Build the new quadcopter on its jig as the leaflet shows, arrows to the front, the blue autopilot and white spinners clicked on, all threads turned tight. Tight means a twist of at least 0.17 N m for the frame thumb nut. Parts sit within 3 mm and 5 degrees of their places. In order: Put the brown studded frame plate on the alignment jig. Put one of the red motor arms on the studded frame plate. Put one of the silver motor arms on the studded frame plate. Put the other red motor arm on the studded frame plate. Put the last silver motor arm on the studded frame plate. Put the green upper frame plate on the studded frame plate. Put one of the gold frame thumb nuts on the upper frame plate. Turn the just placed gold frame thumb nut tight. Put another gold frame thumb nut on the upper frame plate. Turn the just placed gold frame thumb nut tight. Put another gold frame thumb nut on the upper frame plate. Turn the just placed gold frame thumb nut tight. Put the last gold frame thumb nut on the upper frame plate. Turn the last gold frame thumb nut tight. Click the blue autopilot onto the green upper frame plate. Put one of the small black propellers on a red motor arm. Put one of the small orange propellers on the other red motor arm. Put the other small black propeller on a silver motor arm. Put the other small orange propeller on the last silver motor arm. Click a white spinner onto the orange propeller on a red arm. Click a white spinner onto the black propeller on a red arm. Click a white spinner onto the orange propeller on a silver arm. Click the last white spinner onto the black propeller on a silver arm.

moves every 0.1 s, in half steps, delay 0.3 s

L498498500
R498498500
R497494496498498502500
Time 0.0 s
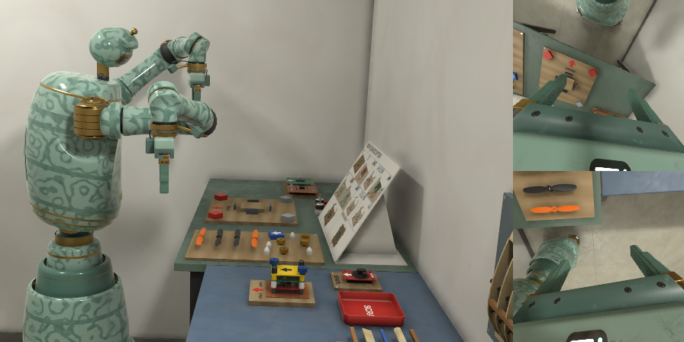C512 R443596625499600500516500401110e460561692 L449563774500600499484501599110e418516839

R496488491494494503500 L500500500
R495482485491490506500e501514496
R492476479486486511500e501520494
R491468475483482515500e499522494
R491458473481478520500e499524492
R493448471478474522500e498528490
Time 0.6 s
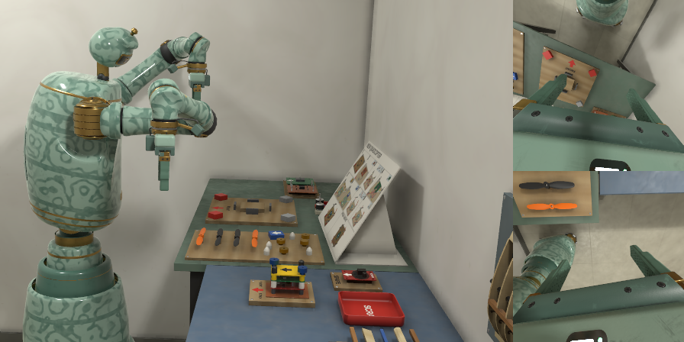C512 R443594624497600496520497402110e461562692 L449563774500600499484501599110e418516839

R495442470475470529500e498534488
R497432474474466535500e498536488
R500424480473464542500e495540487
R506416487470464548500e494544487 L498498500
R515410495469464554500e491548485
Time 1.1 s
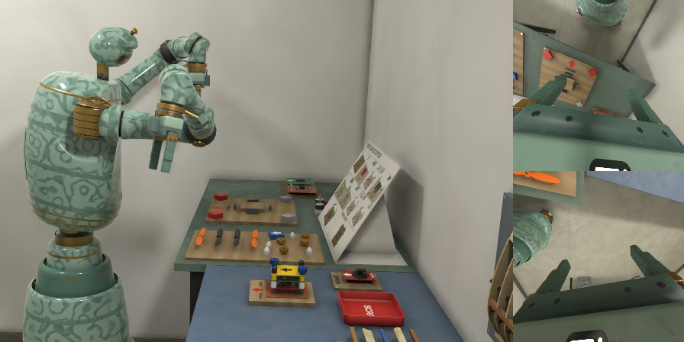C512 R441582616481595475543486411110e460569690 L449563774500600499484501599110e418516839

R526408509471464562500e489552484
R535408524471464573500e487556482
R546412540470468579500e483558483
R558416559471472583500e481556483
R563422578469480587500e478552482
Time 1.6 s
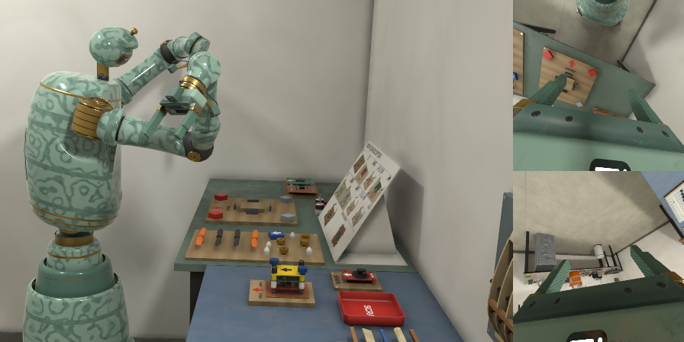C512 R445560614455569443575494434110e458580686 L449563774500600499484501599110e418516839

R561426601467488585500e481546483
R551424623465496578500e483534485
R531420645461504566500e490518488
R506414664458512550500e498502490
R478418681456518537500e504488491
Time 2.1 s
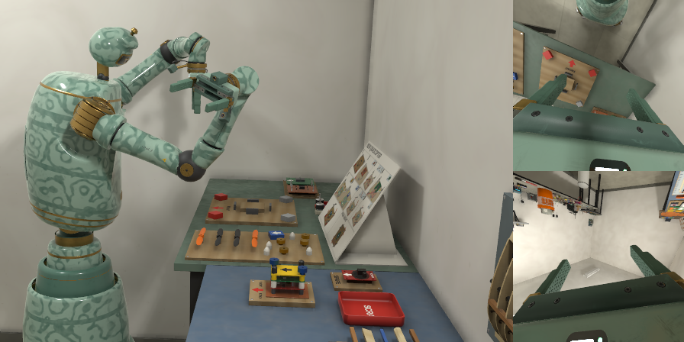C512 R460538632441508420576539448110e454594682 L449563774500600499484501599110e418516839

R454428692455522522500e509478492
R430450696457528510500e513470492
R407476692456534494500e514462487
R383504682452538470500e516446475
R357540663446540439500e515422459
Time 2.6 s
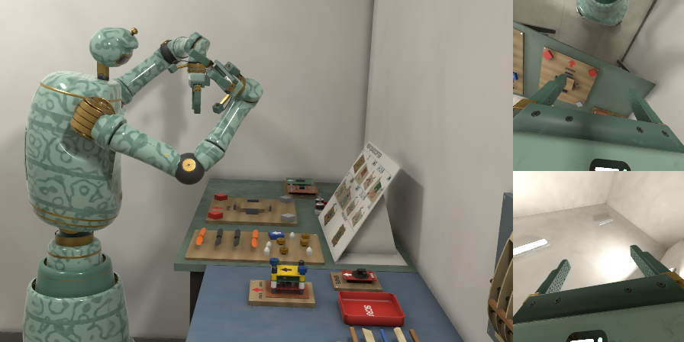C512 R460518676441454434550543425110e453594680 L449563774500600499484501599110e418516839

R355580628441540411500e512402443
R381608585438538397500e502392433
R424620549438538396500e491392428
R463620521440538397500e481396430
R498616498443540403500e472404434
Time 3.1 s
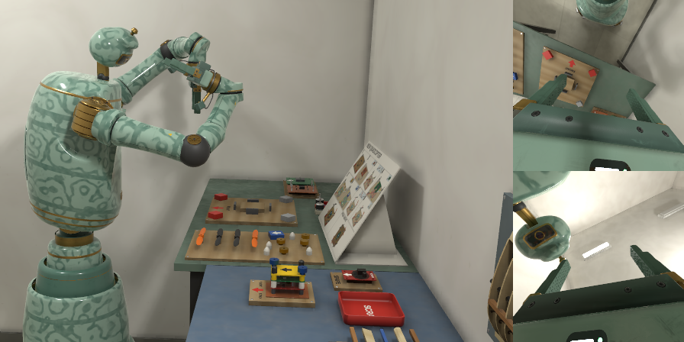C512 R429523720409463478527490404110e457578673 L449563774500600499484501599110e418516839

R527604483449540410500e461412432
R547590469454542417500e456424439
R559572459458542424500e453436442
R568556451463540432500e454448451
R569542447468538437500e454454458
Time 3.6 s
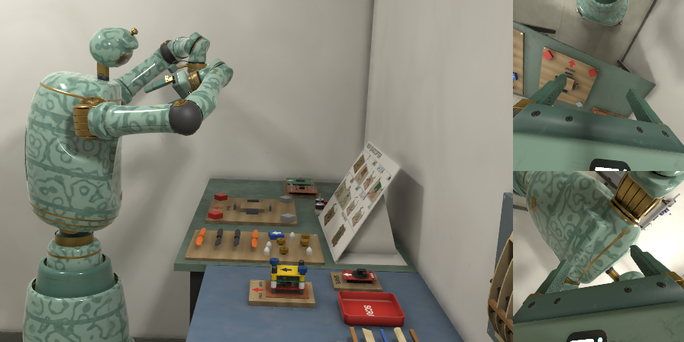C512 R422554725412546509463444426110e452553655 L449563774500600499484501599110e418516839

R567528445473536442500e454464458
R563516446478534449500e456474461
R555508447482530457500e461482466
R548502452485526462500e467486474
R541498458486522468500e469486477
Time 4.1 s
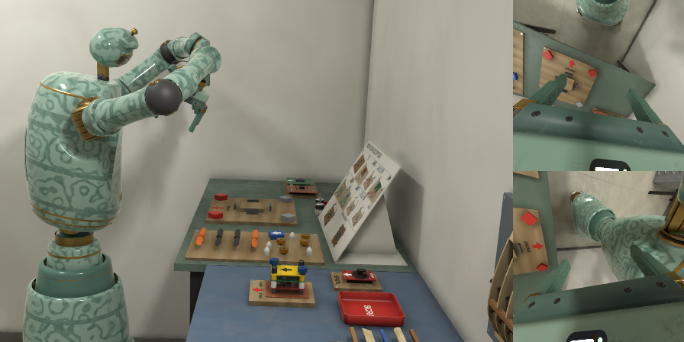C512 R439569712459591510413464466110e439540641 L449563774500600499484501599110e418516839

R532496466489520474500
R523496471492514479500
R516496479495510485500
R510496488496506491500
R503498495
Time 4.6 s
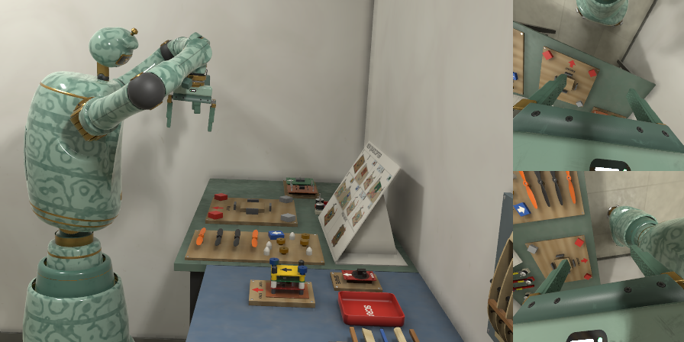C512 R451570700492600502401492492110e430536634 L449563774500600499484501599110e418516839

R500500500500500498500
hold
hold
hold
R498498500
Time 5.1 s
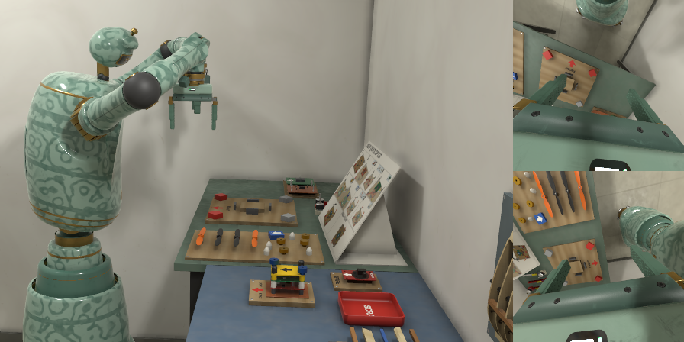C512 R454569697500600500400500497110e428536633 L449563774500600499484501599110e418516839

hold
R498498500
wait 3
B503501497
B506503491
B510504486
B514506481
B518507477
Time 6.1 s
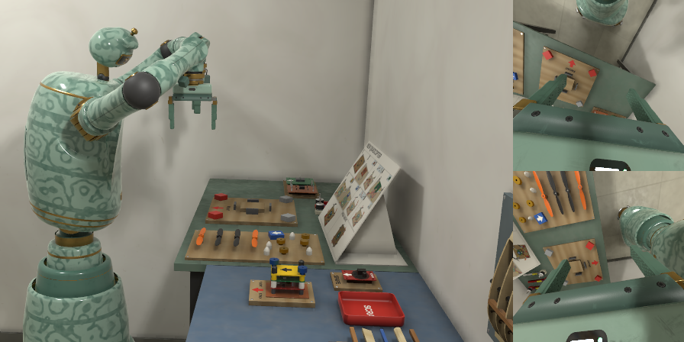C512 R454569697500600500400500497110e428536633 L449563774500600499484501599110e419516839

B520508473
B522509470
B524510468
B525510466
B526510466
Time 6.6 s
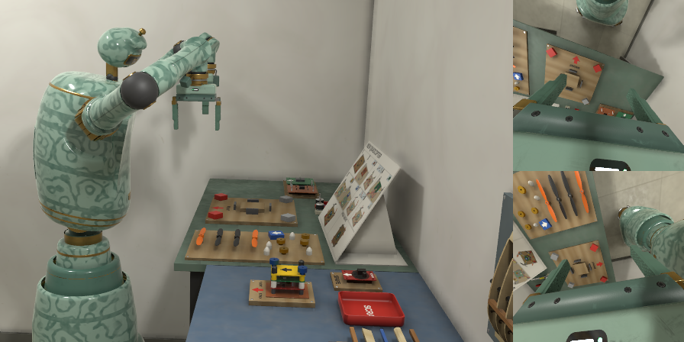C512 R457569694500600500400500505110e427536632 L459563771500600499492501600110e433516838

B525510467
B524509468
B522509470
B520508474
B517507478
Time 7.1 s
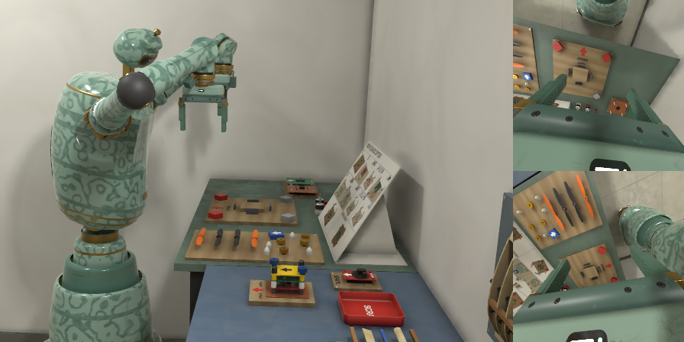C512 R463569688500600500401500517110e425536630 L474563764500600499504501600110e456516834

B513505482
B509504486
B506502492
hold
hold
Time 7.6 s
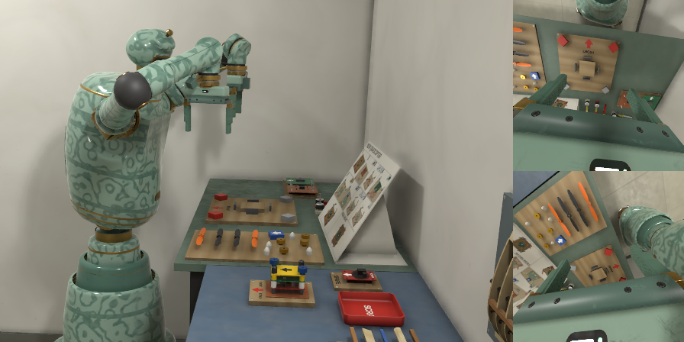C512 R466569683500600500403500526110e423536629 L484563758500600499513501599110e473516829

hold
L505526507500504500500
L515554516500512500500
L532572531500524500500
L547576544500532500460
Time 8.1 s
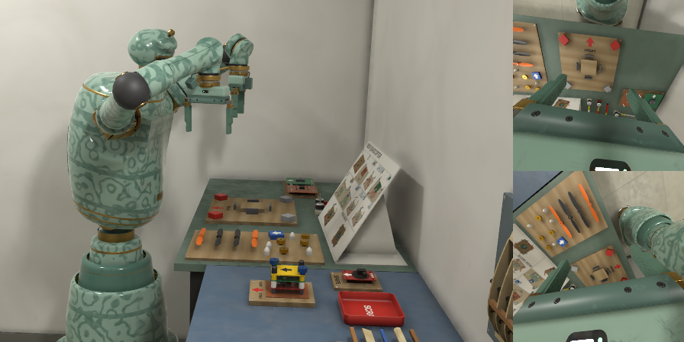C512 R466569682500600500404500527110e423536628 L485563757500600499514501599110e476516828

L557576555500538500460
L561570558500544500460
L564566559500546500460
L566562561500546498465
L567560563500546498500
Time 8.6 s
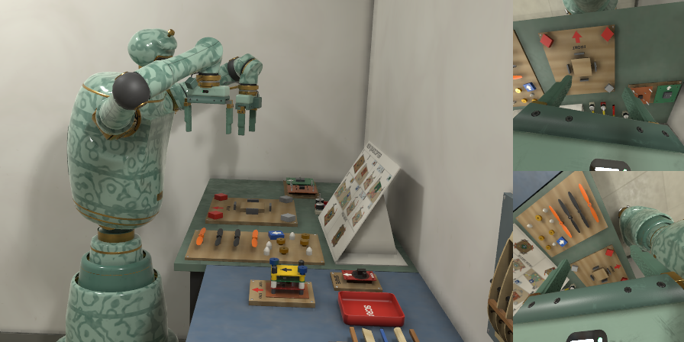C512 R466569682500600500404500527110e423536628 L495581766500600499537501593078e483532837

L569558565500548498500
L571556564500548498500e497574529
L571556564500548498500
L571556564502548498500
L571554564502548498500
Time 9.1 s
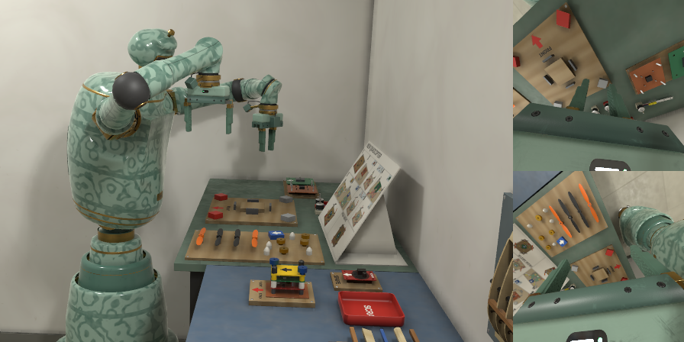C512 R466569682500600500404500527110e423536628 L513599783500600499572501569035e484552849

L573552564500548498500
L573552564500548498500
L568552561502546498500
L561550554502542498500
L546540538500530498500
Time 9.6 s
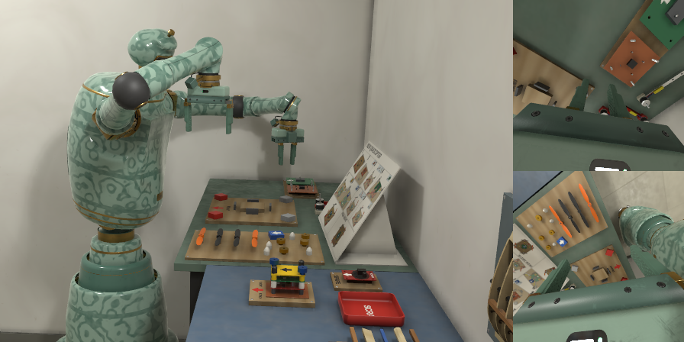C512 R466569682500600500404500527110e423536628 L532614800499600499595501531035e483569853

L528530521500518498500
L514514508500508498500
hold
hold
hold
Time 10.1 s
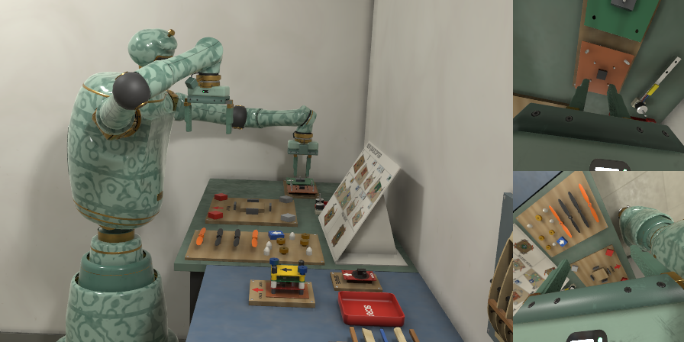C512 R467569682500600500404500527110e423536628 L546626813499600500600501500035e484577849

hold
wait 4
L498514502
L499534506
L501544508502502498500
L501540506
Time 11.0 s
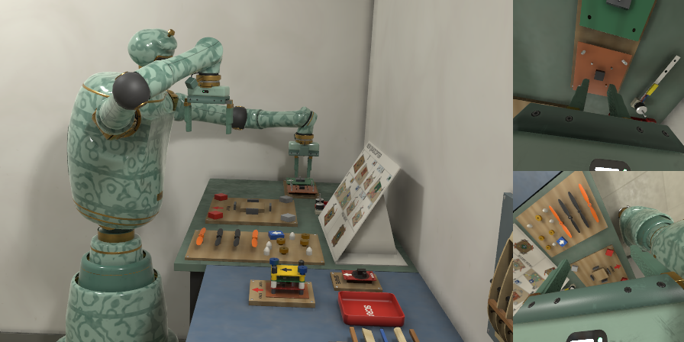C512 R466569682500600500404500527110e423536628 L546627813500600500600500499035e484578849

L498530502500500500500
L498520500
hold
L500502500
hold
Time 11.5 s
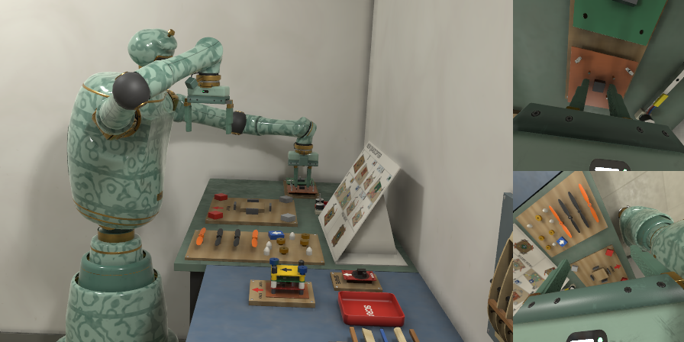C512 R466569682500600500404500527110e423536628 L546637814500600500600500498035e483583849

L498498500500500500466
L498498500
hold
hold
hold
hold
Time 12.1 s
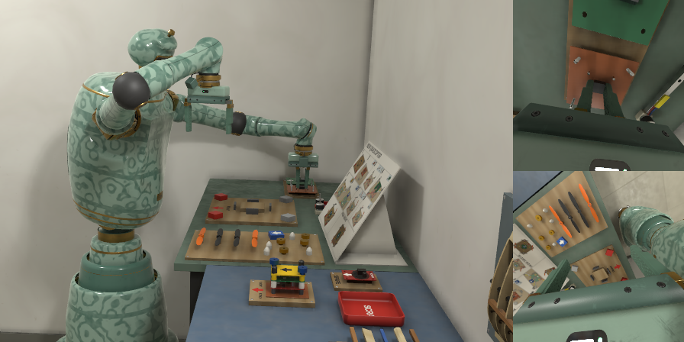C512 R466569682500600500404500527110e423536628 L546638814500600500600500498019e483583848

hold
hold
L498500500
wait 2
L495478493
L487456482
L467452455
L450464428
L441474413
L439482410
L439488410
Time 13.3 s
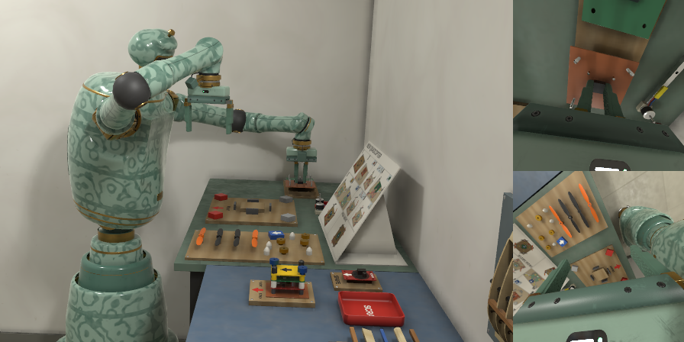C512 R466569682500600500404500527110e423536628 L543631810500600500600500499019e483580850

L439492412
L439494410
L439496410
L439498412
L439500412
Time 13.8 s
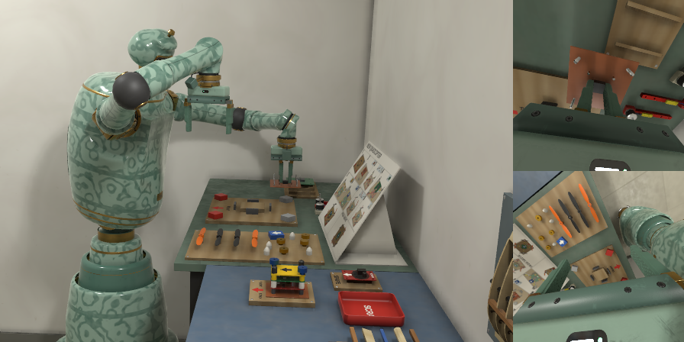C512 R466569682500600500404500527110e423536628 L528627786500600501600500498019e485578844

L439502412
L441504411
L444508417e506510436
L450510428
L462514448
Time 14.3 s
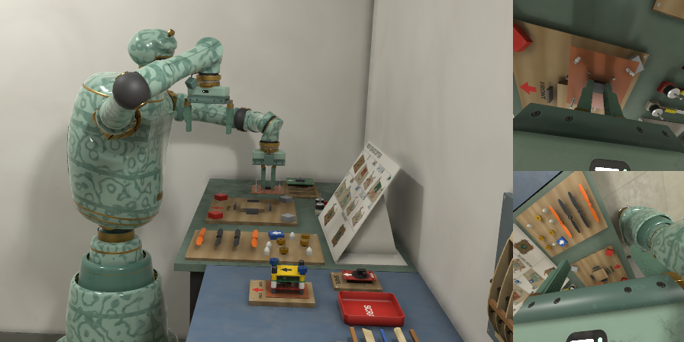C512 R466569682500600500404500527110e423536628 L512627762500600501600500499019e490577831

L475514466
L489510484
hold
hold
hold
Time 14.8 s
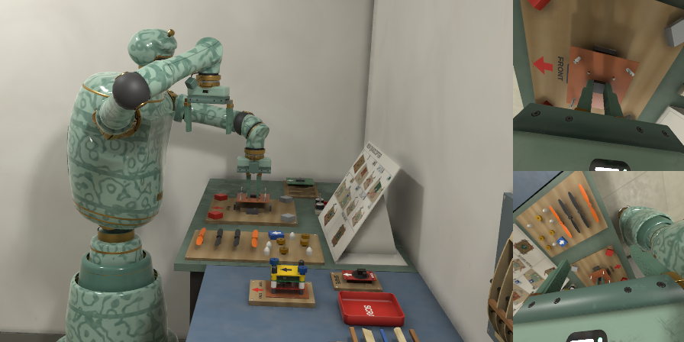C512 R466569682500600500404500527110e423536628 L501631745500600501600500498019e490579817

L498500502
L500504502
L501506504
L501508504
L501508504
L501508504
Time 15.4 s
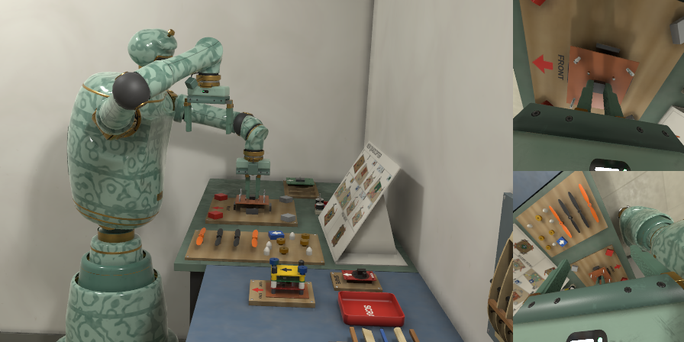C512 R466569682500600500404500527110e423536628 L501632745500600500600500498019e490580816

L501508504
L500508502498500500500
L498508500
L498508500
L498506500
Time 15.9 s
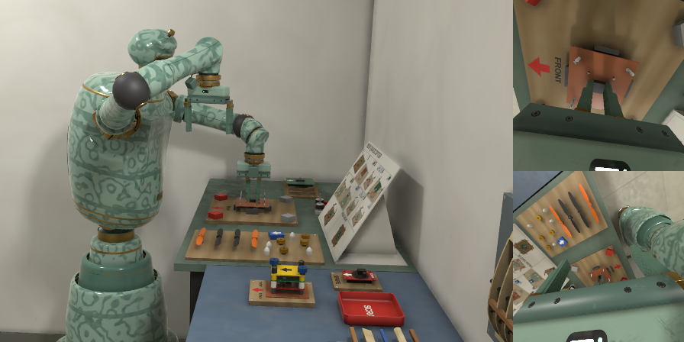C512 R466569682500600500404500527110e423536628 L501634746500600500600500498019e490582817

hold
hold
L500500500500500500515
hold
hold
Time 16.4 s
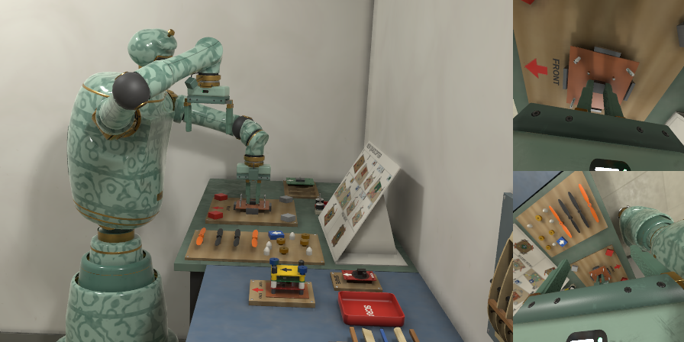C512 R466569682500600500404500527110e423536628 L501636746500600500600500498019e490583818

L498500500
hold
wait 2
R501494473 L500476500
R506490446 L500454500
R508492423 L498450498
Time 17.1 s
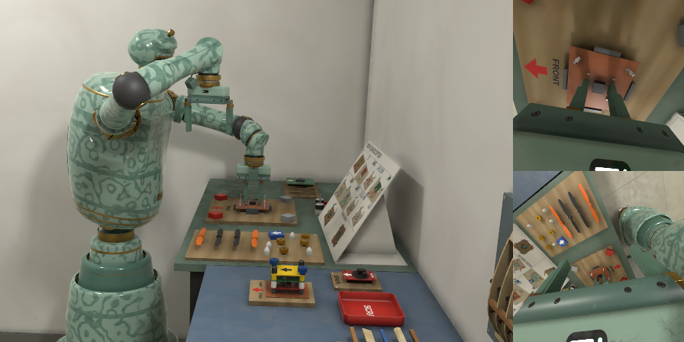C512 R466569682500600500404500527110e423536628 L501636746500600500600500498034e489583817

R509500415 L498462500
R508506431 L500478502
R504508455
R502504477
hold
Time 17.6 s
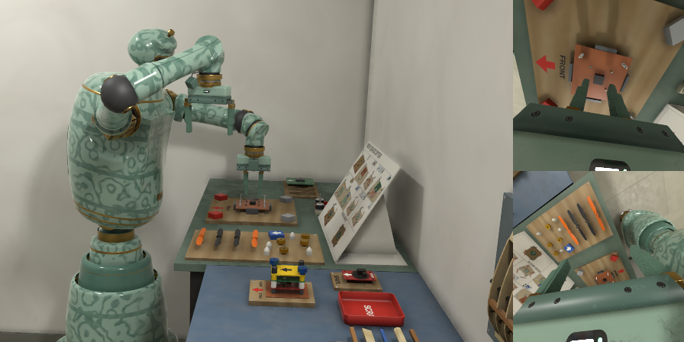C512 R468568667500600501404500527110e415538625 L501628746500600500600500498034e491577818

hold
R498500502
hold
B503501498
B507503495
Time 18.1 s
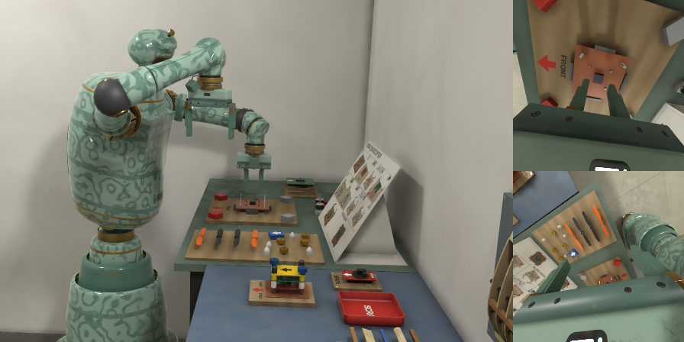C512 R469569661500600500404500527110e412540624 L501627746500600500600500498034e491576818

B511505491
B515507488
B518509486
B521510484
B523510482
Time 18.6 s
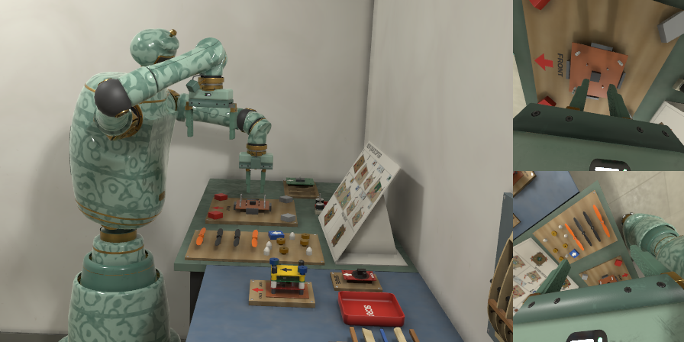C512 R470570661500600500404500529110e413540624 L503627745500600500600500497034e495576817

B523511482
B522511483
L498498500 B521510484
B519508485
B516507488
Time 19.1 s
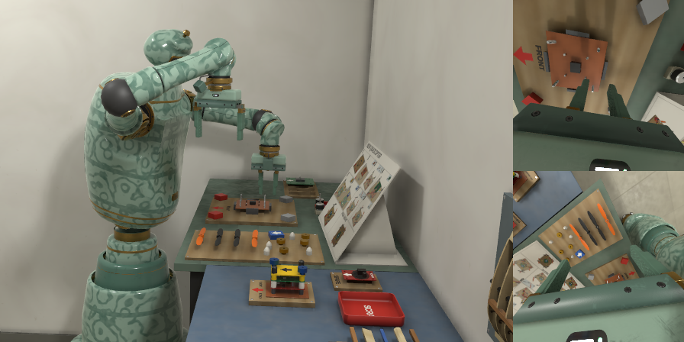C512 R476570659500600500406500534110e417540626 L514627741500600500600500491034e510576813

B511505491
B507503495
hold
hold
hold
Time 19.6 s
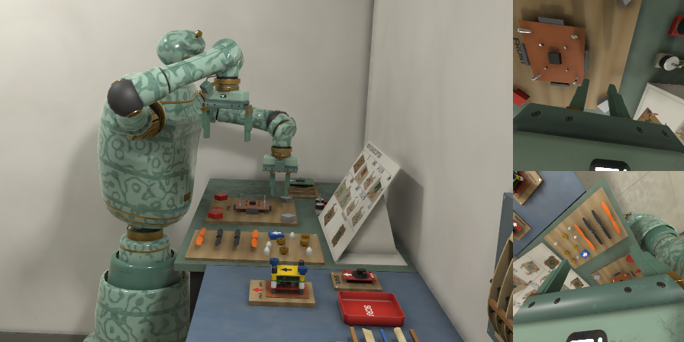C512 R481570657500600500408500539110e420540627 L523627737500600500599500486034e522576810

hold
hold
L520488511500516500500
L545478522500532500492
L570480536500550500500
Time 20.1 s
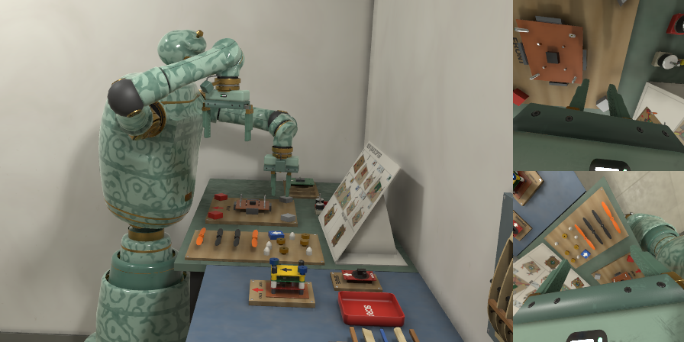C512 R481570657500600500408500539110e420540627 L523627737500600500599500486034e523576809

L585486543500564500500
L594494546500570498500
L596498547500570498500
L596502547500570498500
L596506547502570498500
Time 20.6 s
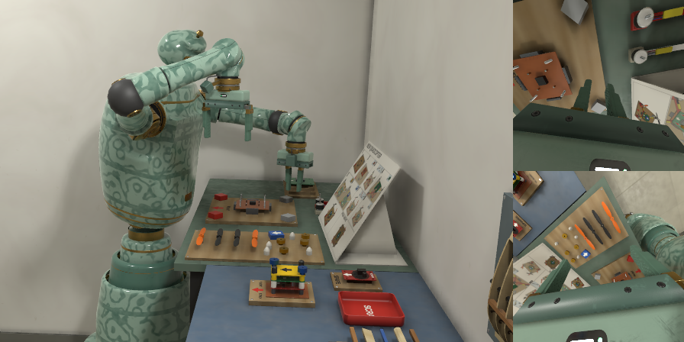C512 R481570657500600500408500539110e420540627 L537623744499600500588500453026e523577814

L598512547502570498500
L596518547500570498500
L585526543500564498500
L574534537502554498500
L549534523501538496500
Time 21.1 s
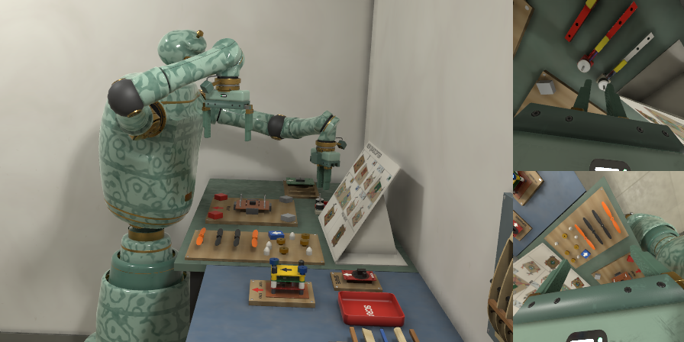C512 R481570657500600500408500539110e420540627 L563624756499600500542500409026e522581815

L527530511499522496500
L511518504
hold
L500500500
hold
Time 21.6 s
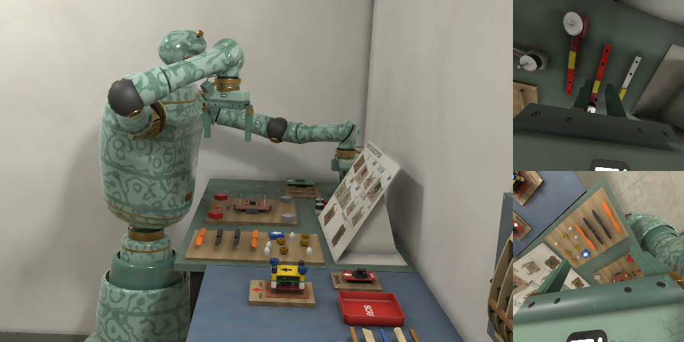C512 R481570657500600500408500539110e420540627 L578632765499600500501500400026e521583808

L500502500
L498516498500502500500
L495534497
L496540499500502500500
L498538500
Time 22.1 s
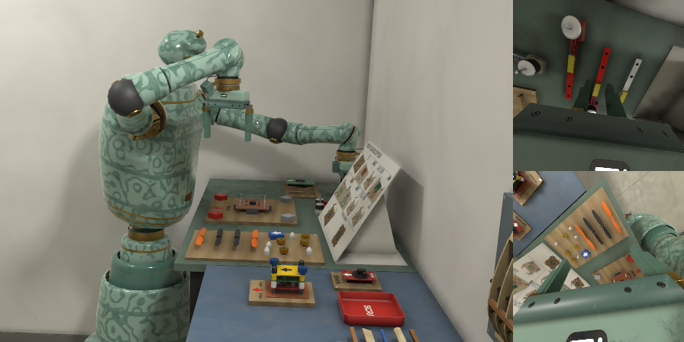C512 R481570657500600500408500539110e420540627 L579633765500600500500500400026e521583808

L500528500
L500520500
hold
L498502500
hold
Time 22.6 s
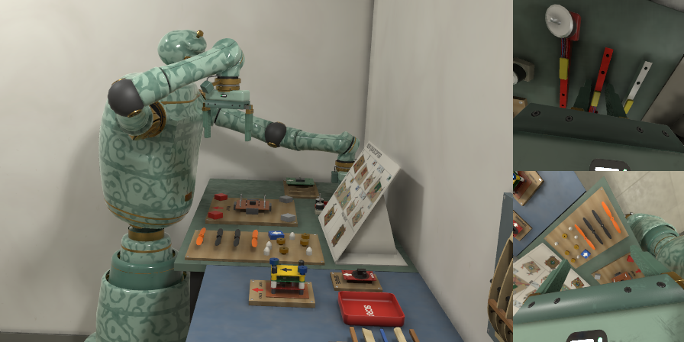C512 R481570657500600500408500539110e420540627 L579643765499600500499500400026e520587806

L498498500500500498474
L500498500
hold
hold
hold
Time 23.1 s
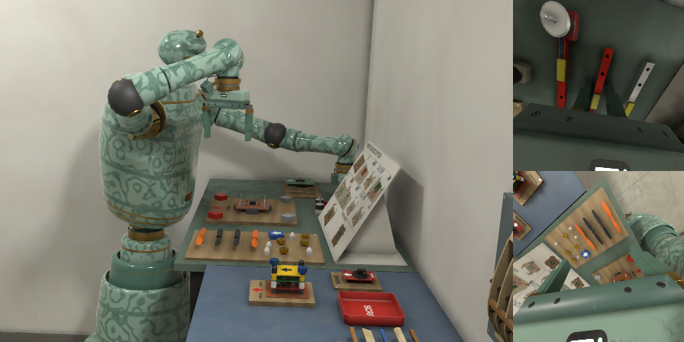C512 R481570657500600500408500539110e420540627 L578644764500600500499500400026e519588807

hold
L488476500500498500500
L473452499500494500500
L443444498500488502500
L411452494500480502500
L395462491500476502500
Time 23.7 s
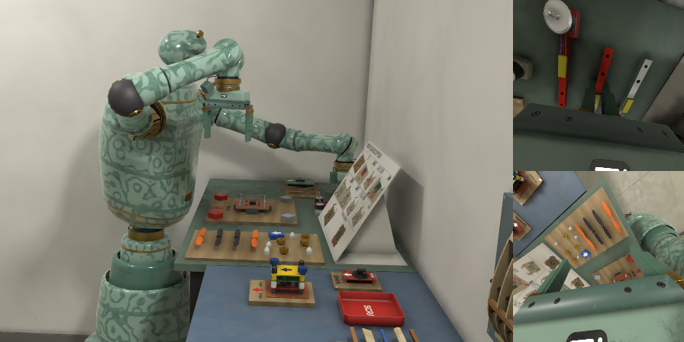C512 R481570657500600500408500539110e420540627 L577641764501600500500500400012e520588808

L392466485501476504500
L391472481501476504500
L390476478501474504500
L390478476499474504500
L391480471499474504500
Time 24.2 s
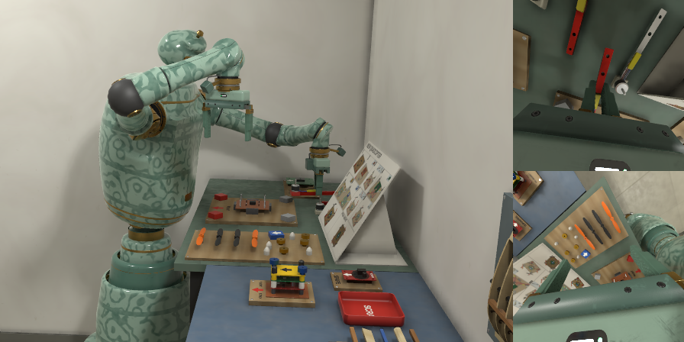C512 R481570657500600500408500539110e420540627 L554630761501600500519500402012e520589823

L394482465500474502500
L395484460500472502500
L396486456500474502500
L398490452500474502500e506480444
L399494447500474502500
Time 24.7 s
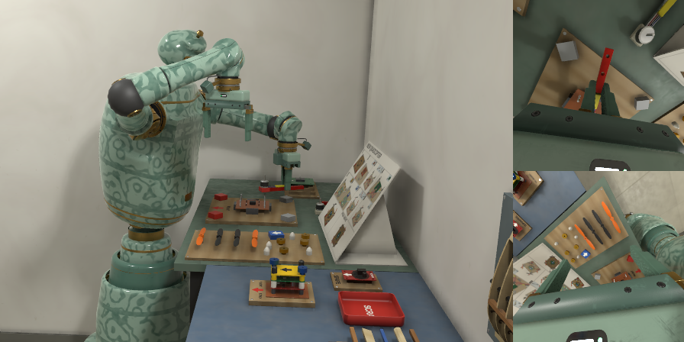C512 R481570657500600500408500539110e420540627 L526625753501600500541500409012e521583825

L403498447500474502500
L411504445498476502500
L422510449498478502500
L444518463498484502500
L467522478498492500500
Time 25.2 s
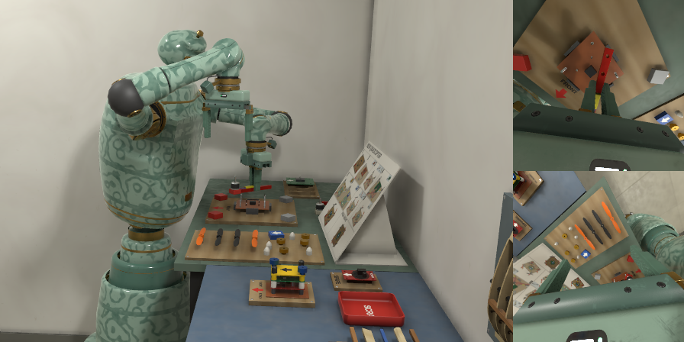C512 R481570657500600500408500539110e420540627 L500624739501600501562500422012e523576809

L486514490
hold
L498498500
hold
hold
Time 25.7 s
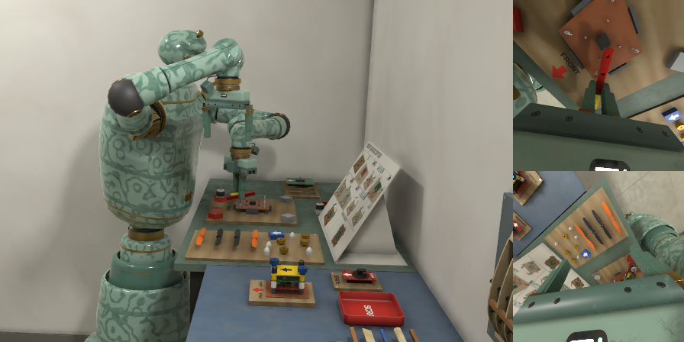C512 R481570657500600500408500539110e420540627 L490628732500600500569500428012e520577798

L496500499500498500500
L491502498e497508492
L489502498
L489502498
L489504498
L489504498502498500500
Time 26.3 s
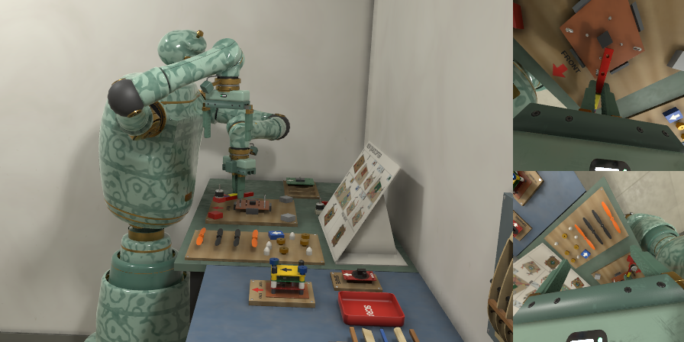C512 R481570657500600500408500539110e420540627 L489628732500600500570500429012e520578797

L489504498
L491504498
L494506499
L498508500
L498510500
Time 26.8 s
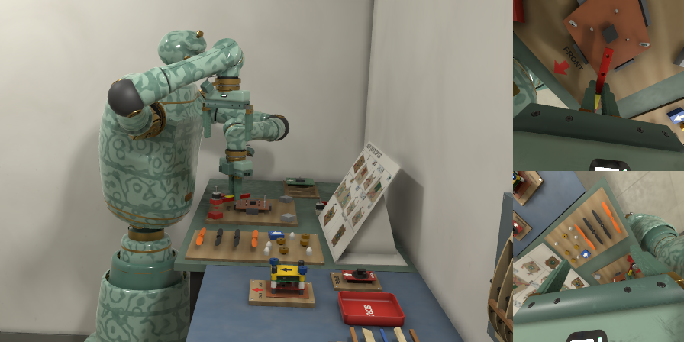C512 R481570657500600500408500539110e420540627 L486629731500600501571500429012e519578795

L500510500
L500510500
L500510500
L498510500
L498508502
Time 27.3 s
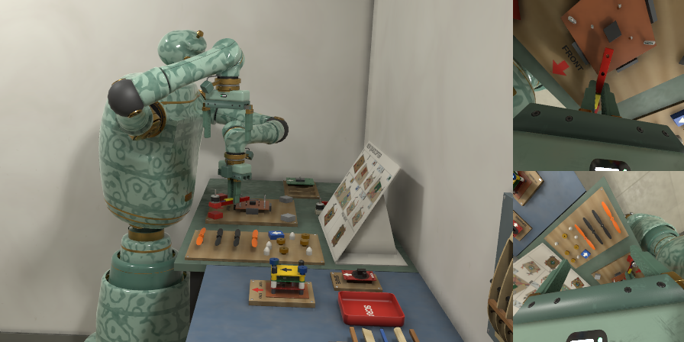C512 R481570657500600500408500539110e420540627 L486632731500600501571500429012e519580794

L498508502
L500510500
L500510500
L498508500
L498504500
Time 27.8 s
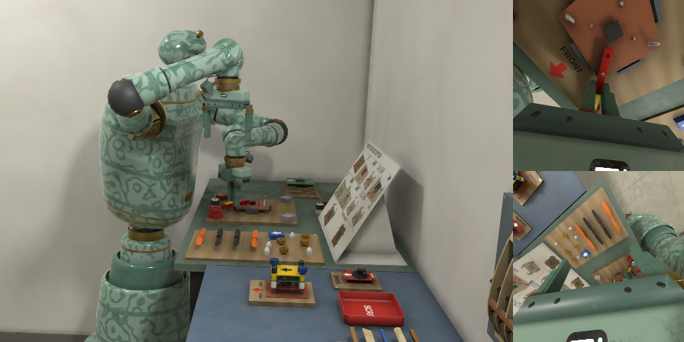C512 R481570657500600500408500539110e420540627 L486635731500600501571500429012e518583795

hold
hold
L500502500500500500514
hold
hold
hold
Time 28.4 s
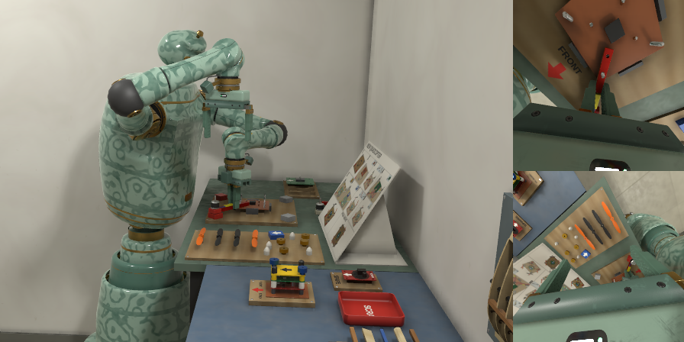C512 R481570657500600500408500539110e420540627 L486637731500600501571500429012e518584795

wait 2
L498472500
L503448506e509464502
L527446526500496500500
L556458549500490500500
L575472564500486500500
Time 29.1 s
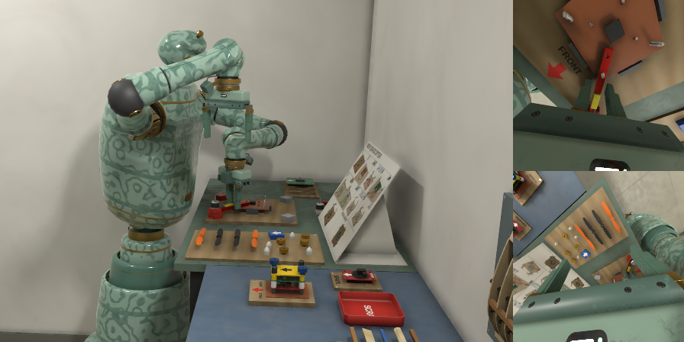C512 R481570657500600500408500539110e420540627 L486635731500600501571500429026e518582795

L580484571500486502500
L582492572500486500500e508502596
L582496572502486500500e501506591
L582498572502484500500
L584500572500484500500
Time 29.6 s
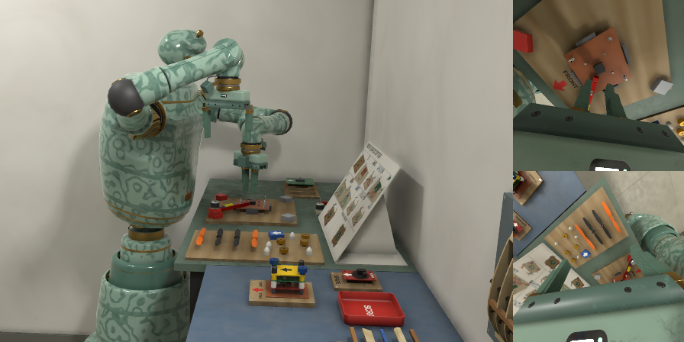C512 R481570657500600500408500539110e420540627 L500625743500600500577500436026e523575812

L582502572500486500500
L582502572502486498500
L584502572502484498500
L584504572500484500500
L582504572500486500500
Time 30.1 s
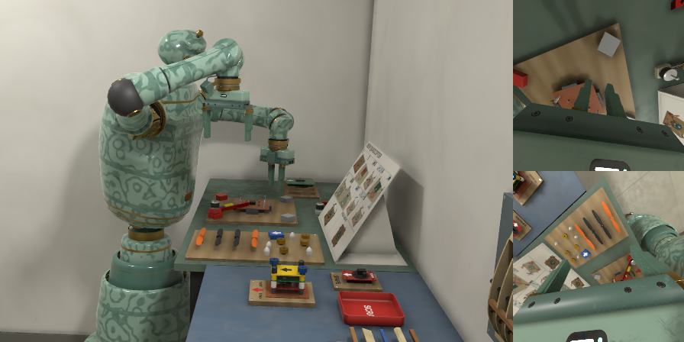C512 R481570657500600500408500539110e420540627 L522625763499600500585501447026e521576835

L582506572500486498500e485510537
L582506570500484498500e487512527
L582508572502484500500
L584508572502486498500
L584510570500486498500
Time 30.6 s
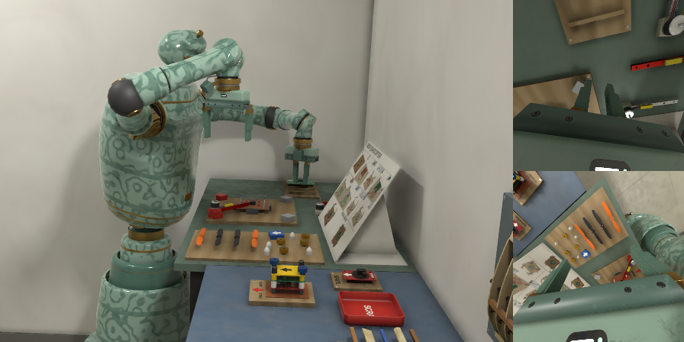C512 R481570657500600500408500539110e420540627 L545626782499600500591500459026e517577849

L584510570500486498500
L582512570500486498500
L579514567502486498500
L572516558502486498500
L553516543502490498500
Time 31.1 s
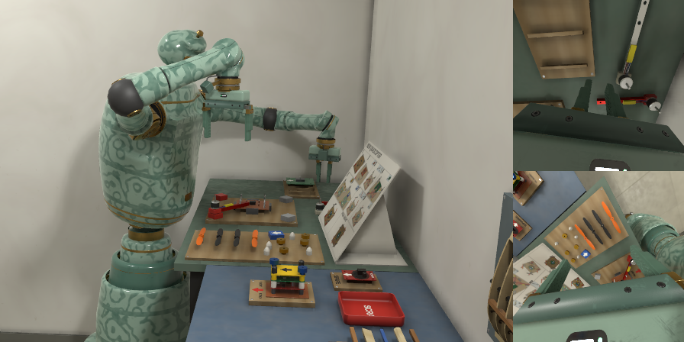C512 R481570657500600500408500539110e420540627 L567628802499600500596501472026e515578851

L533516526500494498500
L516508511
hold
hold
L500500500
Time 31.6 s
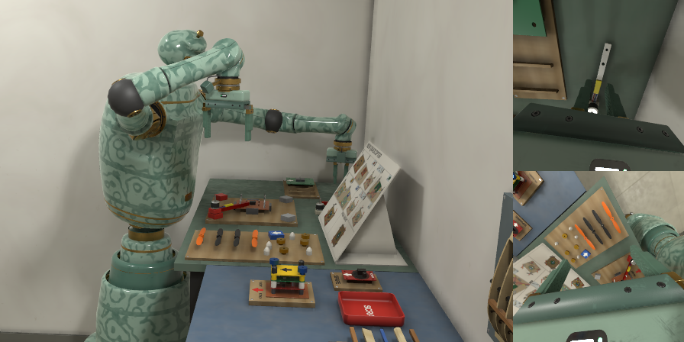C512 R481570657500600500408500539110e420540627 L583633816499600499598501482026e517579846

L500500500
L498502500
L496516501
L494532501502500500500
L496540501
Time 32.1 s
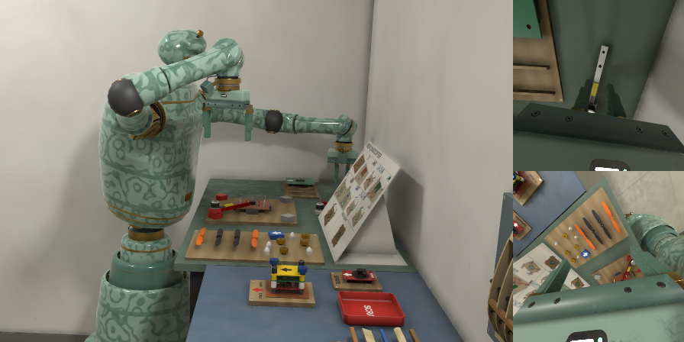C512 R481570657500600500408500539110e420540627 L584634816500600500598500482026e517580845

L498536500
L498528500
L498518500
L500508500
hold
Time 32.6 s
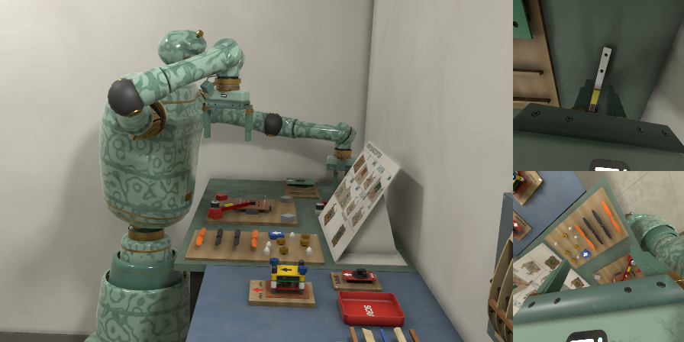C512 R481570657500600500408500539110e420540627 L583641817500600501598500482026e517583845

L498500498
L498500500500500498475
hold
L498498500500500500500
hold
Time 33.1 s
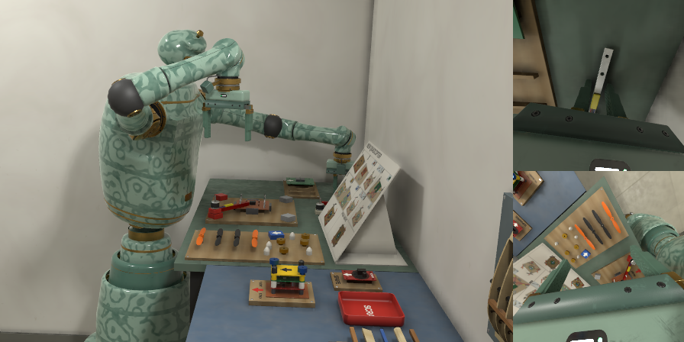C512 R481570657500600500408500539110e420540627 L583644816500600501598500482026e516584844

L500498500
hold
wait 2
L490476490500498500500
L480454477500492500500
L461448456500484500500
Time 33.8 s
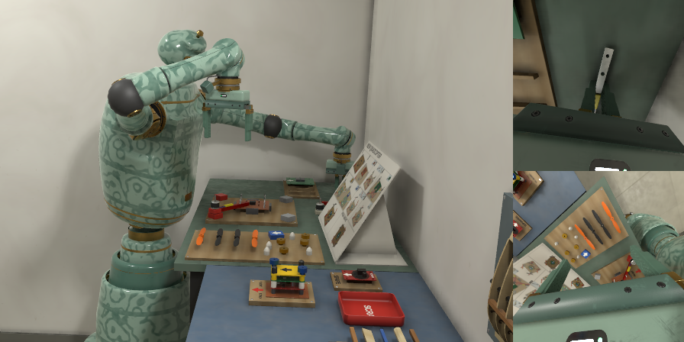C512 R481570657500600500408500539110e420540627 L583644817500600501598500482012e516584845

L443454435498478500500
L433464423498474502500
L430468419498472502500
L430472417498472502500
L428476418498474502500
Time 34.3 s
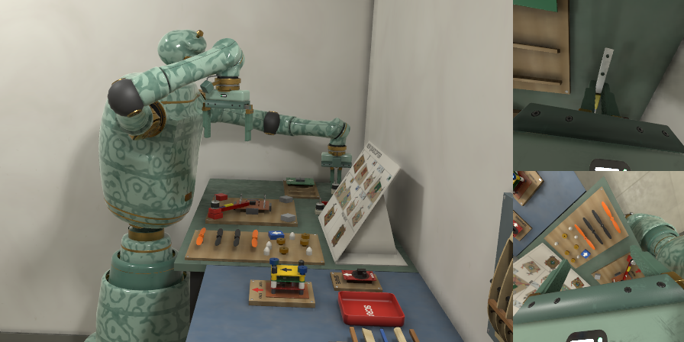C512 R481570657500600500408500539110e420540627 L576635807501600501600499492012e516581848

L428478418498472500500
L428480418500472500500
L428482416500472502500
L429484415498472502500
L430486417498472500500
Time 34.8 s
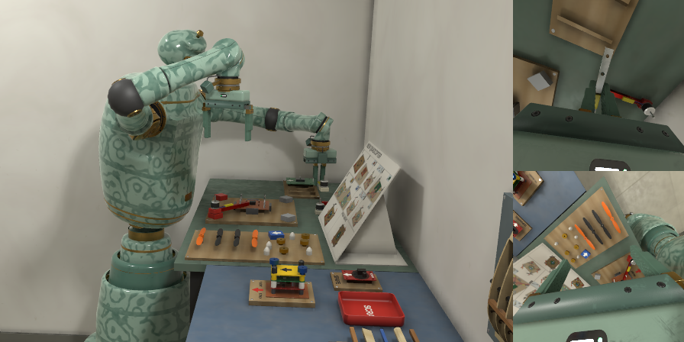C512 R481570657500600500408500539110e420540627 L558628786501600500599499517012e517577846

L428488418498472500500
L428490418498472500500
L430492417498472500500
L430494417500472500500
L430498419500472502500
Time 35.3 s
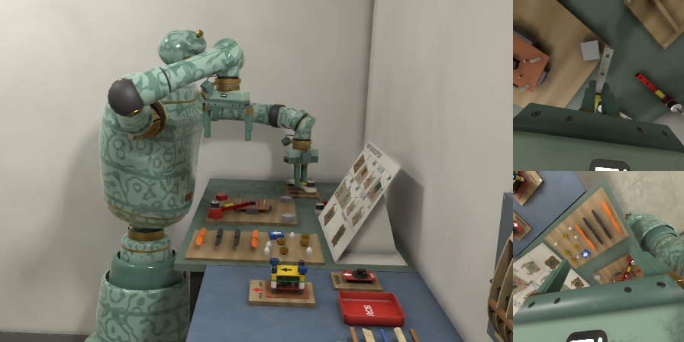C512 R481570657500600500408500539110e420540627 L539624764501600500591499542012e522572834

L435506424498474500500
L441512432498478500500
L458518451498484500500
L475520472498490500500
L490514490
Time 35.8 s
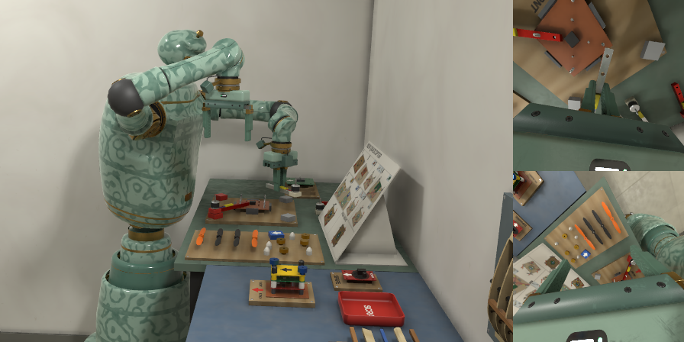C512 R481570657500600500408500539110e420540627 L521624742500600501577499564012e524567813

hold
hold
hold
L500500498
L501500494
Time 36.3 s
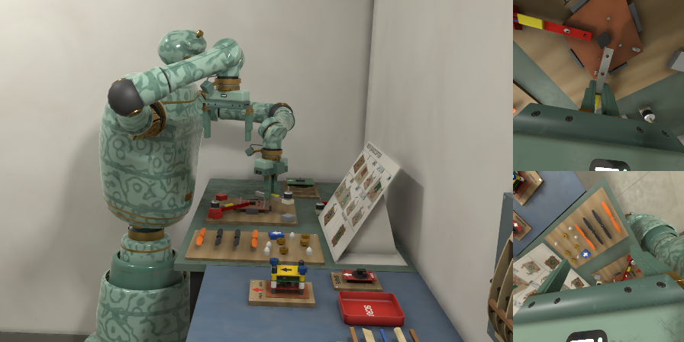C512 R481570657500600500408500539110e420540627 L515628734500600500572500570012e523569806

L501502492
L501502492
L500502490
L502500489
L502502491
L503504493
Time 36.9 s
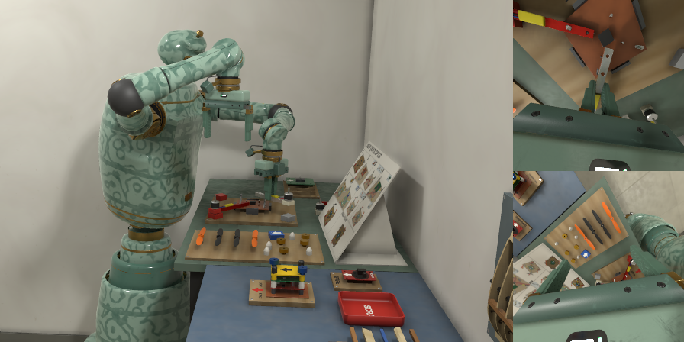C512 R481570657500600500408500539110e420540627 L515629733500600500572500570012e523569804

L501506496
L500508498
L498510500
L498510500
L498508500
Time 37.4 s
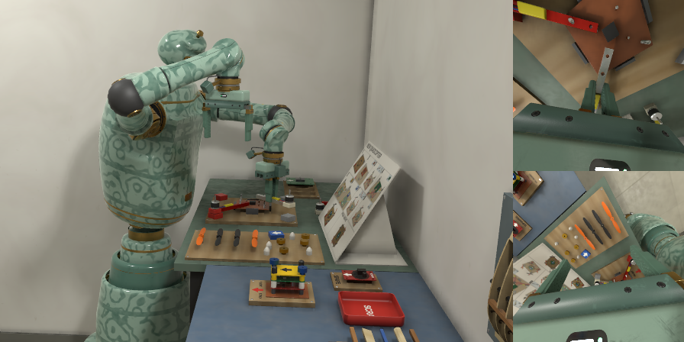C512 R481570657500600500408500539110e420540627 L516630730500600500572500570012e522570802

L500508500
L500510500
L498510500
L498508500
L498508500
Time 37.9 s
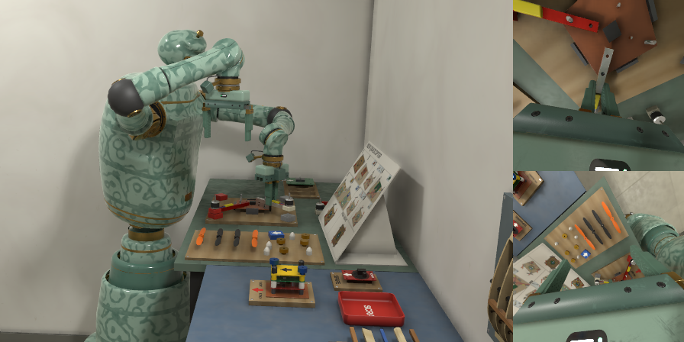C512 R481570657500600500408500539110e420540627 L516633730500600500572500570012e522572802

L500510500e498514500
L500510500e498516500
L498506500
L498502500
hold
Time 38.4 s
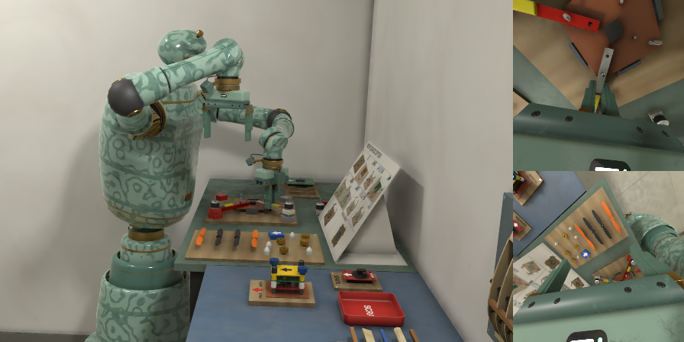C512 R481570657500600500408500539110e420540627 L516636730500600500572500570012e522575802

hold
L500500500500500500514
hold
hold
hold
hold
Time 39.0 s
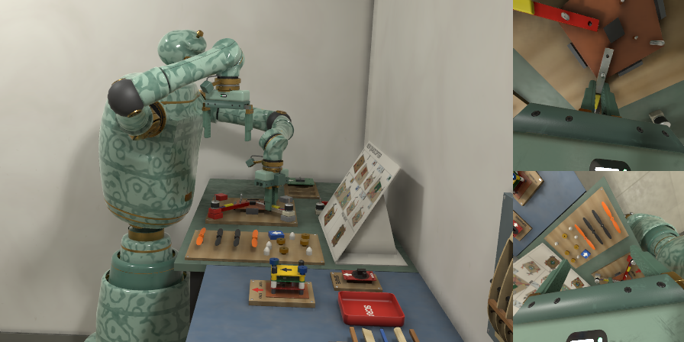C512 R481570657500600500408500539110e420540627 L516637730500600501572500570013e522576802

hold
L498474502
L503450506500498500500
L526444522500490500500
L552454541500480500500
L573472556500474500500
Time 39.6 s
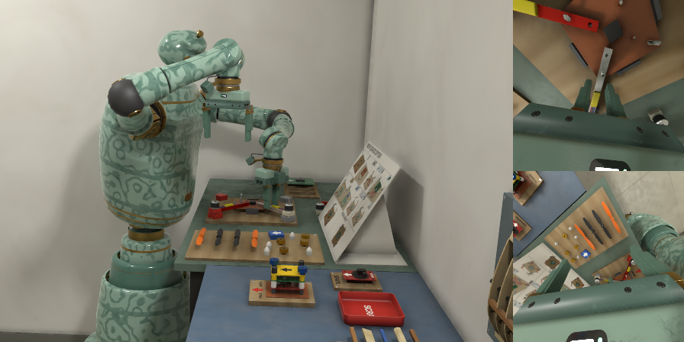C512 R481570657500600500408500539110e420540627 L516633730500600500572500570026e522575802

L583486564500470500500
L585494566500468500500
L585498566500468500500
L586504568502468498500
L586506568502468498500
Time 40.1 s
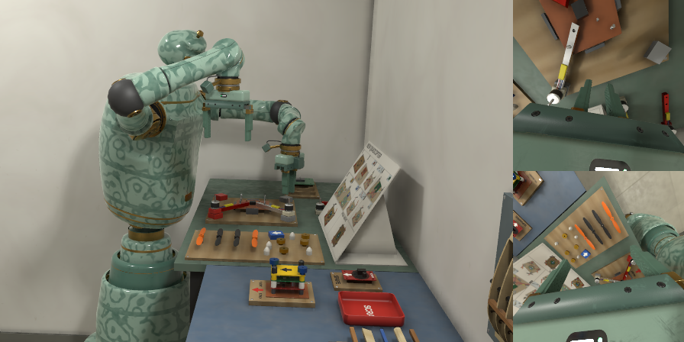C512 R481570657500600500408500539110e420540627 L532625743500600500555500583026e524567813

L583508566500470500500
L583508566500470500500
L585512566500468498500
L585514564500468498500
L580516560500470498500
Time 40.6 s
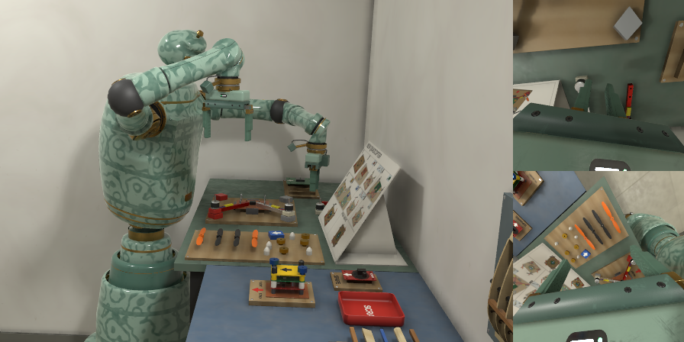C512 R481570657500600500408500539110e420540627 L555626761499600500529500596026e524567825

L571520554502474498500
L552522539502482498500
L531518525500488498500
L514510510
hold
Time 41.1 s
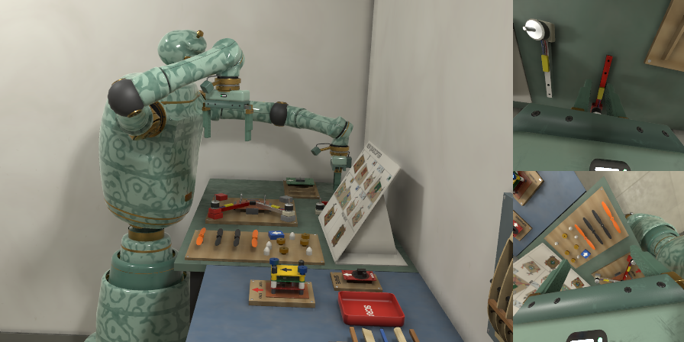C512 R481570657500600500408500539110e420540627 L576631777500600500503500600026e523570827

hold
L498500500
L498502500
L498516500502502500500
L498532498502504502500
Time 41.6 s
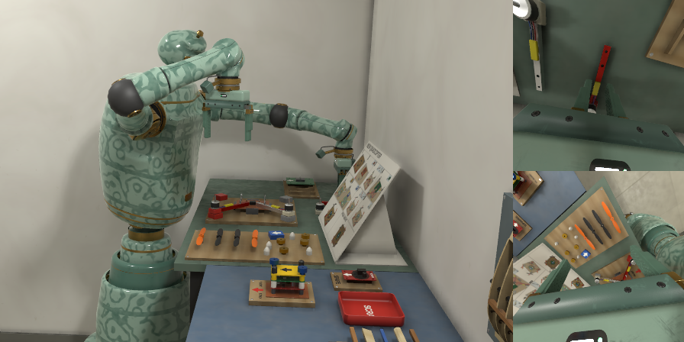C512 R481570657500600500408500539110e420540627 L579633779500600500499500600026e523571826

L498540498
L498536500500502500500
L498526500
L498518500
L500508500
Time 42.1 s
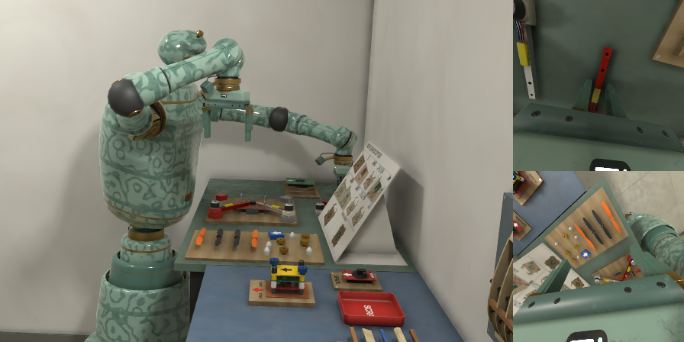C512 R481570657500600500408500539110e420540627 L578640779500600501501499600026e523574824

hold
hold
L498500500500500500475
hold
hold
hold
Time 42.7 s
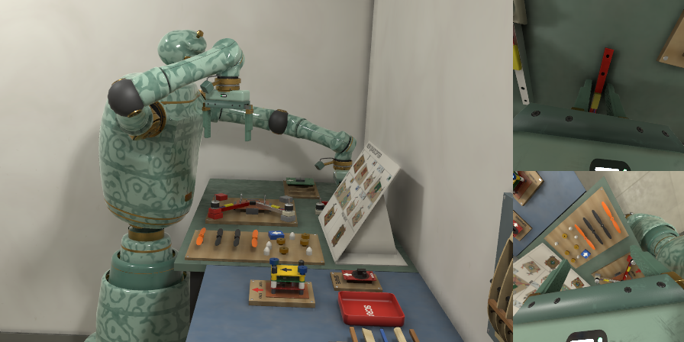C512 R481570657500600500408500539110e420540627 L578643779500600501501499600026e523577824

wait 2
L488476502500512500500
L476456502500526500500
L458452504498548500500
L440460503500568500500
L431468502500576502500
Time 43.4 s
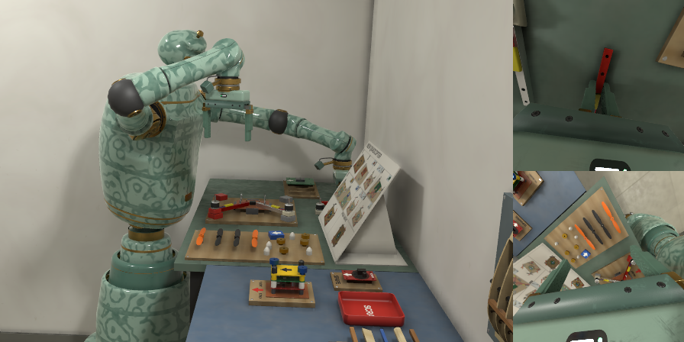C512 R481570657500600500408500539110e420540627 L577642779500600501505499600012e523576825

L431474501500578502500
L431478499500580502500
L433480498500580502500
L432482496500578502500
L432484494500578502500
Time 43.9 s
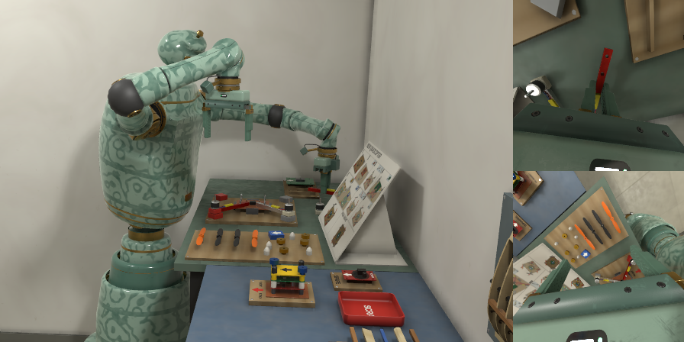C512 R481570657500600500408500539110e420540627 L563633779500600500559500581012e521573838

L432484494500580502500
L433486492498580500500
L435486490498578500500
L435488488500578502500
L434488486500578502500
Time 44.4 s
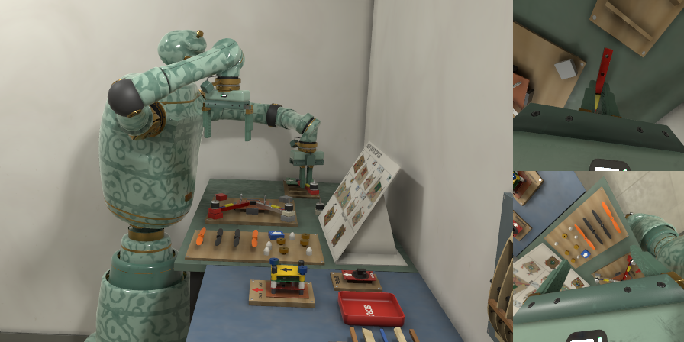C512 R481570657500600500408500539110e420540627 L545628778500600501598500521012e519574845

L434488486500578500500
L436490485500578500500
L436490483500578502500
L437492479500578502500e504518479
L437492479500578500500
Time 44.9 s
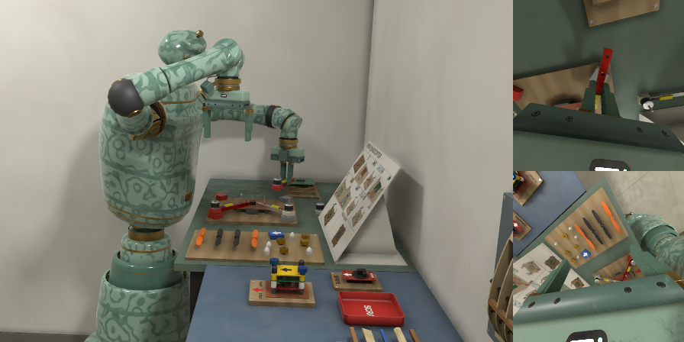C512 R481570657500600500408500539110e420540627 L528625775500600500587500451012e518575846

L439494479498578500500
L439494477498576502500
L438496475500576502500
L438498473500578500500e505522452
L440500472500578500500e503528449
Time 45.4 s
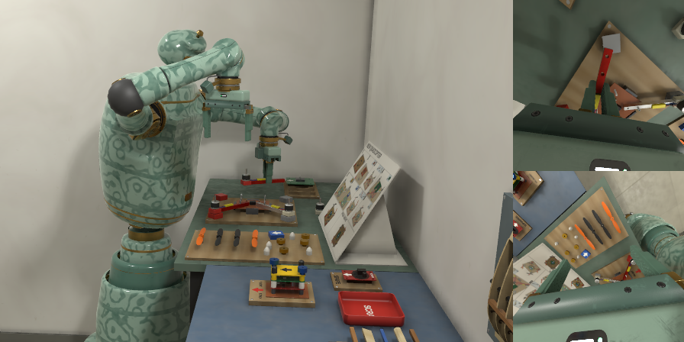C512 R481570657500600500408500539110e420540627 L512623769500600500531500405012e519579840

L440502472500576500500
L444508472498572500500
L450512473498566502500
L461518479500548502500
L475520486500530500500
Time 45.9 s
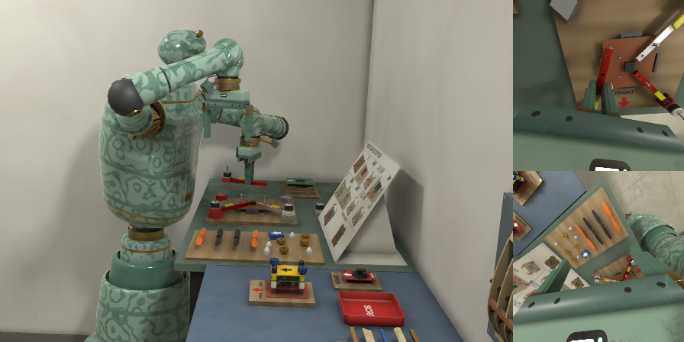C512 R481570657500600500408500539110e420540627 L496623762500600501461501408012e521584827

L489512494498514500500
hold
hold
hold
L498500500502500500500
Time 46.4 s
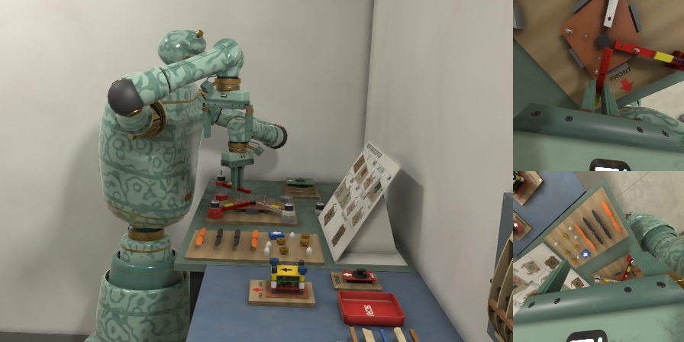C512 R481570657500600500408500539110e420540627 L487628757500600500429500430012e519591819

L499502504
L498502509
L498502511
L498502511
L496504511e497510507
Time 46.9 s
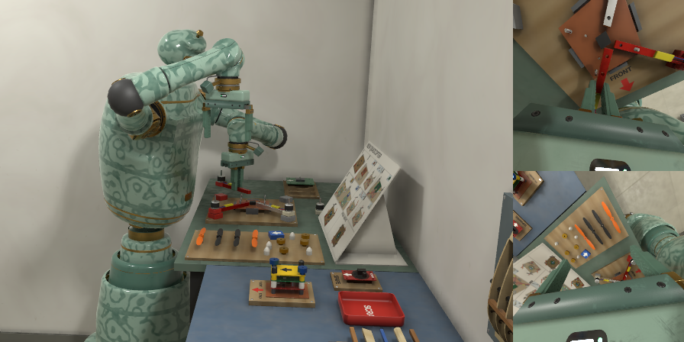C512 R481570657500600500408500539110e420540627 L487628757500600501428500430012e519591819

L496504511e495512507
L498504509
L499506506
L499508504
L498508502
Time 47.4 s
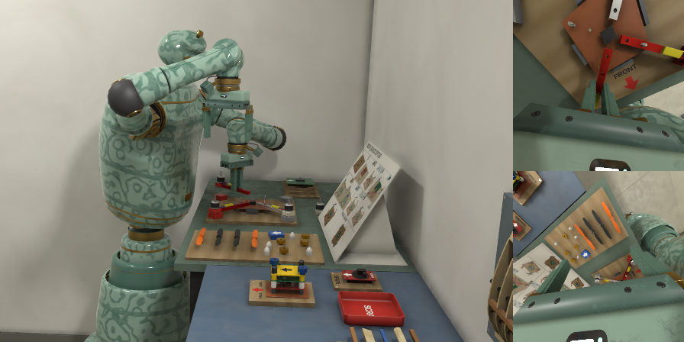C512 R481570657500600500408500539110e420540627 L486629760500600501428500430012e518593822

L498510500
L498510500
L500508500
L500508500
L498510500
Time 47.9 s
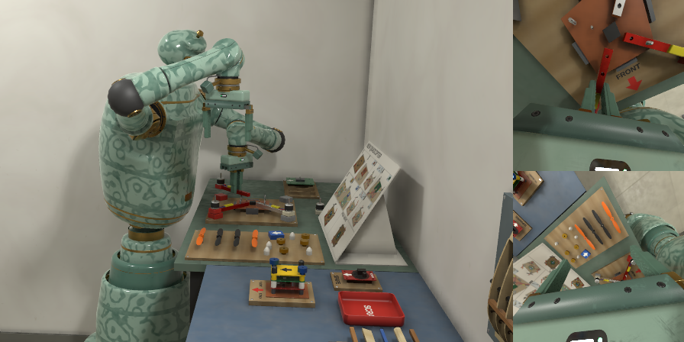C512 R481570657500600500408500539110e420540627 L486632761500600501428500430012e517595823

L498510500
L500510500
L500508500
L500508500
L498508500
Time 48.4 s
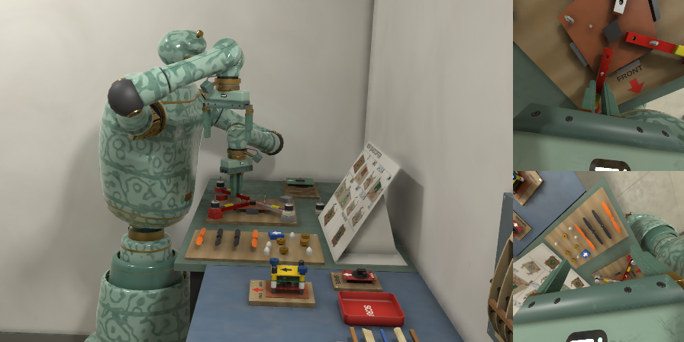C512 R481570657500600500408500539110e420540627 L486634761500600501428500430012e516597824

L498506500
hold
hold
hold
hold
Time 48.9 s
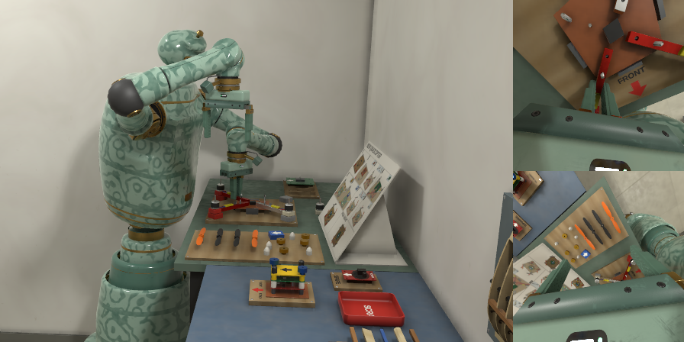C512 R481570657500600500408500539110e420540627 L486637761500600501428500430012e515600824

hold
hold
L500500500500500500514
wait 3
L498498500
hold
hold
L500476502
L503454504
L517448517
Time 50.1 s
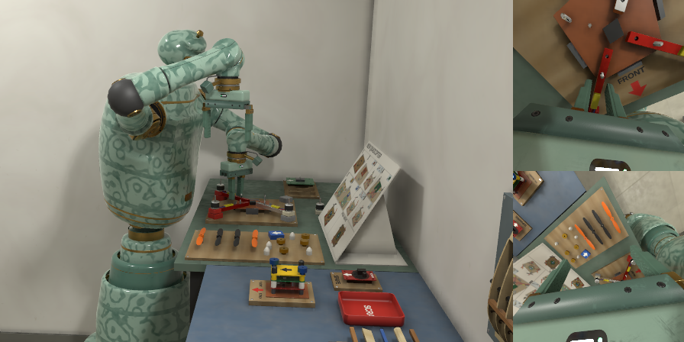C512 R481570657500600500408500539110e420540627 L486637761500600500428500430026e515600824

L532458531
L535476534502502500500
L527494526
L515500514
hold
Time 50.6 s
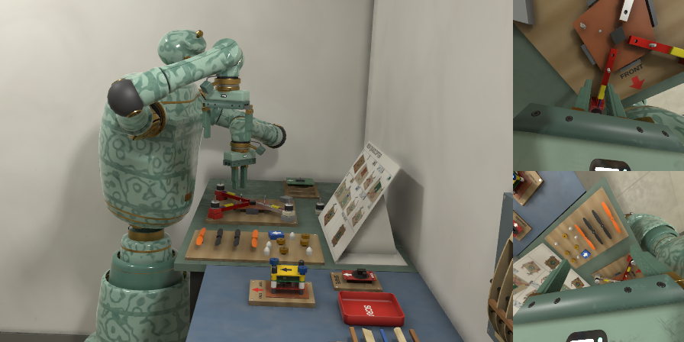C512 R481570657500600500408500539110e420540627 L490627764500600500428500430026e519590828

hold
L500500500
B500499500
B501493500
B503482500
B506470500
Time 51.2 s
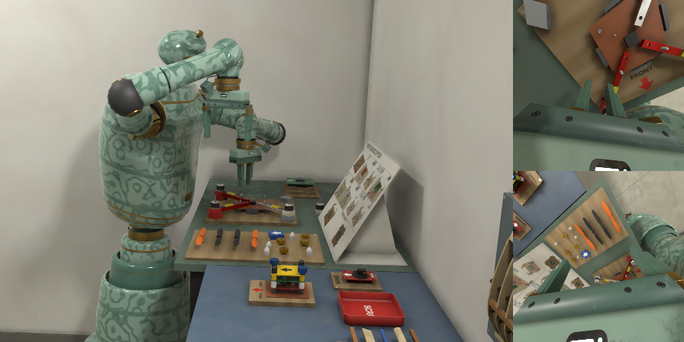C512 R481570657500600500408500539110e420540627 L494626767500600501428501431026e518589832

B508458500
B509450500
B509445500
B510443499
B510444499
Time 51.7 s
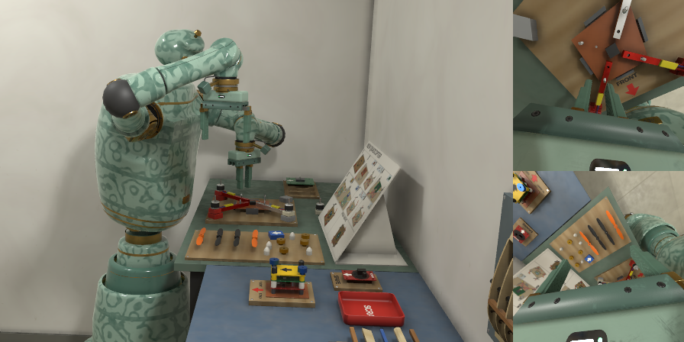C512 R480569645500600500408500539110e419540615 L493627756500600501428501431026e517589820

B509449500
B507457500
B506467500
B504479500
hold
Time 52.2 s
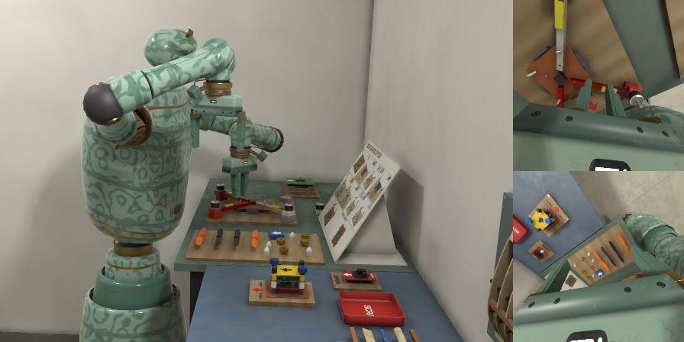C512 R477570615500600500408500539110e416540586 L490627725500600501428501431026e514589791

hold
hold
hold
hold
hold
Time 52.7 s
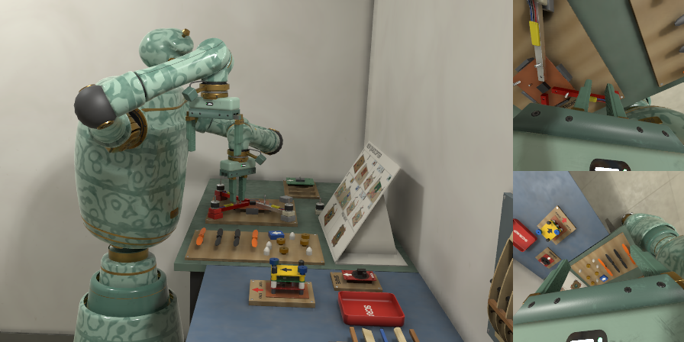C512 R476570606500600500408500539110e415540576 L489627716500600501428501431026e513589781

hold
L522486508498494500500
L548472516496488501500
L572466527494482499500
L590466534492476499500
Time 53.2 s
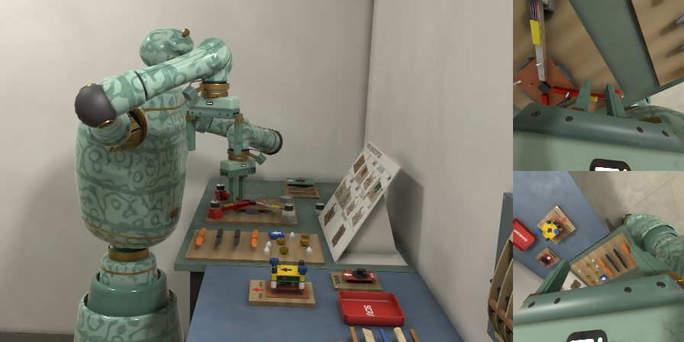C512 R476570606500600500408500539110e415540576 L489627716500600501428501431026e513589781

L598468537492474501500
L600472534492474501500e482496546
L602476534492474501500
L602478536492474501500
L602478536492474501500
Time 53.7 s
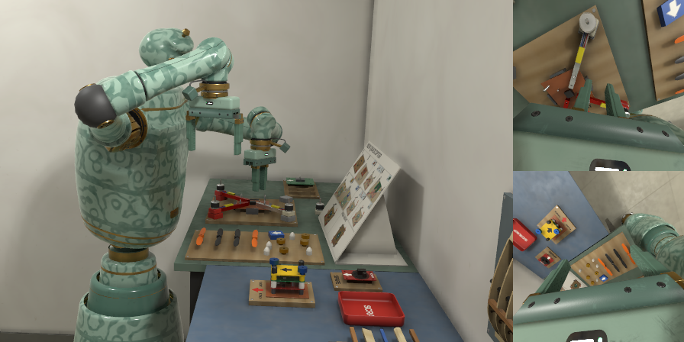C512 R476570606500600500408500539110e415540576 L508618723500600495441496419026e511584795

L602480536492474501500
L602480536492474501500
L602482536492474501500
L604486536492474501500
L604488536492472503500e513498473
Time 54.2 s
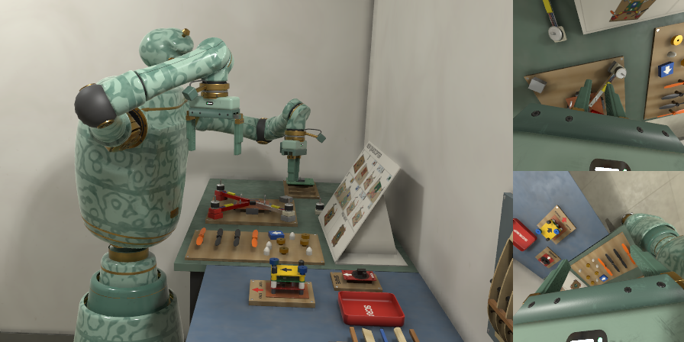C512 R476570606500600500408500539110e415540576 L535612733499599487462488408026e508583802

L606490535492472503500e519498462
L602498534494474503500
L589514530494478501500
L569532524496482501500
L537552512498490500500
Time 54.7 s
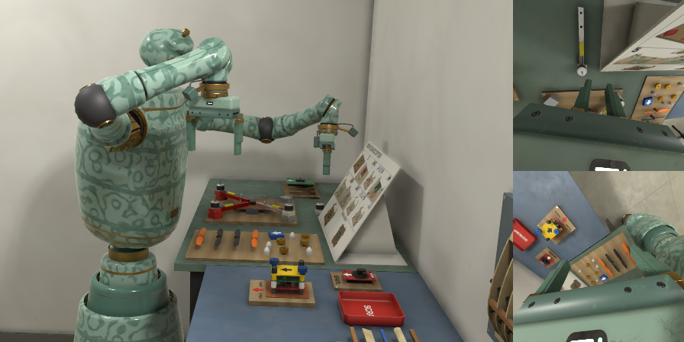C512 R476570606500600500408500539110e415540576 L563609743499598479486479403026e511581797

L513564502
L502570498
L500568498
L498558498
L498542500
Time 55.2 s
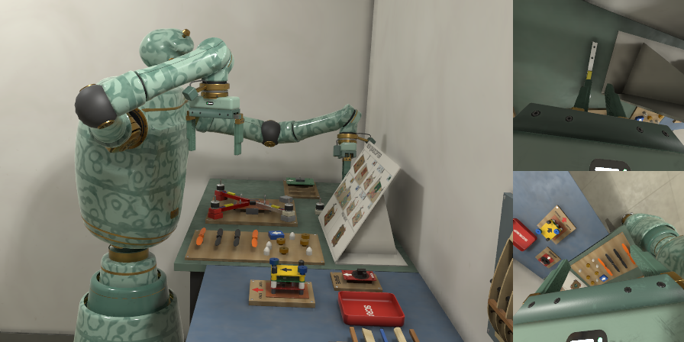C512 R476570606500600500408500539110e415540576 L578619749499597475499475403026e513584789

L498522500
hold
hold
L500498500
L500502500
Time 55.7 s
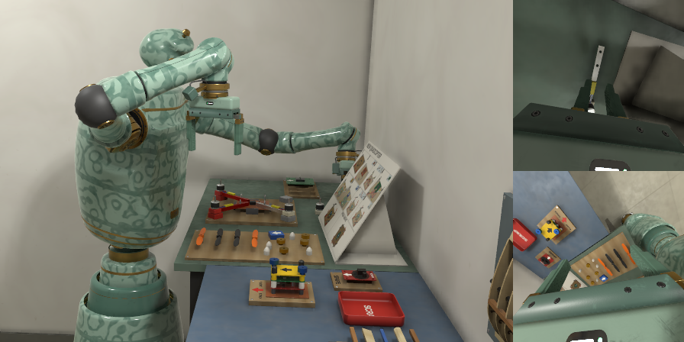C512 R476570606500600500408500539110e415540576 L578632749499597476499476403026e511591788

L498516500
L496534501
L496540501
L498536500
L498528500
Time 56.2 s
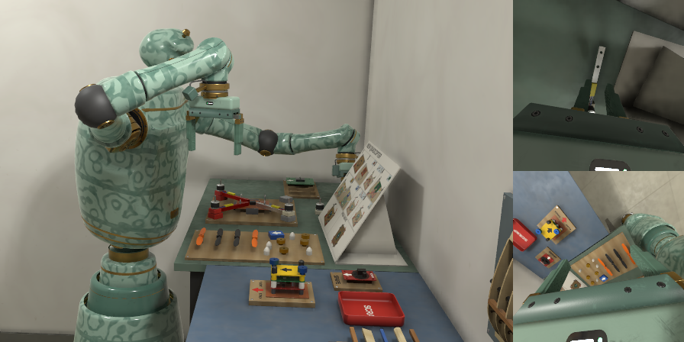C512 R476570606500600500408500539110e415540576 L577635748500597476499476403026e511591788

L498520500
L500508498
hold
hold
L498498502500500500475
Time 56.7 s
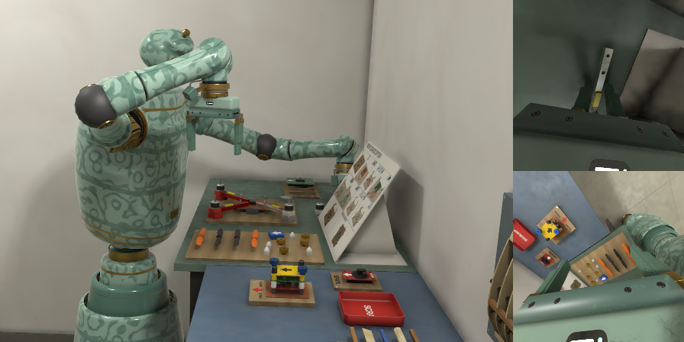C512 R476570606500600500408500539110e415540576 L577643749500597476499476403026e510595787

hold
hold
L500502498
hold
hold
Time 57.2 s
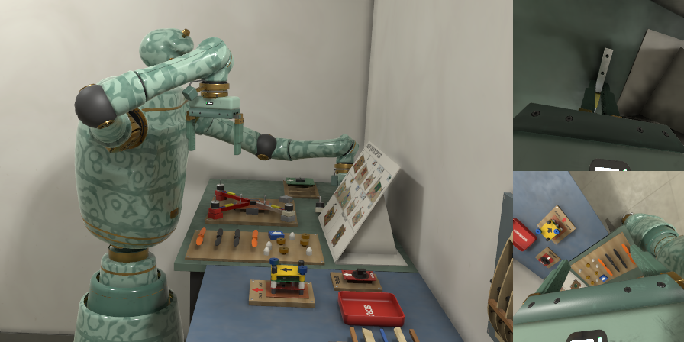C512 R476570606500600500408500539110e415540576 L577643749500597476499476403012e510595787

L500476500
L500448500
L498426500
L496420501
L498418500
L500420500500498500500
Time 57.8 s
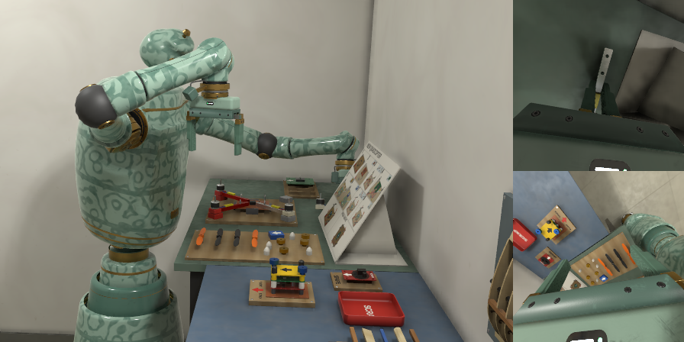C512 R476570606500600500408500539110e415540576 L577638748500597476499476403012e510593788

L496424503500494502500
L491430504501484504500
L476454504502462510500
L460478505503438516500
L452494507505426517500
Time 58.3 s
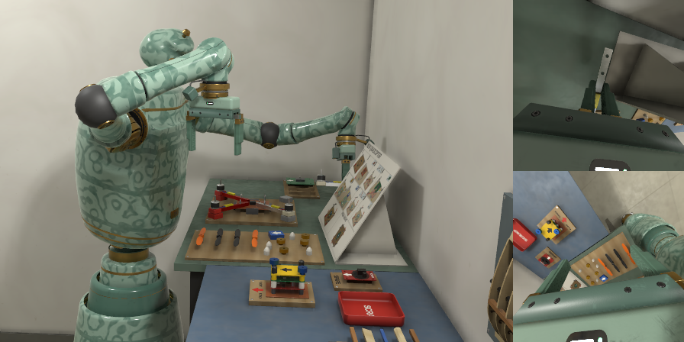C512 R476570606500600500408500539110e415540576 L577617749500597476501476403012e513584790

L453500509505422517500
L453502509503422518500
L453504509503422518500
L450506507503422518500
L452506507505422515500
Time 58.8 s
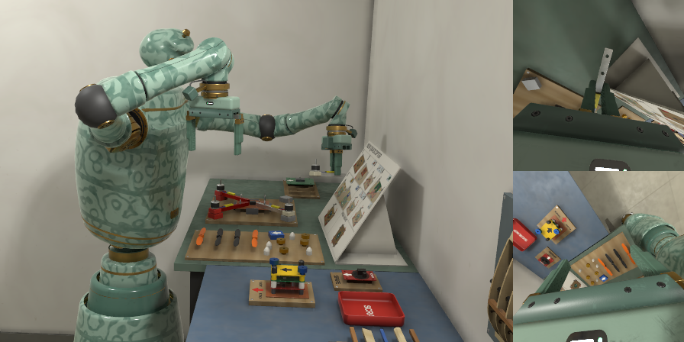C512 R476570606500600500408500539110e415540576 L568611750501598480553482417012e510579800

L453506509505422515500
L453508509505422513500
L453508509504422511500
L453508509504422511500
L453508509504422511500
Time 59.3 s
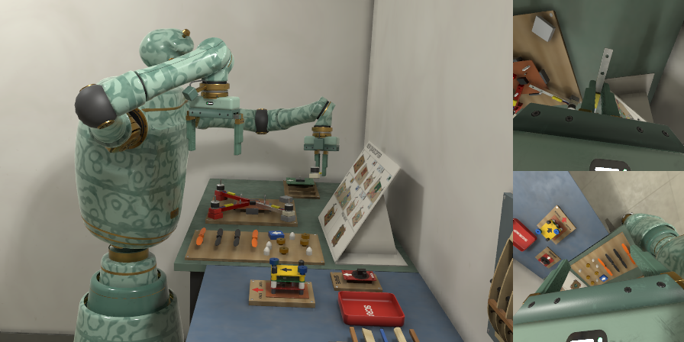C512 R476570606500600500408500539110e415540576 L556612752501599485596495473012e505575810

L453508509504420511500
L454508506504420509500
L455510508504422509500
L453510509504422509500
L453510509503422508500
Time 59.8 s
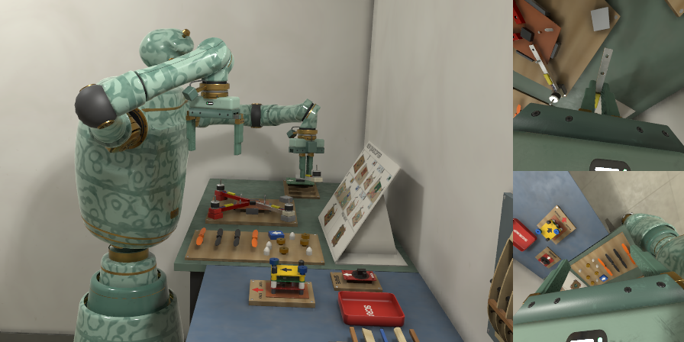C512 R476570606500600500408500539110e415540576 L543615754500599489590504544012e500571817

L452510507505420505500
L452512507505420505500
L455512508503422506500
L455512508503422506500
L455514508505420503500
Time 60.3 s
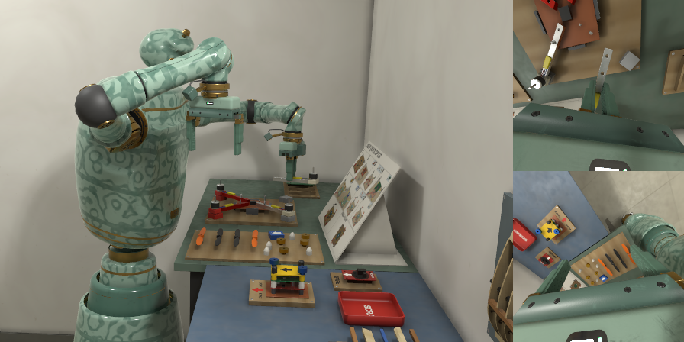C512 R476570606500600500408500539110e415540576 L531618756500600494537506593012e496568823

L454516506505420503500
L456516506505426503500
L461518507504432501500
L469518506502448500500
L478516504502466500500
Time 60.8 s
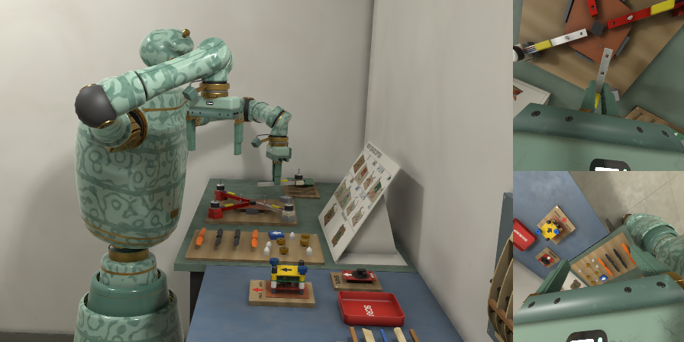C512 R476570606500600500408500539110e415540576 L519622758500600498465502594012e492566826

L488510502502482502500
hold
L500498500500500500500
L500498500
hold
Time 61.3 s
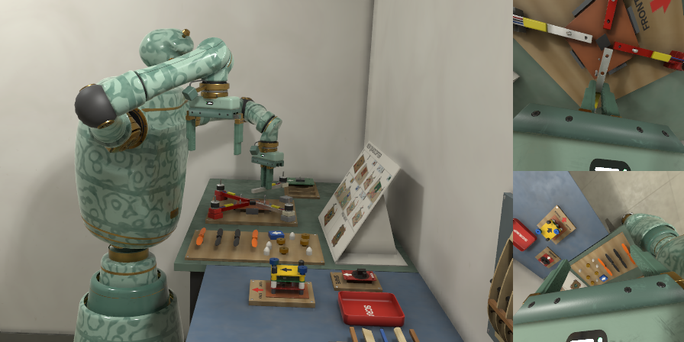C512 R476570606500600500408500539110e415540576 L512626759499600500430500571012e490567828

L504500501
L509502502
L509504502
L509504502
L509502504498500498500
L509502504
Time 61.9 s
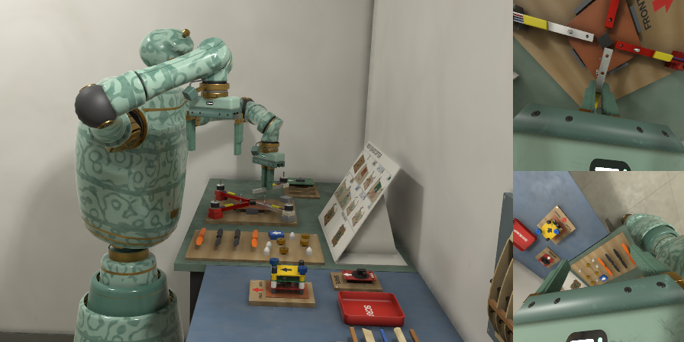C512 R476570606500600500408500539110e415540576 L513627759499600500430499571012e490567828

L509504502
L509504502
L504506501500502500500
L500508500
L498510500
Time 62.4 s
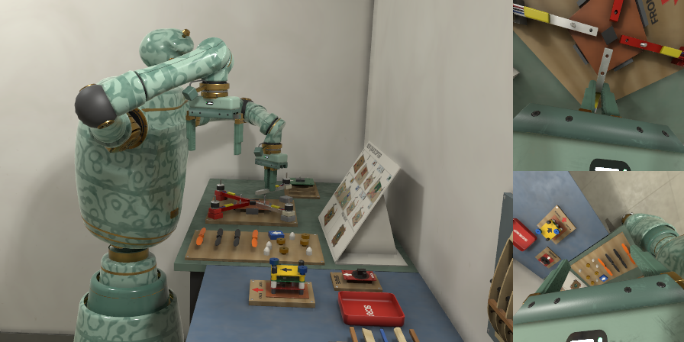C512 R476570606500600500408500539110e415540576 L516628760500600499430501571012e490568828

L498510500
L500510500
L500510500
L500510500
L498510500
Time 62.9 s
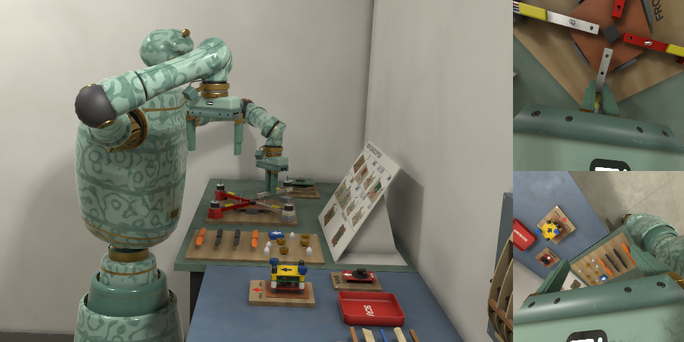C512 R476570606500600500408500539110e415540576 L516631760500600499431501572012e490569828

L498510500
L498508500
L500508500
L500508500
L498506500
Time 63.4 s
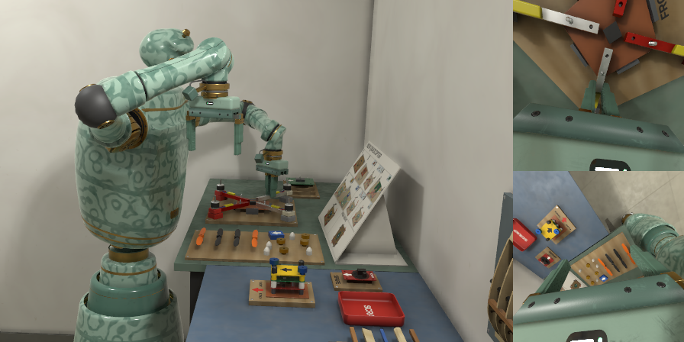C512 R476570606500600500408500539110e415540576 L516634760499600499431500572012e490570828

hold
hold
hold
L500500500500500500514
hold
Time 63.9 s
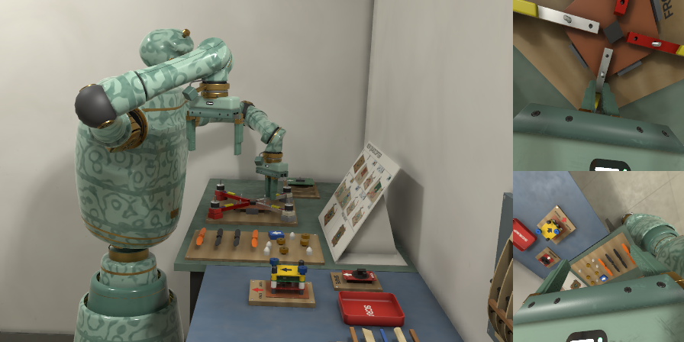C512 R476570606500600500408500539110e415540576 L516636760500600499431501572012e490570828

hold
hold
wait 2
L499478516500504500500
L500456535502508500500
L503450560502514498500
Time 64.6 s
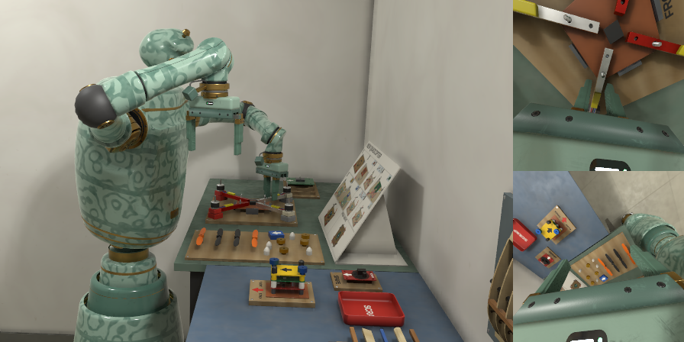C512 R476570606500600500408500539110e415540576 L516636760499600499431501572026e490570828

L509456584500520498525
L512466599500522500500
L515472603500524500500
L519478602502526500500
L525484603502526500500
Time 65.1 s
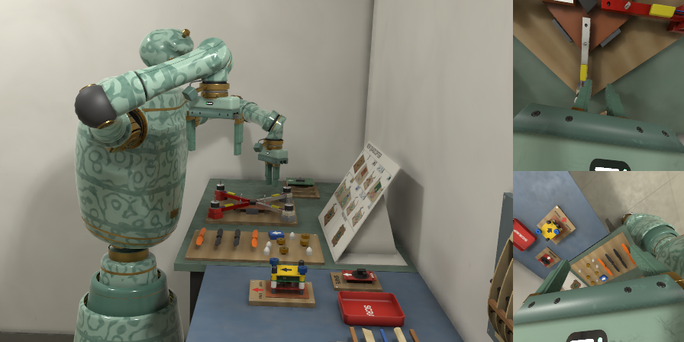C512 R476570606500600500408500539110e415540576 L517625775501600499440501580040e480566835

L529488602502526500500
L533490602502526500500
L537494599502526500500
L540496598502526500500
L544500598502526500500
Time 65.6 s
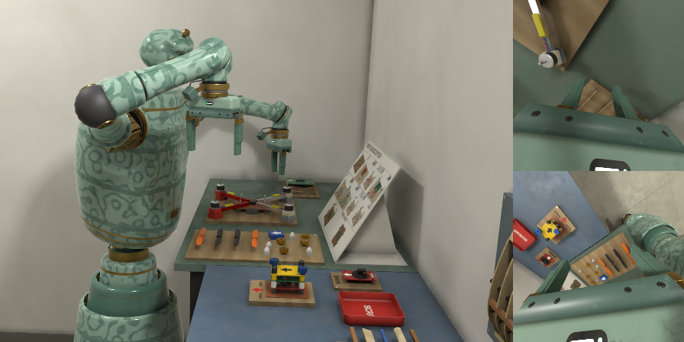C512 R476570606500600500408500539110e415540576 L523621803500600499460501592051e463562842

L548502597502526500500
L554508594502526500500
L555512589502526498500
L556518581502524498500
L552524570504520499500
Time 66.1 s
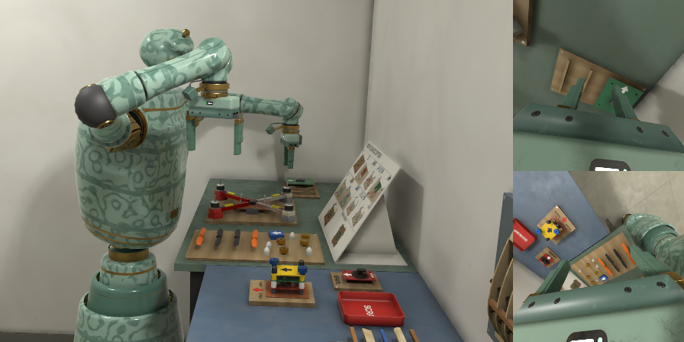C512 R476570606500600500408500539110e415540576 L535620829500600499483501598051e463562842

L537528548504514499500
L521528527502508498500
L510516510502504498500
hold
hold
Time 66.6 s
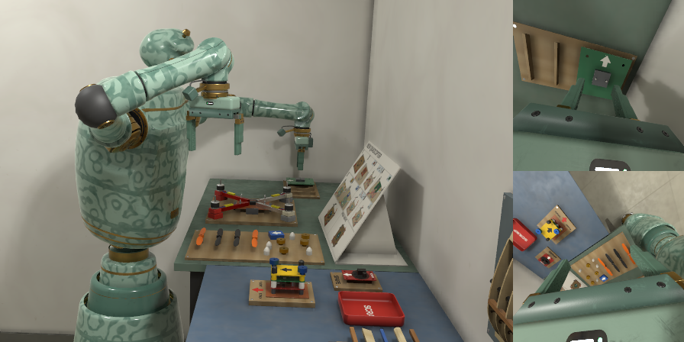C512 R476570606500600500408500539110e415540576 L546626847500600499500501600051e474565838

hold
hold
hold
L498518500
L496534503
L496540503500500502500
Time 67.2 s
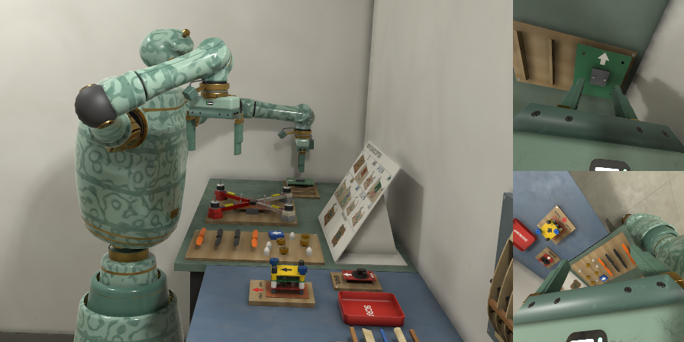C512 R476570606500600500408500539110e415540576 L547628848501600500501500600051e476566837

L498536500
L500528500
L498518500
L498508500
hold
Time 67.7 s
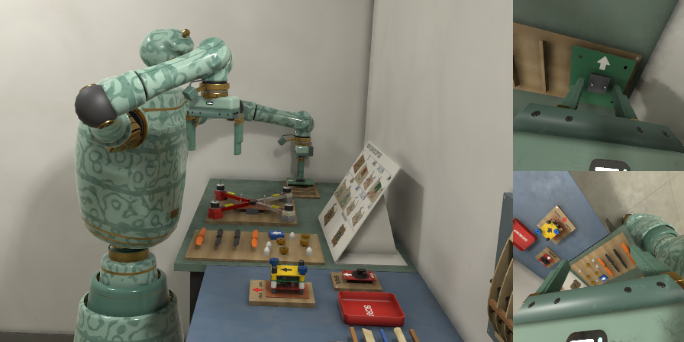C512 R476570606500600500408500539110e415540576 L547635848499600500501500600051e477567836

hold
L500500500500500500460
L500500500500500500460
L500498500500500500460
L498498500500500500490
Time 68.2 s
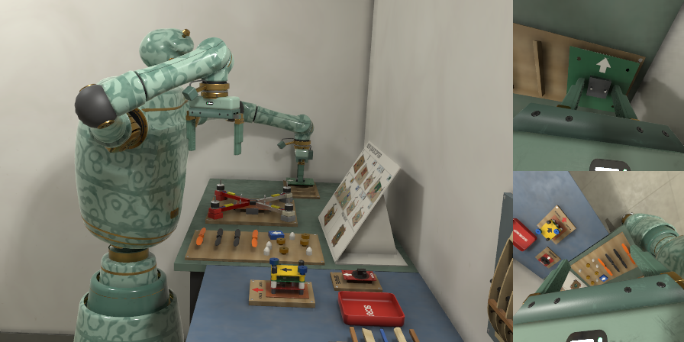C512 R476570606500600500408500539110e415540576 L547638848500600500501500600051e477568836

L498498500500500500490
L498498500500500500490
hold
hold
hold
L500500498
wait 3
L497476492
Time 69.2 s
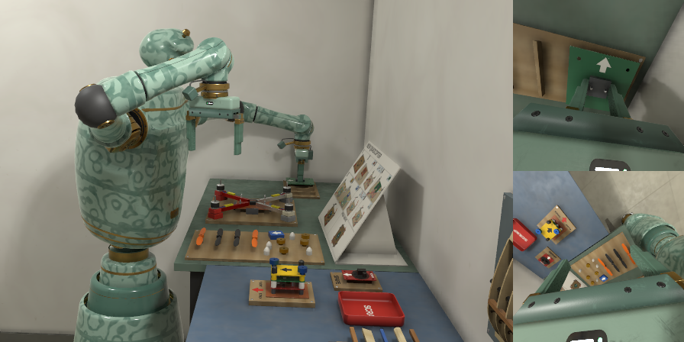C512 R476570606500600500408500539110e415540576 L547638848500600500501500600035e477568836

L490456477
L479450451
L468456427
L461462412
L461468408498500500500
L460474406
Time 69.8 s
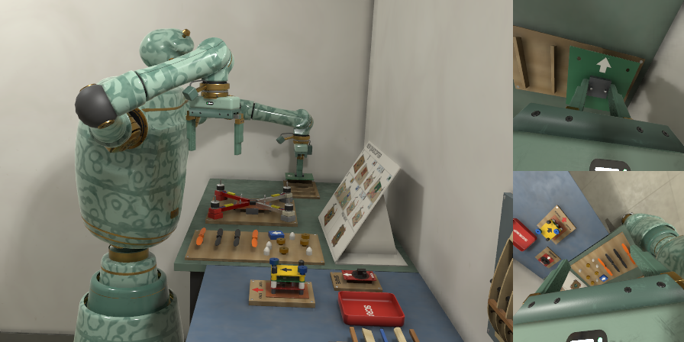C512 R476570606500600500408500539110e415540576 L545631843500600501501499600035e473566838

L460478406
L460480404
L460482404
L460486404
L460488404
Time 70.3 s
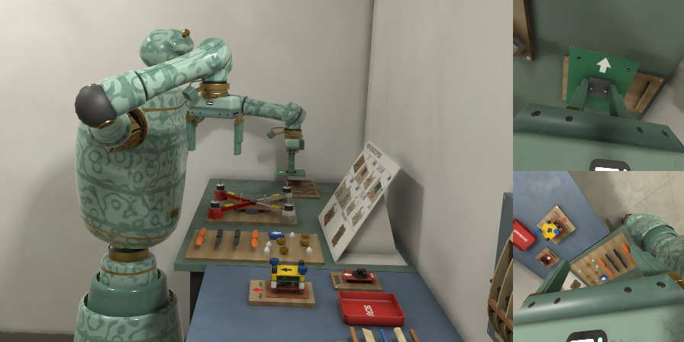C512 R476570606500600500408500539110e415540576 L535623819500600501501499600035e466563841

L460488404498500500500
L458490404
L458492402
L460496404
L460498404e559506469
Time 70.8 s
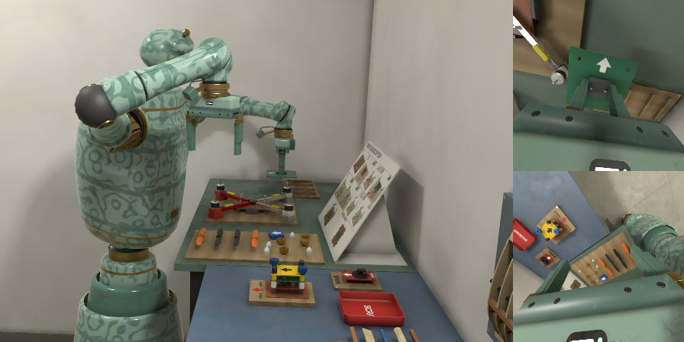C512 R476570606500600500408500539110e415540576 L525620793500600501501499600035e469563840

L460500404e564506462
L460502406
L461510408
L464520415
L468528427
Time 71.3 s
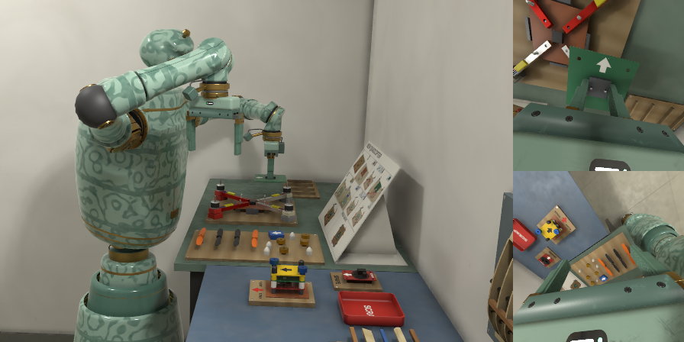C512 R476570606500600500408500539110e415540576 L514619767501600501501499600035e483566833

L479530451
L489526474
L496516491
hold
hold
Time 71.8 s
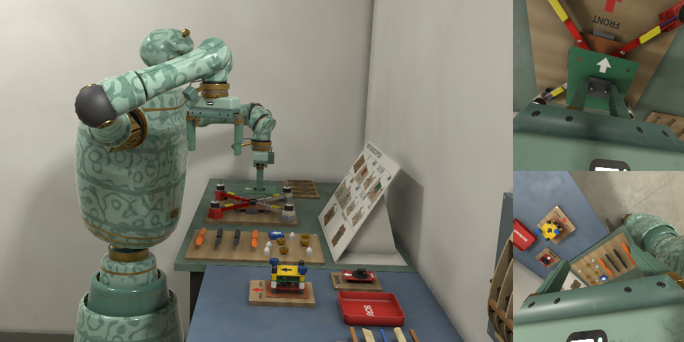C512 R476570606500600500408500539110e415540576 L506625747500600501501499600035e499571819

hold
L496498501
L492500501
L490502502
L490504500
L488504500
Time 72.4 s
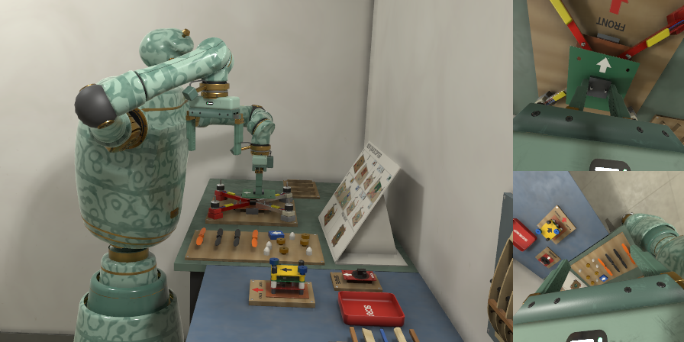C512 R476570606500600500408500539110e415540576 L505627746500600500501500600035e500573818

L488502500
L488502500500502502500
L490502500
L492504499
L494506501
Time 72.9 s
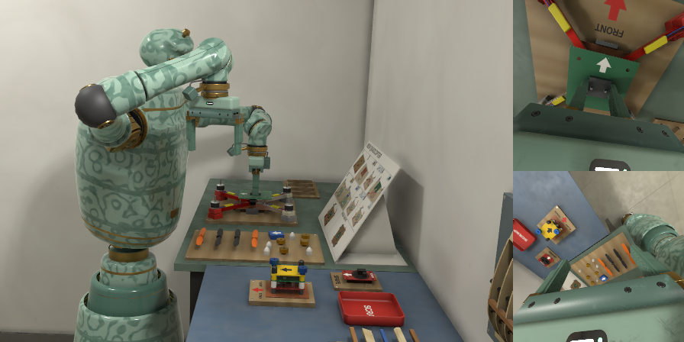C512 R476570606500600500408500539110e415540576 L503628746500600500501500600035e499573818

L496508501
L498510500
L498510500
L498510500
L500510500
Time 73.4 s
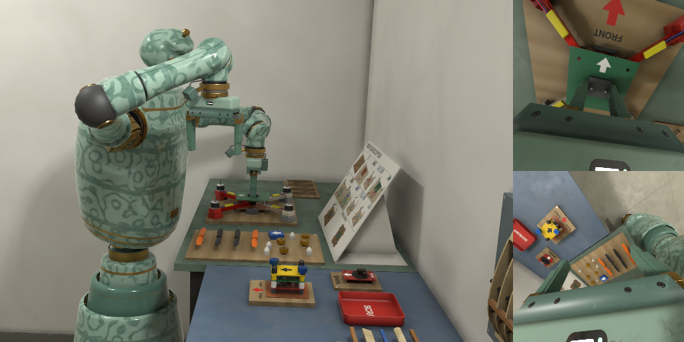C512 R476570606500600500408500539110e415540576 L501630746499600500502500600035e499574818

L500510500
L500506500
L498502500
hold
hold
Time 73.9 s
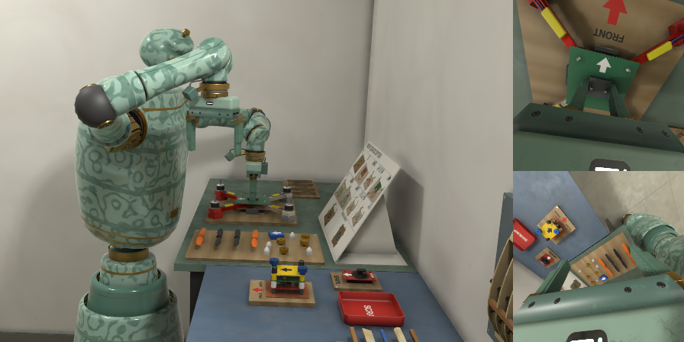C512 R476570606500600500408500539110e415540576 L501633746499600500502500600035e499576818

hold
L500500500498500500515
hold
hold
hold
hold
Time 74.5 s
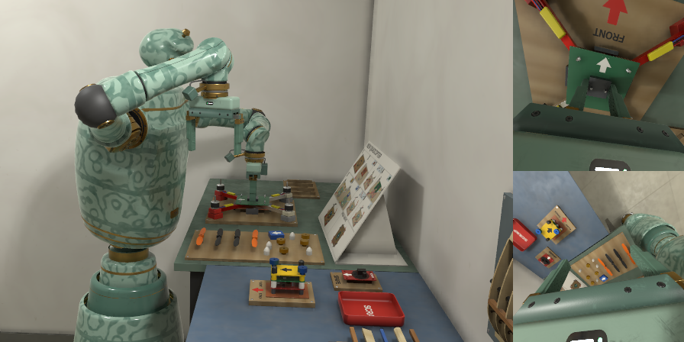C512 R476570606500600500408500539110e415540576 L501633746500600500502500600047e499576818

hold
L498482500
L500466500
L504458497
L509462492
L512478490
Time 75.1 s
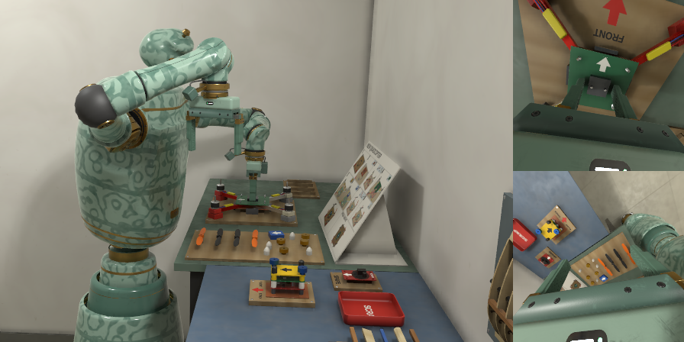C512 R476570606500600500408500539110e415540576 L501631746499600500502500600050e499575818

L512496488
L509502492
hold
hold
L498500500
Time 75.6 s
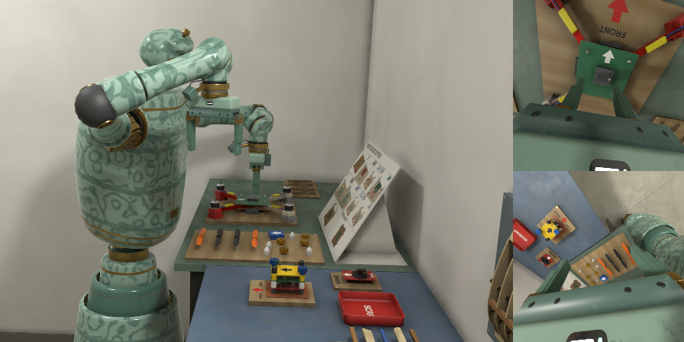C512 R476570606500600500408500539110e415540576 L503625743499600500502500600050e501572816

hold
B499496500
B497489500
L498498498502500500500 B495480500
B494473499
B492466499
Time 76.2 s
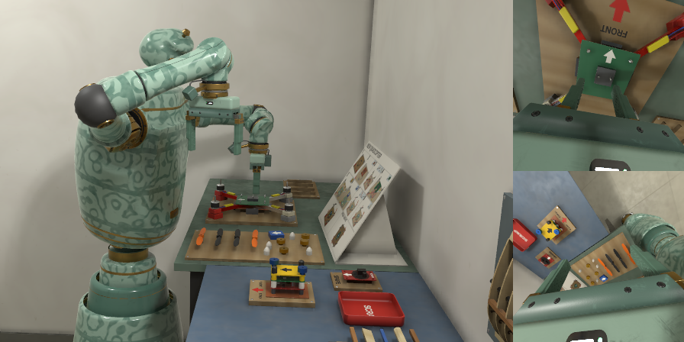C512 R475569605500600500408500539110e415540575 L503625743499600499502501600050e501572815

B491460500
B490455500
B489452500
B488449500
B488448500
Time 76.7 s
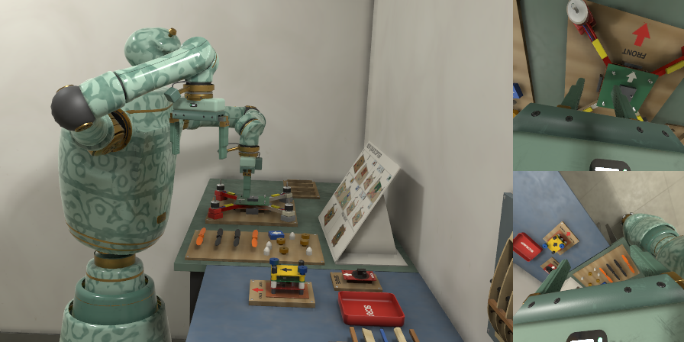C512 R467569590500600500408500539110e407540562 L495625727499600500502500600050e494572801

B488449499
B488451499
B489454499
B490458500
B492464500
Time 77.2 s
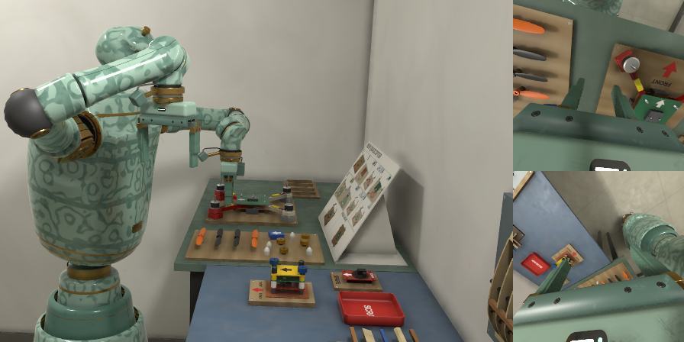C512 R453570565500600500408500540110e393540538 L481625702499600500502500600050e481572777

B493470500
B495478499
B497486500
B499494500
hold
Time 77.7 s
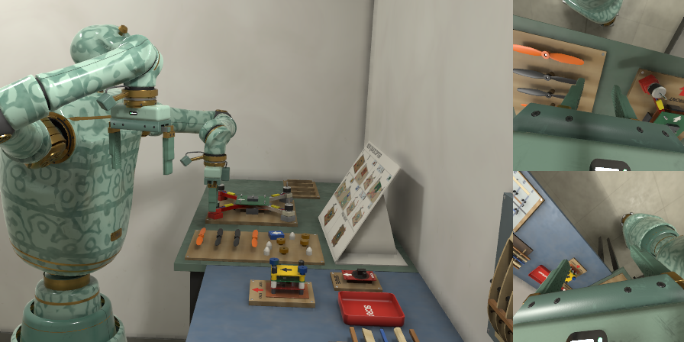C512 R443570547500600500408500540110e383540519 L471625684499600500502500600050e470572758

hold
hold
hold
hold
hold
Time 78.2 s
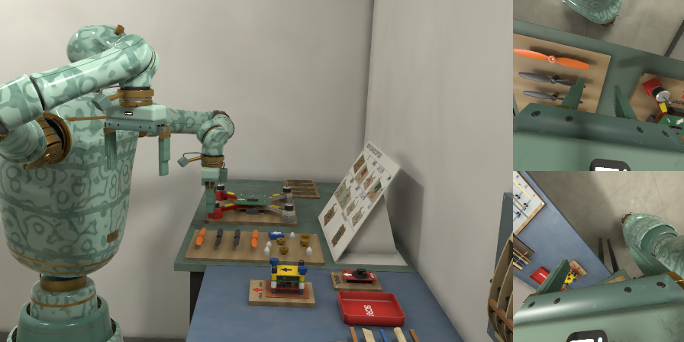C512 R442570545500600500408500540110e381540515 L470625683499600500502500600050e469572755

L521490492500492500500
L544482484500484500500
L569484475500476500500
L586492470500470498483
L595498466500468498500
L597500466500466498500
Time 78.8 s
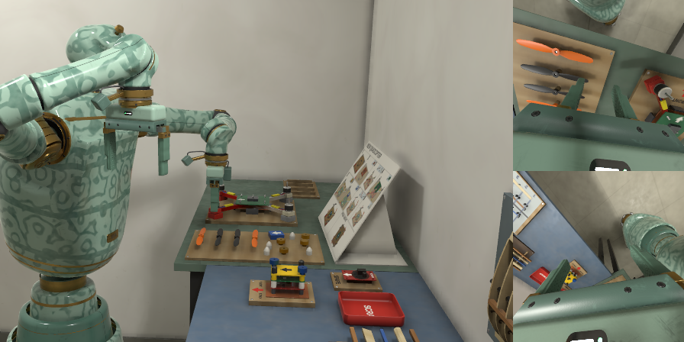C512 R442570545500600500408500540110e381540515 L475623681499600500497500600050e470571753

L597502466500466498500
L597504466500466498500
L597506466500466498500
L597508466500466498500e525510434
L595512466500466498500
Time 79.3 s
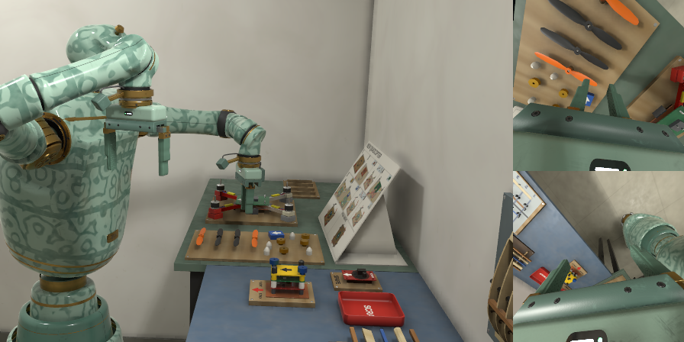C512 R442570545500600500408500540110e381540515 L499623672499600500468500595033e478569741

L595514466500466498500
L590516467499470496500
L578518471499474496500
L556520482499480496500
L535518490500488498500
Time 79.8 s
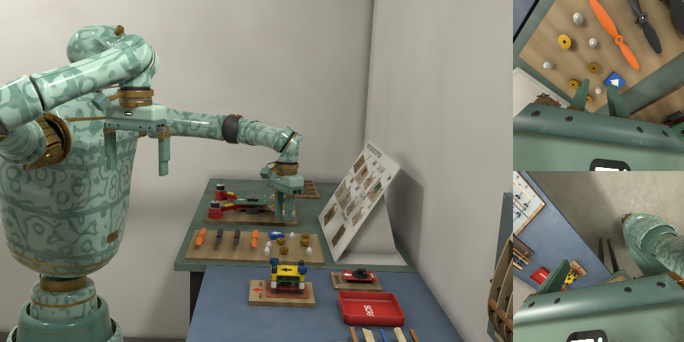C512 R442570545500600500408500540110e381540515 L525625663498600500440499580033e484571722

L517512495500494498500
hold
hold
hold
L498516500502496498500
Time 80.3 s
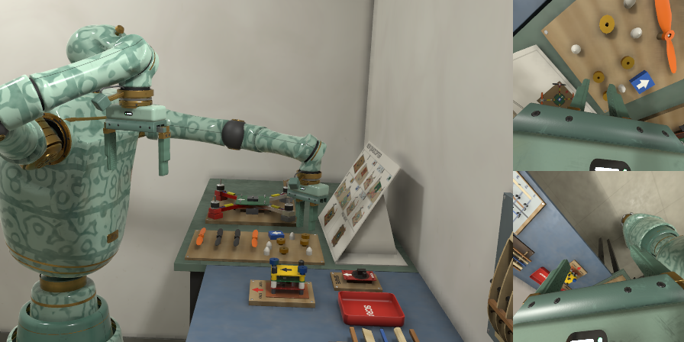C512 R442570545500600500408500540110e381540515 L538630659499600500429500570033e485573708

L496534499502494498500
L494542499500494500500
L496538501500496500500
L498528500
L498518500
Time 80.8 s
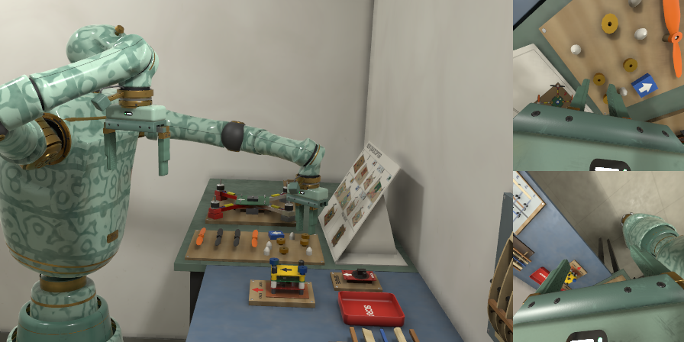C512 R442570545500600500408500540110e381540515 L538633659500600500427500568033e485575708

L498508500
hold
hold
L500498500500500500481
hold
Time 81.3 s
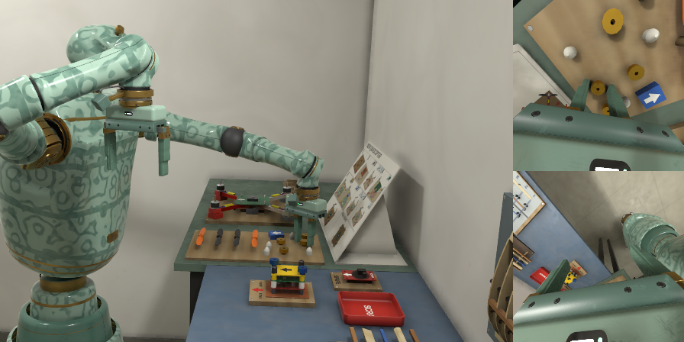C512 R442570545500600500408500540110e381540515 L537640659500600501426500567033e485578708

hold
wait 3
L496476511500496498500
L489454527500492500500
L480446557500484500500
L471454583500476500500
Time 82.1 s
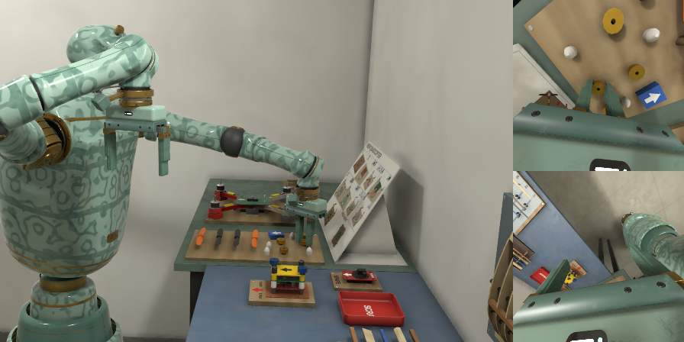C512 R442570545500600500408500540110e381540515 L537640659500600501426500567023e485578708

L466462600500472502500
L464468602500470502500
L464472602500470502500
L464476604500470502500
L465480606500470502500
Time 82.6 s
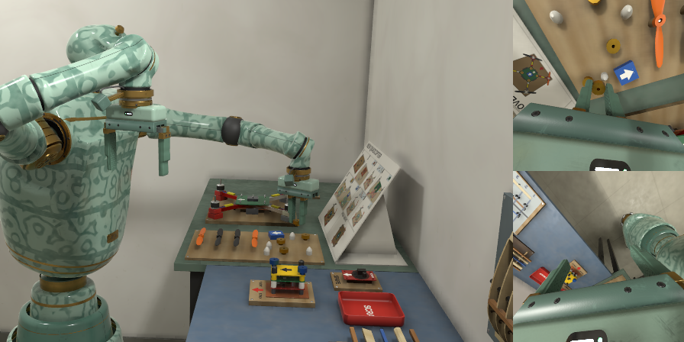C512 R442570545500600500408500540110e381540515 L532629675502600500416501554023e482572728

L463482607500470502500
L462484605500470502500
L464488604500470502500
L465492606500468502500
L464498604500468502500
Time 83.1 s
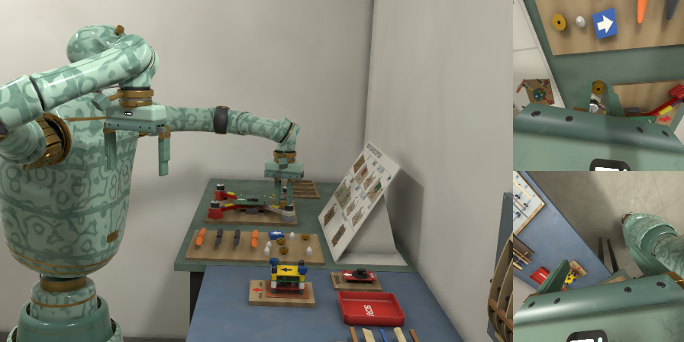C512 R442570545500600500408500540110e381540515 L523623702501600501404501529023e471567753

L465506598500472500500
L469512587500476500500
L479520561500482502500
L488524535502490502500
L495516515502496500500
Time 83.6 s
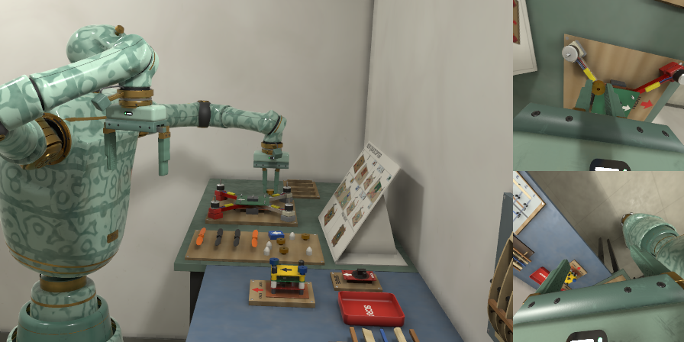C512 R442570545500600500408500540110e381540515 L513622729501600500400501502023e453565770

hold
hold
hold
hold
L499500496
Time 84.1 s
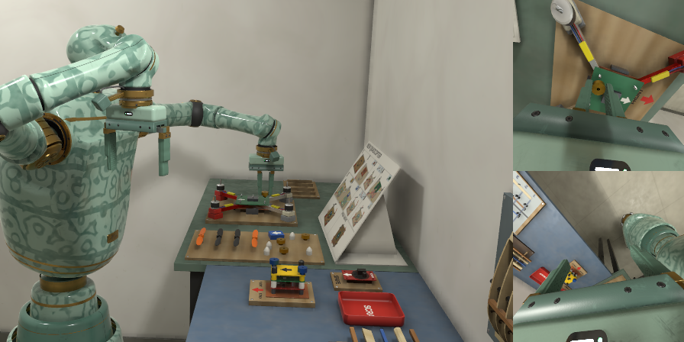C512 R442570545500600500408500540110e381540515 L510626738500600501400500493023e447566774

L499502492498500500500
L500504490
L500506490
L499508494
L499508496
L500508498
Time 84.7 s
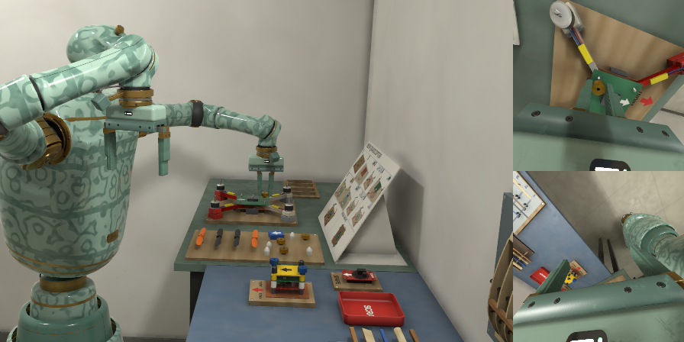C512 R442570545500600500408500540110e381540515 L510627737500600500400500493023e448566773

L500510500
L498510500
L498510500
hold
hold
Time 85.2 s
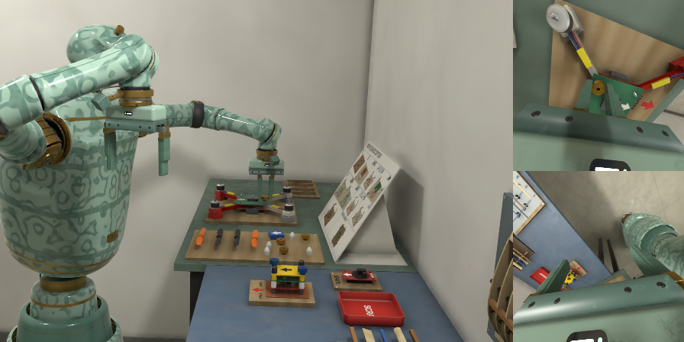C512 R442570545500600500408500540110e381540515 L510629736500600500400500493023e449566773

hold
L500500500500548500500
L500500500500596500500
L500500500500614500500
L500500500500616500500
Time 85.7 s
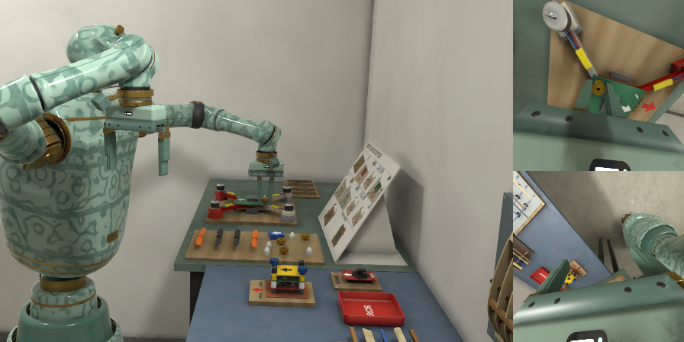C512 R442570545500600500408500540110e381540515 L510631736500600500400500496023e449567773

L500500500500616500500
L500500500500616500500
L500500500500616502500
L500500500500618502500
L500500500500618500500e500496500
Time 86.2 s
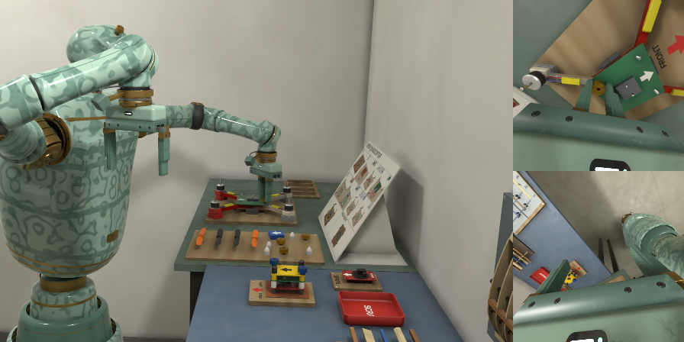C512 R442570545500600500408500540110e381540515 L510631736500600500447500585023e449568773

L500500500500616500500
L500500500500616500500
L500500500500618500500
L500500498500618500500
L500500498500616500500
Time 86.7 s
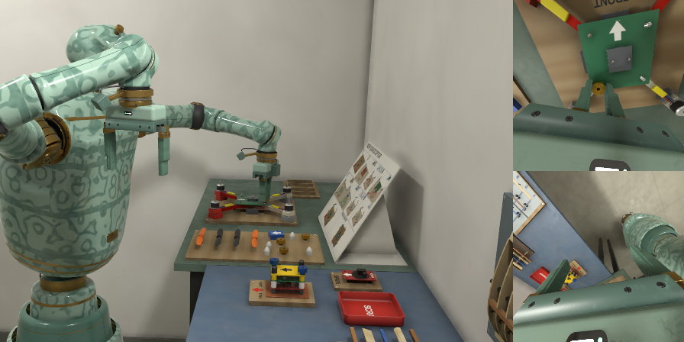C512 R442570545500600500408500540110e381540515 L510631736500600501549500587023e449568773

L500500498500616500500
L500500498500616500500
L500500498500618502500
L498500498500618502500
L498500498498616500500
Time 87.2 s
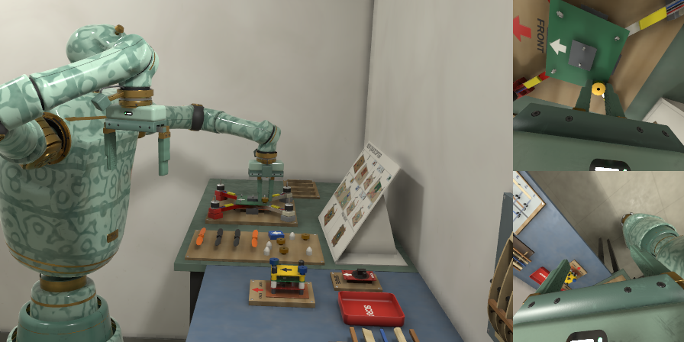C512 R442570545500600500408500540110e381540515 L510631736501600501600499498023e448569773

L498500500498616500500e502494500
L500500500500616500500
L500498500500616500500
L500498500500618500500
L500500500500618500500
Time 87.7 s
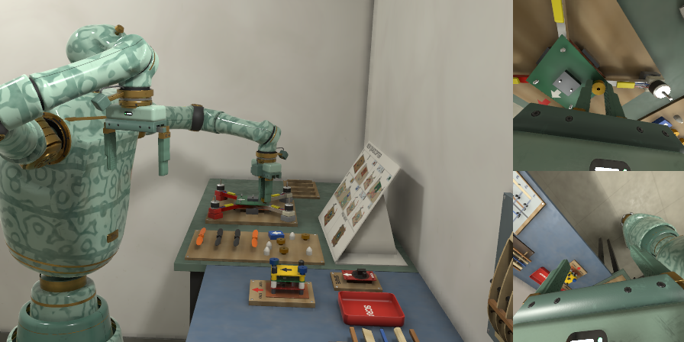C512 R442570545500600500408500540110e381540515 L510631736500600500546500411023e448569773

L500498500500616500500
L500498500500608500500
L498498500500570500500
hold
L500498500500504500500
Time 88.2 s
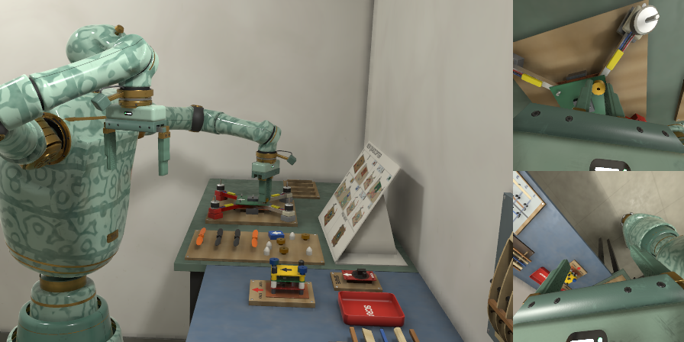C512 R442570545500600500408500540110e381540515 L510631736500600500444500417023e448570773

hold
L500500500500492500510
L500500500500454500500
L498498500500410500500
L498498500500388500500
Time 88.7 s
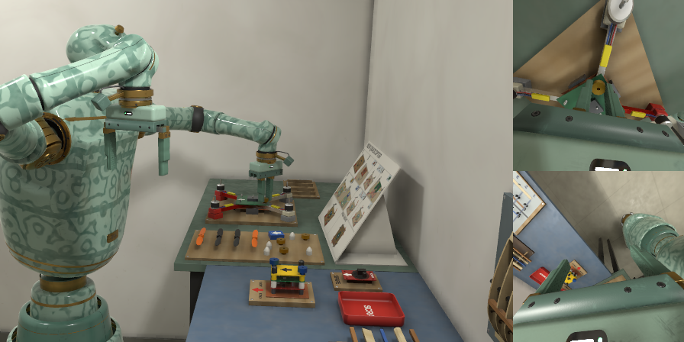C512 R442570545500600500408500540110e381540515 L510631736500600500429500430025e448570773

L498500500500386500500
L500500500500386500500
L500498500500386500500
L500498500500386500500
L498500500500384500500
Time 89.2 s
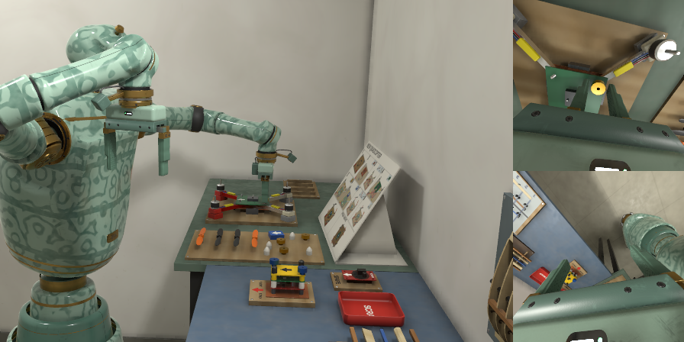C512 R442570545500600500408500540110e381540515 L510631736500600500506500400033e448570773

L498500500500384500500e502490500
L498498500500386500500
L500498500500386500500
L498500500500386500500
L500500500500384500500
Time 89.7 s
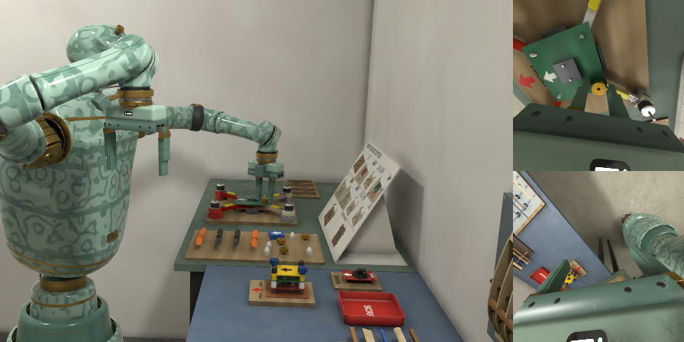C512 R442570545500600500408500540110e381540515 L510631736500600500590500456033e448569773

L500498500500384500500
L500498500500386500500
L498500500500386500500
L498500500500386500500
L500498500500386500500
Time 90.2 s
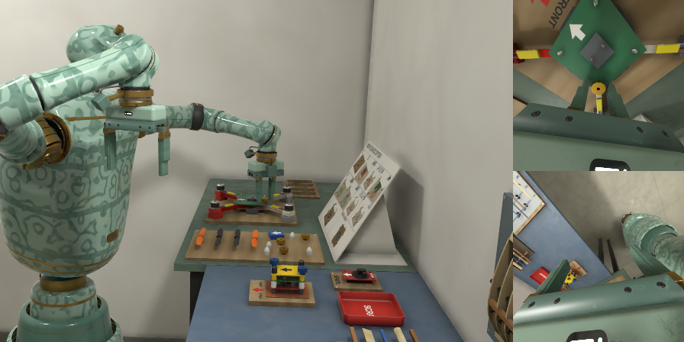C512 R442570545500600500408500540110e381540515 L510631736501600500582500557033e448568773

L500498500500384500500
L500500500500384500500
L498500500500386500500
L498498500500386500500
L498498500500386500500e502490500
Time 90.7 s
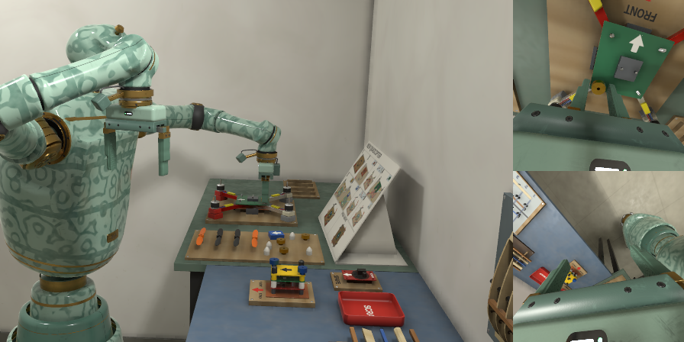C512 R442570545500600500408500540110e381540515 L510631736500600501491500600033e449568773

L500500500500384500500
L500498500500384500500
L498498500500394500500
L498500500500432500500
L500500500500482500481
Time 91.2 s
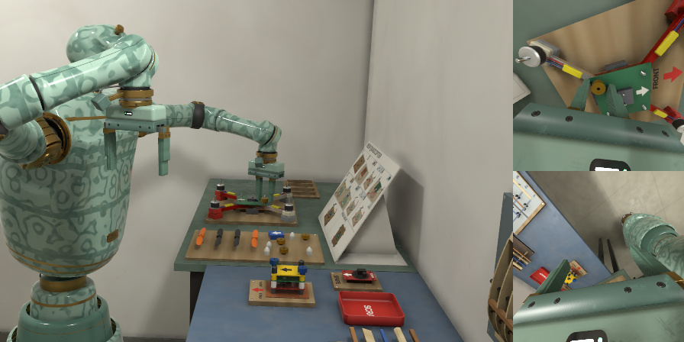C512 R442570545500600500408500540110e381540515 L510631736500600500409499541033e449567773

L500500500500544500500
L500498500500592498500
L500498500500612500500
L500498500500616500500
L500498500500616500500
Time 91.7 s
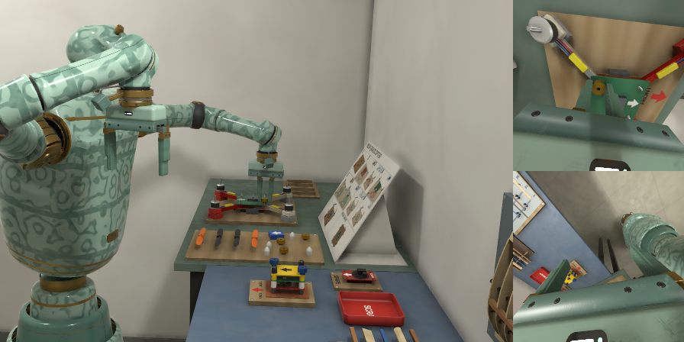C512 R442570545500600500408500540110e381540515 L510631736499600500403499524023e449567773

L498498500500616500500
L498498500500618500500
L498498500500618500500
L500498500500616500500
L500498500500616502500e502496500
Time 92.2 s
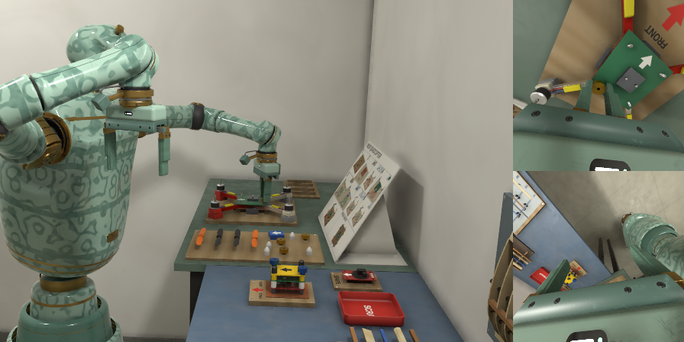C512 R442570545500600500408500540110e381540515 L510631736500600501474500597023e449568773

L500498500500616502500
L500498500500616500500
L498498500498616500500
L498498500498618500500
L498498500500618500500
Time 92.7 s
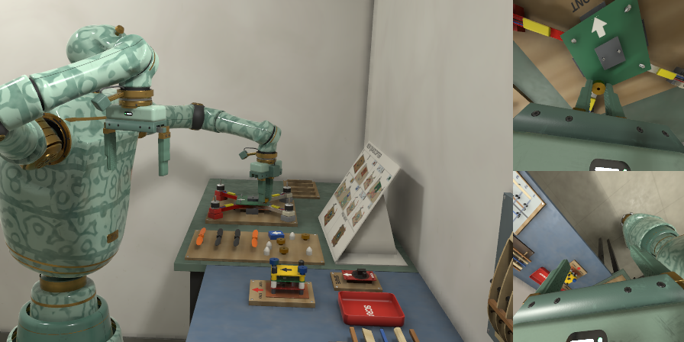C512 R442570545500600500408500540110e381540515 L510631736500600501573499569023e449568773

L500498500500616500500
L500498500500616500500
L498498500500616500500
L498498500500616500500
L498498500500616500500
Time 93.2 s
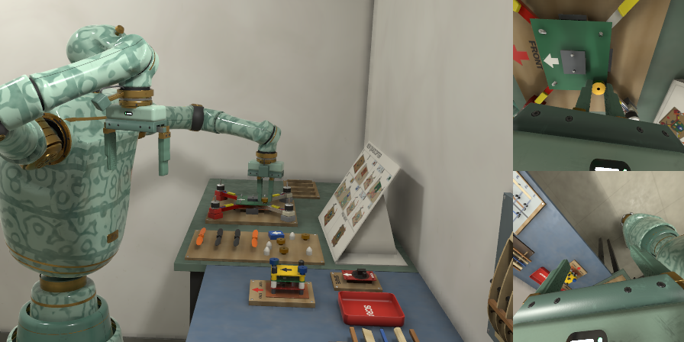C512 R442570545500600500408500540110e381540515 L510631736500600500595500469023e448569773

L500498500500616500500e500496500
L500498500500618500500
L500498500500618500500
L498498500500616500500
L498498500500616500500
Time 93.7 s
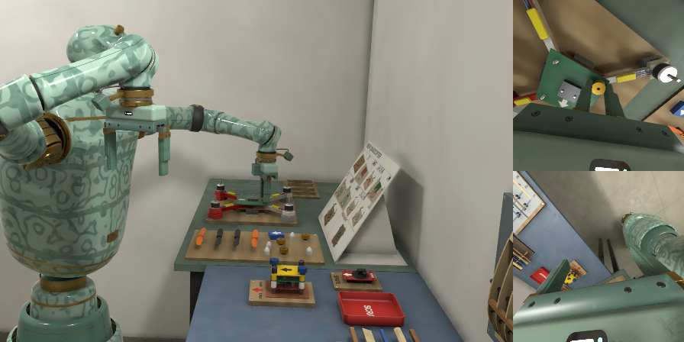C512 R442570545500600500408500540110e381540515 L510631736500600500518500402023e448570773

L498498500500608500500
L498498500500570500500
hold
L500498500
hold
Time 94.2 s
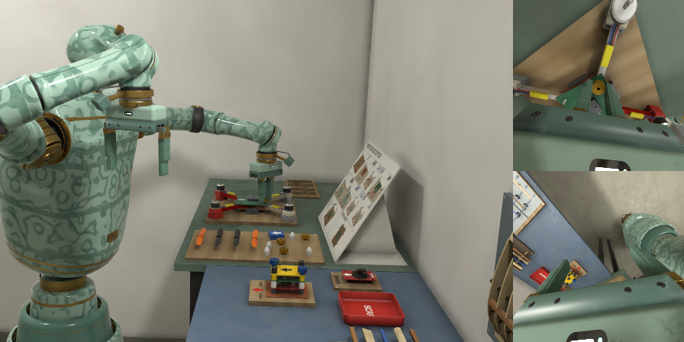C512 R442570545500600500408500540110e381540515 L510631736500600500426500432023e448570773

L500498500500492500510
L500498500500454500500
L498498500500410500500
L498500500500388500500
L498500500500386500500
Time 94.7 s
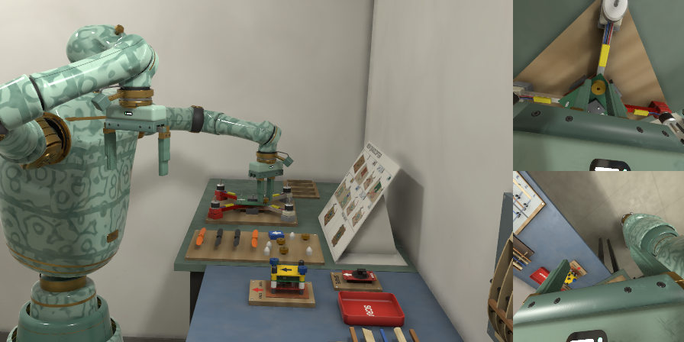C512 R442570545500600500408500540110e381540515 L510631736500600500427500431033e448570773

L500500500500386500500
L500498500500386500500
L500498500502384500500e502490500
L498500500502384500500
L498498500500386500500
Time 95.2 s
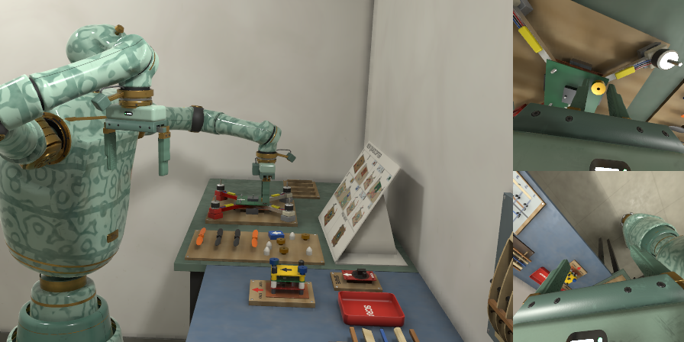C512 R442570545500600500408500540110e381540515 L510631736500600500519500402033e448570773

L498500500500386500500
L500500500500386500500
L500500500500386500500
L500498500500384500500
L498498500500384500500
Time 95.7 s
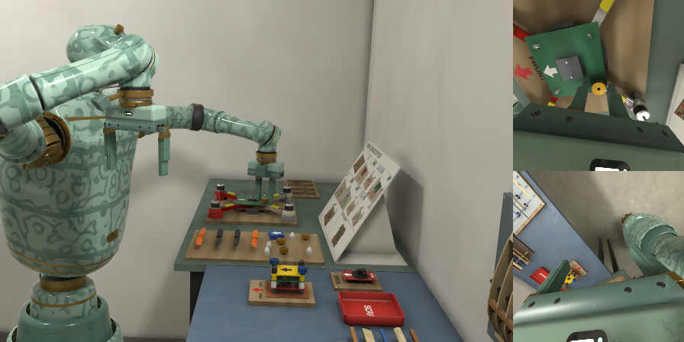C512 R442570545500600500408500540110e381540515 L510631736500600500595500469033e448569773

L498498500500386500500
L500498500500386500500
L500500500500386500500
L500500500500386500500
L498498500500384500500
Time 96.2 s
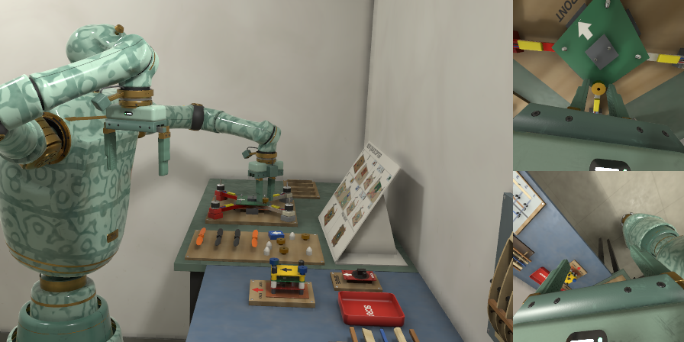C512 R442570545500600500408500540110e381540515 L510631736500600500574500567033e448568773

L498498500500384500500
L498500500500386500500e502492500
L500500500500386500500
L500498500500384500500
L500498498500386500500
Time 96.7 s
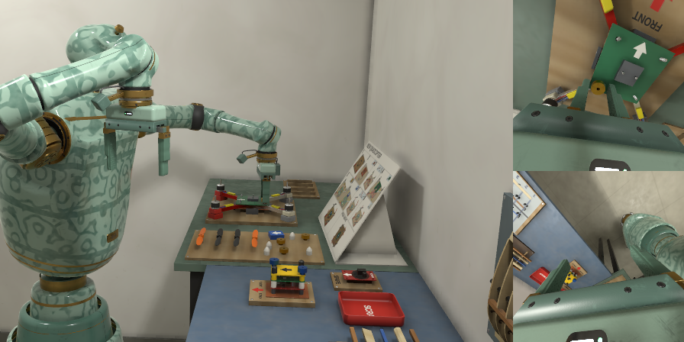C512 R442570545500600500408500540110e381540515 L510631736500600500477500597033e448568773

L500498498500386500500
L498500500500392500500
L498500500500432500500
L498500500500482500481
L500498500500544500500
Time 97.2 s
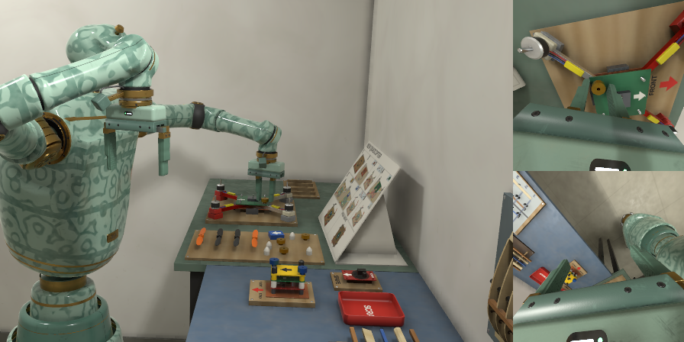C512 R442570545500600500408500540110e381540515 L510631736500600500404500529033e449567773

L500498500500590500500
L500498500500610500500
L500498500500614500500
L500498500500616500500
L500498500500616500500e502494500
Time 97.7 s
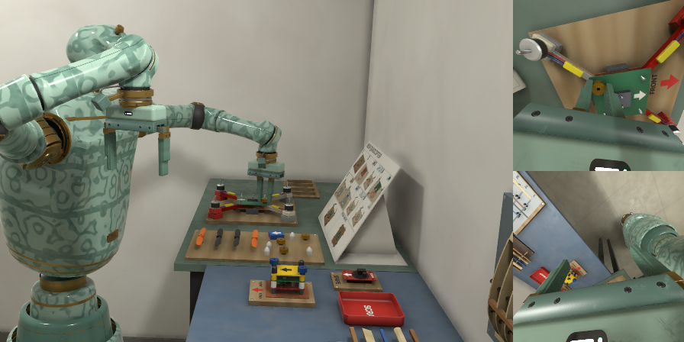C512 R442570545500600500408500540110e381540515 L510631736499600500413499550023e449567773

L500498500500616500500
L500498500500614500500
L498498500498614500500
L498498500498614500500
L498498500500616500500
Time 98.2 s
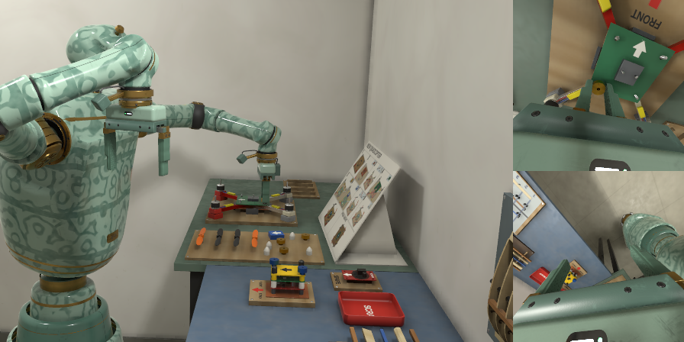C512 R442570545500600500408500540110e381540515 L510631736500600501501499600023e449567773

L500498500500616500500
L500498500500614500500
L500498500500614500500
L498498500500616502500
L498498500500616500500
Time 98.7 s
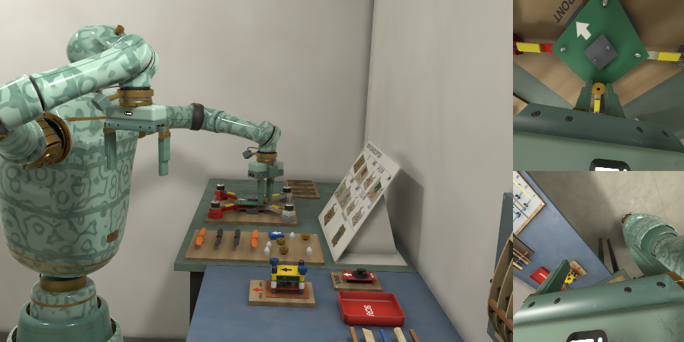C512 R442570545500600500408500540110e381540515 L510631736500600500588500548023e448568773

L498498500500614500500
L500498500500614500500
L500498500500614500500
L500498500500616500500e500498500
L498498500500616500500
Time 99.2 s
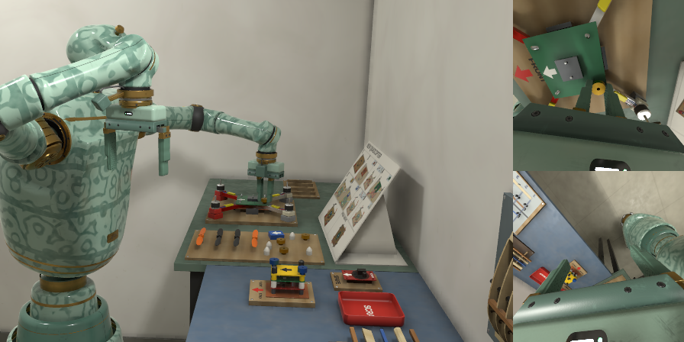C512 R442570545500600500408500540110e381540515 L510631736500600500585500448023e448569773

L498498500500614500500
L498498500500614500500
L500498500500616500500
L500498500500616500500
L498498500500606500500
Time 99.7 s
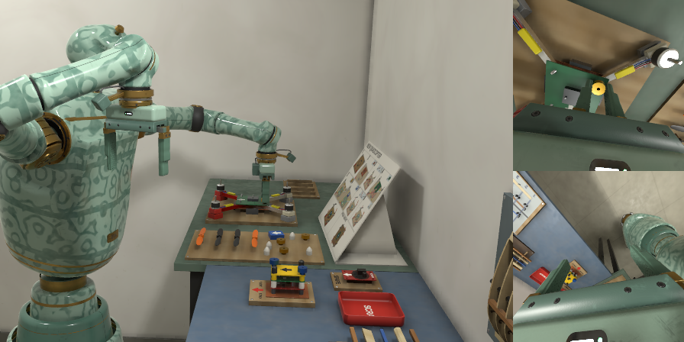C512 R442570545500600500408500540110e381540515 L510631736500600500496500400023e448570773

L498498500500568500500
hold
hold
hold
L500498500500452500510
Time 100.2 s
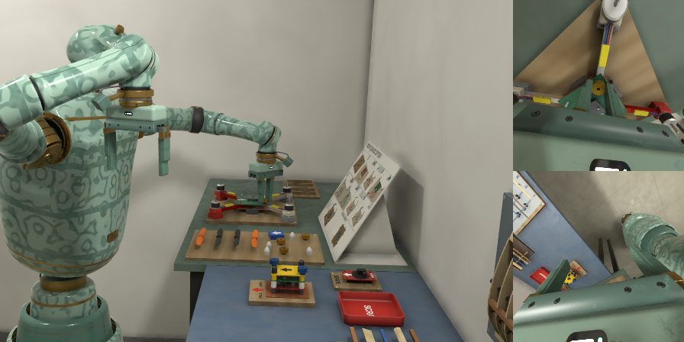C512 R442570545500600500408500540110e381540515 L510631736500600500424500436023e448571773

L500498500500406500500e502492500
L500498500500388500500
L498498500500386500500
L498500500500384500500
L498500500500384500500
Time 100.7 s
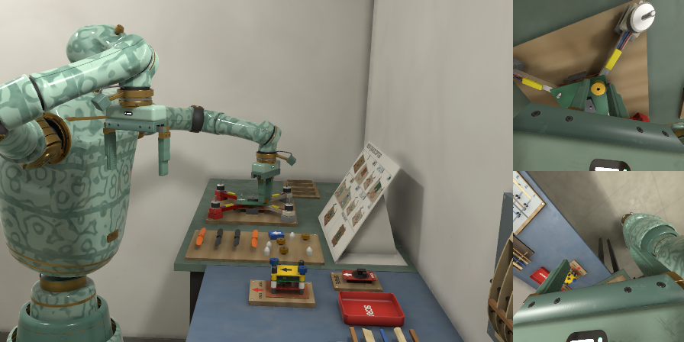C512 R442570545500600500408500540110e381540515 L510631736500600500458500409033e448570773

L500500500500386500500
L500500500500386500500
L500500500500386500500
L498498500500384500500
L498498500500384500500
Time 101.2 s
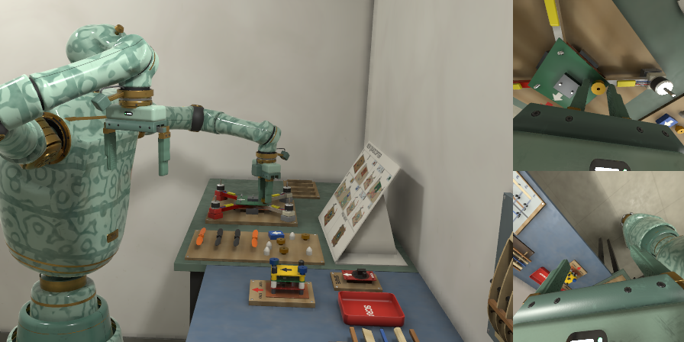C512 R442570545500600500408500540110e381540515 L510631736500600500558500419033e448570773

L500498500500386500500
L500498500500386500500e502494500
L500500500500386502500
L498498500500386500500
L498500500500384500500
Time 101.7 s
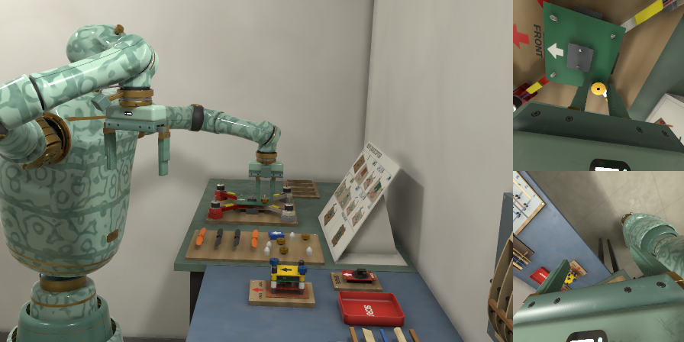C512 R442570545500600500408500540110e381540515 L510631736500600500599500511033e448569773

L498500500500384500500
L500500498500386500500
L500498498500386500500
L500498500500386500500
L498498500500386500500e502492500
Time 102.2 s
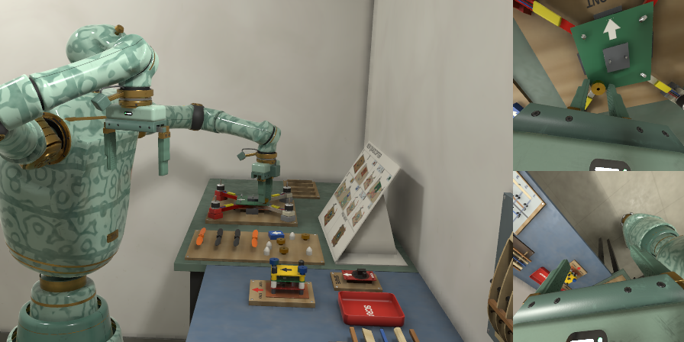C512 R442570545500600500408500540110e381540515 L510631736500600500539500592033e448568773

L498500500500384500500
L500498500500384500500
L500498500500386500500
L498500500500386500500
L498500500500392500500
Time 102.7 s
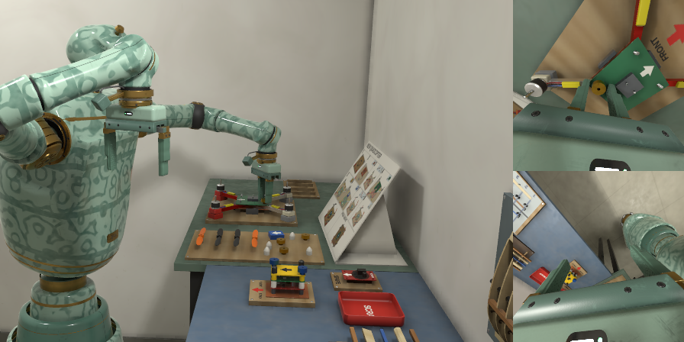C512 R442570545500600500408500540110e381540515 L510631736500600500439500579033e449567773

L500498500500432500500
L500498500500482500481
L500500500500544500500
L498500500500590500500
L498500500500610500500
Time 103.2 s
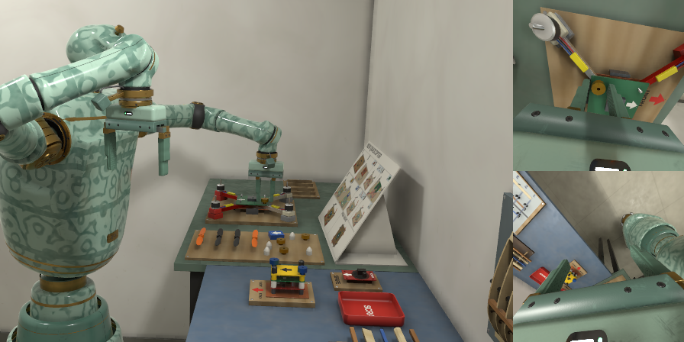C512 R442570545500600500408500540110e381540515 L510631736499600500400499509033e449567773

L500500500500614500500
L500500500500616500500
L500500500498616500500e500498500
L500500500498616500500
L500500500500614500500
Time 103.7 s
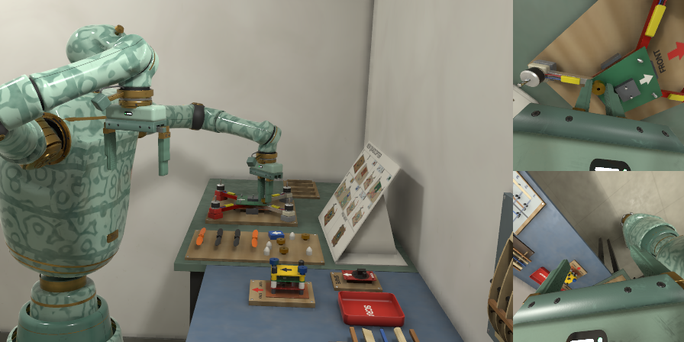C512 R442570545500600500408500540110e381540515 L510631736500600501441499581024e449568773

L500500500500614500500
L500500500498616500500
L500500500498616500500
L500500500500614500500
L500500498500614500500
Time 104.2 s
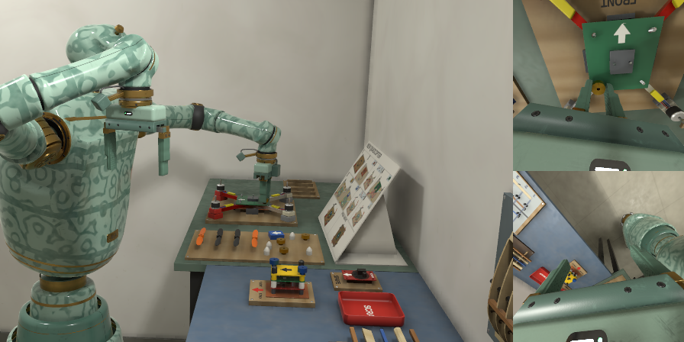C512 R442570545500600500408500540110e381540515 L510631736500600501542499591024e449568773

L500500498500616500500e502496500
L500500498500616500500
L500500498500614502500
L500500498500614502500
L498500498500616500500
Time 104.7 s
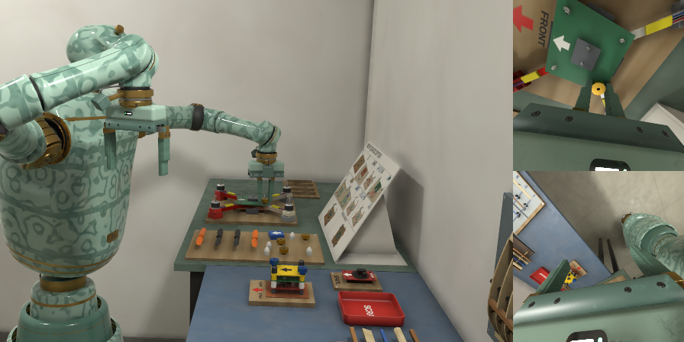C512 R442570545500600500408500540110e381540515 L510631736500600500600500508024e448569773

L498500498500616500500
L498500500500614502500
L500500500500614502500
L500500500500616500500
L500500500500616500500
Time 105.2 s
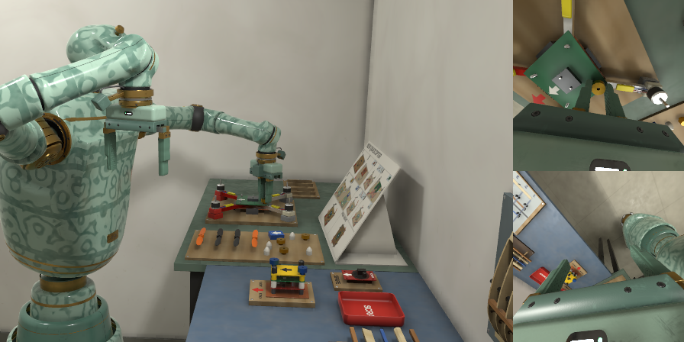C512 R442570545500600500408500540110e381540515 L510631736500600500556500417024e448569773

L498500500500614500500
L498500500500614500500
L498500500500608500500e500496500
L500500500500568500500
L500500502500526500500
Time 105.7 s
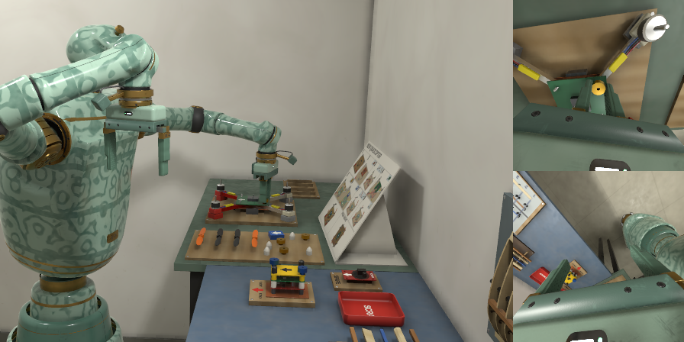C512 R442570545500600500408500540110e381540515 L510631736500600500456500410024e448571773

hold
hold
L498500500500452500510
L498500500500404500509
L500498500500384500500
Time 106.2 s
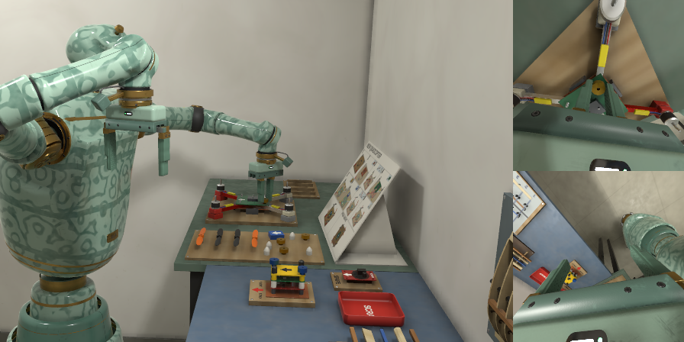C512 R442570545500600500408500540110e381540515 L510631736500600500423500436024e448570773

L500498500500384500500
L500498500500384500500
L500500500500384500500
L498500500500384498500
L498500500500384498500
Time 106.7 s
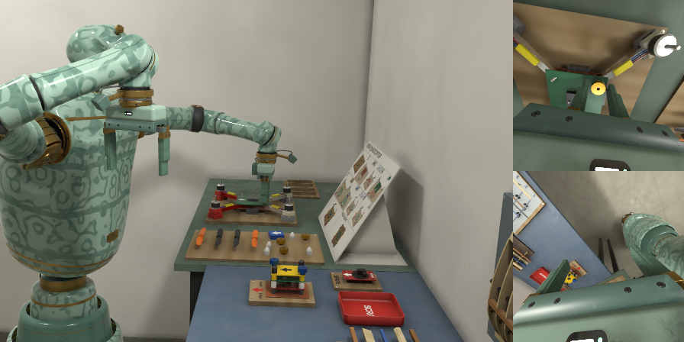C512 R442570545500600500408500540110e381540515 L510631736500600500500500400033e448570773

L500498500500382500500
L500498500500384500500
L500500500500384500500
L498500500500384500500e502492500
L500498498500384500500
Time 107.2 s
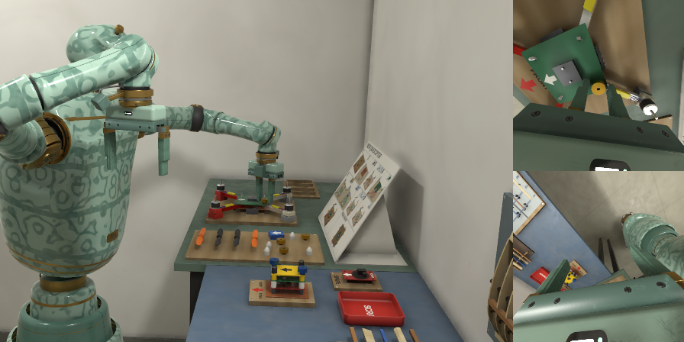C512 R442570545500600500408500540110e381540515 L510631736500600500588500452033e448570773

L500498500500384500500
L498500500500384500500
L498500500500384500500
L500498500500384500500
L500498500500384500500
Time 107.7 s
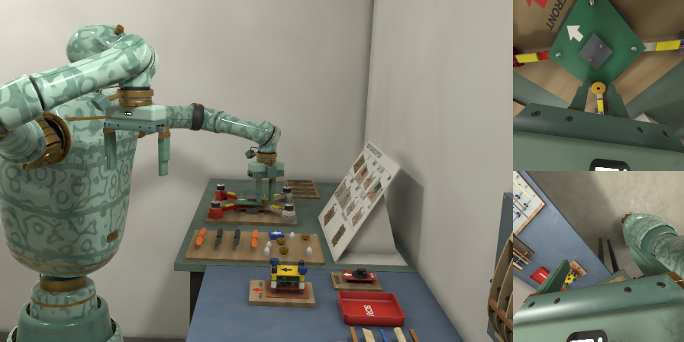C512 R442570545500600500408500540110e381540515 L510631736500600500584499554033e448568773

L498500500500384500500
L498500500500384500500
L498498500500382500500
L500498500500390500500
L500500500500432500500
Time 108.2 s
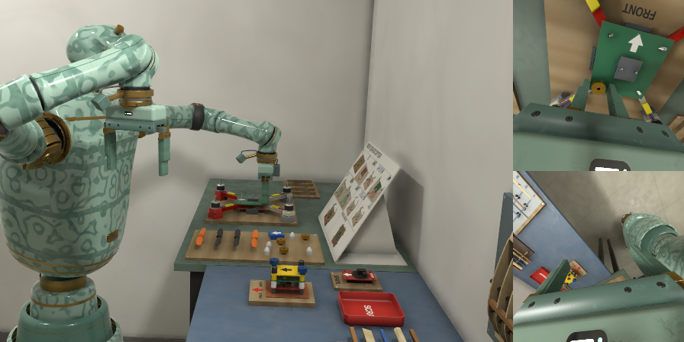C512 R442570545500600500408500540110e381540515 L510631736500600501493499600033e449568773

L500500500500482500481
L498498500500542500500e502492500
L498498500500590500500
L500498500500612500500
L500498500500616500500
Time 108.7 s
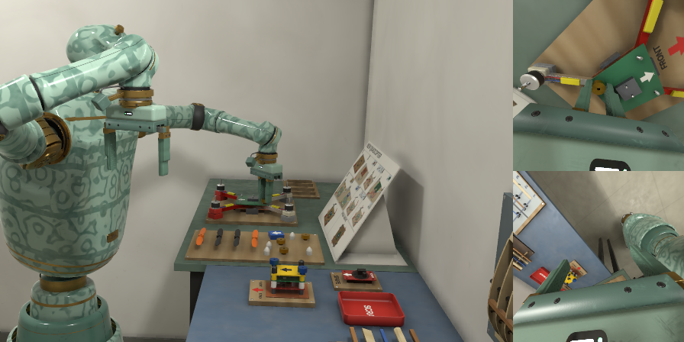C512 R442570545500600500408500540110e381540515 L510631736499600501440499580024e449568772

L500498500498616500500
L500498500500616500500
L500498500500616500500
L500498500500616500500
L498498500500616500500
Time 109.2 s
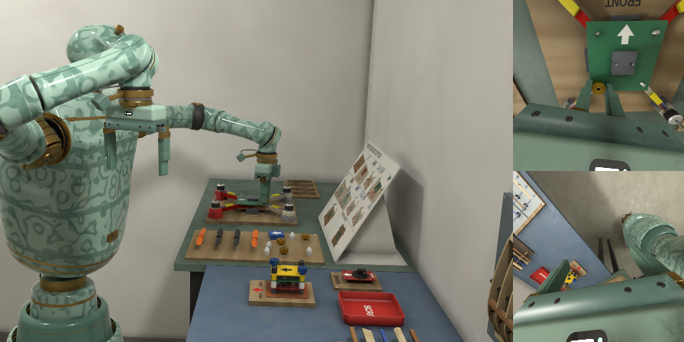C512 R442570545500600500408500540110e381540515 L510631736500600501537499593024e449568773

L498498500500616500500
L500498500500616502500
L500498500500616502500
L500498500500616500500
L498498500500612500500e500496500
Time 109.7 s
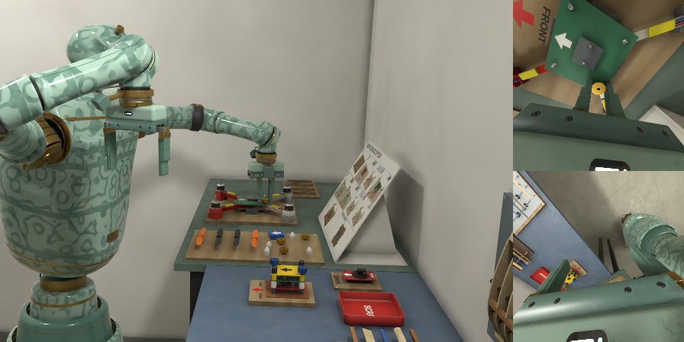C512 R442570545500600500408500540110e381540515 L510631736501600500599499513024e448569773

L498498500500600500500
L500498500500586502500
L500498500500562502500
L500498500500542500500
L500498500500526500500
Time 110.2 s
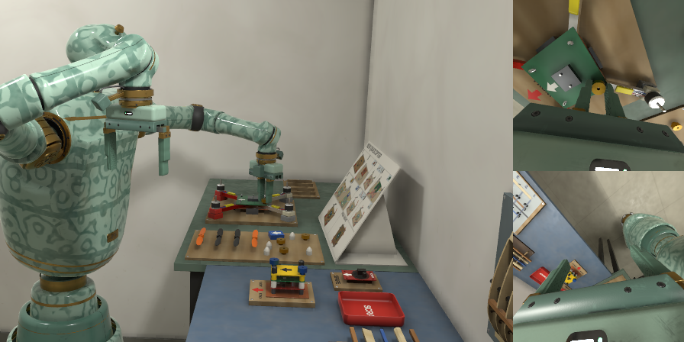C512 R442570545500600500408500540110e381540515 L510631736500600500566500424024e448569773

L500498500500516500500
L500498500500510500500
hold
hold
L500498500500502500510
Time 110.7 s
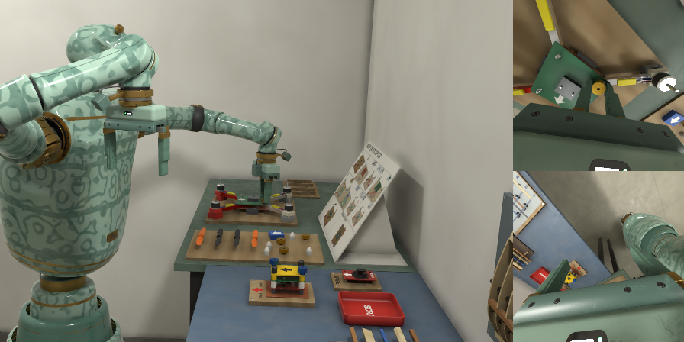C512 R442570545500600500408500540110e381540515 L510631736500600500541500409024e449570773

hold
hold
hold
hold
hold
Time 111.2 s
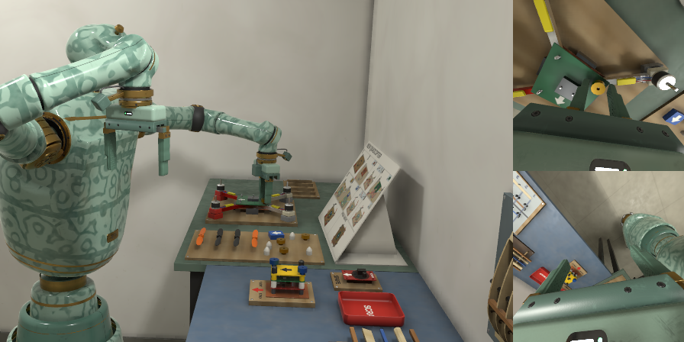C512 R442570545500600500408500540110e381540515 L511631736500600500540500408034e449570773

L500474498500496500500
L502452487500488500500
L506452456500464498500
L510468421500440500500
L513484404500426500500
L512492402502422500500e558498453
L512496402500422500500
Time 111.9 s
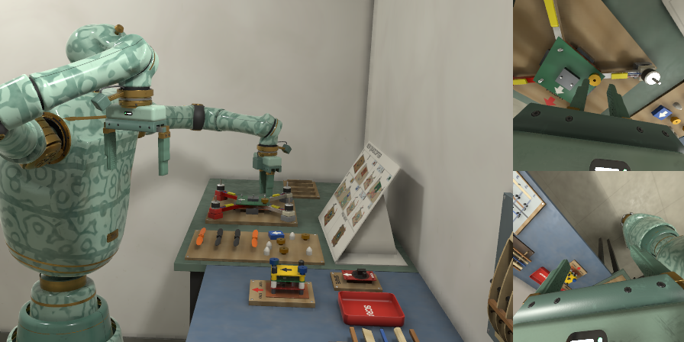C512 R442569545500600500408500540110e381540515 L511624732500600500551499414034e450569771

L512498402500422500500
L512504402500420500500
L512506402500420500500
L512506402500422500500
L512508402500422498500
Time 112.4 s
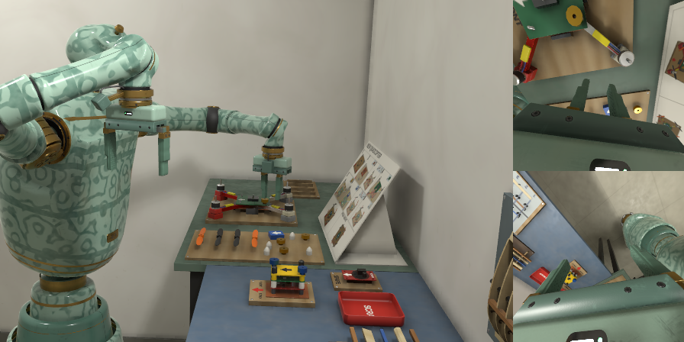C512 R442570545500600500408500540110e381540515 L515622706500600500594500467034e466569758

L513510404500422498500
L513514404498422498500
L514516408498426498500
L511518417500434498500
L507520438500450500500
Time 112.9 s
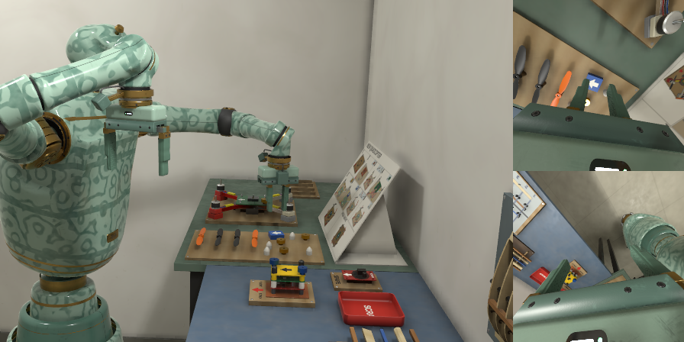C512 R442570545500600500408500540110e381540515 L519624680500600501593500538034e479568739

L505518462498468500500
L501512484498486498500
L499504496500496498500
hold
hold
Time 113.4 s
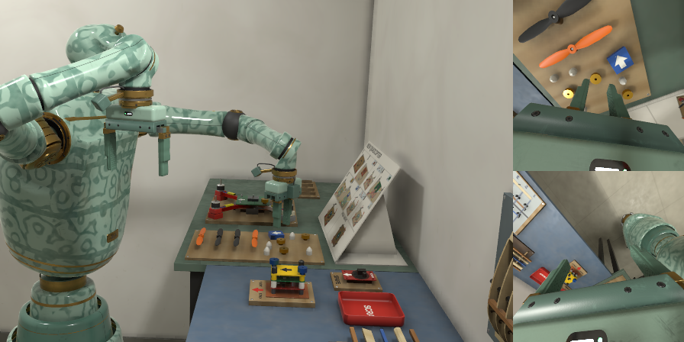C512 R442570545500600500408500540110e381540515 L522629661499600501562500579034e484568722

L498512500498484500500
L498528498498470500500
L498538498498466500500
L498540498500470500500
L498532500500482500500
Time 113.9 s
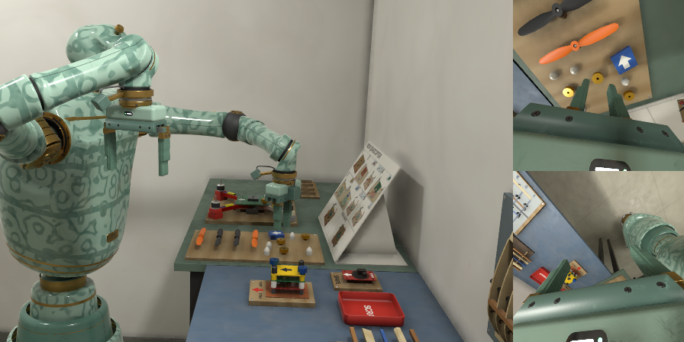C512 R442570545500600500408500540110e381540515 L522631660500600500556500583034e484568721

L500522502
L500510500
L498502500
hold
L500498502500500498480
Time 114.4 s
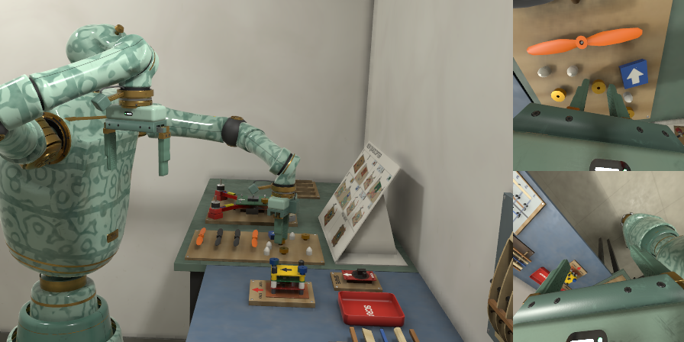C512 R442570545500600500408500540110e381540515 L521640660500600500538500592034e484572720

hold
hold
hold
hold
hold
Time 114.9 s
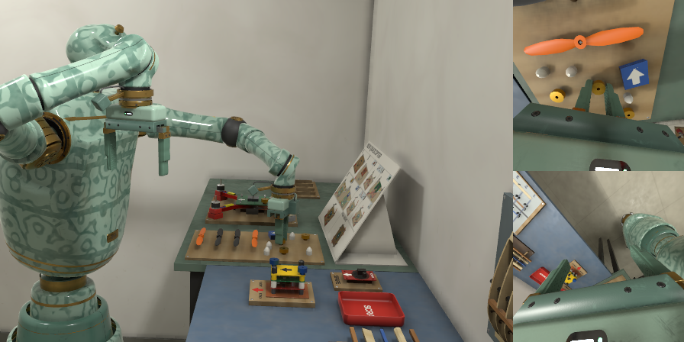C512 R442570545500600500408500540110e381540515 L521640660500600500538500592023e484573721

L496476509500494500500
L490456524500484500500
L482450554500466500500
L474458582500448502500
L471464597500440502500
L468470600500438502500
L468474600500436502500
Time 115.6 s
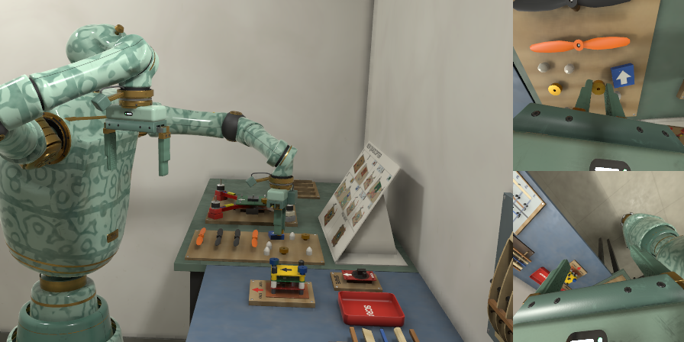C512 R442570545500600500408500540110e381540515 L520633665501600500526500597023e483568727

L468478600500436502500
L468482602500436502500
L468482602500436502500
L468484602502434502500
L466486602502434502500
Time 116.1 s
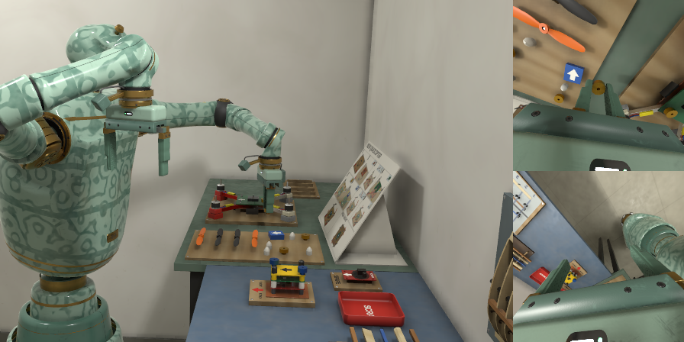C512 R442570545500600500408500540110e381540515 L512626691501600499470501595023e472561751

L466488604502434502500
L468490603500434500500
L468492603500436500500
L468494602502436500500
L468498602502434502500
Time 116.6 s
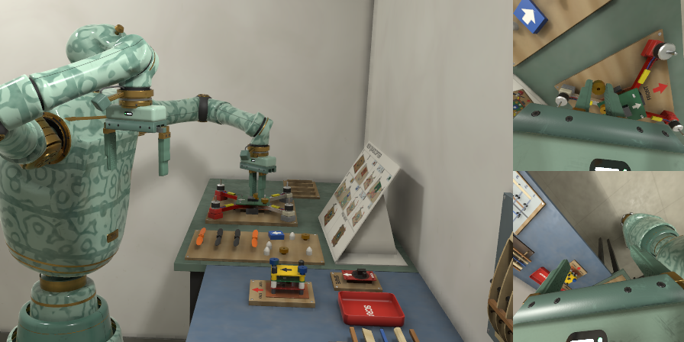C512 R442570545500600500408500540110e381540515 L503622718500600500421500562023e453560770

L470502601502436502500
L471508595500440500500e430518519
L475514584502448500500e441518513
L482520558502462500500e461512507
L490522532502478500500e478506504
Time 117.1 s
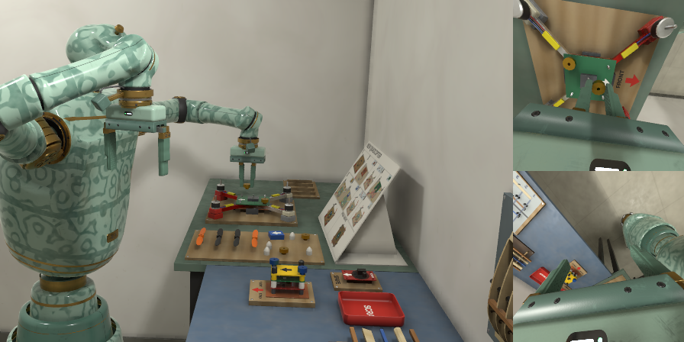C512 R442570545500600500408500540110e381540515 L494621745500600500400500507023e432564781

L495514515
L499504504500498500500
hold
hold
hold
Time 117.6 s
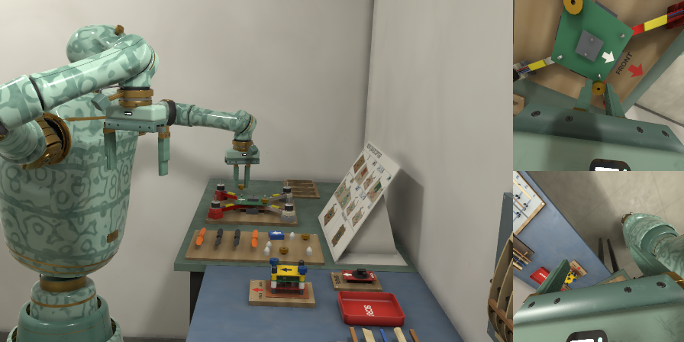C512 R442570545500600500408500540110e381540515 L490626758500600501403500477023e422567783

L499502496
L501504492
L502504491
L502506491
L501508494
L499508496
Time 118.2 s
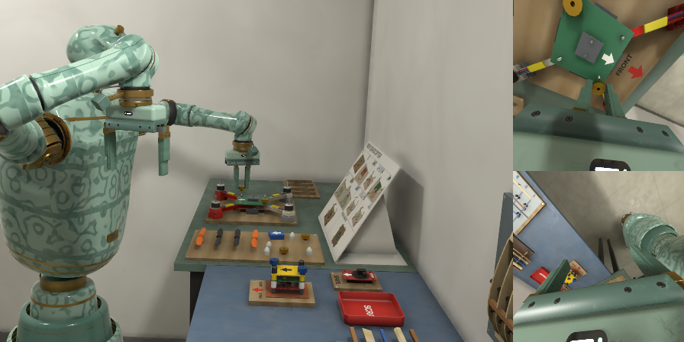C512 R442570545500600500408500540110e381540515 L490626757500600501403500477023e423567783

L498508500
L498510500
L500510500
L500510500
hold
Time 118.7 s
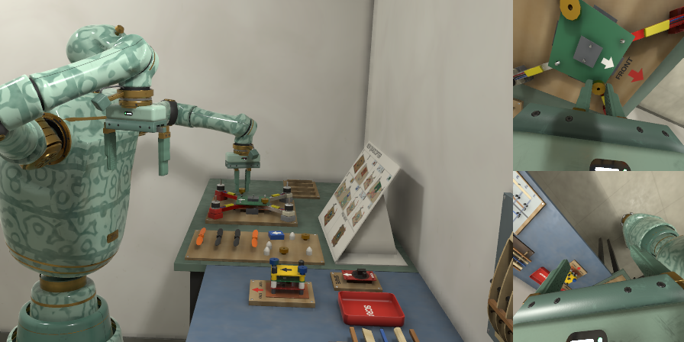C512 R442570545500600500408500540110e381540515 L491629756500600501403500477023e424567783

hold
hold
L500498500498548500500
L500498500498596500500
L498498500500614500500e500504498
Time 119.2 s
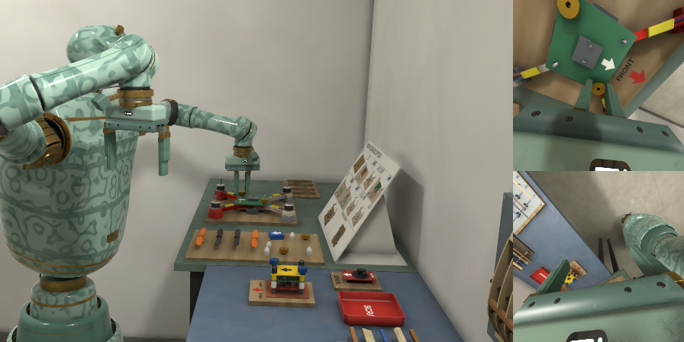C512 R442570545500600500408500540110e381540515 L491631756500600500403500477023e424567783

L498498500500616500500
L500498500500616500500
L500498500500616500500e500504498
L500498500500616500500
L500498500500616500500
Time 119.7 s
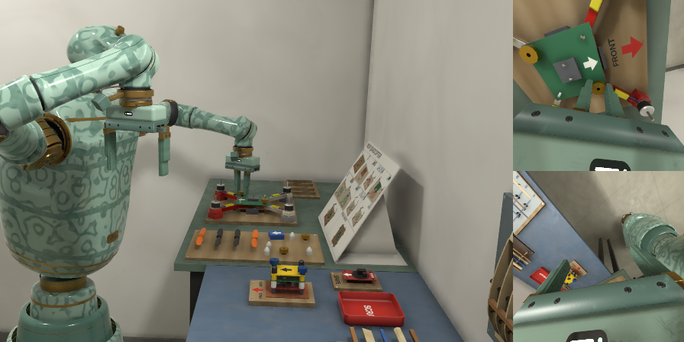C512 R442570545500600500408500540110e381540515 L491631756500600500420500559023e424567783

Re500500498 L500498500500618500500e502506500
L500498500500618500500
L500498500500616500500
L500498500502616500500
L500498500502618500500e500506498
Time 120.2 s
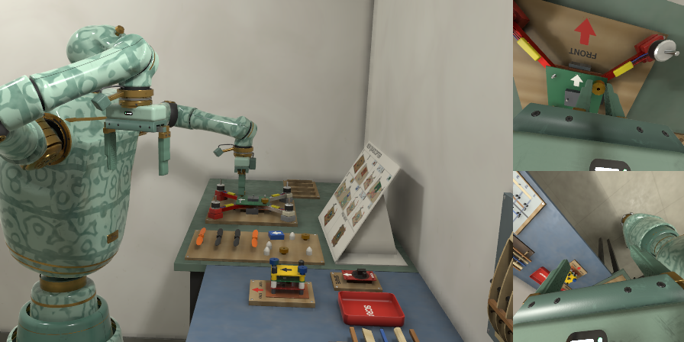C512 R442569545500600500408500540110e381540515 L491631756500600500514500599023e424568783

L500498500500618500500
L500498500500616500500
L500498500500616500500e498508498
L500498500500616500500
L500498500500616500500
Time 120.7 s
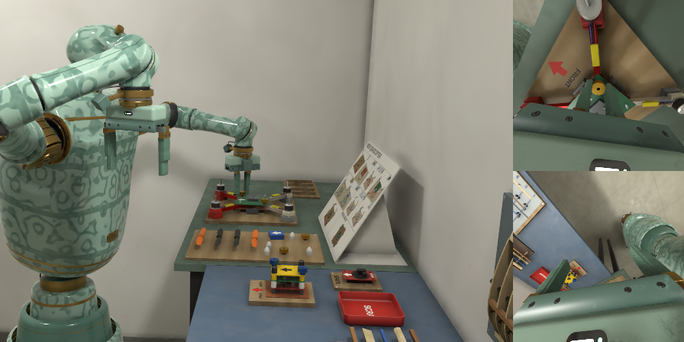C512 R442570545500600500408500540110e381541515 L491631757500600500594500535023e424569783

L500498500500618500500
L500498500500618500500e502508498
L500498500500616500500
L500498500500616500500
L500498500500616500500
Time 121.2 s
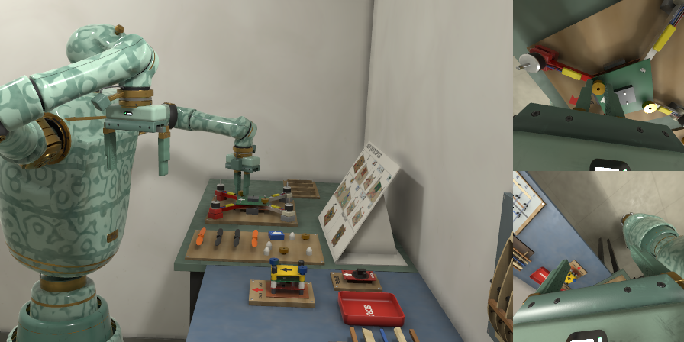C512 R442570545500600500408500540110e381540515 L491631756500600500575500434023e423570783

L500498500500618500500
L500498500500618500500
L498498500500608500500
L498498500500568500500e500508498
L500498500500526500500
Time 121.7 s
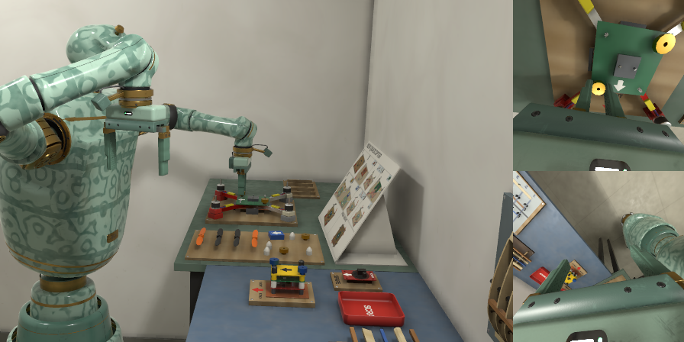C512 R442570545500600500408500540110e381541515 L491631756500600500478500402023e423570783

hold
hold
L500498500500454500510
L498498500500406500500
L498498500500386502500
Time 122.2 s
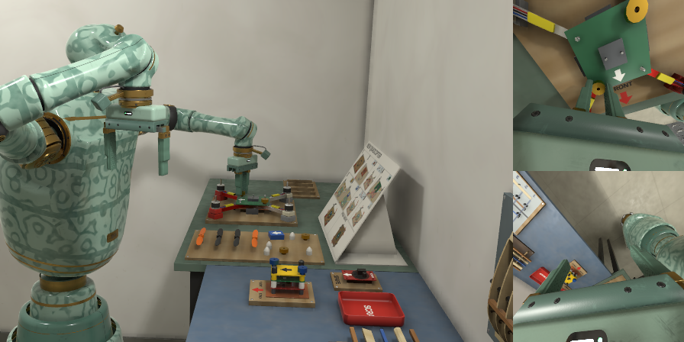C512 R442570545500600500408500540110e381540515 L491631756500600500441500419023e423571782

L500500500500386502500e502498500
L500500500500386500500
L498500500500386500500
L498498500500386500500
L500498500500384500500e502496500
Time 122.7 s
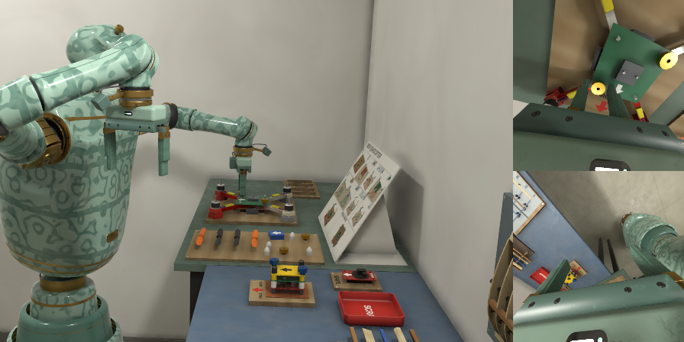C512 R442570545500600500408500540110e381540515 L491631756500600500522500402033e424570782

L500500498500384500500
L500500500500386500500
L498500500500386502500e500502498
L498498500500386502500
L500498500500384500500
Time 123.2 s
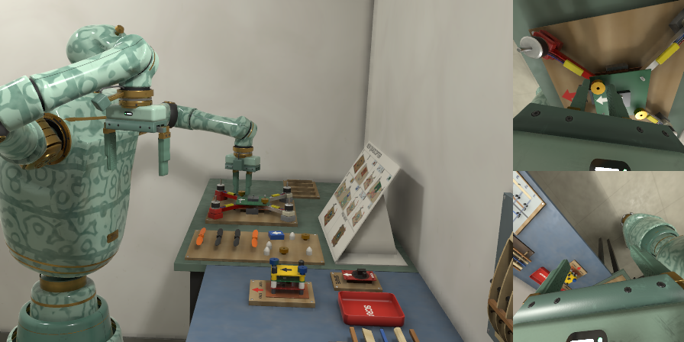C512 R442570545500600500408500540110e381541515 L491631756500600499596499472033e423569783

L500500500500384500500
L498500500500386500500
L498500500500386500500e498502498
L500498500500386500500
L500498500500384500500
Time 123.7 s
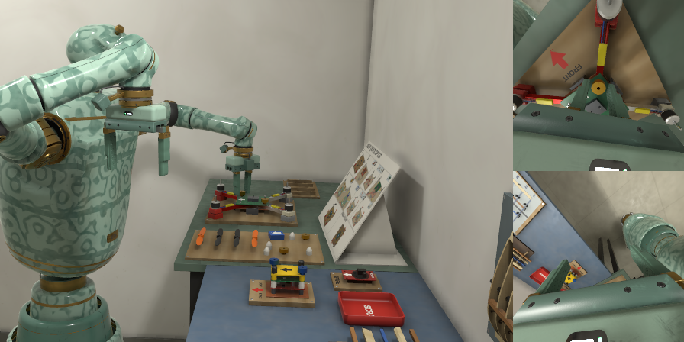C512 R442570545500600500408500540110e381540515 L491631756500600500572500570033e424568783

L498500500500384500500
L498500500500386500500
L500500500500386500500e500500498
L500500500500386500500
L500498500500386500500
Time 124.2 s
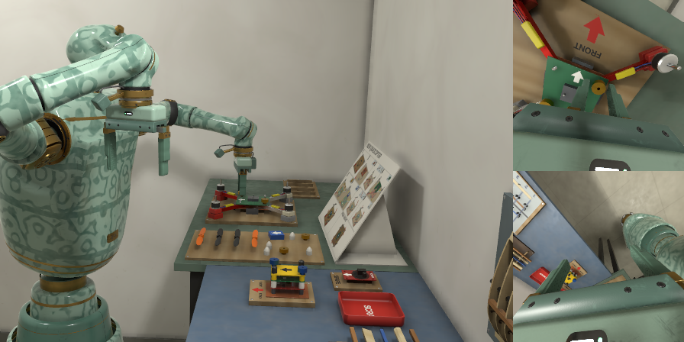C512 R442570545500600500408500540110e381541515 L491631756500600500475500597033e424567783

L498498500500384500500
L498498500500384500500e500500500
Re498496500 L500500498500394500500
L500500498500432500500e500500498
L500498500500482498481
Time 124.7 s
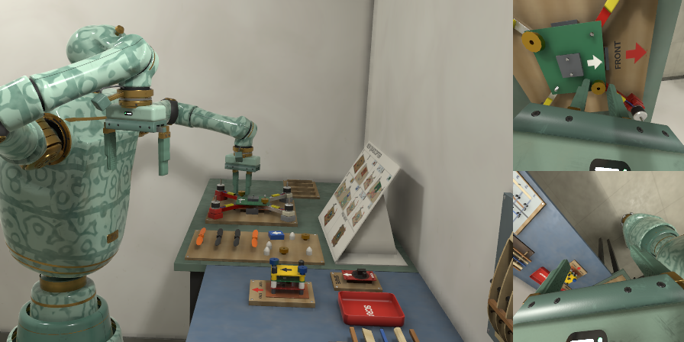C512 R442570545500600500408500540110e381541515 L491631756500600500403500525033e424566783

L498500500500544500500
L500498500500592500500
Re502500500 L500500500500614500500e498506500
L500500500500616500500
L500500500500616500500
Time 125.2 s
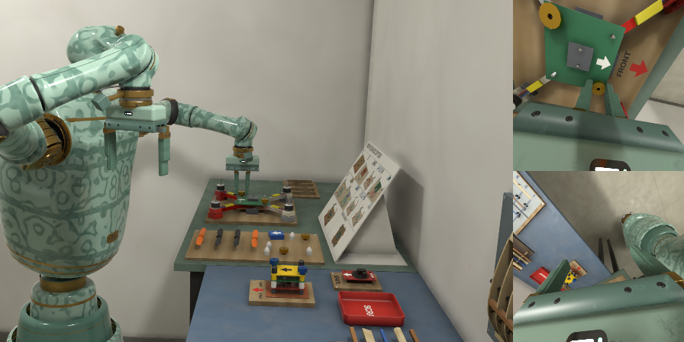C512 R442570545500600500408500540110e381541515 L491631756500600500400500508023e424566783

L500500500500616500500
L500500500500616500500e500504498
L500500500500616500500
L500500500500618500500
Re502500500 L500500500500618500500e500506500
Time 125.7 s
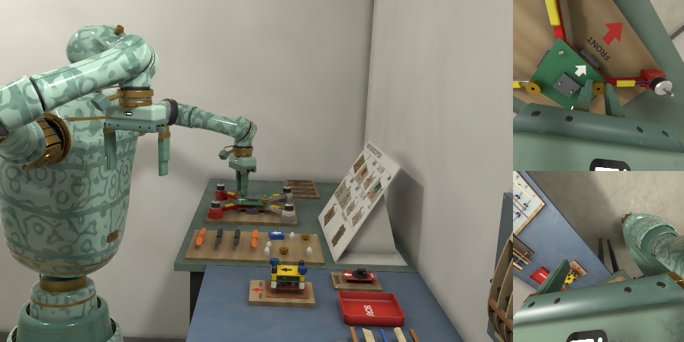C512 R442570545500600500408500540110e381541515 L491631756500600500459500591023e424566783

Re496494501 L500500500500616500500
L500500500500616500500
L500500500500616500500
L500500498500616500500e502504498
L500500498500616500500
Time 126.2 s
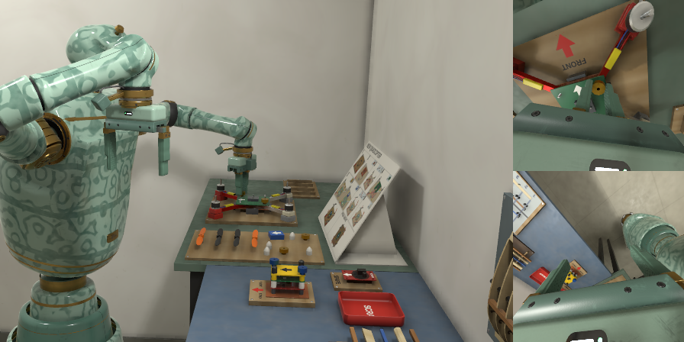C512 R442569545500600500408500540110e381540515 L491631756500600500561500580023e423568783

L500500498500616500500e500508498
L500500498500618502500
L500500498500618502500
L500500498500616500500
L500500498500616500500e500506498
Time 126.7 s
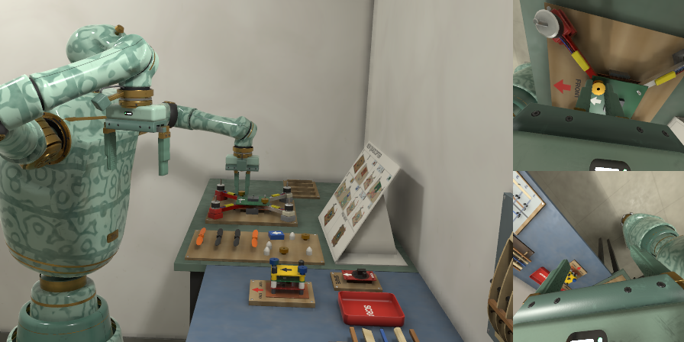C512 R442570545500600500408500540110e381540515 L491631757500600500599500485023e423568783

L498500500500616500500
L498500500500616500500
L498500500500618500500e500508498
L498500500500618500500
L500500500500616500500
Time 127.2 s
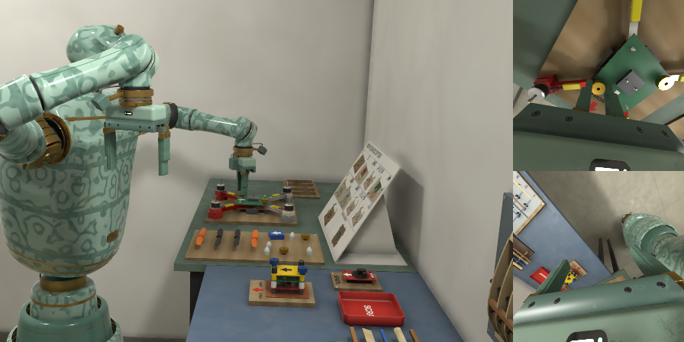C512 R442570545500600500408500540110e381540515 L491631756500600500534500406023e424569783

L500500500500608500500
L498500500500568500500e500508498
L498500500500526500500
hold
hold
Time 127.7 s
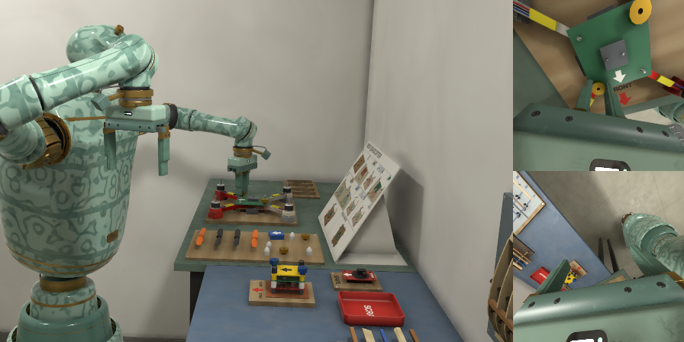C512 R442570545500600500408500540110e381540515 L491631756500600500439500421023e424570782

L500500500500452500510
L498500500500406500500
L498500500500388500500
L498500500500386500500e500498500
L500500500500384500500
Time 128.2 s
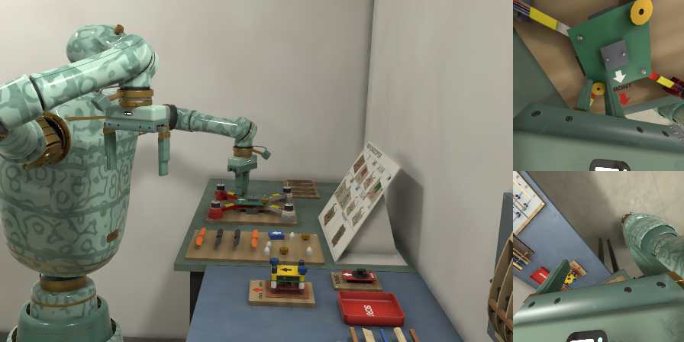C512 R442570545500600500408500540110e381540515 L491631756500600500454500411023e423571782

L500498500500384500500
L500498500500386500500e498498500
L500498500500386500500
L500498500500384500500
L500500500500384500500
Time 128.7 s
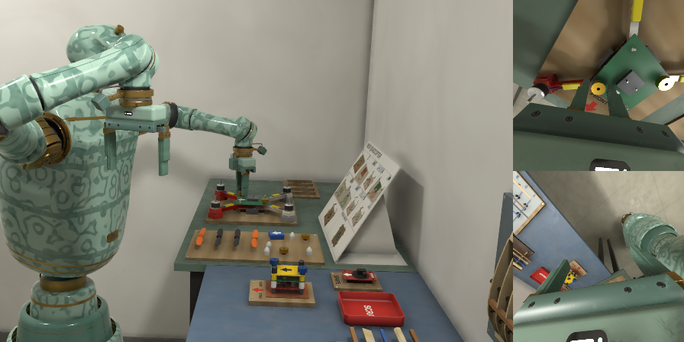C512 R442570545500600500408500540110e381540515 L491631756500600500554500416033e424569783

L498500500500386500500e500502498
L498498500500386500500
L500498500500386500500
L500500500500386500500
L500500500500384500500e502500498
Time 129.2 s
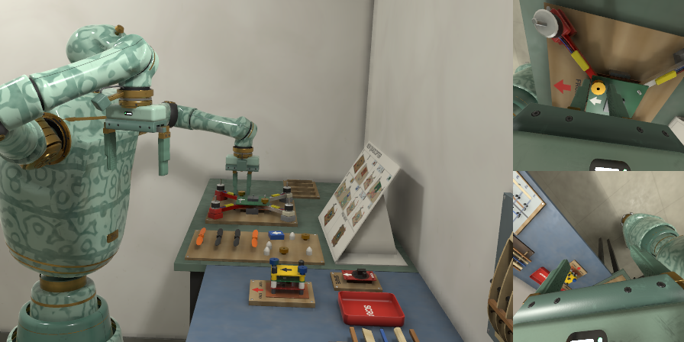C512 R442570545500600500408500540110e381540515 L491631756500600500600500506033e424568783

L498500498500384500500
L500498500500386500500
L500498500500386500500
L500498500500386500500e500500498
L498500500500386500500
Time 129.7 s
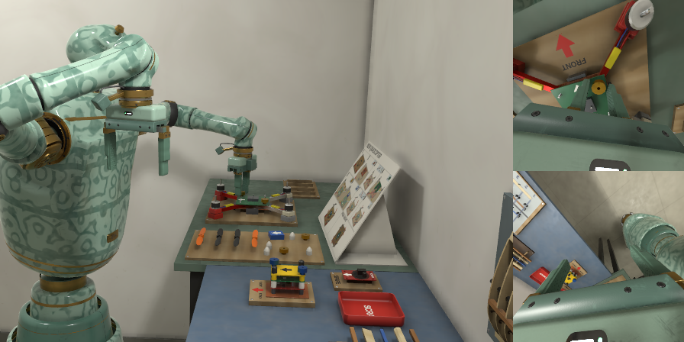C512 R442570545500600500408500540110e381540515 L491631756500600500544500590033e424568783

L498500500500384500500
L498500500500384500500
L500498500500386500500
L500498500500386500500e500500498
L500500500500386500500
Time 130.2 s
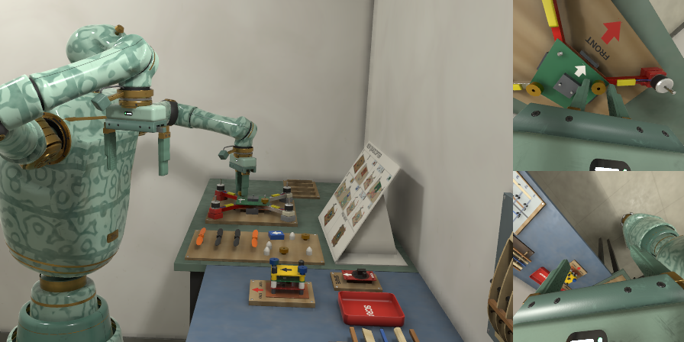C512 R442570545500600500408500540110e381540515 L491631756500600500443500582033e424567783

L500500500502392500500
L498498498502432500500
L498498498500482498481
L500500500500542498500
Re500498500 L500500502500590500500e498508500
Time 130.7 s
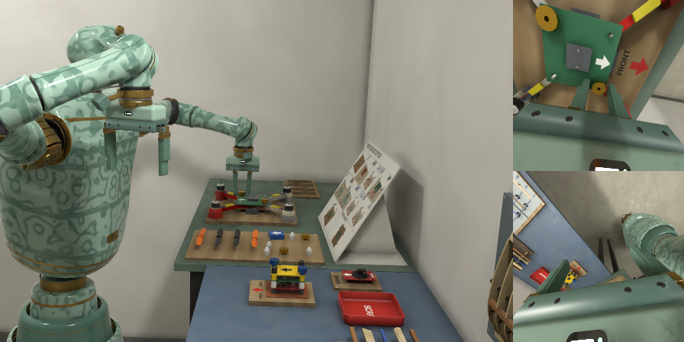C512 R442570545500600500408500540110e381540515 L491631756500600501400500497033e424566783

L500500502500612500500
L500500502500614500500
L500500500500614500500
L500500500500616500500e500504498
L500500500500616500500
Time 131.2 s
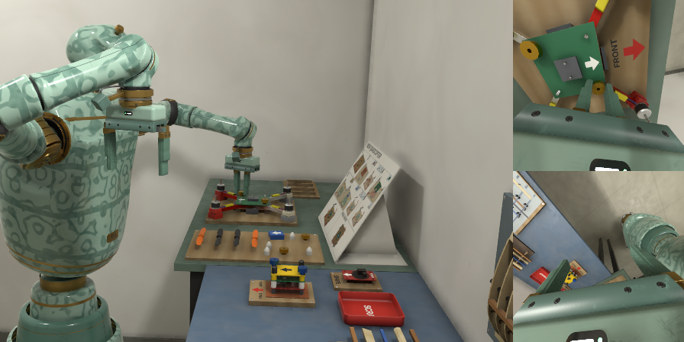C512 R442570545500600500408500540110e381540515 L491631756501600500416500554023e424566783

L500500500500614500500
Re502500500 L502500500500614500500e502506500
L502500498500616500500
L502500498500616500500
L502500498500614500500
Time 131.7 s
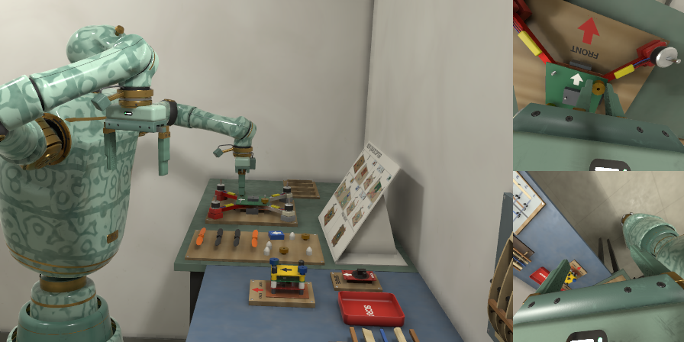C512 R442570545500600500408500540110e381540515 L490631757501600500506500600023e423567783

L500500498500614500500e500506498
L500500498500616500500
L500500498500616500500
L500500498500614500500e502504498
L500500498500614500500
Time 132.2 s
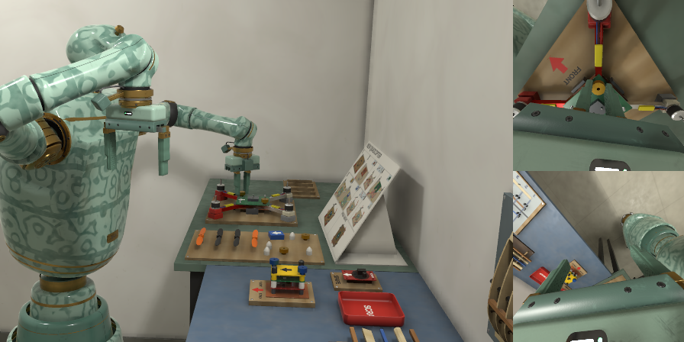C512 R442570545500600500408500540110e381540515 L491631757500600500590500544023e423568783

L500500498500616500500
L500500498500616500500e500504498
L500500498500614500500
L498500498500614500500
L498500498500616500500e498508498
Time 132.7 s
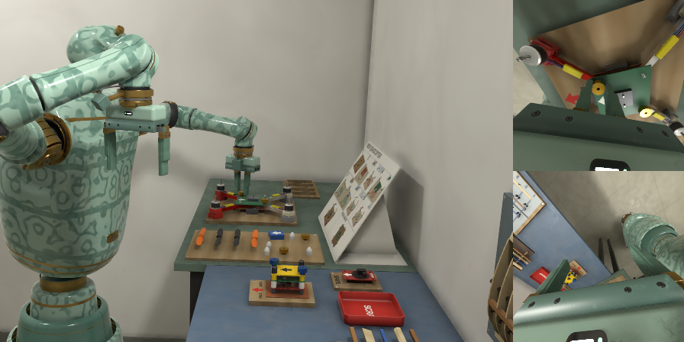C512 R442570545500600500408500540110e381541515 L491631757500600500582500443023e424568783

L498500498500616500500
L498500498500614502500
L498500500500614502500e500508498
L498500500500608502500
L498500500500568500500
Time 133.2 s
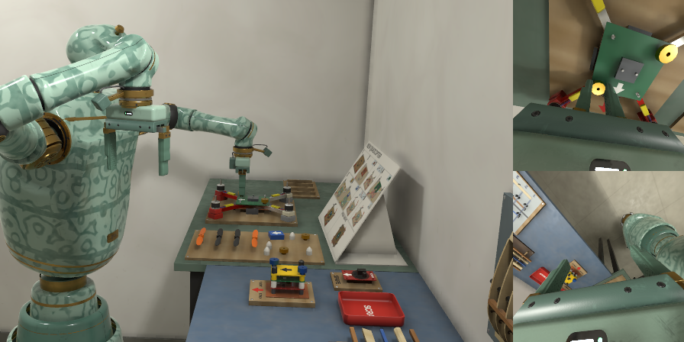C512 R442570545500600500408500540110e381540515 L491631756500600500491500400023e424570782

L498500500500526500500
hold
hold
L498500500500452500510
L498500500500406500500
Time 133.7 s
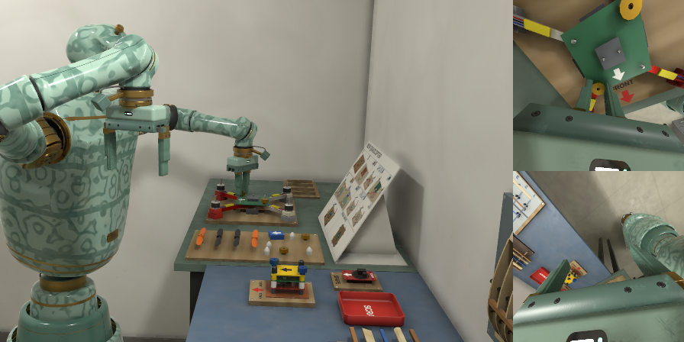C512 R442570545500600500408500540110e381540515 L491631756500600500435500424023e424571782

L500500500500386500500
L500500500500386500500e500500500
L500500500500386500500
L500498500502384498500
L498498500502384500500
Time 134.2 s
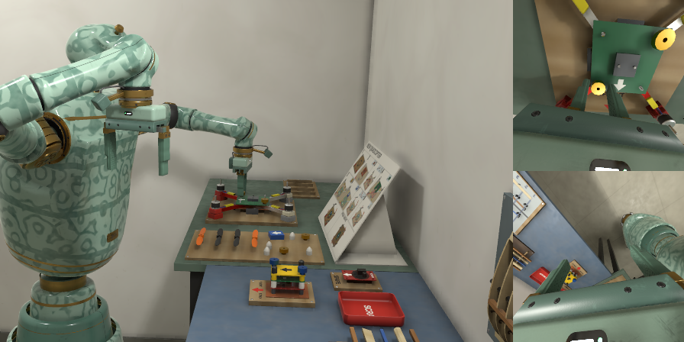C512 R442570545500600500408500540110e381540515 L491631756500600500494500400033e424569782

L498498500500386500500e500502498
L500500500500386500500
L500500500500386498500
L498500500500384500500
L498498500500384500500
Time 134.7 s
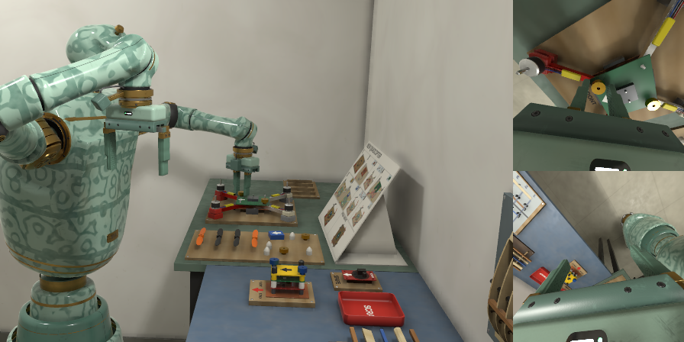C512 R442570545500600500408500540110e381540515 L491631756500600500584500446033e424569783

L500498500500386500500e502502498
L500500500500386500500
L500500500500386500500
L498500500500386500500
L500498500500384500500
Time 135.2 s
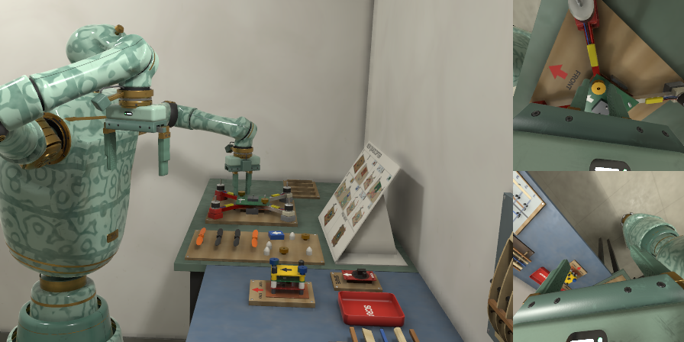C512 R442570545500600500408500540110e381540515 L491631756500600500589500546033e424568783

L500498500500384500500e500500498
L500498500500386500500
L500498500500386500500
L498500500500386500500
L498500500502386500500e500500498
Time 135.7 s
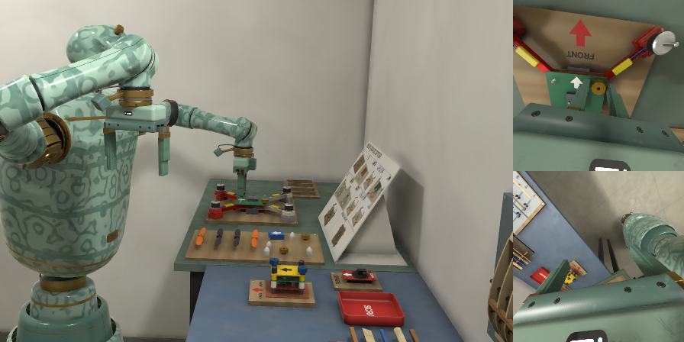C512 R442570545500600500408500540110e381540515 L491631756500600500503500600033e424567783

L500500498500384500500
L500498498500384500500
L498498500500386500500
L498500500500394498500e498500498
L500500500500432498500
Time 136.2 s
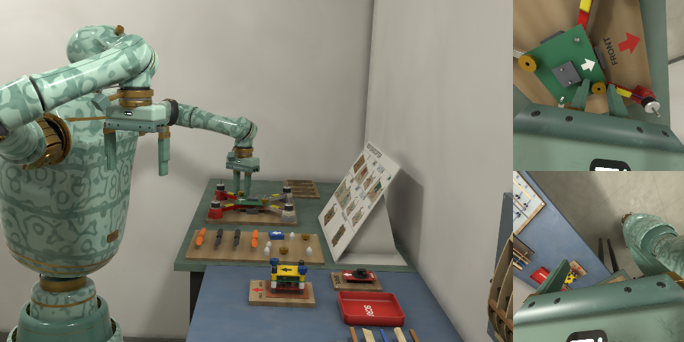C512 R442570545500600500408500540110e381540515 L491631756500600500414500551033e424566783

L500498500500482500481
L500498500500542500500
L500500500500590500500
Re502500500 L500500500500612500500e500506500
L500500500500614500500
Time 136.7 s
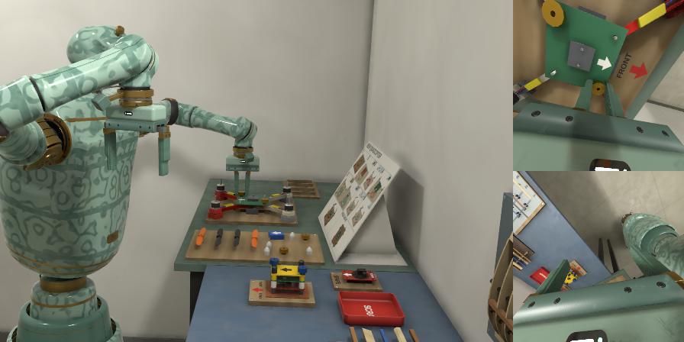C512 R442570545500600500408500540110e381541515 L491631756500600500400500498023e424566783

L500500500500614500500
L500500500500616500500
L500500500500616500500e500504498
Re496496501 L500500500500614500500
L500500500500614500500
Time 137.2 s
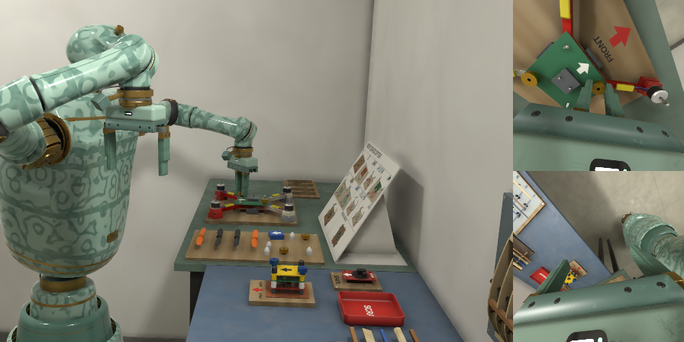C512 R442570545500600500408500540110e381541515 L491631756500600500445500584023e424566783

L500500500500616500500e500506498
L500500500500616500500
L500500500500614500500
L500500498500614500500
Re500500498 L500500498500616500500e502506500
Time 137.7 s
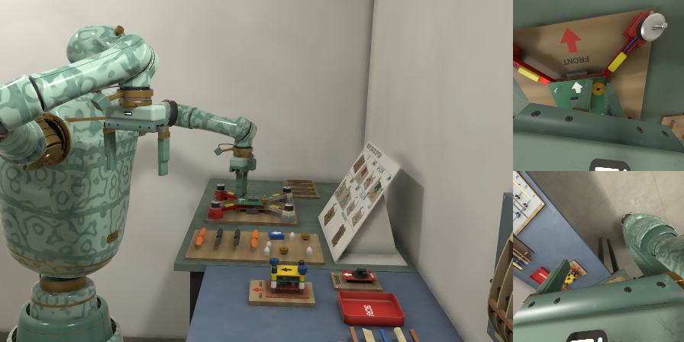C512 R442570545500600500408500540110e381540515 L491631757500600500546500589023e424567783

L500500498500616500500
L500500498500614500500
L500500498500614500500e502506498
L500500498500614500500
L500500498500616500500
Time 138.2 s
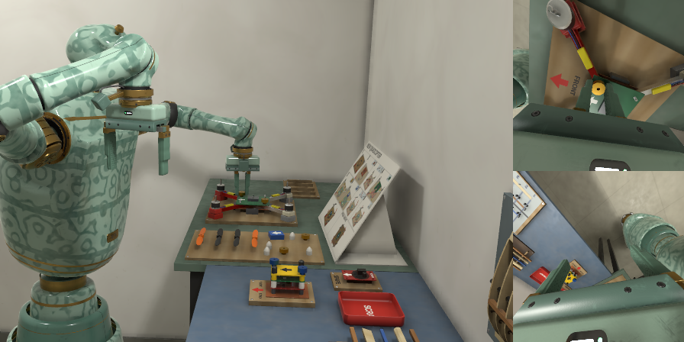C512 R442569545500600500408500540110e381540515 L491631757500600500600500503023e424568783

L498500498500616500500e502506498
L498500498500614500500
L498500498500614500500
L498500498500616500500
L498500500500616500500e500508498
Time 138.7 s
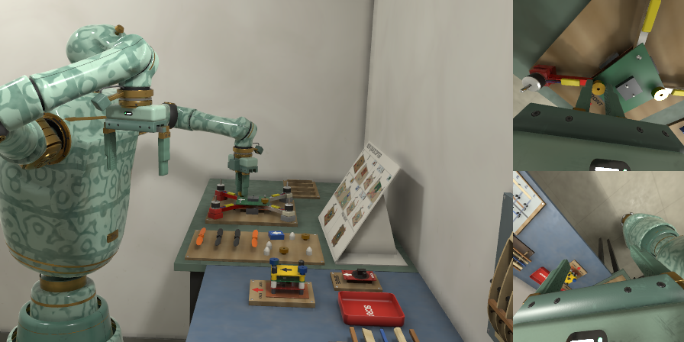C512 R442570545500600500408500540110e381541515 L491631756500600500552500415023e423569783

L498500500500614500500
L498500500500606500500
L498500500500568500500
L498500500500526500500
hold
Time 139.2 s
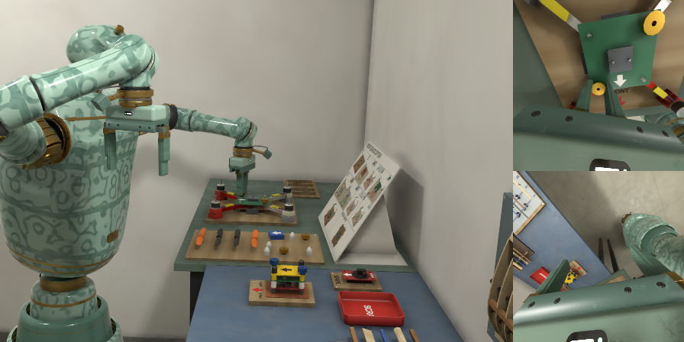C512 R442570545500600500408500540110e381540515 L491631756500600500452500412023e423570782

hold
L498500500500452500510e502506498
L498500500500404502500
L498500500500384500500
L500500500500384500500
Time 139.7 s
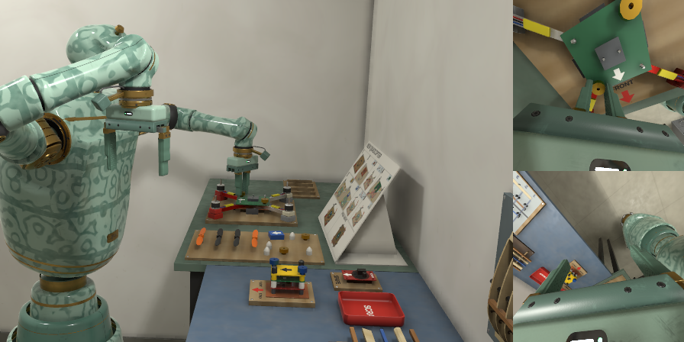C512 R442570545500600500408500540110e381540515 L491631756500600500438500422023e423570783

L500498500500384500500e502498500
L500498500500384502500
L500498500500384500500
L500500500500384500500e500496500
L498500500500384500500
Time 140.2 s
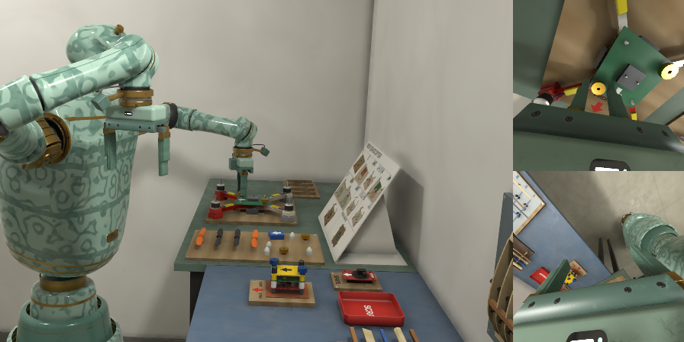C512 R442570545500600500408500540110e381540515 L491631756500600499537500407033e424569783

L498498500500384500500
L498498500500384502500e500502498
L500500500500384502500
L500500500500384500500
L498500500500384500500
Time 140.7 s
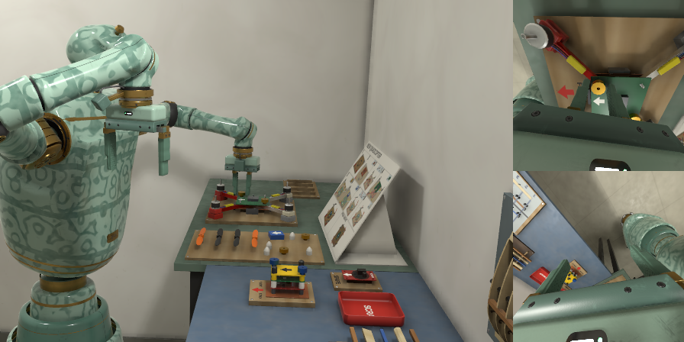C512 R442570545500600500408500540110e381541515 L491631756500600499599500488033e423568783

L500498500500384500500
L500498500500384500500e502500498
L500500500500384500500
L498500500500384500500
L498500500500384500500
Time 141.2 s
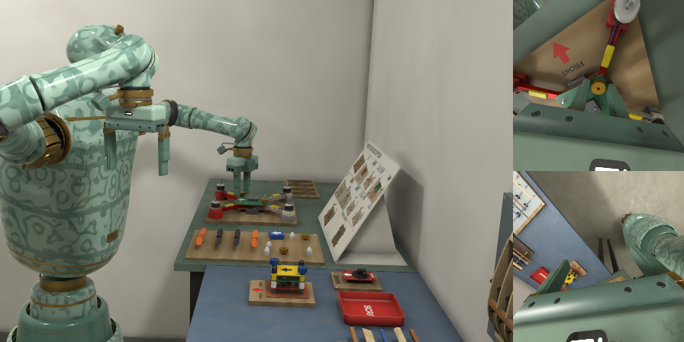C512 R442570545500600500408500540110e381540515 L491631756500600500558500581033e424567783

L500498498500382500500e502498498
L500498498500382500500
L500498500500392500500
L500500500500432500500
L500500500500482500481
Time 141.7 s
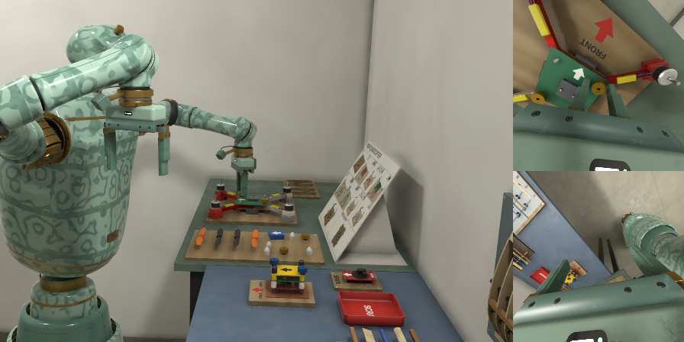C512 R442570545500600500408500540110e381541515 L491631756501600500456500590033e424567783

L500500500500544500500e498506498
L498498500500592500500
L500498500498612500500
L500498500498616500500
Re502500500 L500498500500616500500e498508500
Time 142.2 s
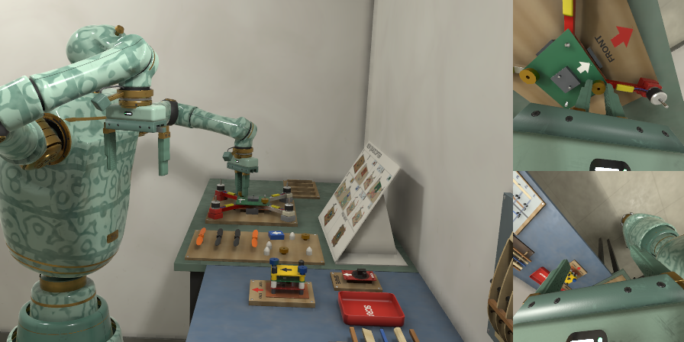C512 R442570545500600500408500540110e381541515 L491631756500600501441500581023e424566783

L500498500500616500500
L500498500500616500500
L500500500500616500500
L500500500500616500500e498504498
L498500500500616500500
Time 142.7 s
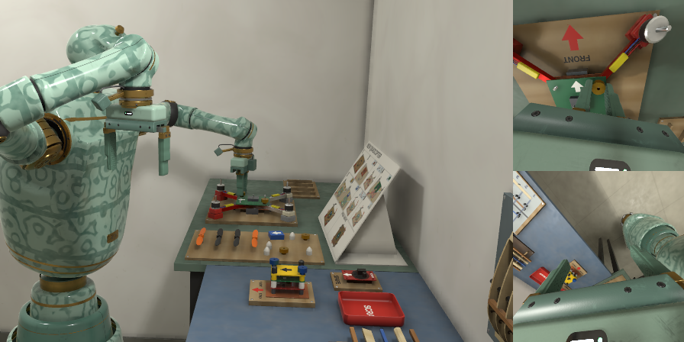C512 R442570545500600500408500540110e381541515 L491631756500600500542500591023e424568783

L498500500500616500500
L500500500500616500500e500504498
L500500500500616500500
L500500500500614500500
L500500500500602500500e500506498
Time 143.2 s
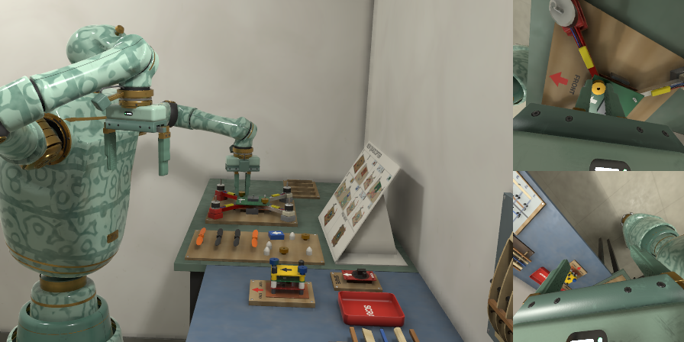C512 R442570545500600500408500540110e381541515 L491631756500600500600500507023e424568783

L500500500500586500500
L500500500500562500500
L500500500500540500500
L500500500500524500500
L500500500500516500500
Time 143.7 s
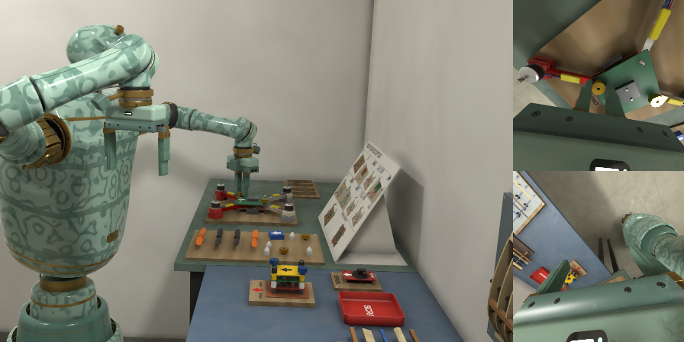C512 R442570545500600500408500540110e381541515 L491631756500600500567500426023e424569783

hold
hold
L500500500500536500500
L500500500500566500500
L500500500500566500500e502506498
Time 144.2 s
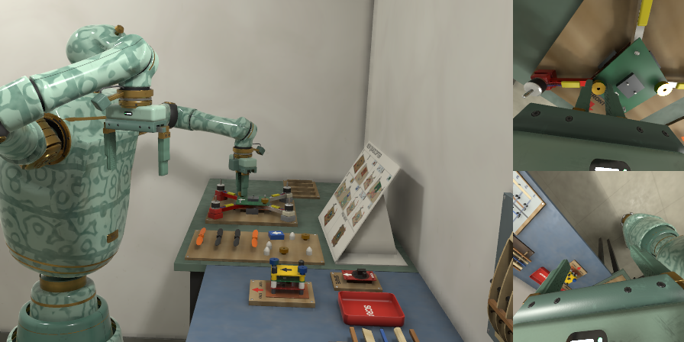C512 R442570545500600500408500540110e381541515 L491631756500600500553500415023e424569783

L500500500500548500500
L500500500502532500500
L500500500502520500500
L500500500500512500500
hold
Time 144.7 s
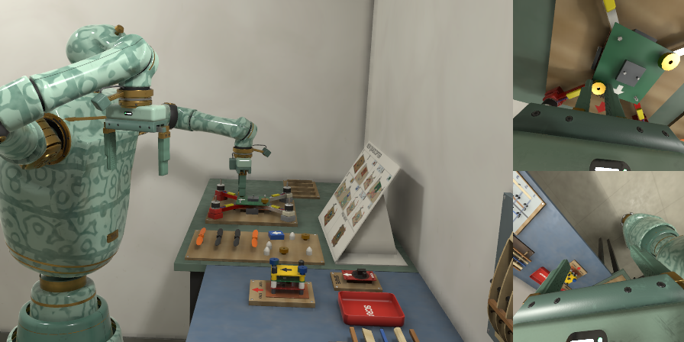C512 R442570545500600500408500540110e381541515 L491631756500600500511500401023e424570782

hold
L500500500500520500500
L500500500500540500500
L500500500500540500500
L500500500500530500500
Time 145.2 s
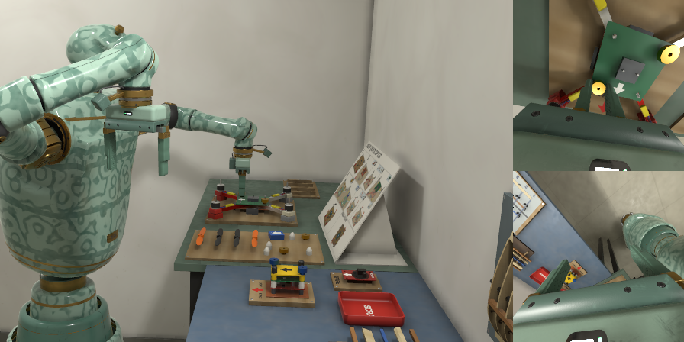C512 R442570545500600500408500540110e381541515 L491631756500600500502500400023e424570782

L500500500500520500500
L500500500500514500500
hold
hold
L500500500500502500510
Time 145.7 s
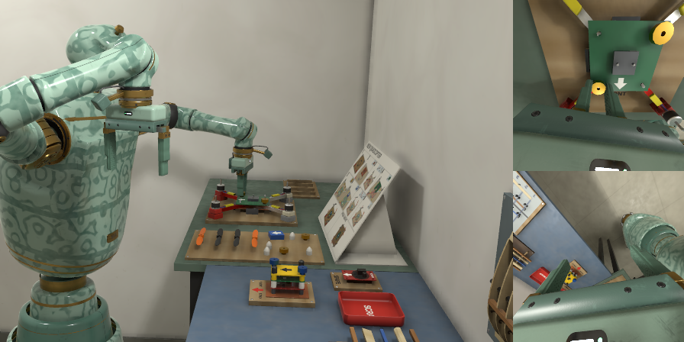C512 R442570545500600500408500540110e381541515 L491631756500600500475500403023e424569782

hold
hold
hold
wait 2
L500474498500498498500
L502452489500490498500e500500500
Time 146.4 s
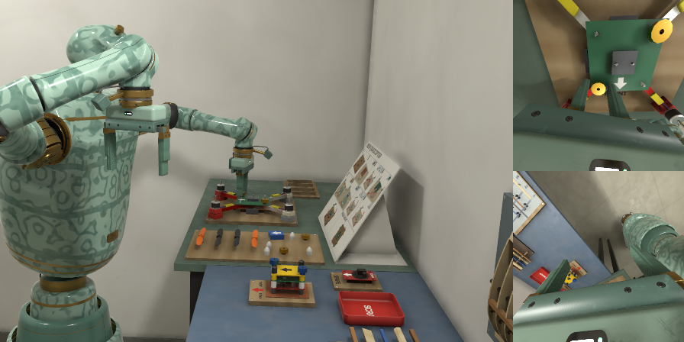C512 R442570545500600500408500540110e381541515 L491632756500600500472500404033e424569782

L510454457500466500500e526488495
L520468423500442502500e555474488
L526480408500430502500
L525488404500426500500
L525494404500424498500
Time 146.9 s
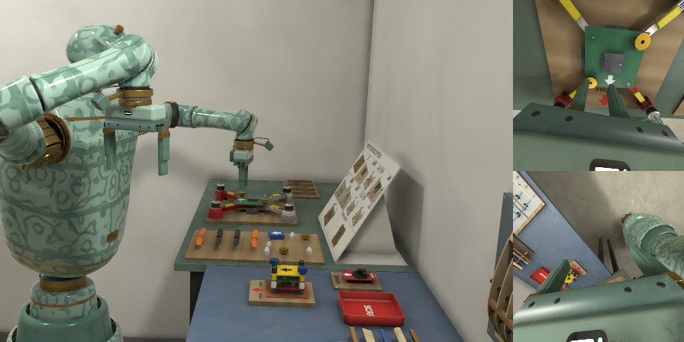C512 R442569545500600500408500540110e381541515 L492624750501600500489500401033e426569782

L525496404500424498500
L525498404500424500500e579462455
L525498404500424500500e576460447
L525500404500424498500e574462440
L525502404498424498500e569466434
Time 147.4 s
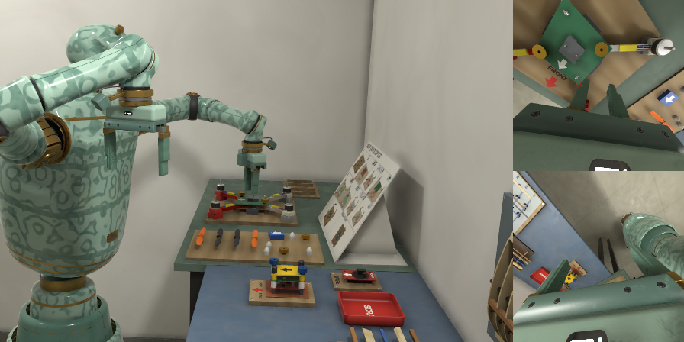C512 R442570545500600500408500540110e381541515 L500621724500600501554501416033e445560775

L525502406498424500500
L525504404500424500500
L525506404500424498500
L527506404500424498500
L527506405500424498500e546478406
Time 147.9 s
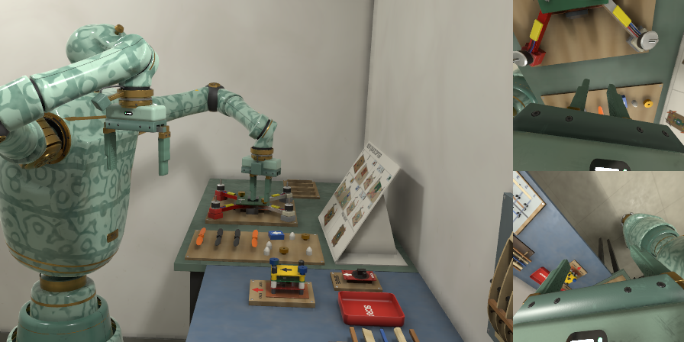C512 R442570545500600500408500540110e381541515 L507622699499600501596501471033e465550758

L527506405500424498500e539478401
L527506404498424498500e534496406
L525508406498424498500e528510411
L525512406500424498500
L527512405500426498500e517514403
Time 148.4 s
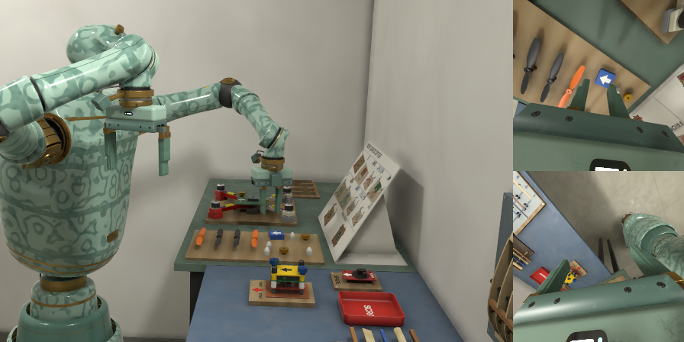C512 R442570545500600500408500540110e381541515 L514624673500600501592500539033e479544733

L526514410500430498500e512526410
L524516420498438498500e508534421
L518516442498454498500e506536442
L512514463498470498500
L505510485500484498500
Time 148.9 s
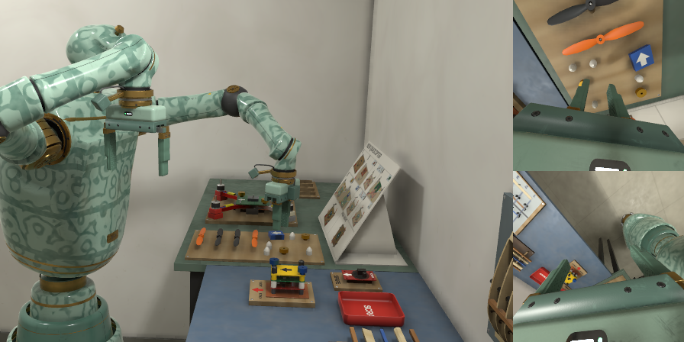C512 R442570545500600500408500540110e381541515 L521627648499600501548499588033e484548707

hold
L500500500
hold
L498502500
L498516500498498500500
L498530498498494500500
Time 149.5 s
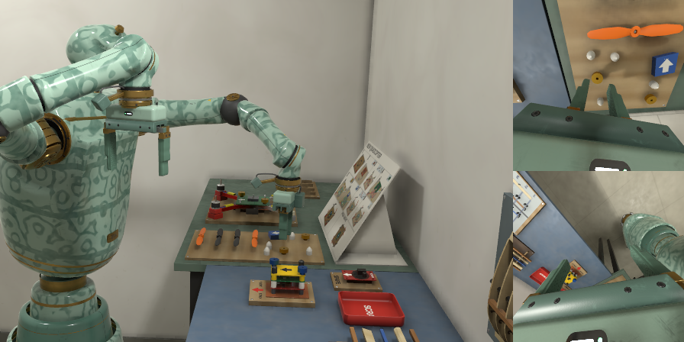C512 R442570545500600500408500540110e381541515 L523630641500600500530500595033e485553698

L498538498
L497536496500496500500
L498528498
L498516500
L498508502
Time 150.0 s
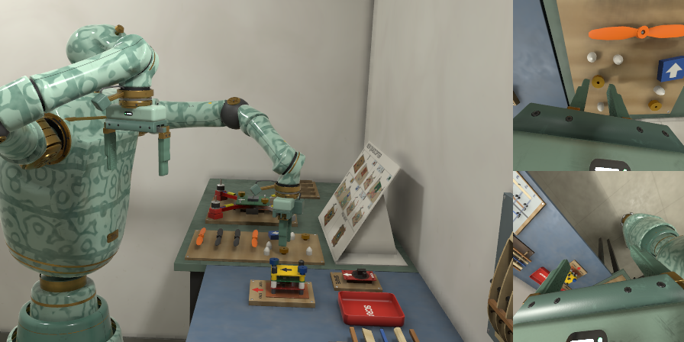C512 R442570545500600500408500540110e381541515 L523636640500600500527501596033e485556697

hold
hold
L500498500500500500481
hold
hold
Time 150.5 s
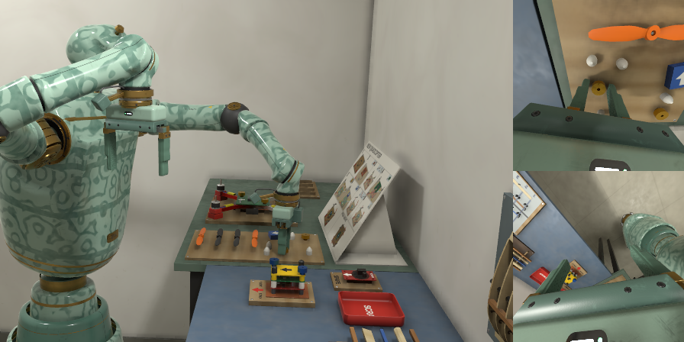C512 R442570545500600500408500540110e381541515 L523640640500600500526500596033e485559696

hold
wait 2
L496478511500494500500
L491458528500486500500
L482450556500472500500
L472458582500460500500
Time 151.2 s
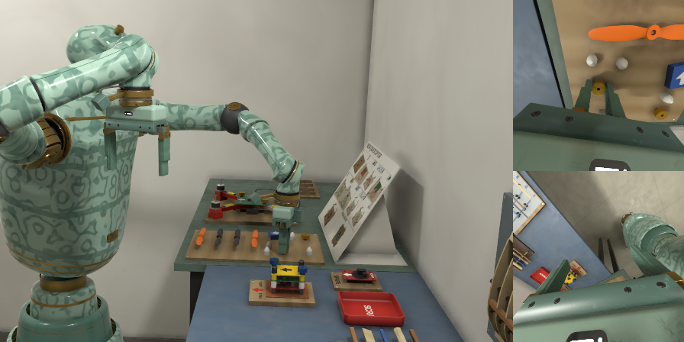C512 R442570545500600500408500540110e381541515 L523640640499600500526500596024e485559696

L467464596500452500500e488460602
L468470600500448502500e482470601
L468474600500448502500e476484602
L466478600502448502500e469486599
L466482600502448502500e464498600
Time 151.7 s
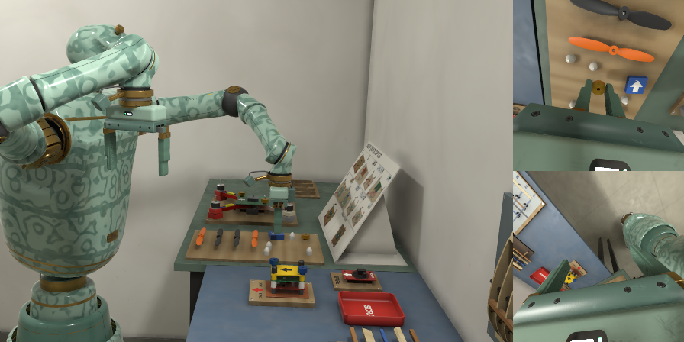C512 R442570545500600500408500540110e381541515 L518630656501600499498501600024e484548715

L466482600502446502500e457506599
L468484602500446500500e449512599
L466486602500446500500e444512594
L466488602502448502500e437524589
L468490602502448502500e430532586
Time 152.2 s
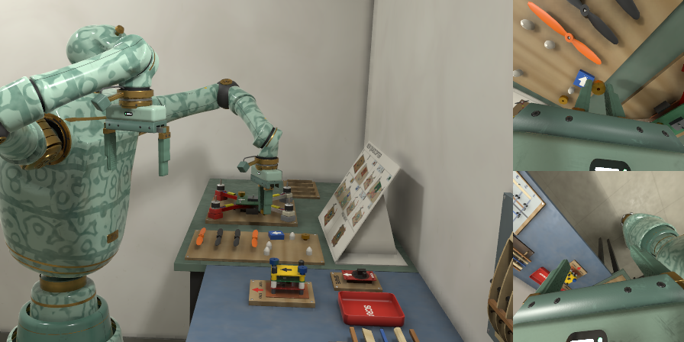C512 R442570545500600500408500540110e381541515 L509624682500600499452501588024e475545742

L468492602502446500500
L466494602500446500500
L466498602500446502500
L468502602502448502500
L471510597502450502500
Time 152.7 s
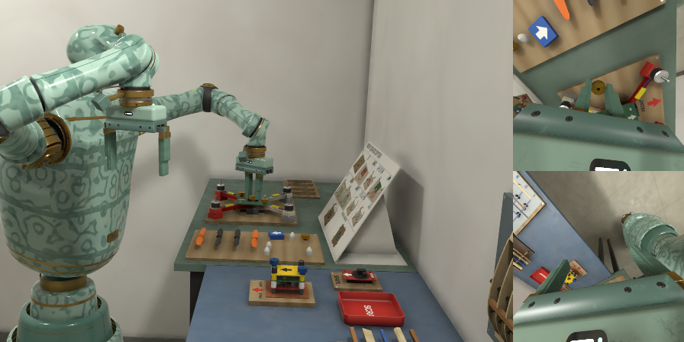C512 R442570545500600500408500540110e381541515 L500621709501600499417501555024e457552766

L473516584502456500500
L481520561502470500500
L488522537502482502500
L495516517
L497506505500496500500
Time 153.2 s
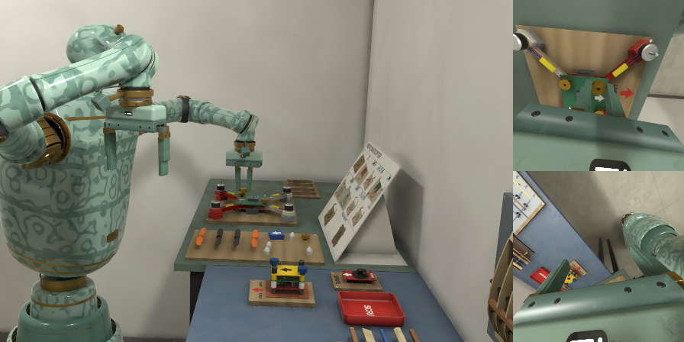C512 R442570545500600500408500540110e381541515 L492623734501600499401501513024e435564779

hold
L500498500500500500500
hold
hold
L499500496
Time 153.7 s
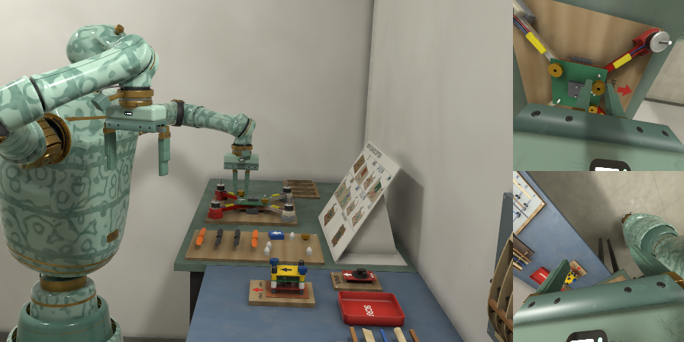C512 R442570545500600500408500540110e381541515 L490626738500600500400500504024e431567781

L499502492
L498504490
L498506490
L499508494
L500508498
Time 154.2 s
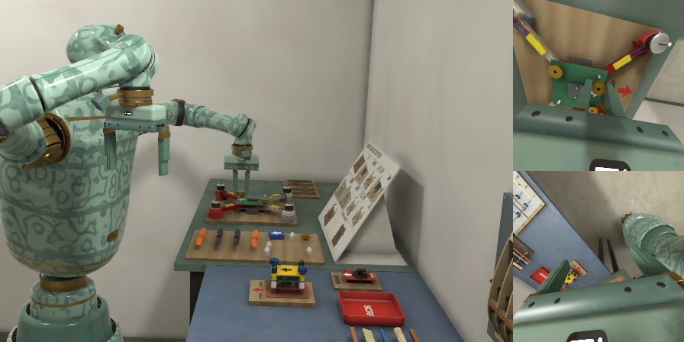C512 R442570545500600500408500540110e381541515 L490626738500600500400500504024e432566780

L500510500498500500500
L500510500
L500510500
L498508500
L498506500
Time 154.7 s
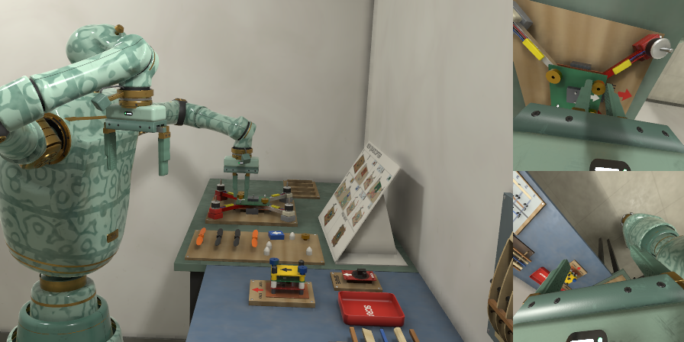C512 R442570545500600500408500540110e381541515 L490629736500600500400500505024e433566780

hold
hold
L500500500500548498500
L500500500500596498500
L500500500500614498500
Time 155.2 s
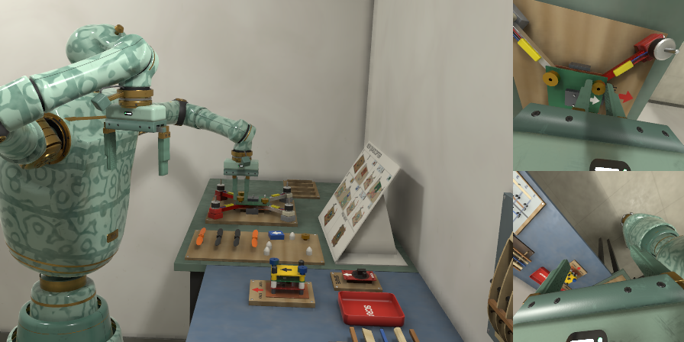C512 R442570545500600500408500540110e381541515 L490631736500600499400500505024e433566780

L500500500500616498500
L500500500500618498500
L500500498500616498500
L500500498500616498500
L500500498500618498500
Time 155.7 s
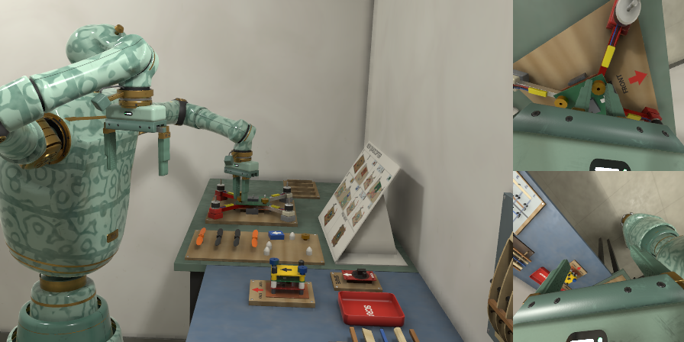C512 R442570545500600500408500540110e381541515 L490631736500600499431500573024e433565780

L500500500500618498500
L500500500498616498500
L500500500500616500500
L500500500500616500500
L500500500500616500500
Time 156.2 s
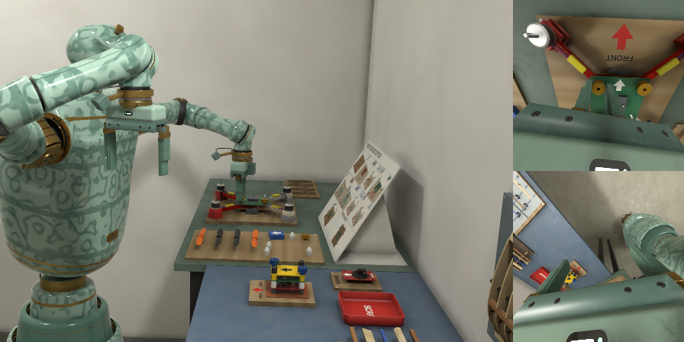C512 R442570545500600500408500540110e381541515 L490631736500600500531500595024e433565780

L500500500500618498500
L500500500500618498500
L500500500500616498500
L500500500500616498500
L500500498500618498500
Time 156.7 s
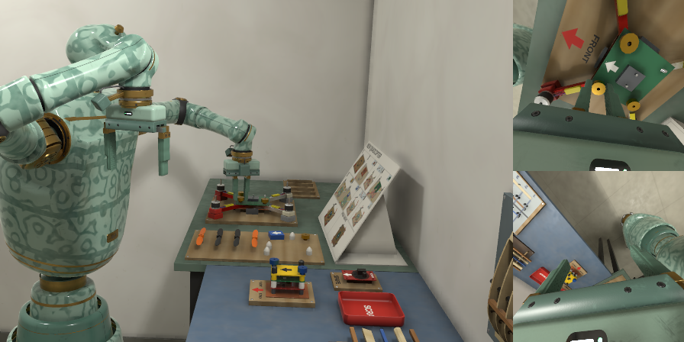C512 R442570545500600500408500540110e381541515 L490631736500600499598500518024e433565780

L500500500500618498500
L500500500500616498500
L500500500500616498500
L500500500498616498500
L500500500498616498500
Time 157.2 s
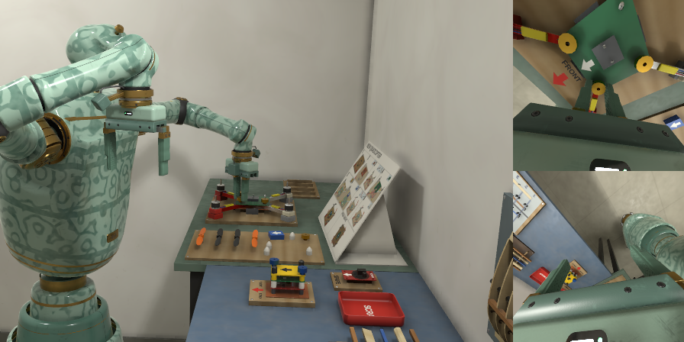C512 R442570545500600500408500540110e381541515 L490631736500600500562500422024e434565780

L500500500498616498500
L500500500500618498500
L500500500500610498500e496506499
Re494494501 L500500500498568500500
L500500500500526500500
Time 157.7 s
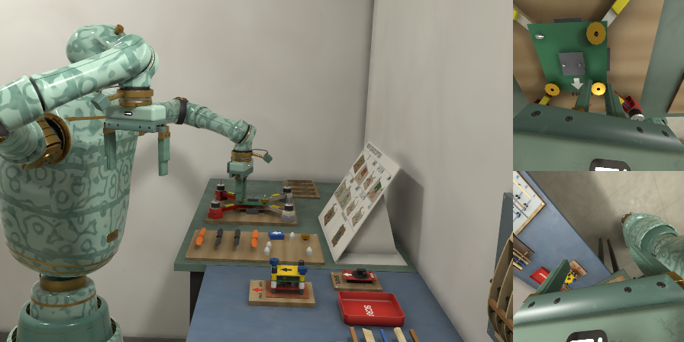C512 R442570545500600500408500540110e381541515 L491631736500600500462500408024e434564780

hold
hold
L500500500500452500510
L500500500500404500508
L500500500500386500500
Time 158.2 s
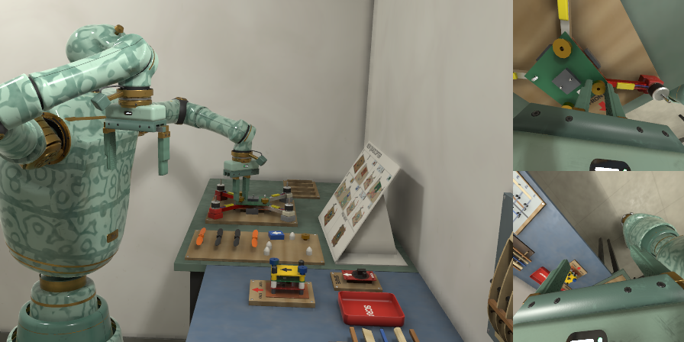C512 R442569545500600500408500540110e381540515 L491631736500600500420500440024e434565780

L498498500500386500500
L498498500500384500500
L498500500500384500500
L500500500500384500500
L500500500500384500500
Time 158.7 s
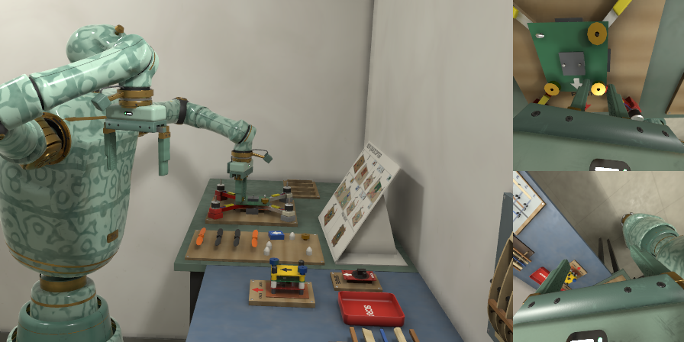C512 R442570545500600500408500540110e381540515 L491631736500600500484500401032e434565780

L500498500500384500500
L498498500500386500500
L498498500500386500500
L500500500500384502500
L500500500500384502500
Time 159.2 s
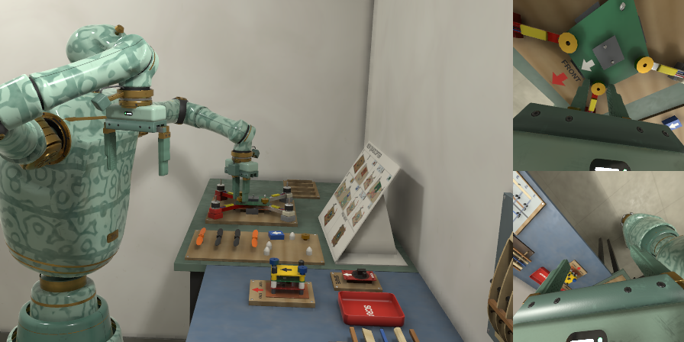C512 R442570545500600500408500540110e381540515 L491631736501600500579499438032e434564780

L500500500500384500500
L498498498500384500500
L498498500500386500500
L500500500500386500500
L500500500498384500500
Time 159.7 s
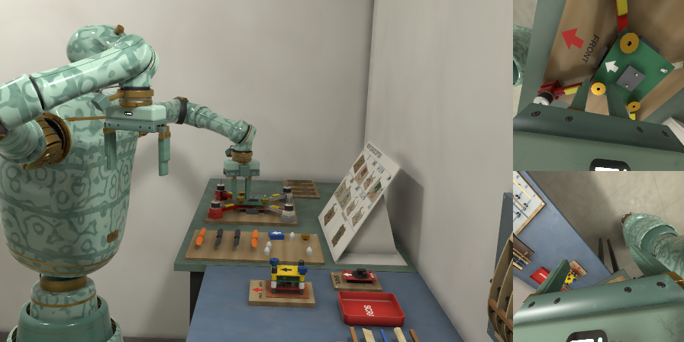C512 R442570545500600500408500540110e381540515 L491631736500600500592500539032e434564780

L500498500498384500500
L498498500500384502500
L498500500500384502500
L500500498500384500500
L500500500500386500500
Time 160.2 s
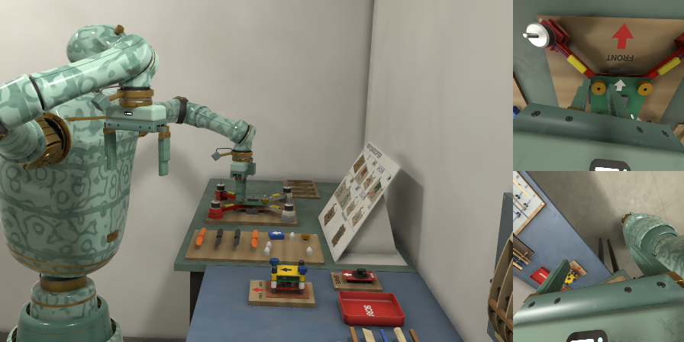C512 R442570545500600500408500540110e381540515 L491631736500600499511501599032e434564780

L498498500498394500500
L498498500498432500500
L500500500500482500482
L500500500500544500500
L500500500500592500500
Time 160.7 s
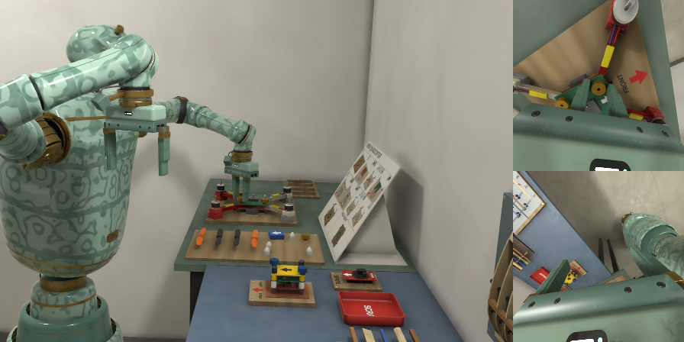C512 R442570545500600500408500540110e381540515 L490631736500600499420501560032e434564780

L500498500500612498500
L500498500500616498500
L500498500500618498500
L500498500500618498500
L500498500500616498500
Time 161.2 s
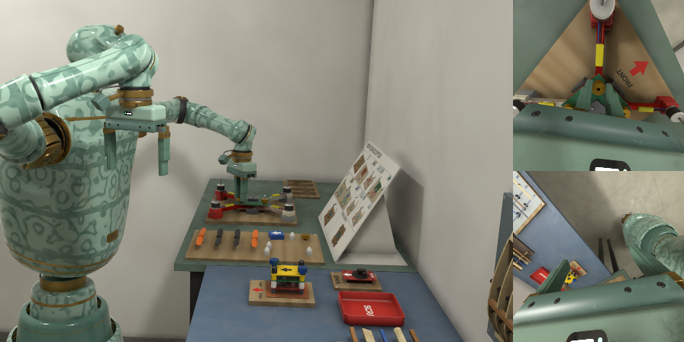C512 R442570545500600500408500540110e381540515 L490631736500600499453501588023e434564780

L500498500500616498500
L500498500500618498500e500502500
L500498500500618498500
L500498500500616498500
L500498500500616498500
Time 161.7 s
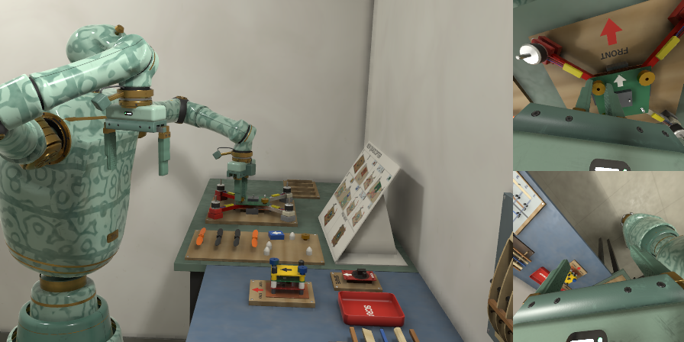C512 R442570545500600500408500540110e381540515 L490631736500600500555501584023e434564780

L500498498500618498500
L500498498500618498500
L500498498498618498500
L500498498497616496500e496498501
L500498500497616496500e496498501
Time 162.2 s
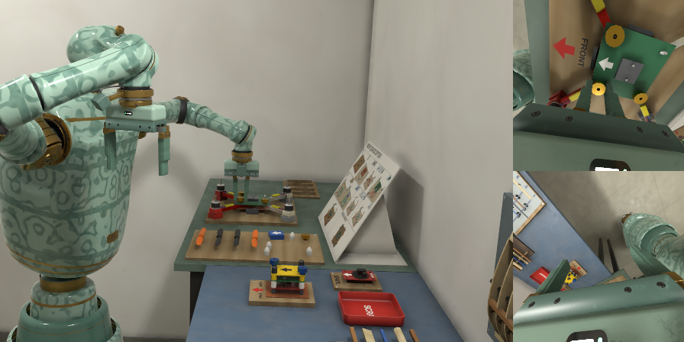C512 R442570545500600500408500540110e381540515 L491631736500600500600500491023e434564780

L500498500498618498500e496500501
L500498500500618498500
L500498500500616498500
L500498500498616498500
L500498500498618498500e498498500
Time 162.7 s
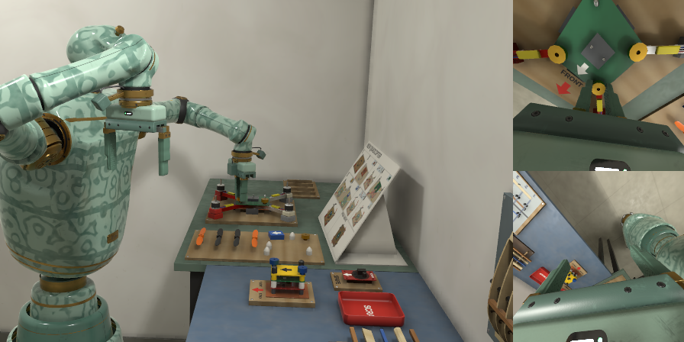C512 R442570545500600500408500540110e381540515 L491631736500600500539500408023e434564780

L500498500498618498500e498498500
L500498500500608498500e498500500
L500498500500568498500
L500498500500526500500
hold
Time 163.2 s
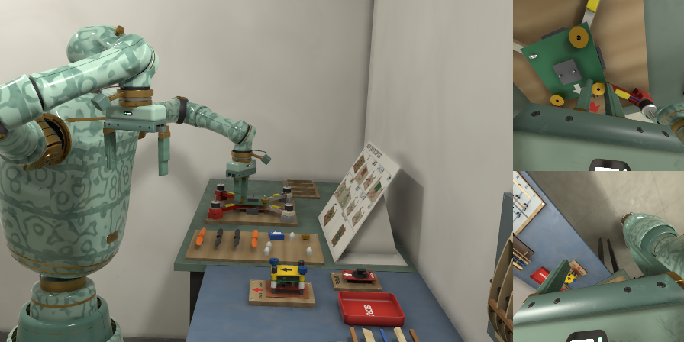C512 R442570545500600500408500540110e381540515 L491631736500600499437500422023e434564780

hold
L500498500500454500510
L500498500500406500500
L498498500500386500500
L498500500500386500500
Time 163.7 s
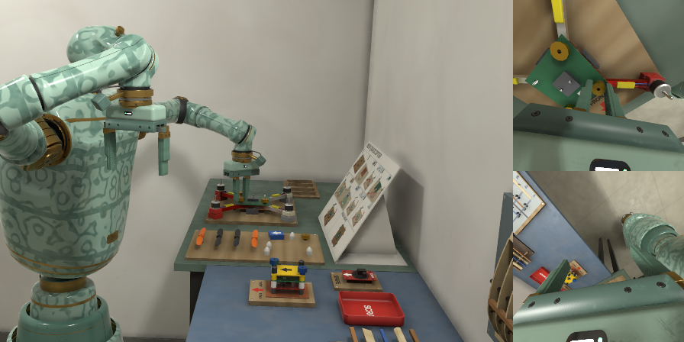C512 R442570545500600500408500540110e381540515 L491631736500600499417500444023e434564780

L500500500500386500500
L500500500500384502500
L498498500500384502500
L498498500500386500500
L498500500500386500500
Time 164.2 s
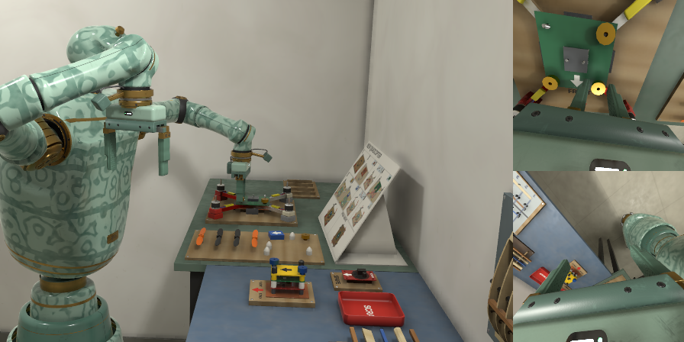C512 R442570545500600500408500540110e381540515 L491631736501600499498499400033e434564780

L500500500500384502500
L500500500500384502500
L500500500500386500500
L498498500500386500500
L498498500500386502500
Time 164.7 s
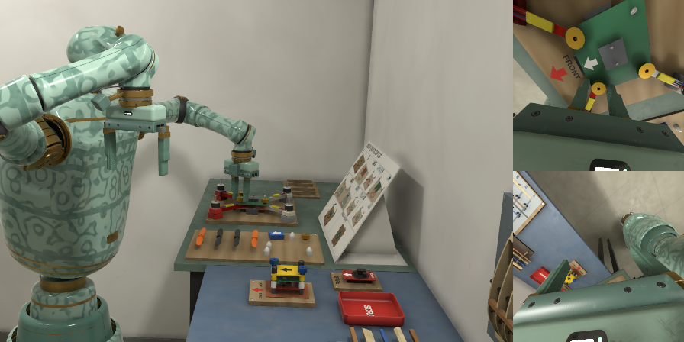C512 R442570545500600500408500540110e381540515 L491631736500600500586500450033e434564780

L498500500500386502500
L500500500500384500500
L500498500500384500500
L498498500500386502500
L498500500498386502500
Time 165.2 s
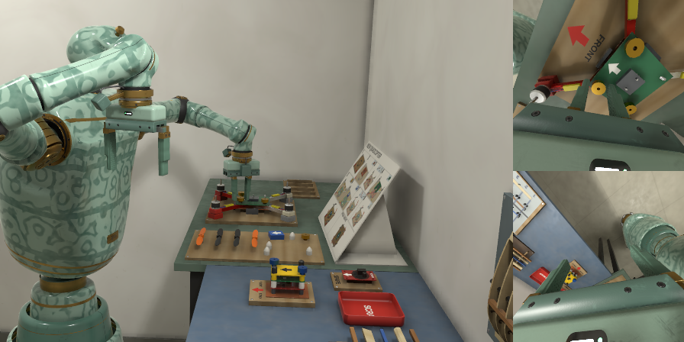C512 R442570545500600500408500540110e381540515 L490631736500600500587500550033e434564780

L500500498500386500500
L500498500500384500500
L500498500500384500500
L498500500500386500500
L498500498498386500500
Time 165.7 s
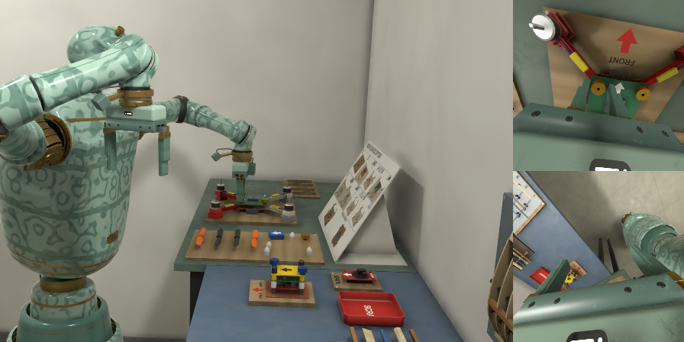C512 R442570545500600500408500540110e381540515 L491631736500600499499501600033e434563780

L500498500498386500500
L500498500500392502500
L500500500500432502500
L500500500500482500481
L498500500500542498500
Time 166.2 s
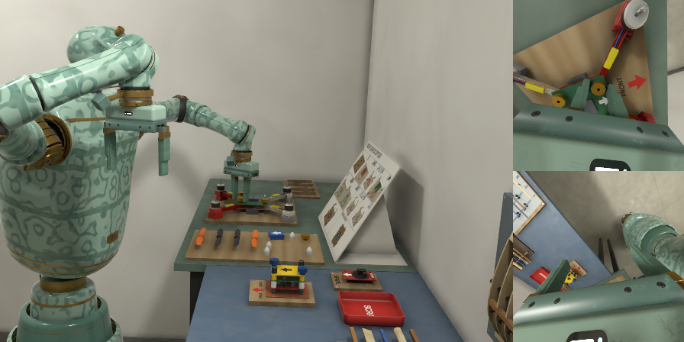C512 R442570545500600500408500540110e381540515 L490631736501600498412501548033e434563780

L498498500500590498500
L498498500500612500500
L500498500500616498500
L500498500500616498500
L500498500500614498500
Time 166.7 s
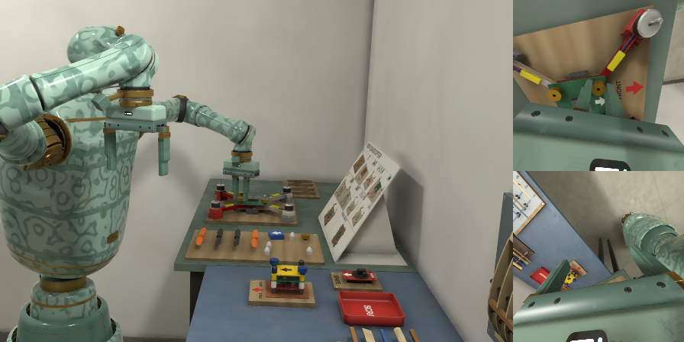C512 R442570545500600500408500540110e381540515 L490631736500600499414501550023e434563780

L500498500500614498500
L500498500500616498500
L500498500500616498500
L500498500500614500500
L500498500500614500500
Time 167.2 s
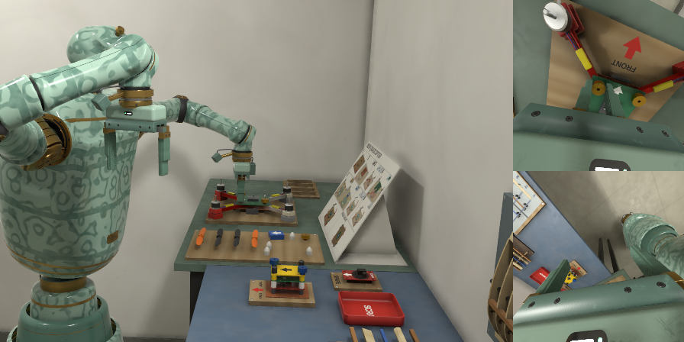C512 R442570545500600500408500540110e381540515 L490631736500600499501501600023e434563780

Re500500498 L500498500500616498500e498508500
L500498500500616498500
L500498498500616498500
L500498498500616498500
L500498498500614498500
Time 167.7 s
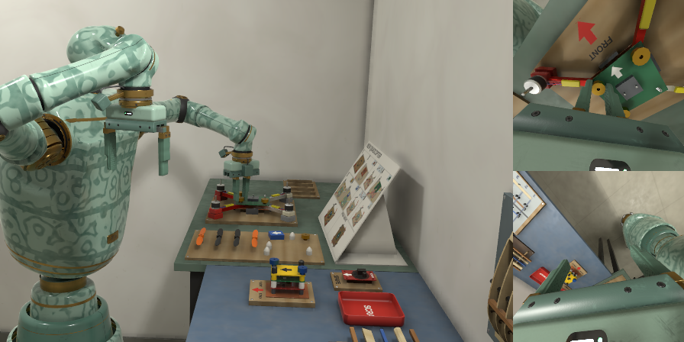C512 R442570545500600500408500540110e381540515 L490631737500600500588501548023e434563780

L500498500500614498500
L498498500500616498500
L498498500500616498500
L498498500498614498500
L500498500498614498500
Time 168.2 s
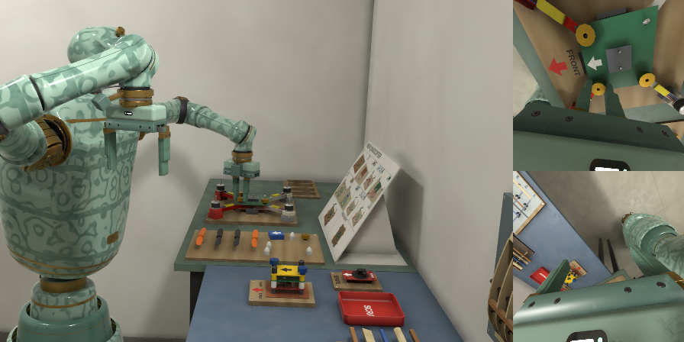C512 R442570545500600500408500540110e381540515 L491631736500600500585500447023e434564780

L500498500500616498500
L500498500500616498500
L500498500500614498500
L498498500500614498500
L498498500500608500500
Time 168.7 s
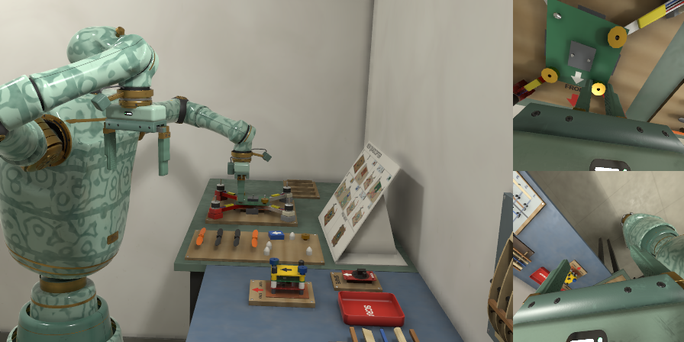C512 R442570545500600500408500540110e381540515 L491631736501600500495500400023e434564780

L500498500500568500500
L500498500500526500500
hold
hold
L500498500500452500510
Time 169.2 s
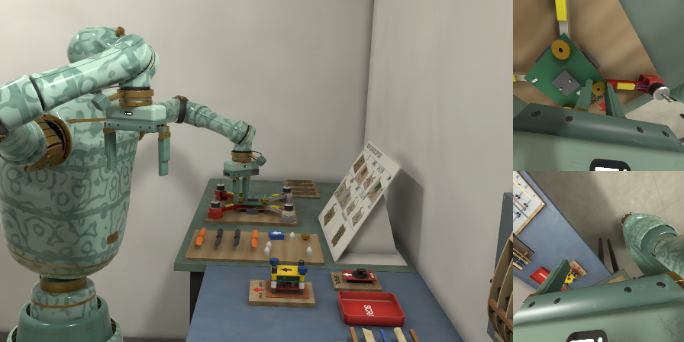C512 R442570545500600500408500540110e381540515 L491631736500600499418500443023e434563780

L500498500500406500509
L498498500500386502500
L498500500500384502500
L498500500500384502500
L500500500500386500500
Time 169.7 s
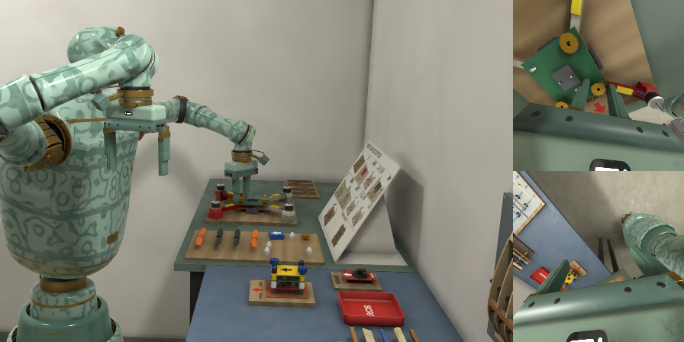C512 R442570545500600500408500540110e381540515 L491631736501600499439500421032e434563780

L500500500500386500500
L498498500500386502500
L498498500500386502500
L500500500500384502500
L500500500500384500500
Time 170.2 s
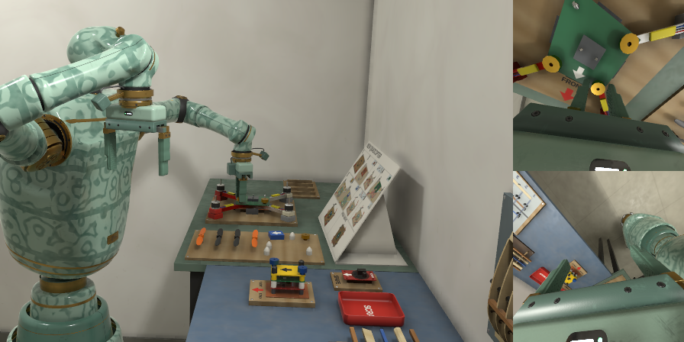C512 R442570545500600500408500540110e381540515 L491631736501600499539499408032e434563780

L498498500500386500500
L498498500498386502500
L500500500498386502500
L500500500500384502500
L498500500500386502500
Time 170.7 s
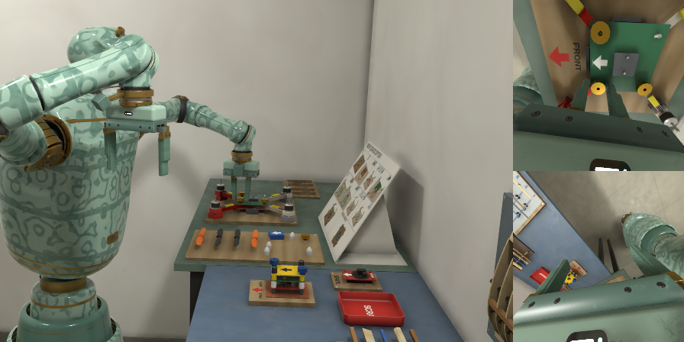C512 R442570545500600500408500540110e381540515 L491631736500600499599499489032e434563780

L498498498500386502500
L500498500500386502500
L500500500500384500500
L500500500500384500500
L498498500500386502500
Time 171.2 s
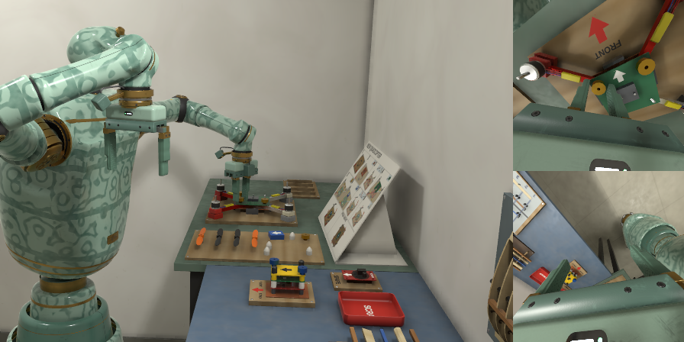C512 R442570545500600500408500540110e381540515 L490631736500600499559501581032e434563780

L498498500500386502500
L500500500500386500500
L500500500500384500500
L500500500500384502500
L500498500500394502500
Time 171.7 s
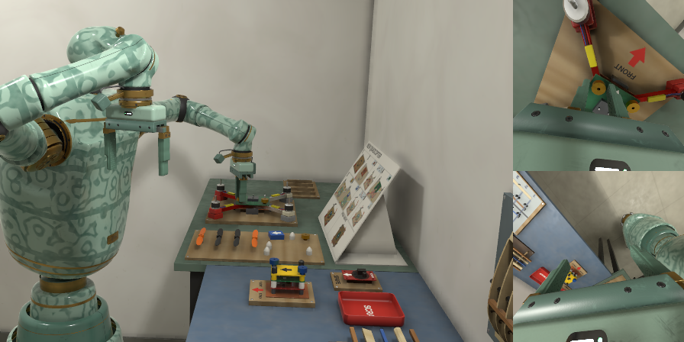C512 R442570545500600500408500540110e381540515 L490631736500600499458501591032e434563780

L498500500500432500500
L498498500500482498482
L498498500500542498500
L500498500500590500500
L500500500500612500500
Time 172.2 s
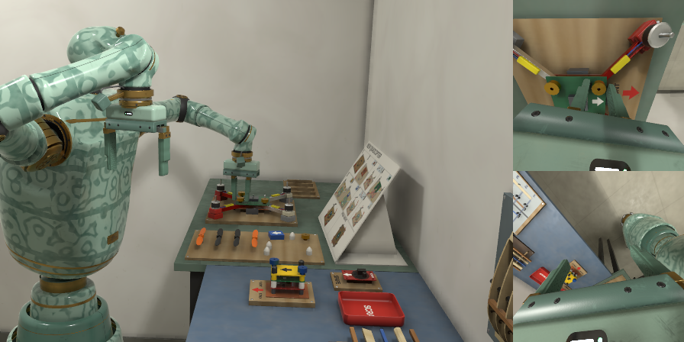C512 R442570545500600500408500540110e381540515 L491631736500600499402500521032e434562780

L500500500500616498500
Re500500498 L500500500500614498500e498508500
L500498500500614498500
L500498500500618498500
L500500500500618500500
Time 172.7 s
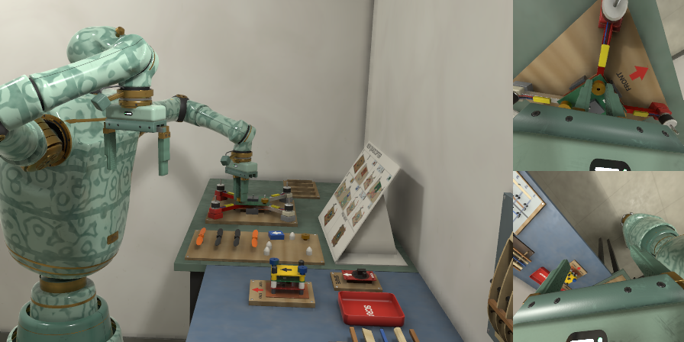C512 R442570545500600500408500540110e381540515 L490631736500600499442501582024e434562780

L500500500500616500500
L500498500500614498500
L500498500500614498500
L500498500500616498500
L500498498500616498500
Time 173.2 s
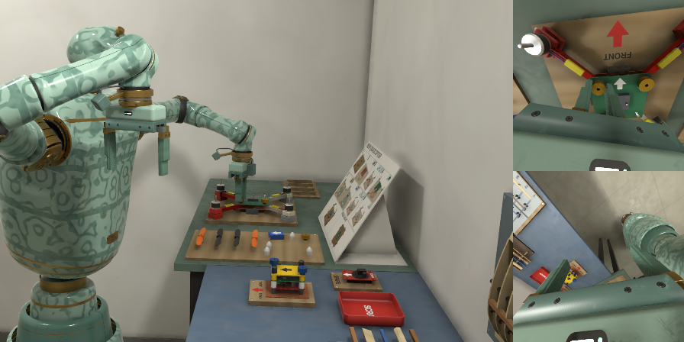C512 R442570545500600500408500540110e381540515 L490631736500600499543501591024e434563780

L500498498500614498500
L500498500500614498500
L500498500500614498500
L498498500500616498500
L498498500500616498500
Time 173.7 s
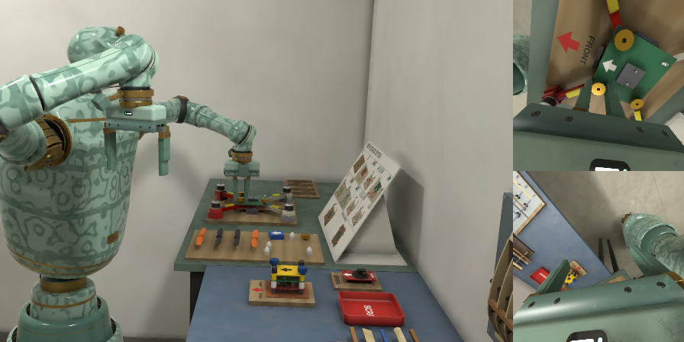C512 R442570545500600500408500540110e381540515 L491631736500600499600500508024e434563780

L498498500500614498500
L500498500498614498500
L500498500498614498500
L500498500498616498500
L500498500498616498500
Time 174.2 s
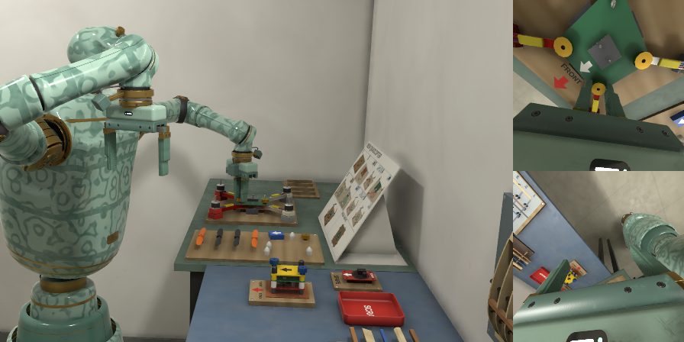C512 R442570545500600500408500540110e381540515 L491631736500600500556500417024e434563780

L500498500498614498500
L500498500500614498500
L500498500500608498500
L500498500500568498500
hold
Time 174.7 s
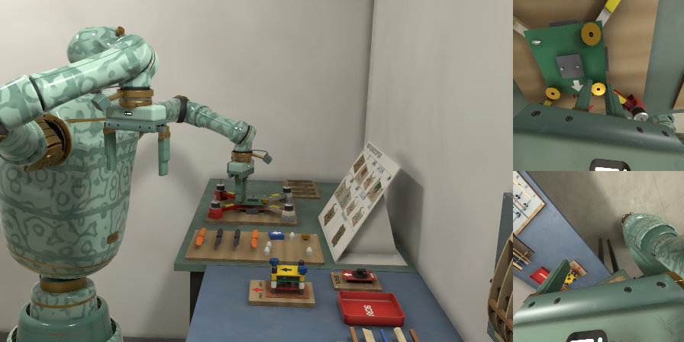C512 R442570545500600500408500540110e381540515 L491631736500600500455500411024e434563780

L500498502500504500500
hold
hold
L498498500500452500510
L498498500500406500508
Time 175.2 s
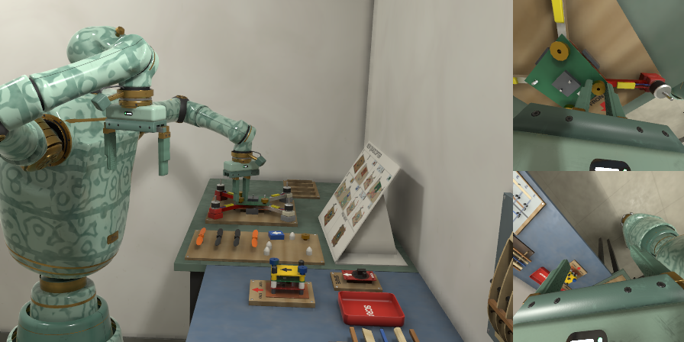C512 R442570545500600500408500540110e381540515 L491631736500600499417500444024e434563780

L498498500500386500500
L500500500500384500500
L500500500500384502500
L500500500500384502500
L498500500500384500500
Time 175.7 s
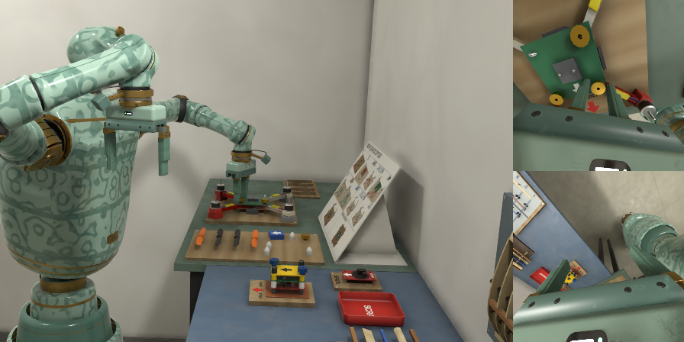C512 R442570545500600500408500540110e381540515 L491631736501600499458500409032e434563780

L498500500500386500500
L498498500500386502500
L500498500500384502500
L500500500500384500500
L500500498500384500500
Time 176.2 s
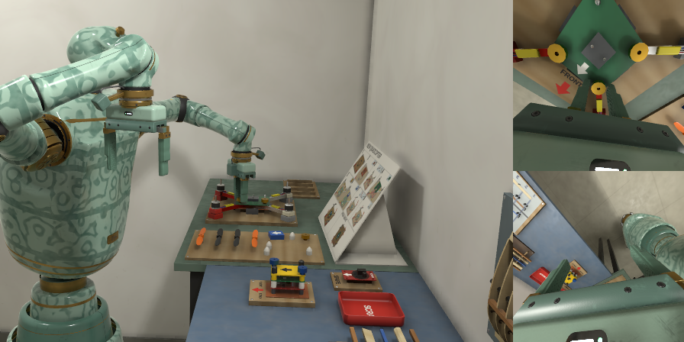C512 R442570545500600500408500540110e381540515 L490631736501600500559499419032e434563780

L498498500500384502500
L498498500500384502500
L498500500500386500500
L500500500500386500500
L500500500498384500500
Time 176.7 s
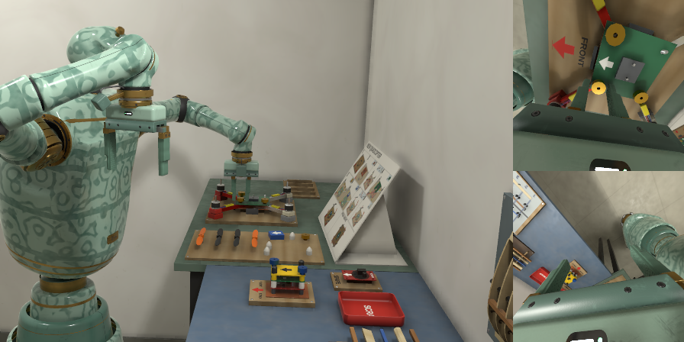C512 R442570545500600500408500540110e381540515 L491631736500600500599500512032e434563780

L500500500498384502500
L498498500500384502500
L500498498500384502500
L500500498500384500500
L498500500500386500500
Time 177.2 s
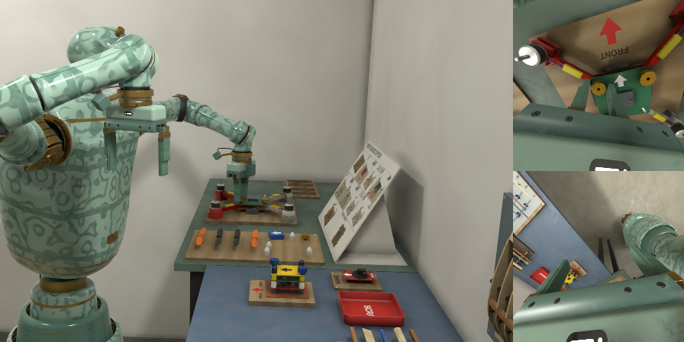C512 R442570545500600500408500540110e381540515 L491631736500600499538501593032e434562780

L498498500500386500500
L500498500500392502500
L500500500500430502500
L500500500500482500482
L498498500500544498500
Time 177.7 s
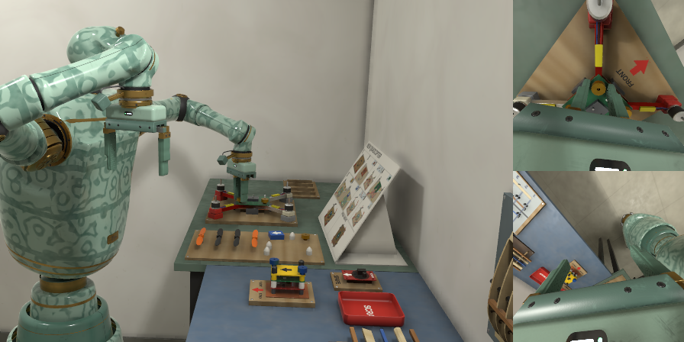C512 R442570545500600500408500540110e381540515 L490631736500600499438501578032e434562780

L498498500500592498500
L500498500500614498500
L500498500498618498500
L500498500498618498500
L502498500500618498500
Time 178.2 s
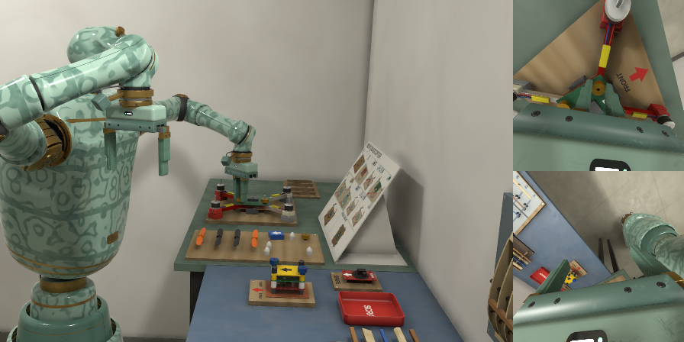C512 R442570545500600500408500540110e381540515 L490631736500600499440500580023e434562780

L502498498500618498500
L500498498500618498500
L500498500498618498500
L500498500498618498500
Re500498500 L500498500498618498500e496506501
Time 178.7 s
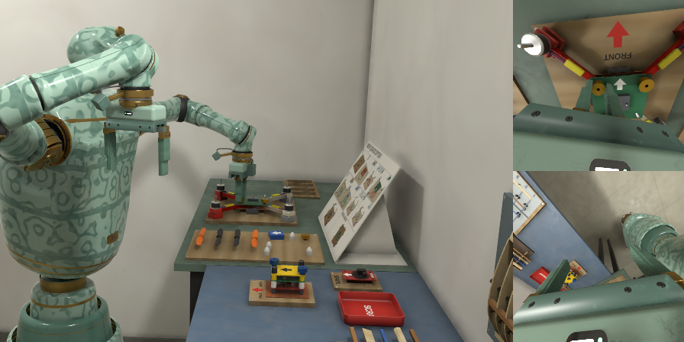C512 R442570545500600500408500540110e381540515 L490631736499600500542501591023e434562780

L500498498500618498500
L500498498500618498500
L498498498500618498500
L498498498498618498500
L498498498498618498500
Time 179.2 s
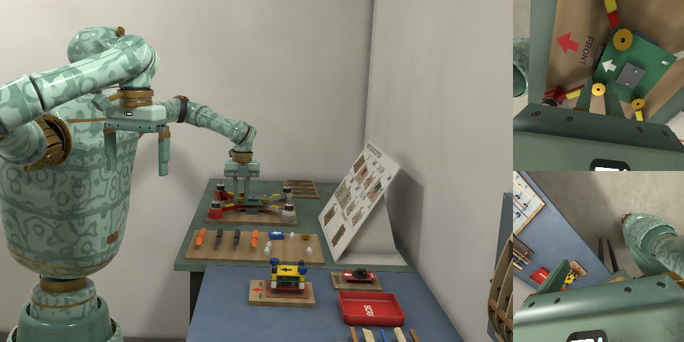C512 R442570545500600500408500540110e381540515 L491631737500600500600500505023e434563780

L498498498498618498500
L500498500498616498500
L500498500498602498500
L500498500498586498500
L500498500498562498500
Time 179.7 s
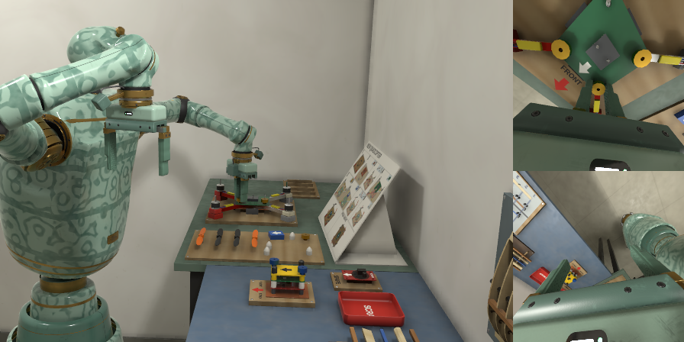C512 R442570545500600500408500540110e381540515 L491631736500600500551500414023e434563780

L500498500500542498500
L500498498500524498500
L500498498500512498500
L498498498500506500500
L498498500500506500500
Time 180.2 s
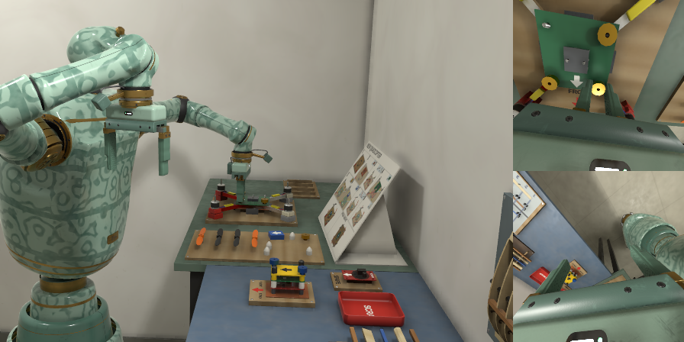C512 R442570545500600500408500540110e381540515 L491631737500600500485500401023e434563780

L500498498500506500500
L500498498500506500500
hold
hold
L500498498498504500511
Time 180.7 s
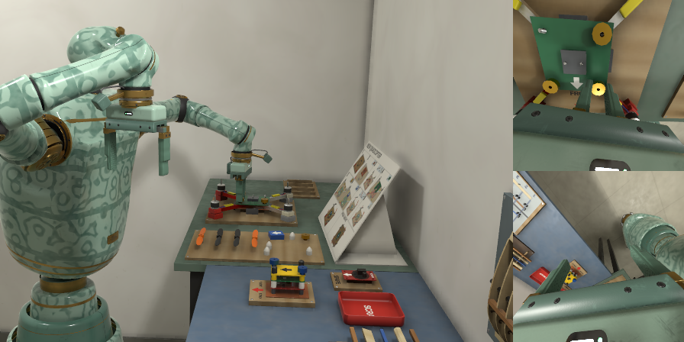C512 R442570545500600500408500540110e381540515 L491631737500600500479500402023e434563780

hold
L500498500500502500500
hold
L498500500
hold
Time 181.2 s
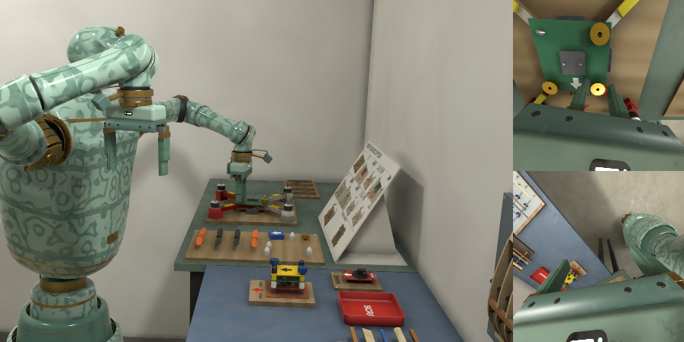C512 R442570545500600500408500540110e381540515 L491631736500600499477499403034e434563780

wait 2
L502476500500498500500
L505452495500490500500
L520452474500466500500
L534468453500442500500
L544482443500428500500
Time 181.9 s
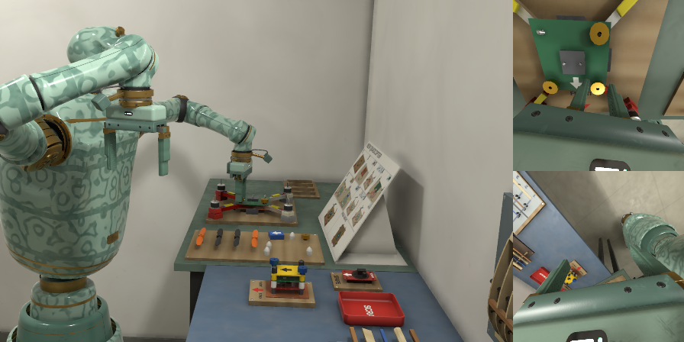C512 R442570545500600500408500540110e381540515 L491630736500600499477499403034e434563780

L546490443500424500500e566542463
L546494441500424500500
L544496441502424500500
L544498441502424500500
L544500441500424500500
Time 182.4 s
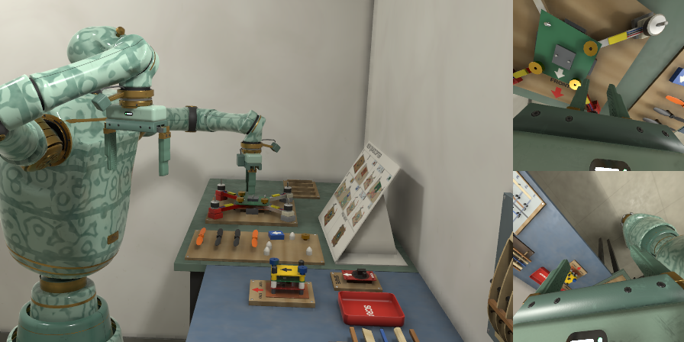C512 R442570545500600500408500540110e381540515 L499622725500600499528499404034e446571774

L544502443500424500500
L544502443500424498500
L544502441500424498500
L544504441500424498500
L544504443500424500500
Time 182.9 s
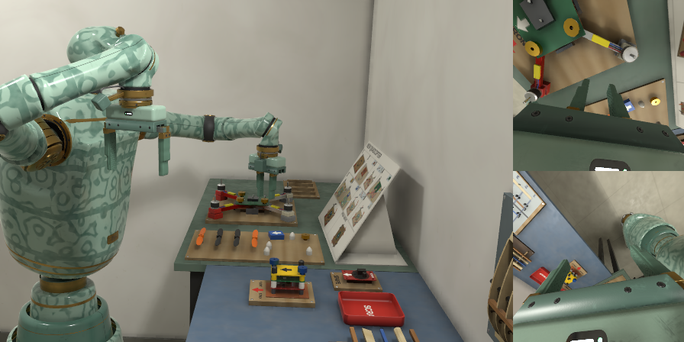C512 R442570545500600500408500540110e381540515 L512622709500600500583500444034e462577761

L544506441500424500500
L544508441500424498500
L544508443500424498500
L542510443500424498500
L542512443500426498500
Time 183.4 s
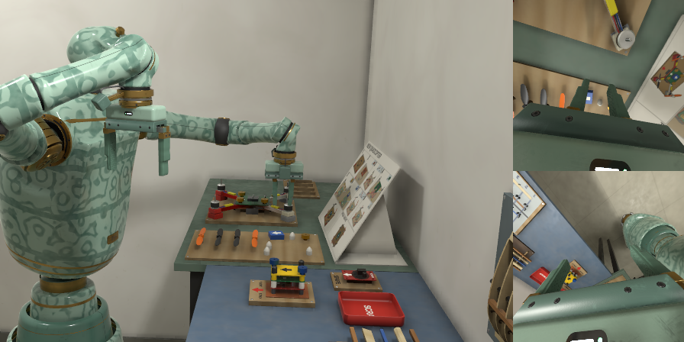C512 R442570545500600500408500540110e381540515 L524623694499600500599501511034e475577745

L541514446500430498500
L538516450500438498500
L528518464500452498500
L518516476500468498500
L508510490500484498500
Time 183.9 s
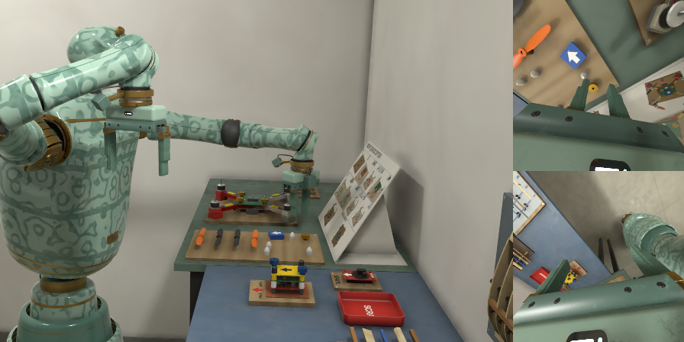C512 R442570545500600500408500540110e381540515 L536626678499600501570500571034e483575727

hold
hold
hold
L498516498498486500500
L496532499498474500500
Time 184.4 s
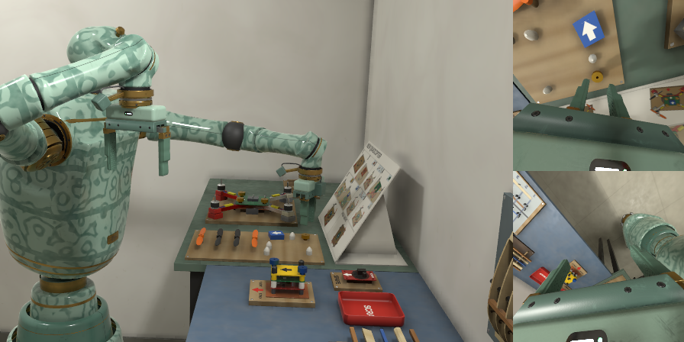C512 R442570545500600500408500540110e381540515 L540630673500600501549499587034e484576719

L494540499498472500500
L496540499500476500500
L498530500500486498500
L498520500
L498508502
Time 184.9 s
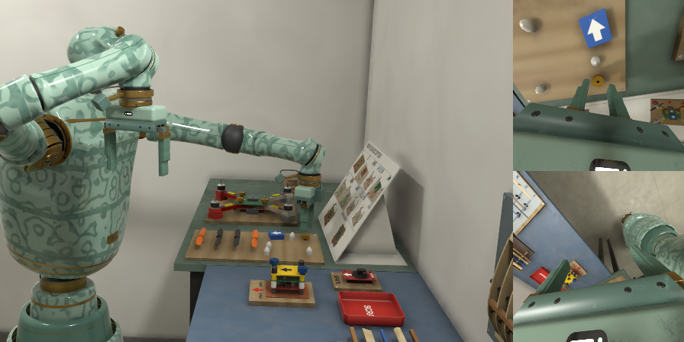C512 R442570545500600500408500540110e381540515 L539635673500600500536500593034e484578719

L498502500
hold
L500498500500500500480
L500498500
hold
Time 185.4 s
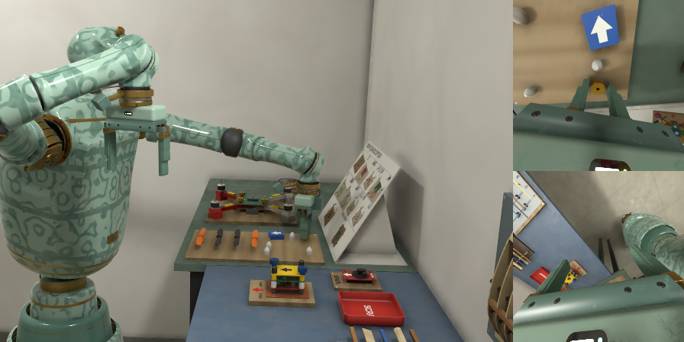C512 R442570545500600500408500540110e381540515 L539640673500600500530500595034e483581719

hold
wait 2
L493476507500494500500
L485454519500484500500
L468448547500464500500
L452454570500446502500
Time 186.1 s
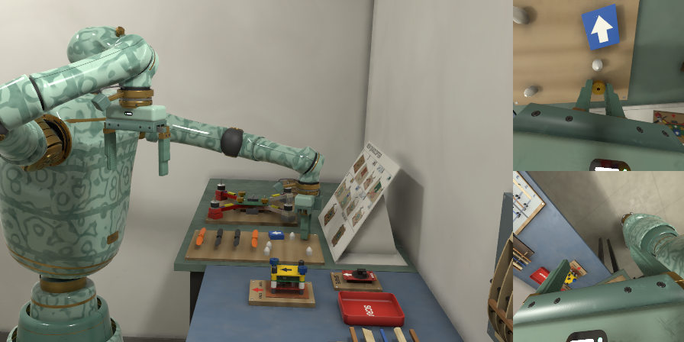C512 R442570545500600500408500540110e381540515 L539640673500600500530500595023e483581719

L447462585498434502500
L445468589498430502500
L448474593501428504500
L453478596501426504500
L457480597500426502500
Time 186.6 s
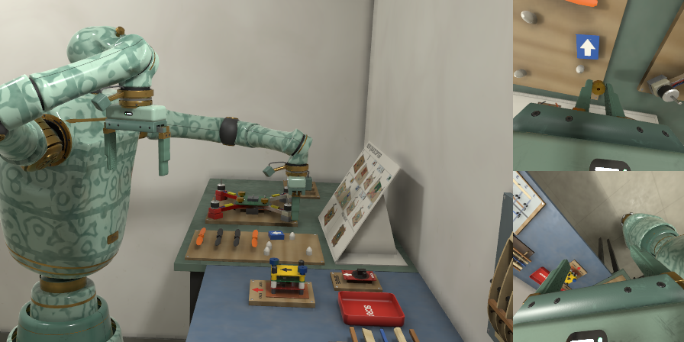C512 R442570545500600500408500540110e381540515 L531629686501600499494501600023e479574738

L460482601500426502500
L464484602500426502500
L468486603500424500500
L474488604500424500500
L477492606500426502500
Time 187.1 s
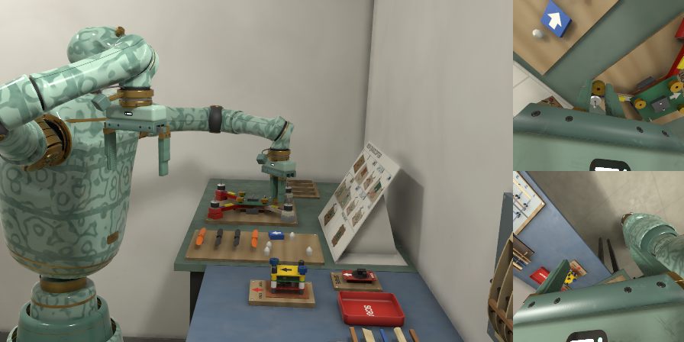C512 R442570545500600500408500540110e381540515 L519623711501600500433501575023e465567760

L483498605502428502500
L487500604502428500500
L490506598502434500500
L494514587500442500500
L497522562500460500500
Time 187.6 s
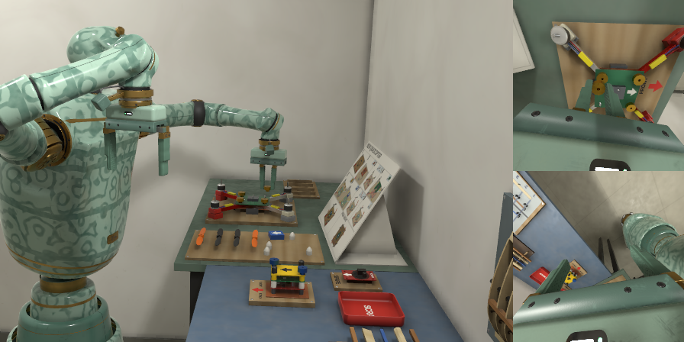C512 R442570545500600500408500540110e381540515 L512621738500600500401500515023e448565773

L499522537502476500500
L499514514502490500500
hold
hold
L500498500
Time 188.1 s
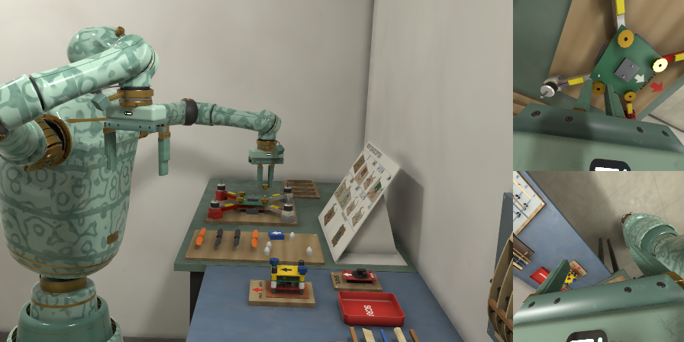C512 R442570545500600500408500540110e381540515 L510625758500600500404500470023e441565777

hold
L501500496
L501502492
L500504490
L501504492
L501504494
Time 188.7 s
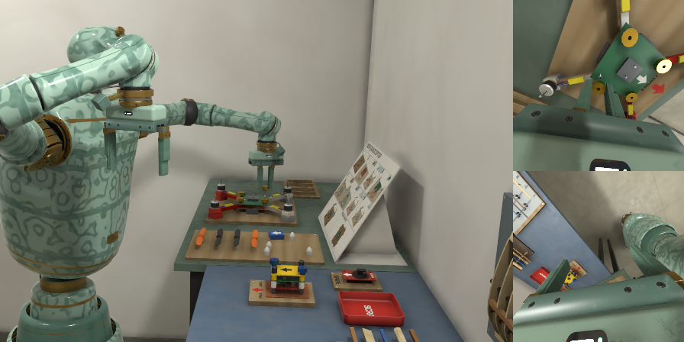C512 R442570545500600500408500540110e381540515 L510626758500600500405500469023e441565777

L501504494
L499506496
L500508498
L500510500
L498510500
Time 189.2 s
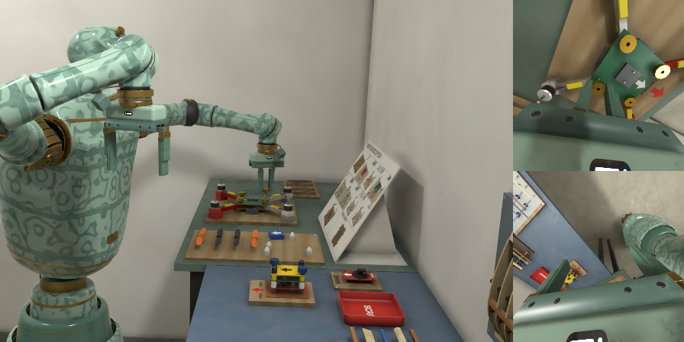C512 R442570545500600500408500540110e381540515 L511627756500600500405500469023e442565777

L498508500
L498508500
hold
L500500500
hold
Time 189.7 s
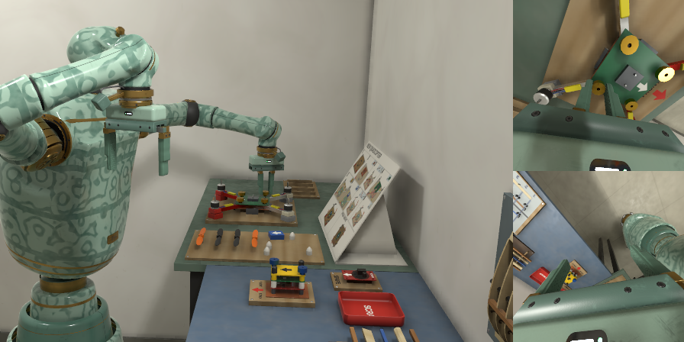C512 R442570545500600500408500540110e381540515 L511630756500600500405500469023e442566777

hold
L500498500500546500500
L500498500498594500500
L500498500498616500500
L500498500500616500500
L500498500500616500500
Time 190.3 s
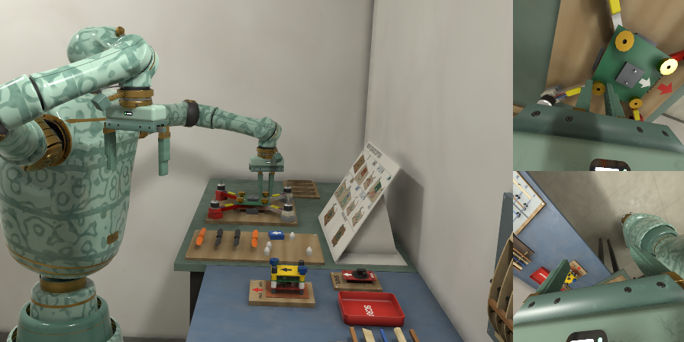C512 R442570545500600500408500540110e381540515 L511630756500600500400500492023e442566776

L500498500500616500500
L500498500500618500500
L500498500500618502500
L500498500500616502500
L502498500500616500500
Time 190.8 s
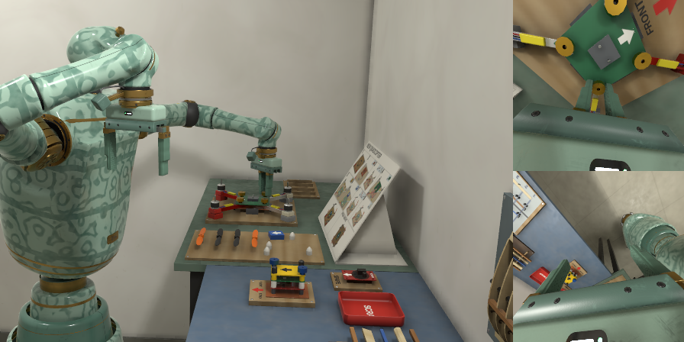C512 R442570545500600500408500540110e381540515 L511631756500600500445500583023e442566777

L502498500500618500500
L502498500500618500500
L502498500500616500500
L502498498500616500500e502494502
L502498498500618500500
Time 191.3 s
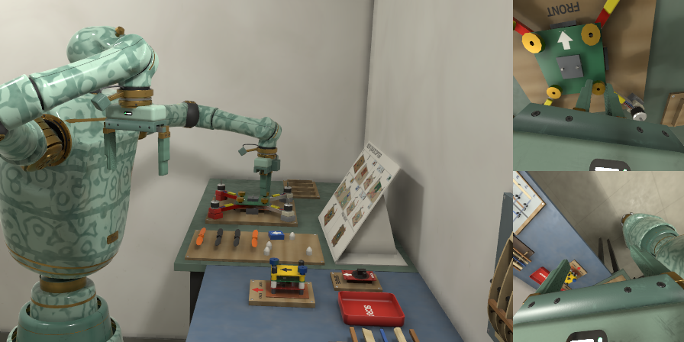C512 R442570545500600500408500540110e381540515 L511631756499600500547500588023e442567776

L500498498500618500500
L500498498500616500500
L500498498500616500500
L500498498500618500500
L500498498500618502500
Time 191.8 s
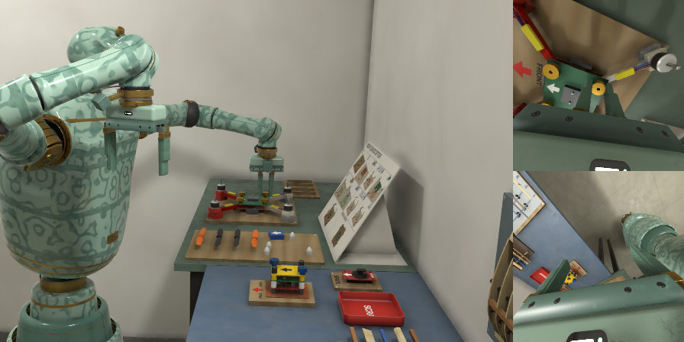C512 R442570545500600500408500540110e381540515 L511631756500600501600500501023e442566776

L500498498500616502500
L500498498500616502500
L500498500500618502500
L500498500500618500500
L500498500500616500500
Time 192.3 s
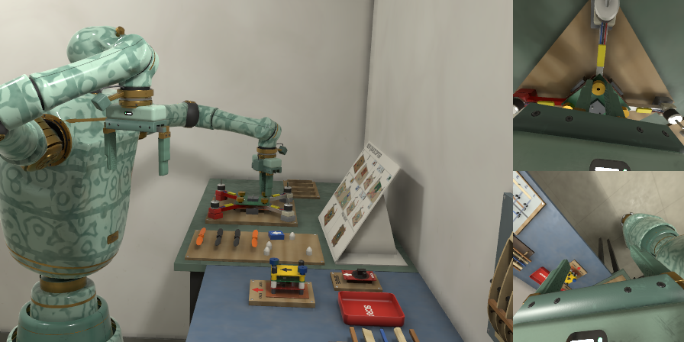C512 R442570545500600500408500540110e381540515 L511631756501600501549500413023e442567777

L500498500500608500500
L500498500500570500500
hold
L500498500500504500500
hold
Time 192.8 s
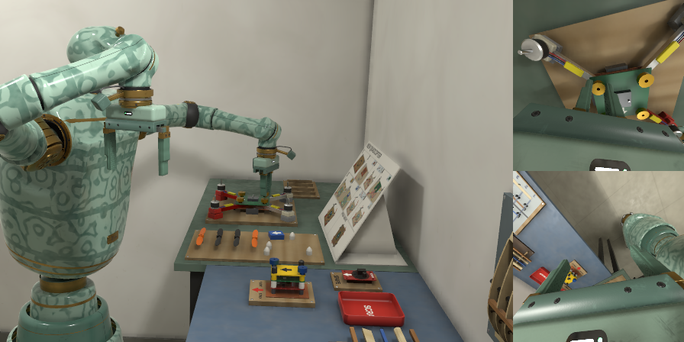C512 R442570545500600500408500540110e381540515 L511631756501600500451501413023e442567777

L500498500500492500510
L500498500500454500500
L498498500500410500500
L498500500500390500500
L498500500500386500500
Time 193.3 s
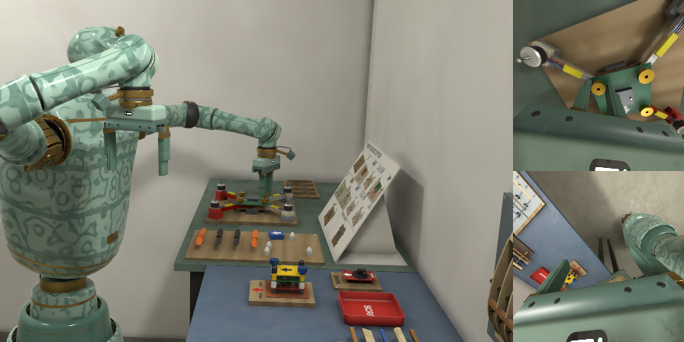C512 R442570545500600500408500540110e381540515 L511631756501600500452501412033e442567777

L498500500500384500500
L498500500500384500500
L500500500500386500500
L500498500500386500500
L500498500500386500500
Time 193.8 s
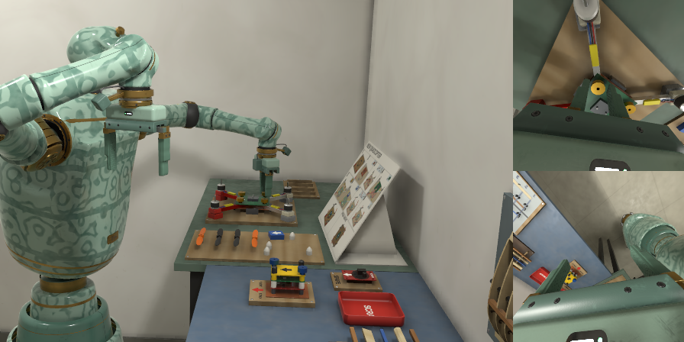C512 R442570545500600500408500540110e381540515 L511631756500600500549500413033e442567777

L498498500500384498500
L498500498500384498500
L500500500500386500500
L500500500498386500500
L500498500498386500500
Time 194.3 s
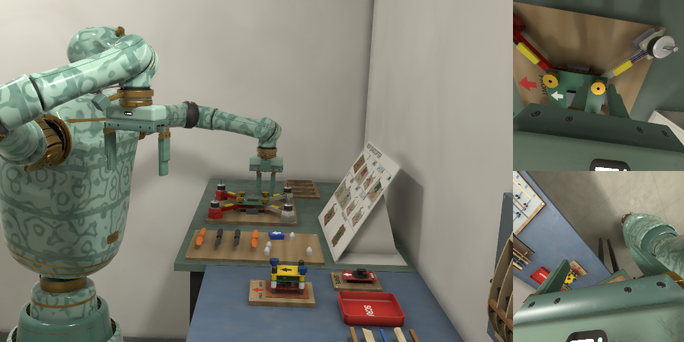C512 R442570545500600500408500540110e381540515 L511631756501600500600499500033e442567777

L498498500500386500500
L498500500500384500500
L498500500500384500500
L500498500500386500500
L500498500500386500500
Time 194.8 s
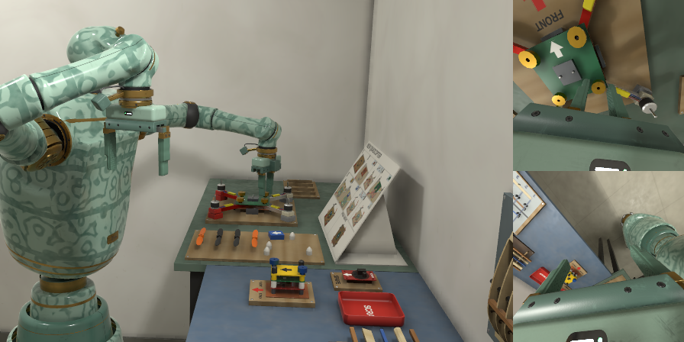C512 R442570545500600500408500540110e381540515 L511631756500600500550500587033e442567777

L500500500500384500500
L498500500500384500500
L498498498500386498500
L500498498500386498500e500494502
L500498500500386500500
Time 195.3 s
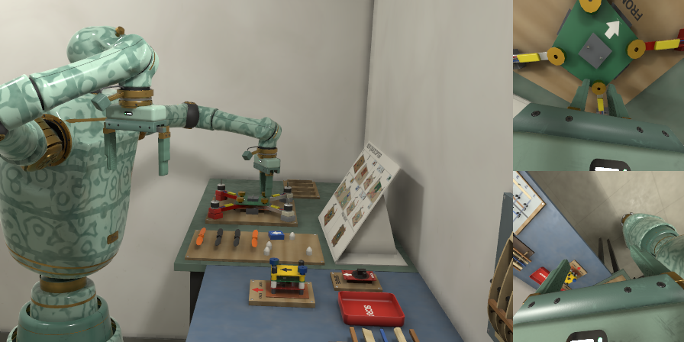C512 R442570545500600500408500540110e381540515 L511631756500600500448500585033e442568776

L500498502500386500500
L498500500500392500500
L498500500500432500500
L498498500500482500481
L500498500500544500500
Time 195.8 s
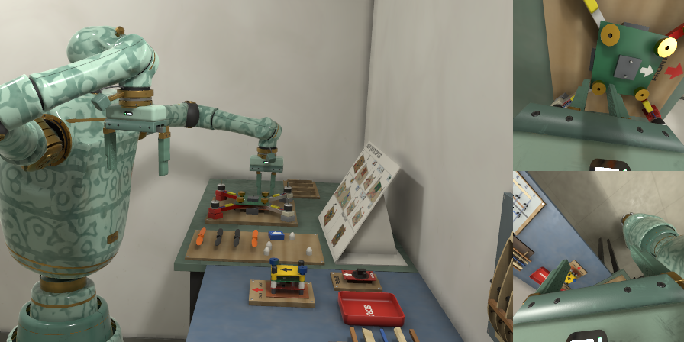C512 R442570545500600500408500540110e381540515 L511631756500600501400500498033e442567776

L500500500500592500500
L500500500500612500500
L500500500500616500500
L500500500500616500500
L500500500500616500500
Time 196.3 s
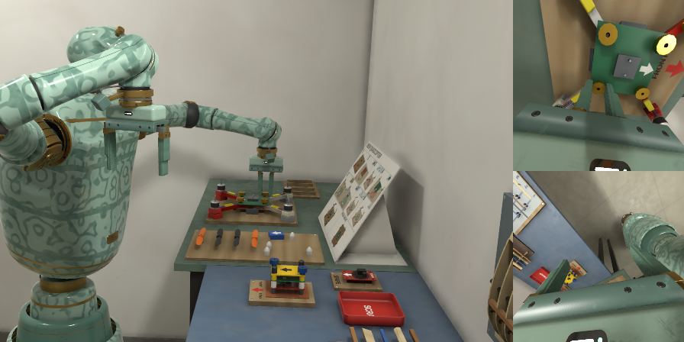C512 R442570545500600500408500540110e381540515 L511631756500600501402500521022e442567776

L500500500500616500500
L500500500500618502500
L500500500500618502500
L500500500500616500500
L500500500500616500500e504494501
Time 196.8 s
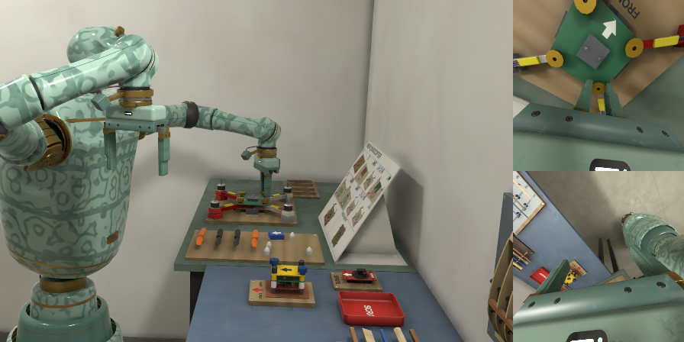C512 R442570545500600500408500540110e381540515 L511631756501600500472500596022e442567777

L500500500500616500500
L500500498500616502500
L500500498500616502500
L500500498500618500500
L500500498500618500500
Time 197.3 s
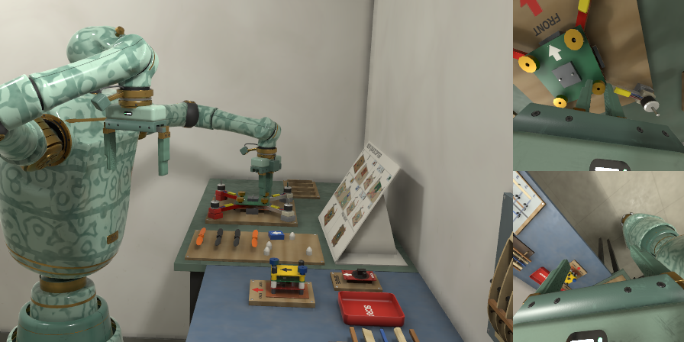C512 R442570545500600500408500540110e381540515 L511631756501600500571499571022e442567777

L500500500500616502500
L500500500500616502500
L500500500500616502500
L500500498500616502500
L500500498500616502500
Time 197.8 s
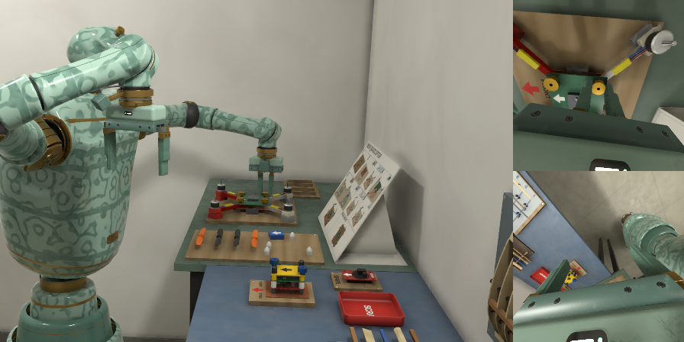C512 R442570545500600500408500540110e381540515 L511631756500600500596500472023e442567777

L500500500500618502500
L500500500500618500500
L500500500500616500500
L500500500500616500500
L500500500500608502500
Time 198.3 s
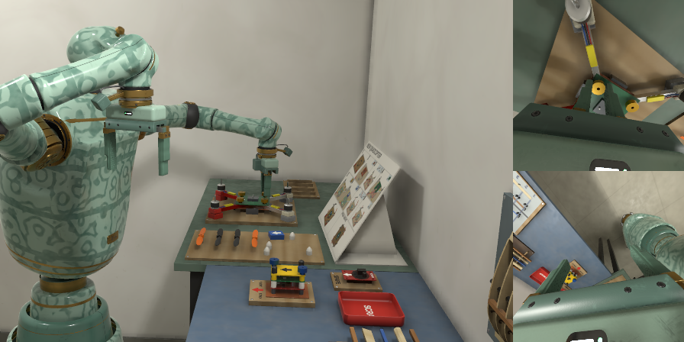C512 R442570545500600500408500540110e381540515 L511631756500600500521500402023e442568776

L500500500500570502500
hold
L500500500500504500500
hold
L500500500500492500510
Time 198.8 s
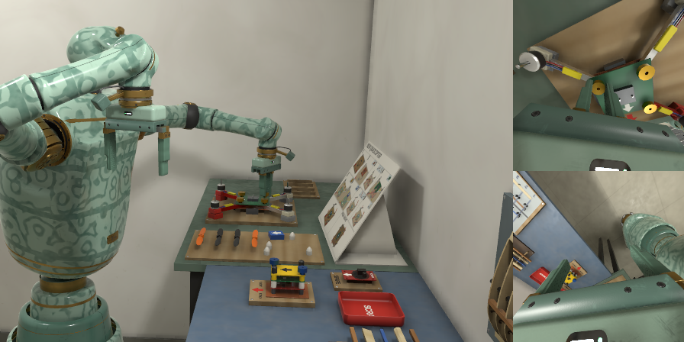C512 R442570545500600500408500540110e381540515 L511631756500600501441501419023e442568776

L500500500500452500500
L500500500500410500500
L498500500500390498500
L498498500500386498500
L498498500500386500500
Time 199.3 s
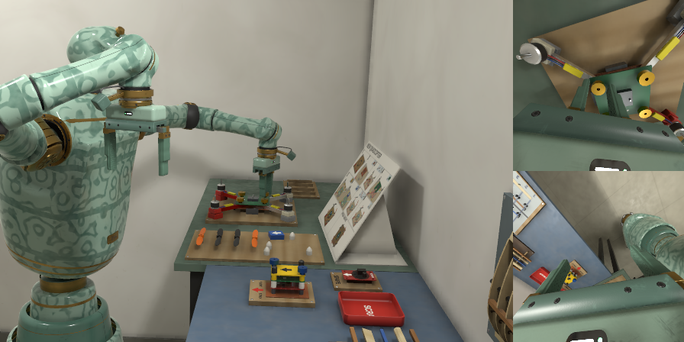C512 R442570545500600500408500540110e381540515 L511631756500600501461500408032e442568776

L500498500500384500500
L500500500500384500500
L500498500500386500500
L500498500500386500500
L500498500502386500500
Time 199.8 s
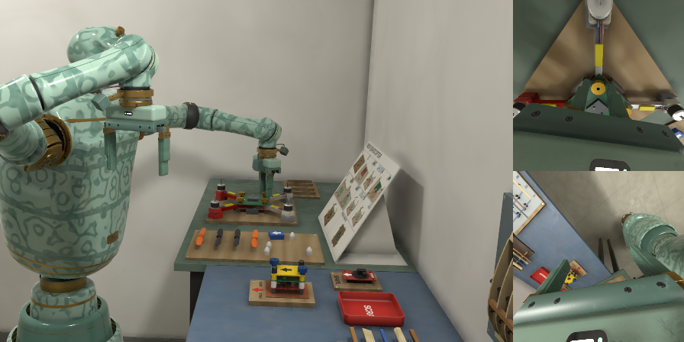C512 R442570545500600500408500540110e381540515 L511631756500600500561500421032e442568776

L498500500502386500500
L498500500500384498500
L498500500500384498500
L500498500500386500500
L500498500500386500500
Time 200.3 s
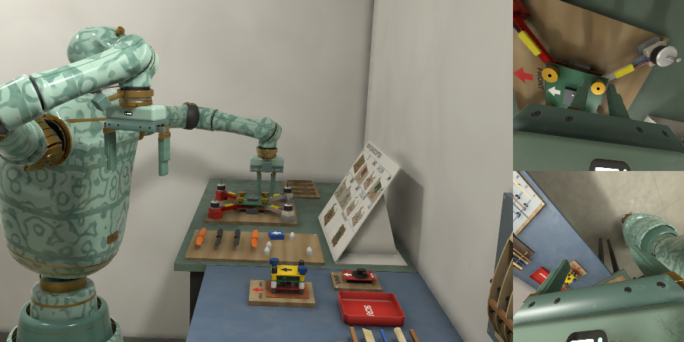C512 R442570545500600500408500540110e381540515 L511631756500600501599500513032e442568776

L500500500500386500500
L498500500500384500500
L498498500500384500500
L498498500500386500500
L500500498500386498500
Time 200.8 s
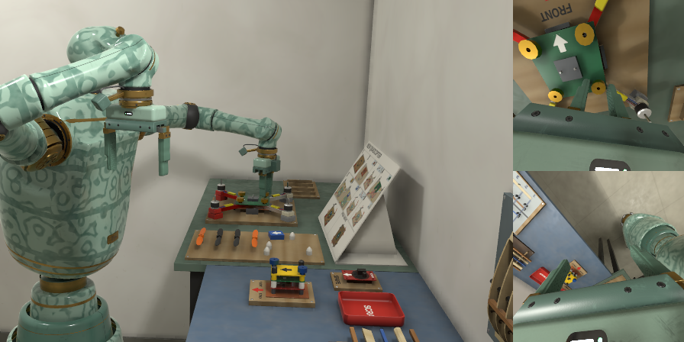C512 R442570545500600500408500540110e381540515 L511631756500600501537499593032e442568776

L500500498500386498500
L498498500500386500500
L498498500500384500500
L500500500500384500500
L500500500500386500500e500492502
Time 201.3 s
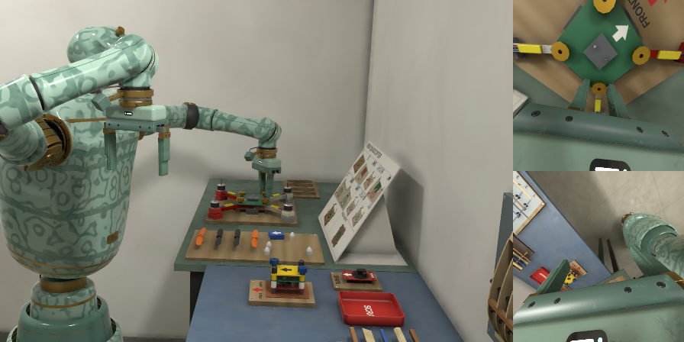C512 R442570545500600500408500540110e381540515 L511631756500600500437500578032e442568777

L500500500500394500500
L500496500500432498500
L498500500500482500481
L498498500500542500500
L500500500500590500500
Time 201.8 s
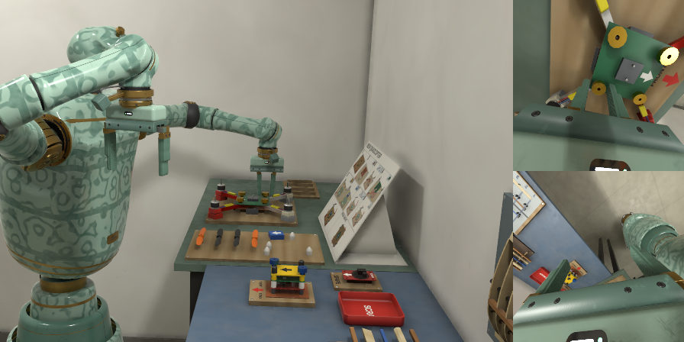C512 R442570545500600500408500540110e381540515 L511631756500600500401500490032e442567776

L500500500500612500500
L500500500500616500500
L500500500500614500500
L500500500500614500500
L500500500500616500500
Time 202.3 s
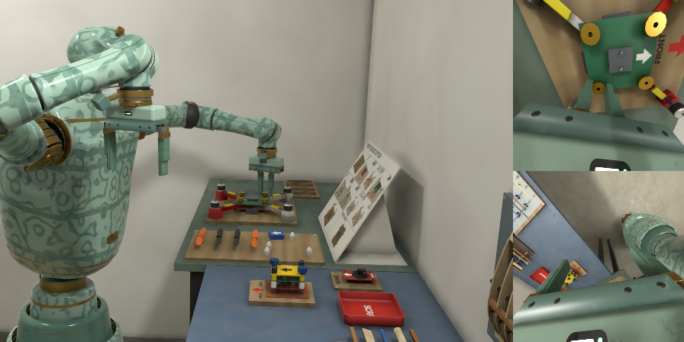C512 R442570545500600500408500540110e381540515 L511631756500600500412500548023e442568776

L500500500500616502500
L500500500500614502500
L500500500500614500500
L500500500500616500500
L500500500500616500500
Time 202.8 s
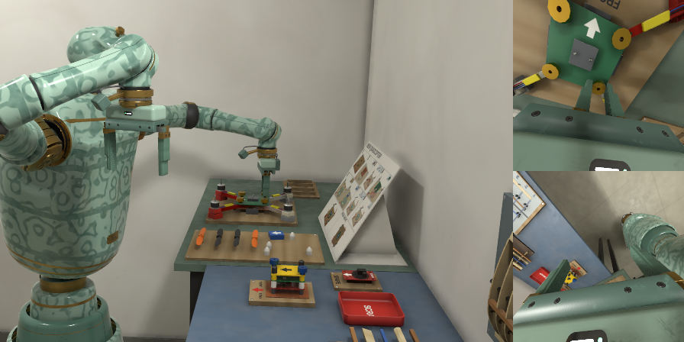C512 R442570545500600500408500540110e381540515 L511631756500600501498499600023e442568777

L500500500500614500500
L500500500500614500500
L500500498500614502500
L500500498500616502500
L500500498500616500500
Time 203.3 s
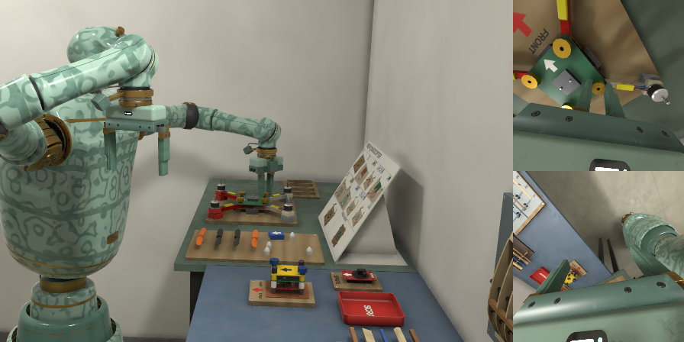C512 R442570545500600500408500540110e381540515 L511631756501600501586499551023e442568777

L500500498500614500500
L500500498500614502500
L500500498500616502500
L500500500500616502500e504496499
L500500500500616500500
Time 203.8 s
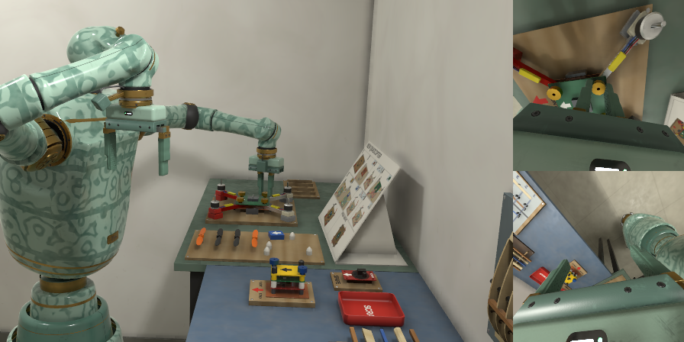C512 R442570545500600500408500540110e381540515 L511631756501600500587500450023e442569777

L500500500500614500500
L500500500500614500500
L500500500500614500500
L500500500500608500500
L500500500500568502500
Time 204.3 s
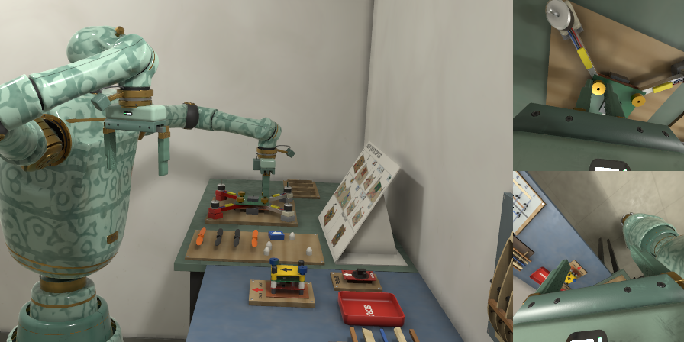C512 R442570545500600500408500540110e381540515 L511631756500600500499500400023e442568777

L500500500500526502500
hold
L500500500500500500500
hold
L500500500500492500510
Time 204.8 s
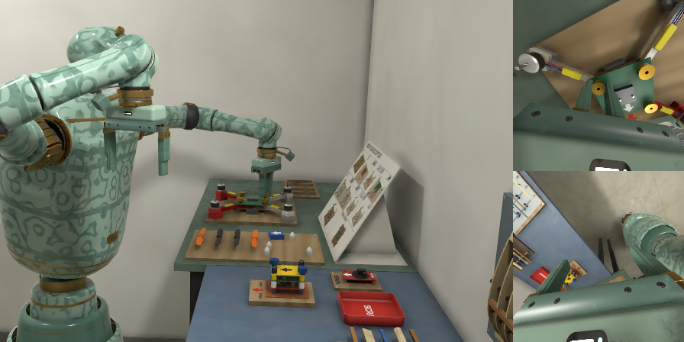C512 R442570545500600500408500540110e381540515 L511631756500600500441500420023e442569776

L500500500500452500500
L500500500500410500500
L498498500500388500500
L498498500500386500500
L498500500500386500500
L500500500502386500500
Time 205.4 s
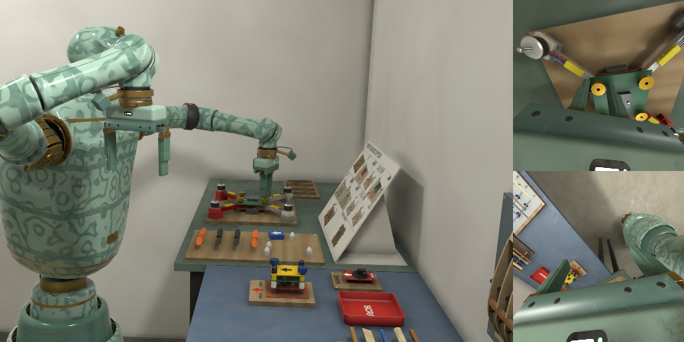C512 R442570545500600500408500540110e381540515 L511631756500600500470500405033e442569776

L500498500502384500500
L500498500500384500500
L498498500500386498500
L498500500500386500500
L498500500500386500500
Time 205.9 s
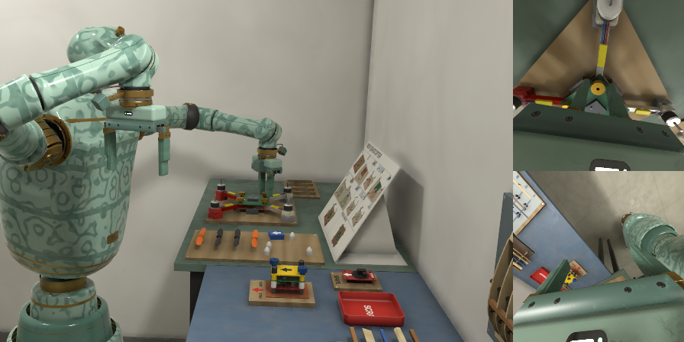C512 R442570545500600500408500540110e381540515 L511631756500600501569500427033e442569776

L500500500500384500500
L500498500502384500500
L500498500500386500500
L500498500500386500500
L498500500500384500500
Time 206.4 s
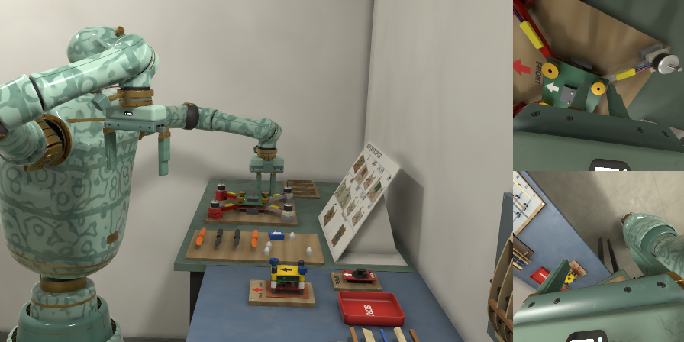C512 R442570545500600500408500540110e381540515 L511631756500600500597500524033e442569777

L498500498500386500500e500492502
L498500500500386500500
L500496500500384498500
L500500500500384500500
L500500500500386500500
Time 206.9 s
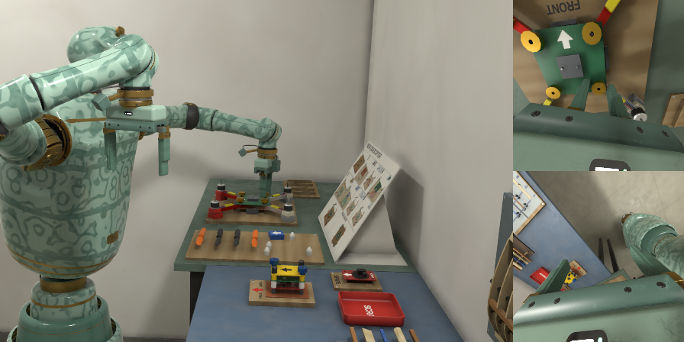C512 R442570545500600500408500540110e381540515 L511631756500600500527500596033e442568776

L500498500500386500500
L498498500500386500500
L498498500500386500500
L500500500500384498500
L500500498500392498500
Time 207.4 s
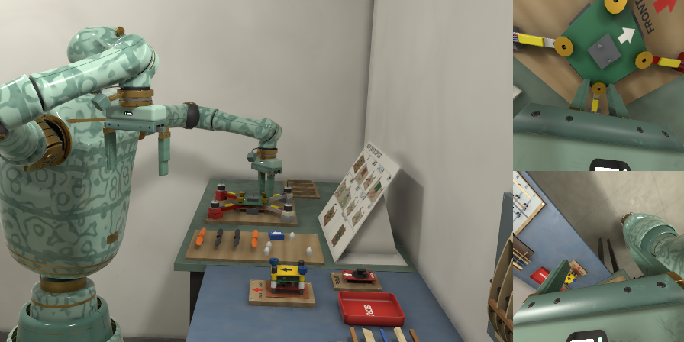C512 R442570545500600500408500540110e381540515 L511631756500600500429500571033e442568776

L500498498500432500500
L498498500500482500481
L500498500500544500500
L498500500500590500500
L500500500500610500500
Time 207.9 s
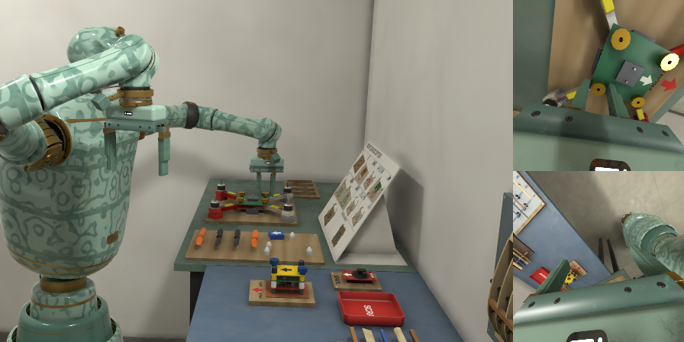C512 R442570545500600500408500540110e381540515 L511631756500600500401500486033e442568776

L500500500500616500500
L500500500500616500500
L500500500500614500500
L502500500500614500500
L502500500500616500500
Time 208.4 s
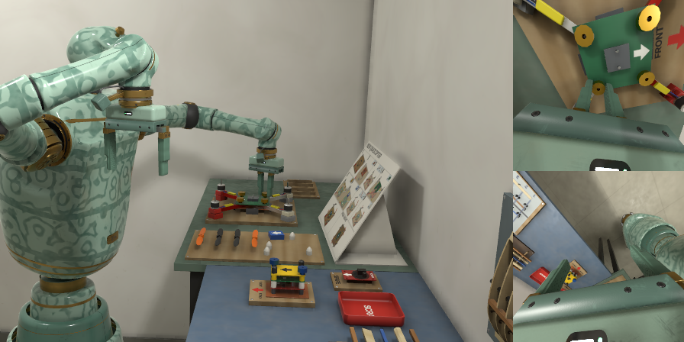C512 R442570545500600500408500540110e381540515 L511631756500600500417500556023e442568777

L502500500500616500500
L502500500500614500500
L502500500500614500500
L502500500500616500500e506496499
L502500498500616500500
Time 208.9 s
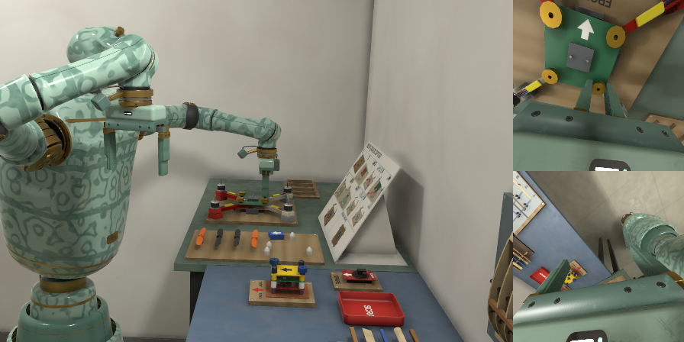C512 R442570545500600500408500540110e381540515 L511631756500600500509500600023e442568777

L502500498500614500500
L502500498500614500500
L502500498500614500500
L502500498500616500500
L500500498500616500500
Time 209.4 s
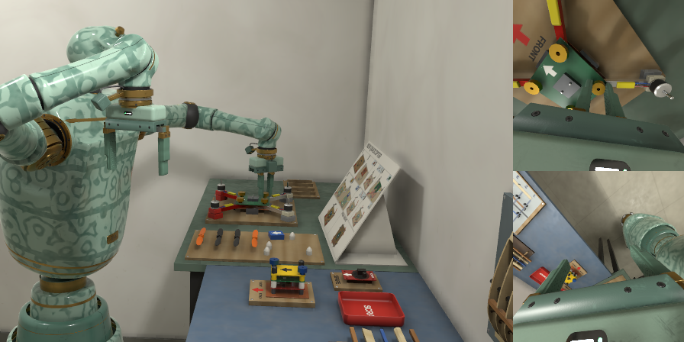C512 R442570545500600500408500540110e381540515 L511631756500600500591500542023e442568777

L500500498500614500500
L500500498500614502500
L500500498500616502500
L500500498500616500500
L500500498500614500500
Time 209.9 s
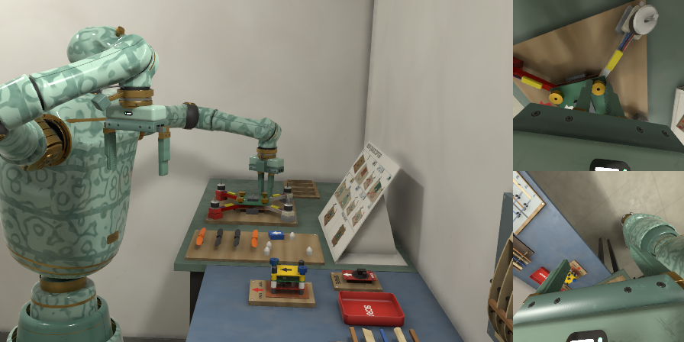C512 R442570545500600500408500540110e381540515 L511631756501600500581500441023e442568777

L500500498500614500500
L498500500500616500500
L498500500500608500500
L498500500500568500500
hold
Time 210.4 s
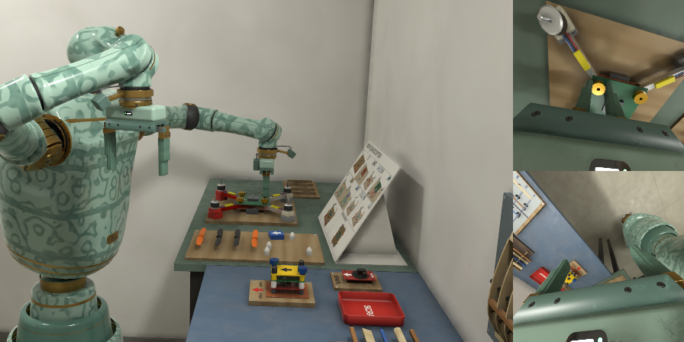C512 R442570545500600500408500540110e381540515 L511631756500600500489500401023e442569776

L500500500500504500500
hold
L500500500500492500510
L498500500500452500500
L498500500500410500500
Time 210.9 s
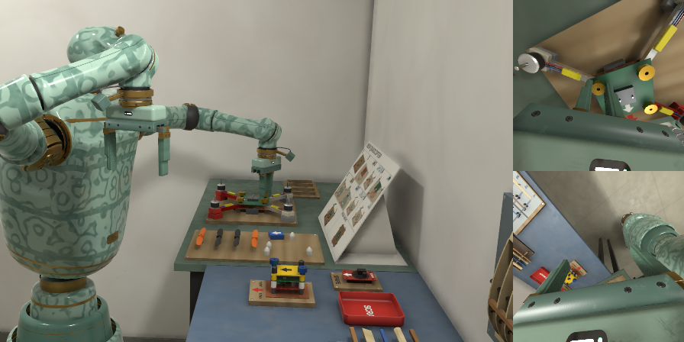C512 R442570545500600500408500540110e381540515 L511631756500600500441500419023e442569776

L498498500500390500500
L500498500500386500500
L500500500500386500500
L500500500500386500500
L498498500500384500500
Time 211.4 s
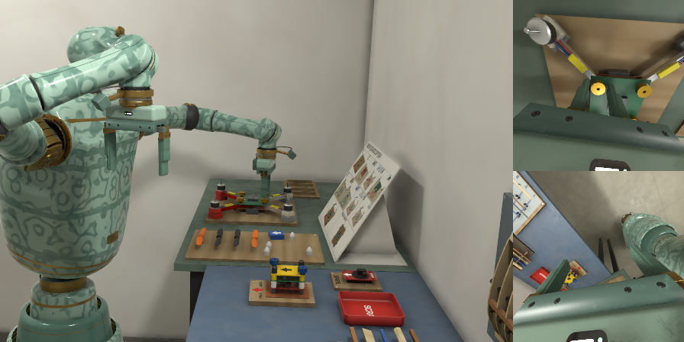C512 R442570545500600500408500540110e381540515 L511631756500600500491500400033e442569777

L498498500500384500500
L500500500500386500500
L500500500500386500500
L500498500500386500500
L498498500500386500500
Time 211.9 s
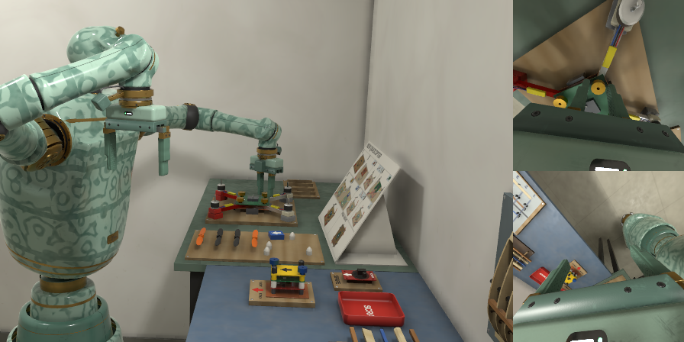C512 R442570545500600500408500540110e381540515 L511631756500600500583500444033e442569777

L498500500500384500500
L498500500500384500500
L500500500500386500500
L500498500500386500500
L500498500500384500500
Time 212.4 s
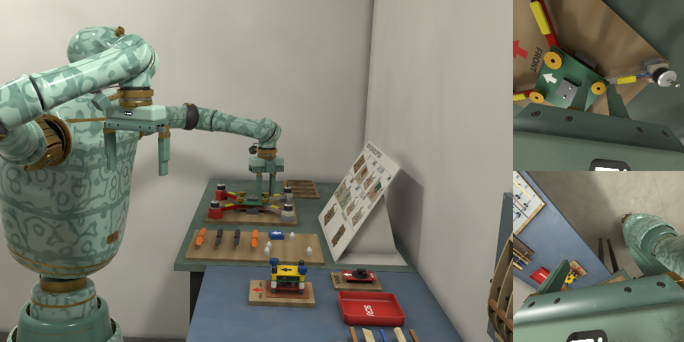C512 R442570545500600500408500540110e381540515 L511631756500600500590500544033e442569777

L498498500500386500500
L498500500500386500500
L500500500500386500500
L500500500500384500500
L500498500500384500500
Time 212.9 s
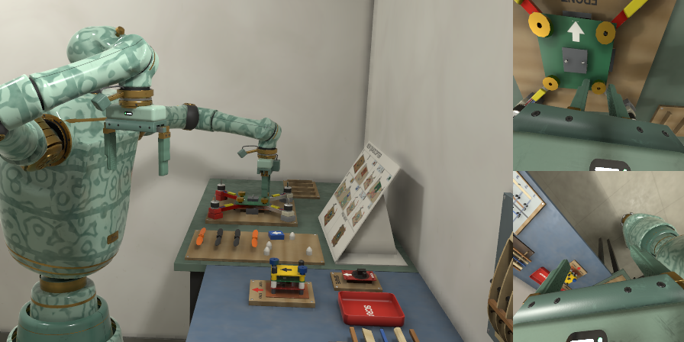C512 R442570545500600500408500540110e381540515 L511631756500600500506500600033e442569777

L498498500500386498500
L498498500500386498500
L498500500500386500500
L500500500500392500500
L500498498500432500500
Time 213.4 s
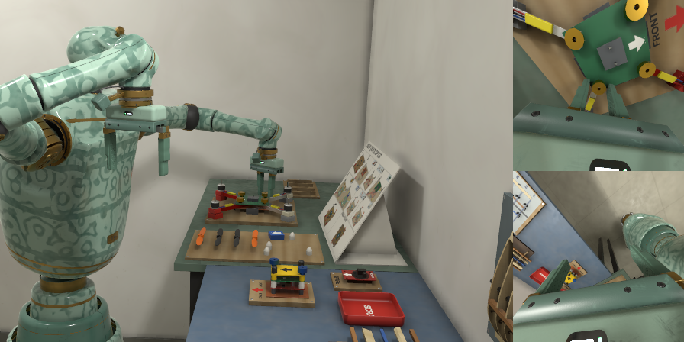C512 R442570545500600500408500540110e381540515 L511631756500600500416500554033e442569776

L500498500500482500481
L500498500500544500500
L500500500500590500500e500490502
L500500500500612500500
L500500500500616500500
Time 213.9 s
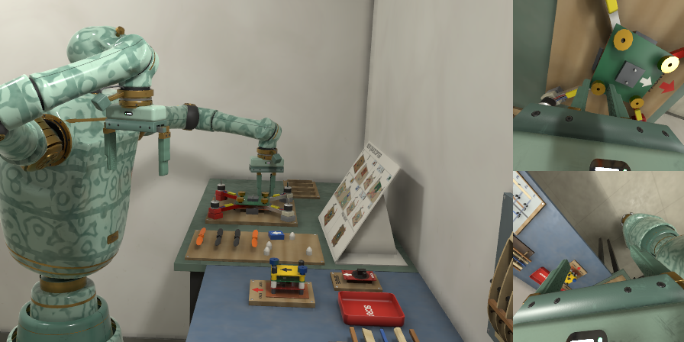C512 R442570545500600500408500540110e381540515 L511631756500600500401500486023e442569776

L500500500500618500500
L500500500500618500500
L500500500500616500500
L500500500500616500500
L500500500500616502500
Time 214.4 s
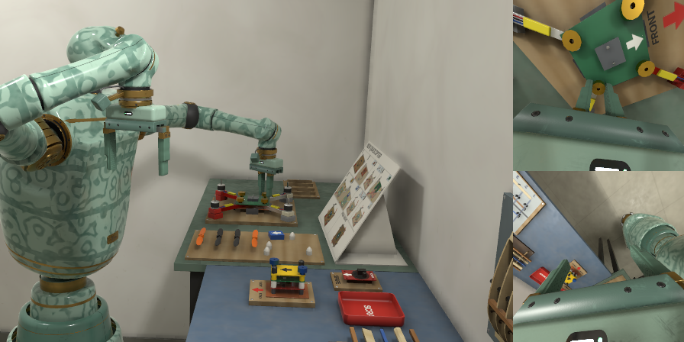C512 R442570545500600500408500540110e381540515 L511631756500600501432500573023e442568777

L500500500500616502500
L500500500500616500500
L502500500500616500500
L502500498500616500500
L502500498500616500500
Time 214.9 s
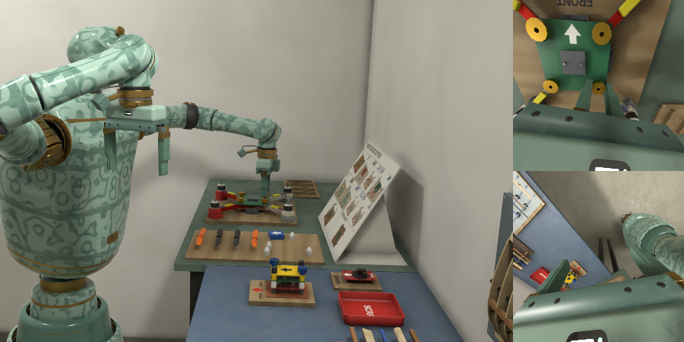C512 R442570545500600500408500540110e381540515 L511631756500600501531499595023e442568777

L500500498500616500500
L500500498500614502500
L500500498500602502500
L500500498500586502500
L500500498500564500500
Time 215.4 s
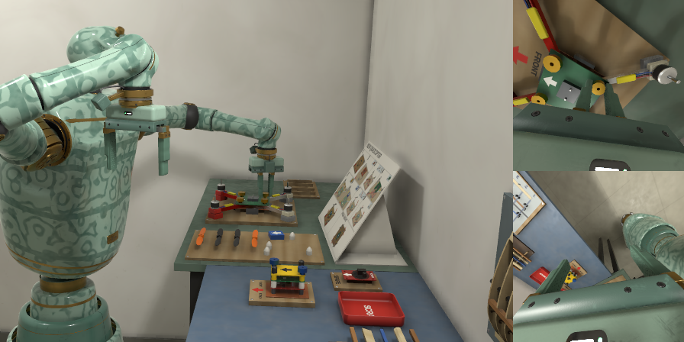C512 R442570545500600500408500540110e381540515 L511631756501600500598499519023e442569777

L500500498498544500500
L500500500498526500500
L500500500500498500500
hold
hold
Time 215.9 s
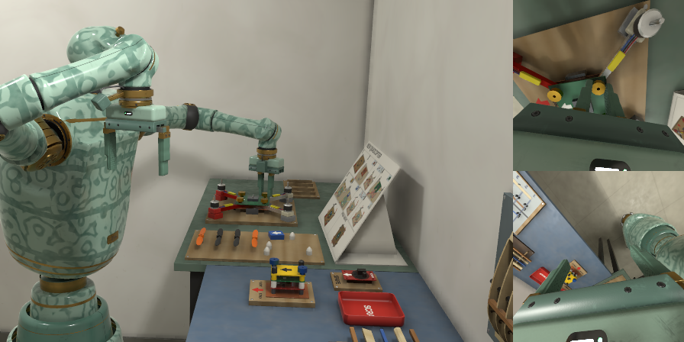C512 R442570545500600500408500540110e381540515 L511631756500600500588500453023e442569777

hold
hold
L500500500500498500511
hold
hold
L498498500
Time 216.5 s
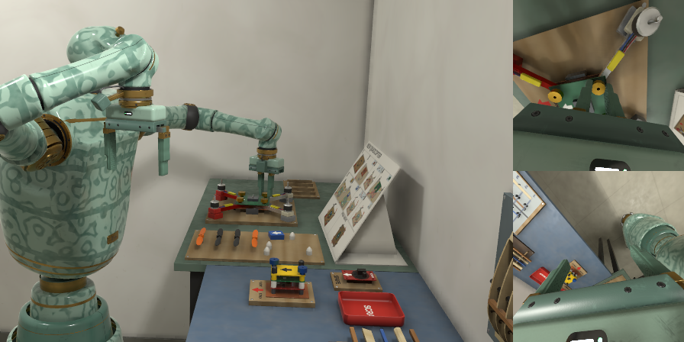C512 R442570545500600500408500540110e381540515 L511631756500600500588500453023e442569776

hold
hold
L500478488500504500500
L503458471500510500500
L506454442500520500500
L507464417500528500520
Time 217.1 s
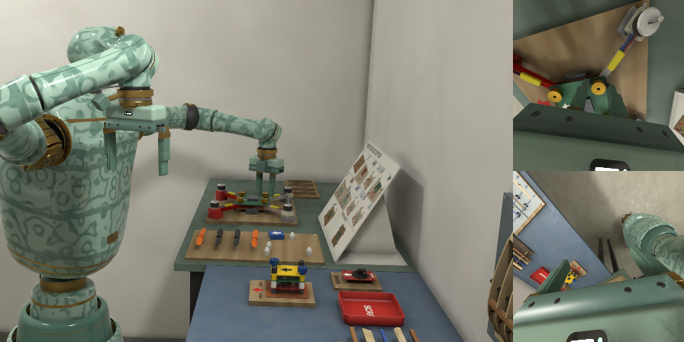C512 R442570545500600500408500540110e381540515 L511631756500600500589500454034e442569776

L509476403500532500500
L510488399500534500500
L509496397500534500500
L507500395500534500500
L507502397498534500500
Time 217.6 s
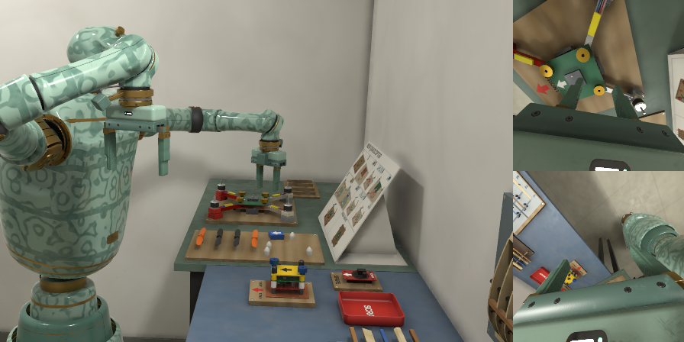C512 R442570545500600500408500540110e381540515 L513622739500600500578500437054e448572773

L509504397498534500500
L509510397500534500500
L507512397500534500500
L508514399500534500500
L508516401498532498500
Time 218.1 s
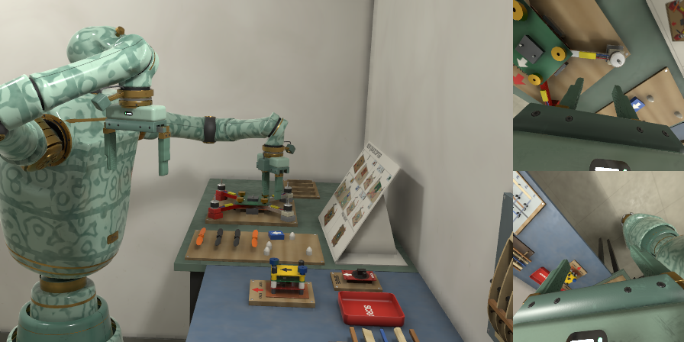C512 R442570545500600500408500540110e381540515 L515622711500600500554500416054e463578760

L507520407498530498500
L505524418500528500500
L505522440500520500500
L503518463498512498500
L501512484
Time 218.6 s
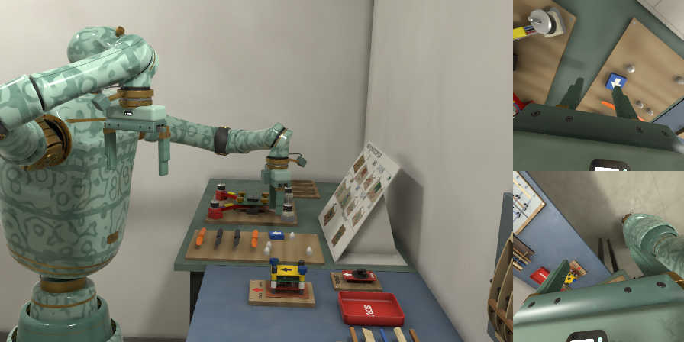C512 R442570545500600500408500540110e381540515 L518627685500600500526500404054e475585741

hold
L498498500500500500500
L498498502
hold
L500502502
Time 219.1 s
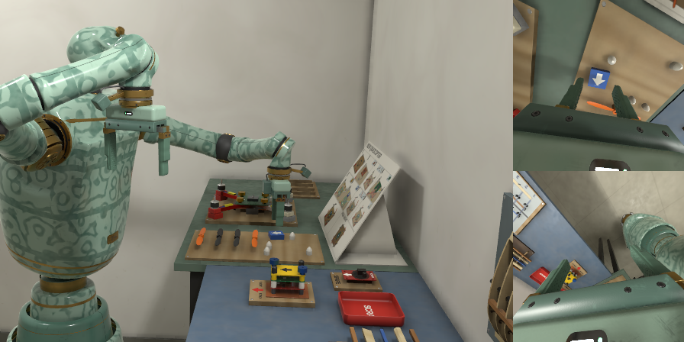C512 R442570545500600500408500540110e381540515 L519631675500600500516500401054e477588734

L500516500
L498532498
L498540498
L498538498
L498530498
L500520500
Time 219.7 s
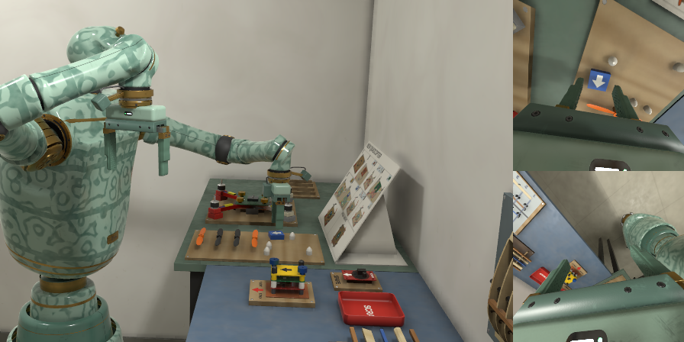C512 R442570545500600500408500540110e381540515 L519634675500600500516500401054e477590733

hold
hold
hold
L498500500500498500460
L498500500500498500460
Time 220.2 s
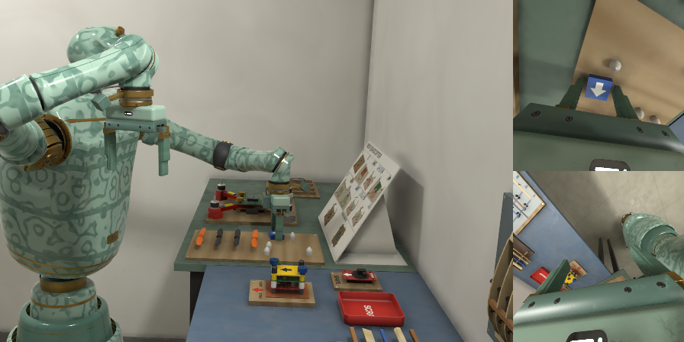C512 R442570545500600500408500540110e381540515 L519642675500600500516500401054e475594733

L498500500500500500460
L500498502500502500490
L500498502500500500490
L500498500500500500490
hold
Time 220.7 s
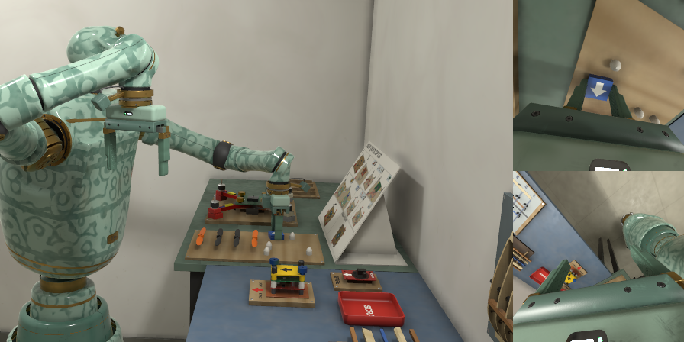C512 R442570545500600500408500540110e381540515 L518642675500600500516500401039e475594733

L498500500
hold
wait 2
L496474511
L493452528
L486444557500504500500
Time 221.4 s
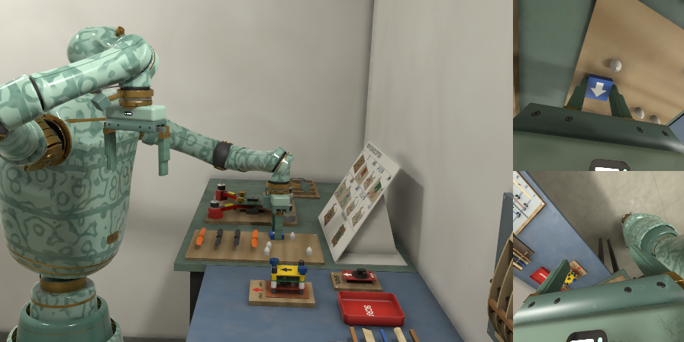C512 R442570545500600500408500540110e381540515 L518642675500600500516500401039e475594733

L477452586500506500500
L474458600500508500500
L473464605500508502500
L474468604500508502500
L473472605502508502500
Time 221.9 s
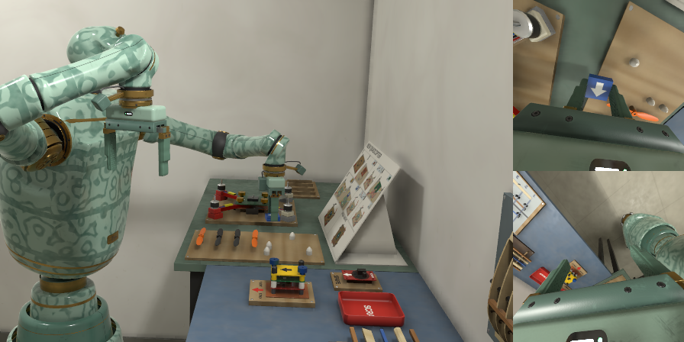C512 R442570545500600500408500540110e381540515 L515630689501600500513499401039e472588744

L473478607502508502500
L473480609500506500500
L471484609500506500500
L471490609500508500500
L474500602500508502500
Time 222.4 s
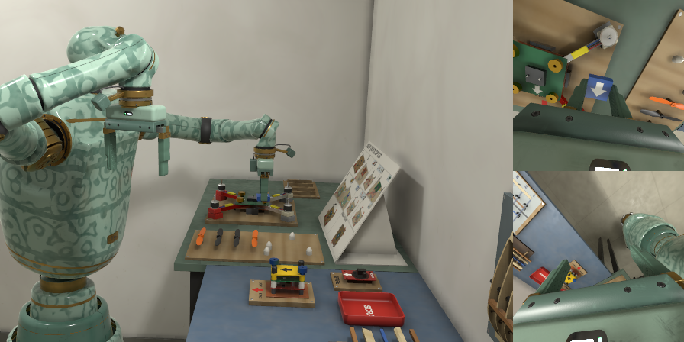C512 R442570545500600500408500540110e381540515 L508623717500600500506500400039e458579765

L478508591500506502500
L483518564502504500500
L490522536
L495516515500502500500
hold
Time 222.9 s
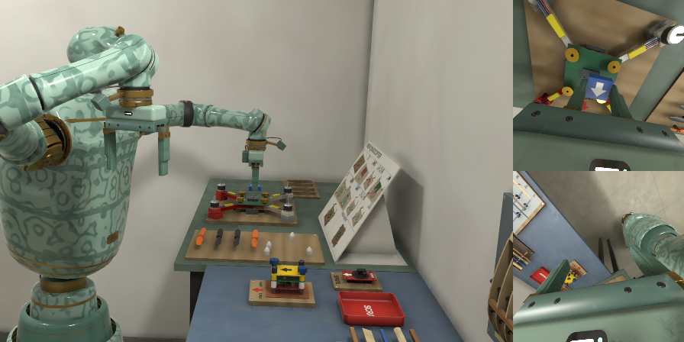C512 R442570545500600500408500540110e381540515 L501623743500600500500500400039e439567778

L500500500
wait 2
L500504500500502500500
L500508498500504500500
L500510498500504500500
L500510500
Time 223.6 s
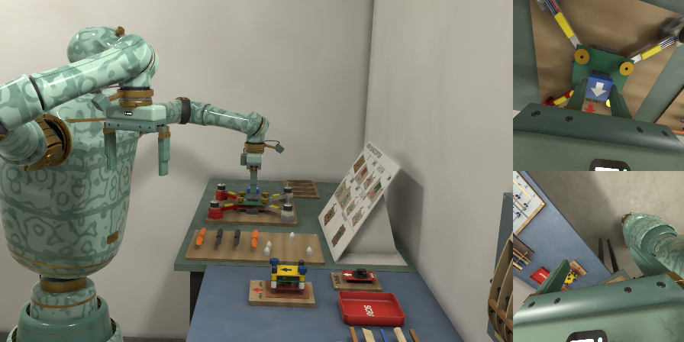C512 R442570545500600500408500540110e381540515 L501625747500600500499500400039e436564779

L500510500500502500500
L500508500
L498508500
L498508500
L500508500
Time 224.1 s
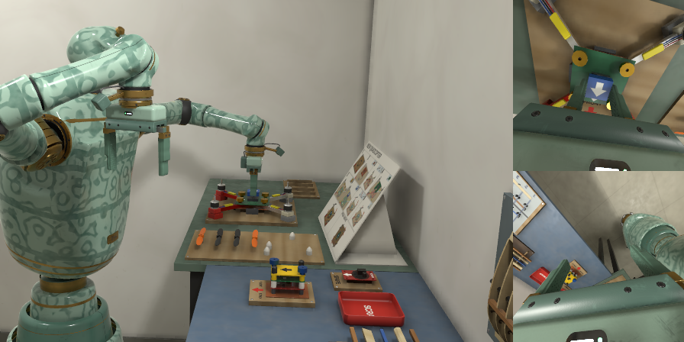C512 R442570545500600500408500540110e381540515 L501628746500600500496500400039e437565779

hold
hold
L498506500
L498510500
L498514500
L498518500500500502500
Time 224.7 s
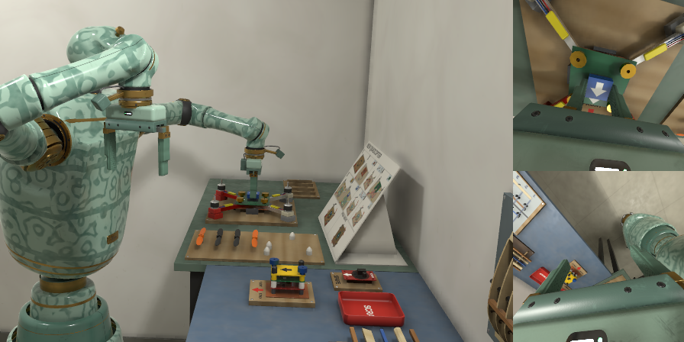C512 R442570545500600500408500540110e381540515 L501630746500600500496500400039e437565779

hold
hold
L498526500
L498530500499500504500
L498530500
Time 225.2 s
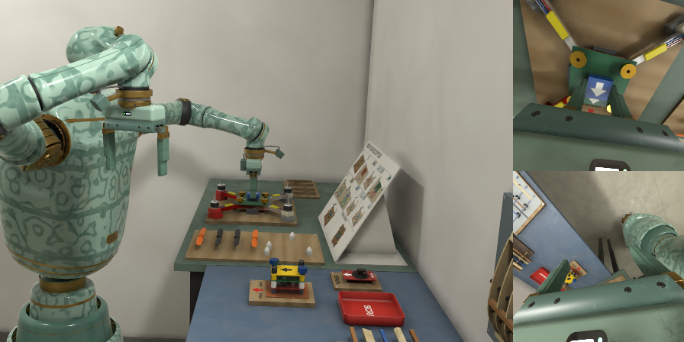C512 R441570545500600500408500540110e381540515 L501630746501600500496500400039e437565779

hold
hold
L498522500
L498514500
L498506500501502504500
L498502500
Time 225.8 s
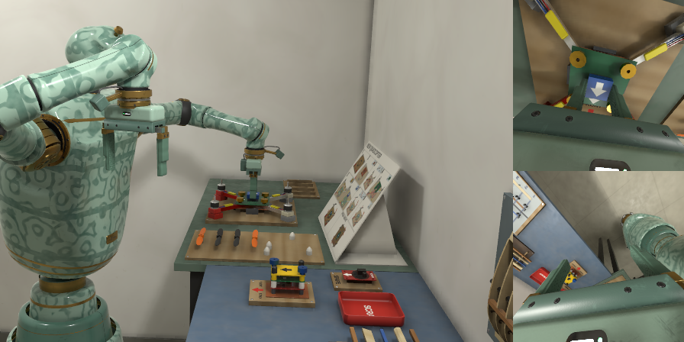C512 R441570545500600500408500540110e381540515 L501630746500600500496500400039e437566779

L498500500
hold
hold
L498500502500498502500
L498500502501494504500
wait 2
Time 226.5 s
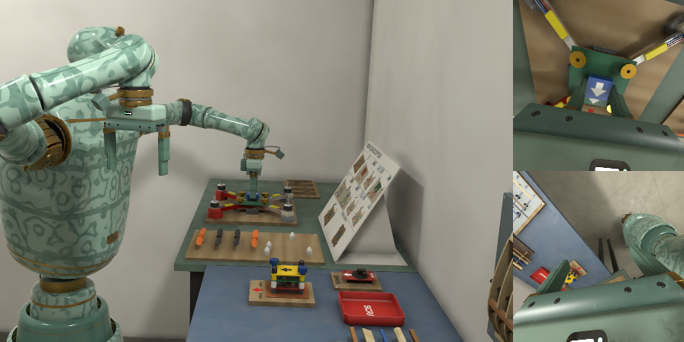C512 R442569545500600500408500540110e381540515 L501630746500600500496500400039e437566779

L498500502501494504500
hold
hold
hold
hold
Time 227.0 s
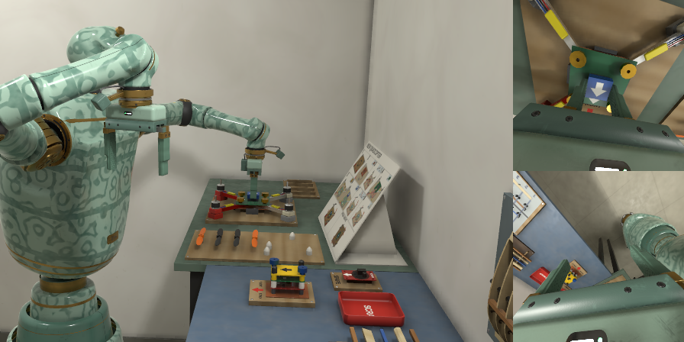C512 R442570545500600500408500540110e381540515 L501630746499600500499500400039e437566779

hold
L496500503
hold
hold
L496500503500498502514
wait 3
L500500500
hold
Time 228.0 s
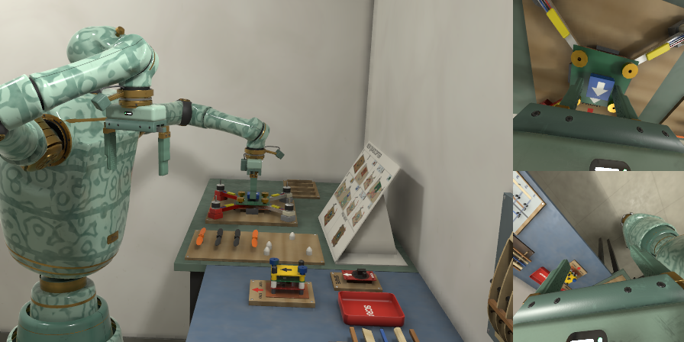C512 R442570545500600500408500540110e381540515 L501630747499600500500500400053e437566779

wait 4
L500498498
hold
hold
L500500500
hold
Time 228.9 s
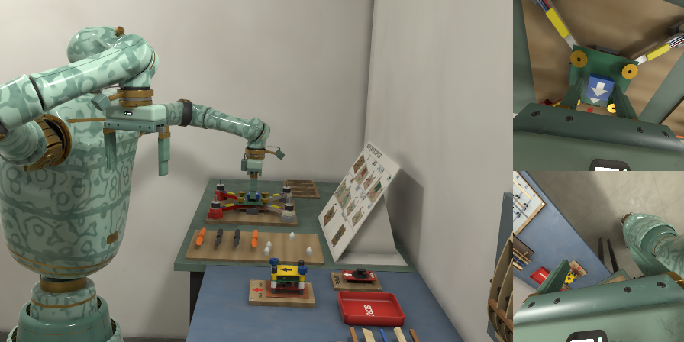C512 R442570545500600500408500540110e381540515 L501630747498600500500500400053e437566779

L500486500
L500462498500498500500
L494450477500488498500
L483454442500470498500
L476468413502456500475
L474482401502450500500
L473492397500448500500
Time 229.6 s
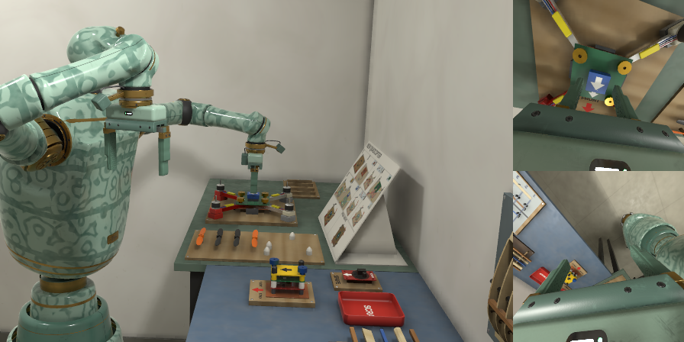C512 R442570545500600500408500540110e381540515 L500624745499600500504500400053e437565779

L471496398500448500500
L471498398500446500500
L473502397500446500500
L473504397498446500500
L471506398498446500500
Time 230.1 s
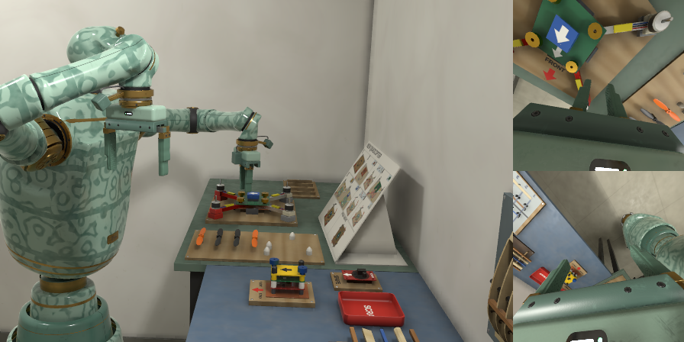C512 R442570545500600500408500540110e381540515 L494619719500600501546501411028e447573773

L471506398500446500500
L473508397500448500500
L473510397500448500500
L471512400498446500500
L472514403498448498500
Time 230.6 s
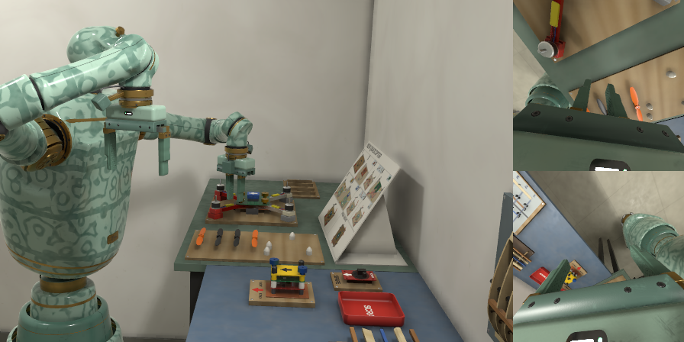C512 R442570545500600500408500540110e381540515 L487620692500600501582501443028e464579758

L475518409498452498500
L480518426498462500500
L487518452498474500500
L493514473498486500500
L496508491498494500500
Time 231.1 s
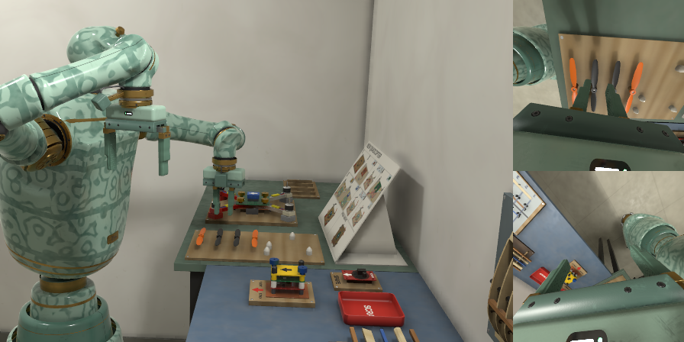C512 R442570545500600500408500540110e381540515 L480624665501600501599499486028e479580736

hold
hold
L498498500500500500500
hold
hold
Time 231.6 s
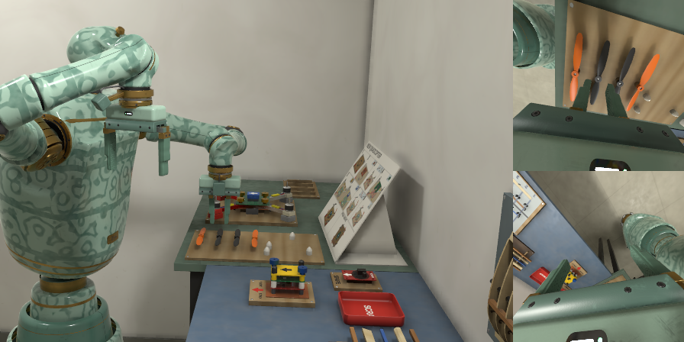C512 R442570545500600500408500540110e381540515 L478628658500600500600500499028e481581729

L500516500
L500534498
L500542498
L500538498
L500530500e490530502
L498520500
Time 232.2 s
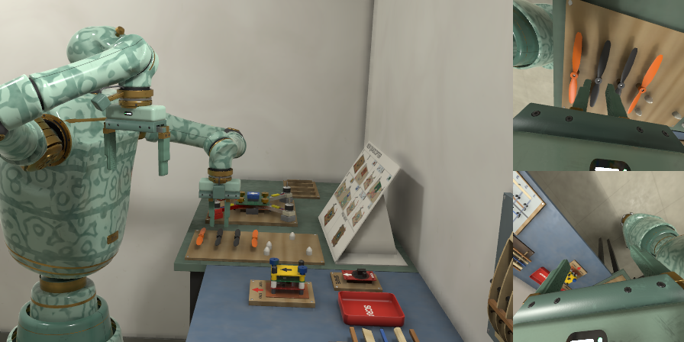C512 R442570545500600500408500540110e381540515 L478631658500600500600500499028e480583729

hold
hold
hold
L500500500498500500482
hold
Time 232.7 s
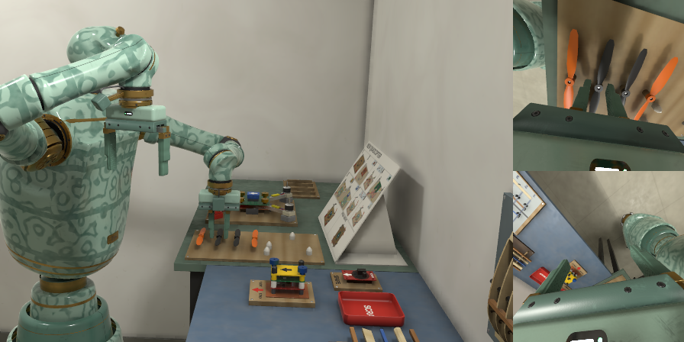C512 R442570545500600500408500540110e381540515 L478638657500600501600500499028e478589729

hold
hold
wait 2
L499476504
L498454513500496500500
L497444539502486500500
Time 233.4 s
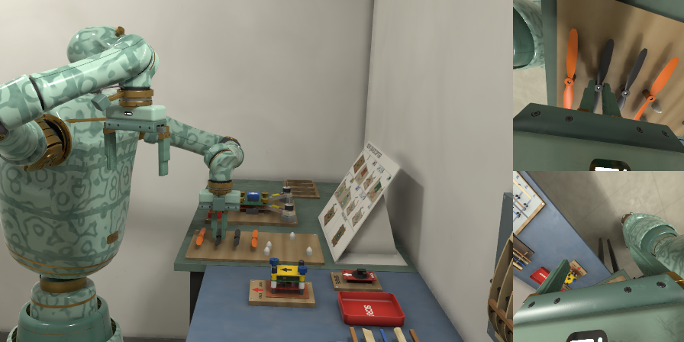C512 R442570545500600500408500540110e381540515 L478638657500600500600500499014e478590730

L496448568502476502500
L496454586500470502500
L495460592500466502500
L493466595502464500500
L493470595502464500500
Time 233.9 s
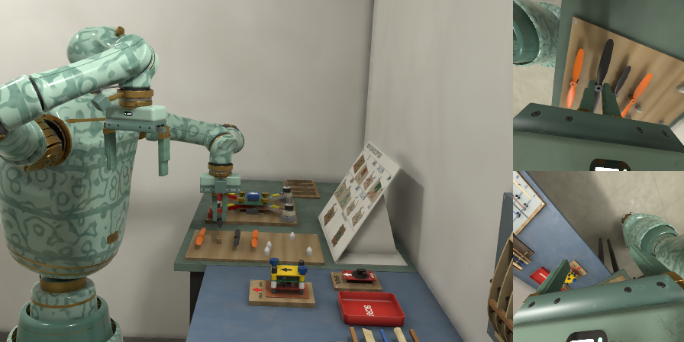C512 R442570545500600500408500540110e381540515 L478626667500600500599500511014e478580737

L493472597502464502500
L494476599500464502500
L494482601500464502500
L494488599502464502500
L494496591502466500500
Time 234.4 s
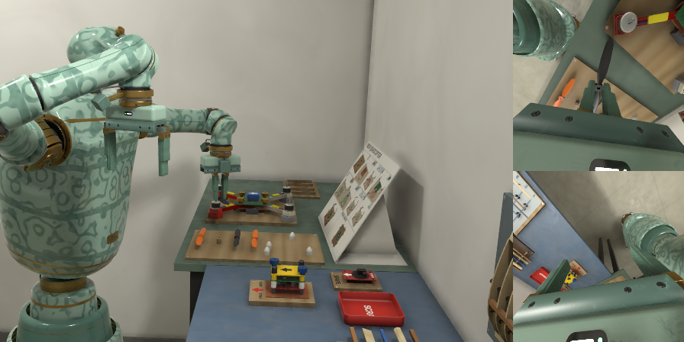C512 R442570545500600500408500540110e381540515 L476618692500600500591500542014e464570761

L496506578502470500500
L498518555502480500500
L498522531500490500500
L500514512500496500500
hold
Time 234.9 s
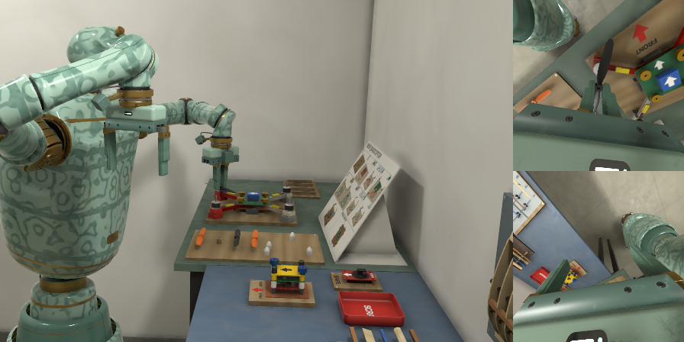C512 R442570545500600500408500540110e381540515 L475617716500600500574500567014e440565778

hold
L498500498
hold
L496502499
L493504497
L491504496
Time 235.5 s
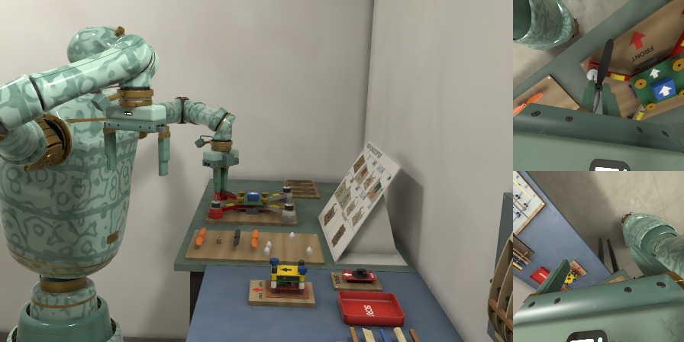C512 R442570545500600500408500540110e381540515 L475620718500600500572500569014e436564779

L489504496
L489506496
L491506496
L495508497
L498508498
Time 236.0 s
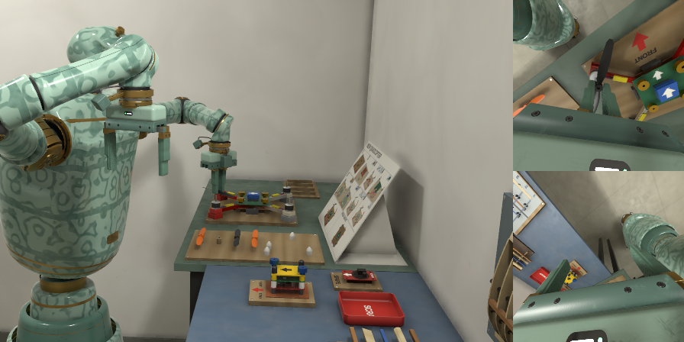C512 R442570545500600500408500540110e381540515 L473621718500600500572500569014e436564779

L498510500
L498510500
L500512500
L500510500
L498510500
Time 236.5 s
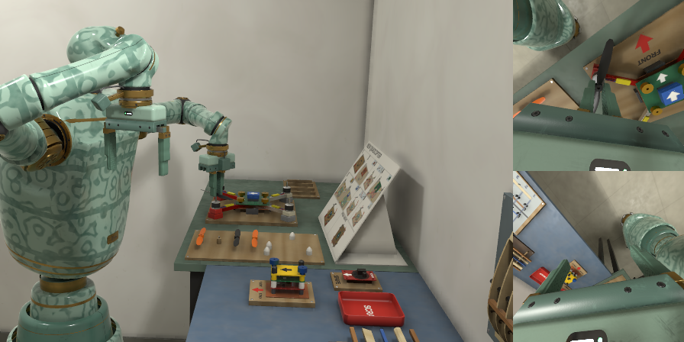C512 R442570545500600500408500540110e381540515 L472623717500600500572500569014e436564779

L498510500500500498500
L500510500
L500508500
L500506500
hold
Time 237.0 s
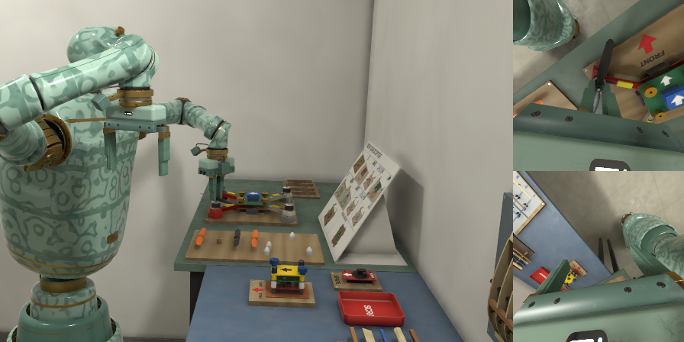C512 R442570545500600500408500540110e381540515 L472626717500600500572500569014e436565779

hold
hold
L500500500
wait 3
L500500500500500500514
hold
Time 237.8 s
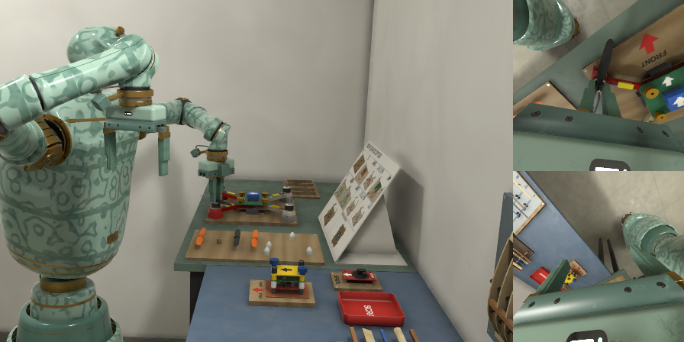C512 R442570545500600500408500540110e381540515 L472627717500600500572500569014e436565779

hold
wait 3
L498478500
L497458496
L497452474500510500500
L495460448500520500500
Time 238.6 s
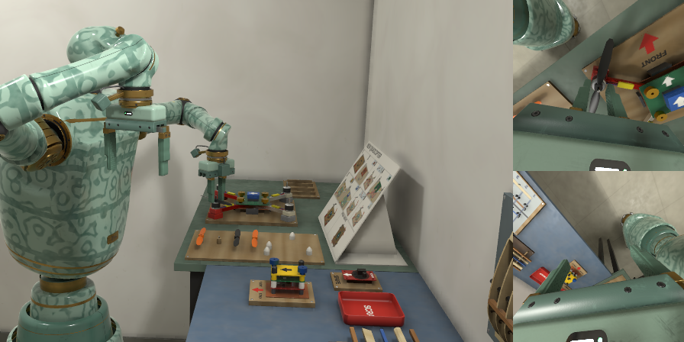C512 R442570545500600500408500540110e381540515 L472628717500600500572500569028e436565779

L492478424500530500500
L490494410500534500500
L488502405500536500500
L488506403500538502500
L490510402498538502500
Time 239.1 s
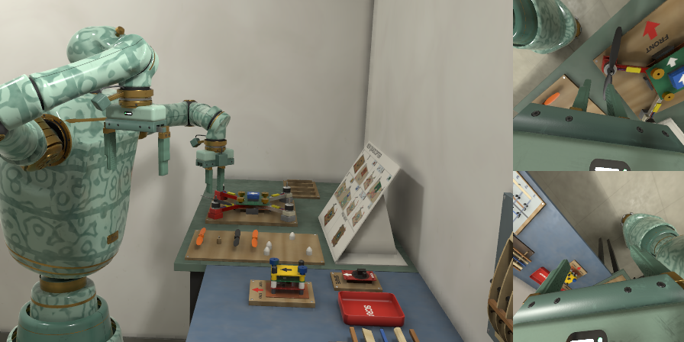C512 R442570545500600500408500540110e381540515 L471618707500600500580500559028e446567775

L490512402498536500500
L488516405498536498500
L489518406498536500500
L490522414498534500500
L491524427498528500500
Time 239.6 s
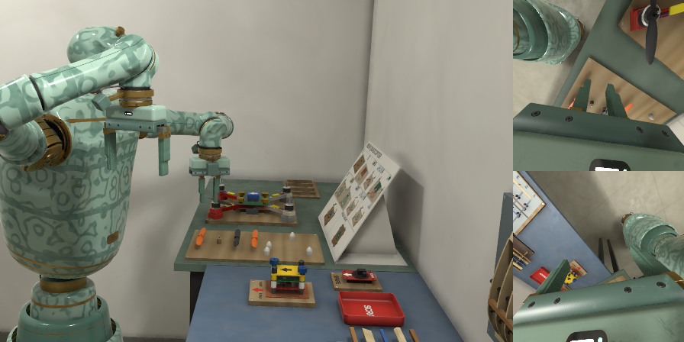C512 R442570545500600500408500540110e381540515 L468620681500600500596500529028e470573752

L493522448500520500500
L496520468500512500500
L499512486498506498500
hold
hold
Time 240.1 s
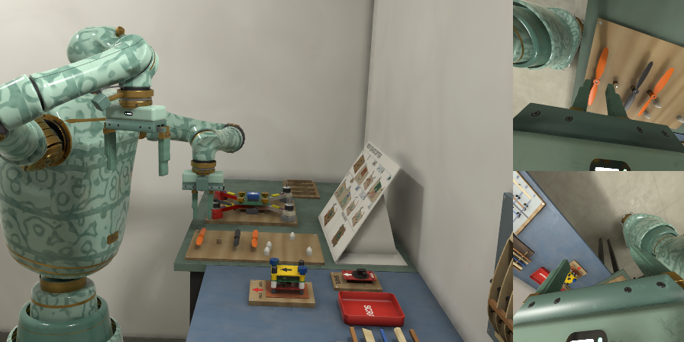C512 R442570545500600500408500540110e381540515 L466626660499600501600501502028e481580730

hold
L498518498
L498534498
L498540498
L500538498
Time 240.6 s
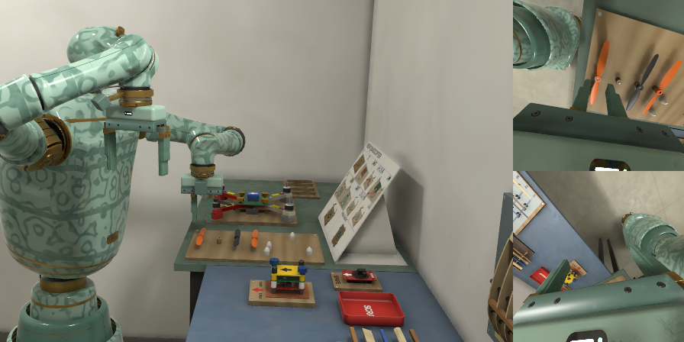C512 R442570545500600500408500540110e381540515 L466627658500600500600500499028e481581728

L500530498
L498518500
L498508500
hold
hold
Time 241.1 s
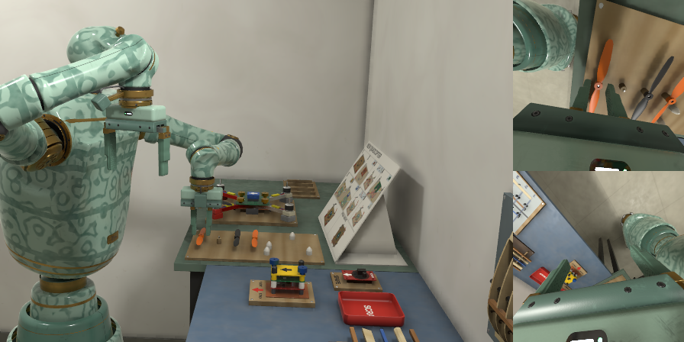C512 R442570545500600500408500540110e381540515 L466637657500600500600500499028e479588728

L500498500500500500482
hold
hold
hold
hold
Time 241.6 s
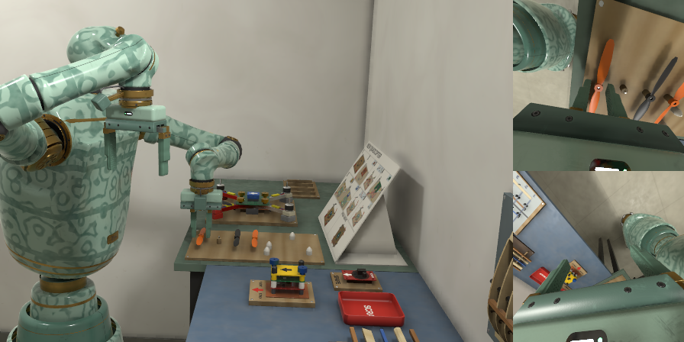C512 R442570545500600500408500540110e381540515 L466638658500600500600500499027e479589728

L498500502500500500496
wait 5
L501476504
L505452515500502500500e506468513
L513444548500510500500e493464548
L522452577500516500500e476468582
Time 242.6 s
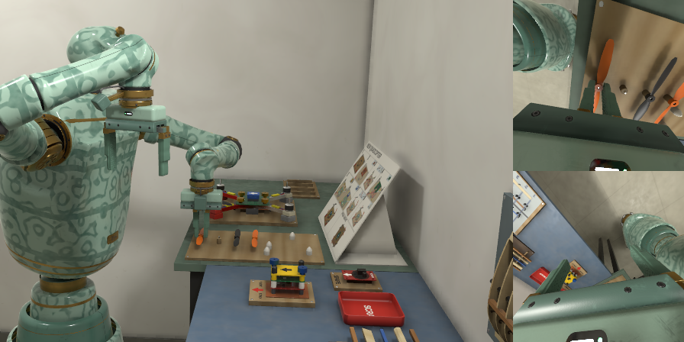C512 R442570545500600500408500540110e381540515 L466638658500600500600500499014e479589728

L526462595500518500500e459470599
L525470601502520502500e447474601
L523474604502520502500
L522478606502520500500
L518480607502522500500
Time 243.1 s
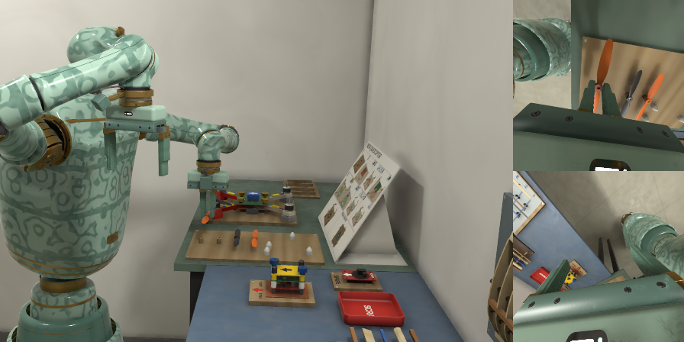C512 R442570545500600500408500540110e381540515 L470626672500600499599500489014e475581744

L516482607502522500500
L514484607500522500500
L509484606500520500500
L507486606502520500500
L505488607502522500500
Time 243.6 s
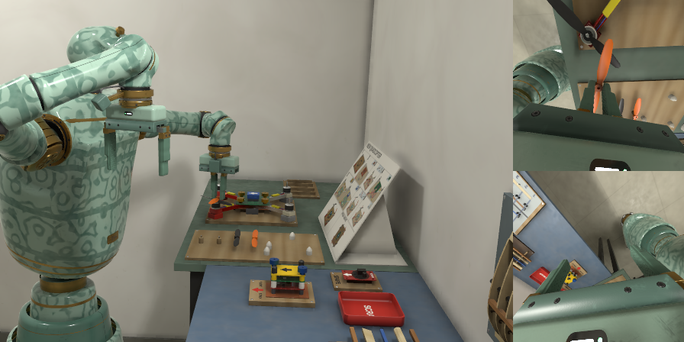C512 R442570545500600500408500540110e381540515 L475620700500600500595500470014e454573769

L502488608500522500500
L500490608500522500500
L498492608502522500500e417464513
L494494609502522500500e422476508
L491498607500522500500e430486505
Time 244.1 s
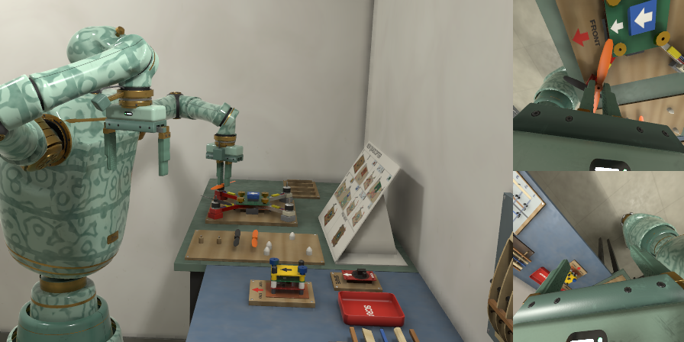C512 R442570545500600500408500540110e381540515 L477616729500600499588500452014e428559782

L489502606500522500500
L488508600502520500500
L486512588502518500500
L489518563502514500500
L493520538502508500500
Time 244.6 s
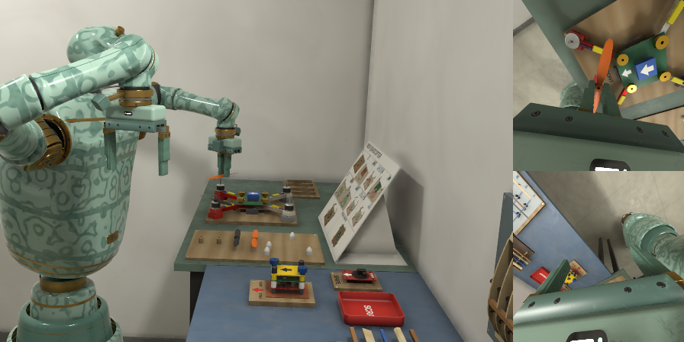C512 R442570545500600500408500540110e381540515 L475615757500600499577500436014e408552783

L497514517
hold
hold
hold
L500500500
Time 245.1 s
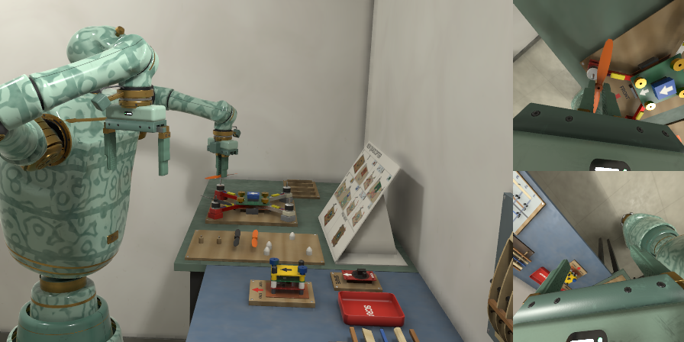C512 R442570545500600500408500540110e381540515 L472620772500600500570500429014e402552783

L499502504500502500500
L496504509
L496504511500502498500
L496504511
L496504509500502498500
L497506507
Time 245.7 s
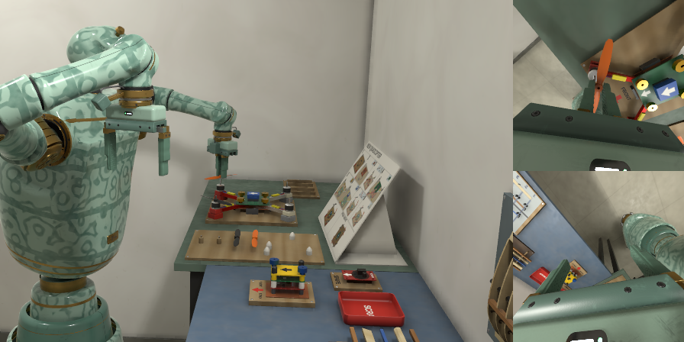C512 R442570545500600500408500540110e381540515 L472621774500600500570500428014e402552783

L497508505
L499508504e496508501
L500510502e502512502
L500512502
L500500502
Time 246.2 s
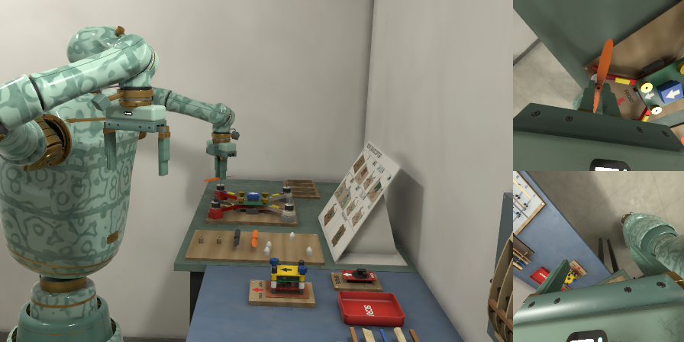C512 R442570545500600500408500540110e381540515 L471622775501600500569499427014e401553783

L500498502500500500505
hold
hold
hold
hold
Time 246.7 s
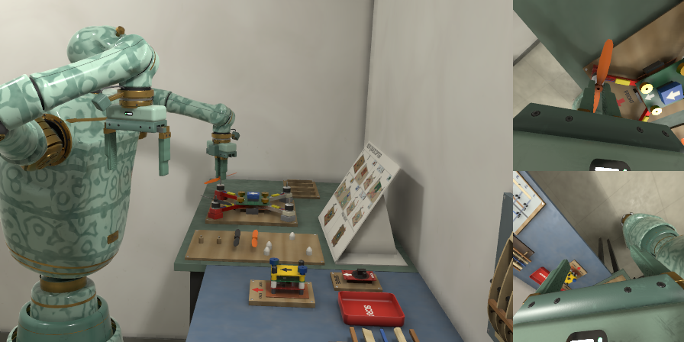C512 R442570545500600500408500540110e381540515 L472623776501600500569499427014e400554783

L501492494
L502484487
L503484483500500502500
L505490485
L504496489
L501498496
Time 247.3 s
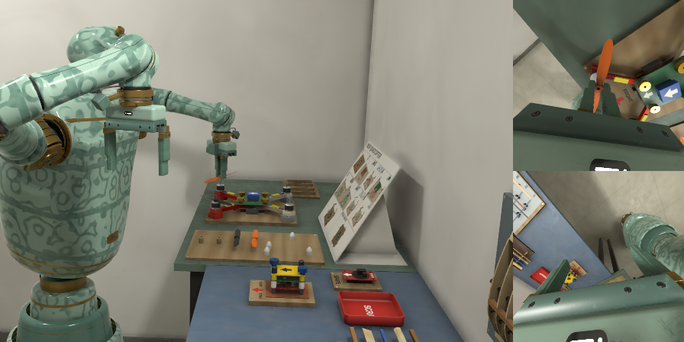C512 R442570545500600500408500540110e381540515 L472621774501600500569499427014e400553783

hold
hold
hold
L499502504498500500500
L498502509
L498504509498502500500
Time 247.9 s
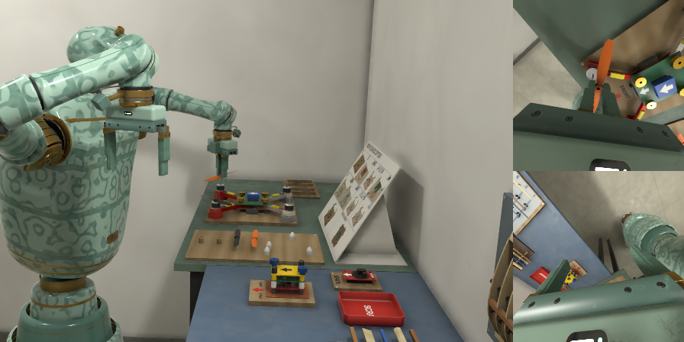C512 R442570545500600500408500540110e381540515 L473620772500600500569500427014e402553783

L498504509
L498504509498500500500
L496504509498500502500
L496504509
L497506507
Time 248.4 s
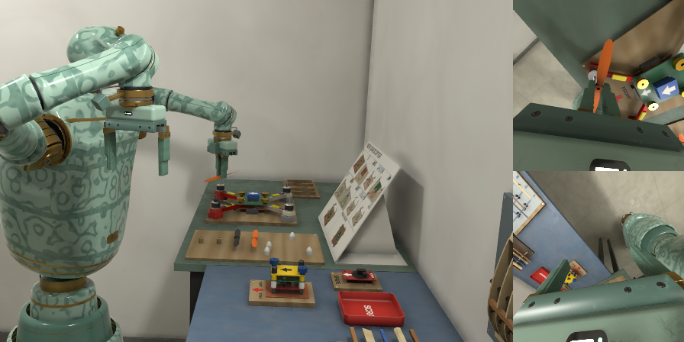C512 R442570545500600500408500540110e381540515 L472621774500600499568499427014e402553783

L499508504
L498508502
L500508500
L500510500
L500512500498500500500
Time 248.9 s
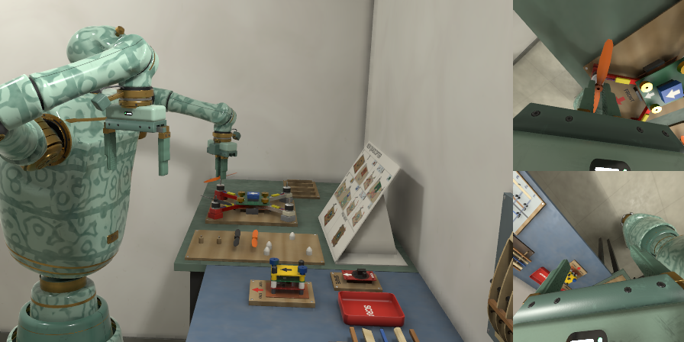C512 R442570545500600500408500540110e381540515 L472622776499600498568499427014e402553783

L500510500
L500510500
L498510500
L498510500
L500508500
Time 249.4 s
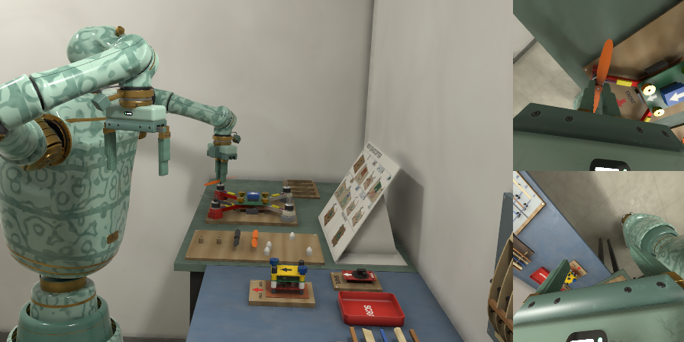C512 R442570545500600500408500540110e381540515 L472625776499600497568499427014e402554784

L500504500
hold
hold
L498502500500500500514
hold
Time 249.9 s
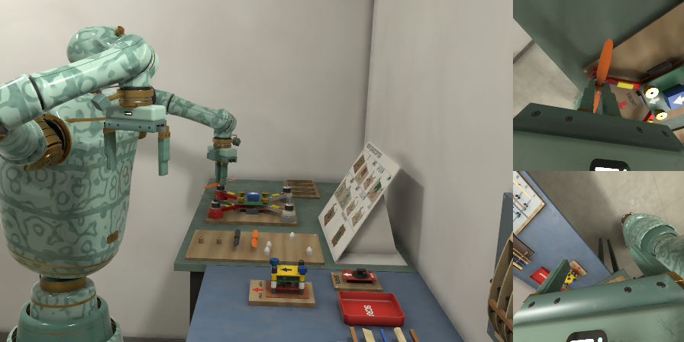C512 R442570545500600500408500540110e381540515 L472627776499600497568499427014e403554784

L500500500
hold
hold
hold
L498476500
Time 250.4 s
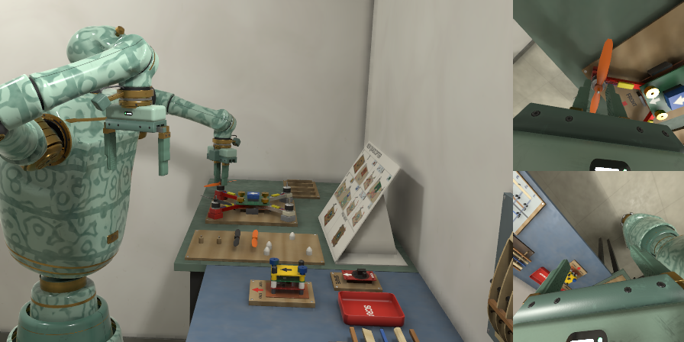C512 R442570545500600500408500540110e381540515 L472628776499600497568499427028e402554784

L499452496
L505446471502494500500e498492498
L509456439502488500500
L513472416500484500500
L515486404500482500500
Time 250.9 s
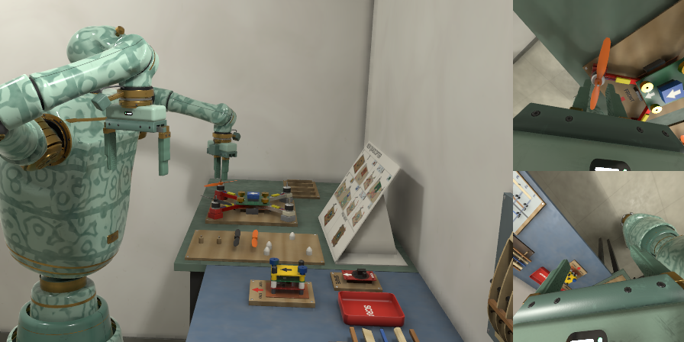C512 R442570545500600500408500540110e381540515 L472621775499600498568499427028e402553783

L516494399500480500500
L516498397500480500500
L514502398500480500500e571524497
L514504398500480500500e580538493
L516504397500478500500
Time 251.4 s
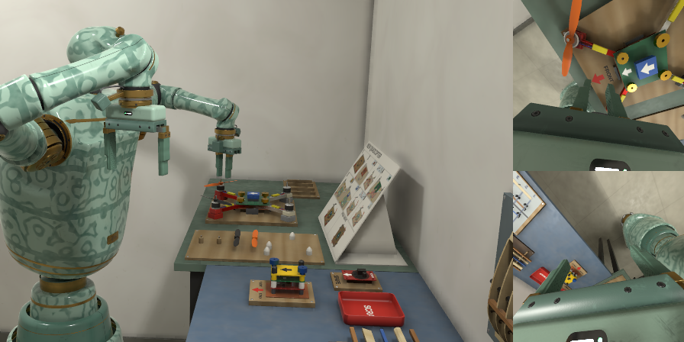C512 R442570545500600500408500540110e381540515 L476616751500600499579500439028e410551783

L516504397498478500500
L516506399498480500500
L516506399500480500500
L516508399500478500500
L516508397500478500500
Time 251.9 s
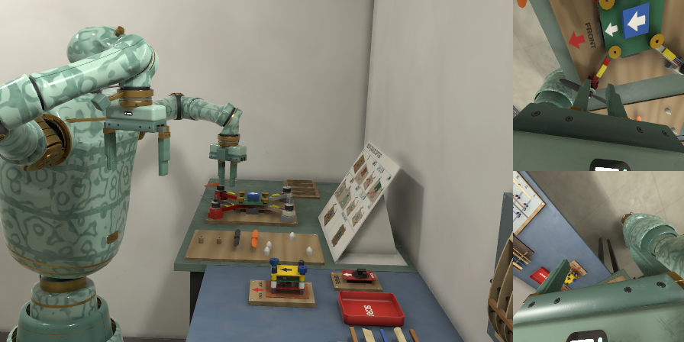C512 R442570545500600500408500540110e381540515 L480617724500600499589500455028e432561781

L516508397500480500500
L516510399500480498500
L514512400500478498500
L514512400500478500500
L516514399500480500500
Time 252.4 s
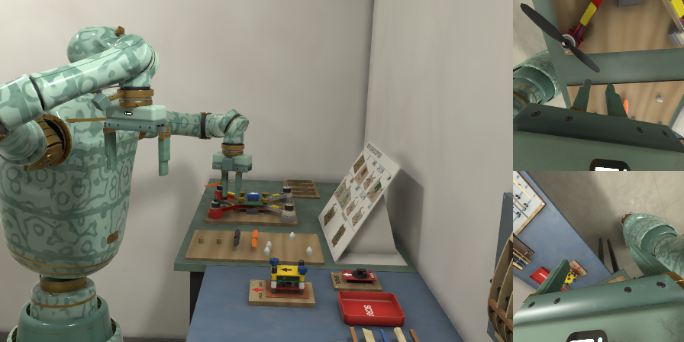C512 R442570545500600500408500540110e381540515 L485619696499600500596501472028e458575766

L516516401500480498500
L514518408500482498500
L511518419500484500500
L509518439498488500500
L505516462498492498500
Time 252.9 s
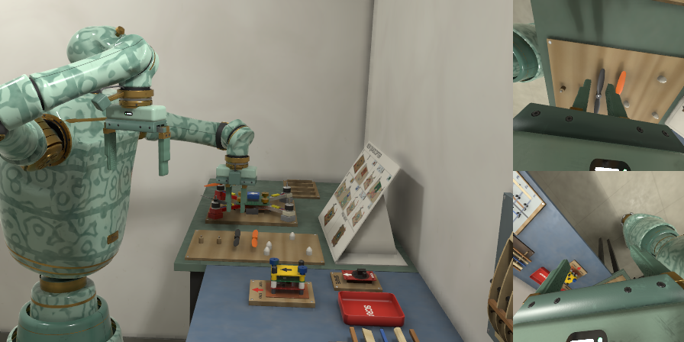C512 R442570545500600500408500540110e381540515 L489623670500600501600500491028e476580742

L501510484
L501504496
hold
hold
hold
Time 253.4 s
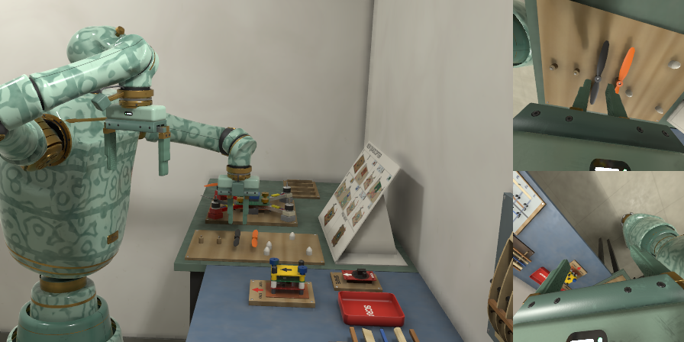C512 R442570545500600500408500540110e381540515 L491627658500600501600500498028e481582728

hold
L498516500500498500500
L498534498
L497540496
L498538498498500500500
L498528500
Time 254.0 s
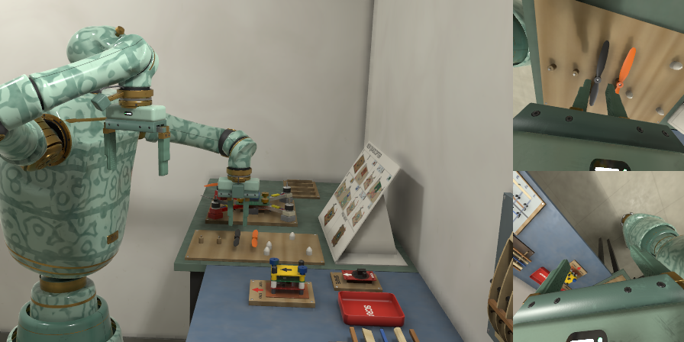C512 R442570545500600500408500540110e381540515 L491630658500600500600500499028e480583729

L498518500
L500508500
hold
hold
L498500500500500500482
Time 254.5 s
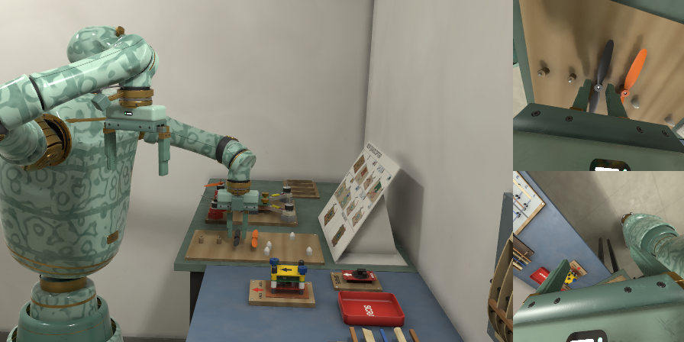C512 R442570545500600500408500540110e381540515 L490638657500600500600500499028e479589729

hold
hold
L500498500
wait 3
L501476506500498500500e502490502
L505452515
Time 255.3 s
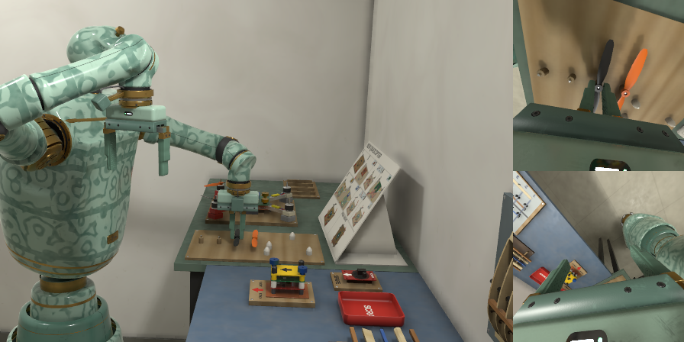C512 R442570545500600500408500540110e381540515 L491638657500600500600500499014e479589729

L515446546500492500500
L526454575502486500500
L534464593502482502500
L536470597500482502500
L536474597500482500500
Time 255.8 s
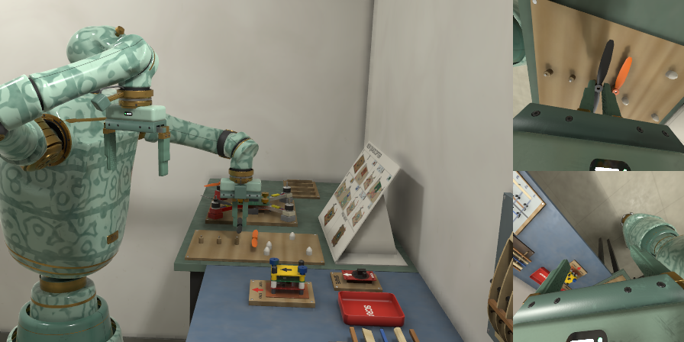C512 R442570545500600500408500540110e381540515 L493629664500600500600500504014e479585733

L535478599502482500500
L535480599502480500500e460486558
L537482599502480500500
L537484599502480500500
L537484599500482500500
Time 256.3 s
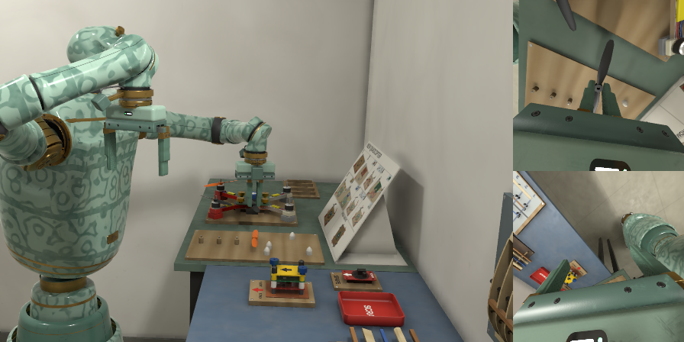C512 R442570545500600500408500540110e381540515 L502622690500600500598500520014e470577752

L537486599500482500500
L537488601502480500500
L537488601502480500500
L537488601502482498500
L537490601502482498500
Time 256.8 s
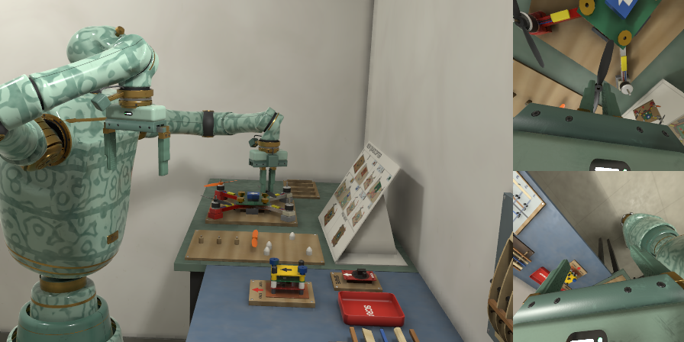C512 R442570545500600500408500540110e381540515 L512618717499600499593501537014e460573764

L537492599502480500500
L539494599502480500500
L539496601502480498500
L539500601502482498500
L539502601502482500500
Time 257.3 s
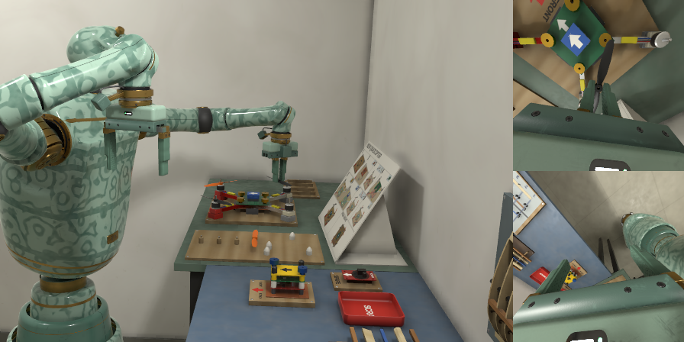C512 R442570545500600500408500540110e381540515 L522615744499600500585501553014e455571768

L535506593502482500500
L533512581502484498500
L523518559502488498500
L514520534
L507514515
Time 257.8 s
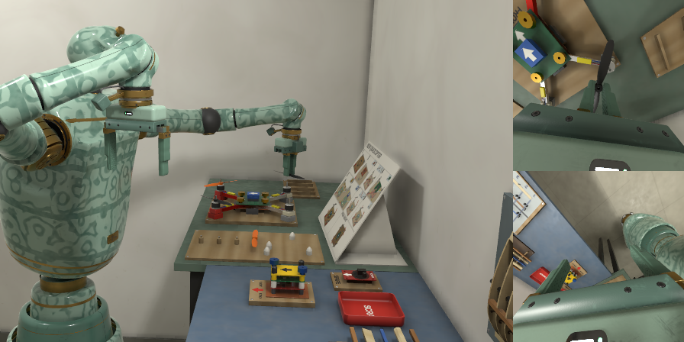C512 R442570545500600500408500540110e381540515 L531616770499600499574501567014e459571765

L503506504502500500500
hold
L500498498
hold
L496500499
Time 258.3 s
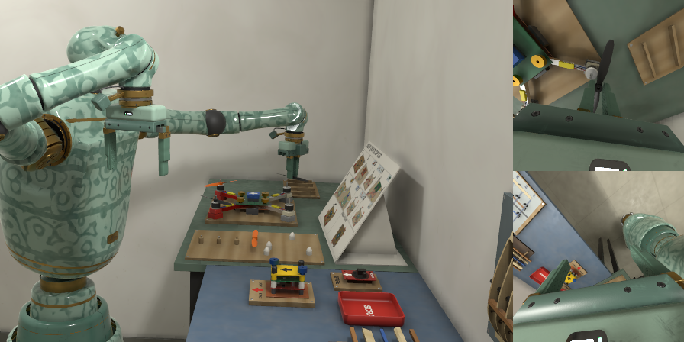C512 R442570545500600500408500540110e381540515 L534620776500600500572500570014e464572761

L491502496500498500500
L489504496
L487504496
L487504496
L489502496
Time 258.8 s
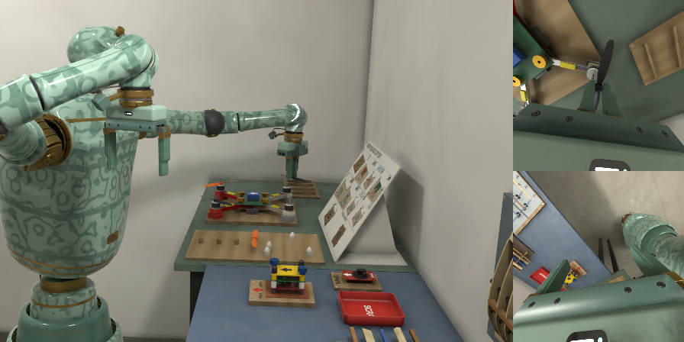C512 R442570545500600500408500540110e381540515 L533620776500600500571500570014e463572762

L489504498
L491504498
L493506497
L496508499
L498510500
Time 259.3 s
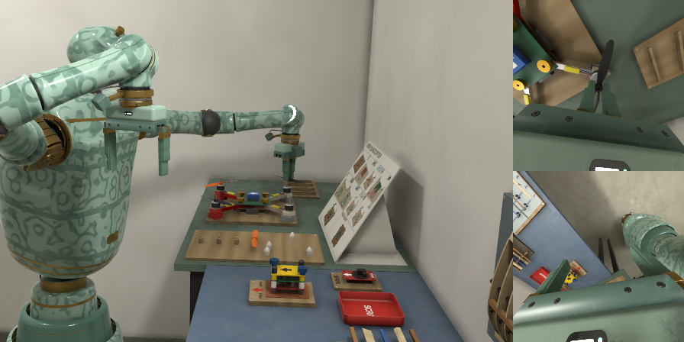C512 R442570545500600500408500540110e381540515 L530622775500600500571500570014e459572765

L500510500
L500516500
L500500502
L500498502500500500505
hold
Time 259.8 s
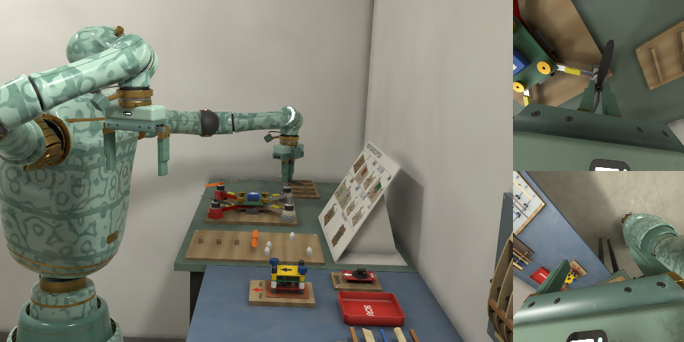C512 R442570545500600500408500540110e381540515 L530623775500600500571500570015e458573766

hold
hold
hold
L504490501
L511482502
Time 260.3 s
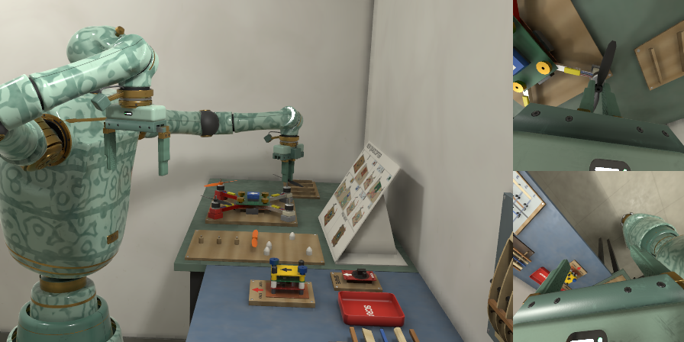C512 R442570545500600500408500540110e381540515 L530623775500600500571500570014e458573766

L515482503
L517490503
L511494502
L504498499500500500500
hold
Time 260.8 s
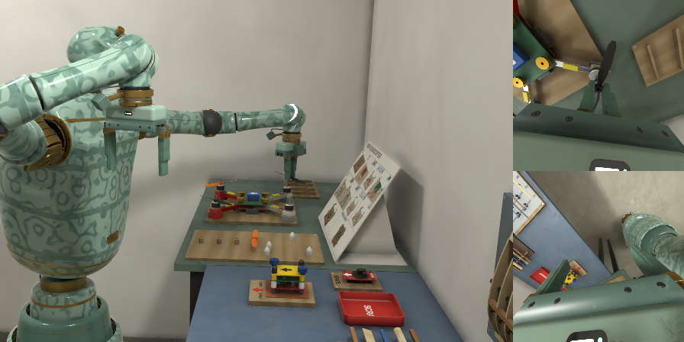C512 R442570545500600500408500540110e381540515 L532620775500600500571500570014e460572764

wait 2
L494500501498498500500
L490502500498498498500
L490504500498498498500
L490504500498498498500
L490504500498498498500
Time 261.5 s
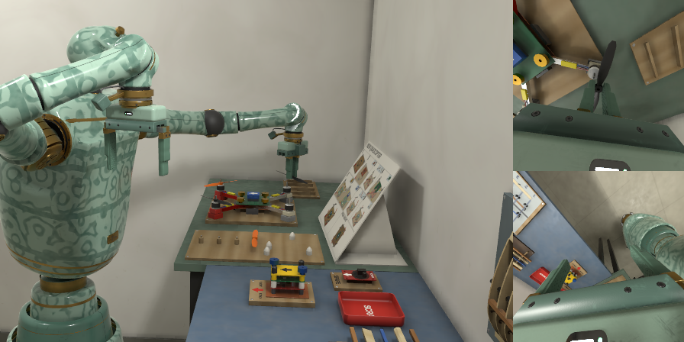C512 R442570545500600500408500540110e381540515 L533620775500600499571500571014e462572762

L490504500498498498500
L490504500498498498500
L490504500498498498500
L494506499498500498500
L498510498
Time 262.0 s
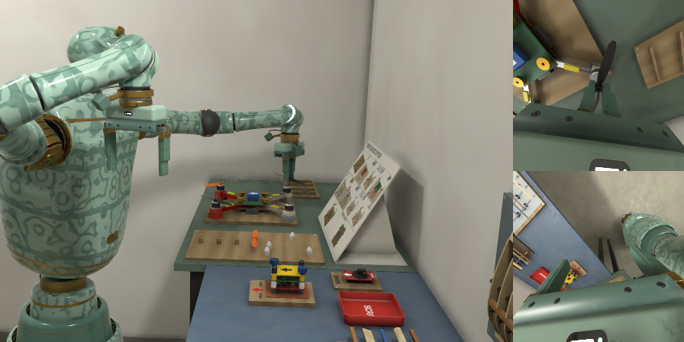C512 R442570545500600500408500540110e381540515 L530621775502600498569501572014e458573765

L500510500
L500510500
L500514500
L500500502500500500500
hold
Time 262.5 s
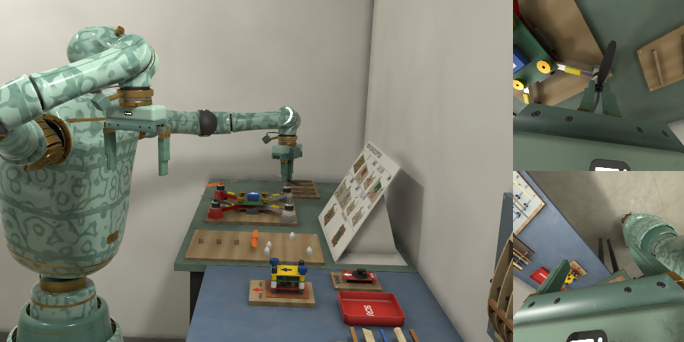C512 R442570545500600500408500540110e381540515 L529623775503600496569501572014e456573767

L500500500
hold
hold
hold
hold
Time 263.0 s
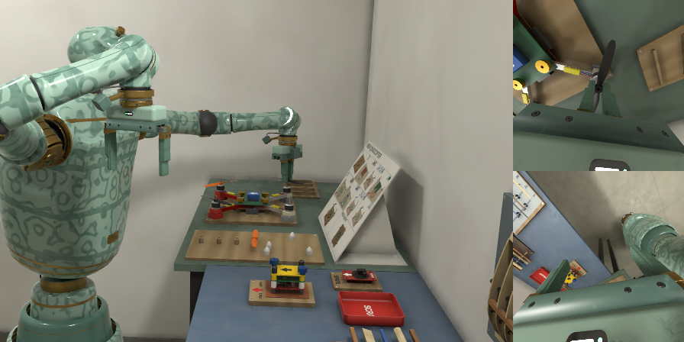C512 R442570545500600500408500540110e381540515 L529624775503600496569501572014e456573767

hold
L500502500498502500500
L500506500
L500510500
L500510500
L500508500
L498508500
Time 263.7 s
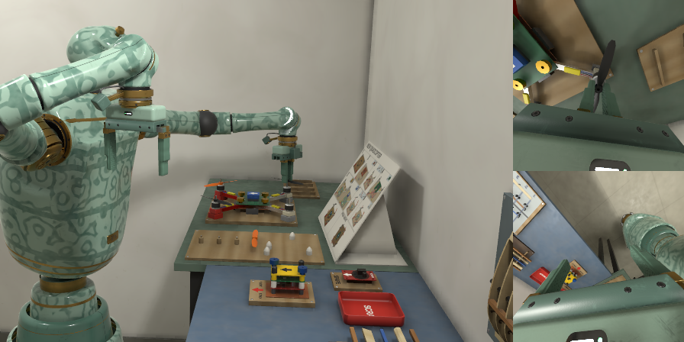C512 R442570545500600500408500540110e381540515 L529624775503600495570501572014e456573767

L498510500
L500508500
L500508500
hold
L498504500
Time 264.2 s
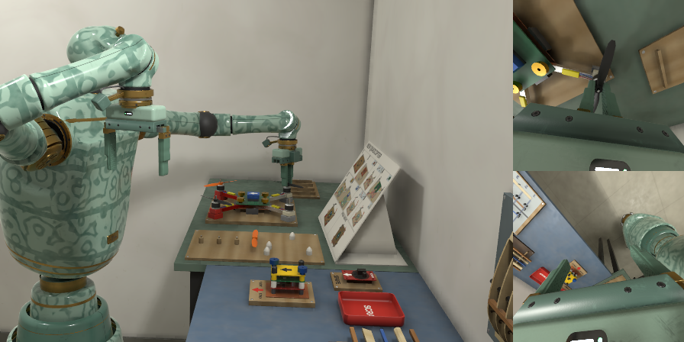C512 R442570545500600500408500540110e381540515 L529627775503600496570501572014e456574767

hold
hold
L500500500
hold
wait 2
L500500500500500500514
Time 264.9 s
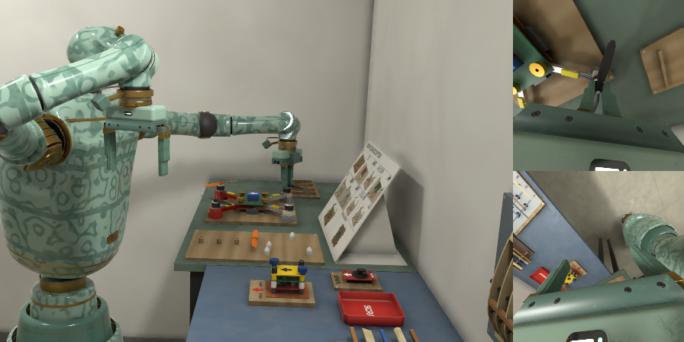C512 R442570545500600500408500540110e381540515 L530628775503600496570501572014e457575767

hold
hold
hold
L498498500
hold
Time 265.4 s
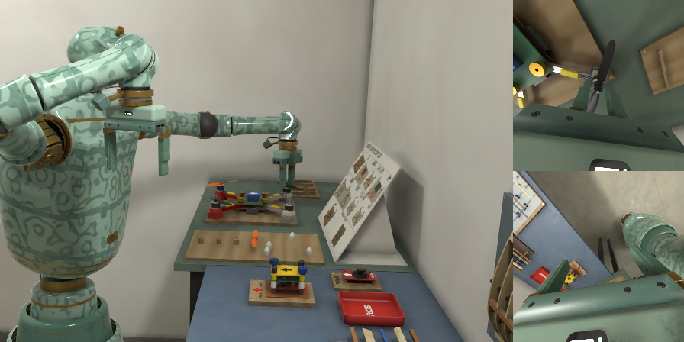C512 R442570545500600500408500540110e381540515 L530628775503600496570501572028e457575766

hold
L498476500
L497454494500502500500
L493446471502506500500
L486454446502512500500
L479470420500516500500
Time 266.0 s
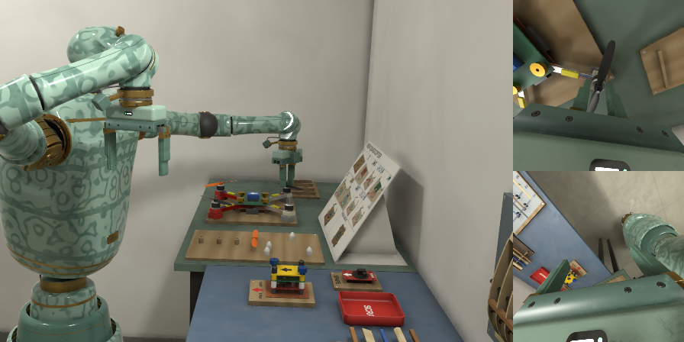C512 R442570545500600500408500540110e381540515 L530626775503600496570501572028e457574767

L474484405500518502500
L473494397500520502500
L475498395500522502500
L475500395500522500500
L475502395500520500500
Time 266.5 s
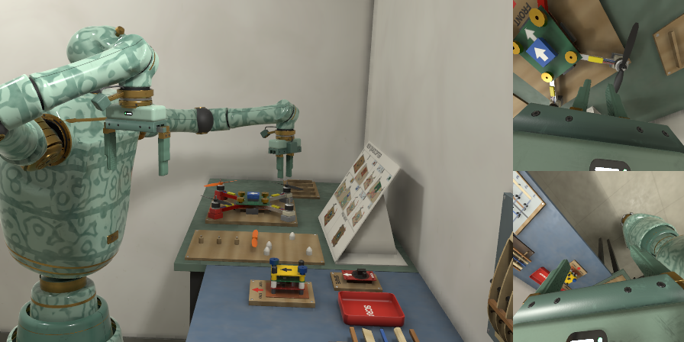C512 R442570545500600500408500540110e381540515 L526616759503600497577500564028e453571769

L473504395500520502500
L475506397500520502500
L475508397500522500500
L475508397500522500500
L475506397500520502500
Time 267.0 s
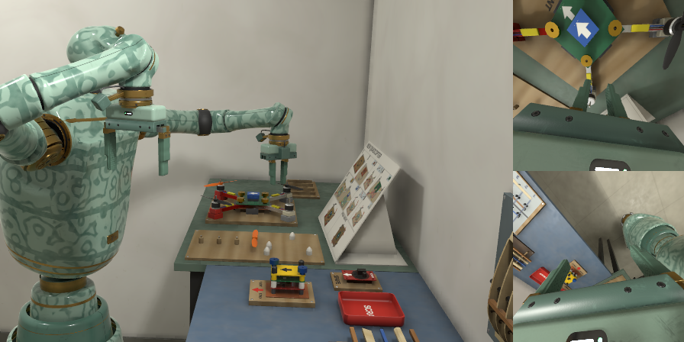C512 R442570545500600500408500540110e381540515 L520616732502600498588499548028e456573767

L475508399500520502500
L475510399500520500500
L475510399500520500500
L475510399500520500500
L475512399500520500500
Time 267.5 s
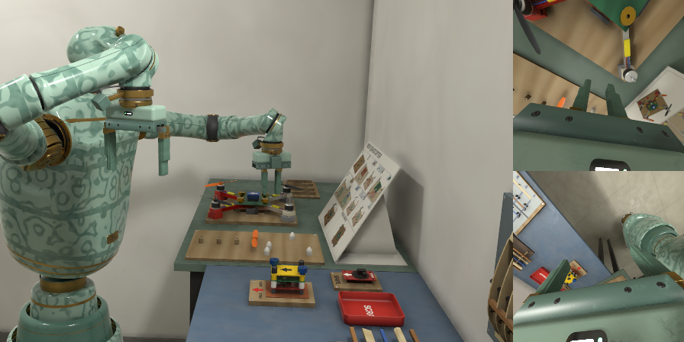C512 R442570545500600500408500540110e381540515 L513618704501600499595499530028e465576758

L475514399500520502500
L476516401500520502500
L477518407500518500500
L479518417498516500500
L485516440498512500500
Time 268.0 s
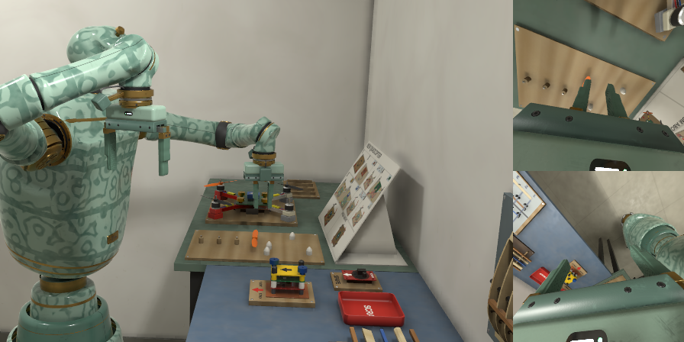C512 R442570545500600500408500540110e381540515 L507622677500600500599500512028e476580741

L489516463500508500500
L495510483
hold
hold
hold
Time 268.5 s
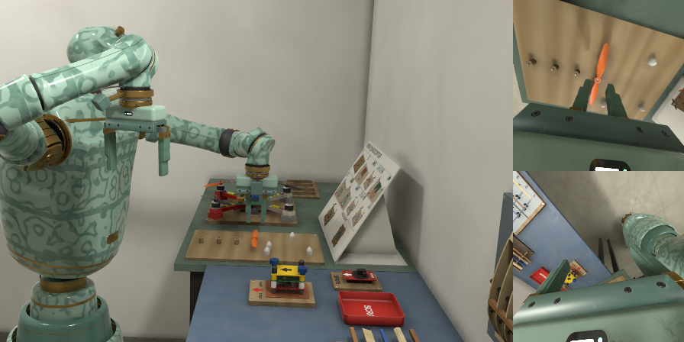C512 R442570545500600500408500540110e381540515 L503627658500600501600500499028e481583726

hold
L500516500498502500500
L500534500
L502542500e489536498
L502538500500500498500e489534498
L500528500
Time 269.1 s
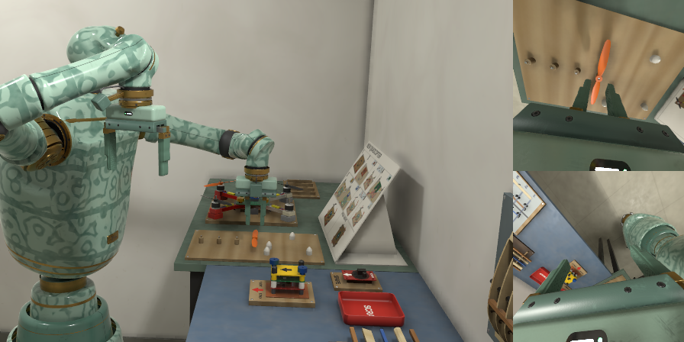C512 R442570545500600500408500540110e381540515 L503629657500600500600500498028e481584726

L498518500
L500508500
hold
hold
L498500500500500500482
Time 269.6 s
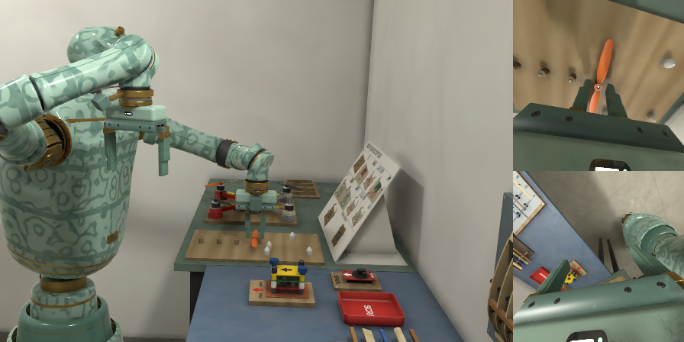C512 R442570545500600500408500540110e381540515 L503637657500600500600500498028e479591725

hold
hold
hold
hold
hold
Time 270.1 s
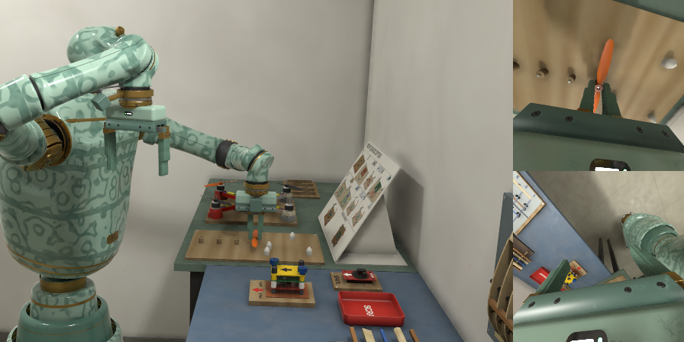C512 R442570545500600500408500540110e381540515 L503638657500600500600500498014e479592725

L501476504
L504454511500504500500
L517444536500514500500
L530448562500526500500
L537454579500532500500
L540460584502532500500
L540464586502534500500e482490546
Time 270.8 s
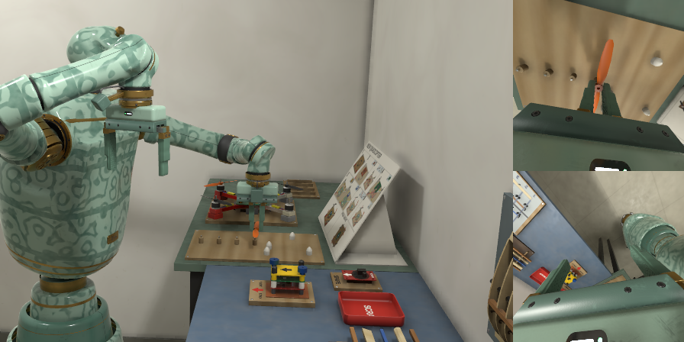C512 R442570545500600500408500540110e381540515 L505630661500600500600500493014e480587728

L540468586502534500500
L543474588502534500500
L543478588502534500500
L543482588500536500500
L543488588500536500500
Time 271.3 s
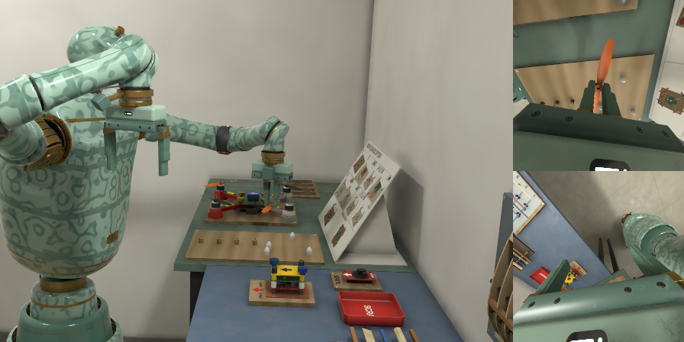C512 R442570545500600500408500540110e381540515 L515620683500600499593500464014e476582741

L540498582502534500500
L534506573502528498500
L523516549502520498500e491522504
L513522526502510500500
L504516509502504500500
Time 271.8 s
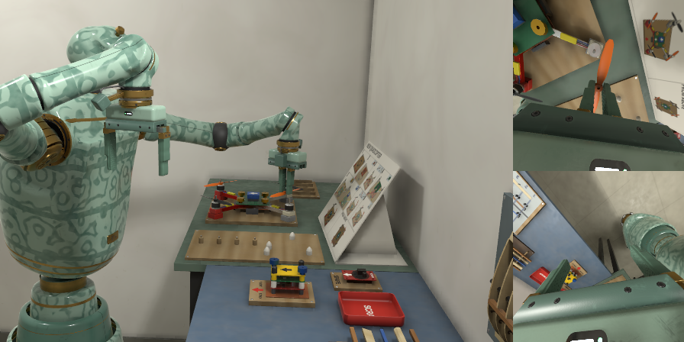C512 R442570545500600500408500540110e381540515 L526616706499600499577500436014e471581748

hold
hold
hold
L498502502
L499504506498502500500
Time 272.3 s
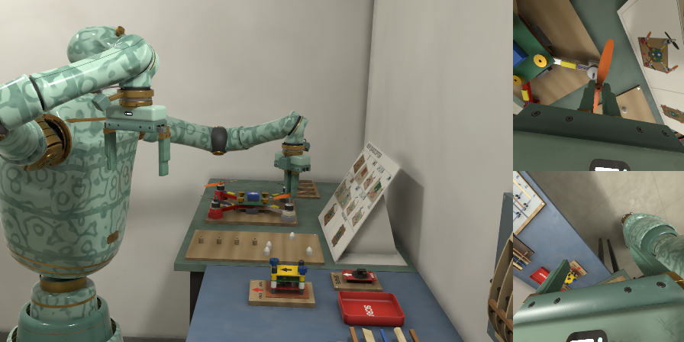C512 R442570545500600500408500540110e381540515 L530620713500600500570500429014e470585749

L498504511
L498502511
L498502511
L498502509
L498504509
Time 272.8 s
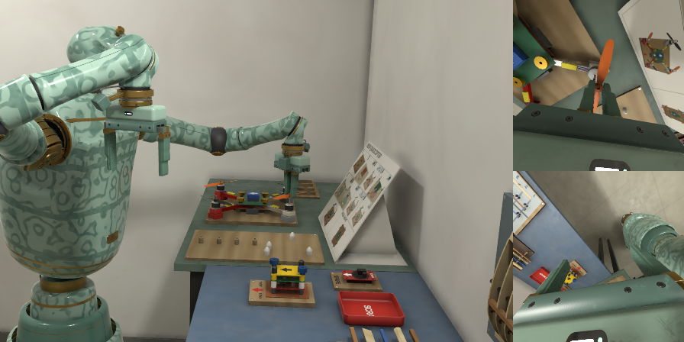C512 R442570545500600500408500540110e381540515 L529621714500600500570500428014e469585750

L498506509
L499508506
L500508502
L500508500
L498510500
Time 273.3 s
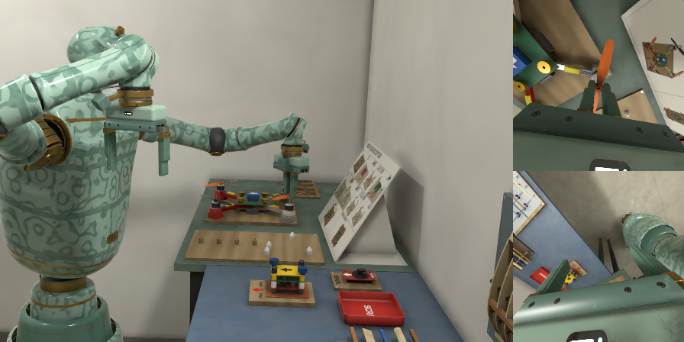C512 R442570545500600500408500540110e381540515 L529622717500600500569500428014e468586751

L498510500
L500510500
L500510500
L498510500
L498508500
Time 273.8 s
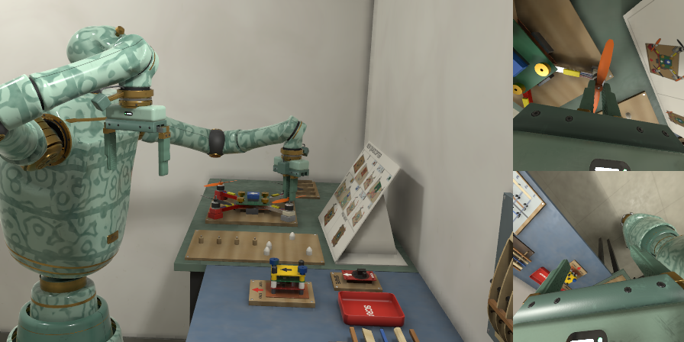C512 R442570545500600500408500540110e381540515 L529625717500600500569500428014e468587751

L500508500
hold
hold
L498502500500500500514
hold
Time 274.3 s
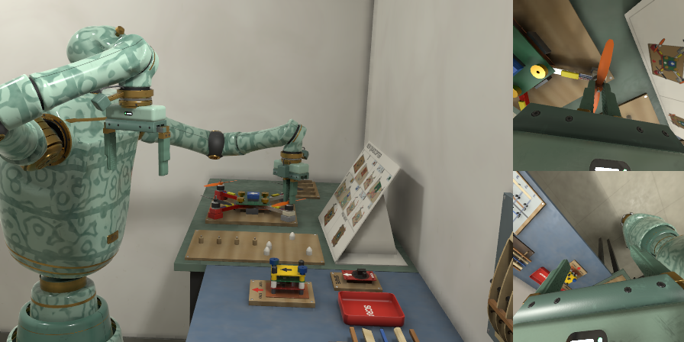C512 R442570545500600500408500540110e381540515 L529627717500600500569500428014e467589751

hold
hold
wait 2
L500472500
L499448494
L490448465
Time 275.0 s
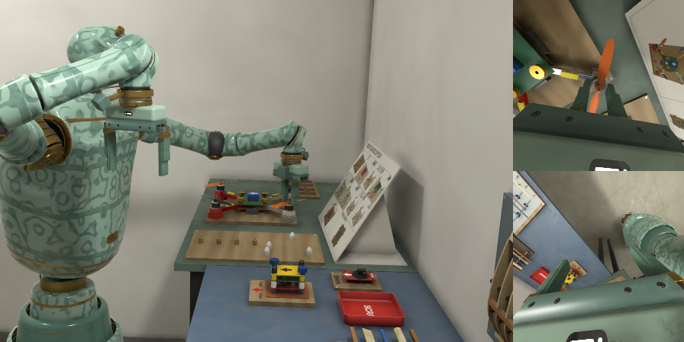C512 R442570545500600500408500540110e381540515 L529628717500600500570500428028e467589751

L479464431
L475484407
L473500397
L473510395
L473514395e524516445
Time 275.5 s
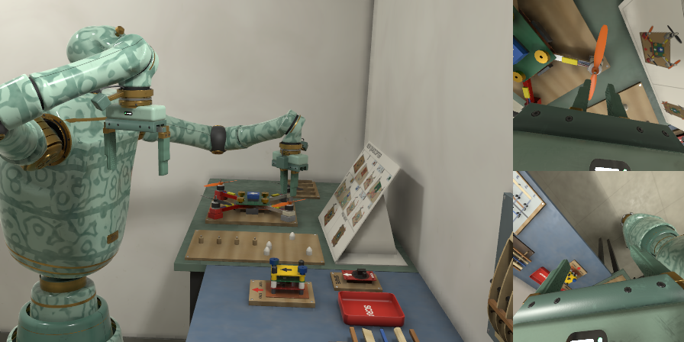C512 R442570545500600500408500540110e381540515 L527619709500600500570500428028e470584749

L473516395e523518439
L471518396e523516437
L471520396e520516433
L473524397
L474528403
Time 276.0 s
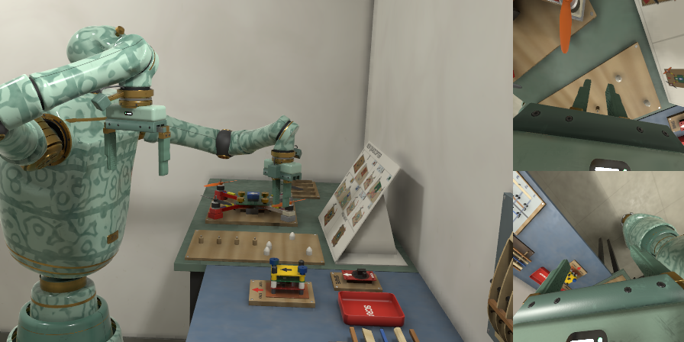C512 R442570545500600500408500540110e381540515 L520621682500600500570500428028e477586736

L476528415
L482528438
L491524463
L495514485
hold
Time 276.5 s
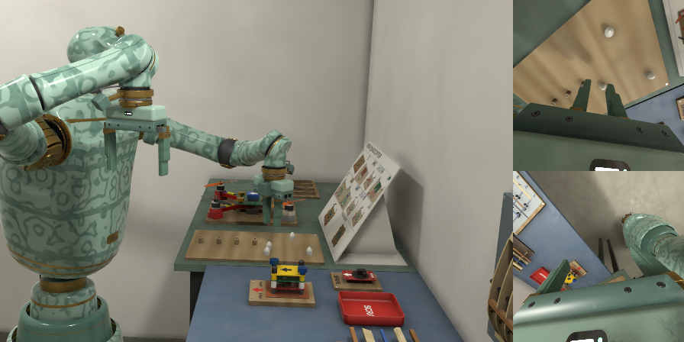C512 R442570545500600500408500540110e381540515 L514628655500600500570501428028e481590718

L498498500
hold
L500502500
L502518500
L502534498500500498500
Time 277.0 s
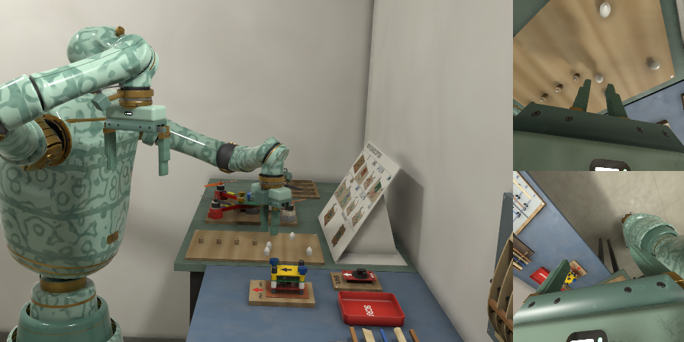C512 R442570545500600500408500540110e381540515 L512631650500600500570500428028e481592714

L500540498
L500536500e487530494
L498528500
L498518500
L500508500
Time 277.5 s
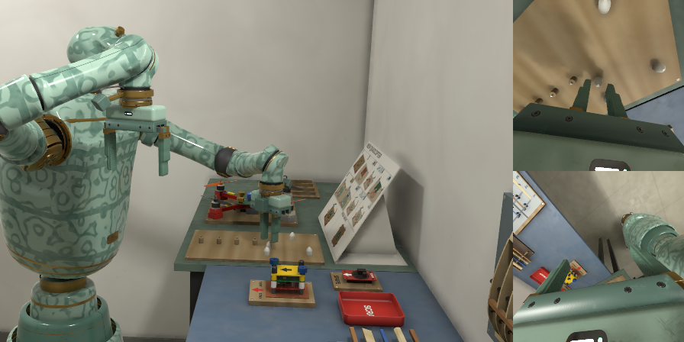C512 R442570545500600500408500540110e381540515 L513637650500600500570500428028e479596713

hold
hold
L498498500500500500472
hold
hold
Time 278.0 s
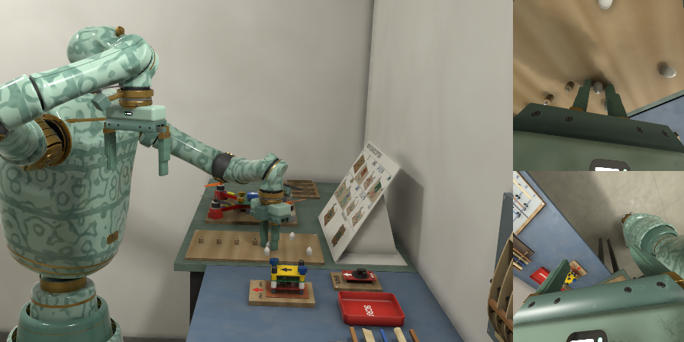C512 R442570545500600500408500540110e381540515 L513642650500600500570500428028e477600712

hold
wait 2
L498476513
L495454529
L491450561
L488458590
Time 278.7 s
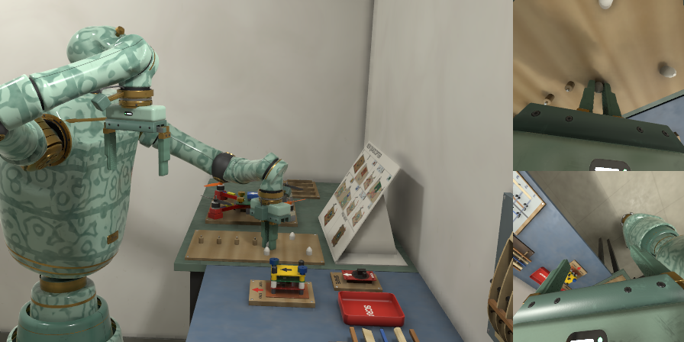C512 R442570545500600500408500540110e381540515 L513642650500600500570500428015e477599712

L485464605
L481468607
L477472608e466480594
L475474608
L475476608
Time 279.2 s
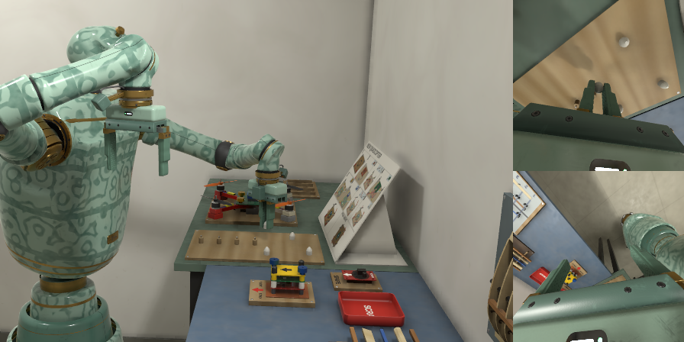C512 R442570545500600500408500540110e381540515 L510631667501600499570499428015e477592730

L473478607
L471480607
L467480606
L465480606
L465482606500500502500
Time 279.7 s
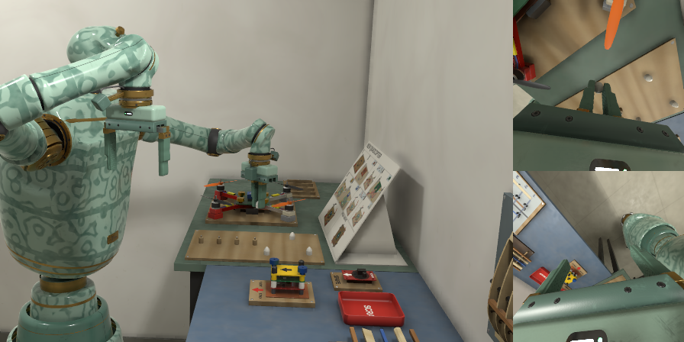C512 R442570545500600500408500540110e381540515 L504624695501600499570499428015e465586755

L462484605
L460486603
L456486602
L456486602
L453488600500500502500
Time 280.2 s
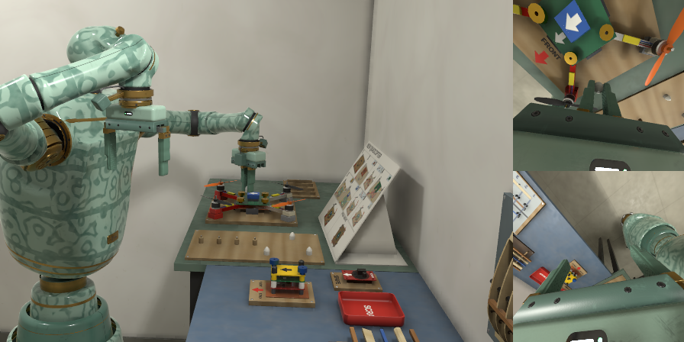C512 R442570545500600500408500540110e381540515 L495619723501600499570499428015e444572775

L453490600
L451494599
L449496597
L448502591e430476495
L452508582
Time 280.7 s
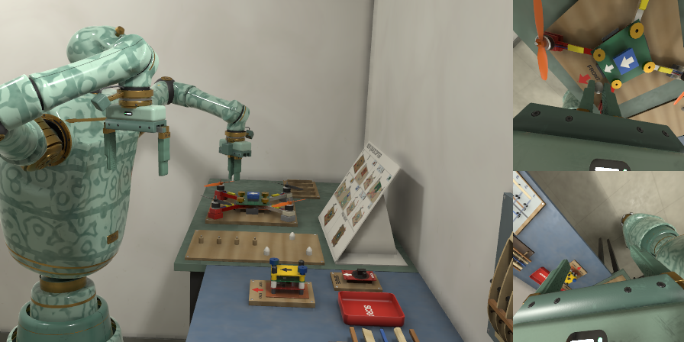C512 R442570545500600500408500540110e381540515 L483616750500600499570499428015e419546781

L466516559
L480520536
L491514516
hold
hold
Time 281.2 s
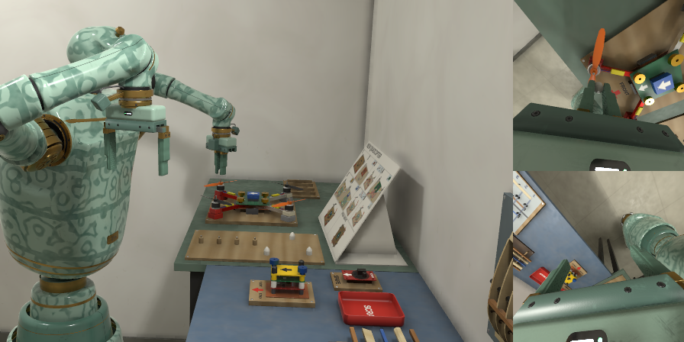C512 R442570545500600500408500540110e381540515 L471618772500600499570499428015e403539780

hold
L500500500
L505502503
L507504505502500498500
L507504505
L505504505
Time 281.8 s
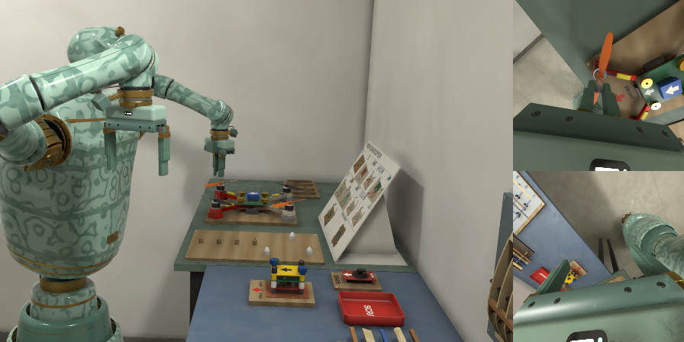C512 R442570545500600500408500540110e381540515 L470620775500600500570500428015e402539780

L503506504
L500508502
L500510500
L500510500
L500508500
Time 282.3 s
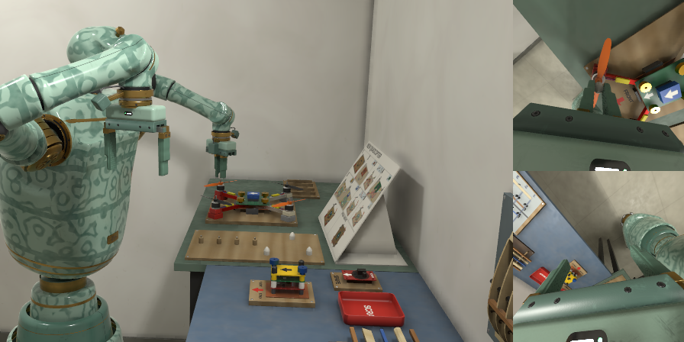C512 R442570545500600500408500540110e381540515 L471621776501600500570500428015e403540781

L500508500
L500510500
hold
L500502500
hold
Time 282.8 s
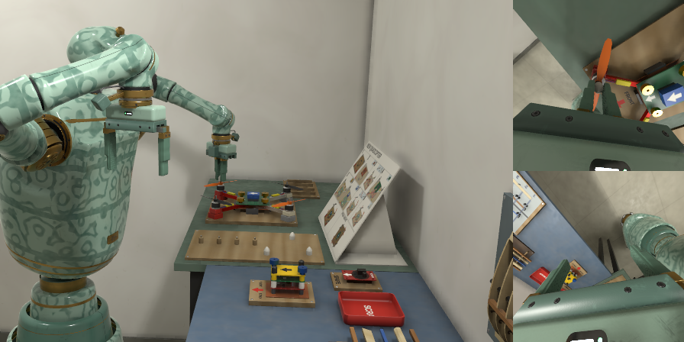C512 R442570545500600500408500540110e381540515 L472624776501600501570500428015e404541781

hold
L498506500
L498512500
L498518500
L498524500
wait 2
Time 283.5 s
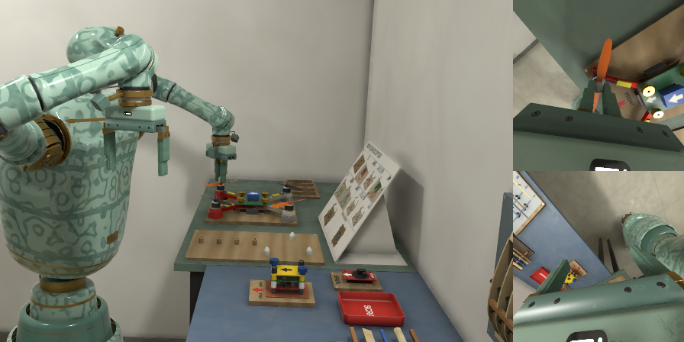C512 R442570545500600500408500540110e381540515 L472625776502600501570499428015e405542781

hold
L498512500
L498502498496500503500
L498500498
hold
hold
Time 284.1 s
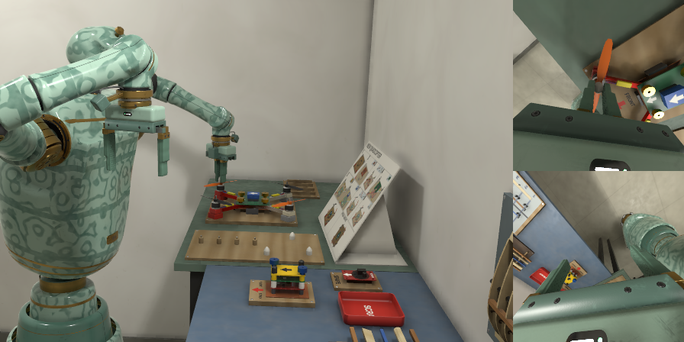C512 R442570545500600500408500540110e381540515 L472625776501600501570499428015e405542781

hold
L500500502
L502500502
hold
hold
L500500502500500500513
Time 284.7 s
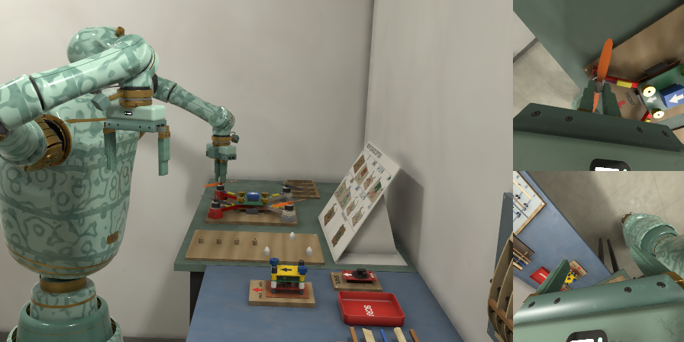C512 R442570545500600500408500540110e381540515 L472625776501600500570499428015e405542781

hold
hold
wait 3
L500472500
L501448494500498500500
L508446464500492500500
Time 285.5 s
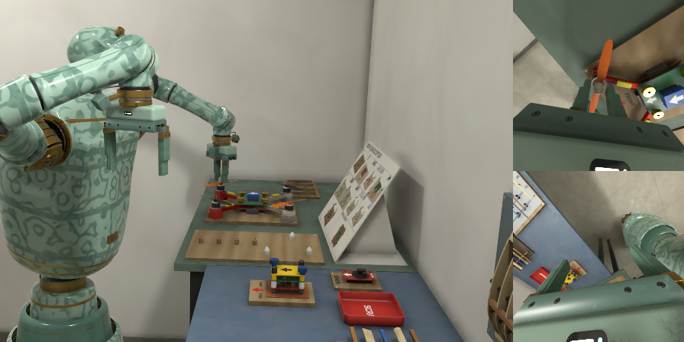C512 R442570545500600500408500540110e381540515 L472625776501600500570499428028e405542781

L518462432500484500500e520492498
L528478409500480500500e537504503
L530492397500478500500
L529500393500476502500
L529504393500476500500
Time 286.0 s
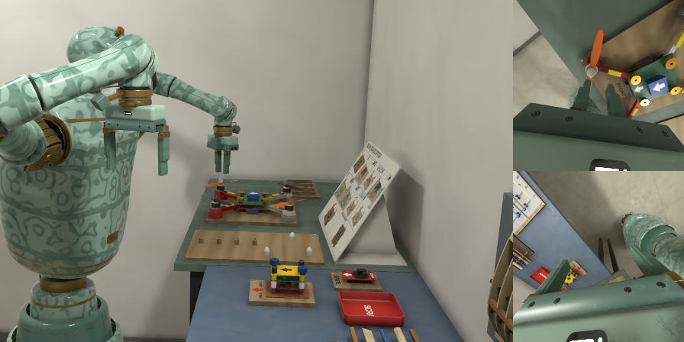C512 R442569545500600500408500540110e381540515 L474615769501600500574499433028e405538780

L531504393500476500500
L529506393498476500500
L529508393498474500500
L529510395498474500500e602678467
L533510394500474498500e605660440
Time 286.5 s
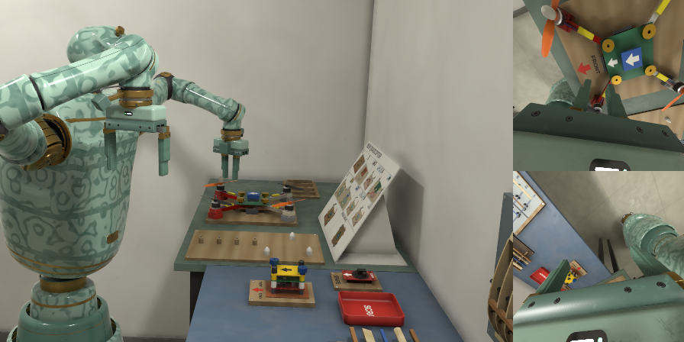C512 R442570545500600500408500540110e381540515 L482615740500600501586500449028e424546781

L537508392500476498500e604606422
L533506390502476498500e597562417
L529510391500476498500
L531512393500476498500
L531514395500476500500
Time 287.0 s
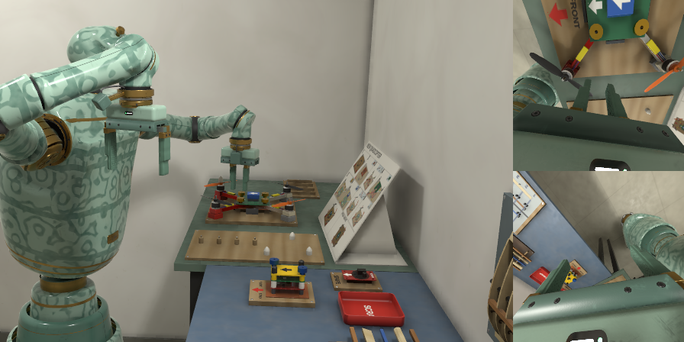C512 R442569545500600500408500540110e381540516 L491617712500600500595500470028e450581769

L529514395500476500500
L529514393498476498500e552516405
L529516393498476498500e543518403
L529518395498476500500e534516400
L529520395498474500500e528514399
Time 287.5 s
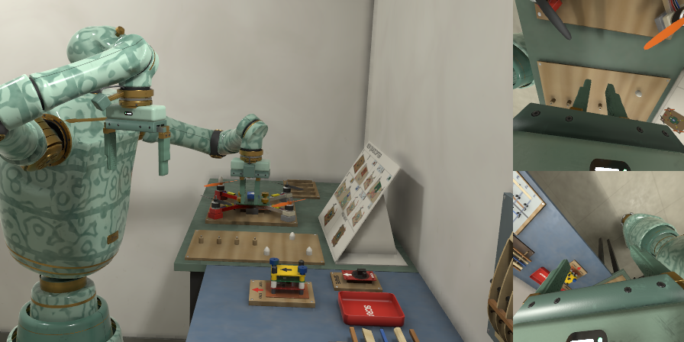C512 R442570545500600500408500540110e381540515 L499621683500600501600500491028e471588746

L530520397498474498500e520514399
L529522401498476498500e510514401
L526522412498480498500e503514408
L518522434498484498500
L513522459498490498500
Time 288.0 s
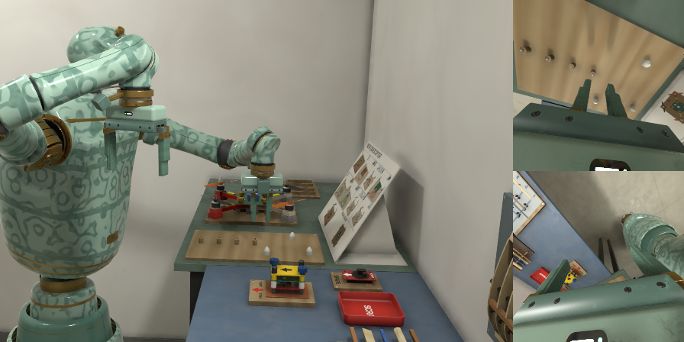C512 R442570545500600500408500540110e381540515 L507626655499600501599500513028e480591718

L507514482
L501506496498498500500
hold
hold
L498518500
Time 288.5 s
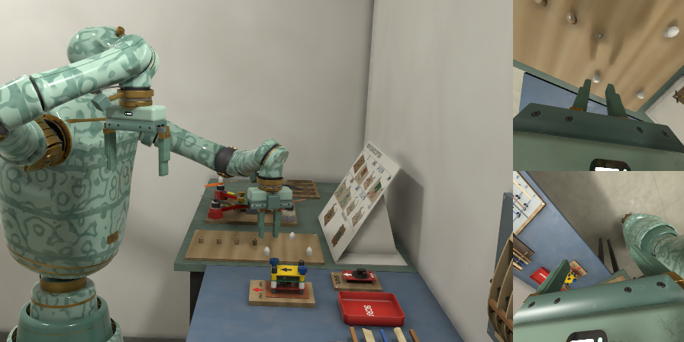C512 R442570545500600500408500540110e381540515 L512631639500600501597500525028e481593702

L495536497500500498500
L493542497
L496536499
L498528500
L500520500
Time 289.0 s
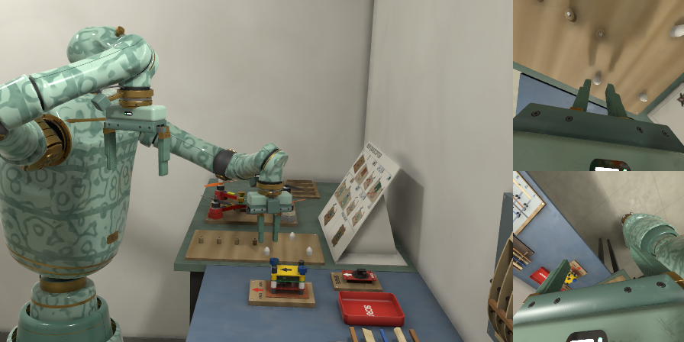C512 R442570545500600500408500540110e381540515 L511635639500600500597500525028e479596702

L500510500
hold
hold
L500500502500500500472
hold
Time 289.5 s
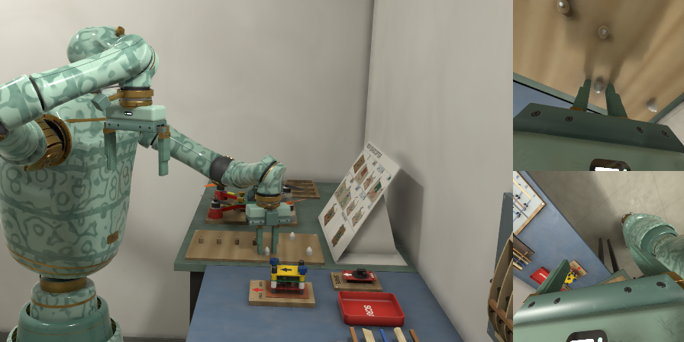C512 R442570545500600500408500540110e381540515 L511642639500600500597500525028e477600701

hold
hold
hold
L498498500
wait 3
L497476507500498500500
L491454518500496500500
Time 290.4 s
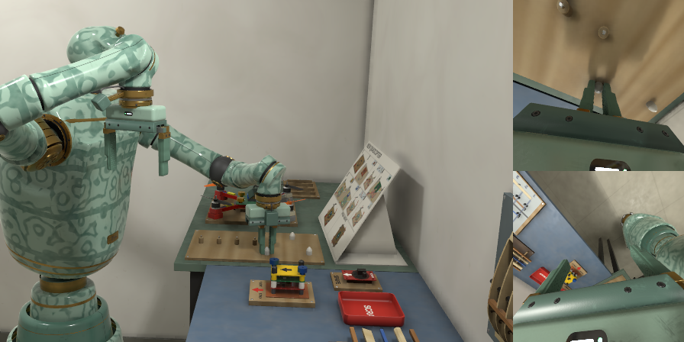C512 R442570545500600500408500540110e381540515 L511642639500600500597500525015e477600701

L478444545500492500500
L466448569500488502500
L458454583500484502500e503472591
L457460587500484502500
L455466590500484502500
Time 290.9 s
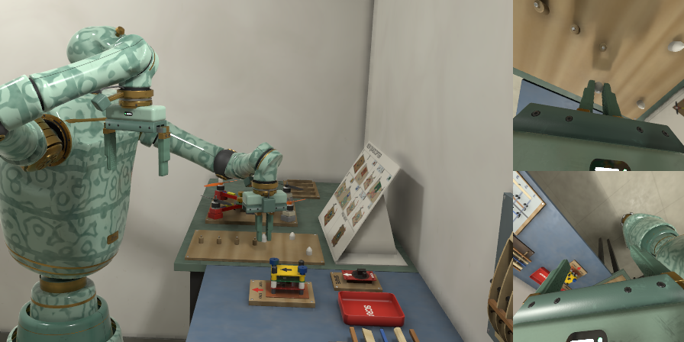C512 R442570545500600500408500540110e381540515 L508633645501600500596499529015e479596707

L455468590501482504500
L454472592503482504500
L454472592502482502500
L454476592500482502500e457472589
L454478592500482502500e447474589
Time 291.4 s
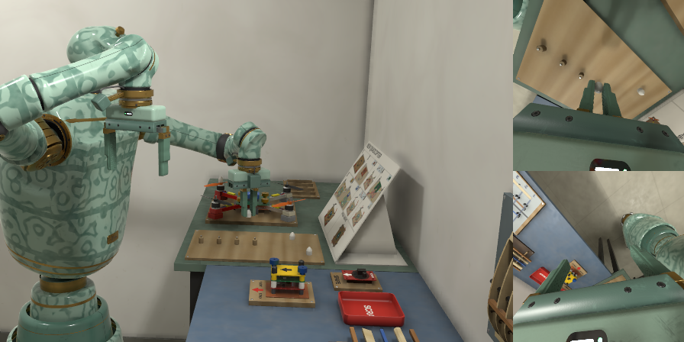C512 R442570545500600500408500540110e381540515 L497623668501600499590499544015e478588733

L454480592500482502500e439470589
L454480592500482502500e430466586
L454486594502482502500
L454492594502484502500
L455500588500484502500
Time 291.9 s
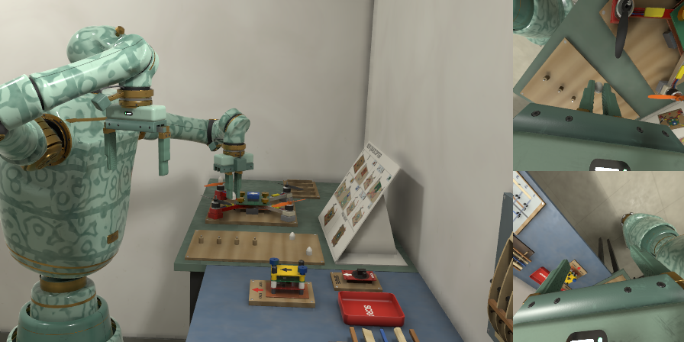C512 R442570545500600500408500540110e381540515 L485617692501600499582500558015e465579757

L461506576500486500500
L473514554500490500500
L485518529500494500500
L494514513
hold
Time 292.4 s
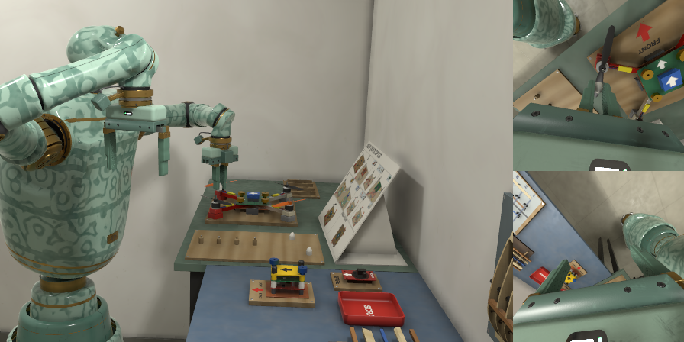C512 R442570545500600500408500540110e381540515 L474616714501600500573499569015e442567777

hold
hold
L498502500
L496504503500500502500
L494508503
L494510503
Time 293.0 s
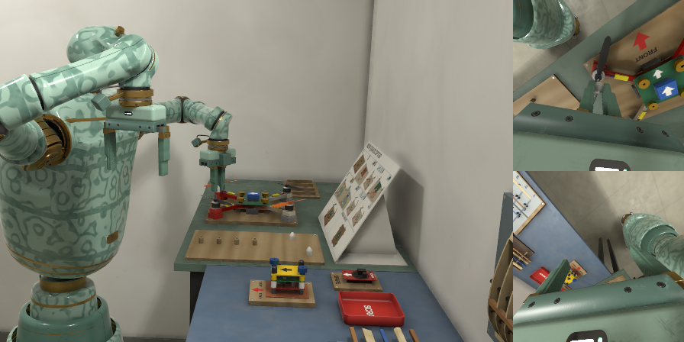C512 R442570545500600500408500540110e381540515 L473619717501600500571499570015e436563779

L496510503502500500500
L496510501
L498510500
L500510500
L500510500
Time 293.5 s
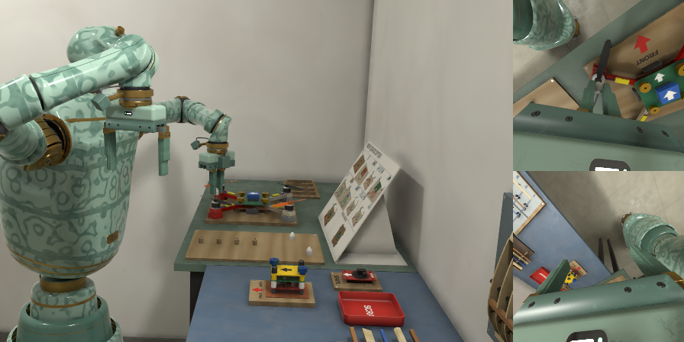C512 R442570545500600500408500540110e381540515 L472621717500600501571499570015e436563779

L498510500
L498508500
hold
hold
L500506500
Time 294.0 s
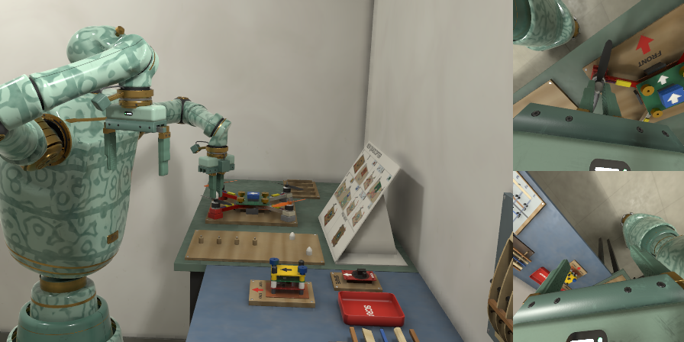C512 R442570545500600500408500540110e381540515 L472624717500600501571499570015e436564779

L500514500498500500500
L500520500
L500524500
hold
hold
hold
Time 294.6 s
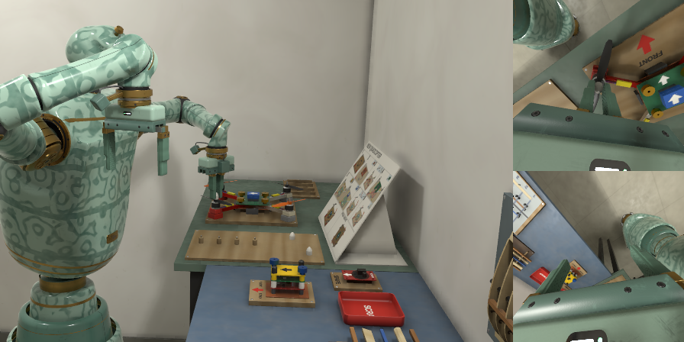C512 R441570545500600500408500540110e381540515 L472625717501600500571499570015e435564779

L498510500
L498502500
L498500500
hold
hold
hold
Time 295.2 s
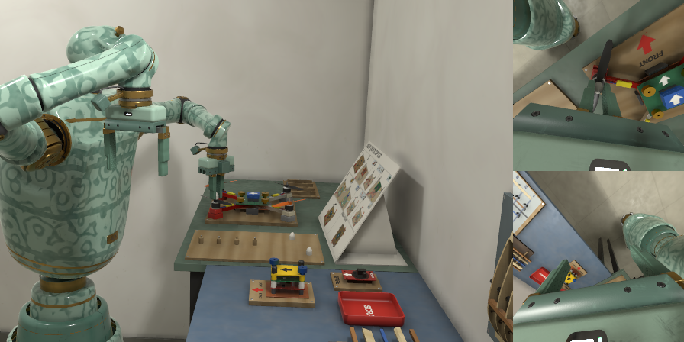C512 R442570545500600500408500540110e381540515 L472625717500600500571500570015e435564779

hold
L496500503
hold
hold
hold
L498500500500500500513
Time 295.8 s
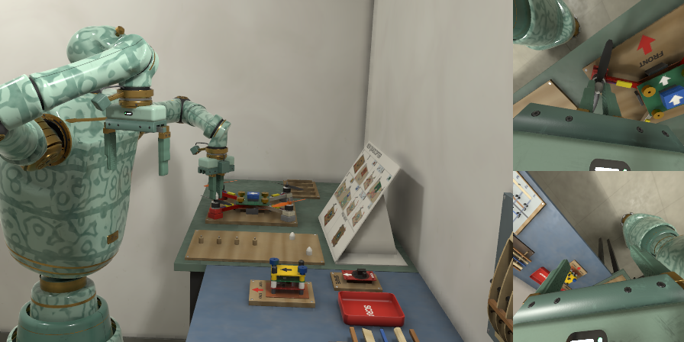C512 R442570545500600500408500540110e381540515 L471625717500600500571500570015e435563779

hold
hold
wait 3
L500476502
L500456502
L500452500
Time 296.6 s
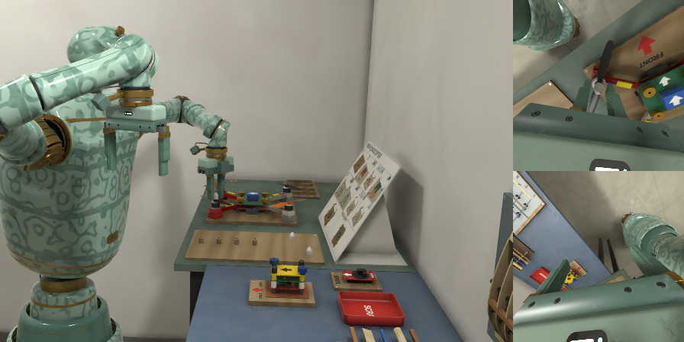C512 R442570545500600500408500540110e381540515 L471625717500600500572500570028e435563780

L500464500
L500480500
hold
hold
hold
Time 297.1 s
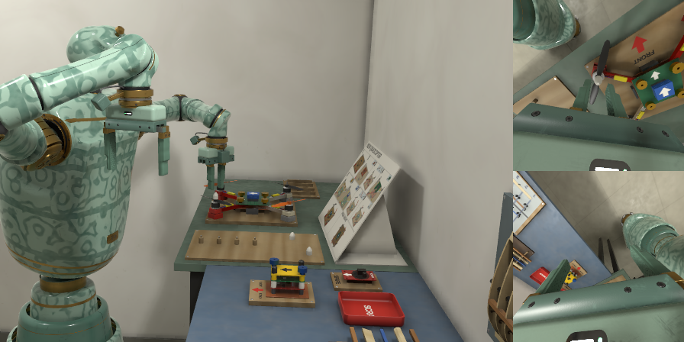C512 R442570545500600500408500540110e381540515 L471616717500600500572500570028e434562780

B500500495
B500500482
B501499464
B501499448
B501499440
B501499440
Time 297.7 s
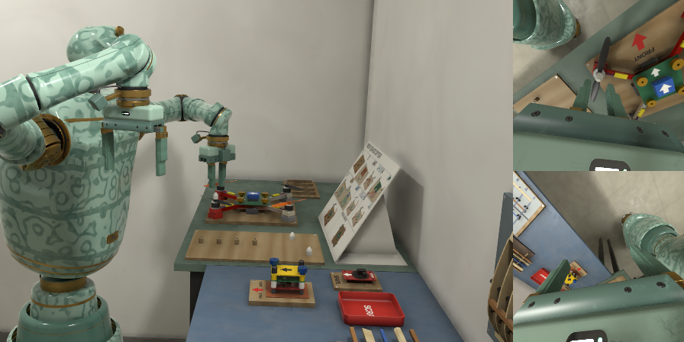C512 R440569544500600500409500542110e378540515 L473616715500600500573500568028e437562778

B501499448
B501499463
B501499482
hold
hold
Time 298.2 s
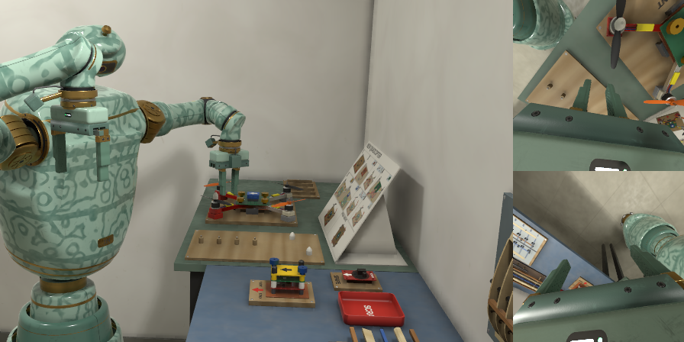C512 R416570531500600500419500559110e350540516 L483616692500600500585500552028e461562761

hold
hold
L519512492500510500500
L542524486500520500500
L567528477500532500500
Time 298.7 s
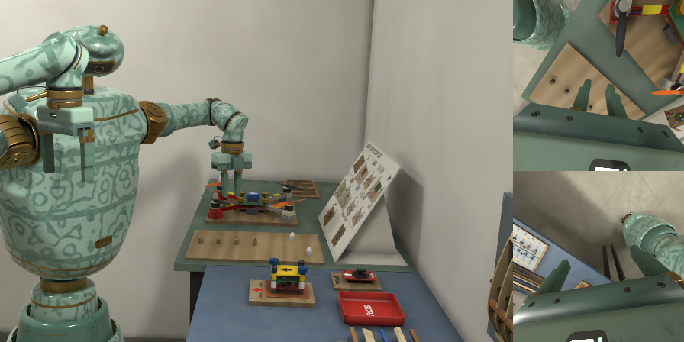C512 R412570529500600500421500562110e346540516 L484616689500600500587500550028e464562758

L584526472500542500500
L592524469500546498500
L594522468500548498500
L596520468500548498500
L596520468500546498500
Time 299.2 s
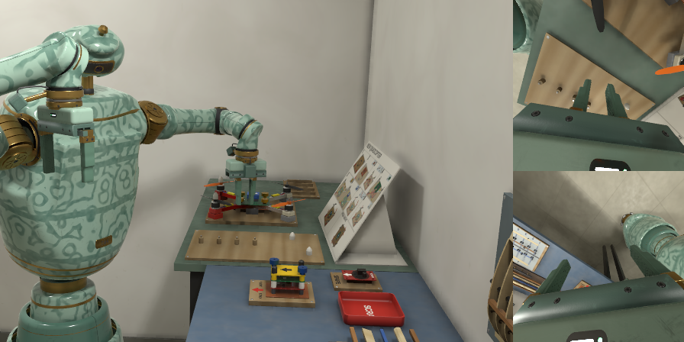C512 R412570529500600500421500562110e346540516 L497621684499600500596501529028e472570752

L588520470499542496500
L576520474499538496500
L556520482501528496500
L537518489502518498500
L517510495500508498500
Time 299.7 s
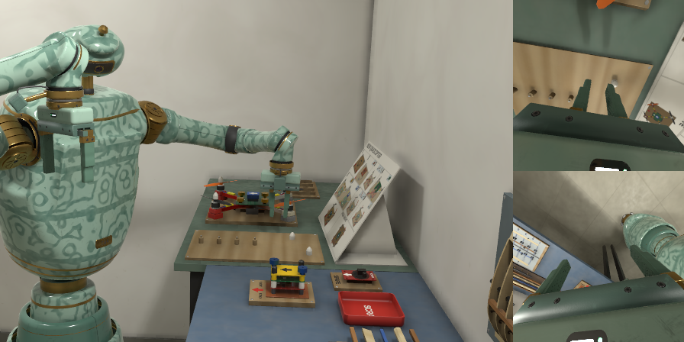C512 R412570529500600500421500562110e346540516 L522627676499600500599501488028e483583736

hold
L500498502500500498500
L500498502
L500502500
L498518498
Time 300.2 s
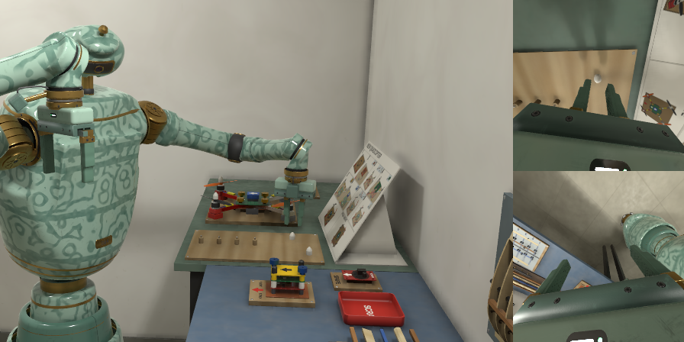C512 R412570529500600500421500562110e346540516 L530631673500600500596500473028e486587729

L496532499
L496538499
L498536498
L500528500
L500518500
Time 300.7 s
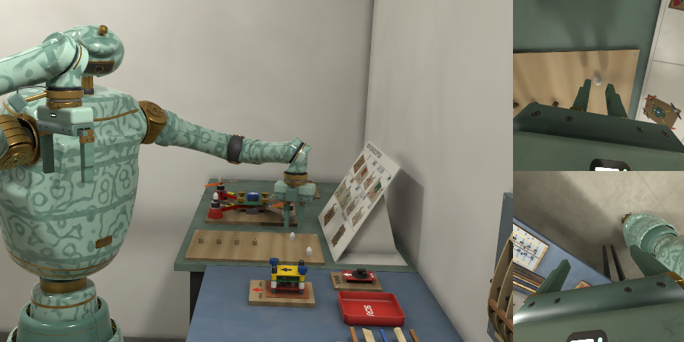C512 R412570529500600500421500562110e346540516 L530635673500600500596500473028e485588729

L498510500
hold
hold
L500498500500500500472
hold
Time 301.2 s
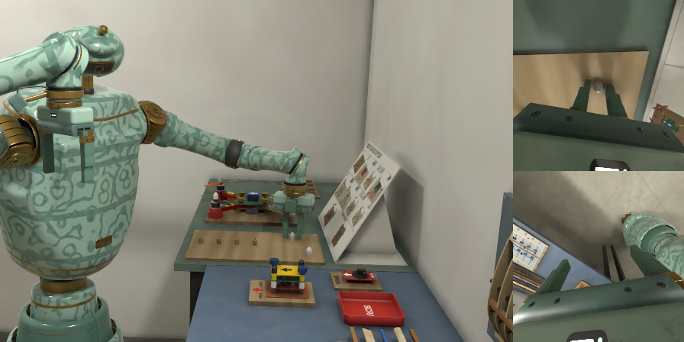C512 R412570529500600500421500562110e346540516 L530642673500600500596500473028e484592729

hold
hold
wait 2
L498476511500504498500
L498452523500508498500
L497438549500516500500
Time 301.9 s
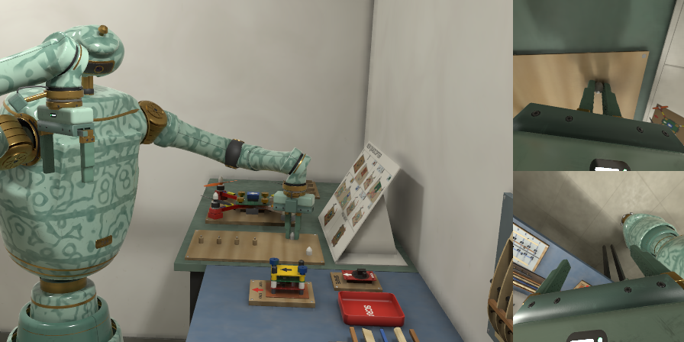C512 R412570529500600500421500562110e346540516 L530642673500600500596500473015e484592729

L497436572500526502500
L498438586500530502500
L496442590500532502500
L495448592500532500500
L495454592500534500500
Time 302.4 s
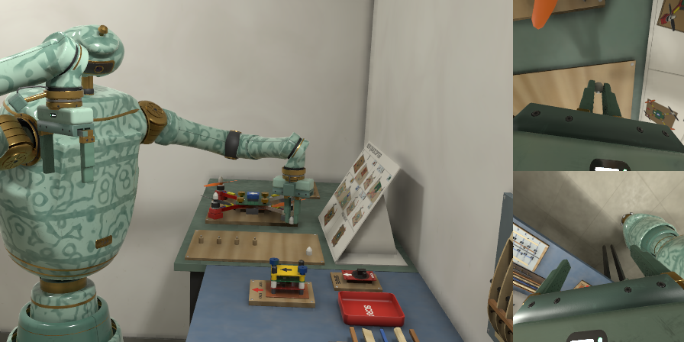C512 R412570529500600500421500562110e346540516 L530630682501600500592499462015e482584737

L494468591500532502500
L495482584500530502500
L497502560502522500500
L498516533502512500500
L498516513
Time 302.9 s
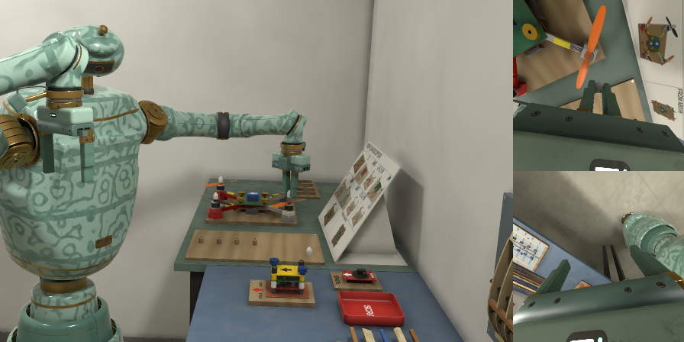C512 R412570529500600500421500562110e346540516 L528617706500600499577499436015e472571752

L501506504
hold
hold
hold
L501502504
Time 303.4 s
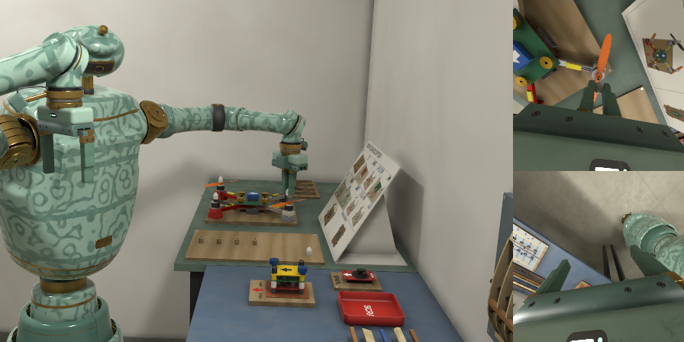C512 R412570529500600500421500562110e346540516 L528619715500600500570500428015e468566755

L503506508
L503508508
L503508506
L501508504
L500508502498500498500
L500510502
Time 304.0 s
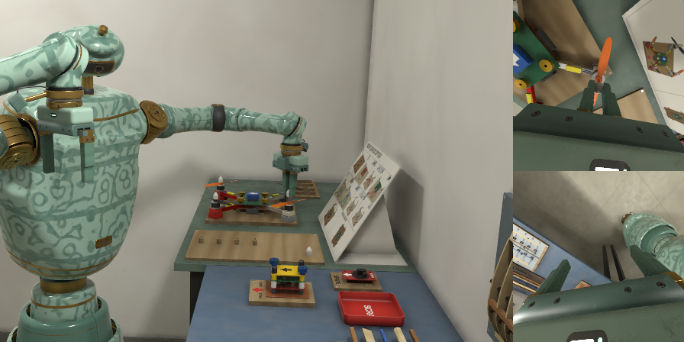C512 R412570529500600500421500562110e346540516 L529621716500600500570500428015e468567755

L500510500500500500500
L498512500
L498510500
hold
L500500500
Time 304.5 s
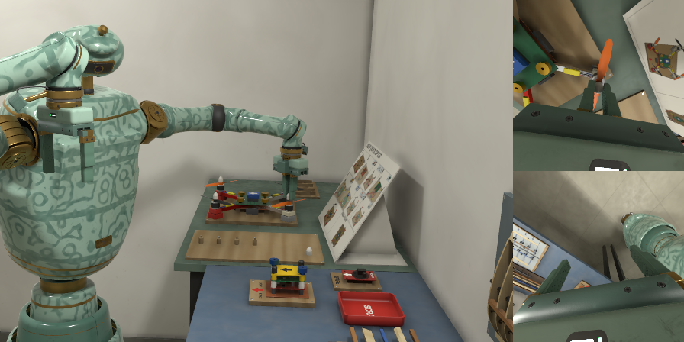C512 R412570529500600500421500562110e346540516 L529623717500600500570499428015e468566756

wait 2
L500506500
L498512500
L498518500
L498524500
hold
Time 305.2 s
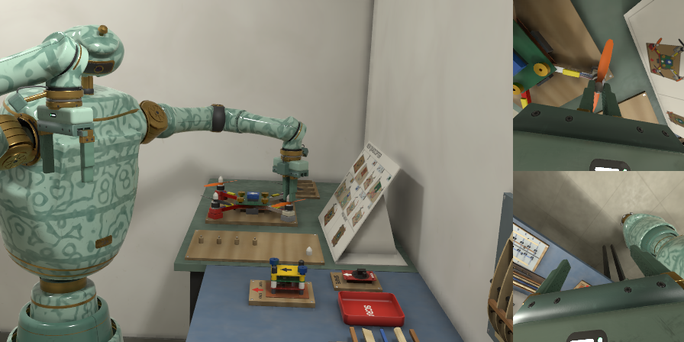C512 R412570529500600500421500562110e346540516 L529625717501600500570499429015e468567756

hold
hold
L498512500501502504500
L498502500501502504513
L498500500
hold
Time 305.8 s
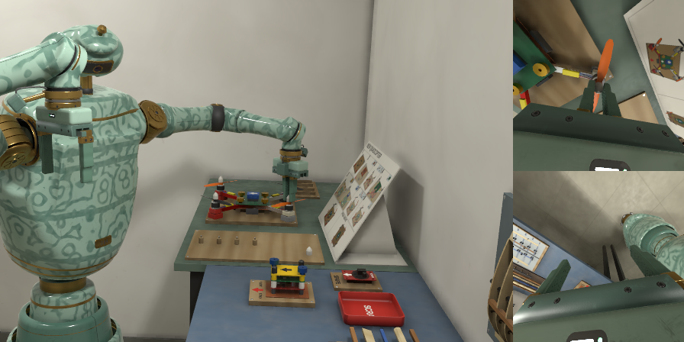C512 R412570529500600500421500562110e346540516 L529625717501600500570499429015e468567756

hold
hold
hold
L500474500500500502500
L501450496
L504448469500494500500
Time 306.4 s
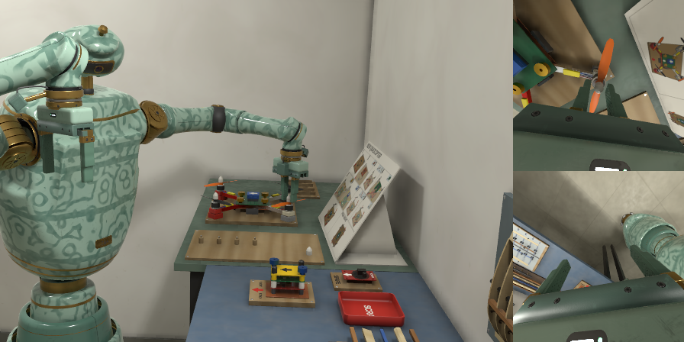C512 R412570529500600500421500562110e346540516 L529625717500600500569500428028e468567755

L506464436500486500500
L512484412502482500500
L514500400502480500500
L515508395500478500500
L513512396500478498500
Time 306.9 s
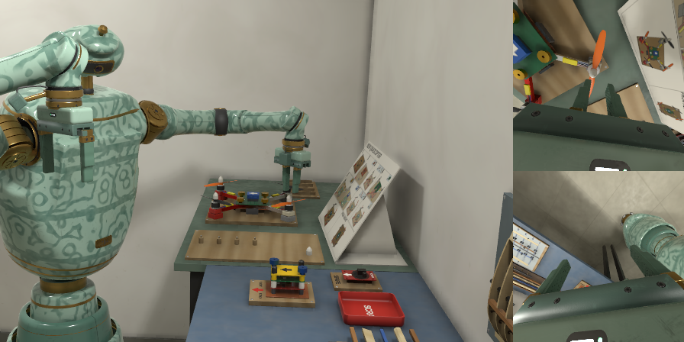C512 R412569529500600500421500562110e346540516 L530616710499600500573500431028e472571752

L514516398500480498500
L514518398500480500500
L514520398498478500500
L514522398498478498500
L512526398500480498500
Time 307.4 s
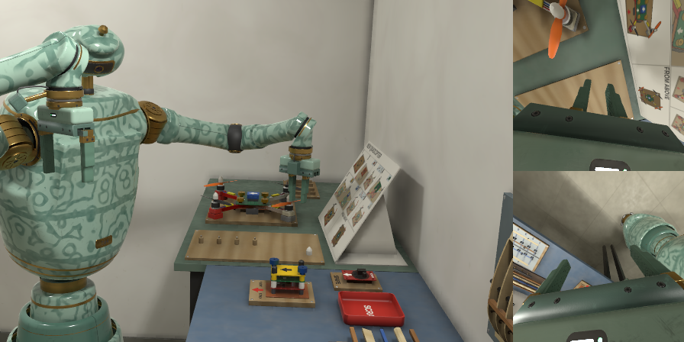C512 R412570529500600500421500562110e346540516 L534618683499600501584501446028e486581733

L512528400500480498500
L514530408500482498500
L511530419498484498500
L508528442498488498500
L504524465498492500500
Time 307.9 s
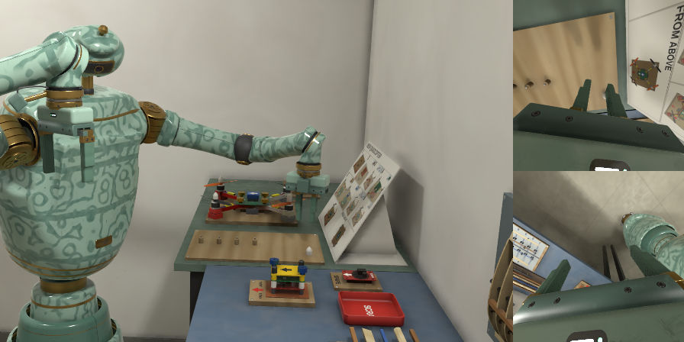C512 R412570529500600500421500562110e346540516 L538624656499600501593501464028e494585710

L501514486500496500500
hold
hold
L500500502
hold
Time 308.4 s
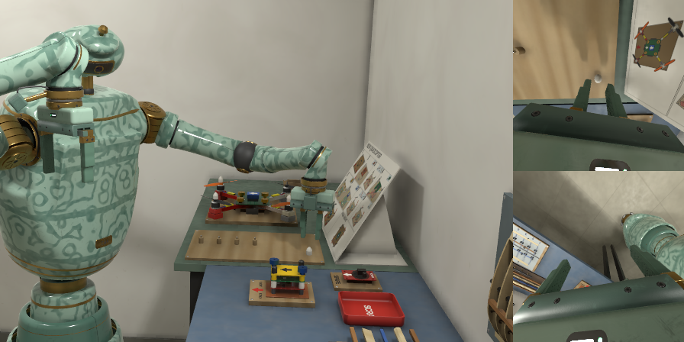C512 R412570529500600500421500562110e346540516 L540631642499600501596501473028e495588696

L500502500
L498516498498500498500
L496534499
L496540501
L498538500
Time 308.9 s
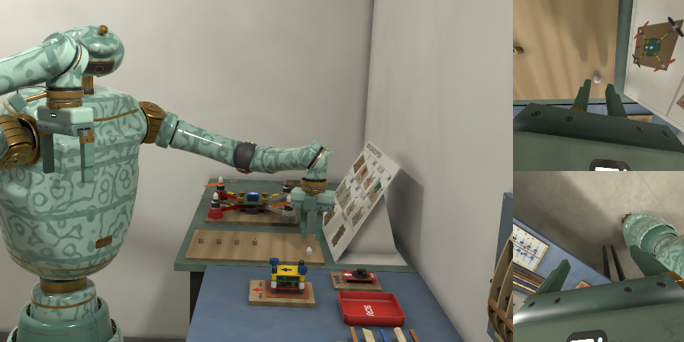C512 R412570529500600500421500562110e346540516 L540631642499600501596501473028e495588696

L500528500
L500518500
L498510500
L498504500
hold
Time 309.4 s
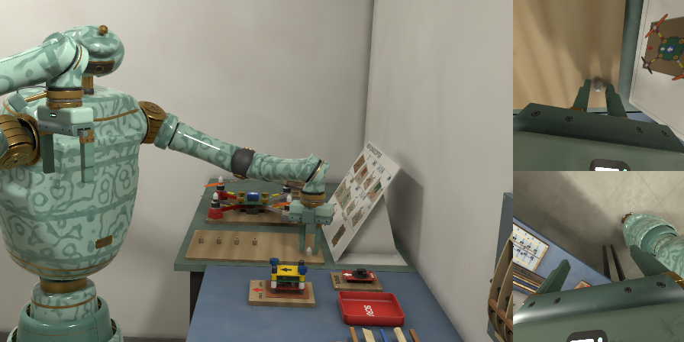C512 R412570529500600500421500562110e346540516 L540641641500600500596500473028e493593696

L500498500500500498472
hold
L500498500500500500500
hold
hold
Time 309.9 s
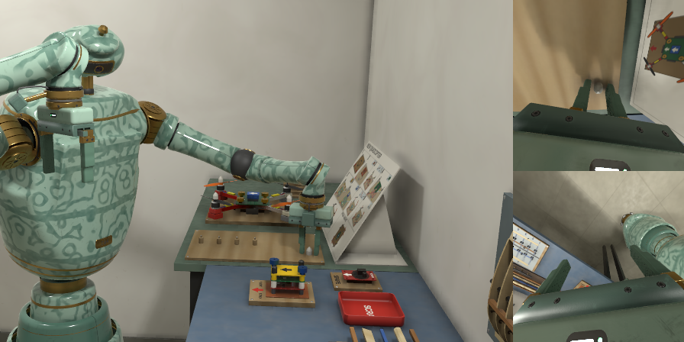C512 R412570529500600500421500562110e346540516 L539642641500600500596500473023e492594696

L498500500
hold
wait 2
L501476514500496500500
L504454532500492500500
L509448561500488500500e503480548
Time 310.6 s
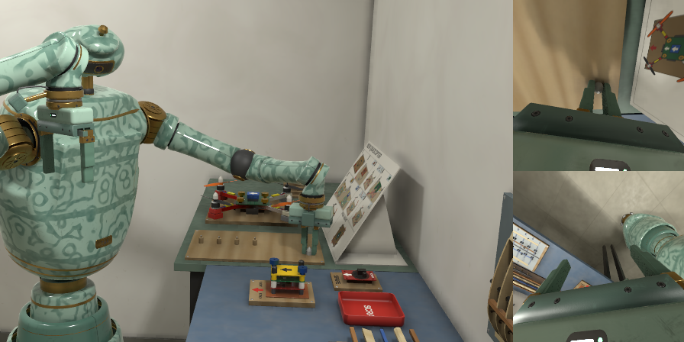C512 R412570529500600500421500562110e346540516 L539642641500600500596500473015e492594696

L512456589500482502500
L511464604500476502500
L510468608500476500500
L508472608500476500500
L506474609500476502500
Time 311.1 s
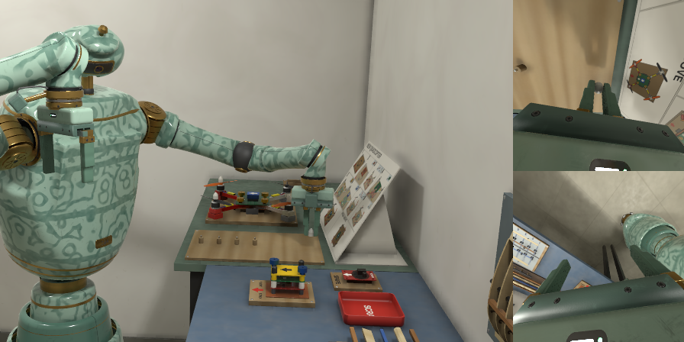C512 R412570529500600500421500562110e346540516 L542632656500600499599500484015e493589706

L504476609500476502500
L504476609500474500500
L502478609500474500500
L498480610502476502500
L496482611502476502500
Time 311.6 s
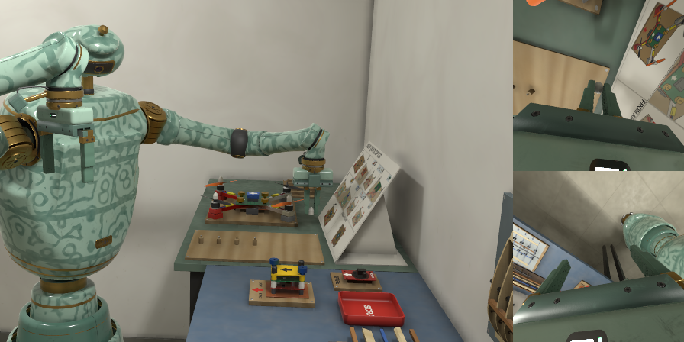C512 R412570529500600500421500562110e346540516 L543624685500600499600500507015e488583728

L494482611500474500500
L492484609500474500500
L488484610500476500500
L488486610500476500500
L486486610502474500500
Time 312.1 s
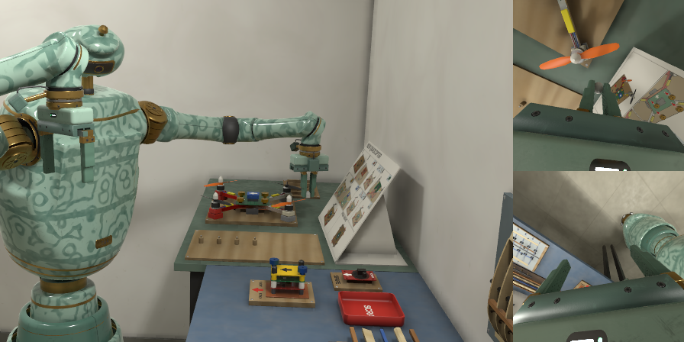C512 R412570529500600500421500562110e346540516 L542619714500600499595500530015e479575744

L481490609502474500500
L480492610500476500500
L478494610500476500500
L477496608500476500500
L476502602500476500500
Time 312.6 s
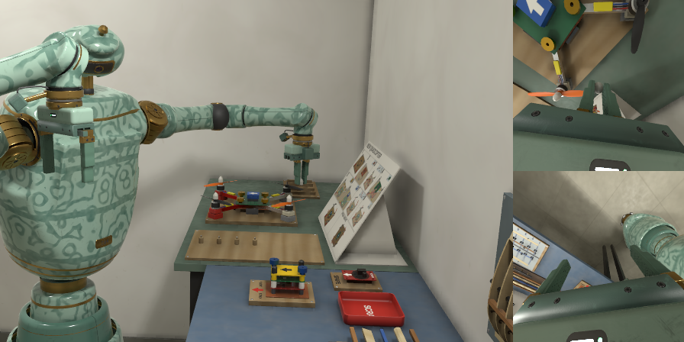C512 R412570529500600500421500562110e346540516 L538616744501600500586500551015e468565755

L476508592500478500500
L482516566502484500500
L489520539502492502500
L495514517
L499504504500498500500
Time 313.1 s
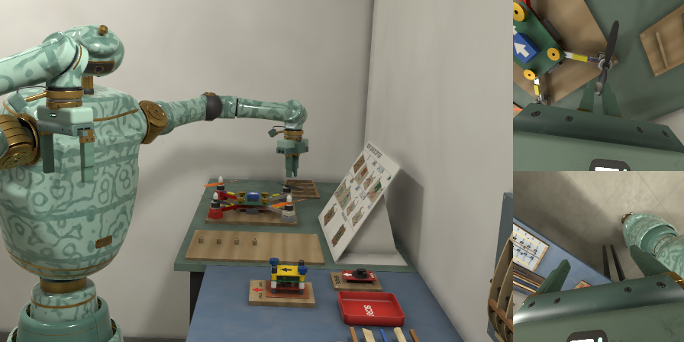C512 R412570529500600500421500562110e346540516 L532617770501600499573500568015e461558760

hold
hold
L498500500
L496502503
L493502505
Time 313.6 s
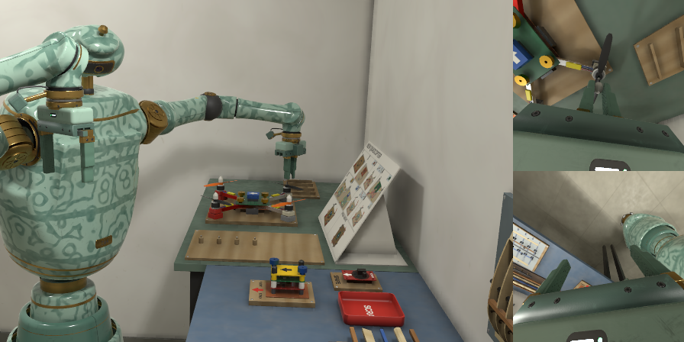C512 R412570529500600500421500562110e346540516 L531619774500600500571500570015e460558760

L493502505
L493504505
L494506503
L496508503
L498508502
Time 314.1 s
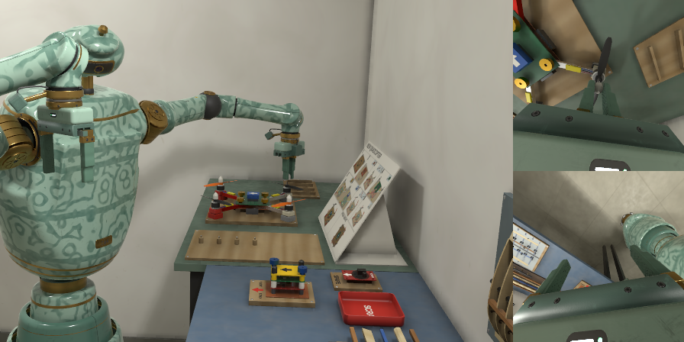C512 R412570529500600500421500562110e346540516 L530620775501600500571500570015e460557761

L498508500
L498510500
L498510500
L500510500
L500508500
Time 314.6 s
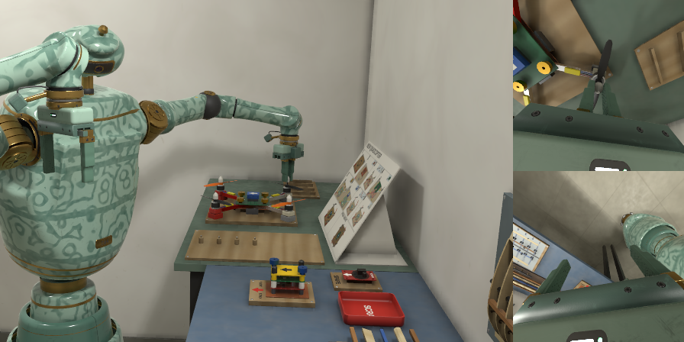C512 R412570529500600500421500562110e346540516 L530622775500600500571500570015e459557761

hold
hold
L498506500
L498512500
L498518500
L500524500
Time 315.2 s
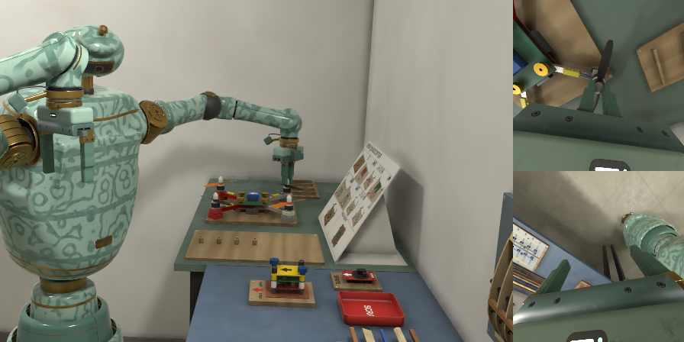C512 R412570529500600500421500562110e346540516 L530624775501600500571500570015e460557761

hold
hold
hold
L498512500
L498502500500502502513
L498500500
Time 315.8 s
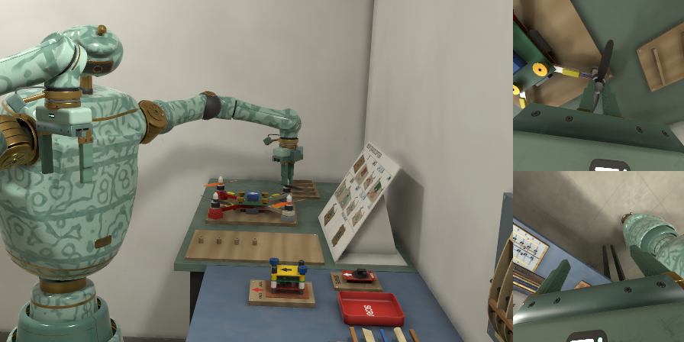C512 R412570529500600500421500562110e346540516 L530625775502600500571499570015e460557761

L498498500500500502500
hold
hold
L500500500
hold
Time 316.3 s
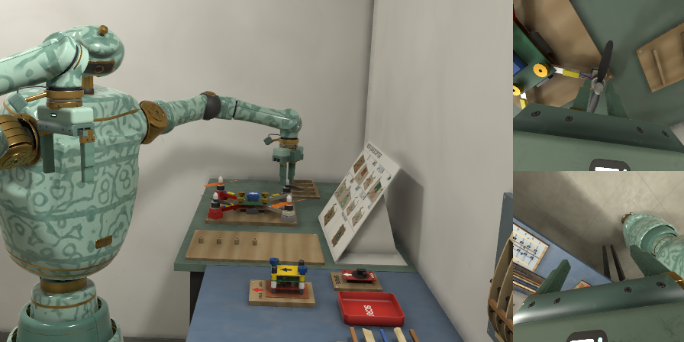C512 R412570529500600500421500562110e346540516 L530625775500600500571500570028e460557761

hold
L500476498500502500500
L499450492500504500500
L498428478500512500500
L497420462500520500500
L496422448500528500500
L494428434498536500540
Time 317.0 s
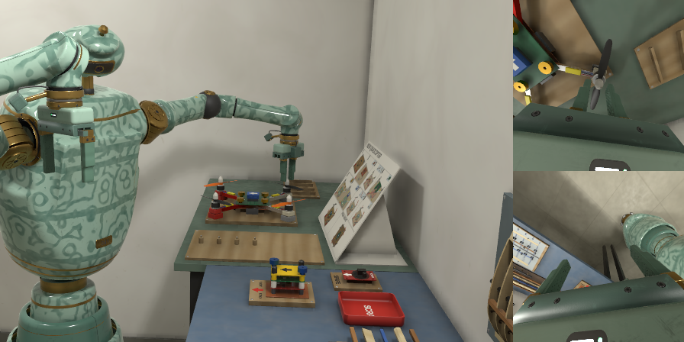C512 R412570529500600500421500562110e346540516 L530620774500600500572500569028e459556761

L492436426498540500540
L494440424500542500537
L496444432500538502500e515510493
L496446444498530502500e517516493
L498454466498518500500
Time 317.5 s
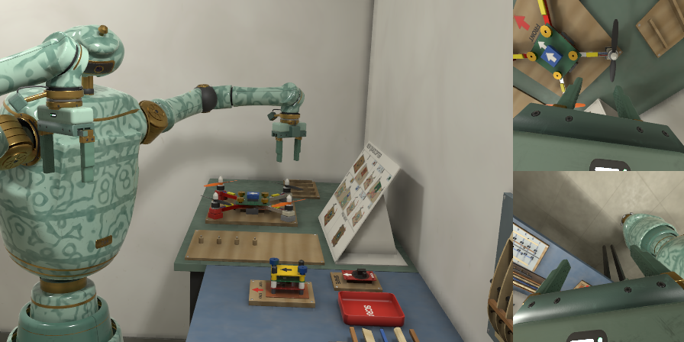C512 R412570529500600500421500562110e346540516 L529600759501600500588500547068e456551762

L497464484498508500500
L497482494
hold
L500500500500500500500
hold
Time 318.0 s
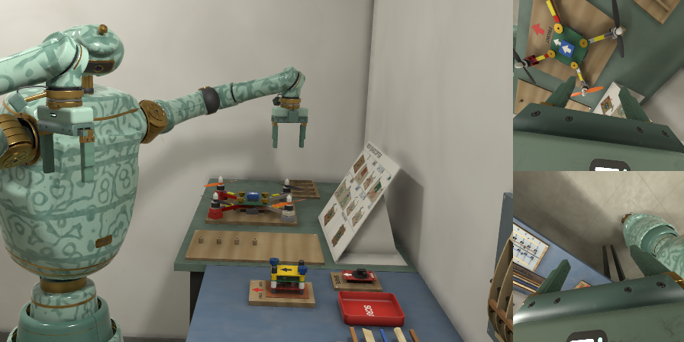C512 R412570529500600500421500562110e346540516 L528587747500600500597500525080e460553760

hold
hold
hold
hold
hold
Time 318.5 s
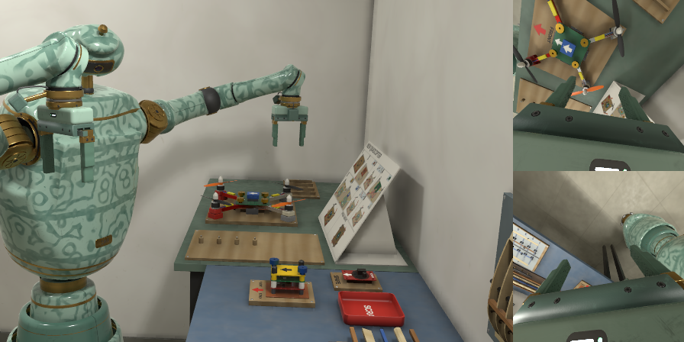C512 R412570529500600500421500562110e346540516 L528586747500600500597500525080e460553760

hold
hold
hold
hold
hold
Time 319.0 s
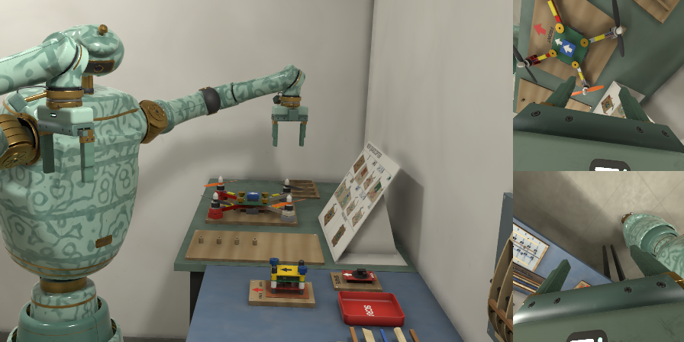C512 R412570529500600500421500562110e346540516 L528586747500600500597500525080e460553760

done
